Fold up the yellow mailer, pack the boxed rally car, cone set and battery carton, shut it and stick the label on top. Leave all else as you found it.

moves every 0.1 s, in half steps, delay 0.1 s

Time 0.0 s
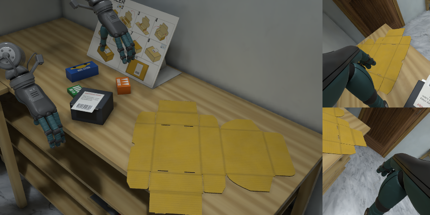C535 R427663451501600499574499433096t515488623i521606624m504606625r487607622e323631438 L466642527500600501426500567096t515512623i521394624m504394625r487393622e399610618

hold
R502498492501494502500 L514518477496500505500
R504494476500484504500 L534544442487498513500
R507490462500478504500 L545556411482500516500
R507488460500476504500 L541554395482504516500
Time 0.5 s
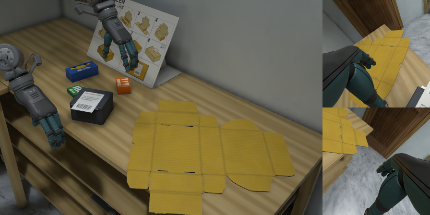C535 R428662445498600500581501441096t515488623i521606624m504606625r487607622e322630434 L472650514491599492426499567096t515512623i521394624m504394625r487393622e407614612

R506486465502474503500 L531546389484506515500
R506482465502474503500 L525538384487508513500e554544407
R507478460501474502500 L520526377488512510500e547540400
R506476458501474502500 L514518374491514508500e544534395
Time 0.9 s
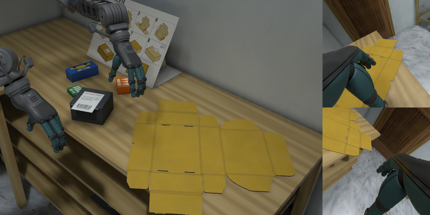C535 R429658438496600500590504458096t515488623i521606624m504606625r487607622e321627427 L476657490481597485431498572096t515512623i521394624m504394625r487393622e419622594

R506474458503476501500 L509508375492516505500
R507472462502476499500 L507502374493518504500
R507468462501478497500 L504492374496518500500
R505464463500478496500 L500486376497518499500
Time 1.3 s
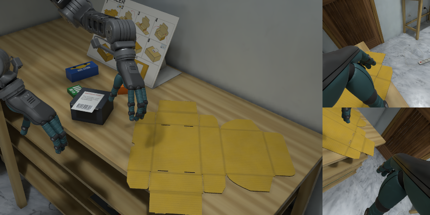C535 R430652430497600500596503473096t515488623i521606624m504606625r487607622e321622420 L477657464477596484441499580096t515512623i521394624m504394625r487393622e427625571

R506464465501480494500 L499478377500520496500
R506464465501480494500 L499472377501520494500
R505462468501480494500 L502462377502520489500
R505460468500482493500 L501454380504522488500
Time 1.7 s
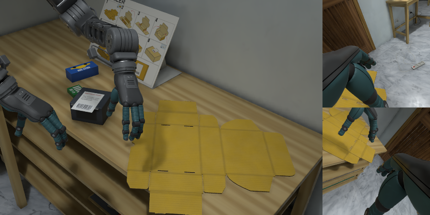C535 R432644423501600500599499487096t515488623i521606624m504606625r487607622e319618414 L477651439479597489453500588096t515512623i521394624m504394625r487393622e434621548

R504460469500484493500 L504446385506522484500
R505460471500484493500 L510438391509520480500
R504468476501488494500 L510448420507514481500
R501484490501494497500 L504474462
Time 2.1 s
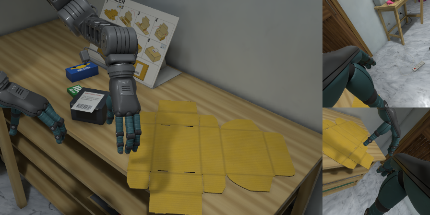C535 R433637418505600500600495497096t515488623i521606624m504606625r487607622e319615410 L479640420490599496464500593096t515512623i521394624m504394625r487393622e438609526

L500498496
hold
hold
R501500497 B500504505
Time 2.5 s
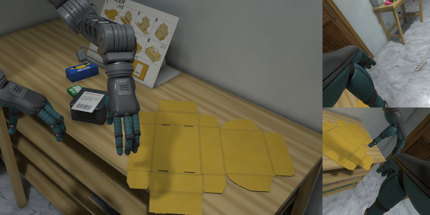C535 R432637418505600500600495497096t515488623i521606624m504606625r487607622e319614410 L479640420490599496464500593096t515512623i521394624m504394625r487393622e438609525

B500513518
B500526536
B500538553
B502547564
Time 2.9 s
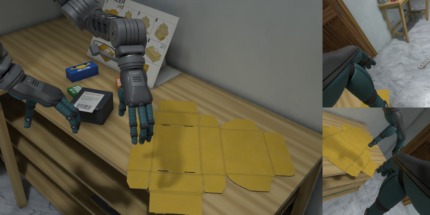C535 R446637433505600500600495506096t515488623i521606624m504606625r487607622e334615415 L493640439491599495456500590096t515512623i521394624m504394625r487393622e443609541

B504550569
B506548568
B508541561
B508532548
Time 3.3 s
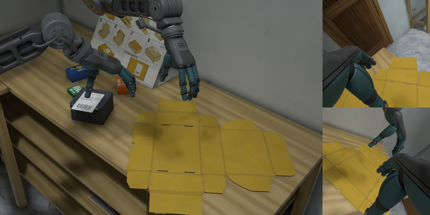C535 R478637475505600502596495527096t515488623i521606624m504606625r487607622e368614431 L522640490492599493438500579096t515512623i521394624m504394625r487393622e451609575

B505520531
B502508513
hold
hold
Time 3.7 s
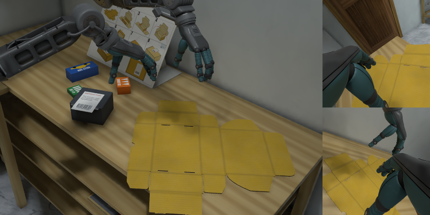C535 R482637481505600501595495530096t515488623i521606624m504606625r487607622e378614436 L526640498492599493436500576096t515512623i521394624m504394625r487393622e453609585

hold
hold
hold
hold
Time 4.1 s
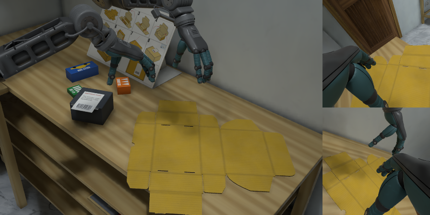C535 R482637481505600502595495530096t515488623i521606624m504606625r487607622e377615436 L526640498492599493436500576096t515512623i521394624m504394625r487393622e453609584

hold
hold
hold
R500508500e500508500 L500508500e500508500
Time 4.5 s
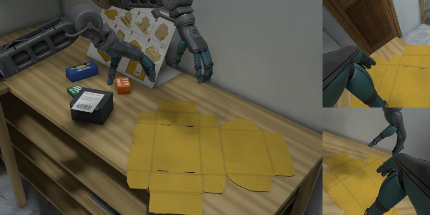C535 R482637481505600502595495530096t515488623i521606624m504606625r487607622e378615436 L526640499492599493435500576096t515512623i521394624m504394625r487393622e453609584

R500520500e500520500 L500520500e500520500
R500534500e500534500 L500534500e500534500
R500544500e500542500 L500544500e500542500
R500552500e498548501 L500552500e497548499
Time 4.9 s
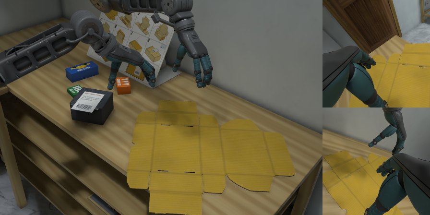C535 R482645481505600502595495530096t515488623i521606624m504606625r487607622e378620436 L526648499492599493436500576096t515512623i521394624m504394625r487393622e453615584

R500556500e497548502 L500556500e497548499
R498550501e498546501 L500550500e498546501
R500544500e500544500 L500544500e500544500
R500542500e500544500 L500542500e500544500
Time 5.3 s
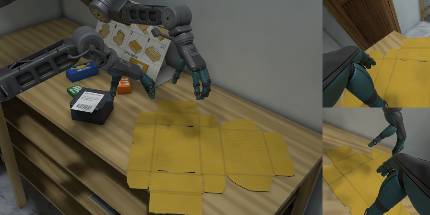C535 R482654481505600502595495530096t515488623i521606624m504606625r487607622e377630436 L526657499492599493436500576096t515512623i521394624m504394625r487393622e452624584

R500542500e500542500 L500540500e500542500
R500542500e500542500 L500542500e500542500
R500542500e500542500 L500542500e500542500
R500542500e500542500 L500542500e500542500
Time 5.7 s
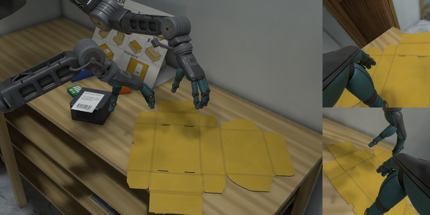C535 R482663481505600502595495530096t515488623i521606624m504606625r487607622e377639436 L526666499492599493435500576096t515512623i521394624m504394625r487393622e452633584

R500540500e500542500 L500540500e500542500
R500540500e500542500 L500540500e501542502
R500540500e500542500 L500542500e500542500
R500540500e500542500 L500540500e500542500
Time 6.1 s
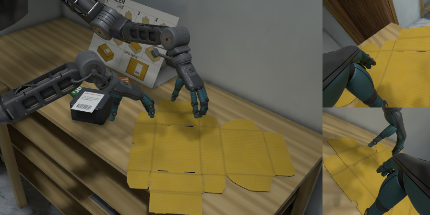C535 R482671481505600502595495530096t515488623i521606624m504606625r487607622e377647436 L526674499492599493436500576096t515512623i521394624m504394625r487393622e452641584

R500538500e502540499 L500538500e500542500
R500530500e503538498 L500528500e503538501
R500516500e503524498 L500514500e503524501
hold
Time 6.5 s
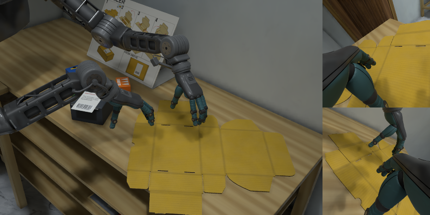C535 R482677481505600502595495530096t515488623i521606624m504606625r487607622e378655436 L526680499492599493435500576096t515512623i521394624m504394625r487393622e453649584

hold
hold
hold
hold
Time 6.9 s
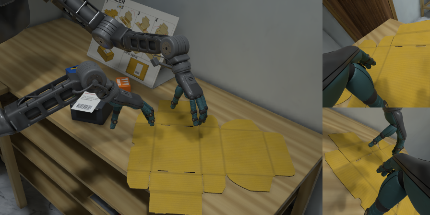C535 R482677481505600502595495530096t515488623i521606624m504606625r487607622e378655436 L526680499492599493435500576096t515512623i521394624m504394625r487393622e453649584

Lm500502500
Li498500500m500519499r500511501
Li496500500m500544485r500542494
Li495500500m502555462r502564467
Lm502542456r503552448
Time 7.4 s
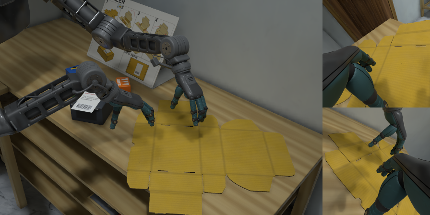C535 R482677481505600502595495530096t515488623i521606624m504606625r487607622e378655436 L526680499492599493435500576086t515512623i518395624m504427618r487422620e453649584

Li498500500m502518468r503524455
Lr501503475
Lm500501494r500500492
Lm500501496r500500496
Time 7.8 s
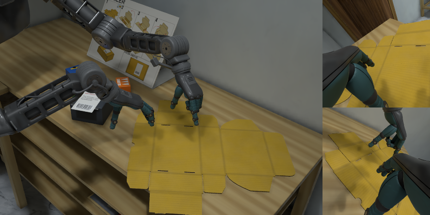C535 R482677481505600502595495530096t515488623i521606624m504606625r487607622e378655436 L526680499492599493435500576072t515512623i516395624m506456578r490460568e453649584

Rm500498500
Ri498500500m500481499r500489501 Lm500500498
Ri496500500m500456485r500458494
Ri495500500m502444462r502436467
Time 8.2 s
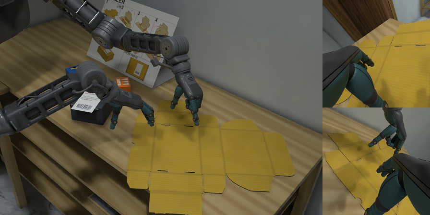C535 R482677481505600502595495530092t515488623i519606624m504585623r487591622e378655436 L526680499492599493436500576071t515512623i516394624m506457574r490460566e453649584

Rm502458456r503448447
Ri498500500m502482468r502477457
Rr501496478
Rm500499494r500499493
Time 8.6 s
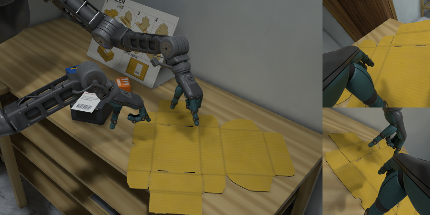C535 R482677481505600502595495530071t515488623i516604624m506544580r490540573e378655436 L526680499492599493436500576072t515512623i516394624m506456574r490460566e453649584

Rt500501500i500499500m500500496r500500495
R506522494501496497500t500512501i500489501 L515516486506504494500
R514558484502488492500t500514501i500488501m500500498r500501498 L537542464514508484500
R513562480502488492500t500514499i499485495 L538542459514508484500
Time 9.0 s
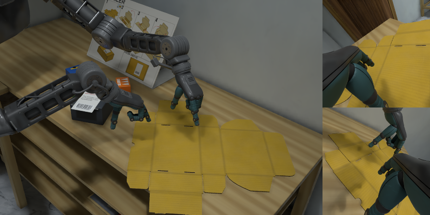C535 R484682480507600502594492534057t515498624i516596625m506544575r490540567e376656436 L529684496496600497437500578072t515512623i516394624m506456574r490460566e454646580

R506534487t500511493i500486488 L520522475
Rt500513485i500487483 L505506497502502496500
Rt501510484i500496492
Rt500504491i500497494 L501500502
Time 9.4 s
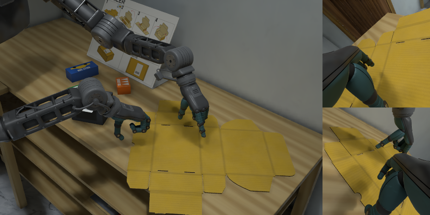C535 R485687479509600503593490536033t516514611i515579610m506544574r490540566e375657436 L532687493500600501439500579071t515512623i516394624m506456574r490460566e454644576

Rt499501498i500499500
Rt500504500i501495498m500500498r500500498
R499500498t500502499i500499500m501500500r500500499
Rt501505499i501496499m500500498r500500498
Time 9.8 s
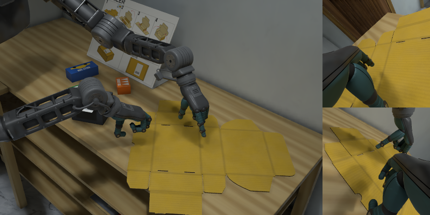C535 R485686479509600503593490536029t516516609i516577609m506544573r490540565e375657436 L532687493501600501439500579071t515512623i516394624m506456574r490460566e454644576

Rt500498500i500502500m500500501r500500501
Rt500501500i500499499m499500500r500501500
Rt500498499i500502499m500500501r500500501
R500510500m500500501r500500501 L500506500
R500548500500498500500 L500528504
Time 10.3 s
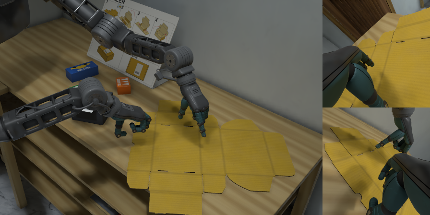C535 R484686478509600503593490536028t516517608i516576608m506544574r490540565e374657436 L532687493501600501439500579071t515512623i516394624m506456574r490460566e454644576

R498580501499498503500i500501500 L502550506498498501500
R497564502 L500556507
R498524501 L499546506
L499534503
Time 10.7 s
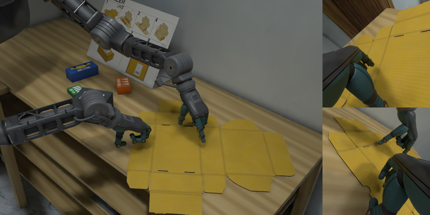C535 R484698479508600503593492537029t516516607i516578608m506544574r490540566e373659438 L532696494500600500439500579071t515512623i516394624m506456574r490460566e453646575

L498526501
L494526506
L491530508
L489532509
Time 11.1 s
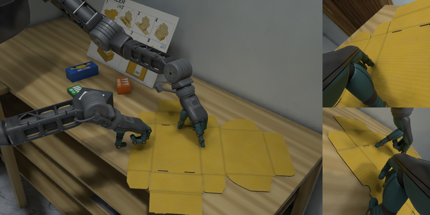C535 R485698478508600503593491537029t516516607i516578608m506544574r490540566e373659438 L533699494500600499439501579074t515515622i515395624m506456574r490460566e452647575

Lt501496501
hold
Lt501495502i500499500
Lt501494502
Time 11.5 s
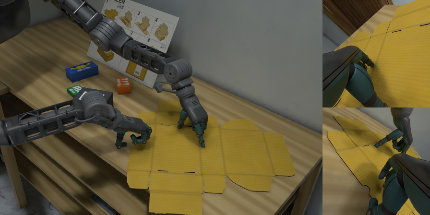C535 R485698478508600503593491537029t516516607i516578608m506544574r490540566e373659438 L532699494500600500439500579074t514515622i515395624m506456574r490460566e452647575

hold
R495502503 Lt501493502
R492502505
Lt502493503i501499500
Lt502492503
Lt502492503
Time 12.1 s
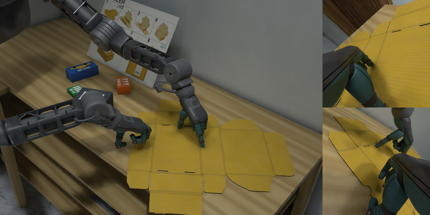C535 R484698479508600503593491537029t516516607i516578608m506544574r490540566e373659438 L532699494500600500439500579073t515514622i515394624m506456574r490460566e452647575

Lt502492503
R496504500 L490532511
R496508500 L488540510t502491503
R497514502 L486546511
R497518502 L483554514
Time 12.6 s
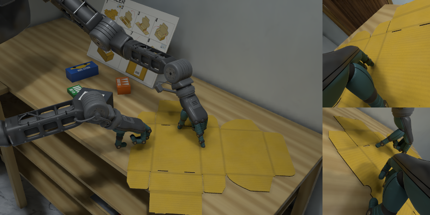C535 R485699479508600503593491537029t516516607i516578608m506544574r490540566e373659438 L533699494500600500439500579074t515514622i515394624m506456574r490460566e452647575

R496518500502500499500 L479560516t502490503i501500500
R494518502 L475560516i501500500
R494516502 L469560518t503488504
R499512503 L466560517t503488504
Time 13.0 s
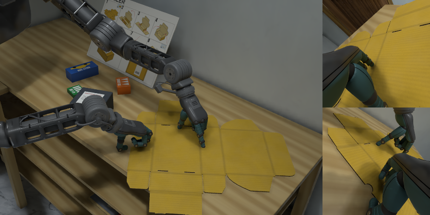C535 R486702478509600503593490537030t516516607i516578608m506544574r490540566e373660439 L532699494500600500439500579074t514515622i514393623m506456574r490460566e451648576

R505510504 L464560518t505488504i502502501
R507510507
R507510507 Li503504502
R510510508 Lt510492503
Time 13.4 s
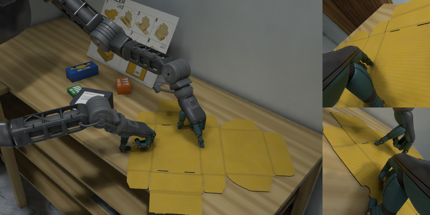C535 R489701478508600503593491537032t518514608i516578608m506544574r490540566e376659440 L531699494500600502438499579071t509510623i513391622m506456574r490460566e451648576

R513512508t497503499 Lt512492503i504506503
Rt495505499 Lt513493503i504507503
R505508508t494507498 Lt515493503i505507503
R505494508501500497500t493509498 Lt516493503i505508503
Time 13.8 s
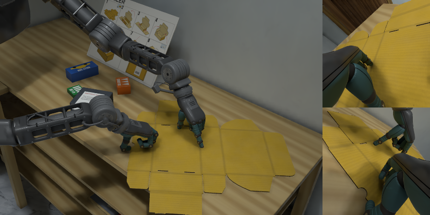C535 R490701478507600503593492536036t520510608i516578608m506544574r490540566e378659441 L531699494500600502438499579071t509510623i514392622m506456574r490460566e451648576

R508478509t493510497 Lt517494502
R514462507t492511496 Lt517494502i504509503
R518452505t493512494 Lt519494502
R525450505t494512493 L478562514t519494502
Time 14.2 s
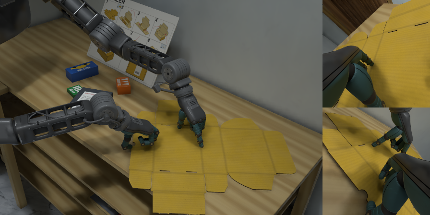C535 R492696478507600503593492536034t517511610i516578608m506544574r490540566e379657441 L531699495501600502439499579071t510511623i515393623m506456574r490460566e451648576

R532454505t494513493 L480562513t520494502i504508503
R542460506t495512492 L480562513t520494502
R549470506500500500500 L482562512t520493502i505508503
R555492500500508500500t496508495 L482562512t520493502i504508503
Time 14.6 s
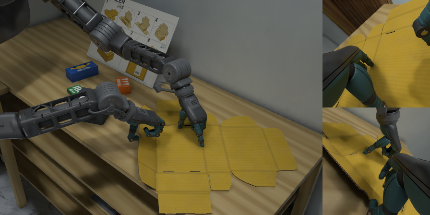C535 R498687477508600503593492536026t514519605i516578608m506544574r490540566e387652442 L532699495501600501439500579072t513513623i515395624m506456574r490460566e452648576

R551508493499516503500t501499500 L482562512i503508502
R541514478499526503500t504492504 Lt514490502i501508502
R536522472499530503500t504491504
R538526471499532503500 Lt512488503i500508502
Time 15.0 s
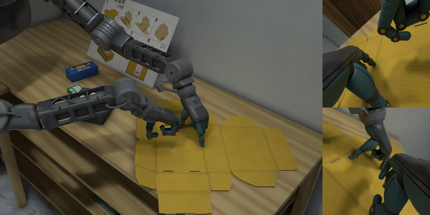C535 R511688474506600501598494521027t515519606i516578608m506544574r490540566e395649448 L534699495502600499440502580073t519516622i520398625m506456574r490460566e452647576

R536526472499532503500 Lt511487503i499508502
R529528479498528501500 Li498509502
R520530487498524501500 Lt511486504
R512532492498522501500 Lt511485504i498509502
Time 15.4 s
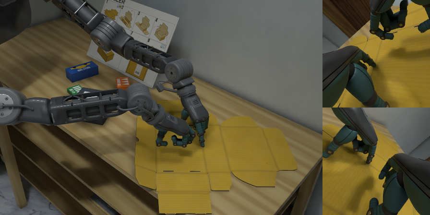C535 R520693469505600500600495501029t515516607i516578608m506544574r490540566e402645455 L534699495502600499440502580074t518516622i518398625m506456574r490460566e452647576

R500528496499518503500t501501500i500499500 Lt510484504i497509501
R477512498500506504500t500504499i500496499m500500499r500500499 Lt509483505i497510502
R460496497500498507500t501504500i500495500m501500500r501500500 Li497510502
R453488497500496507500t500505499i500495499m500500499r500500499 Lt509482505i497511502
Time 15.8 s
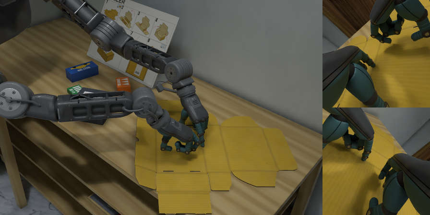C535 R518695468503600500600497494025t516519606i516574607m506544574r490540566e402646456 L533699494501600499440502580073t516516622i516398625m506456574r490460566e452647576

R455486501t500499500i500499500 Lt510481505
R460488500t500502500i500497500m499500500r499500500 Lt510481505
R461488499i501496501m500500501r500500501 Lt510480505
R461492499t501503500 Lt510479505
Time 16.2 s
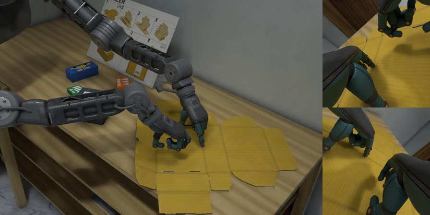C535 R512691468501600500600499495021t516521606i517571607m506544574r490540566e397649451 L533699494501600499440502580073t515516622i515398625m506456574r490460566e452647576

R463494498t501505500i500495500e479508475
R464496500t501504500i500496500 L478562514t510478505
R466498498t501508500i500495500
R468500499t500502500i500496500 Lt510478505
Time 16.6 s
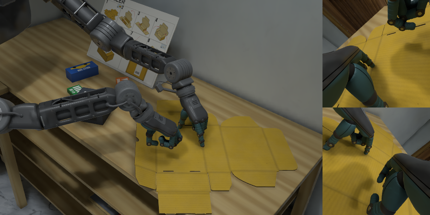C535 R506689468501600500600499495013t517527606i517565608m506544574r490540566e392651447 L533699494501600499440502580073t515515622i515398625m506456574r490460566e452647576

R470502498t500507500i500495500 Lt510477505
R473502499t500498499i501498499
R475504497t500498500i500499500 Lt510476505
R477502498t500501500i500495500
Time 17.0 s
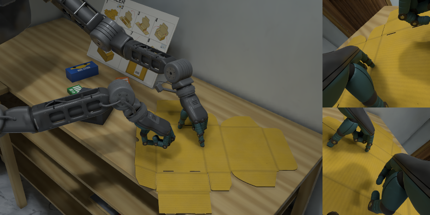C535 R503689467501600500600499495008t517530606i518562607m506544574r490540566e389653444 L533699494501600499440501580073t515515622i515398624m506456574r490460566e452647576

R479504497i500496500 Lt510476505
R482504498t501504500i501495500 Lt510475505
R484504498t501504500i501495500
Rt500504500
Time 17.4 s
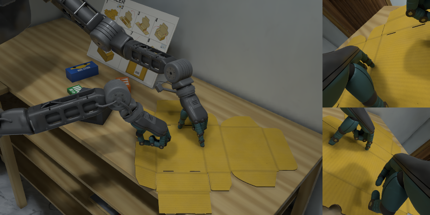C535 R500689466501600500600499495003t518532606i519557608m506544574r490540566e387653443 L533699494501600499440501580072t515515622i515397624m506456574r490460566e452647576

Ri501495500 Lt510474505
Rt500503500i500496500
Rt500503500 Lt509474505
Rt500504500
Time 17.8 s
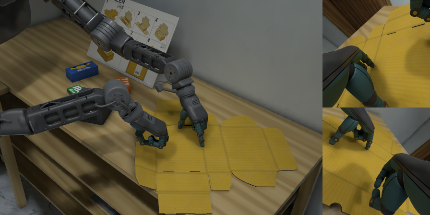C535 R500689466501600500600499495000t518536607i519552608m506544574r490540566e387653443 L533699494501600499440501580072t515514622i515397624m506456574r490460566e452647576

R489504502
Rt500504500
Rt500505500 Lt509475505
Rt501503497i501496497m500500499r500500499 Lt509476505
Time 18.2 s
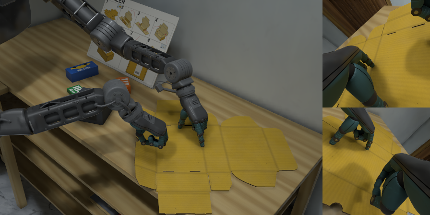C535 R500689467501600500600499495000t517539607i519552609m506544574r490540566e387653443 L533699494501600499440501580072t515514622i515397624m506456574r490460566e452647576

Rt501502498i501496498m500500497r500500497
Lt509477505
Rt500502499m500500497r500500497 Lt509478505
Rm500500497r500500497
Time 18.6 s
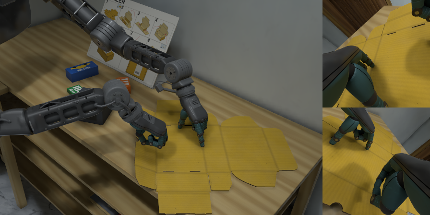C535 R500689466501600500600499495000t518540606i520551608m506544571r490540563e387653443 L533699494501600499440501580072t515514622i515397624m506456574r490460566e452647576

Rm500500497r500501498 Lt508479505
Rt500502499i500498499r500501498
R489496502500496500500t500501499i500499499r500501500
R486484504500494500500i500501499m500500502r500500502 Lt508479505
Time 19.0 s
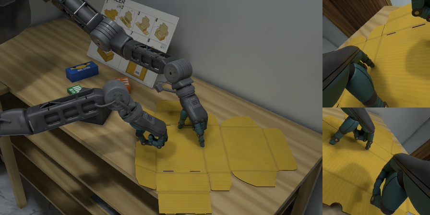C535 R500688467501600500600499497000t518539606i519551608m506544569r490541561e387653443 L533699494501600499440501580073t515515622i515398624m506456574r490460566e452647576

R483482506500490500500t500496500i499508500r500499505 Lt509480505
R477492512502486499500t500498500i499506500m500500502
R474502512502484499500t500493500i499509500m500500502
R475508514501484497500t500496500i499504500m500500502
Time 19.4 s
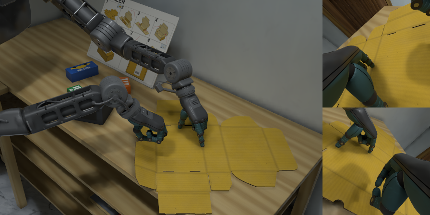C535 R498686468502600501600498505000t517536606i518558608m506544571r490540566e385653441 L533699494501600499440502580073t515515622i515398624m506456574r490460566e452648576

R477508512501484497500t500493502i499507500m500500502 Lt509480505i500511502
R475508514502484499500t500497500i499502500m500500502
R476506511502486499500t500494500i499506500m500500502 Lt509481505
R477508512502486499500t500498500i500502500
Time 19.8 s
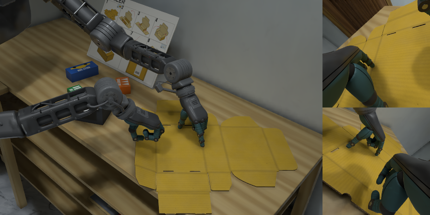C535 R495686471504600501599496516009t517530606i518564608m506544574r490540566e382654439 L533699494501600499440502580073t515515622i515398624m506456574r490460566e452648576

R477508512501486497500t499494500i499506500
R476508511499484498500t500498500i500502500
R474508512502484499500t499494500i499505500 Lt508481505
R475506514502484499500t500498500i500501500
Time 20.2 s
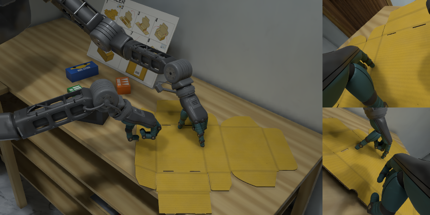C535 R492687473506600502596494526016t517525607i517569608m506544574r490540566e380655438 L533699494501600499440502580073t515515622i515398624m506456574r490460566e452648576

R474510515501482497500t499494501i499505500
R472514516501480497500t500498500i500501500
R472520516502482499500t499494500i499506500
R475524514502484499500t500497500i500502500
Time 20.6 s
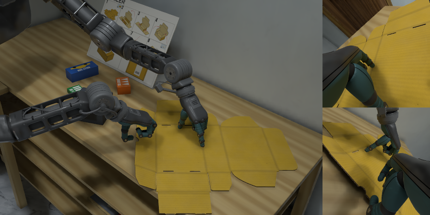C535 R488689476508600503592492539022t516521607i517572608m506544574r490540566e377655436 L533699494501600499440502580073t515515622i515398624m506456574r490460566e452648576

R479538509500490500500t499495500i499505500
R484556505500494500500
R488552503t500498500
R489530502
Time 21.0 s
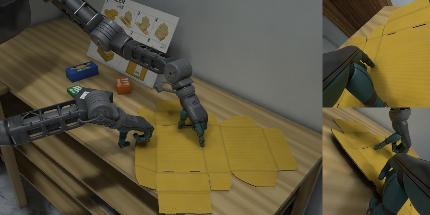C535 R487698477508600504590491544029t516516607i516577608m506544574r490540566e375657437 L533699494501600499440502580073t515515622i515398624m506456574r490460566e452648576

hold
Ri500501500
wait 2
Ri500501499
R487506501
R486506500
Ri500499500 Lt508482505
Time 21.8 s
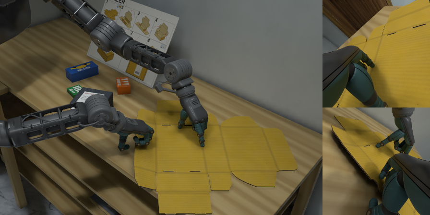C535 R487699477508600504590491543030t516516607i516579607m506544574r490540566e374658437 L533699494501600499440502580073t515515622i515398624m506456574r490460566e452648576

hold
R489504502i500498501
hold
hold
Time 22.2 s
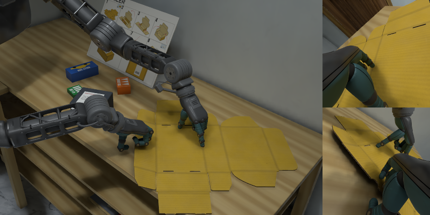C535 R486699477508600504590491543030t516516607i516578607m506544574r490540566e374658437 L533699494502600499440502580073t515516622i515398624m506456574r490460566e452648576

hold
Lt509481505
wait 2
R489512502 L478562517
R489518502 L476564518
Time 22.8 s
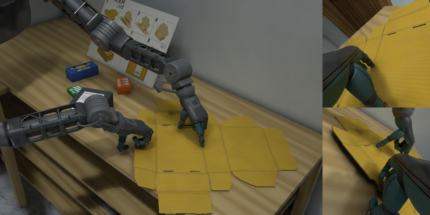C535 R486699477508600504590491543030t516516607i516578608m506544574r490540566e374658437 L533699494501600499440502580073t515515622i515398624m506456574r490460566e452648576

R488522500 Lt508481505
R488522500 Li500511503
R487522501 L472564516
R488522503 L468564516
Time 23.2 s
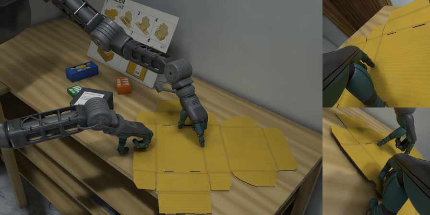C535 R486701477508600504590491544029t516516607i516577607m506544574r490540566e374659438 L533699494501600499440501580073t515515622i515397624m506456574r490460566e452648576

R495518503i500501500 L463564517
R503518505 L460564516
R507518507t499500500i500502501 Lt511483504
R505518508
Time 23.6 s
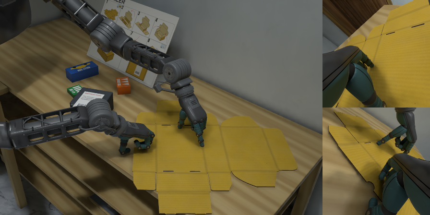C535 R489702476508600503590491543029t517516607i516576607m506544574r490540566e376658439 L532699494501600501439500579070t511512623i513396624m506456574r490460566e451649577

R504518509t498500500i499503501 Lt513485504i503513503
R503518508 Lt514486504
R503520508 Li504513504
R498518508 Lt515488503i505514504
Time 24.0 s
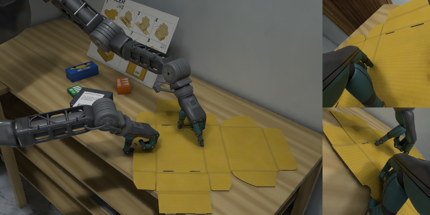C535 R492701477507600503590492543034t518513608i516579608m506544574r490540566e379657440 L531699494501600501439500579070t510511623i512395623m506456574r490460566e451649577

R497504507t495504499i500499500 Li506514504
R500488507t495505499
R504472507502500499500t495506499 Li505513503
R510458505t494507498 Lt515489503i505513503
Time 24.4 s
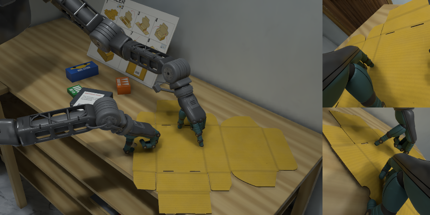C535 R492699477507600503590493543034t518512608i516578608m506544574r490540566e380657440 L531699495501600501439500579069t510510623i514396624m506456574r490460566e451649577

R518456505 L474564515t515491503
R525458505t494508497 L477564515
R534466504t494508497 L478564514
R541472504 L481566515
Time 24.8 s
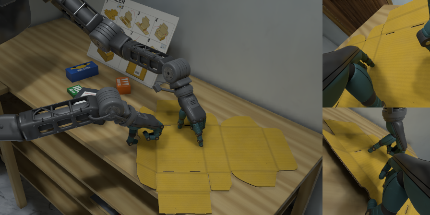C535 R497689477507600503590492543031t517515607i516578608m506544574r490540566e385653440 L532698494501600500439501579069t512512623i516398624m506456574r490460566e451648577

R549488502500506500500t493506498 L483566514i503511503
R551500498499514503500 L482566516
R549510487499524503500t497502499 Lt511488503
R547520477499530503500t499501500 L478566514
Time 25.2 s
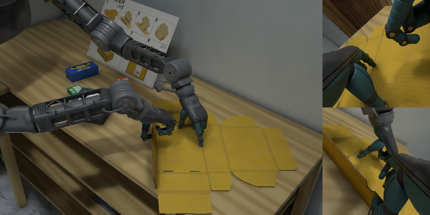C535 R507687477506600502593494537026t513520606i516578608m506544574r490540566e394649446 L533698495502600499439502580070t516514623i520399625m506456574r490460566e451648577

R546524472498532501500t499500500
R545526473498532501500t500499500 Lt509487503i499509502
R537528481498530501500t500499500
R527530487499526503500t500499500 Lt508487503i498509501
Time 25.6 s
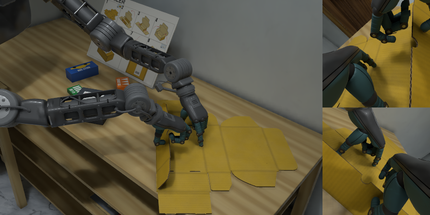C535 R517691471505600501599495515028t514518606i516578608m506544574r490540566e402645453 L533698495502600498440502580071t516515622i520400626m506456574r490460566e451648577

R517532494498522501500 Li498508501
R510538493498518501500t500501500 Lt508487503i497509501
R489534498499508503500t500505499i500497499m500500499 Lt507488503i497509502
R466522498502500506500i501496499m500500497r500500498
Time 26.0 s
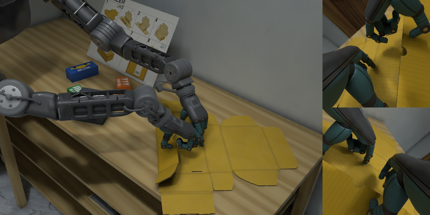C535 R522693469503600499600497501032t516514607i516578608m506544574r490540566e405642457 L533698494501600499439502580071t515515622i516400625m506456574r490460566e452648576

R454514499502496506500t500506499r500500497 Lt507488503
R452504496i500498500m500500497e470518465 Lt506488503
R456494498
R457494497501498502500t501503500i500497500r500500499
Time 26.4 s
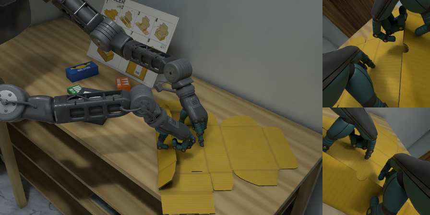C535 R515692468501600500600499502024t516520606i516574607m507544569r490540563e400645451 L533698494501600499440502580071t515514622i515400625m506456574r490460566e452648576

R458498498 Lt505489503
R458500498t501503499i501497499m500500501r500501499
R458502498t500504499i500496499m499500500r500501499
R461500499t500505499i500495499m500500499r500501498 Lt504489503
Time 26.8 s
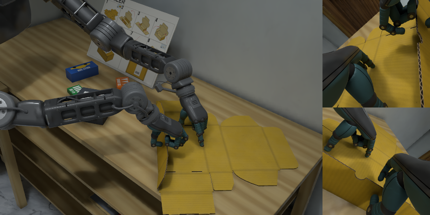C535 R510691467500600500600500503020t517523606i517571606m507544570r490541562e395648447 L533698494501600498440502580071t515514622i515400625m506456574r490460566e452648576

R466498498t500506499i500495499m500500498
R468498499t501506499i501496499r500500498 Li499508501
R471502500t501506499i501496499m500500498 Lt505490502
R474504500t501506499i501495499r500500499
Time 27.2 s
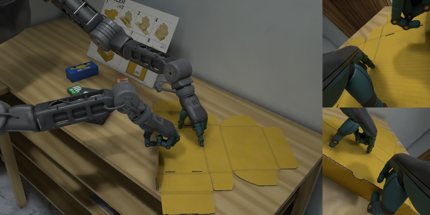C535 R505690466500600500600500503009t517530605i518565605m506544567r490541560e391650444 L533698494501600498440502580071t514515622i515400625m506456574r490460566e451648576

R478504500t501506499i501495500 Li500508502
R480504499t500506498i500495499m500501498r500501499 Lt505491502i500509502
R482504498t501506498i501494499 Li500510502
R483504499t501507498i501494499
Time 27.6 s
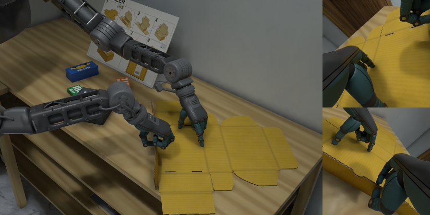C535 R502690466500600500600500503000t518537603i519559604m506545565r490542559e389651442 L532698494501600499440501580070t515513622i515399625m506456574r490460566e452647576

R486504500t501507498i501494499r500500499 Lt504492502
Rt500507498i500494499
R491506501498500501500t500508497i501493498 Lt504493501
Rt500509496i501492497
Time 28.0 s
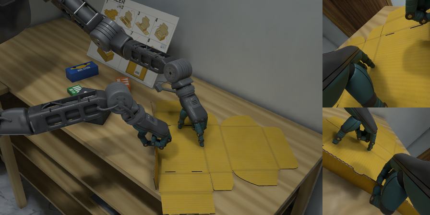C535 R502689466500600500600500503000t518540604i519555605m506545565r490542558e388651442 L533698494501600499440502580071t515514622i515399625m506456574r490460566e452648576

Rt501511494i502490496
Ri502490495m500500499r500500499 Lt505493502
Rt502512493i502489495 Lt504493502
Rt502513492i502488494r500501499 Lt504494501
hold
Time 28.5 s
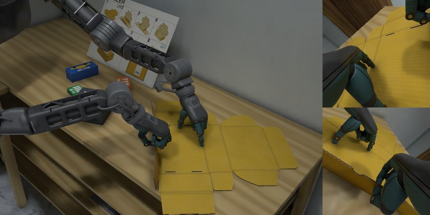C535 R502689466501600500600499503000t518540605i519555606m506545564r490542557e388651442 L533698494501600499440502580072t515515621i515400625m506456574r490460566e451648576

hold
hold
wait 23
L481522515
L486476511501498502500
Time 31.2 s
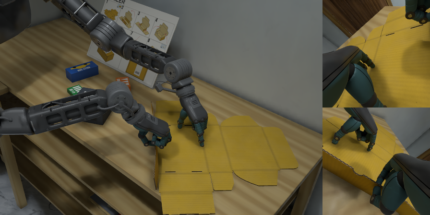C535 R502689466501600500600499503000t518540605i519555606m506545564r490543556e389651442 L532698495500600500439500580069t515512622i515398625m506456574r490460566e452648576

L493432504
L506398494498500497500t499497502i500502501
Rt502515491m500500499r500500499 L505404492t497501501i500490498
L488428496500504500500t497500501
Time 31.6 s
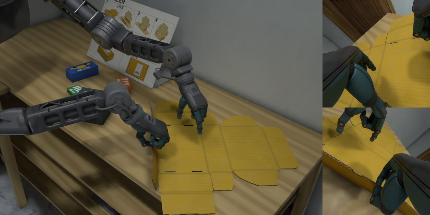C535 R501689466501600500600499503000t518539605i519555606m506545563r490543556e388651442 L532680494501600499439501580064t516509624i515402626m506456574r490460566e454645578

L457458499500508500500t498501500i500492498
L435478502500510500500t499497501i501500500e490524535
L411494506501512502500i500502501
L398496504501516502500i500503501
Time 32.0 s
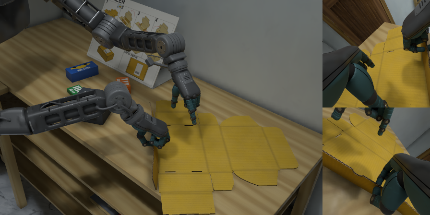C535 R501689466501600500600499503000t518539606i519555606m506545563r490543556e389651442 L520675495501600499445501583064t515507624i515399625m506456574r490460566e452649585

L401500505501516502500t500494501i500507501m500500499
L420504505501514502500t500497500i500503500m501500500
L447514503t500493501i500506501m500500499
L472528501501506502500t500501499i500498499m500500501
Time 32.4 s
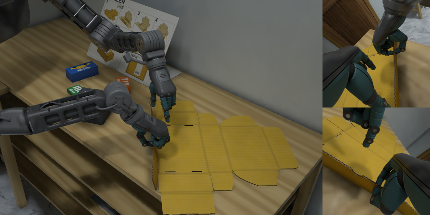C535 R501689466501600500600499503000t518539606i519555606m506545563r490543556e389651442 L503676496501600500452501588056t515502625i515405626m506456574r490460566e448655591

L488542500501510502500t500495501i500506501m500500499r500500499
L496546500500516500500t500504499i500497499m500500501r500499500
L497538499500524500500t500502499
R494508502 L498526501500530500500t499503499r500500501
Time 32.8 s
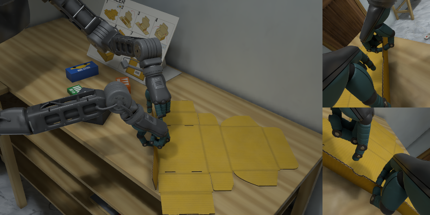C535 R501689466501600500600499503000t518539606i519555606m506545563r490543556e389651442 L502684496500600500462500593057t516503625i515404626m506457574r490459566e446657592

R485508503501502502500 L493512504500524500500
R476506506501506502500 L484504508500514500500t498501500
R462508511501508502500 L472502511498510501500
R453506516499510503500 L467502515498510501500t498500500
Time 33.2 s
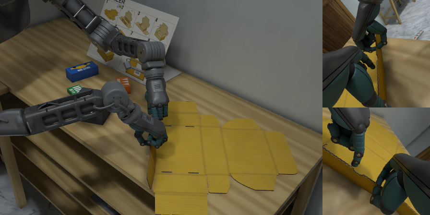C535 R497689467501600500600499500000t518540606i519555606m506545563r490543556e385653441 L499685497501600500475500597060t515505624i515403625m506456574r490460566e446657594

R445506519499510503500 L460502519500512500500t500499500
R440504522501512502500t502515489 L455500519500512500500
R434506524501514502500 L449502521501514502500
R428504525499516503500 L446502523501514502500
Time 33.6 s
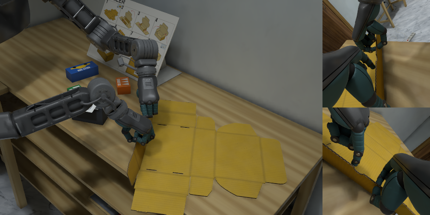C535 R484689471501600500600499490000t519540605i519555606m506545563r490543556e377657439 L489686501500600500484500599059t515504624i515403625m506456574r490460566e444659600

R430504524499516503500 L448502522500516500500
R434504524501514502500 L452500522500514500500
R445504521501512502500 L459500517500512500500
R452504517499510503500e473510496 L467500515501510502500
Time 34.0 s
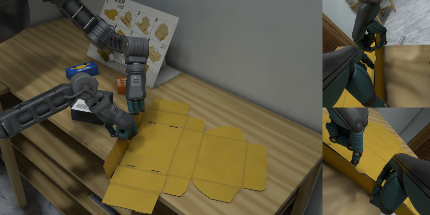C535 R472690476501600500598499481000t519540605i519555606m506545563r490543556e369661439 L480686505501600500494500600059t515504624i515403625m506456575r490460566e441661606

R462504515499508503500e481506496 L472500511501508502500
R472504511498506501500 L479500509500506500500
R483502506500504500500 L486502504500504500500
R491502504501502502500
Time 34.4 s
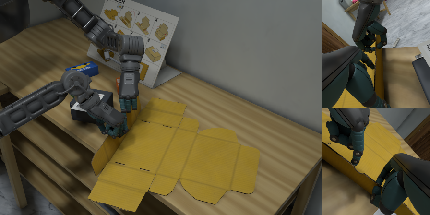C535 R467690477501600500597499477000t519540605i519555606m506545563r490543556e365662438 L476686507500600500498500600059t515504624i515403625m506456574r490460566e440661609

hold
hold
hold
L498500501
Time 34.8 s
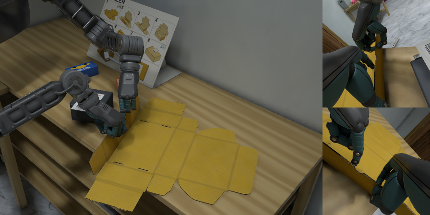C535 R467690477501600500597499477000t519540605i519555606m506545563r490543556e365662438 L476686507500600500498500600059t515504624i515403625m506456574r490460566e440661609

L492500503
L489500505
L484500505
L486500504
L489502505
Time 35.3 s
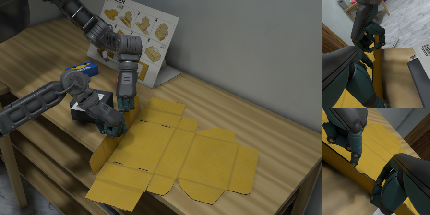C535 R467690477500600500597500477000t519540605i519555606m506545563r490543556e365662438 L474686508501600500497500600059t515504624i514402625m506456575r490460566e439662610

hold
hold
L497500499i502502501
hold
R503504501500498500500 L494502502500498500500i503503501
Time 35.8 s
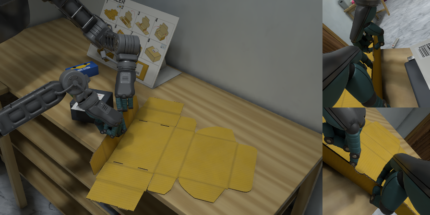C535 R467690478500600500597500477000t519540605i519555606m506545563r490543556e365662438 L474686508501600500497500600059t515504624i514401625m506456574r490460566e439662610

R504504502500494500500 L491502504498496501500i503503501
R505502504501492502500 L490502507498494501500
R506502506501490502500 L490500507501492502500
R509502506500492500500 L492500505501492502500i503504501
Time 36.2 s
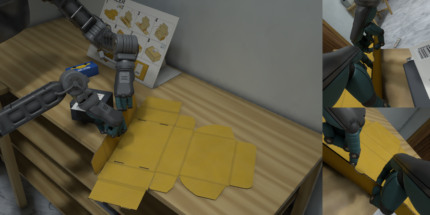C535 R468690478500600500599500483000t519539605i519554606m506545563r490543556e365662438 L472686509500600500491500600059t515504624i514401625m506456574r490460566e437663612

R508502505500492500500 L493502504500494500500
L495502503500498500500
Li504504501
hold
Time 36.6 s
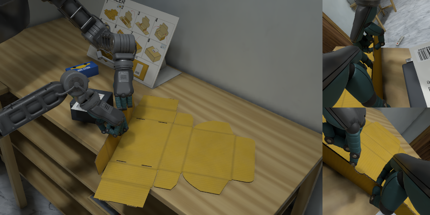C535 R468690479501600500599499486000t519539605i519554606m506545563r490543556e366662437 L472686509500600500488500599059t515504624i515402625m506456575r490460566e437663612

hold
hold
R502502499501502502500 L496502498 B500498503
R502502496501504502500 L497502495500504500500 B499496506
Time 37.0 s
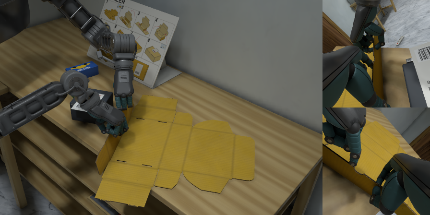C535 R468690479500600500599500486000t519539605i519554606m506545563r490543556e366662437 L472686509500600500488500599059t515504624i516403625m506456574r490460566e437663612

R502502492500504500500 L499502491500506500500 B498495510
R498504489498506501500 L498502489501508502500i502503501 B497493513
R498504489498506501500 L500502488501510502500 B497492516
R499502487501508502500 L502502484500510500500i502503502 B497490518
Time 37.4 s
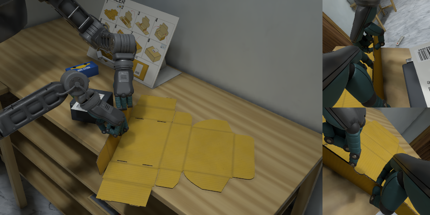C535 R468690479500600499599500486000t519539605i519554606m506545563r490543556e367662435 L472686509500600500488500599059t515504624i516403625m506456574r490460566e433663611

R499502484501510502500 L502502484500510500500 B496490520
R500502481500510500500 L502502482500510500500 B495489522
R498504482500510500500 L502504482501510502500i501504501 B495488523
R500502481500510500500t500515490i502489494 L503504479500512500500 B495488524
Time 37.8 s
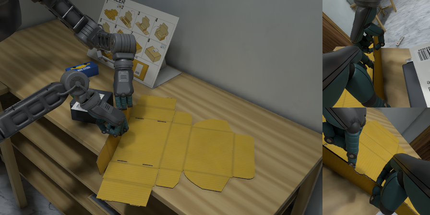C535 R468690479501600500599499486000t519539605i519554606m506545563r490543556e369662432 L472685509500600500488500599059t515504624i516403626m506456575r490460566e428662608

R500502478501510502500 L506502480500512500500i501504500 B495488524
R500502478501510502500 L504504481503512501500 B495488523
R501504480500510500500 L506502480503510501500 B494489522
R501504480498510501500 L506502480500510500500i502502500 B494490521
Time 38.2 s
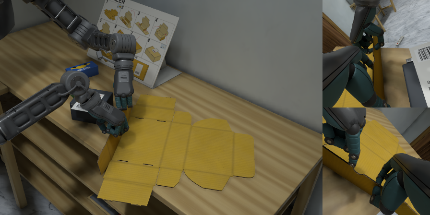C535 R469690479501600500599499486000t519539605i520554606m506545563r490543556e371662429 L472685509500600500488500599058t515504624i515404626m506456574r490460566e423661605

R498504482499508503500 L504502483500510500500 B495491520
R500502486501506502500 L506502484500508500500 B496492518
R501502487500506500500 L506502487500508500500 B496493515
R502504492500506500500 L502502489i501501500 B497494512
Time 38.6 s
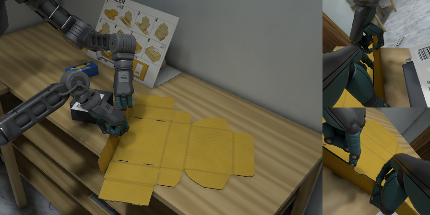C535 R469690479500600500599500486000t519540605i520554606m506545563r490543556e373662426 L472686510500600500488500599058t515504624i516404625m506456575r490460566e418660603

R500504493 L500502493500504500500 B498496508
L500502496 B498498505
Li501500501
L496502500501502502500
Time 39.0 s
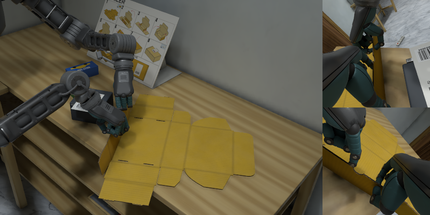C535 R469690479501600500599499486000t518540605i520554606m506545563r490543556e374662426 L472686510500600499488501599058t515504624i515403625m506456575r490460566e417659602

hold
L500500500
hold
hold
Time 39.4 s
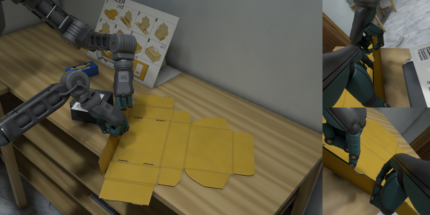C535 R469690479501600500599499486000t519540605i520554606m506545563r490543556e374662426 L472686510500600500488500599059t515504624i515403626m506456575r490460566e417659601

R498500501500500500500 L498500501500500500500
Rt501514491
R498502501t500507496i500495497 L503494501500494500500
R498502501t500499500i500499500 L509486499500486500500i501500500
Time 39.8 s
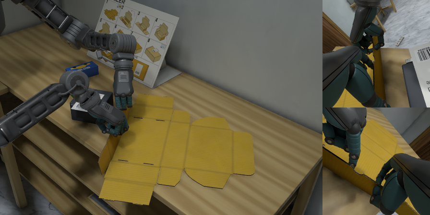C535 R468690479501600500599499486000t518540605i520554606m506545563r490543556e374662426 L472685510500600500487500599058t515504624i516403626m506456575r490460566e417659601

R496502500t500498500i500502500 L509468499500484500500
R494502502t500499500i501500500 L506454501500488500500i499499499
R495500503500502500500t500499500i500502500 L499452510500494500500
R498494504t500499500i500501500 L495464522500496500500
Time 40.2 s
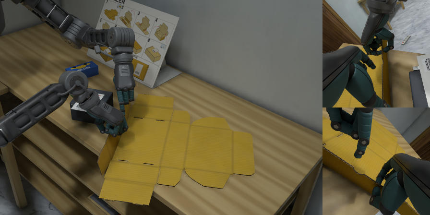C535 R467690479501600500599499486000t518538605i520555606m506545563r490543556e373662426 L473677510500600500478500598058t515504624i515403625m506456575r490460566e418658602

R499486503t500492501i499508500m500499504r500499503 L488480548501498502500
R499478503i499506501m500500506r500498506 L478492581504498502500
R500472504t499491501i498510501m500500506r500497507 L470498605506500501500
R502472506i498504501m500500506r500498506 L467500614506500501500
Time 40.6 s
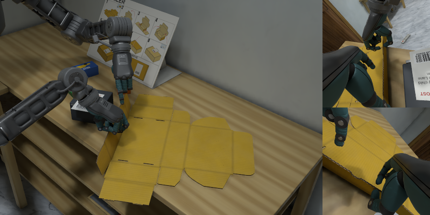C535 R467685480501600500599499485011t518529606i518565607m506544569r490540562e374662426 L468674528499600502477498597059t515504624i515403625m506456575r490460566e414658614

R503472505t499493502i498508501m500499505r500499504 L468500616
R504472502500498500500t499497500i499503500m500499504r500500503 L470500615504500502500
R508476502500492500500t499494499i499507500 L477500586504500502500
R516480502500486500500t500497499i500502500 L489500543
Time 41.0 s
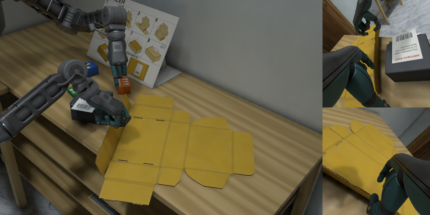C535 R468680481501600500599499489019t517523606i517571607m506543574r490540565e377660426 L463674548499600504477496597059t515504624i515403625m506456575r490460566e404655632

R526486495500480500500t499494500i499506500
R533488493500476500500i500502500
R534492494500472500500t499494501i499507500
R535494499500470500500t500498500i500502500 L498500501
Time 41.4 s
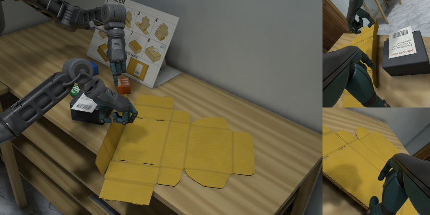C535 R474678480501600500600499504026t516518607i516575607m506543574r490540566e380657425 L463674548498600504477496597059t515504624i515403625m506456575r490460566e404654633

R536492496502470499500t499495504i499506505
R537492495502470499500t499497503i499503503
R536492493500470500500t499494507i499505506
R536494496500470500500t500497503
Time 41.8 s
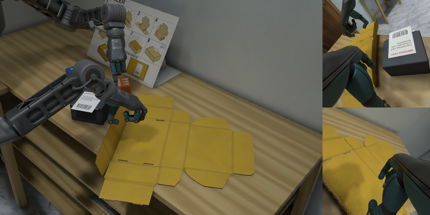C535 R481676479501600500597499525034t515513611i515581612m506543574r490540566e385654424 L463674548498600504477495597059t515504624i515403625m506456575r490460566e404654633

R534500497500472500500t500494508i500503507
R529508498500476500500t500497505i500503505
R521518499500480500500t500496508i500506509
R512528500500484500500t500497506i500502505
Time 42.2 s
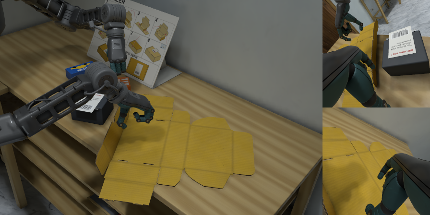C535 R488678478500600500590500543044t515507620i515588622m506543574r490540566e389651424 L463674548498600504477495597059t515504624i515403625m506456575r490460566e404654633

R506538501500490500500t498495505i500504505
R501546502500492500500t499496503i500503502
R498550501502492499500t501495502i500507502
R498550501502492499500t502498501i500501501
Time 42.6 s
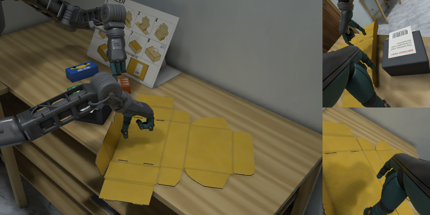C535 R488688479501600500587499549052t515501625i515594625m506543574r490540566e388653425 L463674548498600504477495597059t515504624i515403625m506456575r490460566e404654633

R500550500500494500500t501495500i501505500
R500550500500494500500
R498544501500496500500i500504500
R498534501t500498500
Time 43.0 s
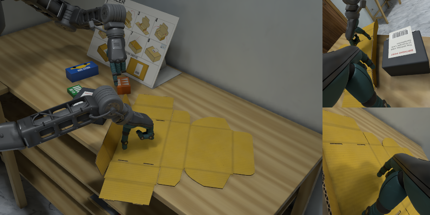C535 R488697479501600500585499552058t515497625i515598625m506543574r490540566e386655427 L463674548498600504477495597059t515504624i515403625m506456575r490460566e404654633

R500518500
hold
Rt500501500
Rt499506501i500495501m500500499r500500499
R497510499t499511501i500491501m500500497r500500497
R497514499
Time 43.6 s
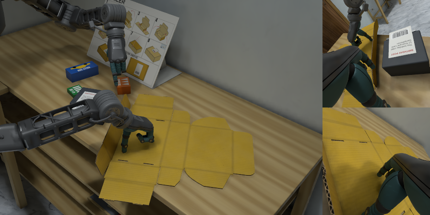C535 R489697479501600501585499552059t516496625i515596626m506543573r490540565e386655427 L463674548498600504477495597059t515504624i515403625m506456575r490460566e404654633

R496520498m500500497r500500497
R496526498t500509501m500500497r500500497
R495532496t500507501i500496501m500500497
Rt500506501i500498500m500500497r500501497
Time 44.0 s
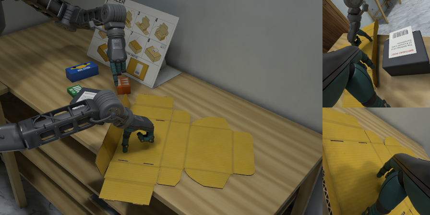C535 R489697479502600501585498552058t516496624i515593626m506543569r490540561e386655428 L463674548498600504477495597059t515504624i515403625m506456575r490460566e404654633

Rt499505501i499500500m500501498r500501499
Rt499505501i499502500m500501500r500501500
Rt499504501i499502500m500500502r500500502
Ri499503499m500500503r500500503
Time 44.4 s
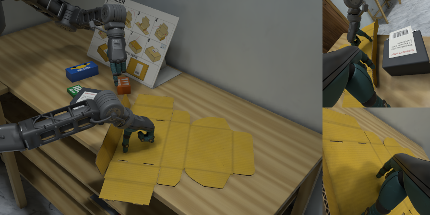C535 R489697479502600501585498552058t516495624i516592627m506544568r490541561e386655428 L463674548498600504477495597059t515504624i515403625m506456575r490460566e404654633

R491536497t499506501i499501500 L499504503510502501500
Rt499509501i499498500m500501500r499500500 L502510503527504504500
R490536495t499508501i499499500m500500498r500500498 L507528503535510506500
L510550501537516505500
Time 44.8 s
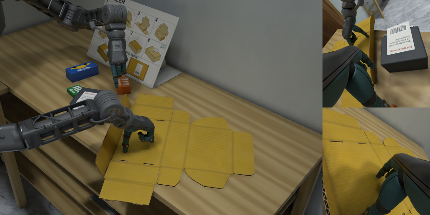C535 R489697479502600501585497552059t516494624i516592627m506544569r490541561e386655428 L464677549496598519480481596059t515504624i515403625m506456575r490460566e410653629

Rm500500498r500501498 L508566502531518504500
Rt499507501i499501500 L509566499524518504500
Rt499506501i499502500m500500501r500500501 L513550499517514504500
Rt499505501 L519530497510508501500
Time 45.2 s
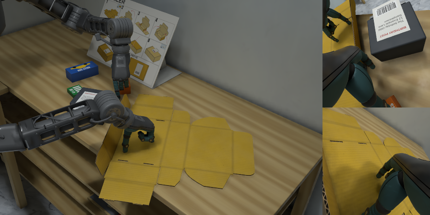C535 R489697479502600501585497552059t516494624i516592627m506544567r490542560e386655428 L467689549497593537492463593059t515504624i515403625m506456575r490460566e415653623

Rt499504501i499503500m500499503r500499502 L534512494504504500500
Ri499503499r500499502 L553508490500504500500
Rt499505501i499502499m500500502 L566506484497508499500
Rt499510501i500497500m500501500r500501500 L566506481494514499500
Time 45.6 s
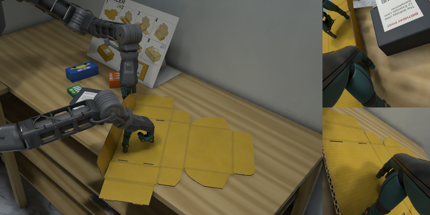C535 R490697479502600501585497552058t516494624i515592626m506543570r490540562e386655428 L477691547498593538496462593059t515504624i515403625m506457574r490460566e420651616

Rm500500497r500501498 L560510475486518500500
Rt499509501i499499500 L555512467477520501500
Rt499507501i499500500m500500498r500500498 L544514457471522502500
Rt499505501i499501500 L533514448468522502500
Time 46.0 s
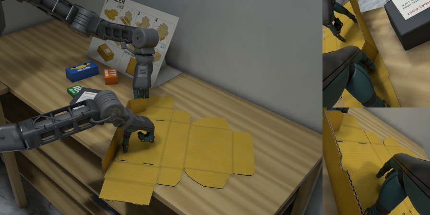C535 R490697479502600501585498552058t516495624i515592626m506543567r490541560e386655428 L489693540502597524510476597058t515504624i516404625m506457574r490460566e425650608

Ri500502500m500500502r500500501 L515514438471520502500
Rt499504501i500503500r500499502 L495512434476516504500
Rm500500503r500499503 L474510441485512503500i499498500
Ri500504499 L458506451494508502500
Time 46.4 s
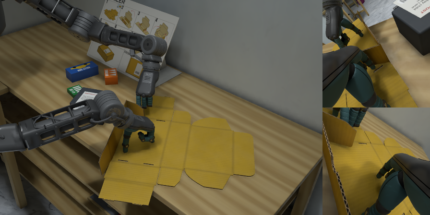C535 R490697479502600501585497552058t516495624i515592627m506544570r490540562e386655428 L488696526502600506523494597058t515504624i515403625m506456575r490460566e426651599

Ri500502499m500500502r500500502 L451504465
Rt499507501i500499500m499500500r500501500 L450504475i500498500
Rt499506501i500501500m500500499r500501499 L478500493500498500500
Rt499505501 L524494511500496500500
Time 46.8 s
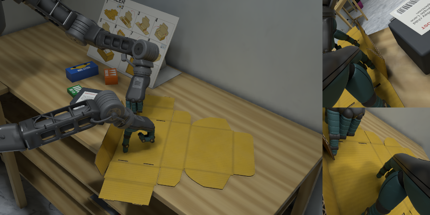C535 R489697479502600501585498552058t516495624i515593626m506544570r490541562e386655428 L482696521502600506523494597059t515504624i514401625m506456575r490460566e423654599

R489538498i500502500 L555484533500490500500
Rt499503501r500499500 L555480552500482500500t500499500
Ri500503499m500500501r500499501 L535478565500476500500t500496501i500502501m500500499
L517478567498476501500t500492501i500507501m500500498r500500498
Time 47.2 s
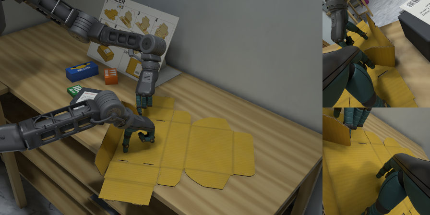C535 R490697479502600501585497552059t516494624i516592626m506544570r490541562e386655428 L492692530501600506513494599058t515503624i514401626m506456574r490460566e425651602

Rt499507501i500501500 L516482554498474501500t500485501i501515502m500500497r500500497
Rm500500499r500500499 L528490536496470500500t500500499i501502499m500500501r499500500
Rt499505500i500502500 L544498517492464498500t500501499i500497499r500500501
R488538496i500503500 L563504505488458496500t500504498i500497498m500500502r500500502
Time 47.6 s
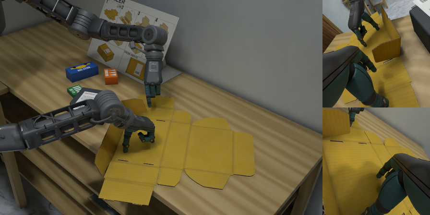C535 R490697479502600501585498552059t516494624i515592626m506544570r490540562e386655428 L499689537500600503492497600049t515496625i515408626m506457574r490460565e424651607

Rm500500501 L569510496488456493500t500497494
Rt499504501r500500501 L568512491492462488500t500495493i500503499
L558516491498470482500t500496493i500505493
Ri500504499m500500501r500500502 L548518490503478479500t500496493i500505492
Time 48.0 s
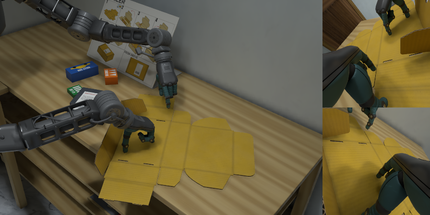C535 R490697479502600501585497552059t516494624i516592627m506544571r490540563e386655428 L514692536510600498464505593041t515491617i515414622m506456574r490460566e425651603

Rm500500501 L542524487507484474500t500495492i500504492
Rt499505501i500503499 L541526483510488472500t500495492i500504492
L543530482513488468500t501495494i500505493
Rt499504501 L545530481514488467500i501505492
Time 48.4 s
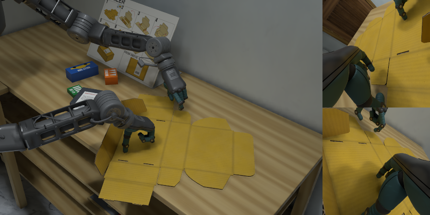C535 R490697479502600501585498552059t517494624i516592626m506544572r490540564e386655428 L523696533526596506457507590033t516486609i515419612m506456574r490460566e425652598

Ri499503500 L532524487510492475500t500498500i500502500
L513512494506496487500t500494498i500505499m500500497r500500498
Rt498503500m500500501 Lt500498499i500502499m500500499r500500499
Lt500496499i501505497m500500498r500500498
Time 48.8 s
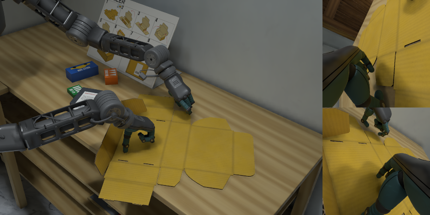C535 R490697479502600501585497552059t516494624i515592627m506544572r490540564e386655428 L528699531537592512454507589025t516481607i516424609m506456573r490460565e425653595

Rt499506501i500501500m500500499r500500499 Lt500503500i500498498m500500502r500500501
Rm500500498
Rt499505501i500502499r500500498
Rr500500499 L494504506
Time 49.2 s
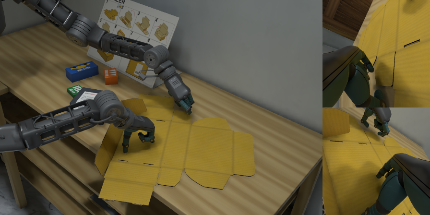C535 R490697479502600501585497552059t516494624i515592627m506544571r490540563e386655428 L528699531537592512454507589029t516483607i516422608m506457574r490460566e425653595

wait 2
Rt499504501i500503500r500500501 L496502500
Rm500500501
hold
Rt499503500i500504499m500500502r500500501 L497510499
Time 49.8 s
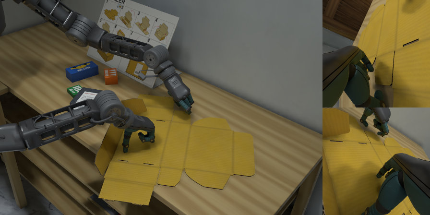C535 R490697479502600501585498552059t516494624i515592626m506544571r490540563e386655428 L528699531537592512454507589029t516484607i516422608m506456574r490460566e424653596

L499518498498502501500
Rr500500501 L501522497
Rr500500501 L501520497
Rm500500501 L499514491
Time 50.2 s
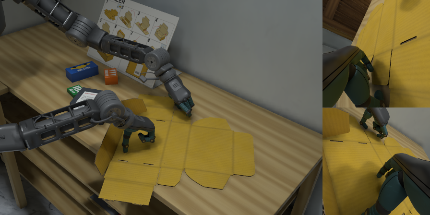C535 R490697479502600501585498552059t516494624i516593625m506544572r490540564e386655428 L529702531537592510455508589029t516483607i516422608m506456574r490460566e425653594

L494514487
L494512483
L492512484t502501501
L491512482
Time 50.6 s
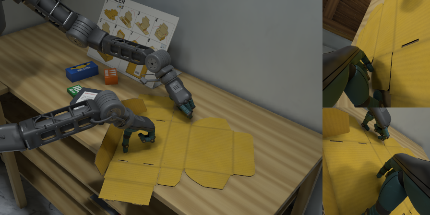C535 R490697479502600501585498552059t516493623i516592626m506544573r490540565e386655428 L529702528537592511455508589029t513484607i516422608m506456574r490460566e425652591

L491512482t503501501
Rr500500501 Lt505501500
Ri500505500 L492510488
L492498488t506499500
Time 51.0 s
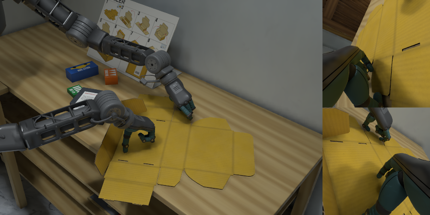C535 R490697479502600501585497552060t516493623i515592626m506544573r490540565e386655428 L529702527537592511455507589031t513486607i516422608m506456574r490460566e426652590

L490480485498500501500t507498499
L490464480
L489454476t508497498
L485456467t508496497
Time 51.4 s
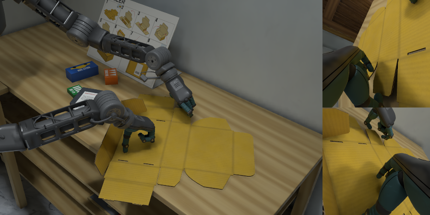C535 R490697479503600501585497552059t516493623i515591626m506544573r490540565e386655427 L529694525537592511455507589032t513486608i516422608m506456574r490460566e427651591

L484458458
L481468448t508495497
L479476438498498501500
L478490433496494500500t507497498
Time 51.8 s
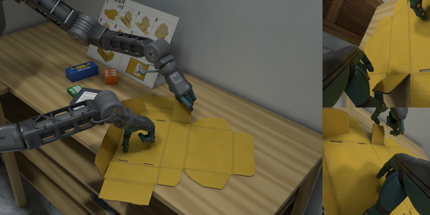C535 R490697479503600502585497552060t516493623i515591626m506544573r490540565e386655427 L528686518537592511455507589028t516482606i516422608m506456574r490460566e428649588

L480506429493490497500
L485516436491484494500t503501499
L487522444488482493500t502502500
L489536450487482492500t501503500
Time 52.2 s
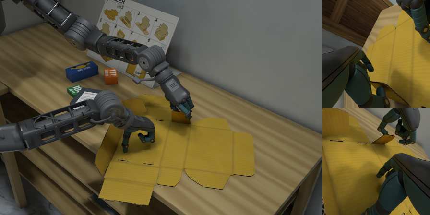C535 R490697479502600501585498552059t517494624i516593626m506544573r490540565e386655428 L525689504539592509447513584026t522481606i516422608m506456574r490460566e426650579

L491546461486482490500t500503500
L494550476489484490500t498503500
L495542489492486491500t497503500
L496504505498496497500t497503500
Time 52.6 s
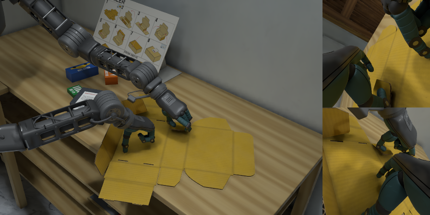C535 R490697479502600501585498552059t516494624i516593626m506544573r490540565e386655428 L525698498544590507439524575029t520484607i516422608m506456574r490460566e421654573

L499462520504508502500t496502500
L504442540509514506500t495501499
L505442552510514508500t496500499
L504454562508514509500t498500500
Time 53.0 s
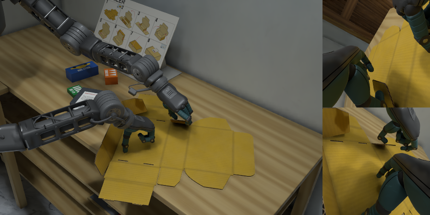C535 R490697479502600501585497552059t517494624i516593626m506544573r490540565e386655428 L525688504541591508444518581030t515484607i516422608m506456574r490460566e424652580

L503462567507514507500
L497470580506516506500t501500500
L488476591505518504500
L475492602504520502500
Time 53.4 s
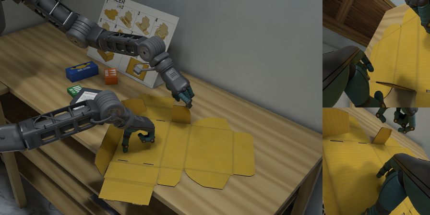C535 R490697479502600501585497552059t517494624i516593626m506544573r490540565e386655428 L525681520539592507453513587030t516484607i516422608m506456574r490460566e426651593

L465508601506522501500
L457524599507524503500
L454532594505524504500
L447546584502522503500
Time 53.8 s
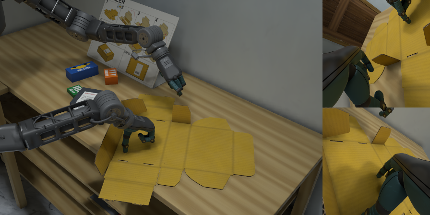C535 R490697479502600501585497552059t516494624i516593626m506544573r490540565e386655428 L518684540539592504468509594030t516484607i516422608m506456574r490460566e420653611

L440558572502518503500
L437568560501516502500
L438568552500514500500
L458548534500510500500
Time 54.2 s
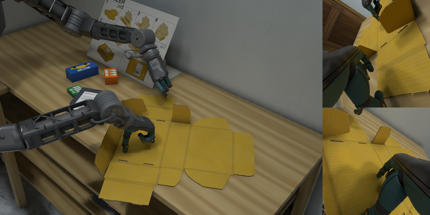C535 R490697479502600501585497552059t516494624i515593626m506544573r490540565e386655428 L506696552539592500480508598030t516484607i516422608m506456574r490460566e410656624

L481522515
L497504502
hold
hold
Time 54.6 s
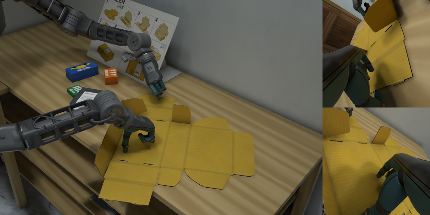C535 R490697479502600501585498552059t516494624i516593626m506544573r490540565e386655428 L504699554539592499482508598030t516484607i516422608m506456574r490460566e408656626

L496508500
L496518500501498502500
L496524500
L496522500
L494514494
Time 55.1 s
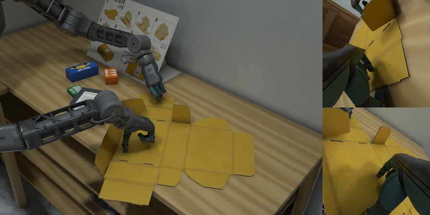C535 R490697479502600501585498552059t516494624i515593626m506544573r490540565e386655428 L504702554538592500481508598029t516484607i516422608m506456574r490460566e407657625

L492512488
L494512483
L492512481
L491512479
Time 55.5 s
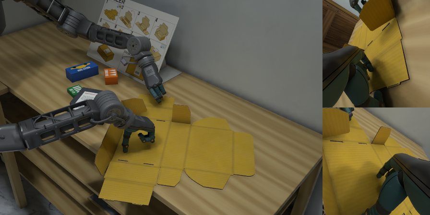C535 R490697479502600501585497552059t516494624i515592626m506544573r490540565e386655428 L504702552538592501481507598029t514484607i516422608m506456574r490460566e408658624

L490510480
L489512483t503500500
L491510487t504499500
L491496487499500503500
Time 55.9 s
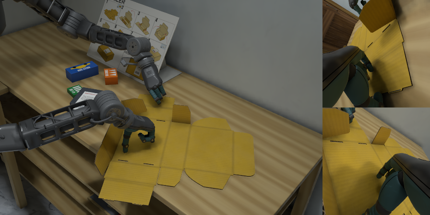C535 R490697479503600501585497552059t516493623i515592626m506544573r490540565e386655427 L504702550538592501481507598031t514486607i516422608m506456574r490460566e408658623

L492480484t505497499
L491464479497500507500
L489456476494500513500t505495497
L489456464493500522500
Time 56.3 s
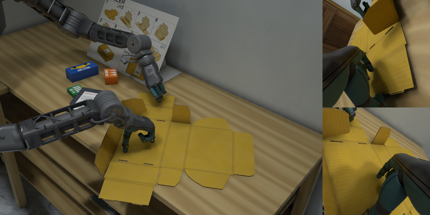C535 R490697479503600501585497552059t516493623i515592626m506544573r490540565e386655427 L504697550535594501480506598033t514487609i516422608m506456574r490460566e411656622

L486460457492500529500t503497499i500501500
L485468448492500532500t501496500i500503499m500500499r500500499
L484480442493500533500t501495500i501505499m500500497r500500497
L480500446500506533500t502493500i501505499
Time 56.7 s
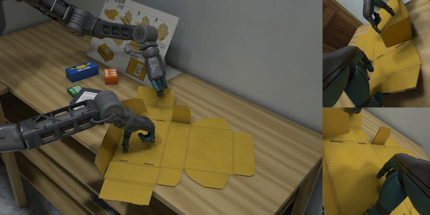C535 R490697479503600501585497552060t516493623i515591626m506544573r490540565e386655427 L503688543518598497479506598031t514487608i516424607m506456574r490460565e419653616

L477520458507512533500m500500497r500500497
L478528474507510522500t503496501i499500500m500500497r500499498
L488510493503504508500t501496498i500502500
Lt501495498
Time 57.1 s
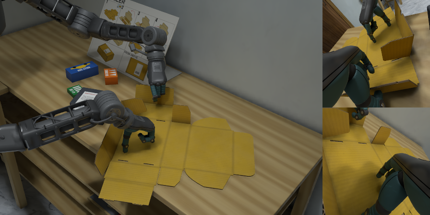C535 R490697479502600501585497552059t517494624i516593626m506544573r490540565e386655428 L499690536500600501484499599024t515482608i517428607m506456569r490459562e424651609

L496502500t502494497i501505499
Lt502494498i501505499m500500499r500500499
Lt502493499i501505499
Lt501499501i499497502m500500505r500500502
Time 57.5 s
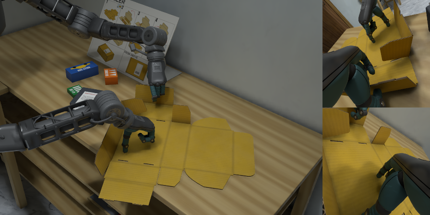C535 R490697479502600501585497552059t516494624i515593626m506544573r490540565e386655428 L499690536500600501485499599019t515479606i518433606m506456568r490459561e424651609

Lt501499500i499499501r500501505
L497500502501500502500t502497499i500501500m500500503r500501503
L496498505t502493498i501506498m500500497r500500499
L494496506t502488496i502510496m500500497
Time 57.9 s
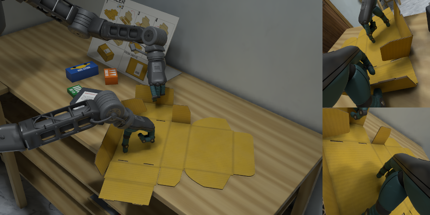C535 R490697479502600501585497552059t516494624i515593626m506544573r490540565e386655428 L499690537499600501485499599017t516477606i518434606m506457572r490459564e424650609

L494496506m500500497r500500497
L493498504t502486496i501508497m500500497r500500497
L493498504502498499500t502490497i500502500m500500497r500500497
L492498503t502489496i500502499m500500497r500500497
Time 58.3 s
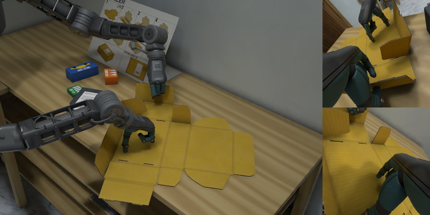C535 R490697479502600501585497552059t516494624i515592626m506544573r490540565e386655428 L499689538499600502485498599008t516473605i519443603m506457568r490458562e424650610

L494496502t502493497i500499501m500500497r500500497
L493496500t502491496i500501500m500500497r500500497
L493496500500498500500t502495497i500499501m500500497r500500497
L493498500t502493495i500502499m500499498r500499498
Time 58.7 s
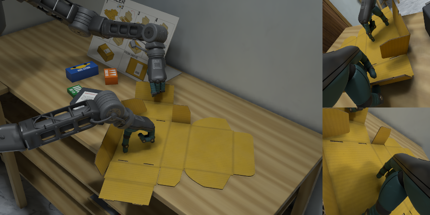C535 R490697479503600501585497552059t516493623i515592626m506544573r490540565e386655427 L499688540500600503485497599004t516469606i519443603m506457564r489455561e424650611

L493498500t502496497i500499501m500499498r500499498
L492498503498498501500t502494496i500501500m500499499r500500498
L493498500t502494496i500501499m500499499r500501499
L493500500t503486494i502511497m500499500
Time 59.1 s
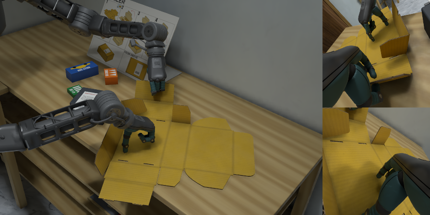C535 R490697479502600501585497552059t516493623i515592626m506544573r490540565e386655427 L499687541499600503485496599002t516467605i519444603m506455562r489453560e424649611

L493496493494498499500t504486493
L490488480482498498500
L488480467469498496500
L486478459462496496500t504486492i500501500
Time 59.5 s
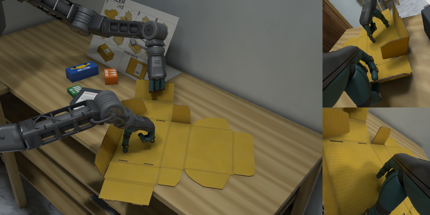C535 R490697479503600501585497552060t516493623i515591626m506544573r490540565e386655427 L499684539501600494486506599000t515467607i521453601m506455562r489452561e422651612

L486478452461496495500t504485491r500502499
L484484446462496496500i500500501r500502499
L484490442465496497500
L485504455476498499500i499501501
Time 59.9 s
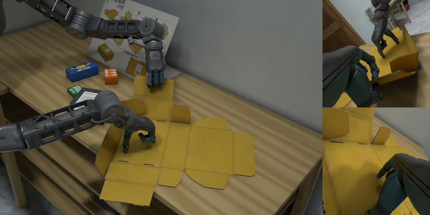C535 R490697479503600501585497552061t514492623i515593626m506544573r490540565e386655427 L498677530505595469486531594000t517465605i522450601m506454562r489454561e418656611

L489510479t502488493i499503501r500501499
Li499505500r500501498
Li500506499
L496502500500500500500
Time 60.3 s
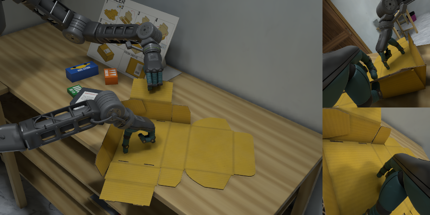C535 R490697479502600501585498552061t515493623i515594626m506544573r490540565e386655428 L497677527506593465486536592000t517464605i520448602m506454562r489455560e417657610

Lr500501499
hold
R487538499
Lr501501499
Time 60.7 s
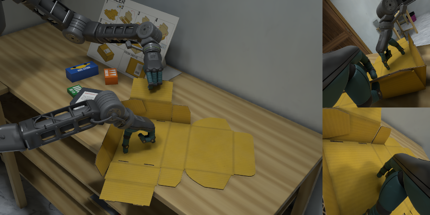C535 R490697479502600501585498552060t515493623i515594626m506544573r490540565e386655428 L497677527506593464487536592000t516464605i520448602m506454562r489455558e417657610

L493506497498500501500
L489508486491498501500
L484508472483498499500i501507497r500501499
L484504460477498498500
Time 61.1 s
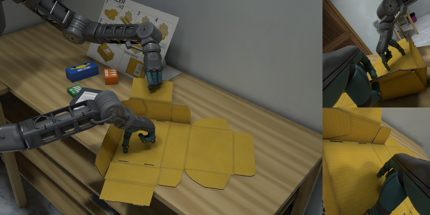C535 R490697479502600501585497552061t515493623i515594626m506544573r490540565e386655428 L497677525506592461486540591000t516464605i520449603m506454563r490456557e415659609

L483502456475500497500
L482500454472500497500
L484500453473498496500r500500499
L484502453475498497500
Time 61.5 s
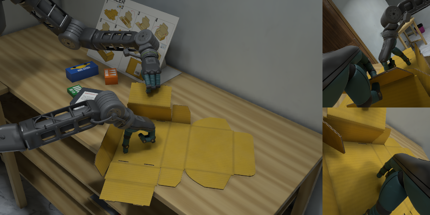C535 R490697479503600501585497552061t515493623i515593626m506544573r490540565e386655427 L495676517508584446488555583000t516466607i521452602m506452563r490456556e412663604

L486504459t503488492i499499501m500502500
L488502482505500504500t503491494i499496503
L494496509525500505500t502495497i500497502m500501500
L499492532535500506500t500499499i500501499m500501500
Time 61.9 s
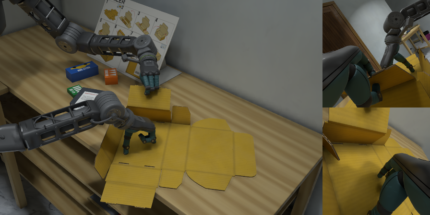C535 R490698478503600501585498552063t511492623i514596625m506544573r490540565e386655428 L495675514508585447488553584001t515466607i520450604m506451565r490456556e413662604

L502492544538500507500t500503500i500501498m499500500
L504498547539500508500t500505501i500499498m499500500
R485538503 L503504546539500508500t500502500i500500499m500500501
L504508543536500508500t500503500i500498500m501500500
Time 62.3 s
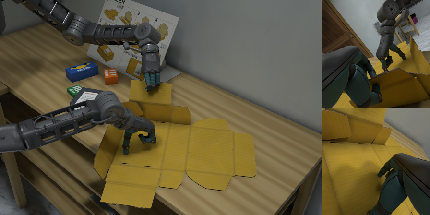C535 R490698478502600500585498552062t511492623i514596625m506544573r490540565e386655428 L496675522504595469486531594004t515470608i520451601m505451565r490456555e420654608

L505504537532500505500t501506500i499489503m501500502r500502504
L503492527524500504500t502506500i498487505m500502504r500501505
L500476514518500502500t501507499i497484505m500505506r500501505
L499456506513500501500t501503499m500503505r500501505
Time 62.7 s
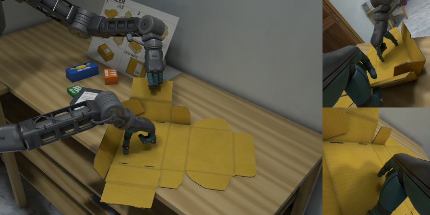C535 R490698478502600500585498552062t511492623i514596625m506544573r490540565e386655428 L497674529501599488485512598015t516476608i519440605m506453568r490458559e425649609

L498450501510500501500i498493501m500502504r500501505
L497468502m500501503r500501504
Lt501498499r500501503
L496502505t500497500i500499501m500501502
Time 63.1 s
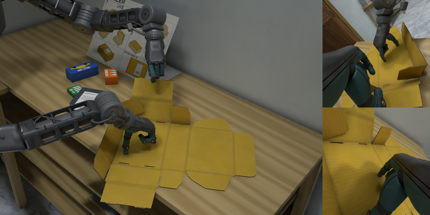C535 R490698478502600500585498552062t511492623i514596625m506544573r490540565e386655428 L498666529501600494485506599019t517478607i517431607m506456573r490459565e428646608

Lm500500501
L492502498501496502500t499504500i499495500
L474502481501484502500
L457502463501470502500t499505500i499494500
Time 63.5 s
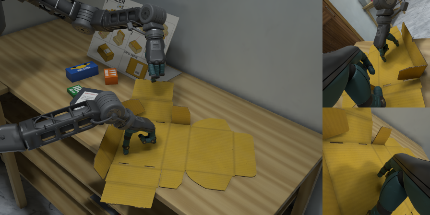C535 R490698478502600500585498552062t511492623i514596625m506544573r490540565e386655428 L497666529501600495482506598021t516478607i517428608m506456574r490460566e427646608

L450502456501462502500t499506502i499494502
L449502454502462503500t499506503i499493504
L449502454502462503500t499509509i499492509
L449502454504462502500t500506506i500495506
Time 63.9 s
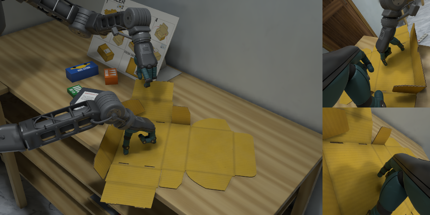C535 R490698478502600500585498552062t511492623i514596625m506544573r490540565e386655428 L487666518501600496455503589034t515487611i515418613m506456574r490460566e424651607

L449502454504462502500t500507511i500494512
L449504454502462503500t500505508i500496507
L449508454502460503500t500508508i500495507
L451516458504462502500t500506504i500495503
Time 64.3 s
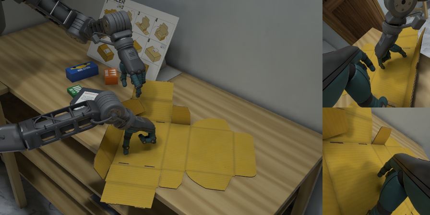C535 R490698478502600500585498552062t511492623i514596625m506544573r490540565e386655428 L479667509500600498435502576045t515494621i515412623m506456574r490460566e421655601

L459530467503472501500t500507502i500493502
L471546478501482502500t501503501
L483568492501490502500t501504500i500496500
L492580498t500503500
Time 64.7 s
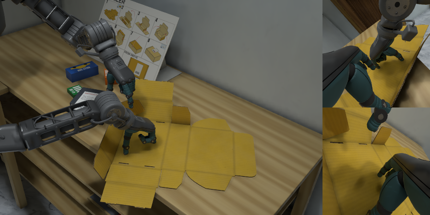C535 R490698478502600500585498552062t511492623i514596625m506544573r490540565e386655428 L472675502500600500422500562056t516502625i515404625m506456574r490460566e417660596

L498576504
L507560503t499501500
L520550501
L529546498
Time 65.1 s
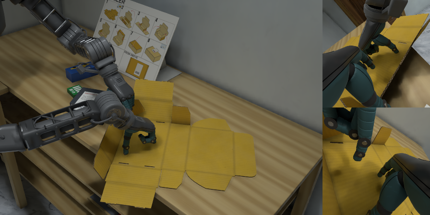C535 R490698478502600500585498552062t511492623i514596625m506544573r490540565e386655428 L473688502500600500421500562059t515504624i515402625m506456574r490460566e414662596

L528544499
L520544501
L508538502
L499530503
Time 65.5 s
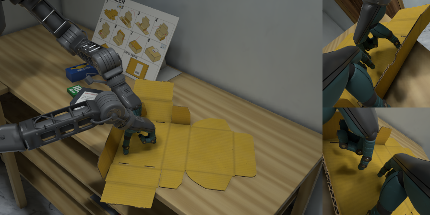C535 R490698478502600500585498552062t511492623i514596625m506544573r490540565e386655428 L479697501499600500421500562060t515504624i515402625m506456574r490460566e414662594

Lt500499500
L496506505
hold
L496504505
hold
L496510505
L496516505t499499500
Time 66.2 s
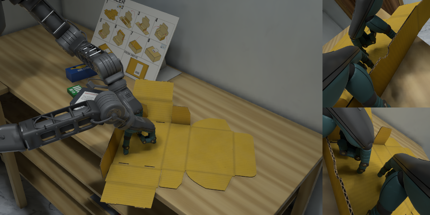C535 R490698478502600500585498552062t511492623i514596625m506544573r490540565e386655428 L479699501500600500421500562059t515504624i515402625m506456574r490460566e414663594

L496522505
L494526506
hold
hold
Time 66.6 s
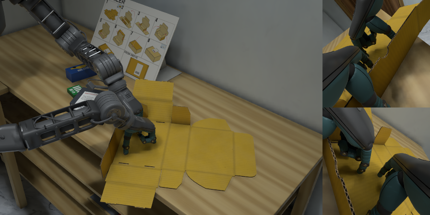C535 R490698478502600500585498552063t511492623i514596625m506544573r490540565e386655428 L480699500502600498422503562058t515504624i515405626m506456574r490460566e413663595

R493498504501500502500 Li501497499
R491478504499500503500 L493528507
R492452505t503501501i501501500m500500501 L493532507t500500501i501496499
R493426500t500497500i500503500 L493534507
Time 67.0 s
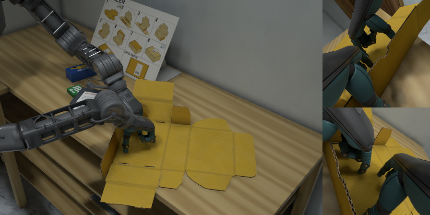C535 R489695479501600500585499552059t515497624i515597625m506544573r490540565e387654427 L480699501501600499421502562058t515503624i515402625m506456574r490460566e414663594

R496408498i500503500r500500501 L493538507
R488418493499496503500t500498500i500502500 Li500502501
R479438485499492503500 L488540510
R458466465499486503500 L488542510t499500500i500506502
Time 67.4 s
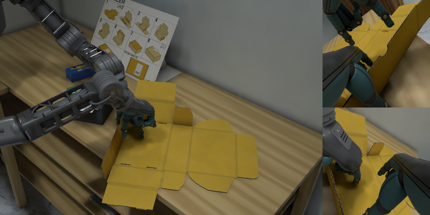C535 R488677477501600500584500554064t515493624i515601625m506544574r490540566e389650423 L480699500500600499422501562062t515505625i515399624m506456574r490460566e414663594

R441488445499480503500t500501500i500499500 L488544510t499495501i500510502m500500499r500500499
R424502427498472504500 Lt500493501i501512502m500500497r500500497
R416506421499468506500t500502500
R412506419499468506500i500499500 L486544511i501511502m500500497r500500497
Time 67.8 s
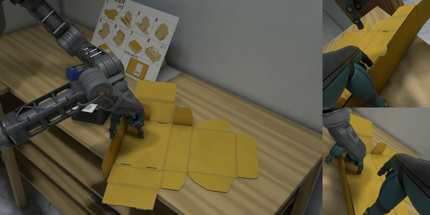C535 R476675465500600498575501566063t515494624i515599625m506544574r490540566e378647411 L480699500501600498422502562063t515506625i515400625m506456572r490460564e414663594

R412506419499468506500t500502500 Lm500500497r500499498
R412506419496468505500t500501500i500498500 Lr500499498
R416506421496468505500t500502500 Lm500500498r500499498
R433514436498472504500t500501500
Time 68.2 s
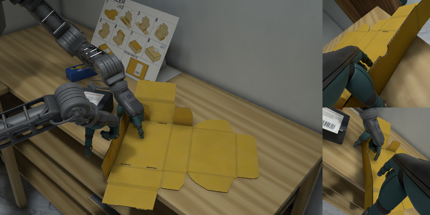C535 R459676449497600496558505581060t515496624i515598625m506544574r490540566e363641400 L481699500501600498422502562063t515506624i515400625m506456569r490459561e414663594

R453522457500478504500t500499500 Lm500500499
R475544473500482504500t500499500 Lm500500499r500500499
R489562483501482502500
R495570489500484500500 Lm500500499
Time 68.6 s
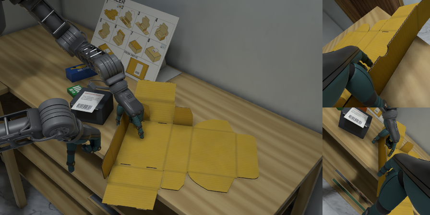C535 R452683439497600495543506590060t515496624i515597625m506544574r490540566e359640398 L480699500501600498422502562063t515506624i515400625m506456568r490458560e414663594

R499564491500486500500
R506544491498490501500
R517526494
R535514492500496500500
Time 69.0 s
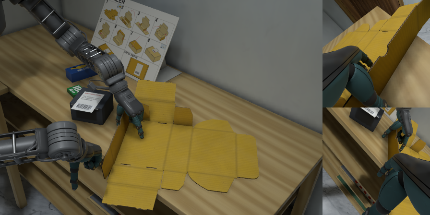C535 R453692437497600495536506593060t515496624i515597625m506544574r490540566e362643401 L480699500501600498422502562063t515506624i515400625m506456567r490458560e414663594

R552510492500492500500
R563506497500488500500
R565506508500482500500
R560508523501480502500 Lt500490502i501512502m500499498r500500499
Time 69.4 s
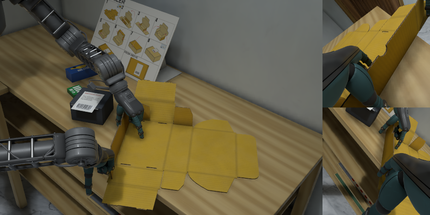C535 R465694436497600495530506595060t515496624i515597625m506543574r490540566e375645408 L481699500501600498422502562063t515507624i515401625m506456567r490458560e414663594

R554508536501480502500 Lt500489502i501513502r500499498
R543510551498480501500 Lm500500497r500499497
R535508561497480499500i499503499 L484546513i501513502m500500498
R517506567500480500500 Lt500488502m500500498r500499498
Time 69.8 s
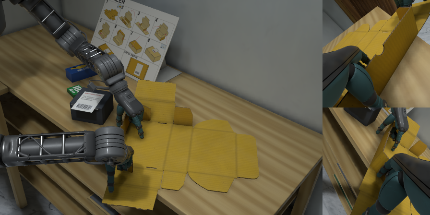C535 R477695443497600495516506599059t515496624i515595626m506543574r490540566e390644418 L481699500501600498422502562063t515507624i514401625m506456565r490457557e414663594

R501506571500484500500i499503499 Lm500499499
R480506565500490500500i500503499 Lt500489502
R466504558i500503500 Lt500492502i501511502m500500501r500501501
R459504543 Lm500501502r500501502
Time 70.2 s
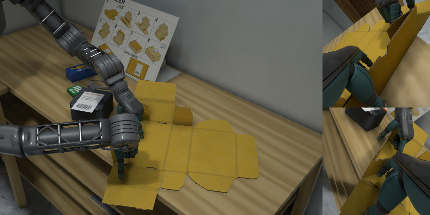C535 R478695456499600494506506600060t515496624i515597625m506544574r490540566e391646421 L481699500501600498422502562064t515507624i514401625m506455563r490457556e413663594

R462504529
R494498502501502502500 Lm500500502r500501502
R523492473501504502500 Lm500500502r500501502
R533484445500514500500i503501500 Lm500500502
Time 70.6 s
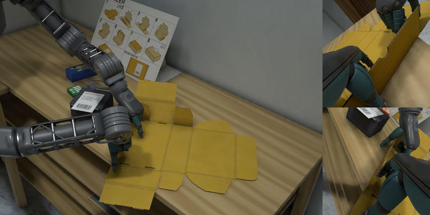C535 R476694458498600495508506600061t515496624i514599625m506544574r490540566e390646421 L480699500501600498422502562061t515506625i515402625m506456566r490458559e413663594

R522480431500522500500t500501500i501499500e503476479
R503478431500524500500t500506501i500495501m500500499r500500499 Lm500500501r500500501
R494478439500524500500t500511502i500490502m500500497r500500497
R507486455503528498500t500519501i500482502
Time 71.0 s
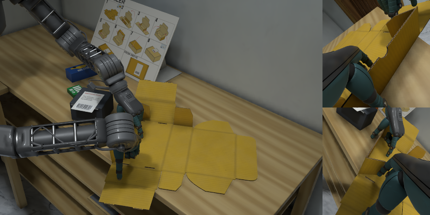C535 R479689444497600495524505597053t515501625i515594626m506544573r490540565e389643416 L480699500501600498422502562062t515506625i514402625m506456567r490459560e413663594

R524496468505532497500t500501499i500499499m500500501r500500501
R548506478508540495500t500496498
R564510485510544493500t500495497i500504496
R566514488507540488500t500502493i500499497m500500501
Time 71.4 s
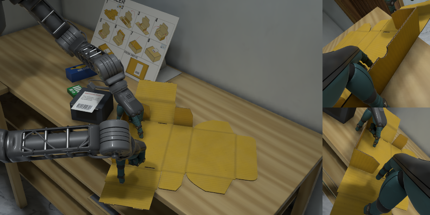C535 R489689439500600501549499587048t515504624i515591625m506544574r490540566e390643417 L480699500501600498422502562062t515506625i514402625m506456567r490459560e413663594

R559516492500534486500t500505493i500494493
R551520498494526483500t500503493i500495492
R544524502487518480500t500505491i500496493
R542528506482514476500i500496492
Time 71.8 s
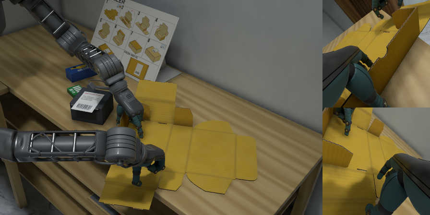C535 R502692437512599497564495577038t516510615i515583617m506543574r490540566e393644421 L480699500501600498422502562062t515506625i514402625m506456567r490459560e413663594

R542532506481512474500t500505498i500497499r500500499
R544532505478510474500t500510498i501490497m500500497r500500497
R540532507479510475500t500502499i500498499m500501500r500499500
R522522505486508483500t500508497i501492497m500500498r500500499
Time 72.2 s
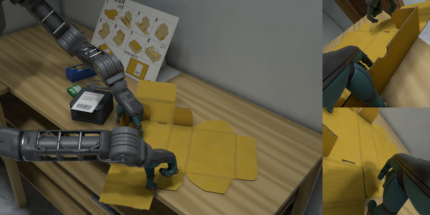C535 R511697437526595483568494573027t515518611i516576613m506544573r490540564e394646425 L480699500501600498422502562062t515506625i514402625m506456567r490459560e413663594

R505512504t501512497i502489496m500500497r500500497
Rt501515496i502485495r500500497
Rt501496497i500504496m500500502r500500502
R494502502t500488499i499512499m500500504
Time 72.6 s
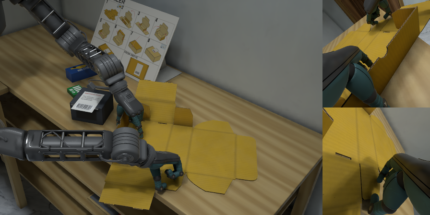C535 R514699437531593479570493571010t516529607i517565608m506544570r490540563e394647426 L480699500501600498422502562062t515506625i514402625m506456567r490459560e413663594

hold
R494502502
R498502504
hold
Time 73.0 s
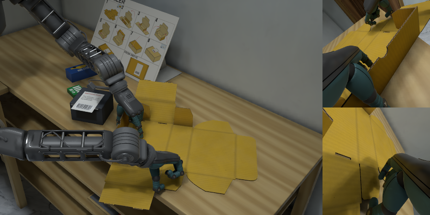C535 R514698437531593479570493571029t516517607i516577608m506544574r490540566e394647426 L480699500501600498422502562062t515506625i514402625m506456567r490459560e413663594

hold
hold
R492510498
R492514495500502500500
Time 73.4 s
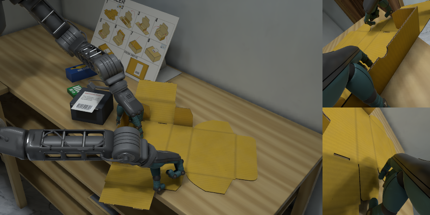C535 R514699437531593479570493571029t516516607i516578608m506544574r490540566e394647426 L480699500501600498422502562062t515506625i514402625m506456567r490459560e413663594

R494518494
R496518493500502500500
R496518493500502500500
R495514496500504500500
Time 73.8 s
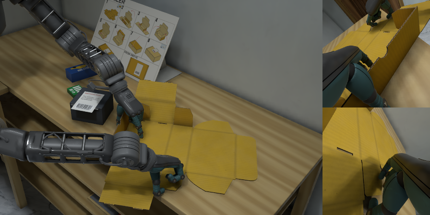C535 R514701436531593478571492570029t516517607i516578608m506544574r490540566e394647427 L480699500501600498422502562062t515506625i514402625m506456567r490459560e413663594

R495514503
R495514510
R496514517t500499500i499501500
R498514523
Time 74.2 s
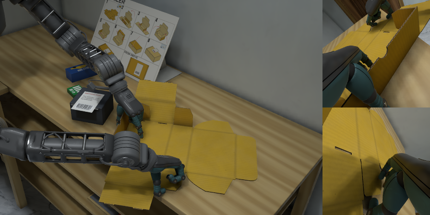C535 R515701436531592478572493569029t515516607i516577607m506544574r490540566e395647427 L480699500502600498422503562062t514506625i514403625m506456567r490459560e413663594

R497514525t501499500
R495514522t502499500
R494514520
R495512518t504501500
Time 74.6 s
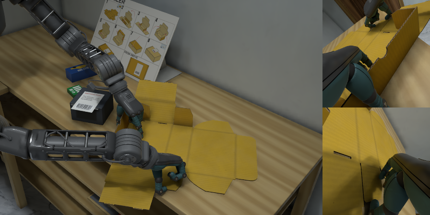C535 R516701438531592477572493569031t513514607i516578607m506544574r490540566e395647428 L480699500502600498422503562062t514507625i514403625m506456567r490459560e413663594

R495498518
R497480521500500500500t505502499
R497464525t506502499
R497458528t507503498
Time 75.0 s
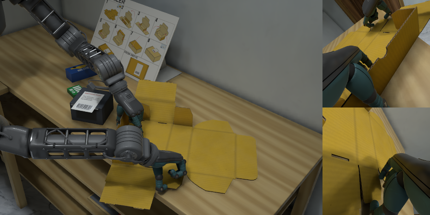C535 R516697439531592476572494569032t513514608i516578608m506544574r490540566e396647428 L481699500502600498422503562061t515507625i513404625m506456567r490459560e413663594

R495460537
R496462545t508503498
R499468558t508503498
R500478567t508503498
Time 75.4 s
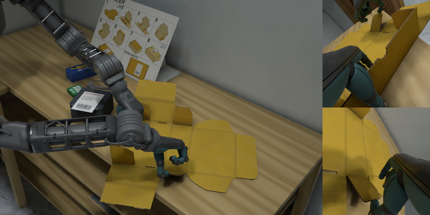C535 R517687446531592476572494569030t515516607i516578608m506544574r490540566e396645427 L481699500502600498421503562061t514507625i513404625m506456567r490459560e413663594

R501492571504506500500t507502498e511502517
R503510574507510496500
R505522571508516490500
R505526563510518489500t501498500
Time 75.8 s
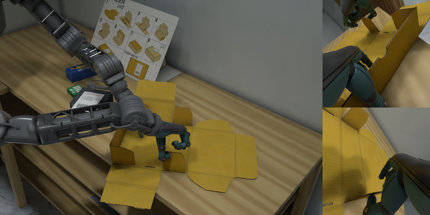C535 R519687458532592478576489565027t522519606i516578608m506544574r490540566e398647432 L480699500502600498421503562061t515506625i514403625m506456567r490459560e413663594

R502540551508518487500
R502548539508518487500t500497500
R499552524507516488500
R497544514505512490500t496500500
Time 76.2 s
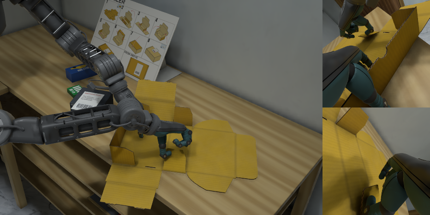C535 R521695467537590479582479554029t522517606i516578608m506544574r490540566e396653439 L480699500502600498421503562061t515506625i514403625m506456567r490459560e413663594

R498512501498496497500t495504499i500497499m500500499
R498484494490478507500t496507499i501494499m500500497r500500498
R502470477487468509500t499511498i502489497r500500497
R499470469487466509500t500511498i501489497m500500497
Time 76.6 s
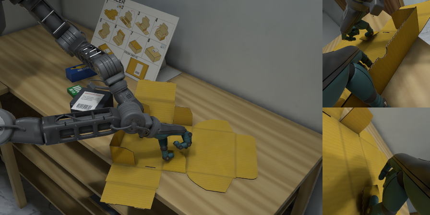C535 R522694465539590478576483563020t517523605i517572606m506544572r490540564e398650436 L480699500502600498422503562061t515506625i514403625m506456567r490459560e413663594

R495478467485468507500t501513497i502489496m500500497r500500497
R495484470487472506500i501493498m500500497r500500497
R494494476487476506500t501508498i501494499m500500497
R495500477489480505500t501505499i500496500m500500497r500501497
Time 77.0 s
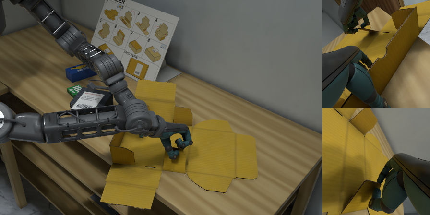C535 R522690459539589477562493578002t517536603i519562603m506544568r490540561e401643432 L480699500502600498422503562061t515506625i514403625m506456567r490459560e413663594

R494504480491484504500t501502500m500500497
R494504483495486503500t501505499i501494499m500500497r500501497
R493506485495488503500t501503500i501495500m500500497
R492508488496492500500t501505499i501494499m500501498r500501498
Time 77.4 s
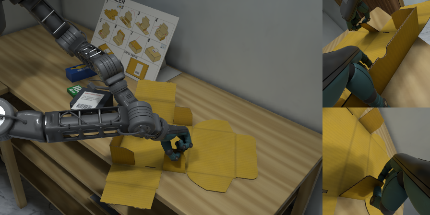C535 R522689455540589477553498585000t518539602i519559604m506544564r490542557e403641432 L480699500502600498422503562061t515506625i514403625m506456567r490459560e413663594

R492510488496494500500t501504500i501495499
R491510487497496502500t501506499i501493498m500501499r500501499
R491510489t502508497i501492497
R490510492t502509496i501491496
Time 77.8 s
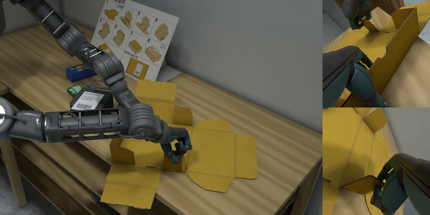C535 R522689452540588476550500587000t517540603i519557605m506545563r490543556e403640431 L480699500502600498422503562061t515506625i514403625m506456567r490459560e413663594

R490510492500500500500t502510495
R488510493t503512494i502489495
hold
Rt503512494i502488495
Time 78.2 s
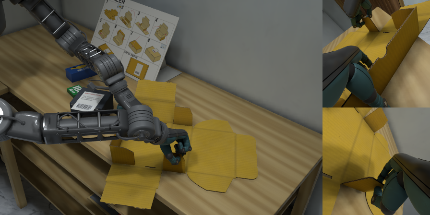C535 R521689451541588477550500587000t517540604i519557605m506545563r490543556e402641430 L481699500502600498422503562061t515506625i514403625m506456567r490459560e413663594

Rt503513494i502488494
hold
Rt503513493i500487493
hold
R488510500
R478502507501496497500
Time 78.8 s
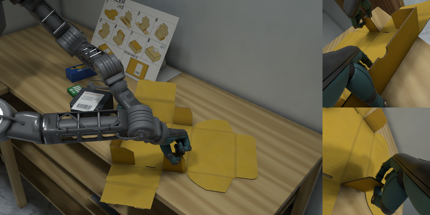C535 R521689451541588477550500587000t517541605i521556606m506545563r490543556e402641430 L481699500502600498422503562061t515506625i514403625m506456567r490459560e413663594

R465494516500490493500
R453492519502490492500t504514491i501486491
R446494520503490491500
R443498523503490491500t506515491
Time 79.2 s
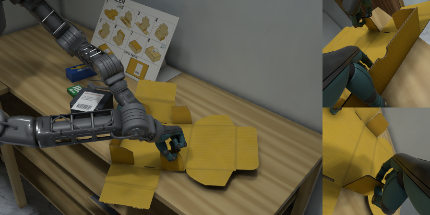C535 R516687453547586480544497590000t515541605i520555607m506545563r490543556e395644424 L480699500502600497422503562060t515506625i514405626m506456567r490459560e413663594

R441504524503490491500
R441514524503490491500
R443522523503490491500e454516473
R446530520503492493500
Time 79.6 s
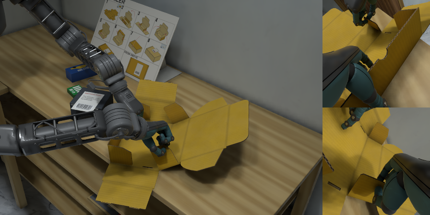C535 R508685457555582485537492592000t515542605i519556607m506545563r490543556e386648418 L480699500502600497422504562060t515506625i515406626m506456567r490459560e413663594

R449536521503492493500
R452540522503492493500t507513494
R457542518502492496500
R470536512502494499500
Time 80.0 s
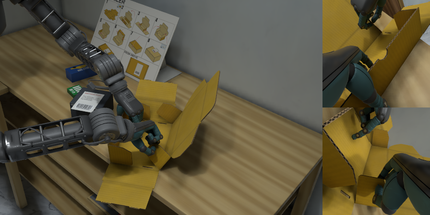C535 R501688460562578489532488594000t517543603i518558608m506545563r490543556e379650415 L480699500502600497422504562060t515506625i515406626m506456567r490459560e413663594

Rt505511497i504483488
hold
R491518504499498503500
hold
R492518505t502510498i504482487
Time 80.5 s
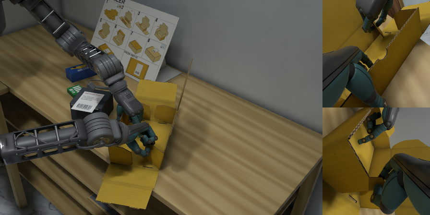C535 R499690461562578490530487594000t519542603i518558608m506545563r490543556e378651415 L480699500502600497422503562060t515506625i515406626m506456567r490459560e413663594

R489522509498500501500
R487526513499500498500
R483530518499498498500
R485528517498498497500
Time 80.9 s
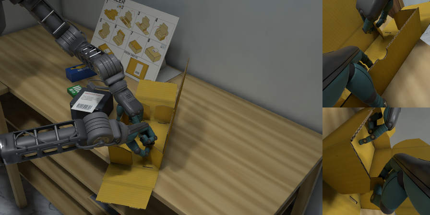C535 R499691462564577490530487594000t519542603i518558608m506545563r490543556e377652415 L480699500502600497422503562060t515506625i515406626m506456567r490459560e413663594

R488522515497498495500
R490516511498498494500
R489516509498498494500t500511498i504482486
R489518509497500492500
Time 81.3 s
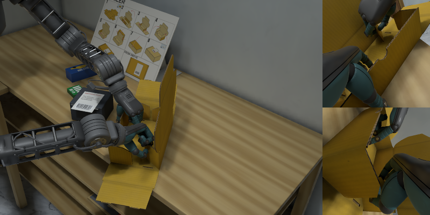C535 R498692463568573488529488595000t520541604i518558608m506545563r490543556e375653415 L480699500502600497422503562060t514506625i514406626m506456567r490459560e413663594

R490518511497500492500
R490518511497498492500
R491518508498498494500i505482485
hold
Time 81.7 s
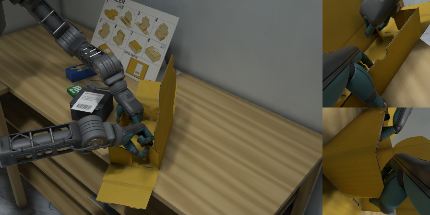C535 R498691463572568487529488595000t520541604i518558608m506545563r490543556e374654415 L480699500502600497422503562060t514506625i514406626m506456567r490459560e413663594

R492516510499498498500t500510499
R492516510499498498500
R492518510499498498500
R491518508499498498500
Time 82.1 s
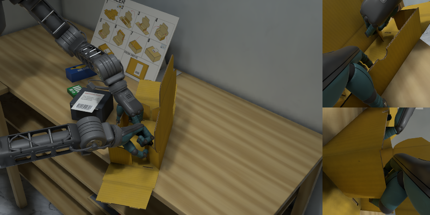C535 R499691463573567486529488595000t520541604i518558608m506545563r490543556e373654415 L480699500502600497422503562060t514506625i514406626m506456567r490459560e413663594

R489518509500498496500
R495504503501500502500t499509499i505481484
hold
R496504505
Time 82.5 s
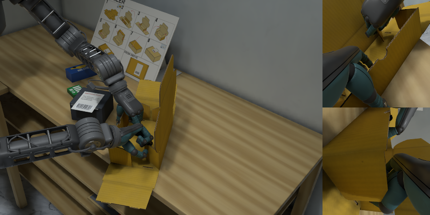C535 R499691462573567486529488595000t521541604i518557608m506545563r490543556e373654415 L480699500502600497422503562060t514506625i514405626m506456567r490459560e413663594

hold
hold
hold
R495512510497498492500
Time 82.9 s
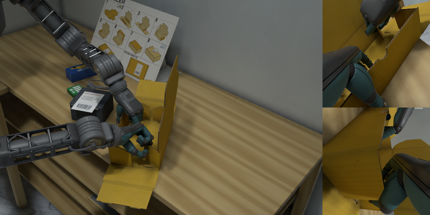C535 R498691462573567486529488595000t520541605i518557608m506545563r490543556e373654415 L480699500502600497422503562060t514506625i514405626m506456567r490459560e413663594

R493514512496498483500
R492516513494500480500
R490516511494500480500t498510499 L487540513
L489502512t501492501i501505501
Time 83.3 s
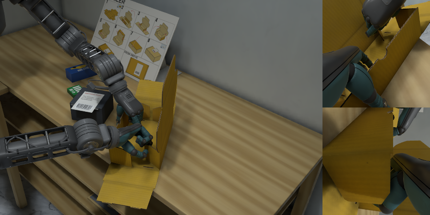C535 R499691462580558483528489595000t521541605i518557608m506545563r490543556e370656416 L480699500502600497422503562060t514506625i514405626m506456567r490459560e413663594

R492512510498498494500 L492458510i501507501m500500499r500500499
R495512510 L496414505t500498500i501505501m500500501r500500501
R499510510502498499500t500512495 L504386500t500505499i500494500m500501504r500501504
Rt501514493 L506384501t500508499i500490499m500500506r500501506
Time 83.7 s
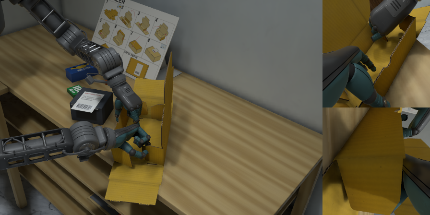C535 R498692463582554483527489596000t517539608i519554606m506545563r490543556e369656416 L479688501500600500421500562051t515499626i515410627m506456568r490459560e417660593

L505390508500502500500t500508499i500491499m500500506
L510410537500510496500
L519436569500520493500
L523470597499526491500
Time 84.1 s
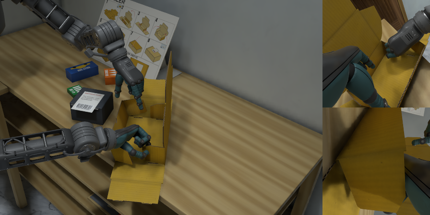C535 R498692463583554483527488596000t517539608i519554605m506545563r490543556e370656416 L482666508503600499426502567065t515508624i515399625m506456574r490460566e422655597

L525492608498528489500
Rt503515492i504486488 L524506611497530488500
L525506612497530488500
L525506612498530489500
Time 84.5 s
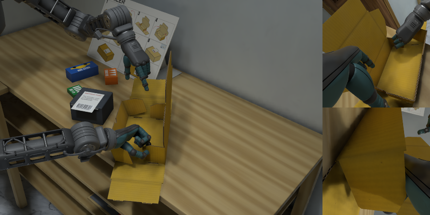C535 R498692463583554483527488596000t517539608i519554605m506545563r490543556e370656416 L486664527509599497440508579065t515508624i515399625m506456574r490460566e418653617

L527508611498530489500
L527508611498530489500
L525508612498530489500
L525506612498530489500
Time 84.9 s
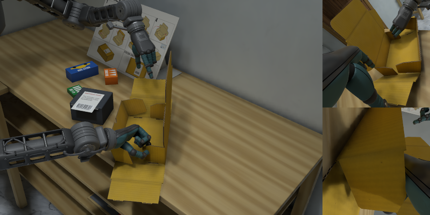C535 R498692463583554483527488596000t517539608i519554605m506545563r490543556e370656416 L492665549516598492459514590065t515508624i515399625m506456574r490460566e411648633

L525506605498528489500
Rt503515491i503486489 L516506568497518492500
hold
hold
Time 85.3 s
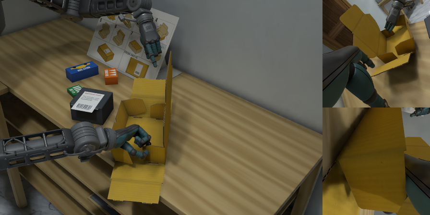C535 R498692463583554483527488596000t517539608i519554605m506545563r490543556e370656416 L497666566520597487475518595065t515508624i515399625m506456574r490460566e408645639

hold
hold
hold
Rt503516490 L500500500
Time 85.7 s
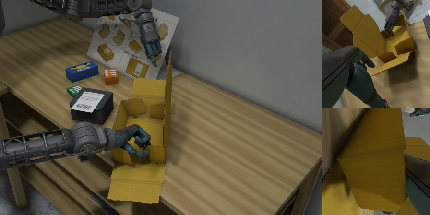C535 R498692463583554483527488596000t517539608i520554605m506545563r490543556e370656416 L497666566520597487475518595065t515508624i515399625m506456574r490460566e408645639

hold
hold
Ri502487490
hold
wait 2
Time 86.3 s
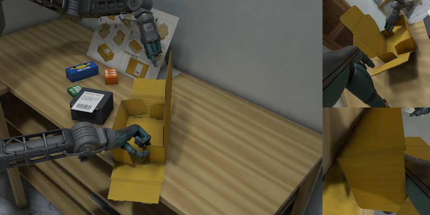C535 R498692463583554483527488596000t517539608i520554605m506545563r490543556e370656416 L497666566520597487475518595065t515508624i515399625m506456574r490460566e408645639

Lt500501500i502498500m499500511r500501505
Lt500503499i504497499m498489532r499498527
Lt500503499i505496499m498459547r498472551
Lt500503499m498445539r498443549
Rt504516489i502487491 Li502498500m500455518r499442528
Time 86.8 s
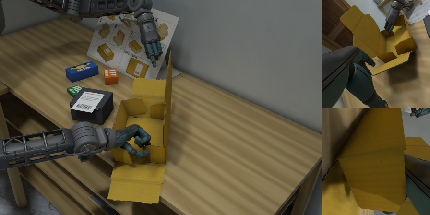C535 R498692463583554483527488596000t517539608i520554605m506545563r490543556e370656416 L497666566520597487475518595092t515511623i520395624m504413626r488423622e408645639

Lm500476502r499459505
Lm500487499r500484498
Lr500491499
hold
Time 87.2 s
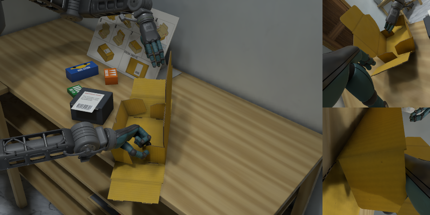C535 R498692463583554483527488596000t517539608i519554605m506545563r490543556e370656416 L497666566520597487475518595096t515512623i521394624m504394625r488394622e408645639

hold
R496506505502500506500t504517489i502488492 L488508503498494504500t500498501i500502501m500502500r500502500
R498504504503500512500 L476514504493488507500t500496501i500504501m500505500r500505500
R498502504505500516500 L468518506491484508500t500491502i500502501m500501500r500505500
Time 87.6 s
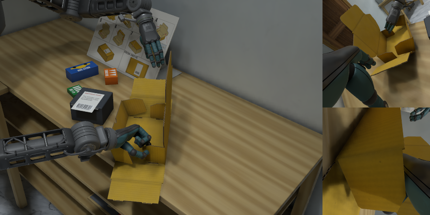C535 R498692463581557484527488595000t517539608i520554605m506545563r490543556e370656416 L495667566518597486471519594096t515511623i521397625m504396625r488395622e406646640

R499502506505500516500 L468518506489484509500t500496501i500503500m500504500r500503500
R499502506504500514500 L470518505489484509500t500497500i500501499m500504500r500503500
R499502506504500514500 L469518503489484509500t500498500r500504500
R499502503505498516500 L470518505490484507500m500505500r500504500
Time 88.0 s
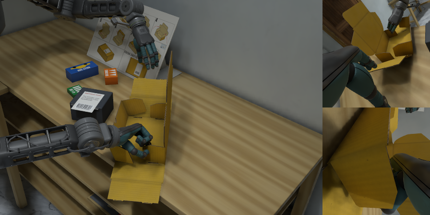C535 R498692463574566486529488595000t517540608i520554605m506545563r490543556e373654416 L487671567514597480457524587087t515505624i520405627m504401625r488401622e398647644

R499500503505498516500t505517488 L472518504490484507500i501502498m500505500r500504500
R499500503505500516500 L475518502490486507500m500505500r500504500
R499502506505500516500 L478518500492488505500t500499499i500492498m500505500r500504500
R500502504504500517500 L484520498493488504500t500497500m500504500r500504500
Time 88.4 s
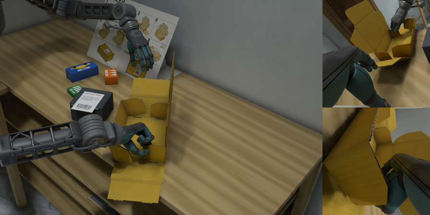C535 R498691463567574488529488595000t517540607i520554605m506545563r490543556e376653416 L483675567512596475448528581083t515502625i521400626m504407625r488406622e392648647

R500502504503500515500 L487522494494488502500t500497500i500492499m500505500r500504500
R499502503504500509500 L490522492494488502500t500496500r500504500
L490520492494488502500t500492500m500505500r500504500
R497504502501500502500 L490520492493488500500t500495500i500504501m500502500r499500500
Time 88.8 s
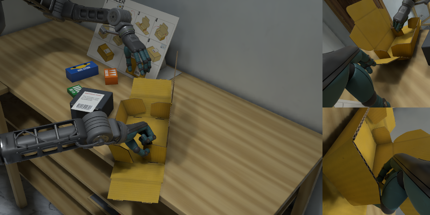C535 R498691463563577489530489595000t517540607i520554605m506545563r490543556e378651416 L481679566513595472442530575078t515497625i521397625m504411625r488410622e387650647

L492520491494490499500t500498500i500503501m500504500r500504500
Ri501488493 L492522491494490499500t500498500i500510500m500504500r500505500
R498504504 L493520490496490500500
L494514494i501507499r500503500
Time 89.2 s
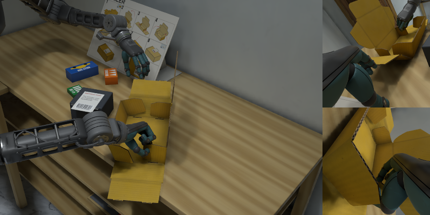C535 R498691463563577489530489595000t517540607i520554605m506545563r490543556e378651416 L480683563516594469436533569066t515494625i521408626m504416625r488415622e383653646

L498506497t500497500i500508499
Rt505518487 L501500502500500500500i500503500
Li500504500
Lt500498500m500501500
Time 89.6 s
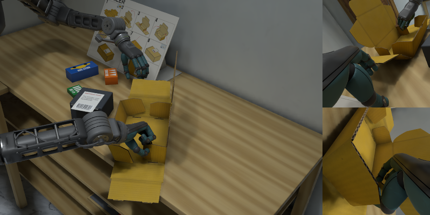C535 R498691463563577489530489595000t517540607i521554605m506545563r490543556e378651416 L480684563516594469436534569061t516491625i521413626m504417625r488416622e383654646

Lt500490500i500507500m500504500
Lt500499500i500501500m500501500
L500500500t500491499i500505500m500502500
Lt499504500i500499500m500498500
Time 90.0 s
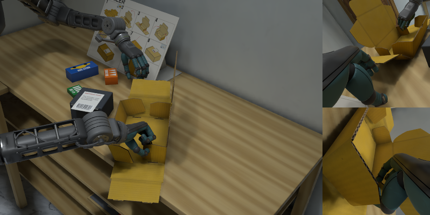C535 R498691463563577489530489595000t517540607i521554605m506545563r490543556e378651416 L480683563516594469436534569053t515486625i521417626m504419625r488416622e383654646

Lm500498500
hold
hold
L490508495499494498500
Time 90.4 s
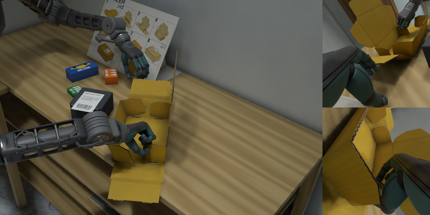C535 R498691463563577489530489595000t517540607i521554605m506545563r490543556e378651416 L480683563516594469436534569057t515489625i521417626m504417625r488416622e383654646

L482512488498488497500
Rt506518487i501489494 L481500474495486496500
L487480465495486496500
L492468458497486495500
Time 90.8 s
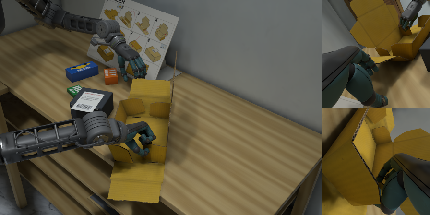C535 R498691464563577489530489595000t517540607i519554606m506545563r490543556e378651416 L477682558522592469430537561057t515489625i521417626m504417625r488416622e379658643

L493468452497484495500
L492472451496482493500
L491476449497480492500
L490478447499480491500
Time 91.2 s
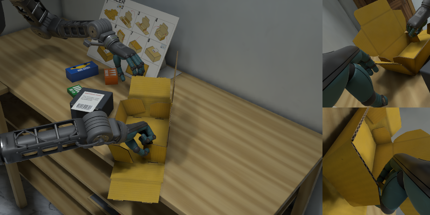C535 R498691464563577489530489595000t517540607i519554606m506545563r490543556e378651416 L475676547531590470425542550057t515489625i521417626m504417625r488416622e375667632

L491480446499480491500i501499499
L491484446496480491500
L491488446496482491500
L493492445498482489500
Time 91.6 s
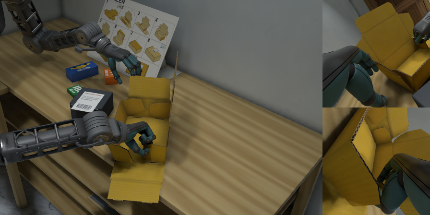C535 R498691464563577489530489595000t517540607i519554606m506545563r490543556e378651416 L474673536540587473422548539058t515490625i521416625m504417625r488416622e370675615

Rt506518486i502490494 L493494445500480488500
L492500443500480488500e473516422
L492506443499480491500i500500501e481510438
L493512445499480491500e485506443
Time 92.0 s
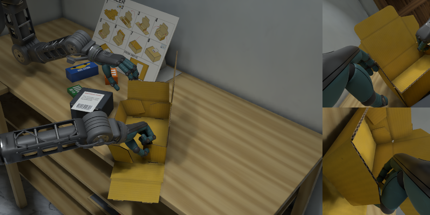C535 R498691463563577489530489595000t518540607i520554606m506545563r490543556e378651416 L473673526549584478421554529058t515490625i521416625m504417625r488416622e365679599

L494518447498478489500e481504441
L493522449497480492500e485502448
L493522457500482496500e496500460
L496514476e502500477
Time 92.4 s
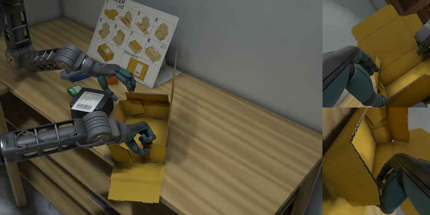C535 R498691463563577489530489595000t518540607i520555606m506545563r490543556e378651416 L472677515557581485421559516058t515490625i521417626m504417625r488416622e362680588

L499506491500496500500e502500492
L500502500
hold
L500502500500502500500
L497506495501512497500e521500536
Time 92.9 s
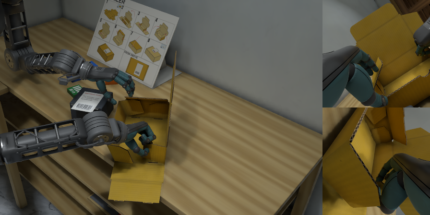C535 R498691464563577489530489595000t518540607i520555606m506545563r490543556e378651416 L472677515557581485421559515058t515490625i521416626m504417625r488416622e362680587

L497512492498524494500e542498573
L501514497500538496500e555490596
L505510504499546498500e566480605
L509506506500552500500t500498500i500502500m500501500r500506500e582464616
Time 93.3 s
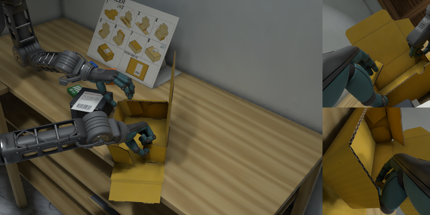C535 R498691464563577489530489595000t518540607i520555606m506545563r490543556e378651416 L472679514555579474426561529059t515490625i521415626m504417625r488416622e372678604

L509508506500552500500t500493500i500505500m500502500e597446620
L510514505498552501500t500489499i500507500m500503500e608428616
L511520502499552503500t499489499r500501500e616412601
L512524500500550504500t498489498i501509499m500503499r500501500
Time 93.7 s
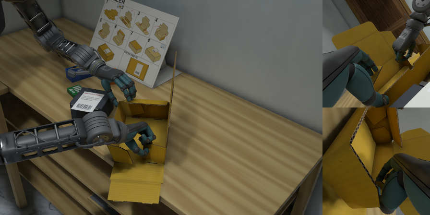C535 R498691463563577489530489595000t519540606i520555606m506545563r490543556e378652416 L474680515543579455441562552055t518487625i520415626m504418625r488422622e392665627

L509530496503542505500t497494499i501506499
L507538496507532507500t496498500i501504500m501502500
L504544495510522508500t495501500i501503500r500501500
L501544494t493501500
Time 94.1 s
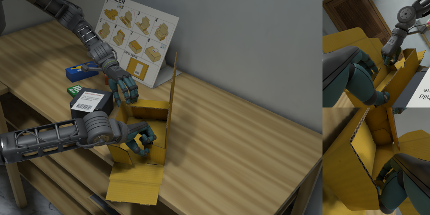C535 R499691463563577489530489595000t520541606i520555607m506545563r490543556e378651416 L476682515529579446455561566053t522485624i519416625m503417623r488422622e409648635

Ri502488493 Lt493501500i501503500m500502502
Lt493501500
Lt493501500i501503500
L496538491512502507500t494501500i501503501
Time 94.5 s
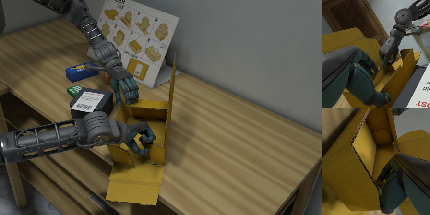C535 R499692464562577489530489595000t519541606i519555607m506545563r490543556e378652416 L476682515528579445457561566057t521488624i520415625m504416623r488422622e410647636

L496538491512510507500t494501500
L497540492512520507500
L500540493512524507500
L500540496512526507500t494496500i501505500m501504502
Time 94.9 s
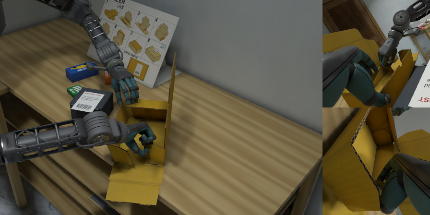C535 R499692464562577489530489595000t520541606i519555607m506545563r490543556e378652416 L477682515524579443463562570060t522490625i520414625m503416623r487422621e419636637

L499540498512526507500t494491500i501508500m501506502
Rt503517489 L496540500512528507500t493488499i500510500
L496540500513522506500t491490499i500509500
L493538497t489494499i500508500
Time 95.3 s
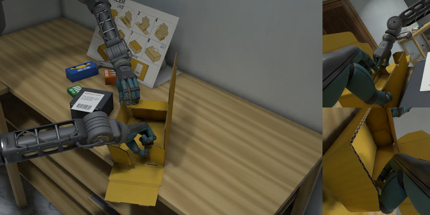C535 R499692463562577489530489595000t520541606i519555607m506545563r490543556e378652416 L478682516516578440474562574057t527486625i521414626m502413624r487421621e430618633

Lt489497500i500507500m502508501
Lt488499500i500506500m502507501
Lt489500500
L490528495514502507500t489501500i500505500m502507501r500502500
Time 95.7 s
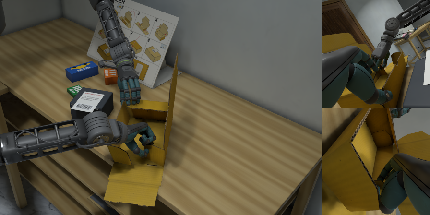C535 R499691463562577489530489595000t520541606i519555607m506545563r490543556e378652416 L479682517515579440475562575057t527486625i521414626m502412624r487420621e430618633

L490514499516498506500t489504500i500503500m502504501r500498501
Rt502516489i503487492 L492502503516492506500t492506500i500499500m502501501r500493500
L495492503512490504500t494505500m501501501r500492500
L494478513513486506500t497507500i500496500m500499500r500492500
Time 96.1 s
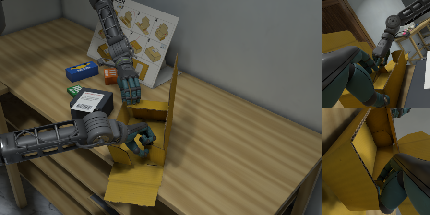C535 R498691463562577489530489595000t520541606i519555607m506545563r490543556e378652416 L478681517516582445470557576064t518491625i521413625m504411625r487416622e428618635

L495464525514480507500t498504500i500497500r500496500
L494460542514472510500t499505500i500495500m500496500r500496500e449526547
L494468557510466512500i500495500r500496500
L495478565509462513500t500503500i500495500m500497500
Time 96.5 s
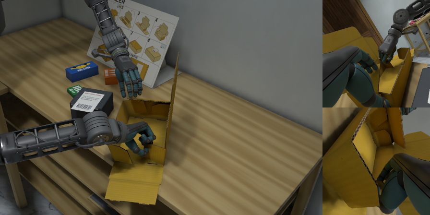C535 R498691464562577489530489595000t520541606i519555607m506545563r490543556e378652416 L478675524519587455454549574074t515497625i521408626m504409626r487409622e419623644

L497488569506458513500t500502500m500498500r500497500
L501500568506456513500i500499500
L505512566504454514500i500501500
L514524555503456515500e476512511
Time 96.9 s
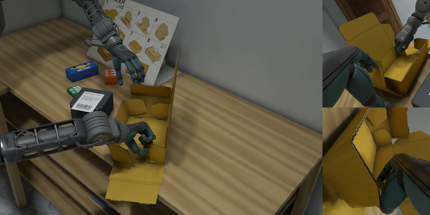C535 R498691464562577489530489595000t520541606i519555607m506545563r490543556e378652416 L477673539523591465430540558079t515500625i521404626m504406626r487406622e408627651

L523534542501458516500e492516498
Rt501516490i503487491 L529540519501462516500
L529546498502464518500
L521536489501476513500
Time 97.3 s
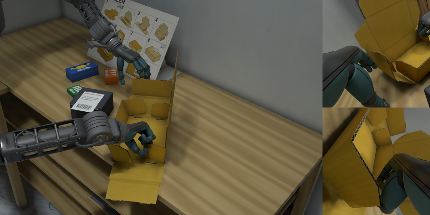C535 R498691464562577489530489595000t520541606i519555607m506545563r490543556e378652416 L482680546522594472412531535079t515500625i521406626m504406626r487405622e409633648

hold
L501504502501498502500
hold
hold
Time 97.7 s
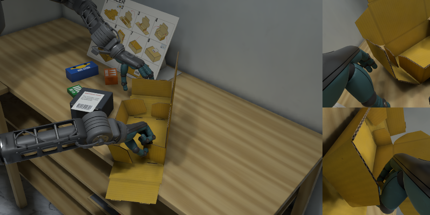C535 R498691464562577489530489595000t520541606i519555607m506545563r490543556e378652416 L484684545519595474408526528079t515500625i521406626m504406626r487405622e410635645

hold
hold
hold
L491502482501488502500
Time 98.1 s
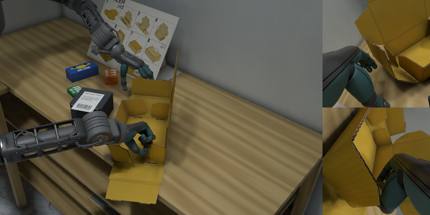C535 R498691464562577489530489595000t520541606i519555607m506545563r490543556e378652416 L484684545519595474408526528079t515500625i521406626m504406626r487405622e410635645

L482504461502478503500
Rt501515491i503486490 L480498446503474501500
L485492448505476497500
L488486445507476493500e529538431
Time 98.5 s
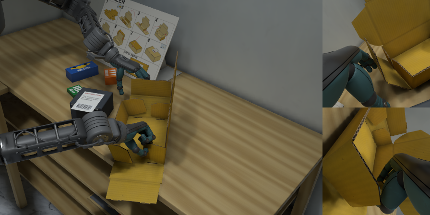C535 R498691464562577489530489595000t520541606i519555607m506545563r490543556e378652416 L481683535524595480404526512079t515500625i521405625m504406626r487405622e413643636

L490488444509476492500e531534423
L494488442509476492500e531534416
L495492444510476493500i501501500e528532410
L494494447511476495500
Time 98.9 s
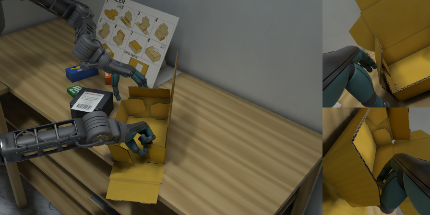C535 R498691464562578489530489595000t520541606i519555607m506545563r490543556e378652416 L479681524532594491405531497079t515500625i521406625m504406626r487405622e419650619

L495496451512476497500
L497500469508484497500
hold
hold
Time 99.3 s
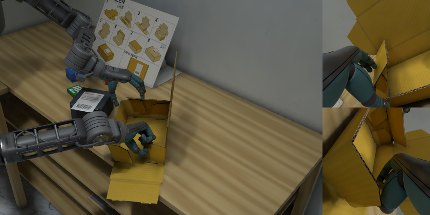C535 R498691463562577489530489595000t520541606i519555607m506545563r490543556e378652416 L479680519534594499406533489079t515500625i521405625m504406626r487405622e422653607

hold
hold
hold
Li500502500
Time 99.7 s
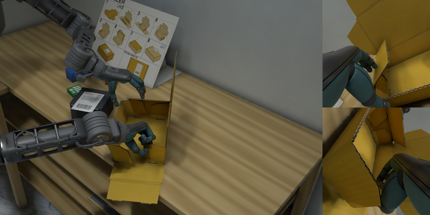C535 R498691464562577489530489595000t520541606i519555607m506545563r490543556e378652416 L479680519534594499406533489079t515500625i521405625m504406626r487405622e422653607

Rt500514491i503486489 L500502493501490502500
L500504478502472503500
L501506468503456505500
L503506467503452505500
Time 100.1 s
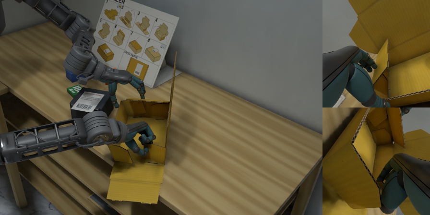C535 R498691464562578489530489595000t519541606i519555607m506545563r490543556e378652416 L479681516532595505409532474079t515500625i520406625m504406626r487405622e422655596

L505504471503452505500e503498402
L507504474500452504500i502502501
L512502471500454504500t502499500i502504501e472510394
L513504472499456506500i502504501e434530380
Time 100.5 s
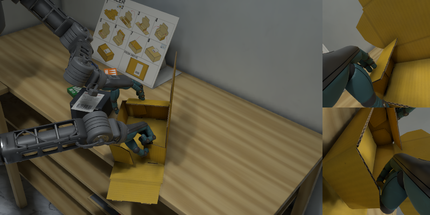C535 R498691464562578489530489595000t519541606i519555607m506545563r490543556e378652416 L480681511527595516422531445081t513501624i521405625m504406626r487405622e421656576

L509510480500462507500t503499500e427526388
L502510492500476504500e456510433
Lt503498500i501504501e484502475
L499506503m499504500
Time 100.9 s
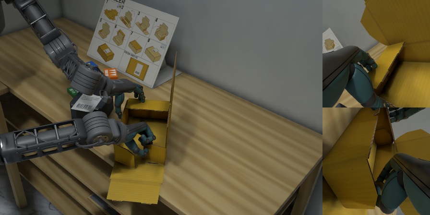C535 R498691464562577489530489595000t519541606i519555607m506545563r490543556e378651416 L481681508521596520433529432081t514501624i522406626m504404625r487405622e411659561

Lt503499500m499504500
Lt503499500m499504500
L498506501499500503500
Lt503499501i499504500m500505500
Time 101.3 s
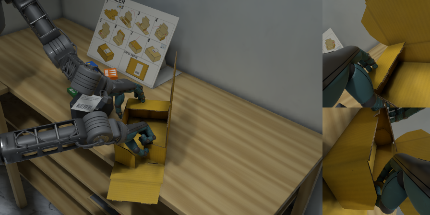C535 R498691464562577489530489595000t519541606i519555607m506545563r490543556e378651416 L481681508521596520432529432081t515501624i522406626m504404625r487405622e411659561

Rt500514492i504485488 L500510496503500508500
L499516484508502519500t503498501e498486468
L495520482515514526500i499503500m500505500e506484477
L491520489517532527500m501507501e522490512
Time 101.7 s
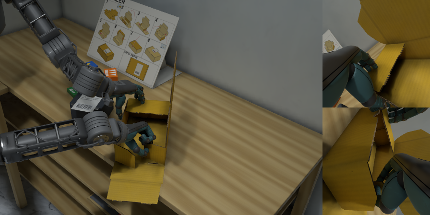C535 R498691464562578489530489595000t519541606i519555607m506545563r490543556e378652416 L480682506512596526428526436079t517500625i521408625m503403624r487405622e411656557

L489516505520546523500t501500500i499500500m502508501e538494554
L488512515519556521500t498501500i500498500e548492578
L489510519518562520500i500497500m502505501e550486589
L490510521516564518500e537490590
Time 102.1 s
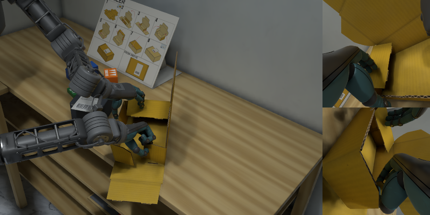C535 R498691464562578489530489595000t519541606i519555607m506545563r490543556e378652416 L478684508511593536407522470076t516500625i521407626m504410625r487405622e420654569

L491508523516566514500e524496589
L495508525514566510500m501499501e515500593
L499506527510566508500m501498501e511496598
L501506528507566507500t499501500i500501500r500501500e508490600
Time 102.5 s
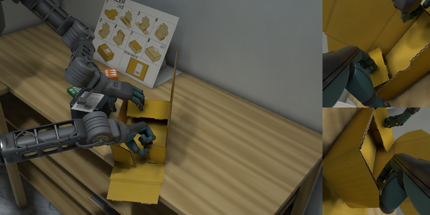C535 R498691464562578489530489595000t519541606i519555607m506545563r490543556e378652416 L478684512521590538403516516076t516500625i521406625m505411626r487405622e425653587

L506506527504568507500t500499500m500498500e505484604
L511504528500568507500t500494500i500504500m499501499r500504500e502478606
L516502525498568508500t500486501i500507501m499504500r500503500e500470603
L518502524497566509500t501477500i500513501m500509500r500505500e499464594
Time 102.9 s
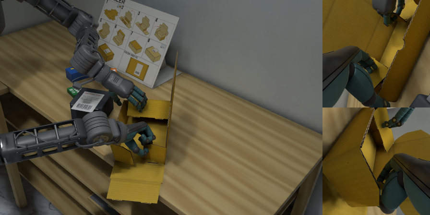C535 R498691464562577489530489595000t519541606i519555607m506545563r490543556e378652416 L481685517534591525424511564065t516493625i521412626m504412625r487409622e426649607

L519504519495562510500t501479499i500512500m500509500r500508500e501460578
L520504513496556512500t500482498i500510499m500508499
L523502509496552512500t500489498
L523502506496548512500t499492498i500509498m500507499r500504500
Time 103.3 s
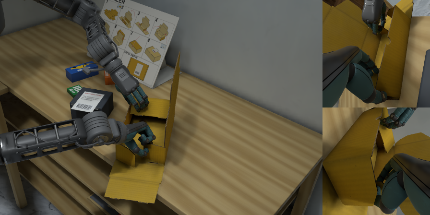C535 R498692464562578489530489595000t519541606i519555607m506545563r490543556e378652416 L485685519532594509453507588040t517478624i520423625m504421624r487416622e427641619

L523502506494548513500t499496499i500507499m500505500
L522504505496546512500t498501500i500503500m500502501r500504500
Rt500513492i504485487 L523504502496544512500t498508500i501495501m500496501r500502500
L523506499499542513500t498505500i501497501m500499501r500505500
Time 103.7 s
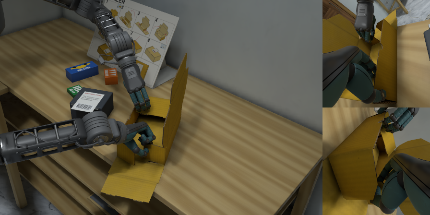C535 R498692464562578489530489595000t519541606i519555607m506545563r490543556e378652416 L488686519526597499478506597040t516480624i521426625m504424625r487420622e430634621

L521506499499540510500t498504500i500497500m500499500r500503500
L516508499501536509500t498500500i500501500r500501500
L511510498500530507500t499494500i500503500m500501500r500503500
L508514497500526504500t498486498i500507499m500503499r500506500
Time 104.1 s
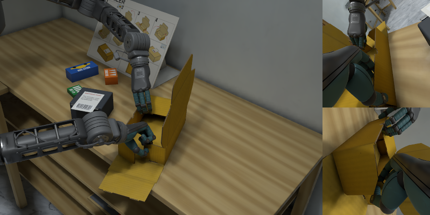C535 R498691464562578489530489595000t519541606i519555607m506545563r490543556e378651416 L491687518518598494502506600046t519485624i520425625m504423625r487423622e433632616

L505522497501518502500t497490499i501504500m500502500r500501500
L502528496504510500500r500502500
L498530497506504498500t494493499i501502500m500501500
L497528499511502498500t494492499i501502500
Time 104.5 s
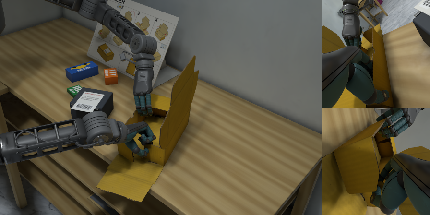C535 R498692463562578489531489595000t519540606i519555607m506545563r490543556e378652416 L492690517517598495509503600038t521480624i520428625m504425625r487426622e434633613

L498518501t495492499i501503499m500502500r500502500
L500514504502502499500t495491499i501504499m500502500
Rt499514493 L500512507497502499500
L499510510496504500500t495490498i501505499m500502499r500502500
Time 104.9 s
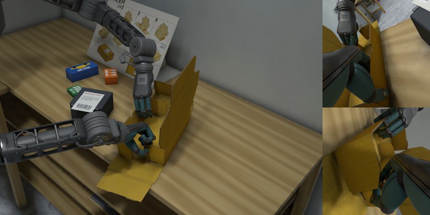C535 R498692463562578489531489595000t519540606i519555607m506545563r490543556e378652416 L492692518517599497508502600033t521476624i520429624m504427625r487428622e434634613

L499508510494504499500t495490498i501507500m500503500
L502508511494504499500t495489498r500502499
L500506512496504500500t495489498i501509499m500503500r500503499
L499506510494504502500t496487497i501510498m500503499
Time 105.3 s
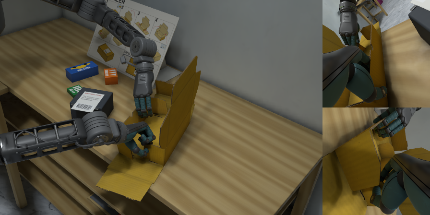C535 R498691464562578489530489595000t518540606i519555607m506545563r490543556e378652416 L492692519517598492509506599027t521472623i520429625m504430625r487430621e432635614

L498506508t496487496i501512497m500504499r500501500
Lt496487496i501512497r500501500
L499504506496504500500t496487497i501513498m500503500
L500502507487506501500t496487496i501514497r500501500
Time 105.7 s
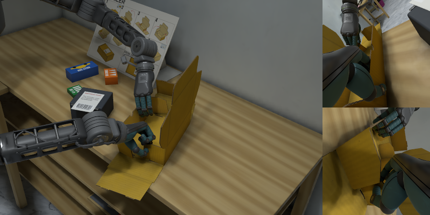C535 R498691464562578489530489595000t518540606i519555607m506545563r490543556e378652416 L492692519516598487510511599019t522467622i520430625m504435624r487432621e431636615

L499500510481508500500t496486496i501515497m500502500r500502500
L498500508479508501500t496485495i501516496m500503499
L499498506485506503500
Lt495485495i500517496m500503500r500502500
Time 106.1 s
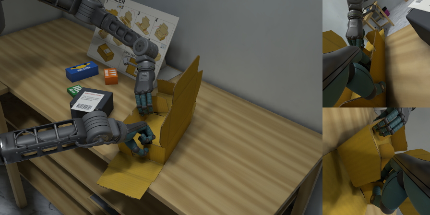C535 R498691464562578489530489595000t518540606i519555607m506545563r490543556e378652416 L492692520515596476512522597012t523462621i520432625m504437623r487434621e428640617

Lt495485494i500518495
Lt495484494i501518495m500503500r500502500
Lt496483493i501519494m500504499r500502500
R502504499500496500500 L491500501500500500500
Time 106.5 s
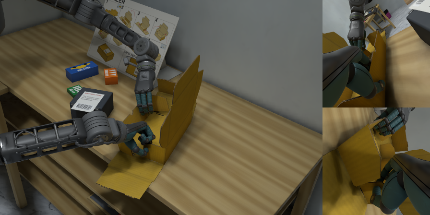C535 R498691464562578489530489595000t518540606i519555607m506545563r490543556e378652416 L492692520515596475512523597007t523459621i519433625m504441623r487436621e428640617

R503504501500492500500 L483500499500496500500t495483493i501520494r500502500
R503504501500488500500 L473500499500490500500
R503504501500482500500 L463500495500486500500t495484493i502521494m500502500r500502500e489492531
R503504501500478500500 L455500493501482502500
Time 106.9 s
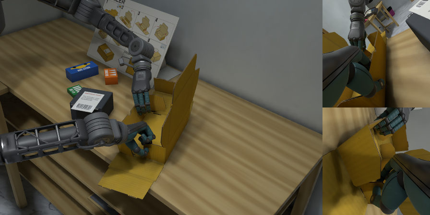C535 R498691464563578496521489597000t518540606i519555606m506545563r490543556e379651416 L487692519518595476502524597003t524457620i519434626m504444623r487439621e426639622

R503504501502476499500 L453500490501480502500t495484493r500502500
R503504501502478499500 L457500489501484502500
R501504502500484500500 L466502491500488500500t497483493m500501500r500502500
R503504501500490500500 L477500494t496487495i501518494m500499500r500499500
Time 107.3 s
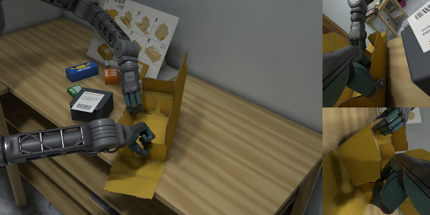C535 R498691465563578504509488599000t518540606i519555606m506545563r490543556e382650417 L481692518521595478490524597002t525457620i519434626m504445623r487440621e424638627

L486500497501500502500t493503501i501507498m500491502r500493501
L494500499t491520504i501495500m500483503r500487501
Lt491524504i501491500m500483503r500487501
Lt489525503i502490500m500489501
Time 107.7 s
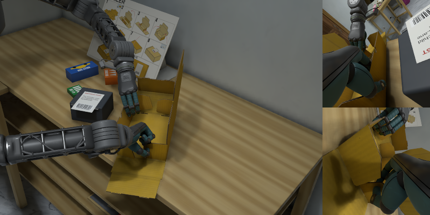C535 R498691465563578505507488599000t518540606i519555606m506545563r490543556e382650418 L479692518521596479488524596024t522470624i519432625m504430625r487429622e424639627

Lt489518500i502491499r500496500
Lt491512499i502494499
Lt492506499i502496500
R501502502 L500500500501496502500t494506499i503494500m500498500r500497500
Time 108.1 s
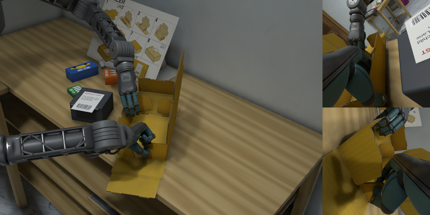C535 R498691465563578505507488599000t518540606i519555606m506545563r490543556e382650418 L479692517520596479489524597047t514487624i520424625m504425625r487425622e424638627

L500500496505490504500t495505499i503493500m500496500r500496500
L500500493507484507500t496505499i502492500m500495500r500495500
L501500490507482507500t498504500i501494501m500495500r500496500
L502500492507480507500t500503500m500496500r500496500
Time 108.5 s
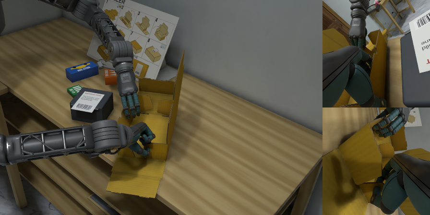C535 R498691465563578505507488599000t518540607i519555606m506545563r490543556e382650418 L479692516519597484478520596060t510493623i523416625m504420625r487420622e424639626

L500502493507480507500t503501501i499499501m500496500r500495500
L501502494507480507500t504498501i498501500m500496500e507502486
L501502494507480507500t504499501i498500500m500496500r500496500
L502500492507480507500i499499500m500496500r500496500
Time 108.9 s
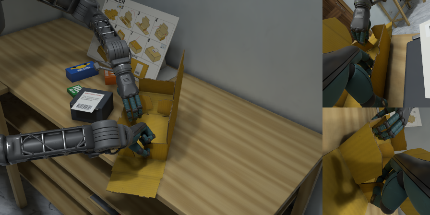C535 R498691465563578505507488599000t518540607i519555606m506545563r490543556e382650418 L480693515515598492464513592062t514493624i521415626m504416625r487415622e425640623

L500500493507480507500m500498500r500498500
L500502493507480507500t501503500i500496500m500496500r500496500
L500502493507480507500t500501500i500498500m500498500r500498500
L502502492507480507500t500505500i500495500m500495500r500495500
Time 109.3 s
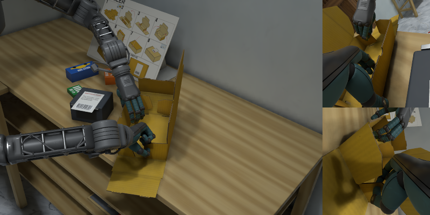C535 R499691465563578505507488599000t518540607i519555606m506545563r490543556e382650418 L479693514510599499448506585068t515495624i521412626m504411625r487411622e426642618

L502500492507480507500t500502500i500499500m500498500r500498500
L503500493507480507500t500506500i500494500m500494500r500494500
L503502493507480507500t500502500i500498500m500498500r500498500
L501502494507480507500t500506500i500494500m500494500r500494500
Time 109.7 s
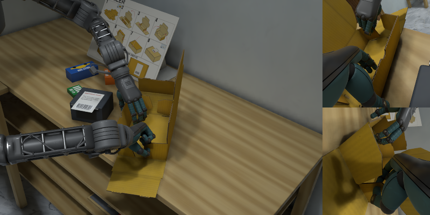C535 R499691465563578505507488599000t518540607i519555606m506545563r490543556e382650418 L480693513505600504438500578078t515500624i521407626m504407625r487406622e428643613

L500502493507480507500
L501502494504484507500
hold
hold
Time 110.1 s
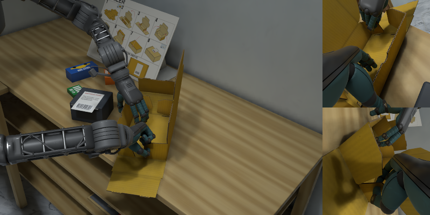C535 R499691465563578505507488599000t518540607i519555606m506545563r490543556e382650418 L480693511500600508430495571085t515504624i521403626m504403625r487402622e428644609

hold
L499510503
L499522506
L497528507
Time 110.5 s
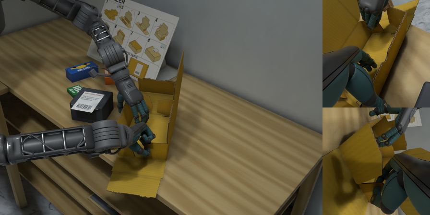C535 R499691465563578505507488599000t518540607i519555606m506545563r490543556e382650418 L480695512500600508430495571085t515504624i521403626m504403625r487402622e428645610

L496524505
L499514506502508499500
L503512508503518501500
L504510509501522502500
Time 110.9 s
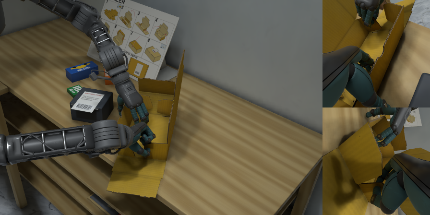C535 R499691465563578505507488599000t518540607i519555606m506545563r490543556e382650418 L480697513502600508434496575085t515504624i521403626m504404625r487402622e427645611

L507510510501524502500i500500499
L505510508504524502500m501498500
L507510507504524502500
L507510507502524503500m501497501
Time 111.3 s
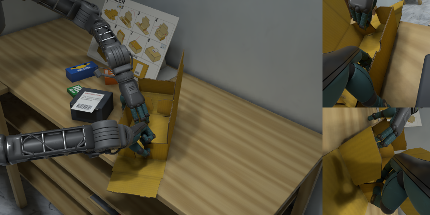C535 R499691465563578505507488599000t517540607i519555606m506545563r490543556e382650418 L482698514504600507449496586085t515504624i521402625m504405625r487402622e428643612

L507510507502522503500m501496501
L503510505502514503500i501501501m500495501e509488499
Lm500494501
Lm500493501
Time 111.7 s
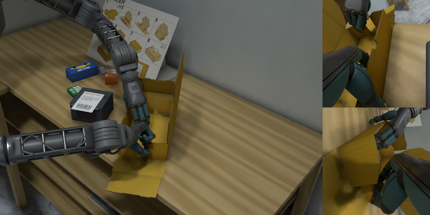C535 R499691465563578505507488599000t517540607i519555606m506545563r490543556e382650418 L483697514504600506456496590084t515504624i521402625m505406625r487402622e430641613

Lm500493501
R500502500499500498500 Li500501500m499492501
R499504498499500491500
R498504497499500487500 Lm499491501
R498504497497500485500 Lm499491501
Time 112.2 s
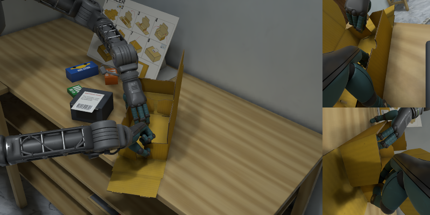C535 R499691465567574504506488599000t517540607i519555606m506545563r490543556e381651417 L483697514504600506456496590084t515504624i521403625m504405625r487402622e430641613

R499502498499500487500 Lm499490501
R499502498500500488500
R499502498501500490500 Lm499490500
R499502498500500493500 Lm499490500
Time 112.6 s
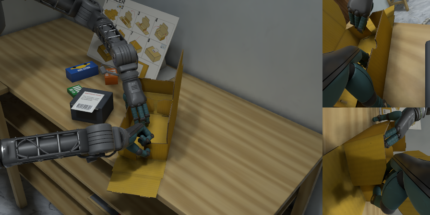C535 R499691465572569504505488599000t517540607i519555606m506545563r490543556e378653417 L483697514504600506456496590085t515504624i521403625m504403626r487402622e430641613

R499502498500500496500 L498512501504500502500
R499500498500500496500
R499500498500500496500
hold
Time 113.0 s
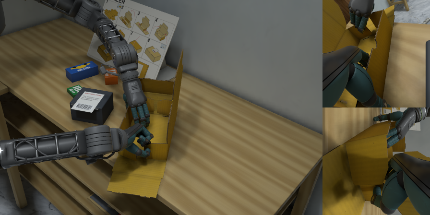C535 R499691464575567504505489599000t517540607i519555606m506545563r490543556e377654417 L483697514504600506456497590086t515504624i521403625m504401625r487402622e430641613

R499502498500500496500 Lm499494500
R499502498500498493500
R498502501499498491500 Lm499495500
R500502500499500491500
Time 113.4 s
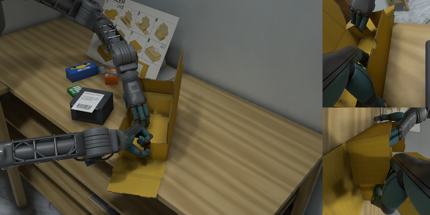C535 R499691464578563504504489599000t517540607i519555606m506545563r490543556e376655418 L483697514504600506457496590086t515504624i521403625m504401625r487402622e430641613

R500502500499500491500 Lm500495500
R499502498500500488500t501514491i503486489 Lt499500499m500496500
R500502500500500488500
R498502501501500490500 Li500499500
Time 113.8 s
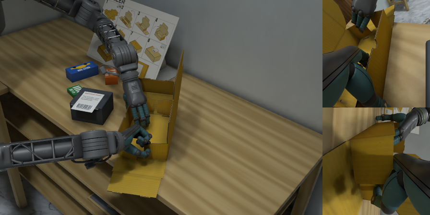C535 R499691464582558504503489599000t517540607i519554606m506545563r490543556e374656418 L483697514504600506456496590086t515503624i521403625m504401625r487402622e430641613

R498502501499500491500 Lm500497501
hold
Lt500500501
Lm500498501
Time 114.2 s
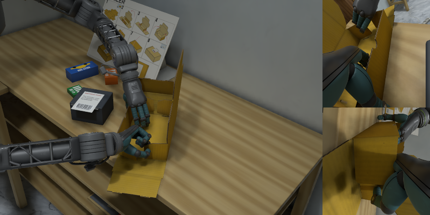C535 R499691464584555503503489599000t517540607i520554606m506545563r490543556e373657419 L483697514504600506456497590087t515504624i521402625m504401625r487402622e430641613

hold
R500502500501500497500
R498504501501500494500
R498506504500500493500 Lt500499500m500498500
hold
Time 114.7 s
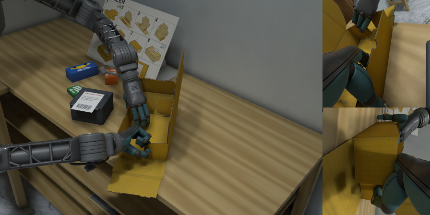C535 R499691464585553504503488599000t517540607i520554606m506545563r490543556e372658420 L483697514504600506456497590087t515504624i521402625m504401625r487402622e430641613

R498506501 L497502502t501500500i500499500r500499499
Rt502515491i503486490 L497462502m500497501
L498414501503500501500t500503500i500498500m500496501r500498500
L501380502t500502500m500499500
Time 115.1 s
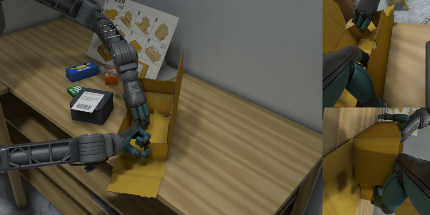C535 R499691464585552504503488599000t517540607i519554606m506545563r490543556e372658420 L483693514503600507456495590089t515504624i521401625m504399626r487401621e431638614

L501378502t500502500i500498500r500498500
L502382506500502500500t500501500m500501499
L505388516496502498500t500502500i500499500r500498500
L514418551494504494500e496464548
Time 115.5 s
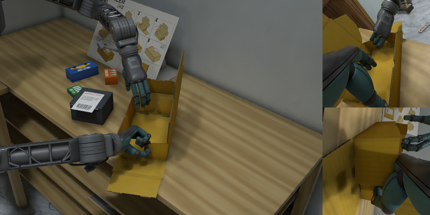C535 R499691464585552504503489599000t516540607i519555606m506545563r490543556e372658420 L483668515504600506457496590093t515507624i521399625m504399625r487399621e434630616

L524452585491508489500
L530488609490510488500
L532508615487512487500m500499500
L533518617487512487500
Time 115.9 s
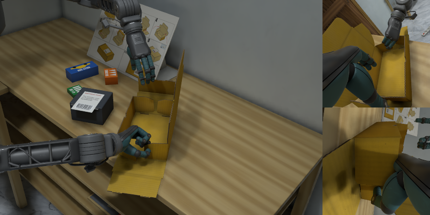C535 R499691465585552504503488599000t516540607i519555606m506545563r490543556e372658420 L490659535513599498463507593094t515508624i521399625m504399625r487398622e427627633

L534518619489510486500
L534518619489510486500
L531518611490510488500
L521512572493506493500
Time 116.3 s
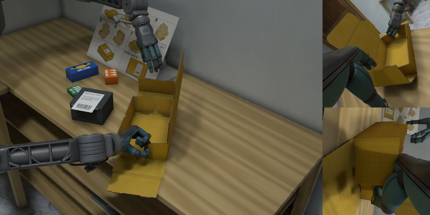C535 R499691464585552504503488599000t516540607i519555606m506545563r490543556e372658420 L496662555521597489471517594094t515508624i521399625m504398625r487398622e415625646

L509504528
Rt503516490i503487491 L501500502
hold
hold
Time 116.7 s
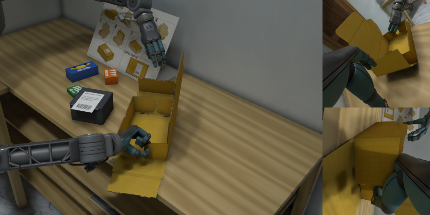C535 R499691464585552504503489599000t516540607i519555606m506545563r490543556e372658420 L498663561523596486473520594094t515508624i521399625m504398625r487398622e414625648

hold
hold
R498508501500500496500 L499532498t500498500i500501500m500501500r500502500e499504498
L499564498t500494502i500504501m500503501r500505500e497514495
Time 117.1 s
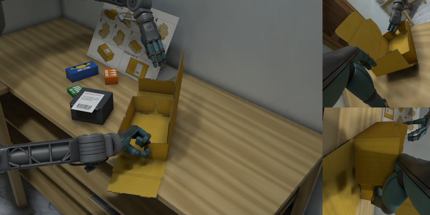C535 R499691464585552504503489599000t517540607i519555606m506545563r490543556e372658420 L498663561523596486473520594094t515508624i521399625m504398625r487398622e414626648

R497510502500500496500 L496584498t500496500i500505500m500505500
L496580498t500494501i500504500m500503500r500505500
L497566495499500498500t500486502i499507501m500504500
L496548491496500498500t500498499i500503499m500505500r500504500
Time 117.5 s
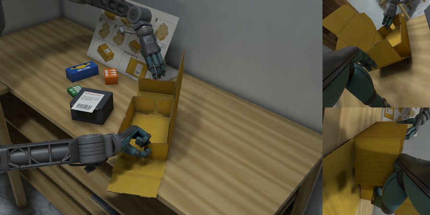C535 R499691464586551504503488599000t517540607i519555606m506545563r490543556e372659420 L498681560523596486473520594080t515499626i521405626m504403625r487404622e413631645

L496526479493500497500i500502499
L494510466492502498500i500501499m500505500r500504500
L496496457488506496500t500499499i500502500
L496490453485510495500t500495500i500505500r500505500
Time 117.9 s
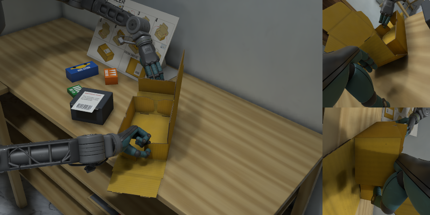C535 R499691464586551504503488599000t517540607i519555606m506545563r490543556e372659420 L497684555524595481475525593077t515500624i521408625m504408625r487408622e413635643

L497486452483516496500m500504500
L501488450483522496500t500492500i500504500m500503500r500505500
L503492450483524496500t500483499i500508500m500506499
L502496451486526497500t501481499i500510500m500507499r500505500
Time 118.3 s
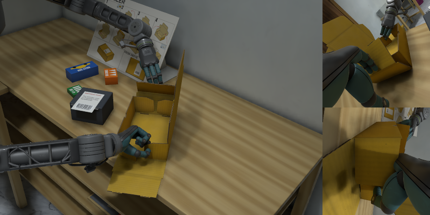C535 R499691465586551504503488599000t517540607i519555606m506545563r490543556e372658420 L498681544524591467487537592064t515492624i521414625m504412625r487413622e416640636

L502500456487528499500t501475496i500515499m500511499e526520452
Rt504516489i503487492 L503504460490528499500t501483497i500513499m500510500r500505500
L503508465493528500500t499510501i501497500m500502501r500504500
L503512467497526499500t499515503i501495501m500501501r500505500
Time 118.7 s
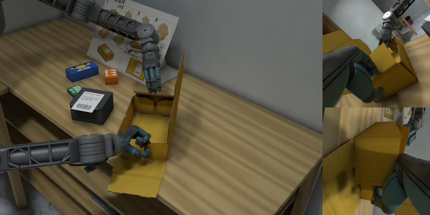C535 R499691465586551504503488599000t517540607i519555606m506545563r490543556e372659420 L498680533516587454508546589028t516469622i520429624m504423625r487419622e421644626

L500516471507524500500i501492502r500504500
L498518471518520498500t500501500i501497501m500504500r500505500
L498516475527510497500t500495500i500503500m500501500r500507500
L495516482530502495500t500491499i500506499
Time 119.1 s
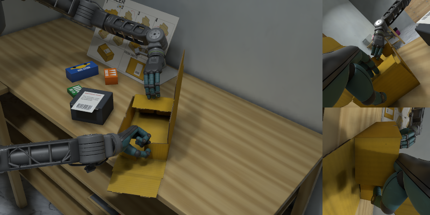C535 R499691464586551504503488599000t517540607i519555606m506545563r490543556e372659420 L498683528511591460520538590041t515481624i521424625m504425625r487425622e427642617

L492522484533498495500i500506500m500500499r500504500
L492526484536496496500t500494499i500505500m500501500r500503500
L493534485537494495500i500504500m500502500
L494536487536494493500i500504499m500502500r500502500
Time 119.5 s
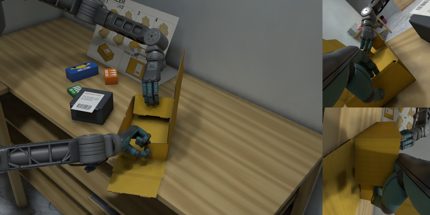C535 R499691464586551504503488599000t517540607i519555606m506545563r490543556e372659420 L498687525514597480519517597031t515473623i521428625m504425625r487430622e431638614

L496530493527494494500t500498500m500502500r500502500e516480485
L496520498517496496500t500498500i500503500m500502500r500502500
L499512506t500495499i500503500m500502500
L498510508498500501500t500494499i500504500m500502500r500501500
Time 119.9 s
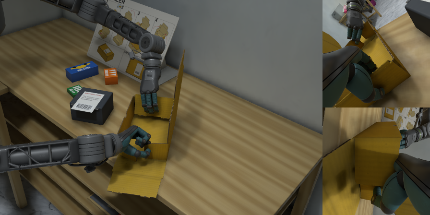C535 R499691464586551504503488599000t517540607i519555606m506545563r490543556e372659420 L498692525518598497516500599028t515472623i521430625m504427625r487432622e433635612

L499506510t501493499i500506500m500502500r500501500
L499506513494502502500t501493499i500507499m500502500
L500504512494502502500t501493498i500509498m500503499r500502500
L499504513494502502500t501492498i499511498m500504499r500503500
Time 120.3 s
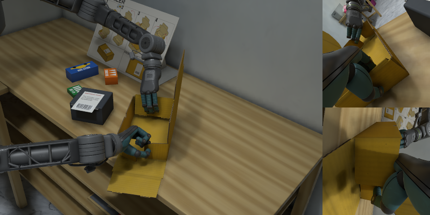C535 R499691464586551504503488599000t517540607i519555606m506545563r490543556e372659420 L498692525517598493517504598023t515468623i521430625m504429625r487433622e432636613

L499504513494500502500t501492498i499512497r500503499
R498510504 L500504514494500502500t501491498i499513497r501504499
Lt501490497i500513496m500504499
Lt502490497i500514496
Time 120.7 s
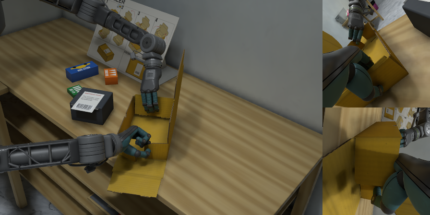C535 R499691465586551504503488599000t517540607i519555606m506545563r490543556e372659420 L498692526516598489517508598020t515466623i521431625m504431625r488434622e431637614

Rt505517488i503488493 Lt502489497i500515496m500505499r500504499
Lt502488496i499515496
Lt502487496i499516496m500505499r500505499
L500500507496502500500t502486495i499517495
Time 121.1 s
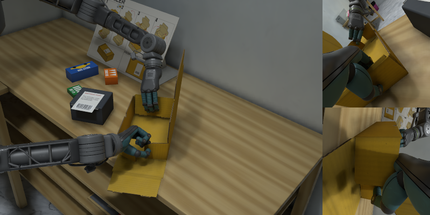C535 R499691465586551504503488599000t517540607i519555606m506545563r490543556e372659420 L498692526516598489517508598018t515465622i521432625m504432625r487434622e431637614

L501498509487502501500
L500498512481502503500t502483494i500518494m500506498r500505498
L501496513477502505500
L502496511481502503500t503482494i499519494m500507498r500506498
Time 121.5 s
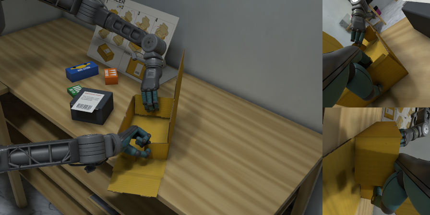C535 R499691465586551504503488599000t517540607i519555606m506545563r490543556e372659420 L497692527514597481519517597016t515464622i521433625m504433625r487435622e429640615

Lt503481493i499520494
Lt503480492i499520493m500507497r501506498
hold
hold
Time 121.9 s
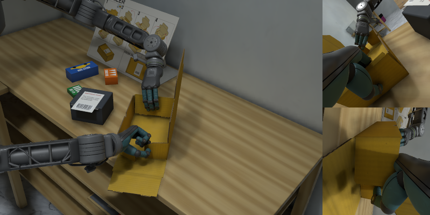C535 R499691465586551504502488599000t517540607i519555606m506545563r490543556e372659420 L498692527513596475520523595014t515464622i521434626m504434625r487435622e429641615

L501502509483502504500t502483494i499518494m501505498
L501508513470504505500t502486496i499516495r500505499
L499516513472504504500t501488496i499515495m500504499
L499522510482502502500t501490497
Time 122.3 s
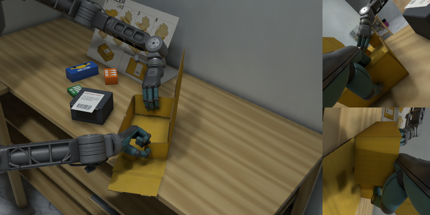C535 R499691465586551504502488599000t517540607i519555606m506545563r490543556e372659420 L498693528510592463521534591014t515462622i521433626m504433625r487434622e426644614

L499530506t501493498m500505498r501507498
L498538504t501495499i499515495
L497542502t501492498i499510497m500503499r501504499
L497548502t501492498r500503499
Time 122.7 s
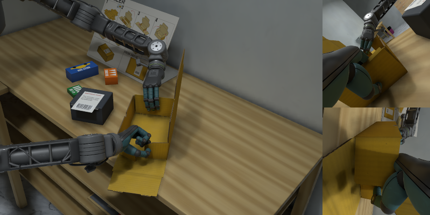C535 R499691465586551504502488599000t517540607i519555606m506545563r490543556e372659420 L498695528510590458522540589010t515462621i521437624m504436624r488437622e426646613

L495546503t501492498
L495542503
L493530504
L493516504
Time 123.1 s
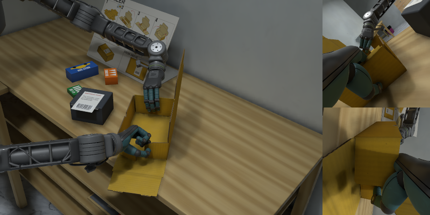C535 R499691465586551504502488599000t517540607i519555606m506545563r490543556e372659420 L498695528510591459521538590009t515461621i520436624m504437624r487437621e426646613

L495504503
L495494503
L496492505i500507499e502494506
Li500506499
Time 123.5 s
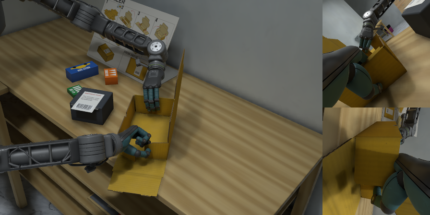C535 R499691465586551504503488599000t517540607i519555606m506545563r490543556e372659420 L498694528510591460521537590010t515462622i520438624m504437624r487438621e426645614

Li500505499
hold
Lt502487495i500508498
Lt503480491i500512496m500503499r500503499
L499496506t503479491
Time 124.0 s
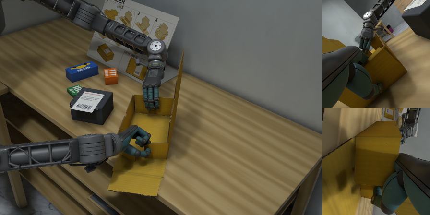C535 R499691465586551504502488599000t517540607i519555606m506545563r490543556e372659420 L498694528510591460521538590008t515462622i521439624m504438623r487438621e426645614

Rt505517488i502489494 Lt503478491i500514496m500505499
hold
L499506503t503478490m501503499
Ri502488493 L499514503i499512496
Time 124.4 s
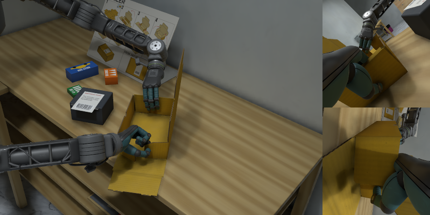C535 R499691465586551504502488599000t518541606i520555606m506545563r490543556e372659420 L498694528510591460521537591007t515462622i521440624m504440623r487439621e426645614

L499524503
L498532504
L497540502t503479491i499513496r501502500
L497548502t502480492i499513496
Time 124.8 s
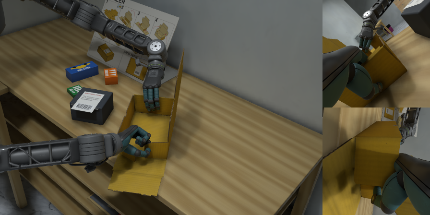C535 R499691465586551504502488599000t517541607i519555606m506545562r490543556e372659420 L498695528511591460521537590006t516461622i521440624m505440623r487439621e426645614

L497550502t502482492i500512496
hold
hold
L496544500t502482493r500503499
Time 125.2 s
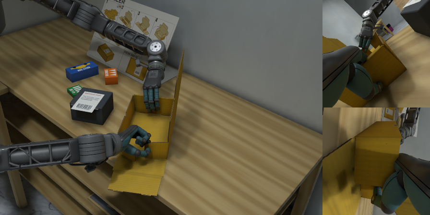C535 R499691465586551504502488599000t517541607i519555606m506545562r490543556e372659420 L498695529511591460521537591005t516460620i522439623m505440623r488439621e426645613

L495532503
L496518505
L497506507
L498494508
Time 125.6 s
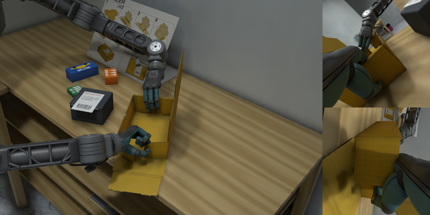C535 R499691465586551504502488599000t517541607i519555606m506545562r490543556e372659420 L498695529511592461521536591005t516460621i522440623m505440623r488439621e426645614

L498494508
hold
Rt506517488i502488494
L499496506
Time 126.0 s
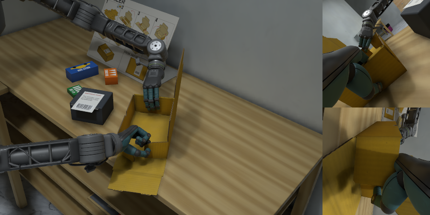C535 R499691465586551504502488599000t517541607i519555606m506545563r490543556e372659420 L498695529510592461521536591005t516460621i521440623m505440623r488440621e426645614

R499510498
R499510513499506498500i501487493 Lt502482493i499510497
R501512528499514498500
R503512538499518498500 Lt502483493m500501499
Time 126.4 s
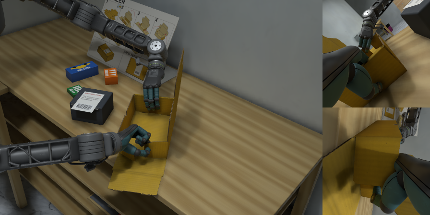C535 R500691468586550499508489599000t518541606i520555607m506545562r490543556e371659421 L498695530510591461521537591006t515461622i521441624m505440623r488440621e426645614

R508510542500520500500
R510510541500520500500 Lt503484494i499509498r500502499
R510508541500520500500 Lt502487495i500506498r500501500
R507506529503514508500 L496492498500500500500t500495498i500502499m500500501
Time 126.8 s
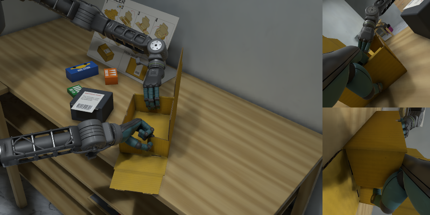C535 R502691474585550488521489597000t518541606i519556608m506545563r490543556e372662425 L498694530510591460521537591006t516462622i521441624m505440623r488440621e426645615

R504502517504506517500 L495488496507500500500t500500499i500499500m500499501r500499500
R502498503504500521500t505516489i503485489 L497486492511498498500t500501500i500497500m500498500r500497500
R503496501503498519500t504512492i502488492 L498490489512498500500t500499499i500498500m500500499r500498500
R501496502503500512500t501504498i501496498 L497494492512498500500t499499499i500497500m500498499r500497500
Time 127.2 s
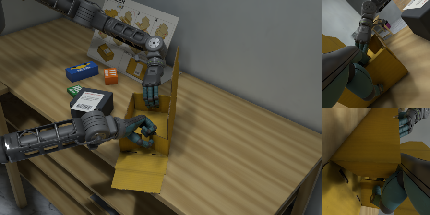C535 R502692475578561487525489596000t519541606i518556609m506545563r490543556e375662428 L498692530511594468519530593013t516467623i521439623m505439623r488438621e427643616

R499494506t499499500i500501500 L498496494513498501500t499505500i500493501m500494501r500491500e513482499
R491476504t499496500i500504500 L498498494512500504500t498508501m500492502
R482452502t499499500i500501500 L500500493512500504500t499511501i500493501m500492502r500492500
R479440497t499498500i500502500 L500504493510500505500t499511501i500494501m499493501r500495500
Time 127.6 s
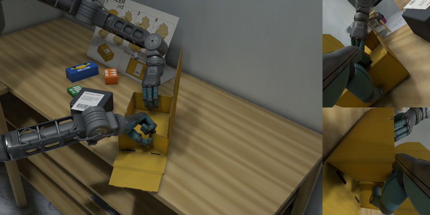C535 R500687476577563487525489596000t519538606i519559609m506545563r490543556e375662427 L497692529510597476518522596027t515474623i521432624m505431624r488429621e429640615

R478444495501500502500t500495500i500505500m500500501r500500501 L498504494510498505500i500493501m499494501r500495500
R480456491503500505500t499490499i499510499m500499505r500499505 L500506496510498505500t500505501i500494501m500494501r500495500
R484470482508500509500t499494500i499504499m500498507 L500504496510500505500t501504500i500494500m500494500r500495500
R485484462514500517500t499491502i499506499m500498508r500499505 L501504494510500505500t501504500i500495500m500495500r500495500
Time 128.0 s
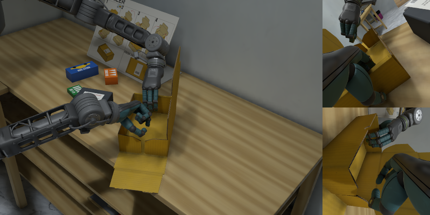C535 R495677473574566490526486596009t518531606i518566608m506543568r490542560e373660423 L497693528506599484517515597045t515484624i521423625m504423625r488423621e431638612

R486492445522500526500t499493501i499504500m500500506r500499505 L501504494510500505500t500504500i500495500m500496500r500496500
R486500430529500534500t499492502i499506500m500500504 L500504493510498505500t500504500i500496500m500496500r500496500
R485502422534502538500t499495500i499504500m500501503r500499503 L500504493510498505500t500505500i500495500m500495500r500495500
R484504417533502540500t499495500i499504500 L498508494512500507500t500505500i500495500m500495500r500495500
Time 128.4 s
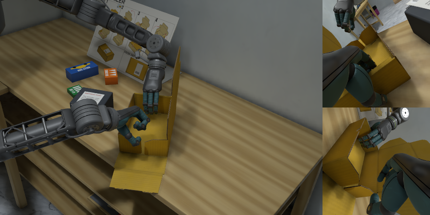C535 R491678459556583505531474591020t517522607i517572608m506544574r490540565e372655416 L497694527502600492515508598056t515489624i521417625m504417625r488417621e433636609

R484504417533502540500t499496499i499504499m500500501 L498512494513500506500t500505500i500495500m500495500r500495500
R484504417533502540500t500496500r500500501 L500518493510500505500t500505500i500496500m500496500r500496500
R484512417535502539500t500496500i500504500 L501524494508500502500i500497500m500497500r500497500
R484530420531502537500 L499520498
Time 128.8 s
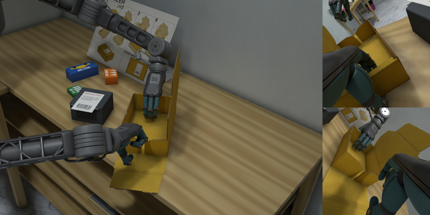C535 R488679445535591523540464584027t516518607i516576607m506543574r490540566e375651414 L497697526499600498515502599065t515494624i521413626m504413625r488412621e435636604

R485556429527500530500i500502500
R490582447515500519500
R493592467505500508500 L499504503
R495566484 Lm500498501
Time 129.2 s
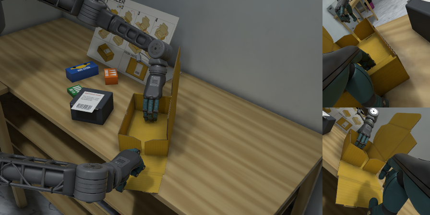C535 R485694434521591535545459579029t516516607i516578607m506543574r490540566e381650417 L497697526500600498516502599066t515494624i521412626m504413625r488412621e435636604

hold
hold
hold
R500502500
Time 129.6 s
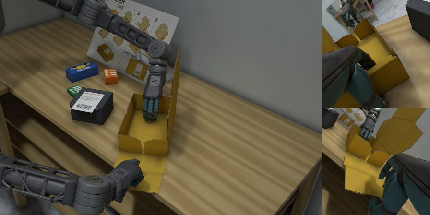C535 R485697433521591535545459579029t516516607i516578607m506543574r490540566e381651418 L497697526500600498515502599067t515494624i521412626m504413625r488412621e435636604

Lm499498500
L498508501
L498514501
L498518501m499498501
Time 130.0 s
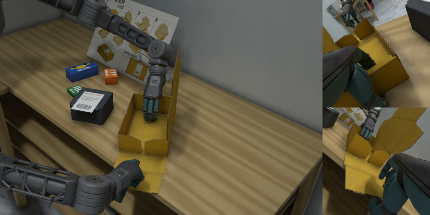C535 R485697433521591535546460579029t516516607i516578607m506543574r490540566e381651418 L497698526500600498516502599067t515494624i521412625m504413625r488412621e435636604

L498520501
L498520501
Lm499497501
Li499500500
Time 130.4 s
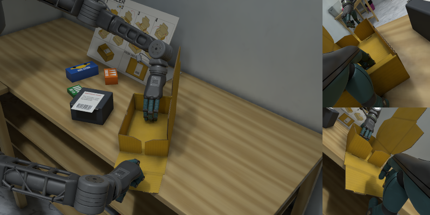C535 R485697433521591535546460579029t516516607i516578607m506543574r490540566e381651418 L497698526500600497516503599067t516495624i522413625m504412625r488412621e435636604

Lm499498502
Lt499499501
R500510504 L495522503m500499502
R506532513501500502500 L496524505t499498500i499499500
R509540521 L496526505t498497500
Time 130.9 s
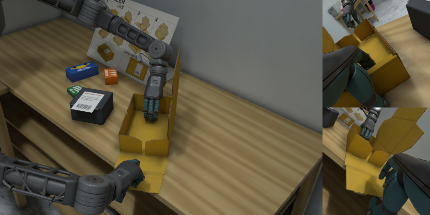C535 R486700434521591535546460579029t516516607i516578607m506543574r490540566e383651419 L497698526500600497516503599068t516496625i521412625m504412625r488412621e435636604

R506528524501500502500
R504510524 Lm499499502
R502502529 Lt497497500i501501500
R502494529
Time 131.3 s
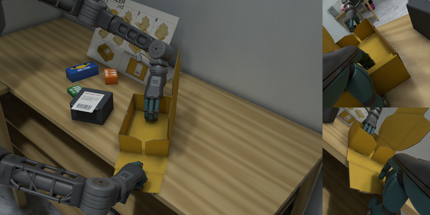C535 R487703439520591535546459579029t516516607i516578607m506543574r490540566e384652422 L497698526500600497516503599068t516495625i520412625m505411625r488412621e435636604

R501484521498500501500 Lt496497500m498499502
R499470510495500503500
R499462506493500504500 Lt497497500m498500502
R498458508493500504500
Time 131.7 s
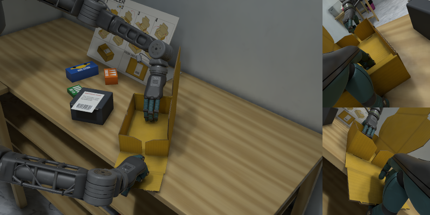C535 R488699443519592533546462580029t516516607i516578607m506543574r490540566e383652421 L497698526500600497516503599067t515495624i521412625m504412625r488412621e435636604

R501456513493500504500
R501450521493500504500
R503444527493500504500
R503440534493500504500e505482485
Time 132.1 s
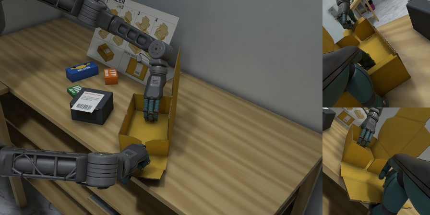C535 R488690446516594528548467582030t516516607i516578607m506543574r490540566e383650418 L497698526500600497516503599066t514494624i521412625m504412625r488412621e435636604

R503440538493500504500 Lm498499502
R504442540495500503500
R505448544495500503500
R507452551
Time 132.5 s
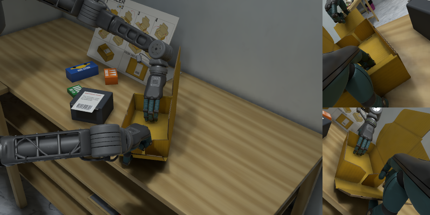C535 R489678453514596524549472583030t516516607i516578607m506543574r490540566e385647417 L497698526500600497516503599066t514494624i521412625m504412625r488412621e435636604

R507456555497498502500
R508462559
R507470562t499500500 Lt499498500
R507476562
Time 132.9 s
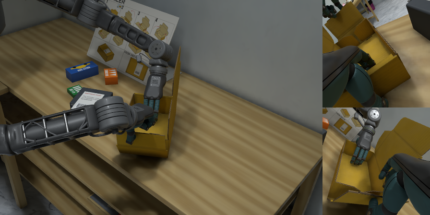C535 R491669467512597522548475584030t516516607i516578607m506543574r490540566e389646420 L497698526500600497516503599066t514494624i521412625m504412625r488412621e435636604

R506484561 Lt500498500
R505492556
R504500547 Lt500499500
R503508541t501501499
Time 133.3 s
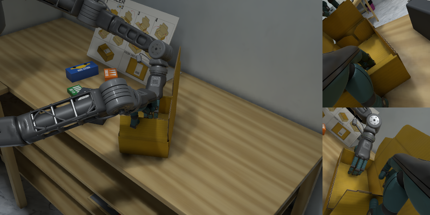C535 R492666478512597522548475584030t515516607i516578607m506543574r490540566e393646424 L497698526500600497516503599066t514494624i521412625m504412625r488412621e435636603

R503514538
R503520538
R502522537 Lm498498502
R501526535 Lt500499500
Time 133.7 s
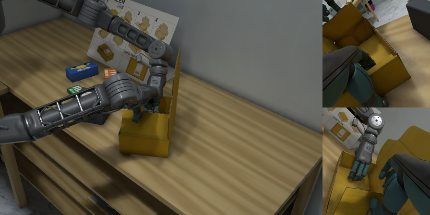C535 R493669484512597522548475584029t516516607i516578607m506543574r490540566e394648428 L497698525500600497516503599066t514494624i521412625m504413625r488412621e435636603

R501530531 Lt501499500
R500534526
R500538522
R499542517t501499500
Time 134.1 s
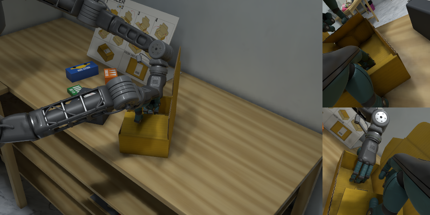C535 R494675490512597523548474584029t516517607i516578607m506543574r490540566e395650431 L497698525500600497516503599066t514494624i521412625m504412625r488412621e435636603

R499544513
R500542507
R497542499
R497540492 Lm497498502
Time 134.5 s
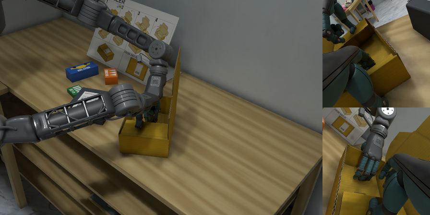C535 R495683493512597522548475584030t516516607i516578607m506543574r490540566e394652433 L497698526500600497516503599066t515494624i521412625m504412625r488412621e435636603

R494540487
R495516492
R497476502t500499500
R500438504
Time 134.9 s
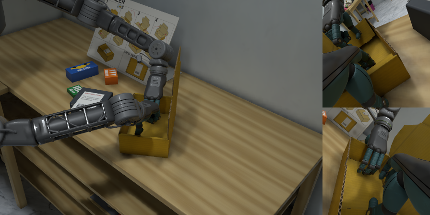C535 R494686492512597522548475584029t517517607i516578607m506543574r490540566e394653434 L497698526500600497516503599066t514494624i521412625m504412625r488412621e435636603

R501420497t499498500e512476478 Lt502500501m498498502
R497422481
R493426467
R487440444
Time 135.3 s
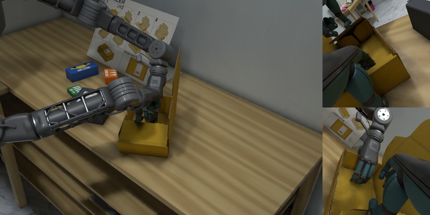C535 R494670489512597522548475584030t516515607i516578607m506543574r490540566e395648429 L497698525500600497516503599066t515494625i521412625m504412625r488412621e435637603

R482456421t500501500 Lt502500500
R476472401498500501500
R474480393497500502500 Lt502501500
R470490388
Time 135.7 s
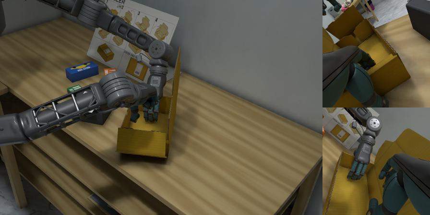C535 R491663473512597522548475584029t516516607i516578607m506543574r490540566e390645419 L497698526500600497516503599066t515494625i521412625m504412625r488412621e435637603

R468500388497500502500
R464510385495500503500
R462516386495500503500
R470512410
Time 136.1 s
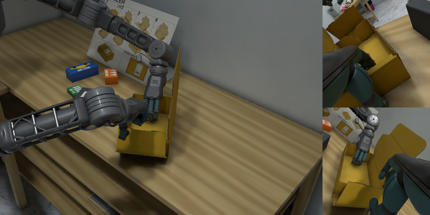C535 R483664447511598519549478584029t516516607i516578607m506543574r490540566e382643410 L497698525500600497516503599066t515494625i521412625m504412625r488412621e435637603

R484508453 Lm498497502
Lt503501500
hold
hold
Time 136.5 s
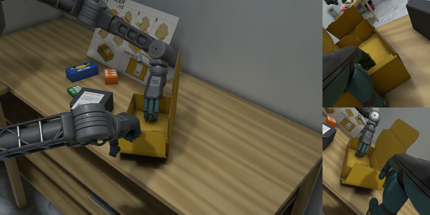C535 R481665441511598518549479584029t516516607i516578607m506543574r490540566e380642408 L497698526500600497516503599066t515494625i521412625m504412625r488412621e435637603

hold
hold
R500500500
R502498499
hold
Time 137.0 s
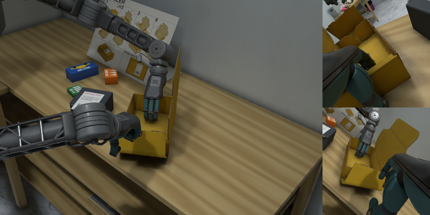C535 R482665441510598518549479585029t516516607i516578607m506543574r490540566e380642408 L497698525500600497516503599066t515494624i521412625m504412625r488412621e435637603

Lt502501499m497496502
R498502501
Lt502501500
Rt501499502i499502504m500500502
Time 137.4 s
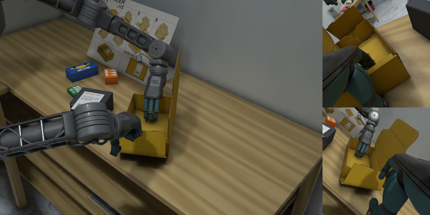C535 R482665441510598518549479585029t516516607i516578607m506543574r490540566e380642409 L497698526500600496516504599067t516494624i521412625m504412625r488412621e435637604

Rt502493511i500510513m499503518r500498509
Rt503484516i502520517m498522541r499507535
Rt499476513i504522512m498544545r498533552
Rt499480506i505516504m499554532r498560544 Lt500501500
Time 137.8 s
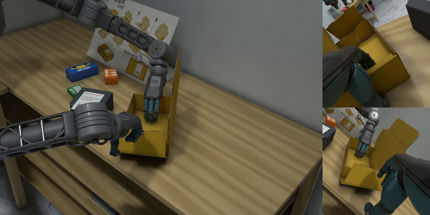C535 R482665441510598518549479585076t517496624i518602625m504573620r489556612e380642409 L497698526500600497516503599067t516494624i521412625m504412625r488412621e435637604

Rt498488501m500541512r499555521
Rt498495499i502502499m500523501r499535503 Lm498497502
Rm500510499r500516498
hold
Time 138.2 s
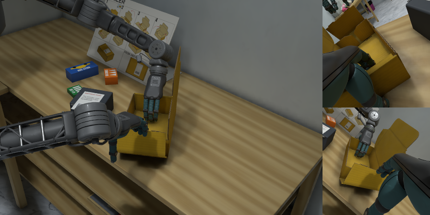C535 R482665441510598518549479585096t515488623i521602625m504605625r488605622e380642409 L497698526500600497516503599067t516494624i521412625m504412625r488412621e435637604

Lt499501500
R495500496498498497500t500501501i500502500r500498500
R487500484490496485500t500508502i500498500m500498500
R482506476485494477500t500505502i500498500m500495500r500495500
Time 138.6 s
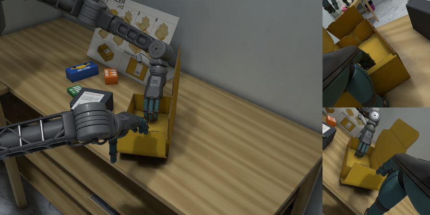C535 R481664439517598514546479586096t515491624i521601626m504605625r488604622e378642408 L497698526500600497516503599067t516494624i521412625m504412625r488412621e435637604

R482522480487496480500t500504501
R489540490492496488500t500503500i500497500m500495500r500495500e474508493 Lt499500501
R497560499i500499500m500501500e485512503
R499572503t500507501i500496501m500498500r500495500 Lt498500500
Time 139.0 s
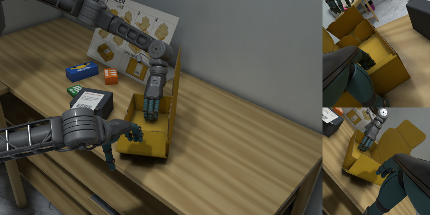C535 R480671437524597510543480588089t515496625i521598626m504600625r488599621e372644406 L497698526500600497516503599067t516494625i521412625m504412625r488412621e435636604

R500574507t500503500i500497500m500495500 Lt498500500
R500560512502500499500t500503500m500496500r500496500
R501540521503500498500t500501499i500498499m500495500
R503520531507498496500t500503500i500497500m500495500r500496500
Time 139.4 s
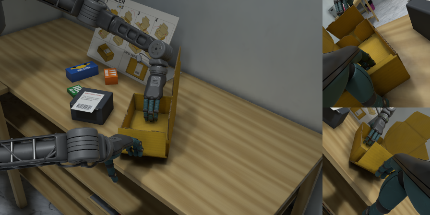C535 R480684441525596512542478588080t515500625i521594625m504596625r488594621e372648409 L497698526500600497516503599067t516494625i521412625m504412625r488412621e435636604

R506502542511496495500t500503500i500496500
R509492547515494493500t500505500i500495500m500495500r500495500 Lt498500500
R511488550516492492500m500495500
R511488550516488492500t500503500i500496500m500495500r500495500 Lt497500500
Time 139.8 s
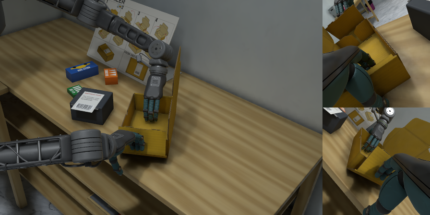C535 R482683449528594521538469587069t515505625i521588626m504590625r488590621e373651413 L497698526500600497516503599067t516494625i521412625m504412625r488412621e435636604

R510490553516486495500t500504500m500495500
R512492552516484495500t500508500i500496500m500498500r500495500 Lm499496502
R513498549514482496500t501518499i500491500m500496500
R512500545511480495500t501519498i500489499m500495499r500494500 Lt497500499
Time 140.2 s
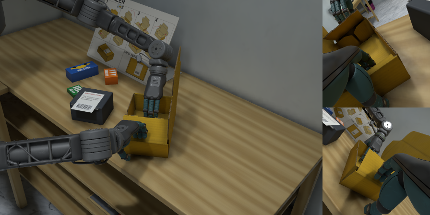C535 R486681461529589536524457587050t516517624i520580626m504585625r488584621e379654419 L497698526500600497516503599067t516494625i521412625m504412625r488412621e435636604

R511506538508478497500t502525495i500484498m500489498
R509510532504478500500t501516496m500489498r500494500
R509514528496478500500t499489502i501504501m500497501
R506516524487482501500t498485503i501505501m500498501r500495500
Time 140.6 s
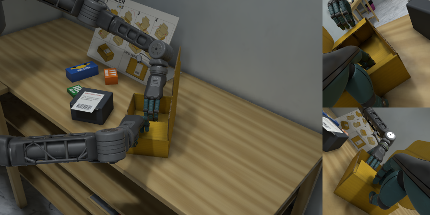C535 R488681468524588541512455588025t517533621i520570624m504575624r488578621e387652425 L497698526500600496516504599067t514494624i521412625m504412625r488412621e435637604

R504516521477488505500i501506501
R500516519473496506500t499498500m500501500r500493500 Lm498497502
R498520518467500505500t500507500i500496500m499500500
R496528517463504505500t501509499i500495500 Lt499500501
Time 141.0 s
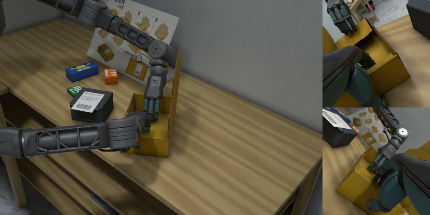C535 R488685471520594526508472596039t515521624i521575625m504576625r488571621e392649426 L497698526500600496516504599067t514494624i521412625m504412625r488412621e435637604

R498532518461506506500m500499500 Lm497497503
R497534514463506505500i500496500m500498500
R495532508471506502500
R497526502481504503500t500503500m500498500r499498500
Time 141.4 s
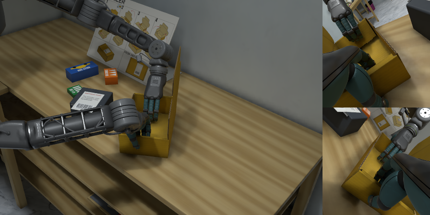C535 R488691473517599500514498599031t516527623i521572625m504574625r488570621e394648427 L497697526500600496516503599067t514494625i521412625m504412626r488412621e435637604

R498516497492502503500t500505500i500496500m500498500
R497508492502500499500t500506499i500496499r500498500 Lt500500499m498496502
R496504491506498498500t500508499i500494499m500497500r500498500
R496504491507498500500t500508498i500493499m500497500r500498500
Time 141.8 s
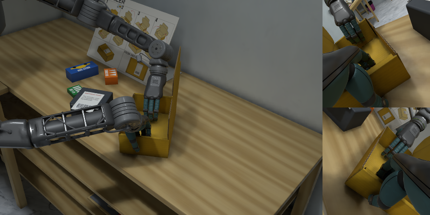C535 R488693473517599500513498599025t515531623i521570625m504571625r487568621e393648427 L497698526500600496516504599067t514494624i521412625m504412626r488412621e435637604

R497502492507500500500t501508498i500493499m500497499r500498500 Lt501500500
R497502492506500498500t501508498i500492498m500497499r500497500 Lm498497502
R496500491506500498500t501509498i500490498m500496499 Lt501500501m498497501
R496500491504498500500t501510498r500497499
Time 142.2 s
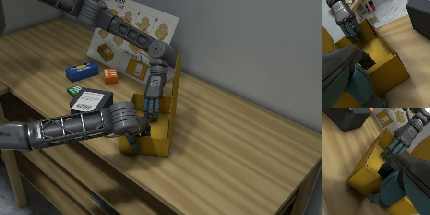C535 R488693472517598505513493599020t516534623i521569625m504569625r487567622e393649426 L497698526500600496516504599067t514494624i521412625m504411625r488412621e434637604

Rt501511497i499489498r501496499
Rt501512496i499488497m500495499
Rt501513496i499486497 Lm498499501
Rt501514495i500486496m501494499r500496499 Lt501501500
Rt502516495i500485496 Lm498500502
R498500494507500500500t502517494i500484495m501494498r500495499
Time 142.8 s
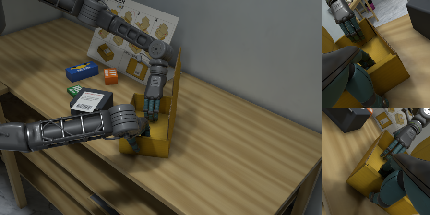C535 R488693471518598506512492599019t516534623i521568626m504568625r488566622e393649426 L498698526500600497516503599067t515494625i521412625m504410625r488412621e435636603

R497500492516500499500t502518493m500493498
R496498491521498499500t502519493i499483495 Li499500500m498501502
R496496491521496496500t502520493i499482495r500494498
R497496492517498496500t502520492i499482494m500492497
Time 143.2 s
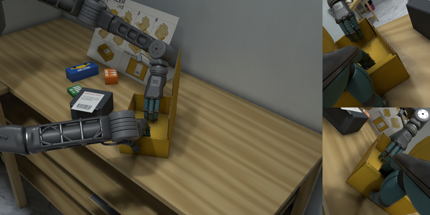C535 R488693471518597516510482598017t516535623i521568626m504568625r487566622e392650427 L498698526500600497516503599067t515494625i521413625m504411625r488412621e435636603

Rt502521491i499481494m500492497r501493498
Rt502522491i499482494m500492497 Lt502500500m499501502
Li501500500
hold
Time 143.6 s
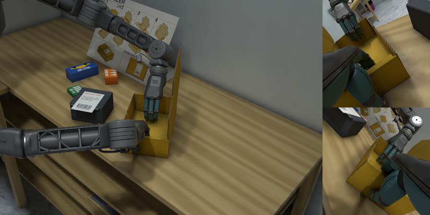C535 R488693470519596521510477597009t516538622i521562625m504563624r488563621e391651427 L498698525500600497516503599068t515495624i520413625m504412625r488412621e435637603

Rt503521491i499486495r500496499
Rm500496499r500496499
Rt503521491 Lt502498500
R498500501511498498500t502518493i500490497m500497500
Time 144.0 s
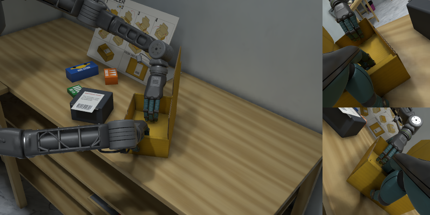C535 R488692470519596521510477597005t516540622i520559624m504560623r488561621e391651427 L498698525500600496516504599068t515495624i521413625m504412625r488412621e435637604

R497504499525496498500t502516494i500491497m500498500
R494512499529496498500t502514494i500492497m501499500 Lt501498500
R496518500522498498500t502513495
R495528503t502512495i500493497
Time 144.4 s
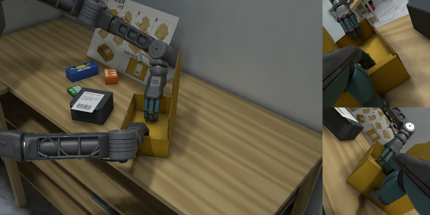C535 R488693470520591535507463593005t516540622i521560625m504561624r488561621e391652429 L498698525500600496516504599068t515495624i521413625m504412625r488412621e435637604

R495536503t502512496
R493544504t501512496r500498500 Lt501497500
R493552507t501510497
R493556507i499491498
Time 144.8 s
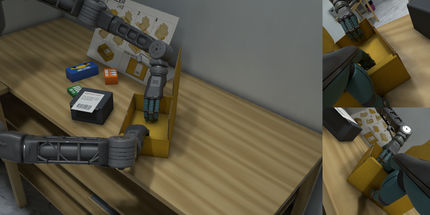C535 R489694470522590537507461592006t516541622i522562624m505561624r488562622e391652430 L498698525500600496516504599067t516495624i521413625m504413625r488412621e435636603

R490552507 Lt500496501
R489540505e502502503
R489526505
R491514504 Lt499497500m498499501
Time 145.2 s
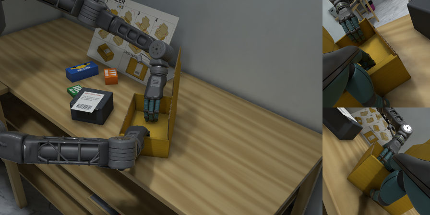C535 R489695470521591536507462592007t516540622i521562624m505561624r488562622e391652429 L498698525500600497516503599066t516494625i521413625m504413625r488412621e435636603

R491502504 Lt499497500
R492498503
Ri500494498r500497499
R494500502
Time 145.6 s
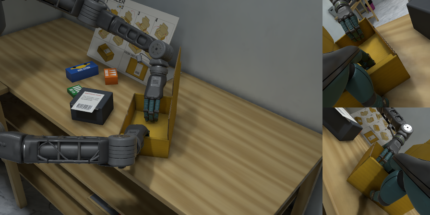C535 R488694470521591536507462592007t515538623i521559624m505560624r487561622e391652429 L498698525500600497516503599066t515493624i521412625m504411625r488412621e435637603

Rt502513495
Ri500495499 Lt499499500i499500500
Rt501506498i500498500r500499500 Lm498501502
Rt500499500i500501500m500501500r500501500
Rt500498500i500502500m500503500r500503500
Rr500502500 Lt499499500m499501502
Rm500501500
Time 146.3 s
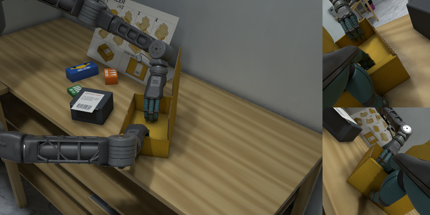C535 R488694470521591537507461592011t515535623i521561624m505562624r487562622e391652429 L498698525500600497516503599066t515493624i520412625m503412625r488412621e435636603

Rt501500500i500501500r500501500 Lt499500500i501500500m499501502
R497484499t501498500i500502500m500501500r500502500
R497456499t501499500i500501500m500501500r500501500
R502434499498500501500t500497500i500501500m500503500r500503500
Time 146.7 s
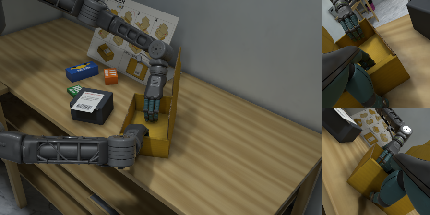C535 R488690470521590537507460592015t515534623i521563624m505563624r487564622e391651428 L498698525500600497516503599066t515494624i521412625m504412625r488412621e435636603

R502428499497502502500t500497500m500501500r500503500
R502424503498512504500t500493501i500503501m500504501r500504500
R504422509495530508500t500494501i500504501
R507420515496546512500t500495501 Lm500501502
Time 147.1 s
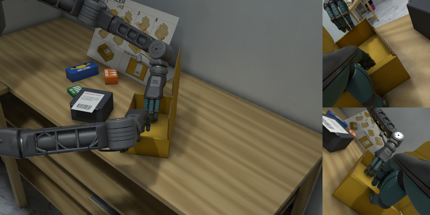C535 R489674471521592533517463591023t515528624i521566625m505567625r487568622e390649423 L498698525500600497516503599066t515494624i521412625m504412625r488412621e435636603

R509420521497556514500i500502500
R510420522498560516500m499501500
R510420522498562516500t500499500i500501500
R512420523497562514500
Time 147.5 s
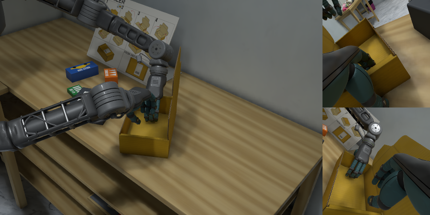C535 R491660474523595523551468580027t515526624i521568625m504568625r487569622e387646418 L498698525500600497516503599066t515494624i521412625m504412625r488412621e435636603

R514422525497562514500
R520422527499564513500
R527422530501564509500
R538424537502564503500
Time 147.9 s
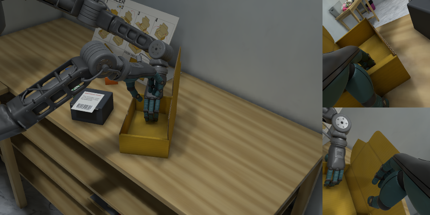C535 R495643478522597511583475550028t515525624i521568625m504569625r487569622e395641421 L498698525500600497516503599067t515494624i521412625m504412625r488412621e435636604

R549426542501564497500
R561430551500564493500
R571432554500562488500t500501500i500499500m500499500r500499500
R562448548501550487500t500504500i500498500 Lt498500500m499501501
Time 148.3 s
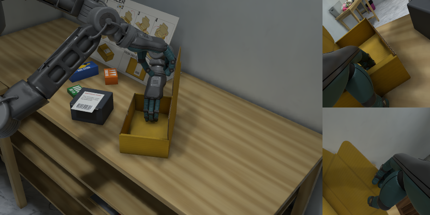C535 R508626488529596500596471504028t515525624i521568625m504568625r487569622e410633436 L498698525500600497516503599067t515494624i521412625m504412625r488412621e435637603

R542472535501534490500t501508498i500496499m500498499r500498500
R521506517500520496500t500502500i500499500m500499500
R508530509499510498500t500505499i500497500m500498500r500497500
R501550502t500499500i499500500m501500500 Lm499501502
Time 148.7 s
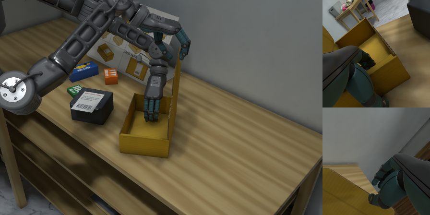C535 R515623493533594495594467488021t515530623i521565625m504567625r487567622e415630445 L498698525500600497516503599067t515494624i521412625m504412625r488412621e435636603

R498558501t501509498i499495499m500497499r500496500e486522490
R497546499t500501501i500496500m500496500r500494500
Ri500497501r500494500
Rt499499502i500498501m500497501r500494499
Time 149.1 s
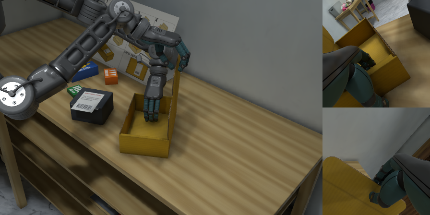C535 R515633493533594495593467487013t516534624i521561625m504563625r487560622e412634443 L498698525500600497516503599067t515494624i521412625m504412625r488412621e435636603

Rt499502500i500496500m500496500r500494499
Rt500504500i500494500m500495500r500494500
R497502499t500505500i500494500m500495500r500495500
Ri500495500m500495500r500496500
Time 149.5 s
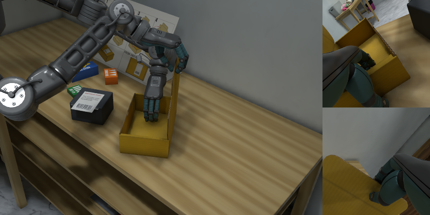C535 R515633493533594495593467487006t515536624i521556626m504558625r487554622e412634443 L498698525500600497516503599067t515494624i521412625m504412625r488412621e435636603

Rt500499500i500494500m500495500r500499500
Rm500495500
Rt500503499i500498499m500499500r501498499
Rt501516495i500493496m500498498r501497499
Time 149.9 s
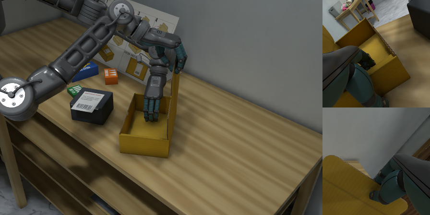C535 R515633493533594495594467487002t515535625i521552626m504553625r487553622e412634443 L498698525500600497516503599067t515494624i521412625m504412625r488412621e435636603

Rt503526490i499488494m501496497r501496498
Rt503530486i499484492m501494496r501495498
R498500501t503528487r501494497
Rm500493496
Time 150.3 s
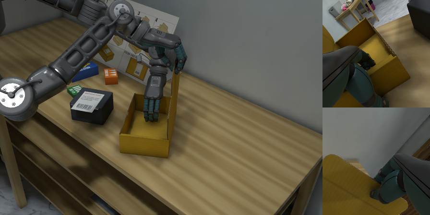C535 R515633493533594495594467488000t515540624i517552625m505553624r488553622e412634443 L498698525500600497516503599067t515494624i521412625m504412625r488412621e435636603

Ri503483493
Rm500494497
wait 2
R487502501499500491500
R464506504498500478500
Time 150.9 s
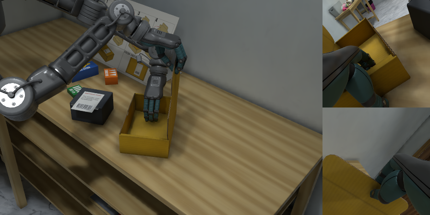C535 R515633493533594495594467488000t515539624i519552625m504553624r488553622e412635443 L498698525500600497516503599067t515494624i521412625m504412625r488412621e435636603

R449510507497502469500 Lt498501500
R445514507494502466500
R451516505494500466500
R457520504496500464500
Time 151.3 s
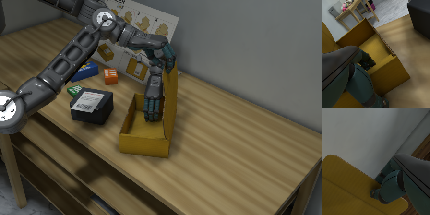C535 R506634494553585492584447489000t515540624i519552625m504553624r488553622e403644436 L498698525500600497516503599067t515494624i521412625m504412625r488412621e435636603

R464522504496502464500
R471526502495502463500 Lm500500502
R479528501495500463500e460530483
R487530501495500463500e465526487
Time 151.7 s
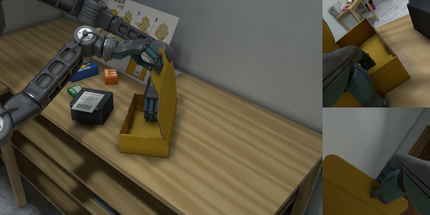C535 R500636495575565490565424491000t515540624i519552625m504553624r488554622e394651432 L498698525500600497515503599067t515494624i521412625m504412625r488412621e435636603

R502532499496502464500
R517534496494502466500
R526540495494502466500t503525488i500482491 Lm499500502
R523548495494500466500
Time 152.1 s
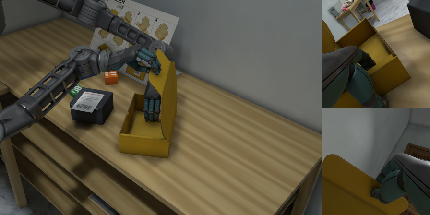C535 R502638495589543487543410495000t515541623i520553626m504554624r487554622e390655432 L498698525500600497515503599067t515494624i521412625m504412625r488412621e435637604

R521552496495500467500
R521552499496500472500i497484493
R521550499498500478500 Lt498500500
R519548500499500484500t501525489i495486494r500496498
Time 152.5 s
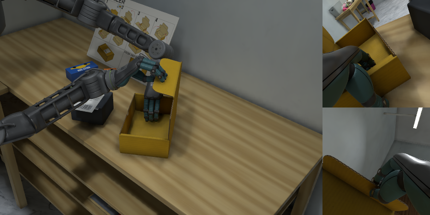C535 R506644494596524486524403497000t517539624i526551625m504552624r488552621e390657436 L498698525500600497515503599067t515495624i521412625m504413625r488412621e435637604

R514538503499498491500t499513495i494493497m500498499r500499499 Lm499499501
Rt499500500i499500500m500499500r500501500
Rt500498500i501501499m500501500r500502500
Rt500496500i502503500m500502499r500503500
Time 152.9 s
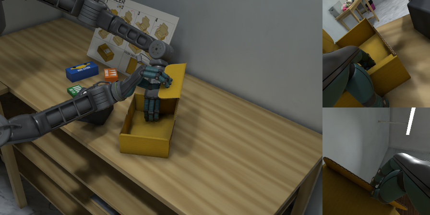C535 R509648493598517487516401498002t516538624i525555626m504555625r487554622e391657437 L498698525500600497516503599067t515494624i521412625m504412625r488412621e435636603

R499512503t500490500i501511500m500508500r500512500 Lm499499502
Rt499490500i499512499m500510499r500513500 Lt498500500
Rt499493500i496510498m501510500
Rt499498500i495505498m501506500r500503500
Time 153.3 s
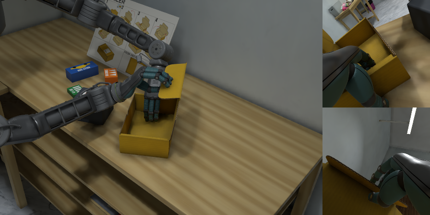C535 R509649494598518487518402498023t516529624i526567626m504566625r487566622e391657437 L498698525500600497515503599067t515494624i521412625m504412625r488412621e435636603

Ri494501498r500499500
Ri495498499
Ri497497500m500499500r501496500
Ri498496500m500498500
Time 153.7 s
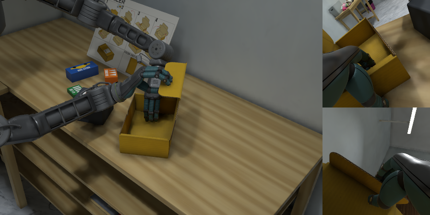C535 R509649494598518487518402498027t515528624i518570624m505570625r487568622e391657437 L498698525500600497515503599067t515494624i521412625m504412625r488412621e435636603

Ri500496500m500497500r501496499
Ri499496500m500497500r500496499
Ri500496500m500497500r500496499
Ri500496501m499497500 Lt498501500
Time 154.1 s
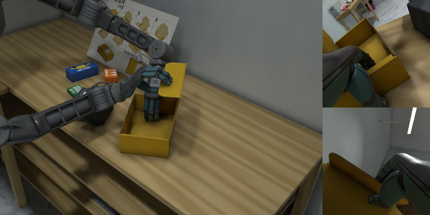C535 R509649494598518487518402498025t515528624i518567625m504568625r488567622e391657437 L498698525500600497515503599067t515494624i521412625m504412625r488412621e435636603

Ri501496501
Rt500498500i501497500m500499500r500499499
R486500497i501498500r500500499
R462492493i501499499e483502478
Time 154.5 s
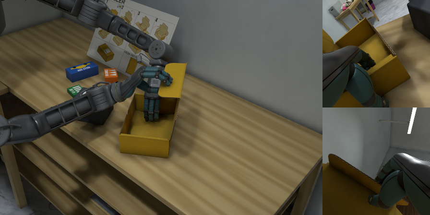C535 R509649494598518487518402498024t515527624i518566626m504567625r488565621e390658437 L498698525500600497515503599067t515494624i521412625m504412625r488412621e435636603

R444486491t500498500i502501499m500502499r500503500e474502467 Lm499500502
R440484489t500499500
R441482490500502500500t500497500i503504500m500505500r500505500
R440480491t500498500m500502500r500503500
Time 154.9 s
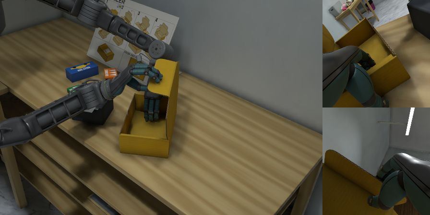C535 R497645492597518487518402498029t515525624i521568625m504569625r488569621e384658430 L498698525500600497516503599067t515494625i521412625m504412625r488412621e435636603

R438480493t500496500i502505500m500503500r500504500
R438480493i500504500m500502500
R453484494i499502500
Lt499501499
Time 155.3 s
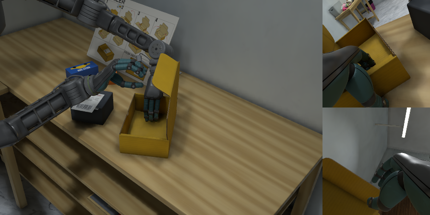C535 R486641491597518487518402498036t515522624i522573625m504572625r487572621e377659425 L498698525500600497516503599067t515494625i521412625m504412625r488412621e435636603

Ri499499500
hold
Rt500498500i500501500m500502500r500502500 Lt499501500
R486500478491500515500t500486500i500513500m500514500r500514501e488484467 L493504507t499502500i500499500m499498502r500499500
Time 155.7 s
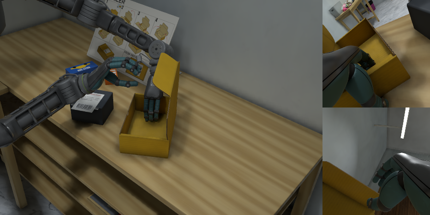C535 R485641491597518486518402498036t515521624i521572625m504572625r487573621e377659425 L498698525500600496516504599067t515494624i521412625m504412625r488412621e435637604

R468498447479498537500t500491500i500510500m500511500r500510501e467458424 L494474506i499500500m499499502
R454498425468494554500t500489500i500511500m500510500r500510500e453430395 L496444500t500502500i500498500m500498501r500498500
R456504421466488558500t500492500i500507500m500506500r500507499e452410393 L501422494t501500501i500499500m501500499
R462512427466482558500t500494500e456394400 L503420498t501501500i500497500m501499498r500498500
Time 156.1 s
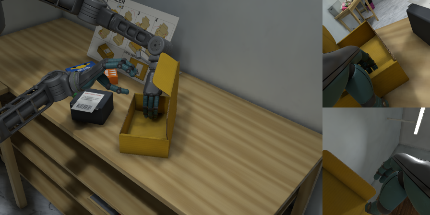C535 R478641480590541484544411514060t515510624i521585625m504585625r487585622e369647407 L497690526500600498515502599071t514496624i521411625m503410627r488410621e436633606

R466518434469478558500r500503500 L504426502t501500500i500499500
R470522439472474556500 L496440505t501501500i500498500m500499499r500498500
R475524443477470553500 L488456508r500499500
R483524449481468548500 L480470518
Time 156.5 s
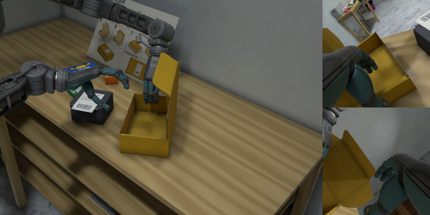C535 R470647465567573485570444543068t515505624i521588625m504588625r487589622e361624392 L496675526500600499515501599073t515497624i521409625m504409625r488408621e437628610

R493522459484468541500e485418474 L471478528
R500522464488468536500e495438484 L462484537
R507522467490468533500 L467488531
R514524470492466529500 L484494515
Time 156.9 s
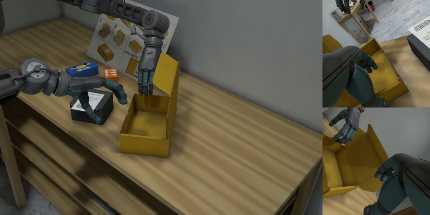C535 R469651458551585489571465561068t515505624i521589625m504588625r487589622e359611388 L490672532500600499515501599073t515498624i521409625m504409625r488408621e434628619

R522522471495464525500
R533522469496464524500
R546526468497460521500
R559530469498456518500
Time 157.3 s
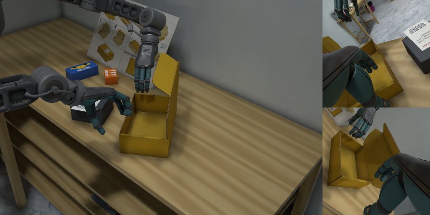C535 R475657450535593497556481581068t515505624i521589625m504588625r487589622e367609390 L489671533500600499515501599073t515498624i521409625m504409625r488408621e434628620

R554526477500462512500
R528514489
R507506496
R497500499500500500500
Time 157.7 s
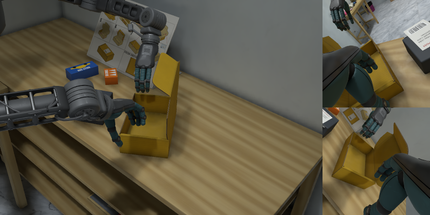C535 R482660448530595503542483589068t515505624i521589625m504588625r487589622e375613393 L489671533500600499515501599073t515498624i521409625m504409625r488408621e434628620

hold
hold
hold
R499502498
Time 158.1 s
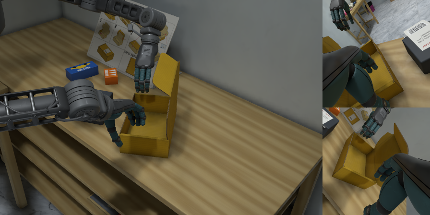C535 R482660448530595503542483589068t515505624i521589625m504588625r487589622e375613393 L489671533500600499515501599073t515498624i521409625m504409625r488408621e434628620

hold
Le501490502
Re501496502 L500502500e500488500
Re501492502 Le497488499
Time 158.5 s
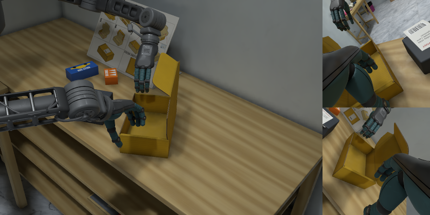C535 R482660447530595503542483589068t515505624i521589625m504588625r487589622e375612393 L489671533500600499515501599073t515498624i521409625m504409625r488408621e434626620

Re501488502 Le496488498
R500502500e502482503 Le496484498
Re502478503 Le495480496
Re502478503 Le495478496
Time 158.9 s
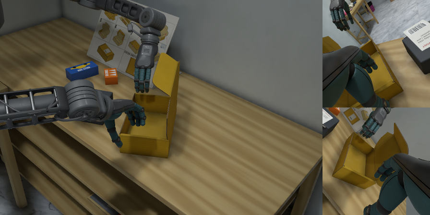C535 R482660447530595503542483589068t515505624i521589625m504588625r487589622e375609394 L489671533500600499515501599073t515498624i521409625m504409625r488408621e433623619

Re500476504 Le497476495
R498502501e502476506 Le496476493
Re502472506 Le495472492
R500502500e504470507 Le495470492
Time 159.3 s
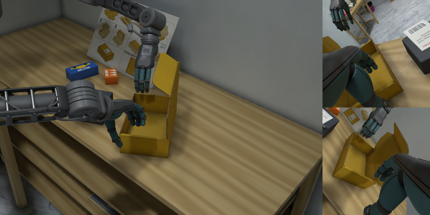C535 R482660447530595503542483589068t515505624i521589625m504588625r487589622e376604395 L489671533500600499515501599073t515498624i521409625m504409625r488408621e432618618

Re504472507 Le495472492
Re504474507 Le495474492
Re503476508 Le496474491
Re503476508 Le496472491
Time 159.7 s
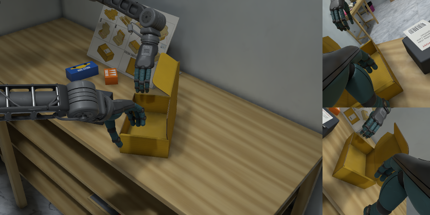C535 R482660447530595503542483589068t515505624i521589625m504588625r487589622e377598396 L489672533500600499515501599073t515498624i521409625m504409625r488408621e431612616

Re503476508 Le495474489
Re503476508 Le495474489
Re504476509 Le495474489
R499500498e504476509 Le495472489
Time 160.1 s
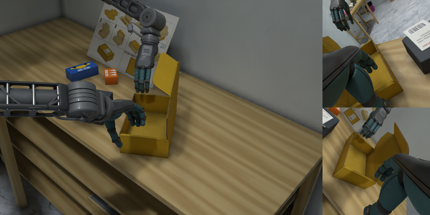C535 R482660447530595504542483589068t515505624i521589625m504588625r487589622e377593398 L489672533500600499515501599073t515498624i521409625m504409625r488408621e430607614

Re504476509 L500498500e496472486
R500498500e503480508 L499498498e497478488
Re503486508 Le496484491
hold
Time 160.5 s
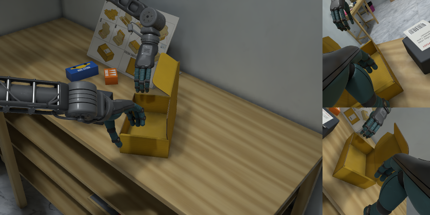C535 R482660447530595503542483589068t515505624i521589625m504588625r487589622e378589400 L489671533500600499515501599073t515498624i521409625m504409625r488408621e429602611

Re500492504 L500498500e500490496
hold
hold
hold
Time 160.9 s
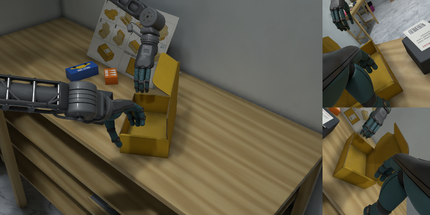C535 R482660447530595503542483589068t515505624i521589625m504588625r487589622e378588400 L489671533500600499516501599073t515498624i521409625m504409625r488408621e429601610

hold
R500498500
hold
L489496509500496500500t500503500i500498500m500497500r500497500
L457488537504488500500
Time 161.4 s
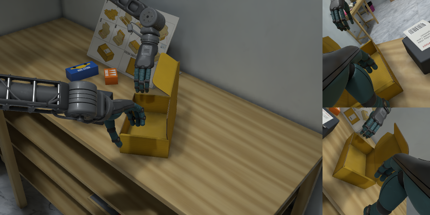C535 R482660447530595503542483589068t515505624i521589625m504588625r487589622e378588400 L489671533500600499515501599073t515498624i521409625m504409625r488408621e429601612

L424482566509480499500t500503500i500497500m500497500r500497500
L405482585511474498500
L403482586511472498500
L406482583509470496500e431452611
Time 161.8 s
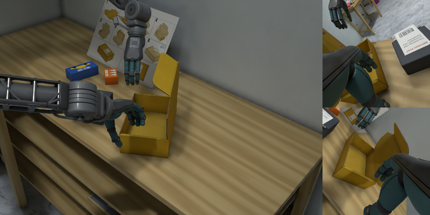C535 R482660448530595504542483589068t515505624i521589625m504588625r487589622e378588400 L474668547501600505500495600080t515501624i521406625m504406625r488405621e417597636

L406484583507470496500e428444602
L405488585505470497500
L403492586502470496500
L402496585500468496500
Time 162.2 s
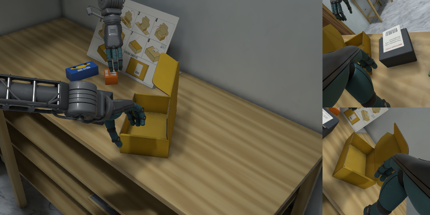C535 R482660447530595504542483589068t515505624i521589625m504588625r487589622e378588400 L453665567504599511476490596080t515501624i521405625m504406625r488405621e401584656

L402502585498468497500
L404512584494466499500
L409522576492466498500
L424532559489470502500
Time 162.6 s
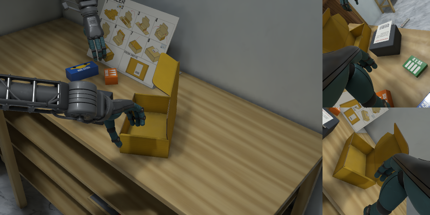C535 R482660447530595504542483589068t515505624i521589625m504588625r487589622e378588400 L436667582504599509456493589080t515501624i521405625m504406625r488405621e385568667

L440538544487476506500
L455544537488478508500
L465556527491484508500
L481568515
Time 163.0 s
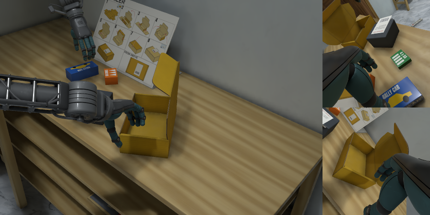C535 R482660447530595503542483589068t515505624i521589625m504588625r487589622e378588400 L423677592500600501440499580080t515501624i521405625m504406625r488405621e382564668

L495554503498496501500
hold
L501504502
hold
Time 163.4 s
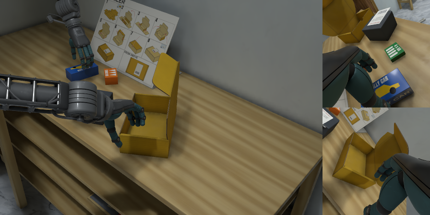C535 R482660447530595503542483589068t515505624i521589625m504588625r487589622e378588400 L423684593499600500439499579080t515501624i521405625m504406625r488405621e383569667

L500500500
hold
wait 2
L502498499
hold
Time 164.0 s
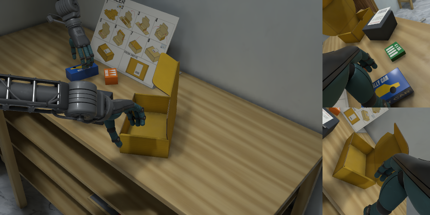C535 R482660447530595503542483589068t515505624i521589625m504588625r487589622e378588400 L423684593499600500439499579080t515501624i521405625m504406625r488405621e383569667

hold
hold
L499526503
L499552506
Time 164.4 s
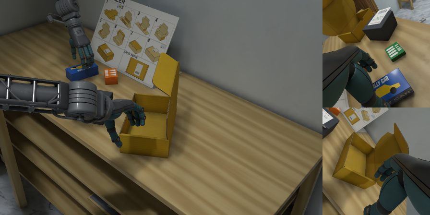C535 R482660447530595503542483589068t515505624i521589625m504588625r487589622e378588400 L423684592499600500439499579080t515501624i521405625m504406625r488405621e383571667

L498558504
L498544501
L500524500
L500510500
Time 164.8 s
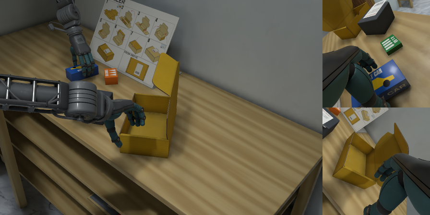C535 R482660447530595503542483589068t515505624i521589625m504588625r487589622e378588400 L423694593499600500439499579080t515501624i521405625m504406625r488405621e383578665

hold
Lt500493500i500506500m500506500r500506500
Lt500487500i500512500m500512500r500512500
Lt500487500i500512500m500512500r500512500
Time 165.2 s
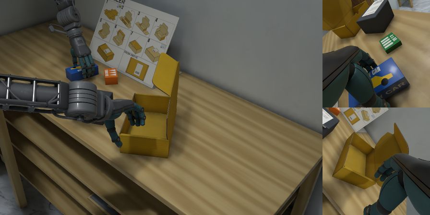C535 R482660447530595503542483589068t515505624i521589625m504588625r487589622e378588400 L423695593499600500439499579069t515495624i521411625m504411625r488411621e383578665

Lt500488500i500512500m500512500r500512500
Lt500498500i500502500m500501500r500506500
Lt500494500i500503500m500501500r500504500
Lt500489499i500504500m500501500r500501500
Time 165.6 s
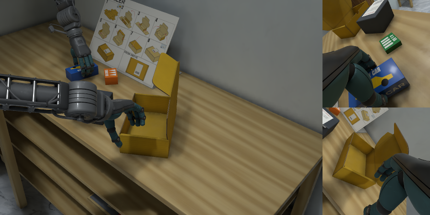C535 R482660447530595503542483589068t515505624i521589625m504588625r487589622e378588400 L423695593499600500439499579053t515488624i521419625m504418625r488420622e383578665

Lt500488499i500506500r500502500
Lt500487498i500508499m500505499
Li500509499
Lr500503500
Lt500487498
hold
L500496500
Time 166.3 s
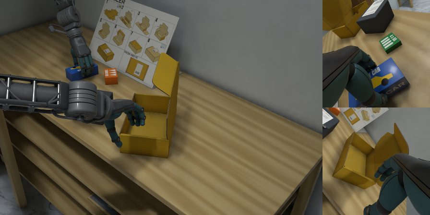C535 R482660447530595503542483589068t515505624i521589625m504588625r487589622e378588400 L423695593499600500439499579050t516485624i521421625m504420625r487421622e383578665

L500472500
L502444499
L510420493500498500500
L520410480501492497500
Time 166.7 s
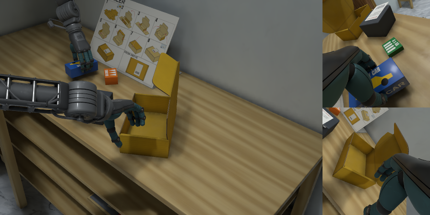C535 R482660447530595503542483589068t515505624i521589625m504588625r487589622e378588400 L424683592500600500438499579050t516485624i521421625m504420625r487421622e383571667

L543424448501482494500
L565450420501472494500
L580468403500468496500e542576473
L584472402500470496500e553584461
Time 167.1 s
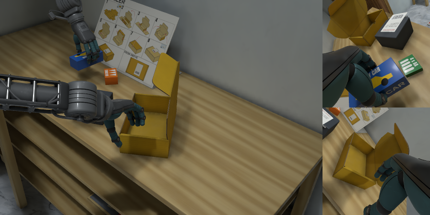C535 R482660447530595503542483589068t515505624i521589625m504588625r487589622e378588400 L437673576503600501424502565050t516485624i521421625m504420625r487421622e387576665

L586476404500470496500e558588450
L584480405501470497500
L584484402499472498500
L583486401499474498500
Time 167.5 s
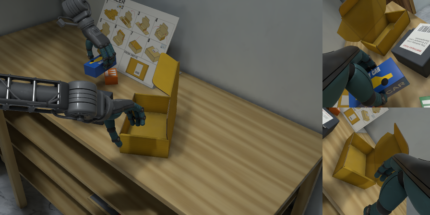C535 R482660447530595503542483589068t515505624i521589625m504588625r487589622e378588400 L452669559504600501414503551050t516485624i521421625m504420625r487421622e399594653

L584490402499474498500
L583492401500474500500e565562394
L583494401498476501500e563550388
L582496399498476501500e559540381
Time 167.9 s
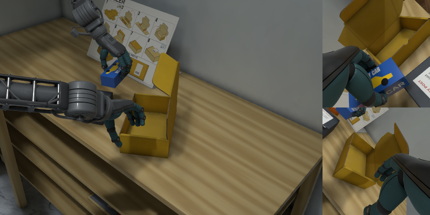C535 R482660447530595503542483589068t515505624i521589625m504588625r487589622e378588400 L471667536503600501405503532050t516485624i521421625m504420625r487421622e412607631

L581500400499478503500e553532375
L581502397499478503500e549520370
L581506397499480503500
L577508405499482503500
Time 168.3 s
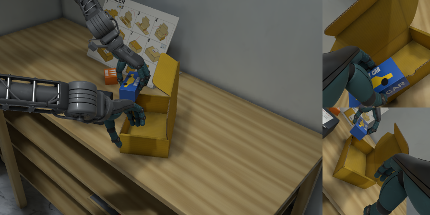C535 R482660447530595503542483589068t515505624i521589625m504588625r487589622e378588400 L485668517500600501402500519050t516485624i521421625m504420625r487421622e422612604

L549506440499488503500
L519502478
hold
L499500506
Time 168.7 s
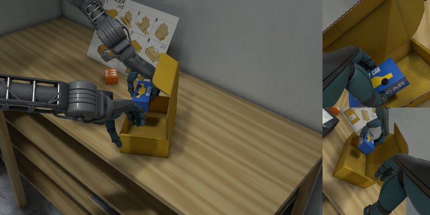C535 R482660448530595503542483589068t515505624i521589625m504588625r487589622e378588400 L491669510499600501401499513050t516485624i521421625m504420625r487421622e424611593

hold
hold
L521522499
L537546498
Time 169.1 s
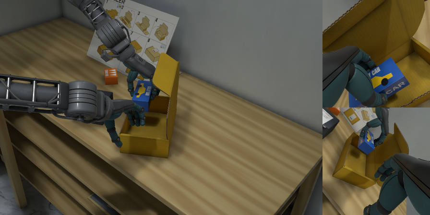C535 R482660447530595503542483589068t515505624i521589625m504588625r487589622e378588400 L493670509499600500401499514050t516485624i521421625m504420625r487421622e424612592

L533564495499500498500
L517572496t499487499r501503499
L504582500e489510469
L500580500e491508468
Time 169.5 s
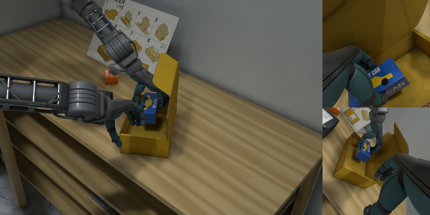C535 R482660447530595503542483589068t515505624i521589625m504588625r487589622e378588400 L497687509500600500401500514050t515486624i521421625m504421625r488421621e423613585

L500560500
L499538498t500490499i499506499m500502500r500502500
L500518500t500497500i500502500m500501500r500501500
Lt500501500i500499500m500499500r500499500
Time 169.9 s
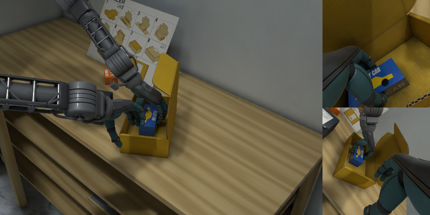C535 R482660447530595503542483589068t515505624i521589625m504588625r487589622e378588400 L497693509500600500401500514050t515486625i521421625m504420625r488421621e421614581

Lt500503500i501496500m500497500r500497500
L498502501t500504500i500494500m500494500r500494500
Lt500508500i500492500m500492500r500492500
Lt500506500i500495500m500495500
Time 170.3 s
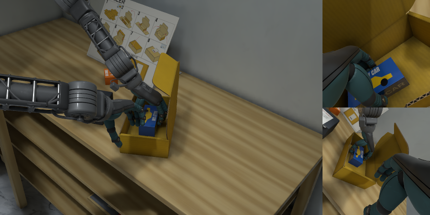C535 R482660447530595503542483589068t515505624i521589625m504588625r487589622e378588400 L497694509500600500401500514061t515491625i521415625m504415625r488415621e421614581

Lt500503500
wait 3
R500498500e499502498 L500498500e501504502
Re498506497 Le503510505
Re498510494 Le504518509
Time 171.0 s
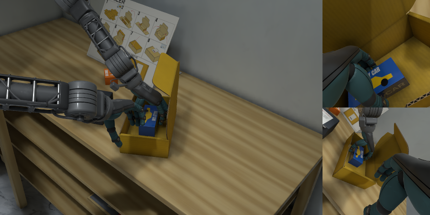C535 R482660447530595503542483589068t515505624i521589625m504588625r487589622e378589400 L497694509500600500401500513067t515495625i521412625m504413625r488412621e421615582

Re497512492 Le506522513
Re496516491 Le507526515
Re496518491 L500498500e508530516
R500498500e496522491 Le508534516
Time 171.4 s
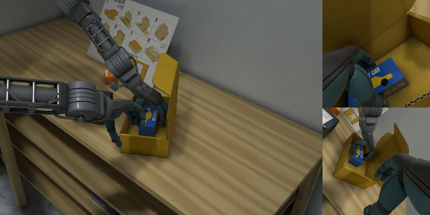C535 R482660447530595503542483589068t515505624i521589625m504588625r487589622e377592398 L497694509500600500401500514067t515494625i521412625m504413625r488412621e423620585

Re496524491 Le510534515
Re496524491 Le510534515
Re496524491 L503498501e509534513
Re497524492 Le508534512
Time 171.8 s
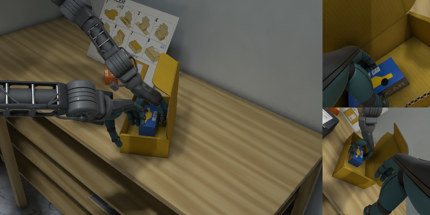C535 R482660447530595503542483589068t515505624i521589625m504588625r487589622e377597397 L497693509500600500401500513067t515494625i521412625m504413625r488412621e424627588

Re497526492 L501500502e509532511
Re498526494 Le509532511
Re498526494 Le508532509
R502500499e500524496 Le509530506
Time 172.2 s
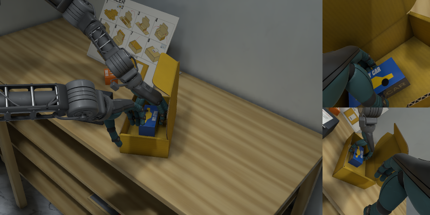C535 R482660447530595503542483589068t515505624i521589625m504588625r487589622e376602395 L497694509500600500401500514067t515494625i521412625m504413625r488412621e426634590

R502500499e500522496 Le508526505
Re501518497 Le505520504
Re499512498 L500502500e504514502
R500500500 Le503508501
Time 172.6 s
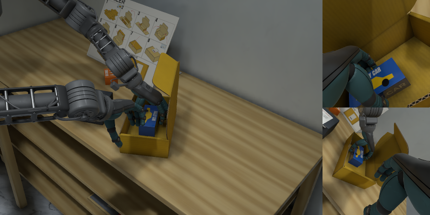C535 R482660447530595503542483589068t515505624i521589625m504588625r487589622e376606394 L497694509500600500401500513067t515494625i521412625m504413625r488412621e427638592

L500502500
hold
hold
hold
L500464500
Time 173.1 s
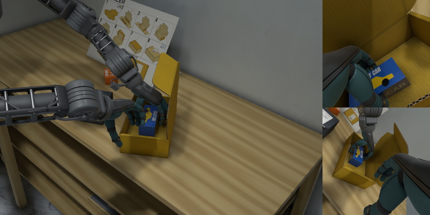C535 R482660447530595503542483589068t515505624i521589625m504588625r487589622e375606394 L497693509500600500401500514067t515494625i521412625m504413625r488412621e427639592

L498428501
L495406508502500499500
L484414520t500506500i500493500m500493500r500493500
L466424543502508503500t500509500i500491500m500491500r500490500
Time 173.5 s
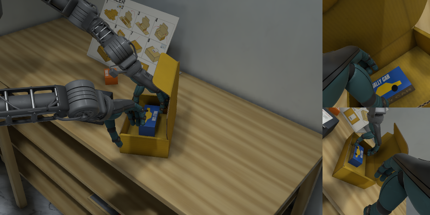C535 R482660447530595503542483589068t515505624i521589625m504588625r487589622e376606394 L495675511500600500401500514073t515497625i521409626m504409625r488409622e429636595

L452438569502518506500t500505500i500495500m500494500r500494500e497482590
L445458595501534509500t500512498i500490499m501488500r500491500
L444474612503546512500r500493500
L441486619502554511500t500508499m500492500r500493500
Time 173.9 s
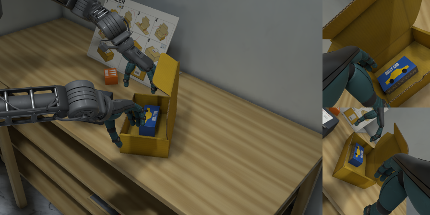C535 R482660447530595503542483589068t515505624i521589625m504588625r487589622e376606394 L485668528495600502406495534095t515508624i521398625m504398625r488399622e426632617

L439492616499556510500i500497500r500496500
L436498615497558507500
L436502618496558505500
L436508618494556502500
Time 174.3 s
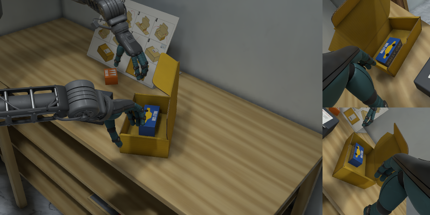C535 R482660447530595503542483589068t515505624i521589625m504588625r487589622e375606394 L472666552492600504427491568096t515511623i522395625m504395625r488395622e413622644

L435514616494556499500
L435524613493558497500
L439532611494556494500
L445544600495550492500
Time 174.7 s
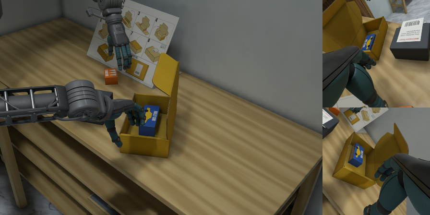C535 R482660447530595503542483589068t515505624i521589625m504588625r487589622e375606394 L458671577497600502464497593096t515511623i522395625m504395625r488395622e395606662

L454554580496542493500
L472566549497526495500
L488568522499512498500
L496546505
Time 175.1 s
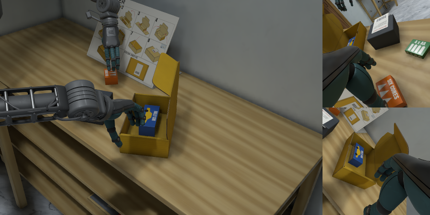C535 R482660447530595503542483589068t515505624i521589625m504588625r487589622e375606394 L453684586500600501480499598096t515511623i522396625m504395625r488395622e389602665

L500518500
hold
hold
L501524502
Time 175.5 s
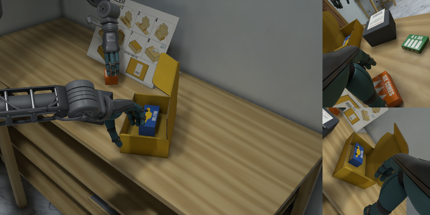C535 R482660447530595503542483589068t515505624i521589625m504588625r487589622e376606394 L453685586500600501480499598096t515511623i522395625m504395625r488395622e390603665

L501548502499500498500
L498554501
L500540500
L500522500
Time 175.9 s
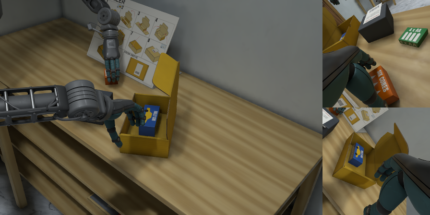C535 R482660447530595503542483589068t515505624i521589625m504588625r487589622e375606394 L453695586500600501480500598096t515511623i522396625m504395625r488395622e391608663

L500508500
hold
Lt500496501i499507501m500506500r500506500
Lt500489501i499514501m500512500r500512500
Lt500486501i500513500m500512500r500512500
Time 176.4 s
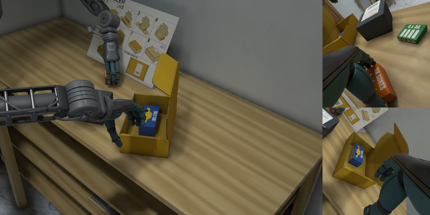C535 R482660447530595503542483589068t515505624i521589625m504588625r487589622e376606394 L453695586500600501480500598094t515509624i521400626m504398625r488398622e391608663

Lt500488500i500510499m500512500r500512500
Lt500491500i500503500m500505500r500505500
Lt500502500i500500501m500505500r500505500
Lt500496500i500503500m501500500r499500500
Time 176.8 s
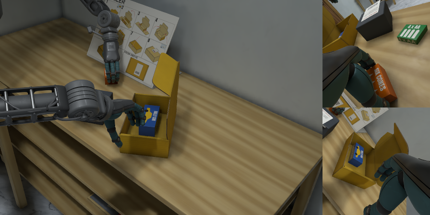C535 R482660447530595503542483589068t515505624i521589625m504588625r487589622e376606394 L453695586500600501480500598072t515497624i521410625m504410625r488410622e391608663

Lt500491500i500506500m500502500r500501500
Lt500484500i500508500m500502500
Li500508500
Lt500486500i500509500m500504500r500502500
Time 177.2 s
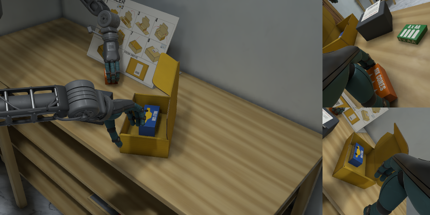C535 R482660447530595503542483589068t515505624i521589625m504588625r487589622e376606394 L453695586500600501480500598070t515496624i521412625m504411625r488410622e391608663

hold
hold
L500472500
L502444499
L508418490501496502500
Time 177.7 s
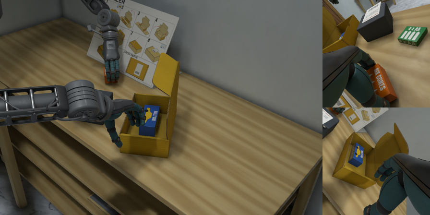C535 R482660447530595503542483589068t515505624i521589625m504588625r487589622e375606394 L453688586500600501480500598070t515496624i521412625m504411625r487410622e390605664

L514410474500492504500
L529424438500480504500
L543446405502468506500e551546469
L551464384503460508500
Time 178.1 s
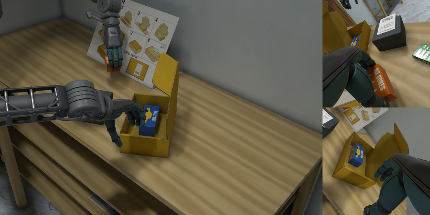C535 R482660447530595503542483589068t515505624i521589625m504588625r487589622e376606394 L460674572496600502464497593070t515496624i521412625m504411625r487411622e395607662

L553472380504458507500
L550480382504458507500
L549482380505458504500
L549486380504458502500
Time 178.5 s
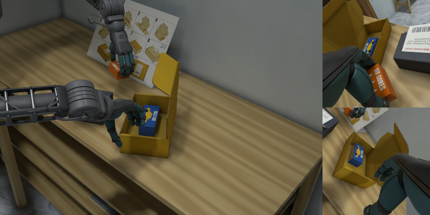C535 R482660447530595503542483589068t515505624i521589625m504588625r487589622e376606394 L468670551492600503441493580070t515496624i521412625m504411625r487411622e411622646

L546488377506458501500
L545492378504458500500
L542496377503458498500
L539498377502458496500
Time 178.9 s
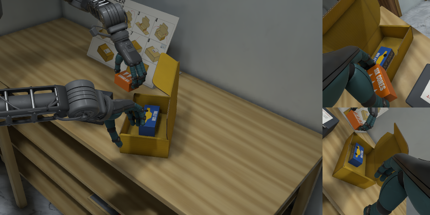C535 R482660447530595503542483589068t515505624i521589625m504588625r487589622e376606394 L478668526491600504420490559070t515496624i521412625m504411625r487411622e425631620

L537500376503456493500e544510362
L535500375502456492500e533502360
L533502374499456491500e522496357
L528508374498458489500e508492354
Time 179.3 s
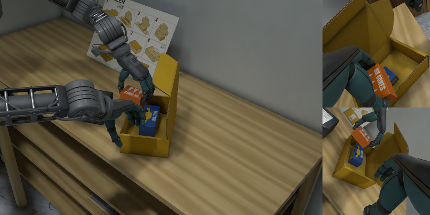C535 R482660447530595503542483589068t515505624i521589625m504588625r487589622e376606394 L486668497495600502404495528070t515496624i521412625m504411625r487411622e432632591

L524510382497460488500t499486500r501502500e498486361
L515508424497474492500
hold
hold
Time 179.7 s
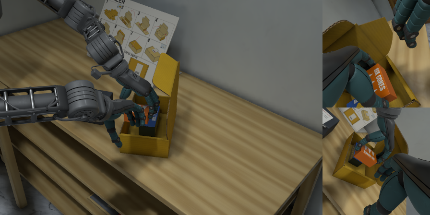C535 R482660447530595503542484589068t515505624i521589625m504588625r487589622e375606394 L489668483500600500401500513070t514496624i521412625m504411625r488410622e432630572

hold
hold
L501502497500500500500
L509514496
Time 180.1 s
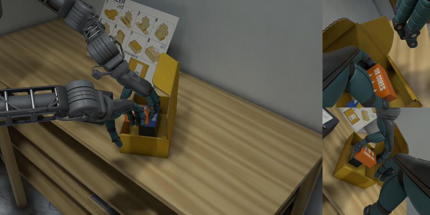C535 R482660447530595503542483589068t515505624i521589625m504588625r487589622e375606394 L489669484500600500401500513070t514496624i521412625m504411625r488410622e432630572

L527536494
L532558494
L520572494
L507580496e491510489
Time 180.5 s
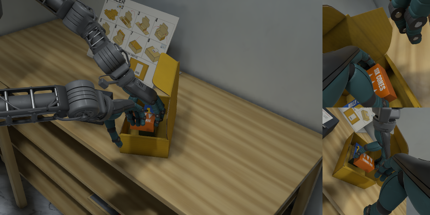C535 R482660447530595503542483589068t515505624i521589625m504588625r487589622e375606394 L494681482500600501401500513070t514496624i521412625m504411625r488410622e430631569

L500582500e498500494
L500568500e501494494
L500546500e501494494
L500526500t500493500i500504500m500502500r500501500e502496496
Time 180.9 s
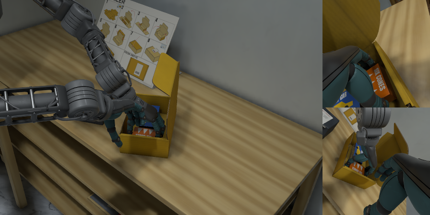C535 R482660447530595503542483589068t515505624i521589625m504588625r487589622e376606394 L494694483500600501401500513070t514496624i521412625m504411625r488410622e429631567

Lt501500500i500501500m500501500r500501500
L500502500t500502500i500498500m500498500r500498500
Lt500504500i500496500m500495500r500495500
Lt500507500i500492500m500491500r500491500
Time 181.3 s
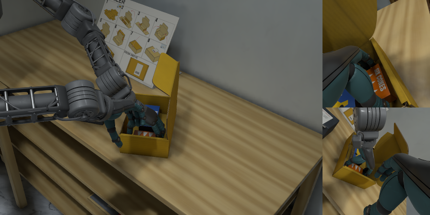C535 R482660447530595503542483589068t515505624i521589625m504588625r487589622e376606394 L494694483500600501401500513075t515499624i521410625m504409626r488409622e430631567

Li500492500
Lt500503500m500496500
hold
hold
Lr499500500
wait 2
L500462500
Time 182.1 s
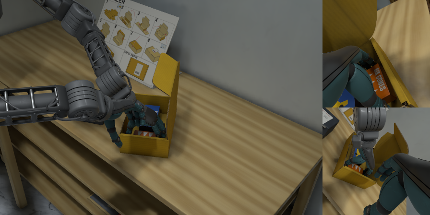C535 R482660447530595503542483589068t515505624i521589625m504588625r487589622e376606394 L494694483500600501401500513088t515505624i521402625m504402626r487402622e430631567

L501424502
L497402507
L486410519t501498500r500502500
L459422536501508502500t501494501i500503501m500501500e521486565
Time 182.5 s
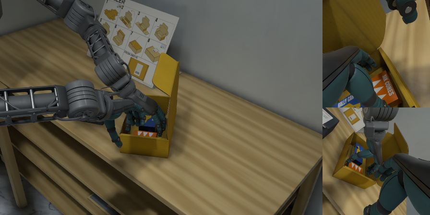C535 R482660447530595503542483589068t515505624i521589625m504588625r487589622e375606394 L493680483501600500401501513087t515505624i521402625m504402626r487402622e433627572

L436434556503516505500t500497500i500504500m500503500r500503500
L413454571507532507500t500496501i500502501m500501500
L400468577508548509500t500499500i500502500m500503500r500502500
L393480581509560511500t500497500i499500500m500501500e495494620
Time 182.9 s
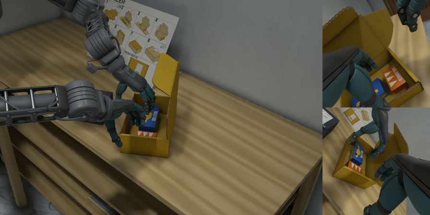C535 R482660447530595503542483589068t515505624i521589625m504588625r487589622e376606394 L477667497498600504406496533080t515500625i521405626m504404626r487405622e435627592

L396484582508564512500t500493500i500503500m500502500
L400488581508566512500t500501499i500500499
L404490579508568512500t500499500m500502500
L408494579505568511500t500505500m500501500
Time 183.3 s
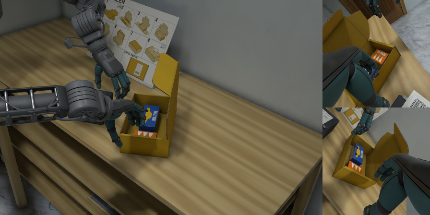C535 R482660447530595503542483589068t515505624i521589625m504588625r487589622e376606394 L458664512494599511426489567075t515497625i521407626m504406626r487405622e432624615

L417496578502568511500t500503500
L425500575499568510500
L431502573498570508500
L436508570497568507500
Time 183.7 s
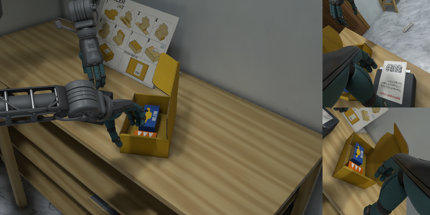C535 R482660447530595503542483589068t515505624i521589625m504588625r487589622e375606394 L440663529495599515472484595079t515500625i521406625m504406626r487405622e424619634

L442512569494568506500
L450518566494568506500
L456520564492568505500
L461524561491568504500
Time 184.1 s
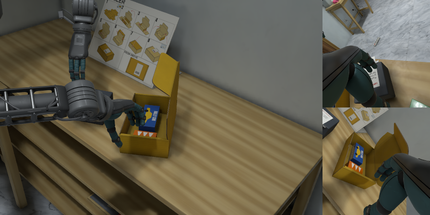C535 R482660447530595503542483589068t515505624i521589625m504588625r487589622e375606394 L429666543498599513520487597079t515500624i521406625m504406626r487405622e416615646

L465528561489566505500
L473534558489566505500
L481540555488566503500e485494514
L490552547487560501500
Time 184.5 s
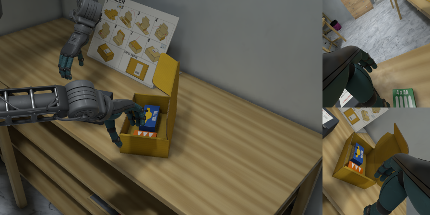C535 R482660447530595503542483589068t515505624i521589625m504588625r487589622e375606394 L424672553500600506558495581079t515500624i521406625m504406626r487405622e410613651

L495566537488550500500
L497578521493530500500
L497576507
L500548500
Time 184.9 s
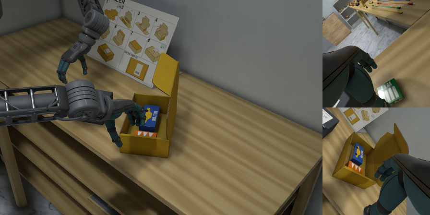C535 R482660447530595503542483589068t515505624i521589625m504588625r487589622e375606394 L423686560500600499579501561079t515500624i521406625m504406626r487405622e409617650

L500518500
hold
hold
L503514501
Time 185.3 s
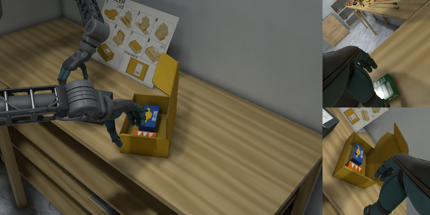C535 R482660447530595503542483589068t515505624i521589625m504588625r487589622e375606394 L423690560500600500579500561079t515500624i521406625m504406626r487405622e409618650

L504530502502500499500
L501534502
L501526502
L500514500
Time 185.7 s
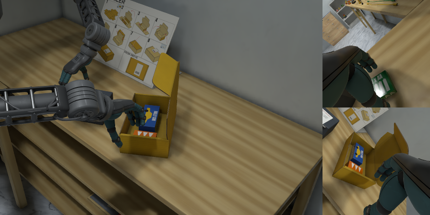C535 R482660447530595503542483589068t515505624i521589625m504588625r487589622e375606394 L423696560500600500579500561079t515500624i521406625m504406626r487405622e409620648

hold
hold
Lt500495500i500507500m500506500r500506500
Lt500489500i500513500m500512500r500512500
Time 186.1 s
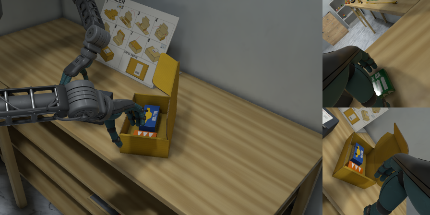C535 R482660447530595503542483589068t515505624i521589625m504588625r487589622e375606394 L423696560500600500579499561073t515498625i521410625m504410626r487409622e409621648

Lt500489500i500513500m500512500r500512500
Lt500489500i500513500m500512500r500512500
Lt500490500i500505500m500505500r500505500
Lt500497500i500505500m500506500r500505500
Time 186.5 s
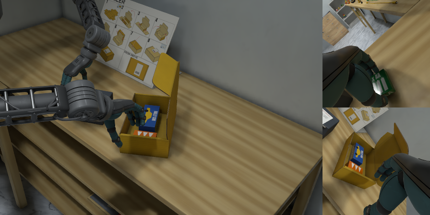C535 R482660447530595503542483589068t515505624i521589625m504588625r487589622e375606394 L423696560500600500579499561050t515487625i521422625m504421626r487421622e409621648

Lt500499500i500501500m500501500r500506500
Lt500495499i500504499m500503499
Lt501488499i500506500
Lt500487499m500503499r500501500
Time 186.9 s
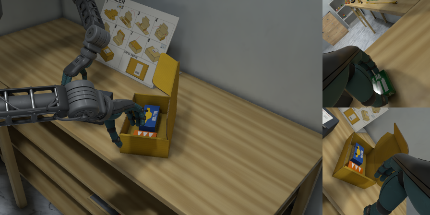C535 R482660447530595503542483589068t515505624i521589625m504588625r487589622e375606394 L423696560500600500579499561049t516487624i521423625m504423625r487425622e409621648

Lt500485498i500508499m500505499r500502499
hold
hold
L500474500r501501500
L500444500
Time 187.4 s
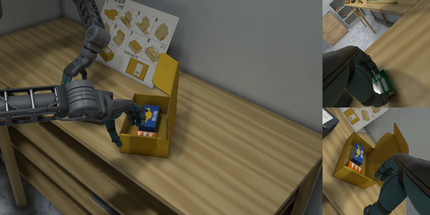C535 R482660447530595503542483589068t515505624i521589625m504588625r487589622e375606394 L423693560500600500579499561048t516487624i521424625m504423625r487425621e409620648

L502414496503492501500
L503402491504480500500
L506414480509462496500e501464513
L510436472512448497500e505470508
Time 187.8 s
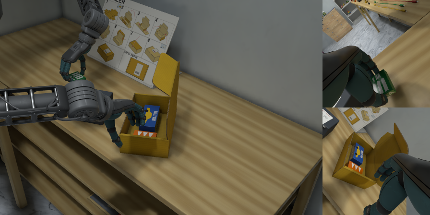C535 R482660447530595503542483589068t515505624i521589625m504588625r487589622e375606394 L424677558501600504570496571048t516487624i521424625m504423625r488425621e409614652

L519454464512438497500
L527462461511436495500
L533468459511436495500
L539472458508436495500
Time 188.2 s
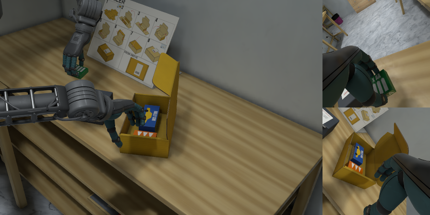C535 R482660447530595503542483589068t515505624i521589625m504588625r487589622e376606394 L429669551501599513532487594048t516487624i521423625m504423625r488425621e412611651

L545476456506434494500
L549480454504434495500
L555484452503436493500
L561488451501436494500
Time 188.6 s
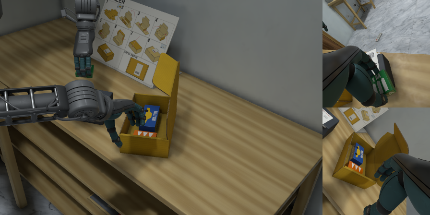C535 R482660447530595503542483589068t515505624i521589625m504588625r487589622e376606394 L439665542499599517487483598048t516487624i521423625m504423625r488425621e417614645

L567492449500434493500
L572496449498434494500
L578500447497436492500
L582504447496436493500e536524431
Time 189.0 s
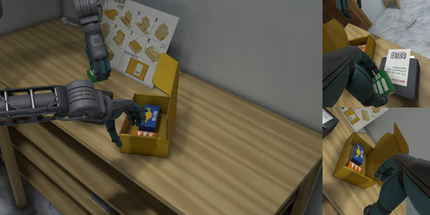C535 R482660447530595503542483589068t515505624i521589625m504588625r487589622e376606394 L453663531496599515444486582048t516487624i521423625m504423625r488425621e425619633

L588508445495434492500e535524425
L593512445493434493500e532524420
L599518443492436491500e529526412
L603522442492438491500e524524405
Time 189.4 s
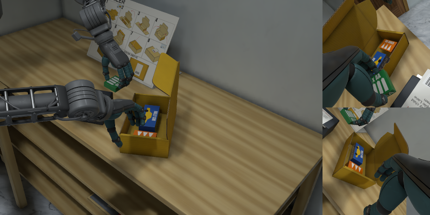C535 R482660447530595503542483589068t515505624i521589625m504588625r487589622e376606394 L472665519496600508413493548048t516487624i521423625m504423625r488425621e432624616

L609526444490438492500e521520400
L604526447490444492500e515514402
L568520468494464494500e508508435
L526510488498486497500
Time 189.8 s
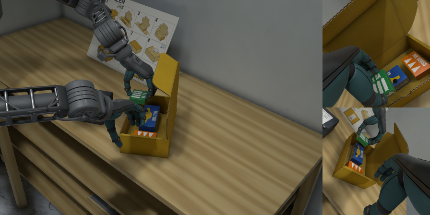C535 R482660447530595503542484589068t515505624i521589625m504588625r487589622e375606394 L491670509499600501401499514048t516487624i521423625m504423625r488425621e435627598

hold
Lt499486498i500508499m501505499r499501500
hold
hold
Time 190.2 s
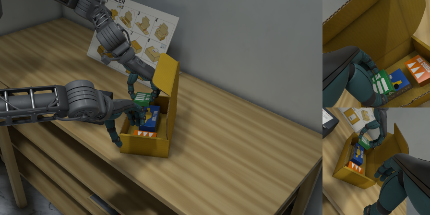C535 R482660447530595503542483589068t515505624i521589625m504588625r487589622e376606394 L492670509500600501401500513048t515487624i521424625m504423626r487425622e435627598

L519520500
L535544499
L532558498
L515558497
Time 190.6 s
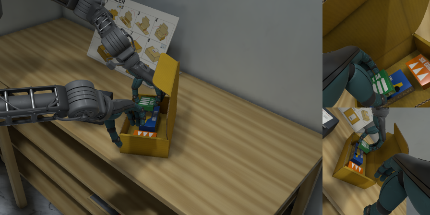C535 R482660447530595503542483589068t515505624i521589625m504588625r487589622e376606394 L497678509500600501401500513048t515487624i521424625m505423626r487425622e434629595

L504548500
L500534500t500490499i499506499m500504499
L501516502t500497500i500502500m500501500
L500506500t500501500i500499500m500499500r500499500
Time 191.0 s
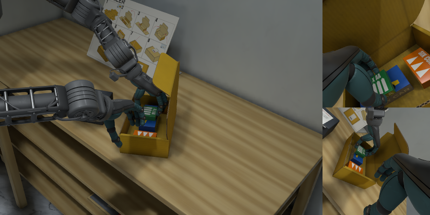C535 R482660447530595503542483589068t515505624i521589625m504588625r487589622e375606394 L497685509500600501401500513049t515488624i521424625m504423625r487425621e433631594

Lt500503500i500496500m500496500r500496500
Lt500504500i500494500m500494500r500494500
Lt500507500i500491500m500491500r501490500
Lt500504500r501491500
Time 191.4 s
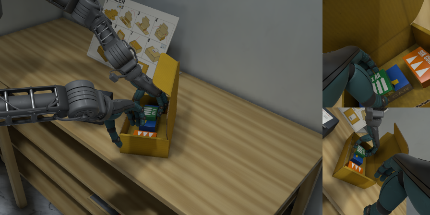C535 R482660447530595503542483589068t515505624i521589625m504588625r487589622e376606394 L497685509500600501401500513060t515492624i521417625m504417626r487418621e432632594

Lt500501500
Lr500498500
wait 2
R508498502498490497500 L496466505e509484511
R517498501497482492500 L490432511t500501500i500499500
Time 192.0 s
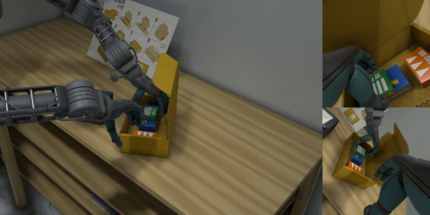C535 R482660447531595504540484590068t515505624i521589625m504588625r487589622e376606395 L497683509500600501401500513065t515493624i521413625m504413626r488412621e433631595

R523496502496478491500 L481420529502506499500
R523498502496478491500 L471436543504514500500t500502500i500498500m500498500r500498500
R518496502498478489500 L476464547509534499500
R517498504498476489500 L493484540513550499500
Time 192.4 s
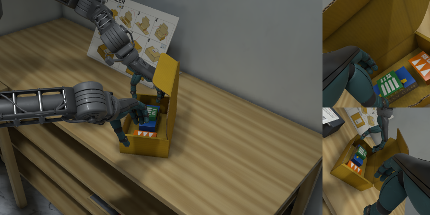C535 R487659448537593507524483596068t515505624i521589625m504588625r487589622e380609398 L492670516501600504403500524068t515495624i521412625m504412626r488411621e434626606

R518496502498476489500 L507496536515560497500
R519498504499478491500 L509498532512562497500e498470552
R518498505499478491500 L510498534508562495500
R515500505499478491500 L510496534506562494500
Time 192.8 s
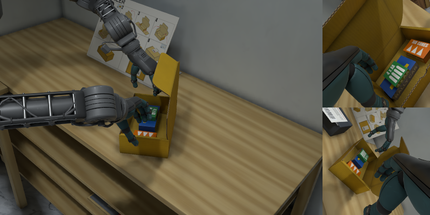C535 R490658449541591512509483598068t515505624i521589625m504588625r487589622e385611401 L494669523506599511419498558069t515495624i521411625m504411626r488411621e433621616

R515500505500476493500 L511494531505562492500
R513500506500476493500 L511492528502562489500
R514498507502478492500 L513492527500562488500
R513500508501478490500 L514492529499562487500
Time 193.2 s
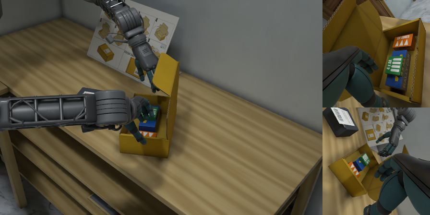C535 R493658450544588519492483598068t515505624i521589625m504588625r487589622e390613406 L496668529516598509451500587069t515495624i521411625m504411626r488411621e431617624

R511500510503478491500 L516490528497562485500
R511502510503478491500 L516488525495562484500
R511502510503478491500 L520488523494560483500
R509502511503478491500 L521488525491560479500
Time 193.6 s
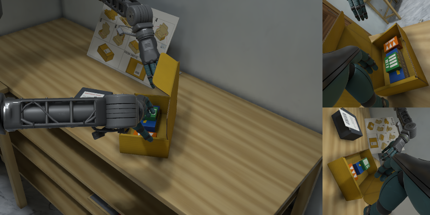C535 R496658452546585528475483595068t515505624i521589625m504588625r487589622e396614411 L500666534527596496493506600069t515495624i521411625m504411626r488411621e430616628

R508502512505478492500 L521486525490558478500
R508502512505478492500 L521484522489558476500
R506502513505478490500 L523480521490556473500
R506502513505478490500 L526480521488556470500
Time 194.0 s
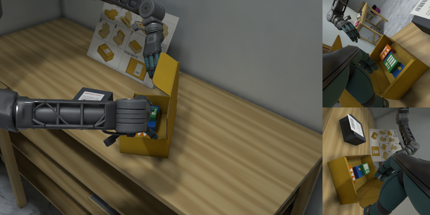C535 R498658455546580539457482588068t515505624i521589625m504588625r487589622e401615417 L505662538537589474540510591069t515495624i521411625m504411626r488411621e430618626

R504504514506478491500 L529478522487554468500
R504504514505480492500 L529478522488550470500
R504502509504486495500 L519484514493532478500
hold
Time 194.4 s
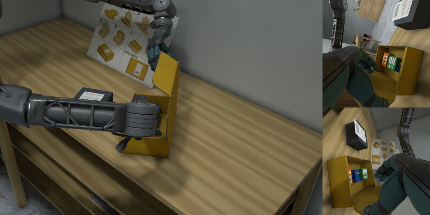C535 R498659458545576547445482582068t515505624i521589625m504588625r487589622e406614423 L510657541541579454568507573069t515495624i521411625m504411626r488411621e432619622

hold
L499500498500500500500
hold
hold
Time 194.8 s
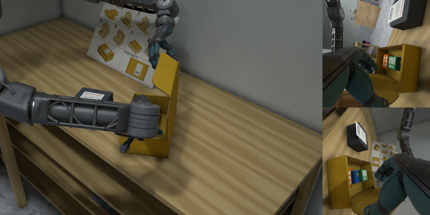C535 R498659458544576548444481581068t515505624i521589625m504588625r487589622e407614424 L510657541542578453570506571069t515495624i521411625m504411626r488411621e432619621

hold
hold
R502500499
hold
R502500499
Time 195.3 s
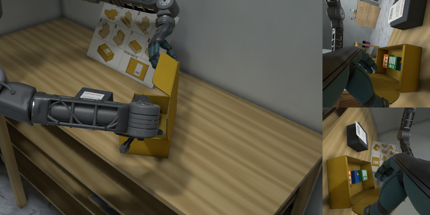C535 R499659458544576548444481581068t515505624i521589625m504588625r487589622e407614424 L510657541542578453570506572069t515495624i521411625m504411626r488411621e432619621

hold
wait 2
R498500497 L498500497 B501500501
R491500487500502500500e487496480 L496500486500502500500 B502502504
R484500472500504500500 L494500473500504500500e508494490 B503505508
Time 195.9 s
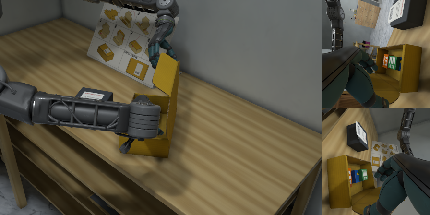C535 R499659458544576548444481581068t515505624i521589625m504588625r487589622e407614423 L510657541542578453569506572069t515495624i521411625m504411626r488411621e432619622

R475500461500506500500 L491500461500504500500 B504507512
R468502454500506500500 L489500450500506500500 B506509516
R463500443500508500500 L484500439500508500500 B507511519
R460498435500508500500 L483500433500508500500 B508512521
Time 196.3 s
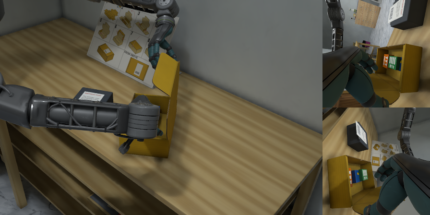C535 R498659458544576548445481581068t515505624i521589625m504588625r487589622e406615419 L510657541542578453570506572069t515495624i521411625m504411626r488411621e433619624

R456498436500508500500 L481498431500508500500 B508512522
R455500434500508500500 L483500430500510500500 B509512522
R456500436500508500500e446492449 L483500433500510500500 B509511521
R461500440500508500500 L483500437500508500500 B508510520
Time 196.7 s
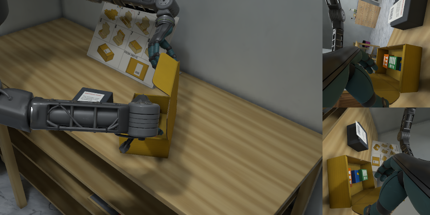C535 R499659458544576548444481581068t515505624i521589625m504588625r487589622e406615416 L510657541541578453570506571069t515495624i521411625m504411626r488411621e434620625

R466498448500508500500 L485498448500506500500e511496476 B507509517
R469502460 L484500458500506500500 B506507514
R480500473500504500500 L492500469 B504505510
R489498483 L497500481 B502503506
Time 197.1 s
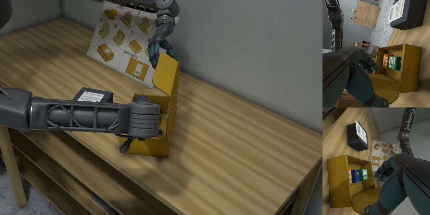C535 R499659458544576548444481581068t515505624i521589625m504588625r487589622e407614415 L510657542542578453570506572069t515495624i521411625m504411626r488411621e435620627

R495500492
hold
hold
hold
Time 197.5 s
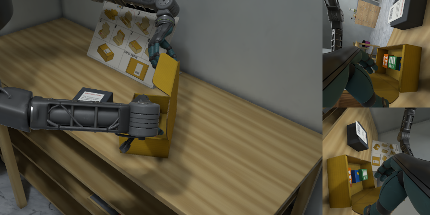C535 R499659458544576548444482581068t515505624i521589625m504588625r487589622e406614415 L510657542542578453569506572069t515495624i521411625m504411626r488411621e435620628

hold
R527508497r500499500 L527508494t500499500i500501500r500501500
R552514495t500502500i500499500r500498500 L552514488498502501500r500502500
R553512501t500506500i500497500m500498500 L553512482498504501500t501494500i500503500m500502499
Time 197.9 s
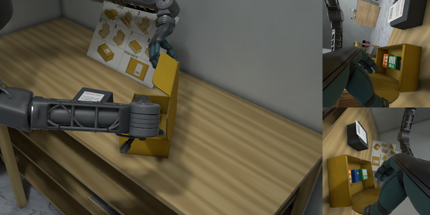C535 R502660458544576548444481581068t515505624i521589625m504588625r487589622e412615419 L513658541542578453569506572068t515495624i521412625m504411626r488411621e437619621

R536506508t500504500i500496500m500496500r500496500 L533508485497506502500t500496500i500504500m500504500r500504500
R514506515500502500500t500508500i500495500m500497500 L514508484494508506500t501492500i500505500m500503500r500503500
R506502520t500503500i500495500m500496500r500496500 L503510479491508508500t500497500i500504500m500504500r500505500
R501498521t500506500m500499500r500497500 L503504475491508508500t500495500i500503500m500502500
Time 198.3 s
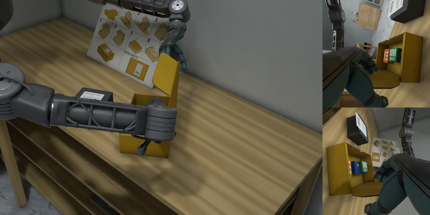C535 R508661460545576548445481581056t515513624i521583625m504585625r487585622e416615424 L519660537536577447573513567057t515488624i521417625m504415625r488415621e441616609

R501498521t501512499i499493500m500495500r500495500 L500502478493508507500t500489499i500507500m500504500r500505500
R499500517t500502500i500497500m500495500 L498502482494506506500t500498500i500503500m500505500
R497498514500502500500t500501500i500496500m500495500r500495500 L496502486t500494500i500505500m500503500r500505500
R497498509500504500500t500497500m500495500r500496500 L495500489498498501500t500501500i500502500m499504500
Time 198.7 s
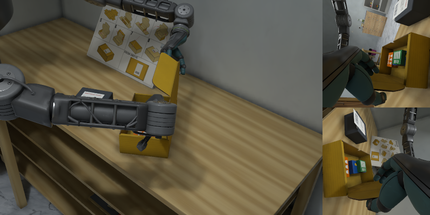C535 R508661464545576547445481582047t515517624i521578625m504579625r488579622e416616423 L519660532530576442575519563046t515482624i521422625m505420625r488421621e442614600

R495498508500506500500t500504500i500497500m500500499r500495500 L494498494500496500500t500495500i500504500m500501500r500505500
R494500509500508500500t501514498i500493499m500498499r500496500 L493498497500492500500t501486497i500508499m500504499r500504500
R493500507500510500500t502525495i500488498m500496499 L492498495500490500500t502475494i499513497m500506498
R492498505502516499500t502528492i499486497m500494499 L490500495498484501500t502474492i499514497m500507498r500504499
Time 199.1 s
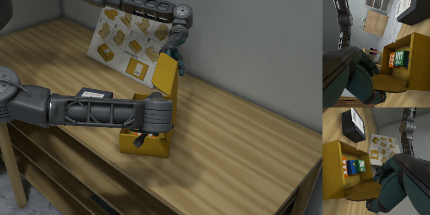C535 R508661465548576545450482585031t516528623i521570624m504576624r488575622e412616420 L518660532533576444572519567028t516471622i521431624m504424624r488424622e440617606

R491498508502522499500t502519494r500496499e462494467 L487498494498478501500t502479493i499512497m500508499r500504499
R489498512502528499500t502519494i500490498m500491499 L484498494498472501500t502483494i500509498m500508499
R488498515500532500500i500492498r500496499 L485496491497468499500t501485495i500507499m500507500e476524566
R488498515501536502500t501515495m500493500r500496499 L485496488497464499500t501486495i500505499m500506499
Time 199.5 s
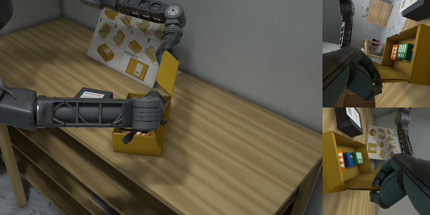C535 R506661466554575537463481591009t517540620i521558622m504569623r488575621e404615413 L516660531541576449561519577005t517459619i520443621m504433623r488425621e436623618

R489498517503538501500t501514495i500494499m500494500 L484496486498462501500i500506499m500505500
R490498518502536499500t501514494i500493498m500495499 L483496485498464501500t501486495i500507498m500505500
R492496517502536499500t501514494i500492498m500496499 L485496484497464499500i500508498
R494496516500532500500t501515493i500491497m500496499r499498500 L487496484497468499500t501485494i500510497m500504500r499502500
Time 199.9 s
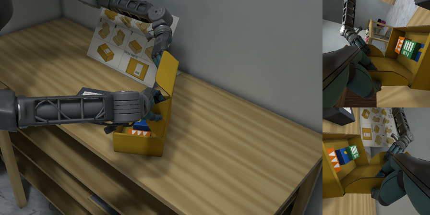C535 R504660468563575521490481598000t516543620i521556622m504561622r489572621e395613408 L513660530554575462536519591000t517456620i521444623m504439623r488428621e432625628

R495498515502528499500t502516493i499491497 L489496483498472501500t502484493i500511496m500504499
R498496516502524499500t503517493i499490497m500497500 L492496484500476500500t502483493i499512496
R498498516500522500500t503518492i499490496 L492496484500478500500t503482492i499512495m500503499e505482511
R498498516500518500500t504519492i500488496m500497500r499500501 L493496485500482500500t503481491i499513495r499499501e506484506
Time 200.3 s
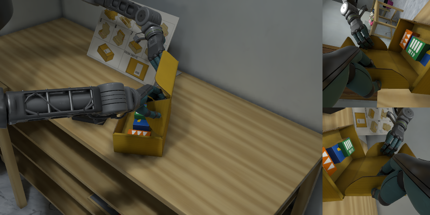C535 R503660470565575511506480598000t515543621i520556623m504559623r488570620e392610406 L512660528559575472521519596000t516456621i520444624m504441623r488431620e432623632

R500498514500514500500t504520491i500487495m500497499 L493496485497486499500t503480490i500514494m500503499e506490501
R499496510502508499500m500497499 L497496488497492499500
Rt505522490i500486494m500496499 Lt504479490
R500500507501500502500t505522489 Li499514494r499498502
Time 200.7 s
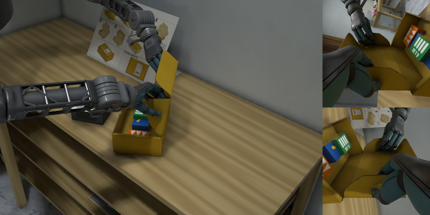C535 R503660471567574506514480597000t515543622i520555624m504558623r489568620e391608405 L511659527562575476513520597000t516457621i521445624m504442623r488432620e432622632

R502500506i499485494 L498498494
Li499515493
R500498504500500500500i499485493 Lr499499501
Rt505523489
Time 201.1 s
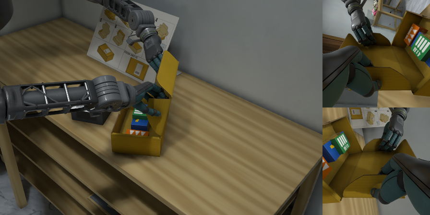C535 R503660472566575505515480597000t515543622i519555624m504557624r488568620e392608405 L511659527562575476513520597000t516456621i518444624m504442623r488433621e432622632

R492502505500500496500 L492502495500500496500
R477512508497500485500 L476508499497500485500
R461520509496498476500 L458516501496500476500
R453524512496498472500 L449520502496500472500
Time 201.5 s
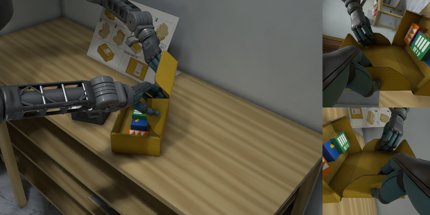C535 R501660472571570504514480597000t516543622i521555624m504557624r488569621e387608403 L509660527567570476514520597000t515456621i518444624m504442623r488433621e429625636

R454528511497498473500 L453522502497500473500
R461530509498500478500t506523488r499502502 L460522500498500478500t506478489i502516492m500501500
R466532510498500482500 L465524501498500482500
R469534511497498485500 L467526500498500482500
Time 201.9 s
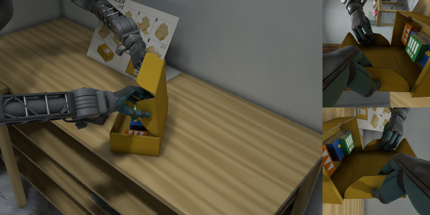C535 R494663473584555503510480597000t514543622i521555624m504557624r488568620e378614403 L501663528579556474518520596000t514457622i520445624m504442623r488433621e420635639

R469538511497498485500t509524487i499484492 L469532501498500482500
R468540509496498483500 L468536502498500482500
R468546509497500481500e432594546 L468540502500500481500t508476488r499497502
R467552507498500478500e422606567 L469546501499500477500
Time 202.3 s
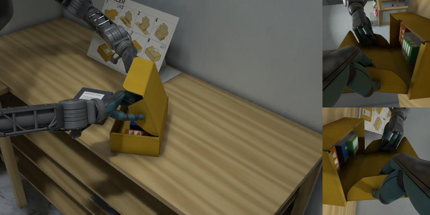C535 R488667474592540503505481598000t512543622i519555624m504556623r488567621e365631409 L496668528587541473521519596000t512457622i521445624m504443623r488434621e410644639

R472550504498502482500t506521490i501488495r500498500e434588567 L475542502500500481500t510476487r499496502
Re464548540 L486528500499498491500
R497516502 Lt512476487m500503499
hold
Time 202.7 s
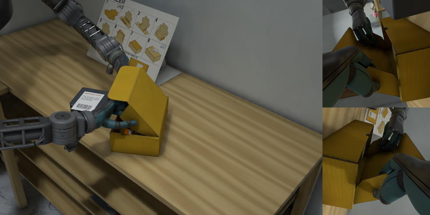C535 R485672474595532502505481598000t511543622i520556624m504557623r489567621e356643418 L492672529590532472523518596000t512457621i521445624m504443623r489433621e403651638

hold
Lt510481491i499513494m500502499r499497502
Lt504492497i499505498m500501500r499499501
Lt500501500i500499500m500499500r500499500
Rt509521490i500486494m501496498 Lt500503500i500497500m500497500r500496500
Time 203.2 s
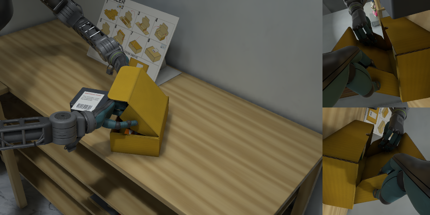C535 R485672474595532501505481598000t511544622i520556624m504557623r489566621e356642418 L492672529590532472523518596000t512459622i521445624m504443623r489434621e403651638

L501502497501500502500t500504500i500495500m500494500r500495500
Lt502509501i500492501m500495501r499493501
Lt504510501m500495501r499492501
Lt505510501m500497501r498493501
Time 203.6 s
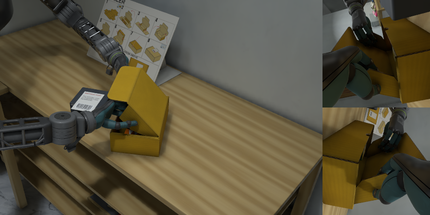C535 R485672474595532501505481598000t511543622i521555624m505557623r489567621e357642418 L492673528590533472523518596013t512467623i522438624m504438624r489429621e403651637

L500502500t504506501i500498501m500498501r498494500
L493510504t501501501m500499501r499496500
L481518508t499499501r499497500
L466518510t499498500i499499500r500503500
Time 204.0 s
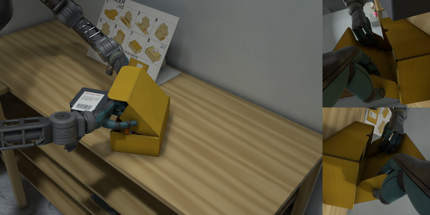C535 R485672474595532502505481598000t511544622i521555624m505557623r489567621e357642418 L491674528590533472523518596023t516474624i522435625m504435625r487422621e401651638

L453510512r501508500
Rt510521490r499498500 L439504513r501510500
L432500513m500499500r500509500
L445498514
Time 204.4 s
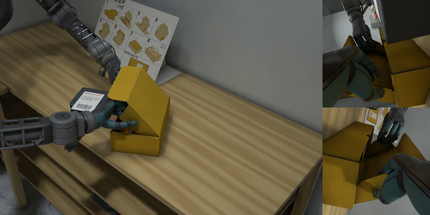C535 R485672474595532502505482598000t511543622i521555624m505557623r489567621e357642418 L481676530590533472523517596022t515472624i521435625m504435625r488430622e391655641

L467496519t500502500i500498500m500498500r500501500
L489492543
R499508503 L498488566t500503500i500497500m500497500r500497500
L503484586r500498500
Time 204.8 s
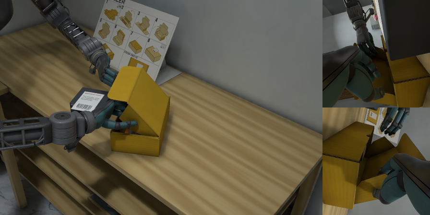C535 R485672474595532502504482598000t512543622i521555624m505557623r489567621e357642418 L475674536590533472523517596025t515473624i521433625m504433625r487432622e386652648

L508476586499498503500t500505500i500495500m500495500r500495500
L526456559497492514500t500510500i500490500m500490500r500490500
L548434526495484529500t500505500i500495500m500495500r500496500
L568426499489476543500t500512500i500488500m500488500r500488500
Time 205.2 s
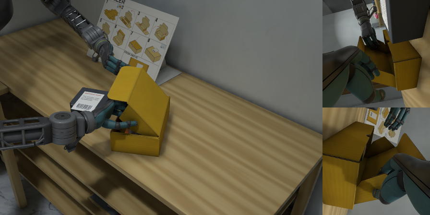C535 R485673475595532502505482598000t512543622i521555624m505557623r489567621e356642418 L480666551588542477515521597042t515482624i521424625m504424625r487424622e389642657

Rt511521490 L574432490488472551500
L570442483485470555500
L563446480485470555500
L555452474485470555500
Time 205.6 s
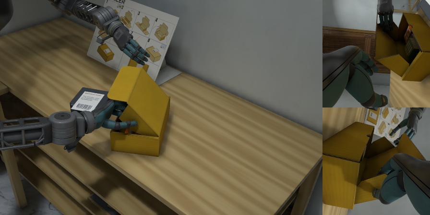C535 R485673475595532502505482598000t512543622i521555624m505557623r489567621e356642418 L492655549574567487489530595059t515490624i521416625m504416625r487415622e403644647

L547454470485472555500
L538458466487472556500
L531462463487470556500
L524466456488470555500
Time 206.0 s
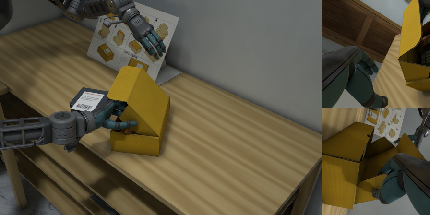C535 R485673474595532502505482598000t512543622i521555624m505557623r489567621e356642418 L500647542544589491458529586059t515490624i521416625m504416625r487415622e418642631

L516470451490470554500
L507474448491470556500
L498480446494472557500e550458427
L486486442497472557500e552440447
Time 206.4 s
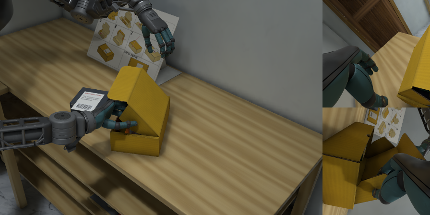C535 R485673474595532502505482598000t512543622i521555624m505557623r489567621e356642418 L501641532508599490432513572059t515490624i521416625m504416625r487415622e430636614

L479490442499472558500e549434454
L472496442504470557500e536448441
L461504440508470557500
Rt512521489 L449518440512472555500e514472429
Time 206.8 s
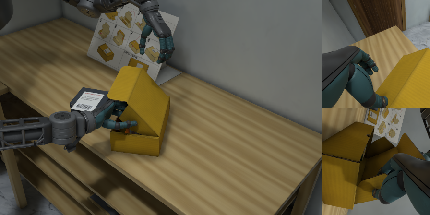C535 R485673475595532502505482598000t512543622i521555624m505557623r489567621e356642418 L493639518466593488419477554059t515490624i521416625m504416625r487415622e437625601

L445530445515474552500e511472443
L462524467513482535500e508480464
L484510486
hold
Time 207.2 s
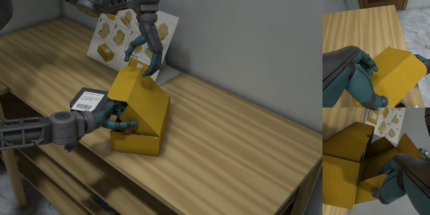C535 R485673474595532502504482598000t513544622i521555624m505557623r489567621e356642418 L485643510445583490421453540059t515490624i521416625m504416625r487415622e439621593

hold
hold
R500500500500500500500
hold
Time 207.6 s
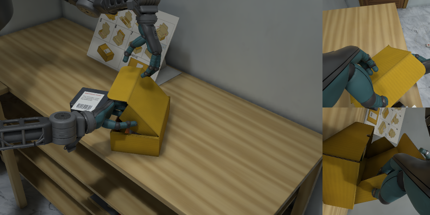C535 R485672474595532502504482598000t514544622i521555624m505557623r489567621e356642418 L485643510445583489421453541059t515490624i521416625m504416625r487415622e439621593

Rt510520490i499485493r499497499
hold
R500500500500500500500
hold
hold
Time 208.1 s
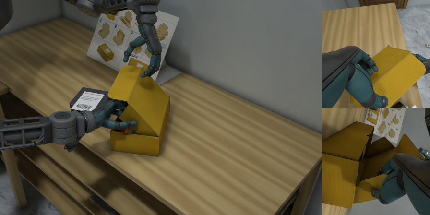C535 R485672474595532502504482598000t514543622i522555624m505557623r489566620e357642418 L485643510445583489421454541059t515490624i521416625m504416625r487415622e439621593

hold
Rt509519491r499499500 L500504500r500501500
Rt504510496i499493497m500498499 L502528499
R497504502t500499500i500501500m500501500r500501500 L504552500499502498500
R488518503501500502500t500498500i500503500m500502500r500503500 L503554501
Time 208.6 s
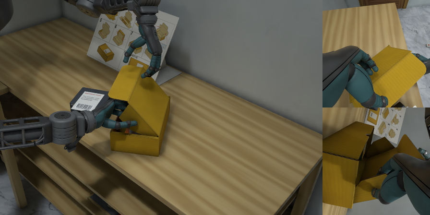C535 R485672474595532502504482598000t513542622i522555624m505558624r489566621e356642418 L485648510446583490421454541060t515491624i521416625m504416625r487416622e438623593

R476530504502500503500t501496500i500505500m500504500r501505500e471524526 L503540501499502498500
R463526505t502491501i500507501m500507501r500506500e455520527 L500522500
R451512508t502489501i500506501m500505501r499502501e446512523
R437502510t502489502i500505501r499497501e435502521
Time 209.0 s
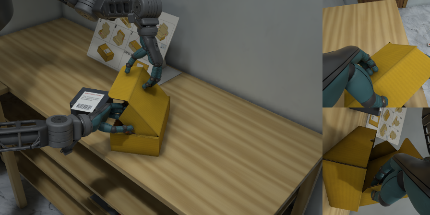C535 R479676475594533502504481598012t514535623i522561625m505563624r489571621e349645423 L486653510446584490421455542060t515491624i521416625m504416625r487416622e437625594

R432500509t501494501m499502501r499494501 Lm500501500
R443500501t500498501i499502500
R465498490t500499500i499503500m499503501r499499500
R479492461m500502500
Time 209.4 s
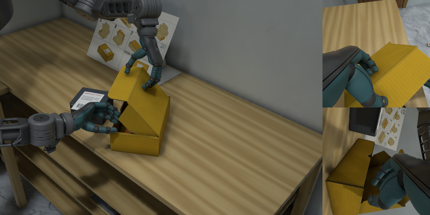C535 R467676475594533502504482598023t515527624i521566625m504566625r488566622e337645426 L486653510446584490421455542060t515491624i521416625m504416625r487416622e437625594

R482486435t500496500i500505500m500504500r500504500e464496514
R488484419499500503500r500504500e473490503 Lm500501501
R501486421499500510500t500494500i500505500m500506500r500506500
R532488436501498523500i500504500r500505500
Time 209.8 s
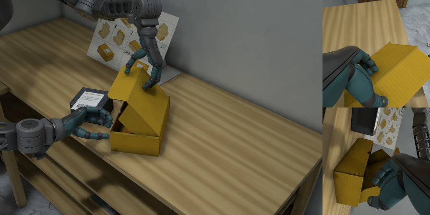C535 R464674461593536502505482598032t515523624i521571625m504570625r487571622e332642425 L486653510446584490421455542060t515491624i521416625m504416626r487416622e437625594

R559496452504498536500t500495500i500505500m500505500r500505500
R576498470503498541500t500494500i500506500m500506500r500506500
R576500477504498543500
R572502479503498541500t500492500i500507500m500507500r500507500 Lm501500500
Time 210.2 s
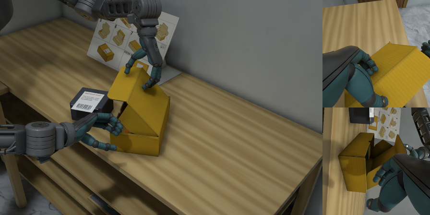C535 R477674454581559505508481598046t515517624i521577625m504577625r487578622e353628408 L486653510446584490421455542059t515491624i521416625m504416626r487416622e437625594

R571504478504498540500e603490490
R571504478504498540500e596526519
R576504482504498543500t500495500i500505500m500505500r500505500e605546541 Lm500500499
R583502482502496544500e624546558
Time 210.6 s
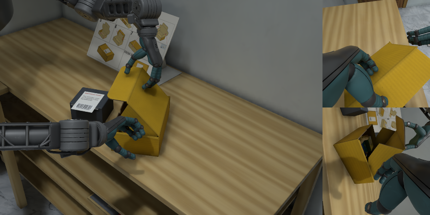C535 R491676449560579508511481597057t515511624i521583625m504583625r487584622e374631410 L486653510446584490421455542060t515491624i521416625m505416626r487416622e437625594

R589504487503496546500t500493500i500507500m500507500r500507500e642538575
R589508504503496546500t500495500e649520587
R585514524504496543500t500497500i500502500m500503500r500503500e649492590
R566516557502496532500t500497500i500503500m500503500r500503500
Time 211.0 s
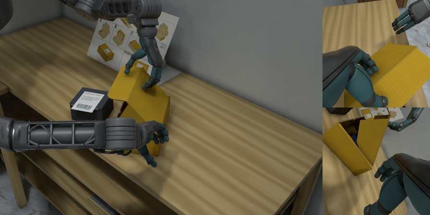C535 R506678449535593512514482597070t515505624i521589625m504589625r487590622e404635426 L486653510446584490421455542060t515491624i521416625m504416625r487416622e437625594

R546518585500496519500
R525524605498496508500
R514526610499496503500 Lm499501501
R511524612
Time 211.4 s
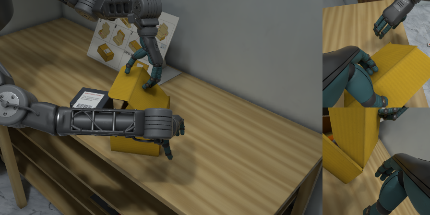C535 R515682466523596513513483598074t515502624i521592626m504591625r487592622e416635438 L486653510446584490421455542060t515491624i521416625m504415625r487416622e437625594

R509524609500498500500
R503520586
R499514553502498499500
R488512522
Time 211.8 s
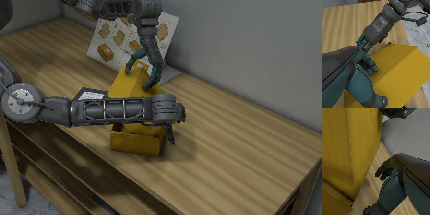C535 R516686486522596514511483598074t515502624i521592626m504591625r487592622e418638446 L486653510446584490421455542060t515491624i521416625m504416626r487416622e437625594

R480514510
R482510505
R489506502
hold
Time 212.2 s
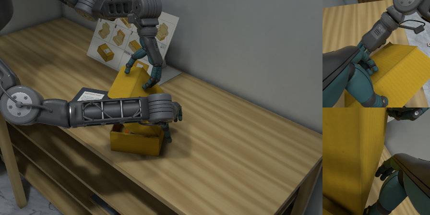C535 R513688488523596514511483598074t515502624i521592626m504591625r487592622e415640445 L486653510446584490421455542059t515491624i521416625m504416626r487416622e437625594

hold
R498498501498498501500 L496504500496494486500t500499501i500501500m500501500
R495498503 L491508501491490475500t500498501r500501500
L483512504488488467500t500494500i500503500m501502499
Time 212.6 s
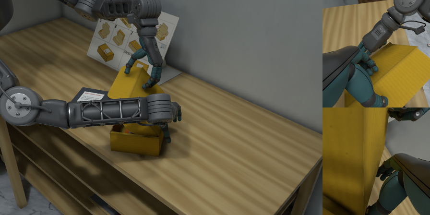C535 R514688488523596514510483598074t515502624i521592626m504591625r487592622e415640445 L486654510452587487418461541059t515490624i521416625m504417626r487416622e435629598

R497500502 L482516502488488467500t500490499i500505500m500503499r500502500
L481518500487488465500t501483497i500509499m500505499
L481518500487488465500t501491499i500504500m500503500r500505500
L483518499488488467500t500499500i500499500m500501500
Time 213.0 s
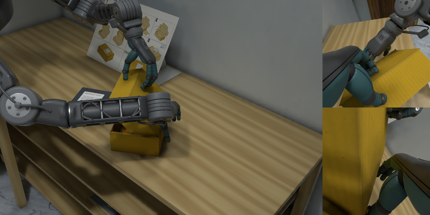C535 R513688489522596514510484598074t515502624i521592626m504591625r487592622e415640445 L483658510479594475407488535043t516479623i521423625m504419625r487418622e429638607

L486518500488488467500
L489518498487488465500t500503501
L489518498489488464500t499502500i500502500m500504500r500501500e464532528
L489520498489488464500t500496500i500503500m500501500r500504500e463532524
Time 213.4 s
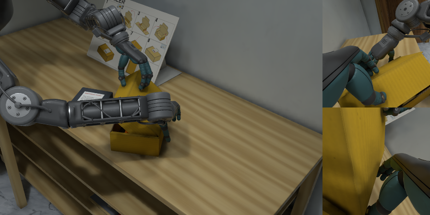C535 R513688489522596514510484598074t515502624i521592626m504591625r487592622e415640445 L482661509501594467405510528047t516483624i521420625m504419625r487421622e422645613

L491520497487488465500t500493499i500504500m500501500e459534517
L492522498487488465500r500501500e453538512
L491522497487486465500t501492499i500503500m500501500r500501500e451538505
L492524495489486464500
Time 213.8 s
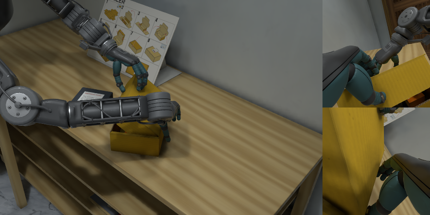C535 R513688489522596514510484598074t515502624i521592626m504591625r487592622e415640445 L481664509529587460409538517041t515480624i521425625m504421625r487423622e413652616

L493526497489486464500i500502500m500502500
L490530499488488467500t501495500
L487536499488488467500t501495500i500502500m500502500
L484538498490490470500
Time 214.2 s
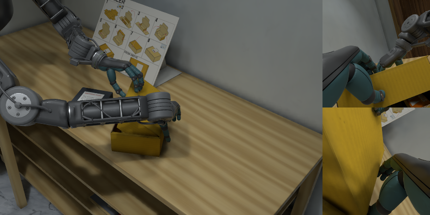C535 R513688489522596514510484598074t515502624i521592625m504591625r487592622e415640445 L479668509549576457418557508038t515477624i521426625m504423625r488422622e402659616

L486538497493492478500
L493524497496494486500t501495499i500503499m500502500
hold
L503504498t502494499
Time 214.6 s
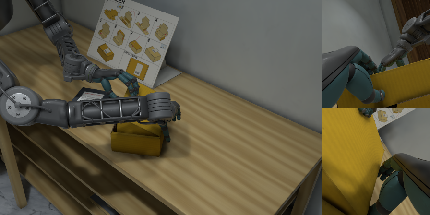C535 R513688489522597514510484598074t515502624i521592626m504591625r487592622e415640445 L477673508561566457427568502036t514477624i521428625m504423625r488422622e396662614

hold
Ri501500500 L502504499t502496500i500501500
L501512497499500503500t500499500m500501500r500501500e506496501
L498520497500502504500t500501500i500499500m500499500r500499500
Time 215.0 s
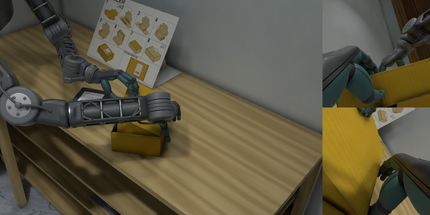C535 R513688489522596514510484598074t515502624i521591626m504591625r487592622e415640445 L477674508561567457427568502037t514478624i521428625m504424625r488421622e396662614

L497516499505506516500t500503500i500497500m500497500r500497500
L497508502510510527500t500499500i500499500m500499500r500499500
L497500502513512535500t500501500i500498500m500498500r500498500
R501496497 L493502504512512537500t500507500i500494500m500495500r500495500
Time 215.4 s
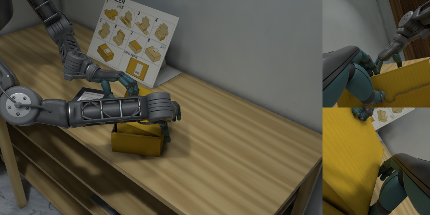C535 R513688489522596514510484598074t515502624i521591626m504591625r487592622e415640445 L476676508547577458417556510041t514479624i521426625m504420625r488419622e400660616

R504472483 L491508504512514537500t501509500i500493500m500494500r500494500
R506444470t500501500r500499500 L491514504512514537500m500495500r500495500
R506428458499500498500t500506500i500497500m500498500 L495520503512514537500t501505500i500496500m500496500r500496500
R496430453499504498500t501511500i499495500m500497500r500496500e489480457 L497524502511512536500
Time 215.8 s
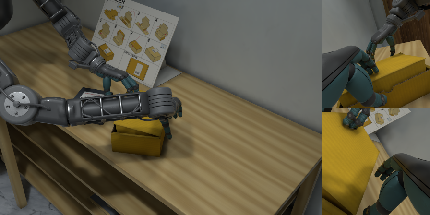C535 R514677482523596513510484598070t515505624i521590626m504591625r487591622e416637441 L473679510519591463407528523058t515488624i521418625m504412625r488411622e407655618

R471438447499510498500t500503500i499498500m500499500r500497500e464490440 L495526503509508528500t500502500
R446450442499514498500t500510500i500494500m500495500r500494500e436500427 L496524500505506518500m500502500
R429458439501518497500t500501500i500499500m500499500e418502422 Lm500504500r499501500
R425462439501520497500t500509500i500495500m500497500r500495500 L497508499m500504500r499503500
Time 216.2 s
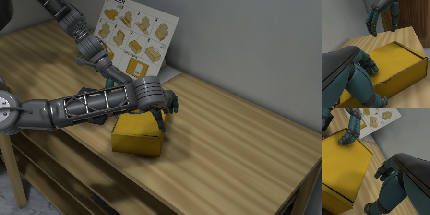C535 R503666471526596510521484597059t515513624i521585626m504587625r487585622e404636427 L473682510508593465405518527058t515489624i521417625m504414625r488409621e411653618

R425462439499520498500t500499500i500496500m500495500r500496500 Lr499504500
R423462440499520498500t500502500r500495500 Lm500502500r499505500
R423462440501520497500i500495500m500495500r500495500
R422462439501518497500t500503500i500495500m500495500r500495500 Lm500502500r500505500
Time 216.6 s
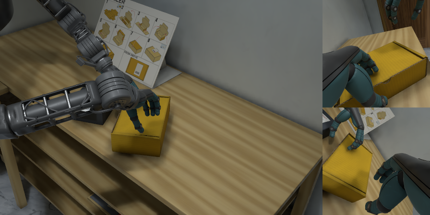C535 R490659460529595506533484593052t515515625i521581626m504582625r487580622e385631413 L473682510508593465405518527058t515489624i521417625m504415625r487410621e411653618

R425464439499518498500t500503500i500495500m500495500r500495500 Lm500502501r500506501
R429466446499518498500t500504500i500495500m500495500r500496500e412452460
R452478467t500501500i500499500m500499500e440476481 Lm500502501r500507501
R480492487t500508499i500495499m500498499e476496496
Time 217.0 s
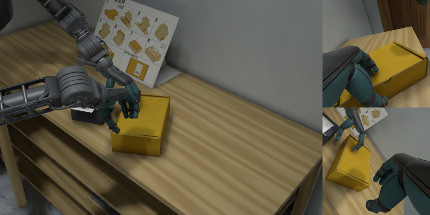C535 R476653449531595502543484589043t515518625i521575626m504577625r487575622e367623405 L473682510509593465405519527058t515489624i521417625m504416626r488411622e411653618

Rt500501500i500499500m500498500 Lm500502500r500507500
R500502500t500505500i500496500
R494504502501500502500i500496500m500496500r500495500 L494506499r499506500
R478520517510494505500m500495500 L493482500
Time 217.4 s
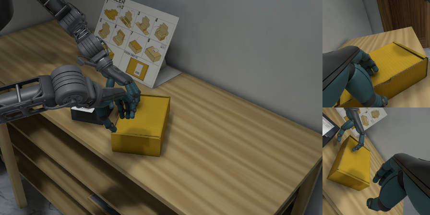C535 R475653449531595503543483589034t515523624i521570625m504574625r487573622e367623405 L473682510508593465405518527057t515489624i521417625m504417626r488413622e411653618

R460536538523486509500t500503500i500496500m500495500r500495500 L494454502500500504500e520486501
R449546550529482512500t500503500m500496500r500496500 L502440503501502502500m500499500r500501500e528478503
R448546553533482510500i500499500m501500500 L510446505503508498500
R447546551533482507500t500509498i500495499m500498499 L517466511507520493500r500498500
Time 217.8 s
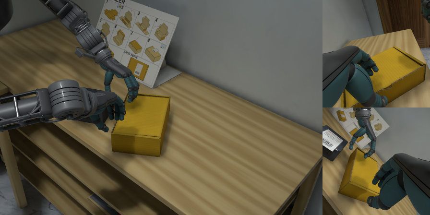C535 R465662460522594527533467588028t515526624i521568625m504570625r487568622e362631409 L473671511507594467407518531057t515489624i521417625m504417626r487417622e415649619

R446546552535484506500t500502500i500498500m500499500 L524484518512532490500
R445544555535484503500t500506498i500496499m500497499 L531498525516542487500
R445542555536486500500t500496501i500502501m500499501 L537502528516546485500
R444540553537488498500 L539504527516548485500
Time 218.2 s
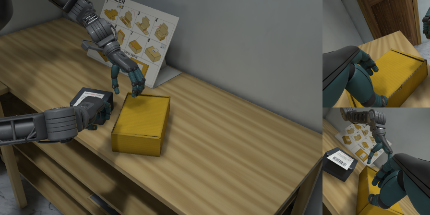C535 R454670472517584551524446581022t515530624i521565625m504568625r487568622e355641417 L480670516507597475422521559057t515489624i521417625m504417626r487416622e422641625

R442540554538490497500 L536504527516550485500t500501501i500499501m500499500
R442540554542492494500i500501500 L536504527516550485500
R442538554542496492500 L537504528516548485500t500501500
R446536549539498491500 L537506528518548484500
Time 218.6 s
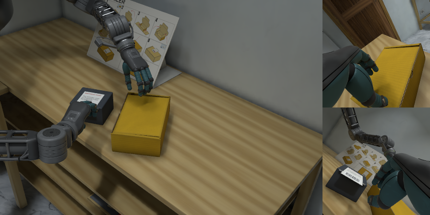C535 R443676483518568572518426565026t515527624i521567626m504568626r487568622e346651430 L487671521510598483445519581059t514490625i521416626m504416626r487416622e429630630

R453532545534500490500e465528556 L535506528518548484500
R467526538528502491500 L536506527516550485500
R477520534520502494500 L539504527516550485500
R488514534512500497500 L537504528518550484500
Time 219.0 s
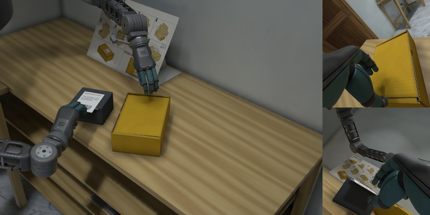C535 R436681491522550584514413548026t515527624i521567625m504568626r487568622e340656441 L495672527516598490479513597060t514491624i521416626m504416626r487416622e433622629

R497508533506500498500 L534504526518546484500
R504502521 L523502516511532491500
R503500508 L509502506505514497500
hold
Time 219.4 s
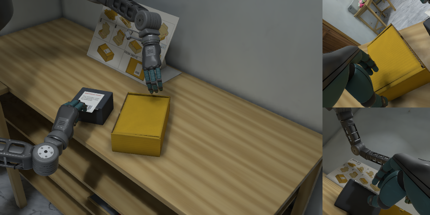C535 R436682496523547585513412546026t515527624i521567625m504568626r487568622e340658444 L500672531521598494502506600060t514491624i521416626m504416626r487416622e436620626

hold
L500500500
hold
L501500502
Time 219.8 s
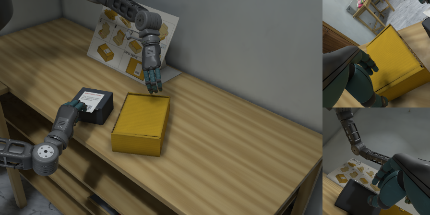C535 R436682496523548585513412546026t515527624i521567625m504568626r487568622e340658444 L499672531521598495502505600060t514491624i521416626m504416626r487416622e436620626

L501502502
hold
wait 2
R506498520502500499500t500501500i500499500m500498500r500499500
R513498539t500504500i500496500m500496500r500496500
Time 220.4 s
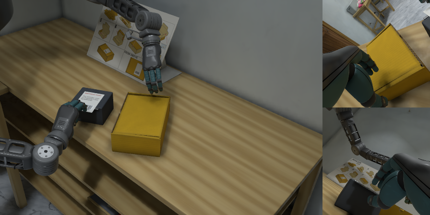C535 R436682497523547585513412546025t515527624i521567625m504567626r487567622e340658444 L499672531521598494502505600060t514491624i521416626m504416626r487416622e436620626

R514498548t500505499i500497499m500498499
R511500538t500502500i500497500m500497500
R506500520t500504499i500497499m500498499
R502500506t500498500i500501500m500501500
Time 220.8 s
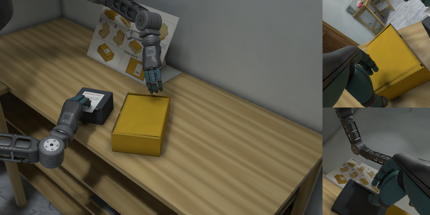C535 R439682505523547585513412545018t515530624i521563625m504564625r487564622e342660447 L500672531521598495502505600060t514491624i521416626m504416626r487416622e436620626

Rt500504499i500498499m500499499
Rt500502501i500497501m500496501r500495500
Ri500497501m500496501
Rt500502501i500497501m500496501r500494500
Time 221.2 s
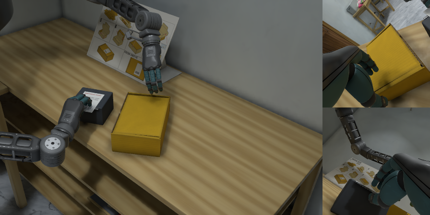C535 R439682505523547585513412545013t515533624i521560626m504561626r487560622e342660448 L499672531521598495502505600060t514491624i521416626m504416626r487416622e436620626

Rt500505500i500494500m500494500r500494500
Rt499505500i500494500m500494500r500494500
Rt499506500i500493500m500494500r500494500
Rt500505500i500494500m500494500
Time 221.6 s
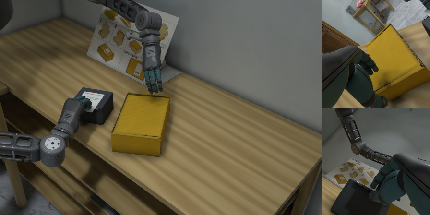C535 R439682505523547585513412545003t515538625i521555626m504555626r487554622e342660448 L499672531521598495502505600060t514491624i521416626m504416626r487416622e436620626

Rt500502499i500497499m500498499r500495500
Rt501507497i500495498m500498498r500498499
Rt501514495i499494497m500497497r501497499
Rt502517494i499494497m500497498r501497499
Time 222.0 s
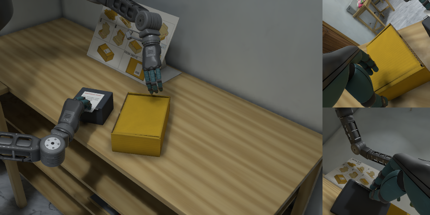C535 R439682505523547585512412545000t515538625i521551626m504553625r487551622e342660448 L499672531521598495502505600060t514491624i521416626m504416626r487416622e436620626

Ri499494497
Ri500494497r500497498
Ri500494497r500496498
hold
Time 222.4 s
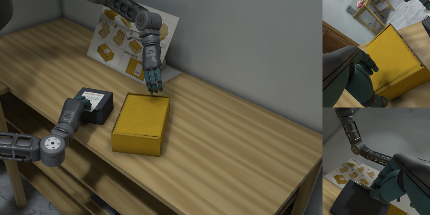C535 R439682505523546586512411545000t515539624i521551626m504553625r487551622e342660448 L499672531521598495502505600060t514491624i521416626m504416626r487416622e436620626

R500500500
R502484503
R503464508e496494486
R505446516
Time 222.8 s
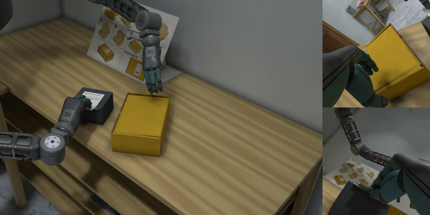C535 R439677506523547585513412545000t515540624i521550625m504552624r487549621e341660447 L499673531521598495502505600060t514491624i521416626m504416626r487416622e436620626

R507438522 L502498499
R509434528
R509430528
R508426516502506499500
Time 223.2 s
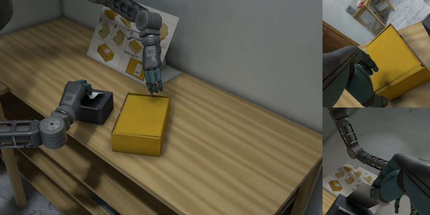C535 R440663511523547585513412545000t515540624i521550625m504553625r487547621e342659445 L500672531521598495502505600060t514491624i521416626m504416626r487416622e436620626

R511428502500516500500
R521448489500534500500e462490508
R530470480500550500500e444492527
R536488474500560500500e434494550
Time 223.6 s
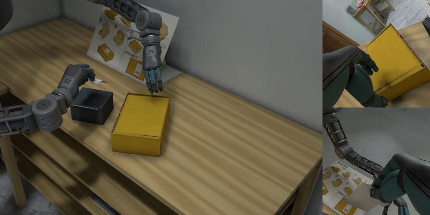C535 R445654509540547578522412542000t515540624i521550625m504553625r487547621e335658446 L500672531521598494502505600060t514491624i521416626m504416626r487416622e436620626

R537496476499562498500e438498562
R540498477499562498500e449500569
R544500479500560500500e461502566
R548500483502560499500e479500545
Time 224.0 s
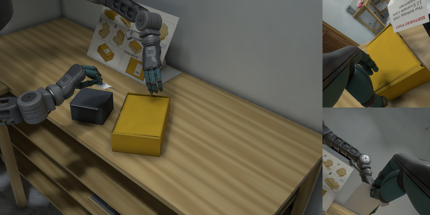C535 R454653503570547554538412529000t515540624i521550625m504553625r487547621e325657459 L499672531521598495502505600060t514491624i521416626m504416626r487416622e436620626

R553500487499562498500e497504525
R561504491499562498500e519514514
R569504496500562500500e545524504
R578510502499560503500e570534516
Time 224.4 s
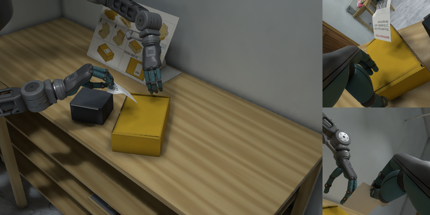C535 R469654500587547515546412508000t515540624i521550625m504553625r487547621e328660462 L499672531521598495502505600060t514491624i521416626m504416626r487416622e436620626

R584506508499558498500e589540538
R587512517500548500500e606540534
R582510523500536500500e611530516
R554506513498520501500e574514504
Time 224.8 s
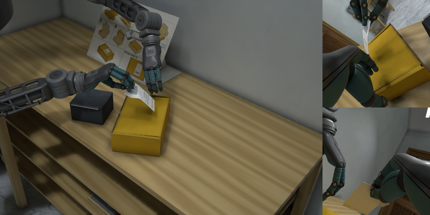C535 R484655502588547490546412494000t515540624i521550625m504553625r487547621e349667468 L500672532521598495502505600060t514491624i521416626m504416626r487416622e436620626

R521504503
hold
R496502500
hold
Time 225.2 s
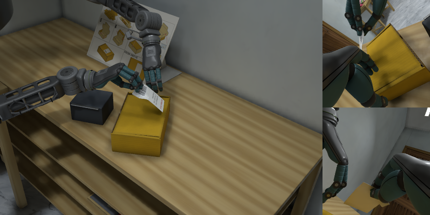C535 R487656502587547487547412493000t515540624i521550625m504553625r487547621e353668468 L499672531521598495502505600060t514491624i521416626m504416626r487416622e436620626

hold
R500498500
R500498500
hold
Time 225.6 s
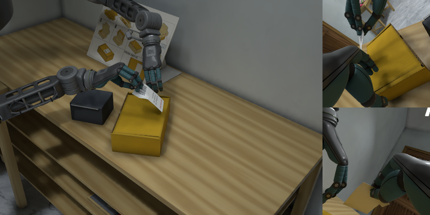C535 R487656502587547487547412493000t515540624i521550625m504553625r487547621e353668468 L499672531521598495502505600060t514491624i521416626m504416626r487416622e436620626

hold
hold
Rt501513495i500495497m500498500
R499510503501500502500e503500491 L497510499
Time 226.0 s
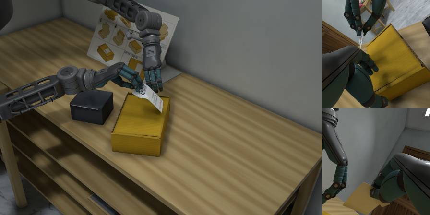C535 R487656502587547487547412493000t515540624i521550625m504553625r487547621e353668468 L500672531521598495502505600060t514491624i521416626m504416626r487416622e436620626

R499526503502500503500e510498475 L497526499
R495538503502500506500e508498471 L494536499
R492542503500500507500 L497532499
R488542503501500509500 L497526499
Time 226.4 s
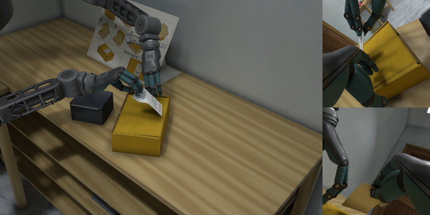C535 R486663503585551488550414493000t515540624i521550625m504553626r487547621e354668464 L499679531521598495502505600060t514491624i521416626m504416626r487416622e435623625

R483540504502500511500 L500524500
R481538503503500512500 L500520500
R481536503503500515500 Li500499500
R482534502503500519500
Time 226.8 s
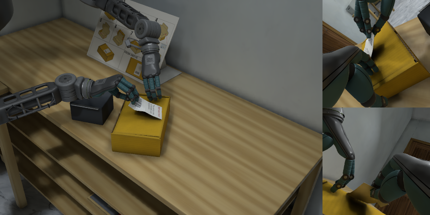C535 R483670503581557489557418491000t515540624i521550625m504553626r487547621e350667465 L499680531521598493502507600059t514491624i521417625m504416626r487416622e434624625

R485530503502500522500 L499514503504498500500i500498500
R489524502502498518500t501507498i500499500m500498499
Rt501500500i500501500m500499500
R498504497499500503500t500498500i500502501m500502500r500502500
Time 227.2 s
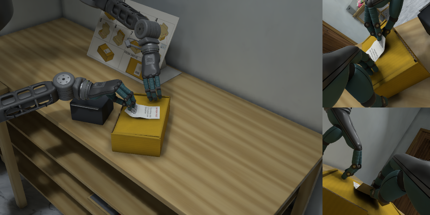C535 R480675504574566490566425490000t515539624i521551626m504553626r487548621e349667465 L499680531521598493502507600059t514491624i521417625m504416626r487416622e434624625

Rt500496500i500504501m500505500r500504500 Li500498500
Rt500491500i500513501m500508500r500511501
Rt500490500i500513501m500507500r500508500
Rt500491500i500507499m500504500r500508500
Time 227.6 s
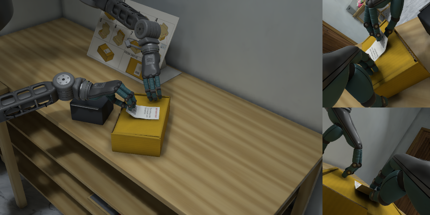C535 R480676504574567490566425490013t515532624i521559627m504561626r487556621e348667465 L499680531521598493502507600059t514491624i521416625m504416626r487416622e434624625

Rt500494500i500502499r500506500 Li500498501
hold
hold
R503500498503502512500t500497500i500502500m500502500r500503500 Li500497501
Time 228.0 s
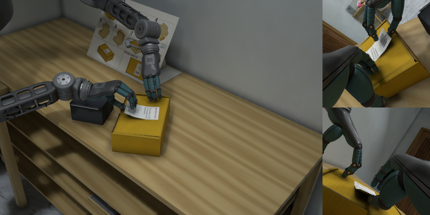C535 R480676504573567490566426490020t515526624i521561626m504562626r487562621e349667465 L499680531521598493502507600059t514491624i521417625m504416626r487416622e434624625

R508498497506504532500e537504490
R512496497507504548500t500495500i500504500m500504500r500504500
R513498499507502555500
R512500500508502557500t500495500i500505500m500504500r500504500e583502503
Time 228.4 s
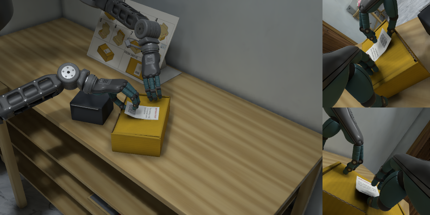C535 R482676503552585492584447485028t515522624i521565626m504565626r487566621e359668464 L499680531521598493502507600059t514491624i521417626m504416626r487416622e434624625

R511500502510502556500t500497500i500503500e595496496
R512502500509502554500t501496500i500504500m500504500r500504500e589496512 Li501497500
R509504499509502551500e561502575
R507508500508504549500t501496500i500504500m500504500r500504500e539502627 Li500496500
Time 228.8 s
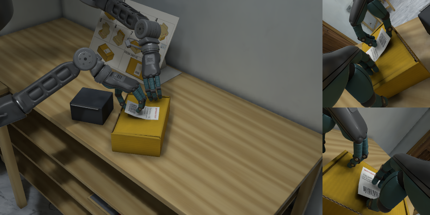C535 R483677503517599497597483482036t515518624i521569626m504570626r487570621e375668470 L499680531521597493502507600059t514491624i521418626m504416626r487416622e434624625

R506512501509504551500e546490637 Li500495500
R504510500509504547500t500495500i500504500m500504500r500504500e554482601
R501504497504502528500e537486550
R493502497t499494500i500505500m501505500r500504500 Li500497500
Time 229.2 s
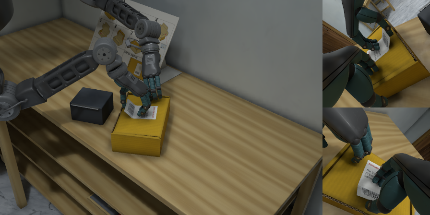C535 R483678504487599504597513480043t516515624i521572626m504573625r487574621e384665490 L499680531521598493502507600060t514491624i522415625m504416626r487416622e434624625

R490504499t499498500i500505500r500503500
R492504498t500503500i500505500
R494504499t500505500m500501500 Li500497500
R496504498i499503500
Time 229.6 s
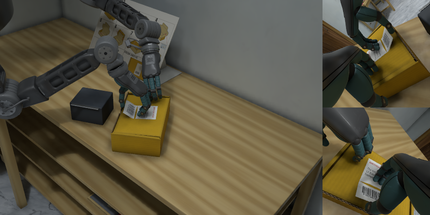C535 R482678504487599503597514480047t515515624i521577625m504577626r487577621e384665490 L499680531521598493502507600060t514491624i521415625m504416626r487416622e434624625

hold
Li500498500
R496502498500504500500
R493492500500512500500e503500491
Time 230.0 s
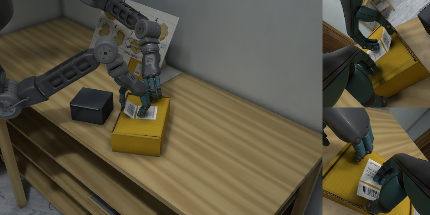C535 R482678504487599503597514479046t515516624i521578625m504577626r487577621e383665491 L499680531521598493502507600060t514491624i521415625m504416626r487416622e434624625

R487486501500518500500i500501500e506502480
R481486503500516500500i500499500e502504470 Li501498501
R472494504500510500500e491506468
R463500505i500498500e481506471
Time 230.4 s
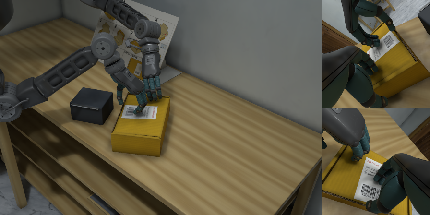C535 R477676505487599505594513469046t515516624i520578625m504577626r487577621e383666486 L499680531521598493502507600060t514491624i521416625m504416626r487416622e434624625

R463506505e475508480
R473514503e478506488
R491516501e488502496
R515512497e508498505
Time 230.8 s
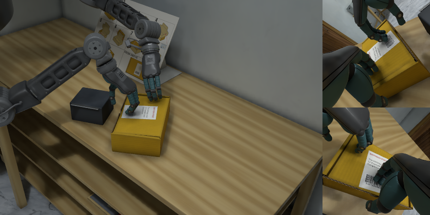C535 R473678506487599505594514469046t515516624i520577625m504577626r487577621e379667483 L499680531521598493502507600060t514491624i521416625m504416626r487416622e434624625

R530504495e522494512
R539500494i501501500e530492514
R539502494e529490512
R538502492i501502500e531490511
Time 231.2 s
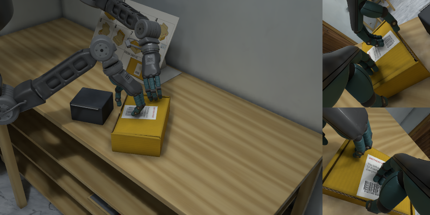C535 R481678505487599505594514469044t515516624i521575625m504576625r487577621e384666485 L499680531521598493502507600060t514491624i521416625m504416626r487416622e434624625

R536502493e529490512
R537502495i500503501e529490512
R539502494e530488509
R538504492e530488506
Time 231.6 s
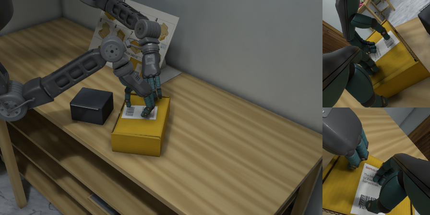C535 R488678504487599505594514469044t515516624i521574625m504576625r487577621e390664487 L499680531521597493502507600060t514491624i521416625m504416626r487416622e434624625

R538504492i500505500e529488508
R536504493e530488509
R533504495i500506500e526488507
R518506495i500506501m499502500
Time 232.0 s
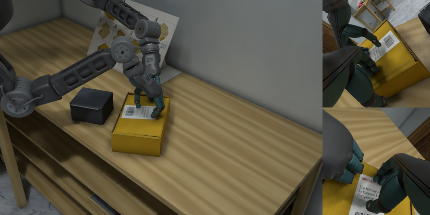C535 R497678503487599505594514469044t515516624i521576625m504575625r487577621e396661489 L499680531521597493502507600060t514491624i521416625m504416626r487416622e434624625

R505506497
Ri500505501m499503500 Li500498500
hold
R496498498t500497500i500509500m500505500r500503500 L498504501t501501500i500497500m500499500r500498500
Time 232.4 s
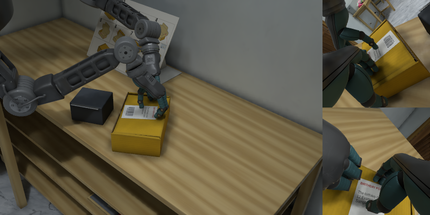C535 R497678503488599505594513469045t515516624i521576625m503578625r487577621e397661489 L499680531521598493502507600060t514491624i521416625m504416626r487416622e434624625

R496478498i500510500m501502500 L497476502
R495458492499500498500t500495500i500512500m501504500r500506500 L492444505503496501500t500505500i501492500m500494500r500494500
R489450486497500492500i500502500 L483420518499488498500t500505500i500495500m500495500
R475456473494502487500t500491500i500504500m500508500r500509500e480512473 L468420535496478498500t500508500i500494500m500493500r500493500e485464572
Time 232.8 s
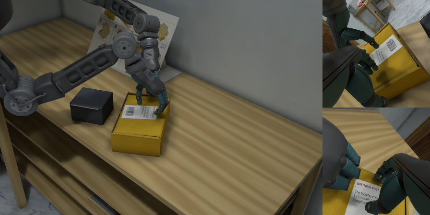C535 R496671501490599504594511469058t515512624i521587625m504582625r487582621e397661488 L498671532522597495498506600069t515494624i521409625m504411626r487411622e434621629

R453456457491502479500i500501500e454524451 L449418550493470500500t500510500i500493500m500491500r500491500
R438450440490502470500t500492500i500504500m500507500r500507500e433530441 L439416556491464501500t500508500i500495500
R431446435488502467500t500492500i500506500m500508500r500507500e423528421 L438412559491462501500t500513499i500489499m500487500r501490500
R433446434487502465500t500493500i500507500m500507500r500507500e423518407 L446422552493466500500i500491499
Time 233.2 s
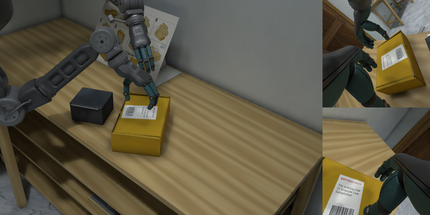C535 R484659489512599496594488467076t515501624i521592626m504593625r487593621e385666476 L485651545524597495471512595095t515508624i521398625m504398626r487399622e427613648

R435446433487502465500t500490500i500509500m500510500r500509500e421508401 L469452530r500493500
R436446434488502467500t500493500m500506500e412502416 L489486509498494501500r500495500
R435446433488502467500t500490499i500509499m500510500r500510500e404496433 L499500498r500497500
R443454442490502470500
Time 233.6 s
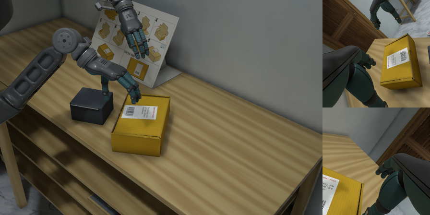C535 R471648475535593488587463468096t515490624i521603625m504603625r487604622e367667459 L482647548525597495466514593096t515512623i521395624m504394626r488393622e424611653

R465474468494502483500
hold
hold
R503502501500500500500
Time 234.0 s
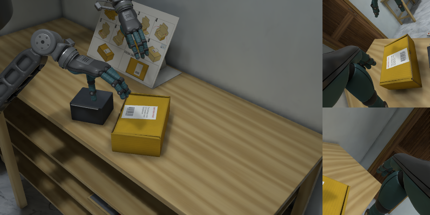C535 R469646472540591486585458468096t515488623i521605624m504606625r487606622e360666456 L483647548525597495466513593096t515512623i521395624m504394626r488393622e424611653

R499502498
hold
hold
hold
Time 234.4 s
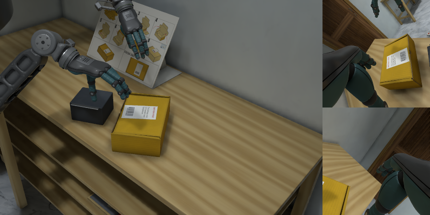C535 R469646472540591486585458468096t515488623i521605624m504606625r487606622e360666455 L483647548525597495466513593096t515512623i521395624m504394626r488393622e424611653

R500502500
hold
hold
hold
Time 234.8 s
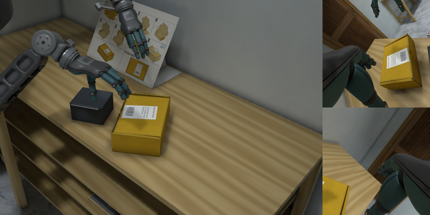C535 R468646472540591486585458468096t515488623i521605624m504606625r487606622e360666455 L482647548525597495466513593096t515512623i521395624m504394626r488393622e424611653

hold
hold
hold
hold
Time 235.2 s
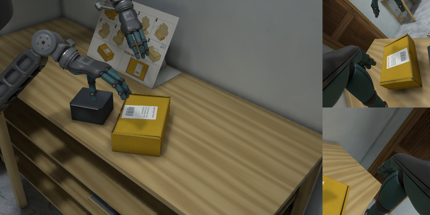C535 R468646472540591486585458468096t515488623i521605624m504606625r487606622e360666455 L482647548525597495466513593096t515512623i521395624m504394626r488393622e424611653

hold
hold
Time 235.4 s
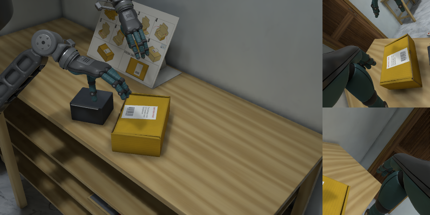C535 R468646472540591486585458468096t515488623i521605624m504606625r487606622e360666455 L482647548525597495466513593096t515512623i521395624m504394626r488393622e424611653

hold
hold
hold
hold
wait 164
done
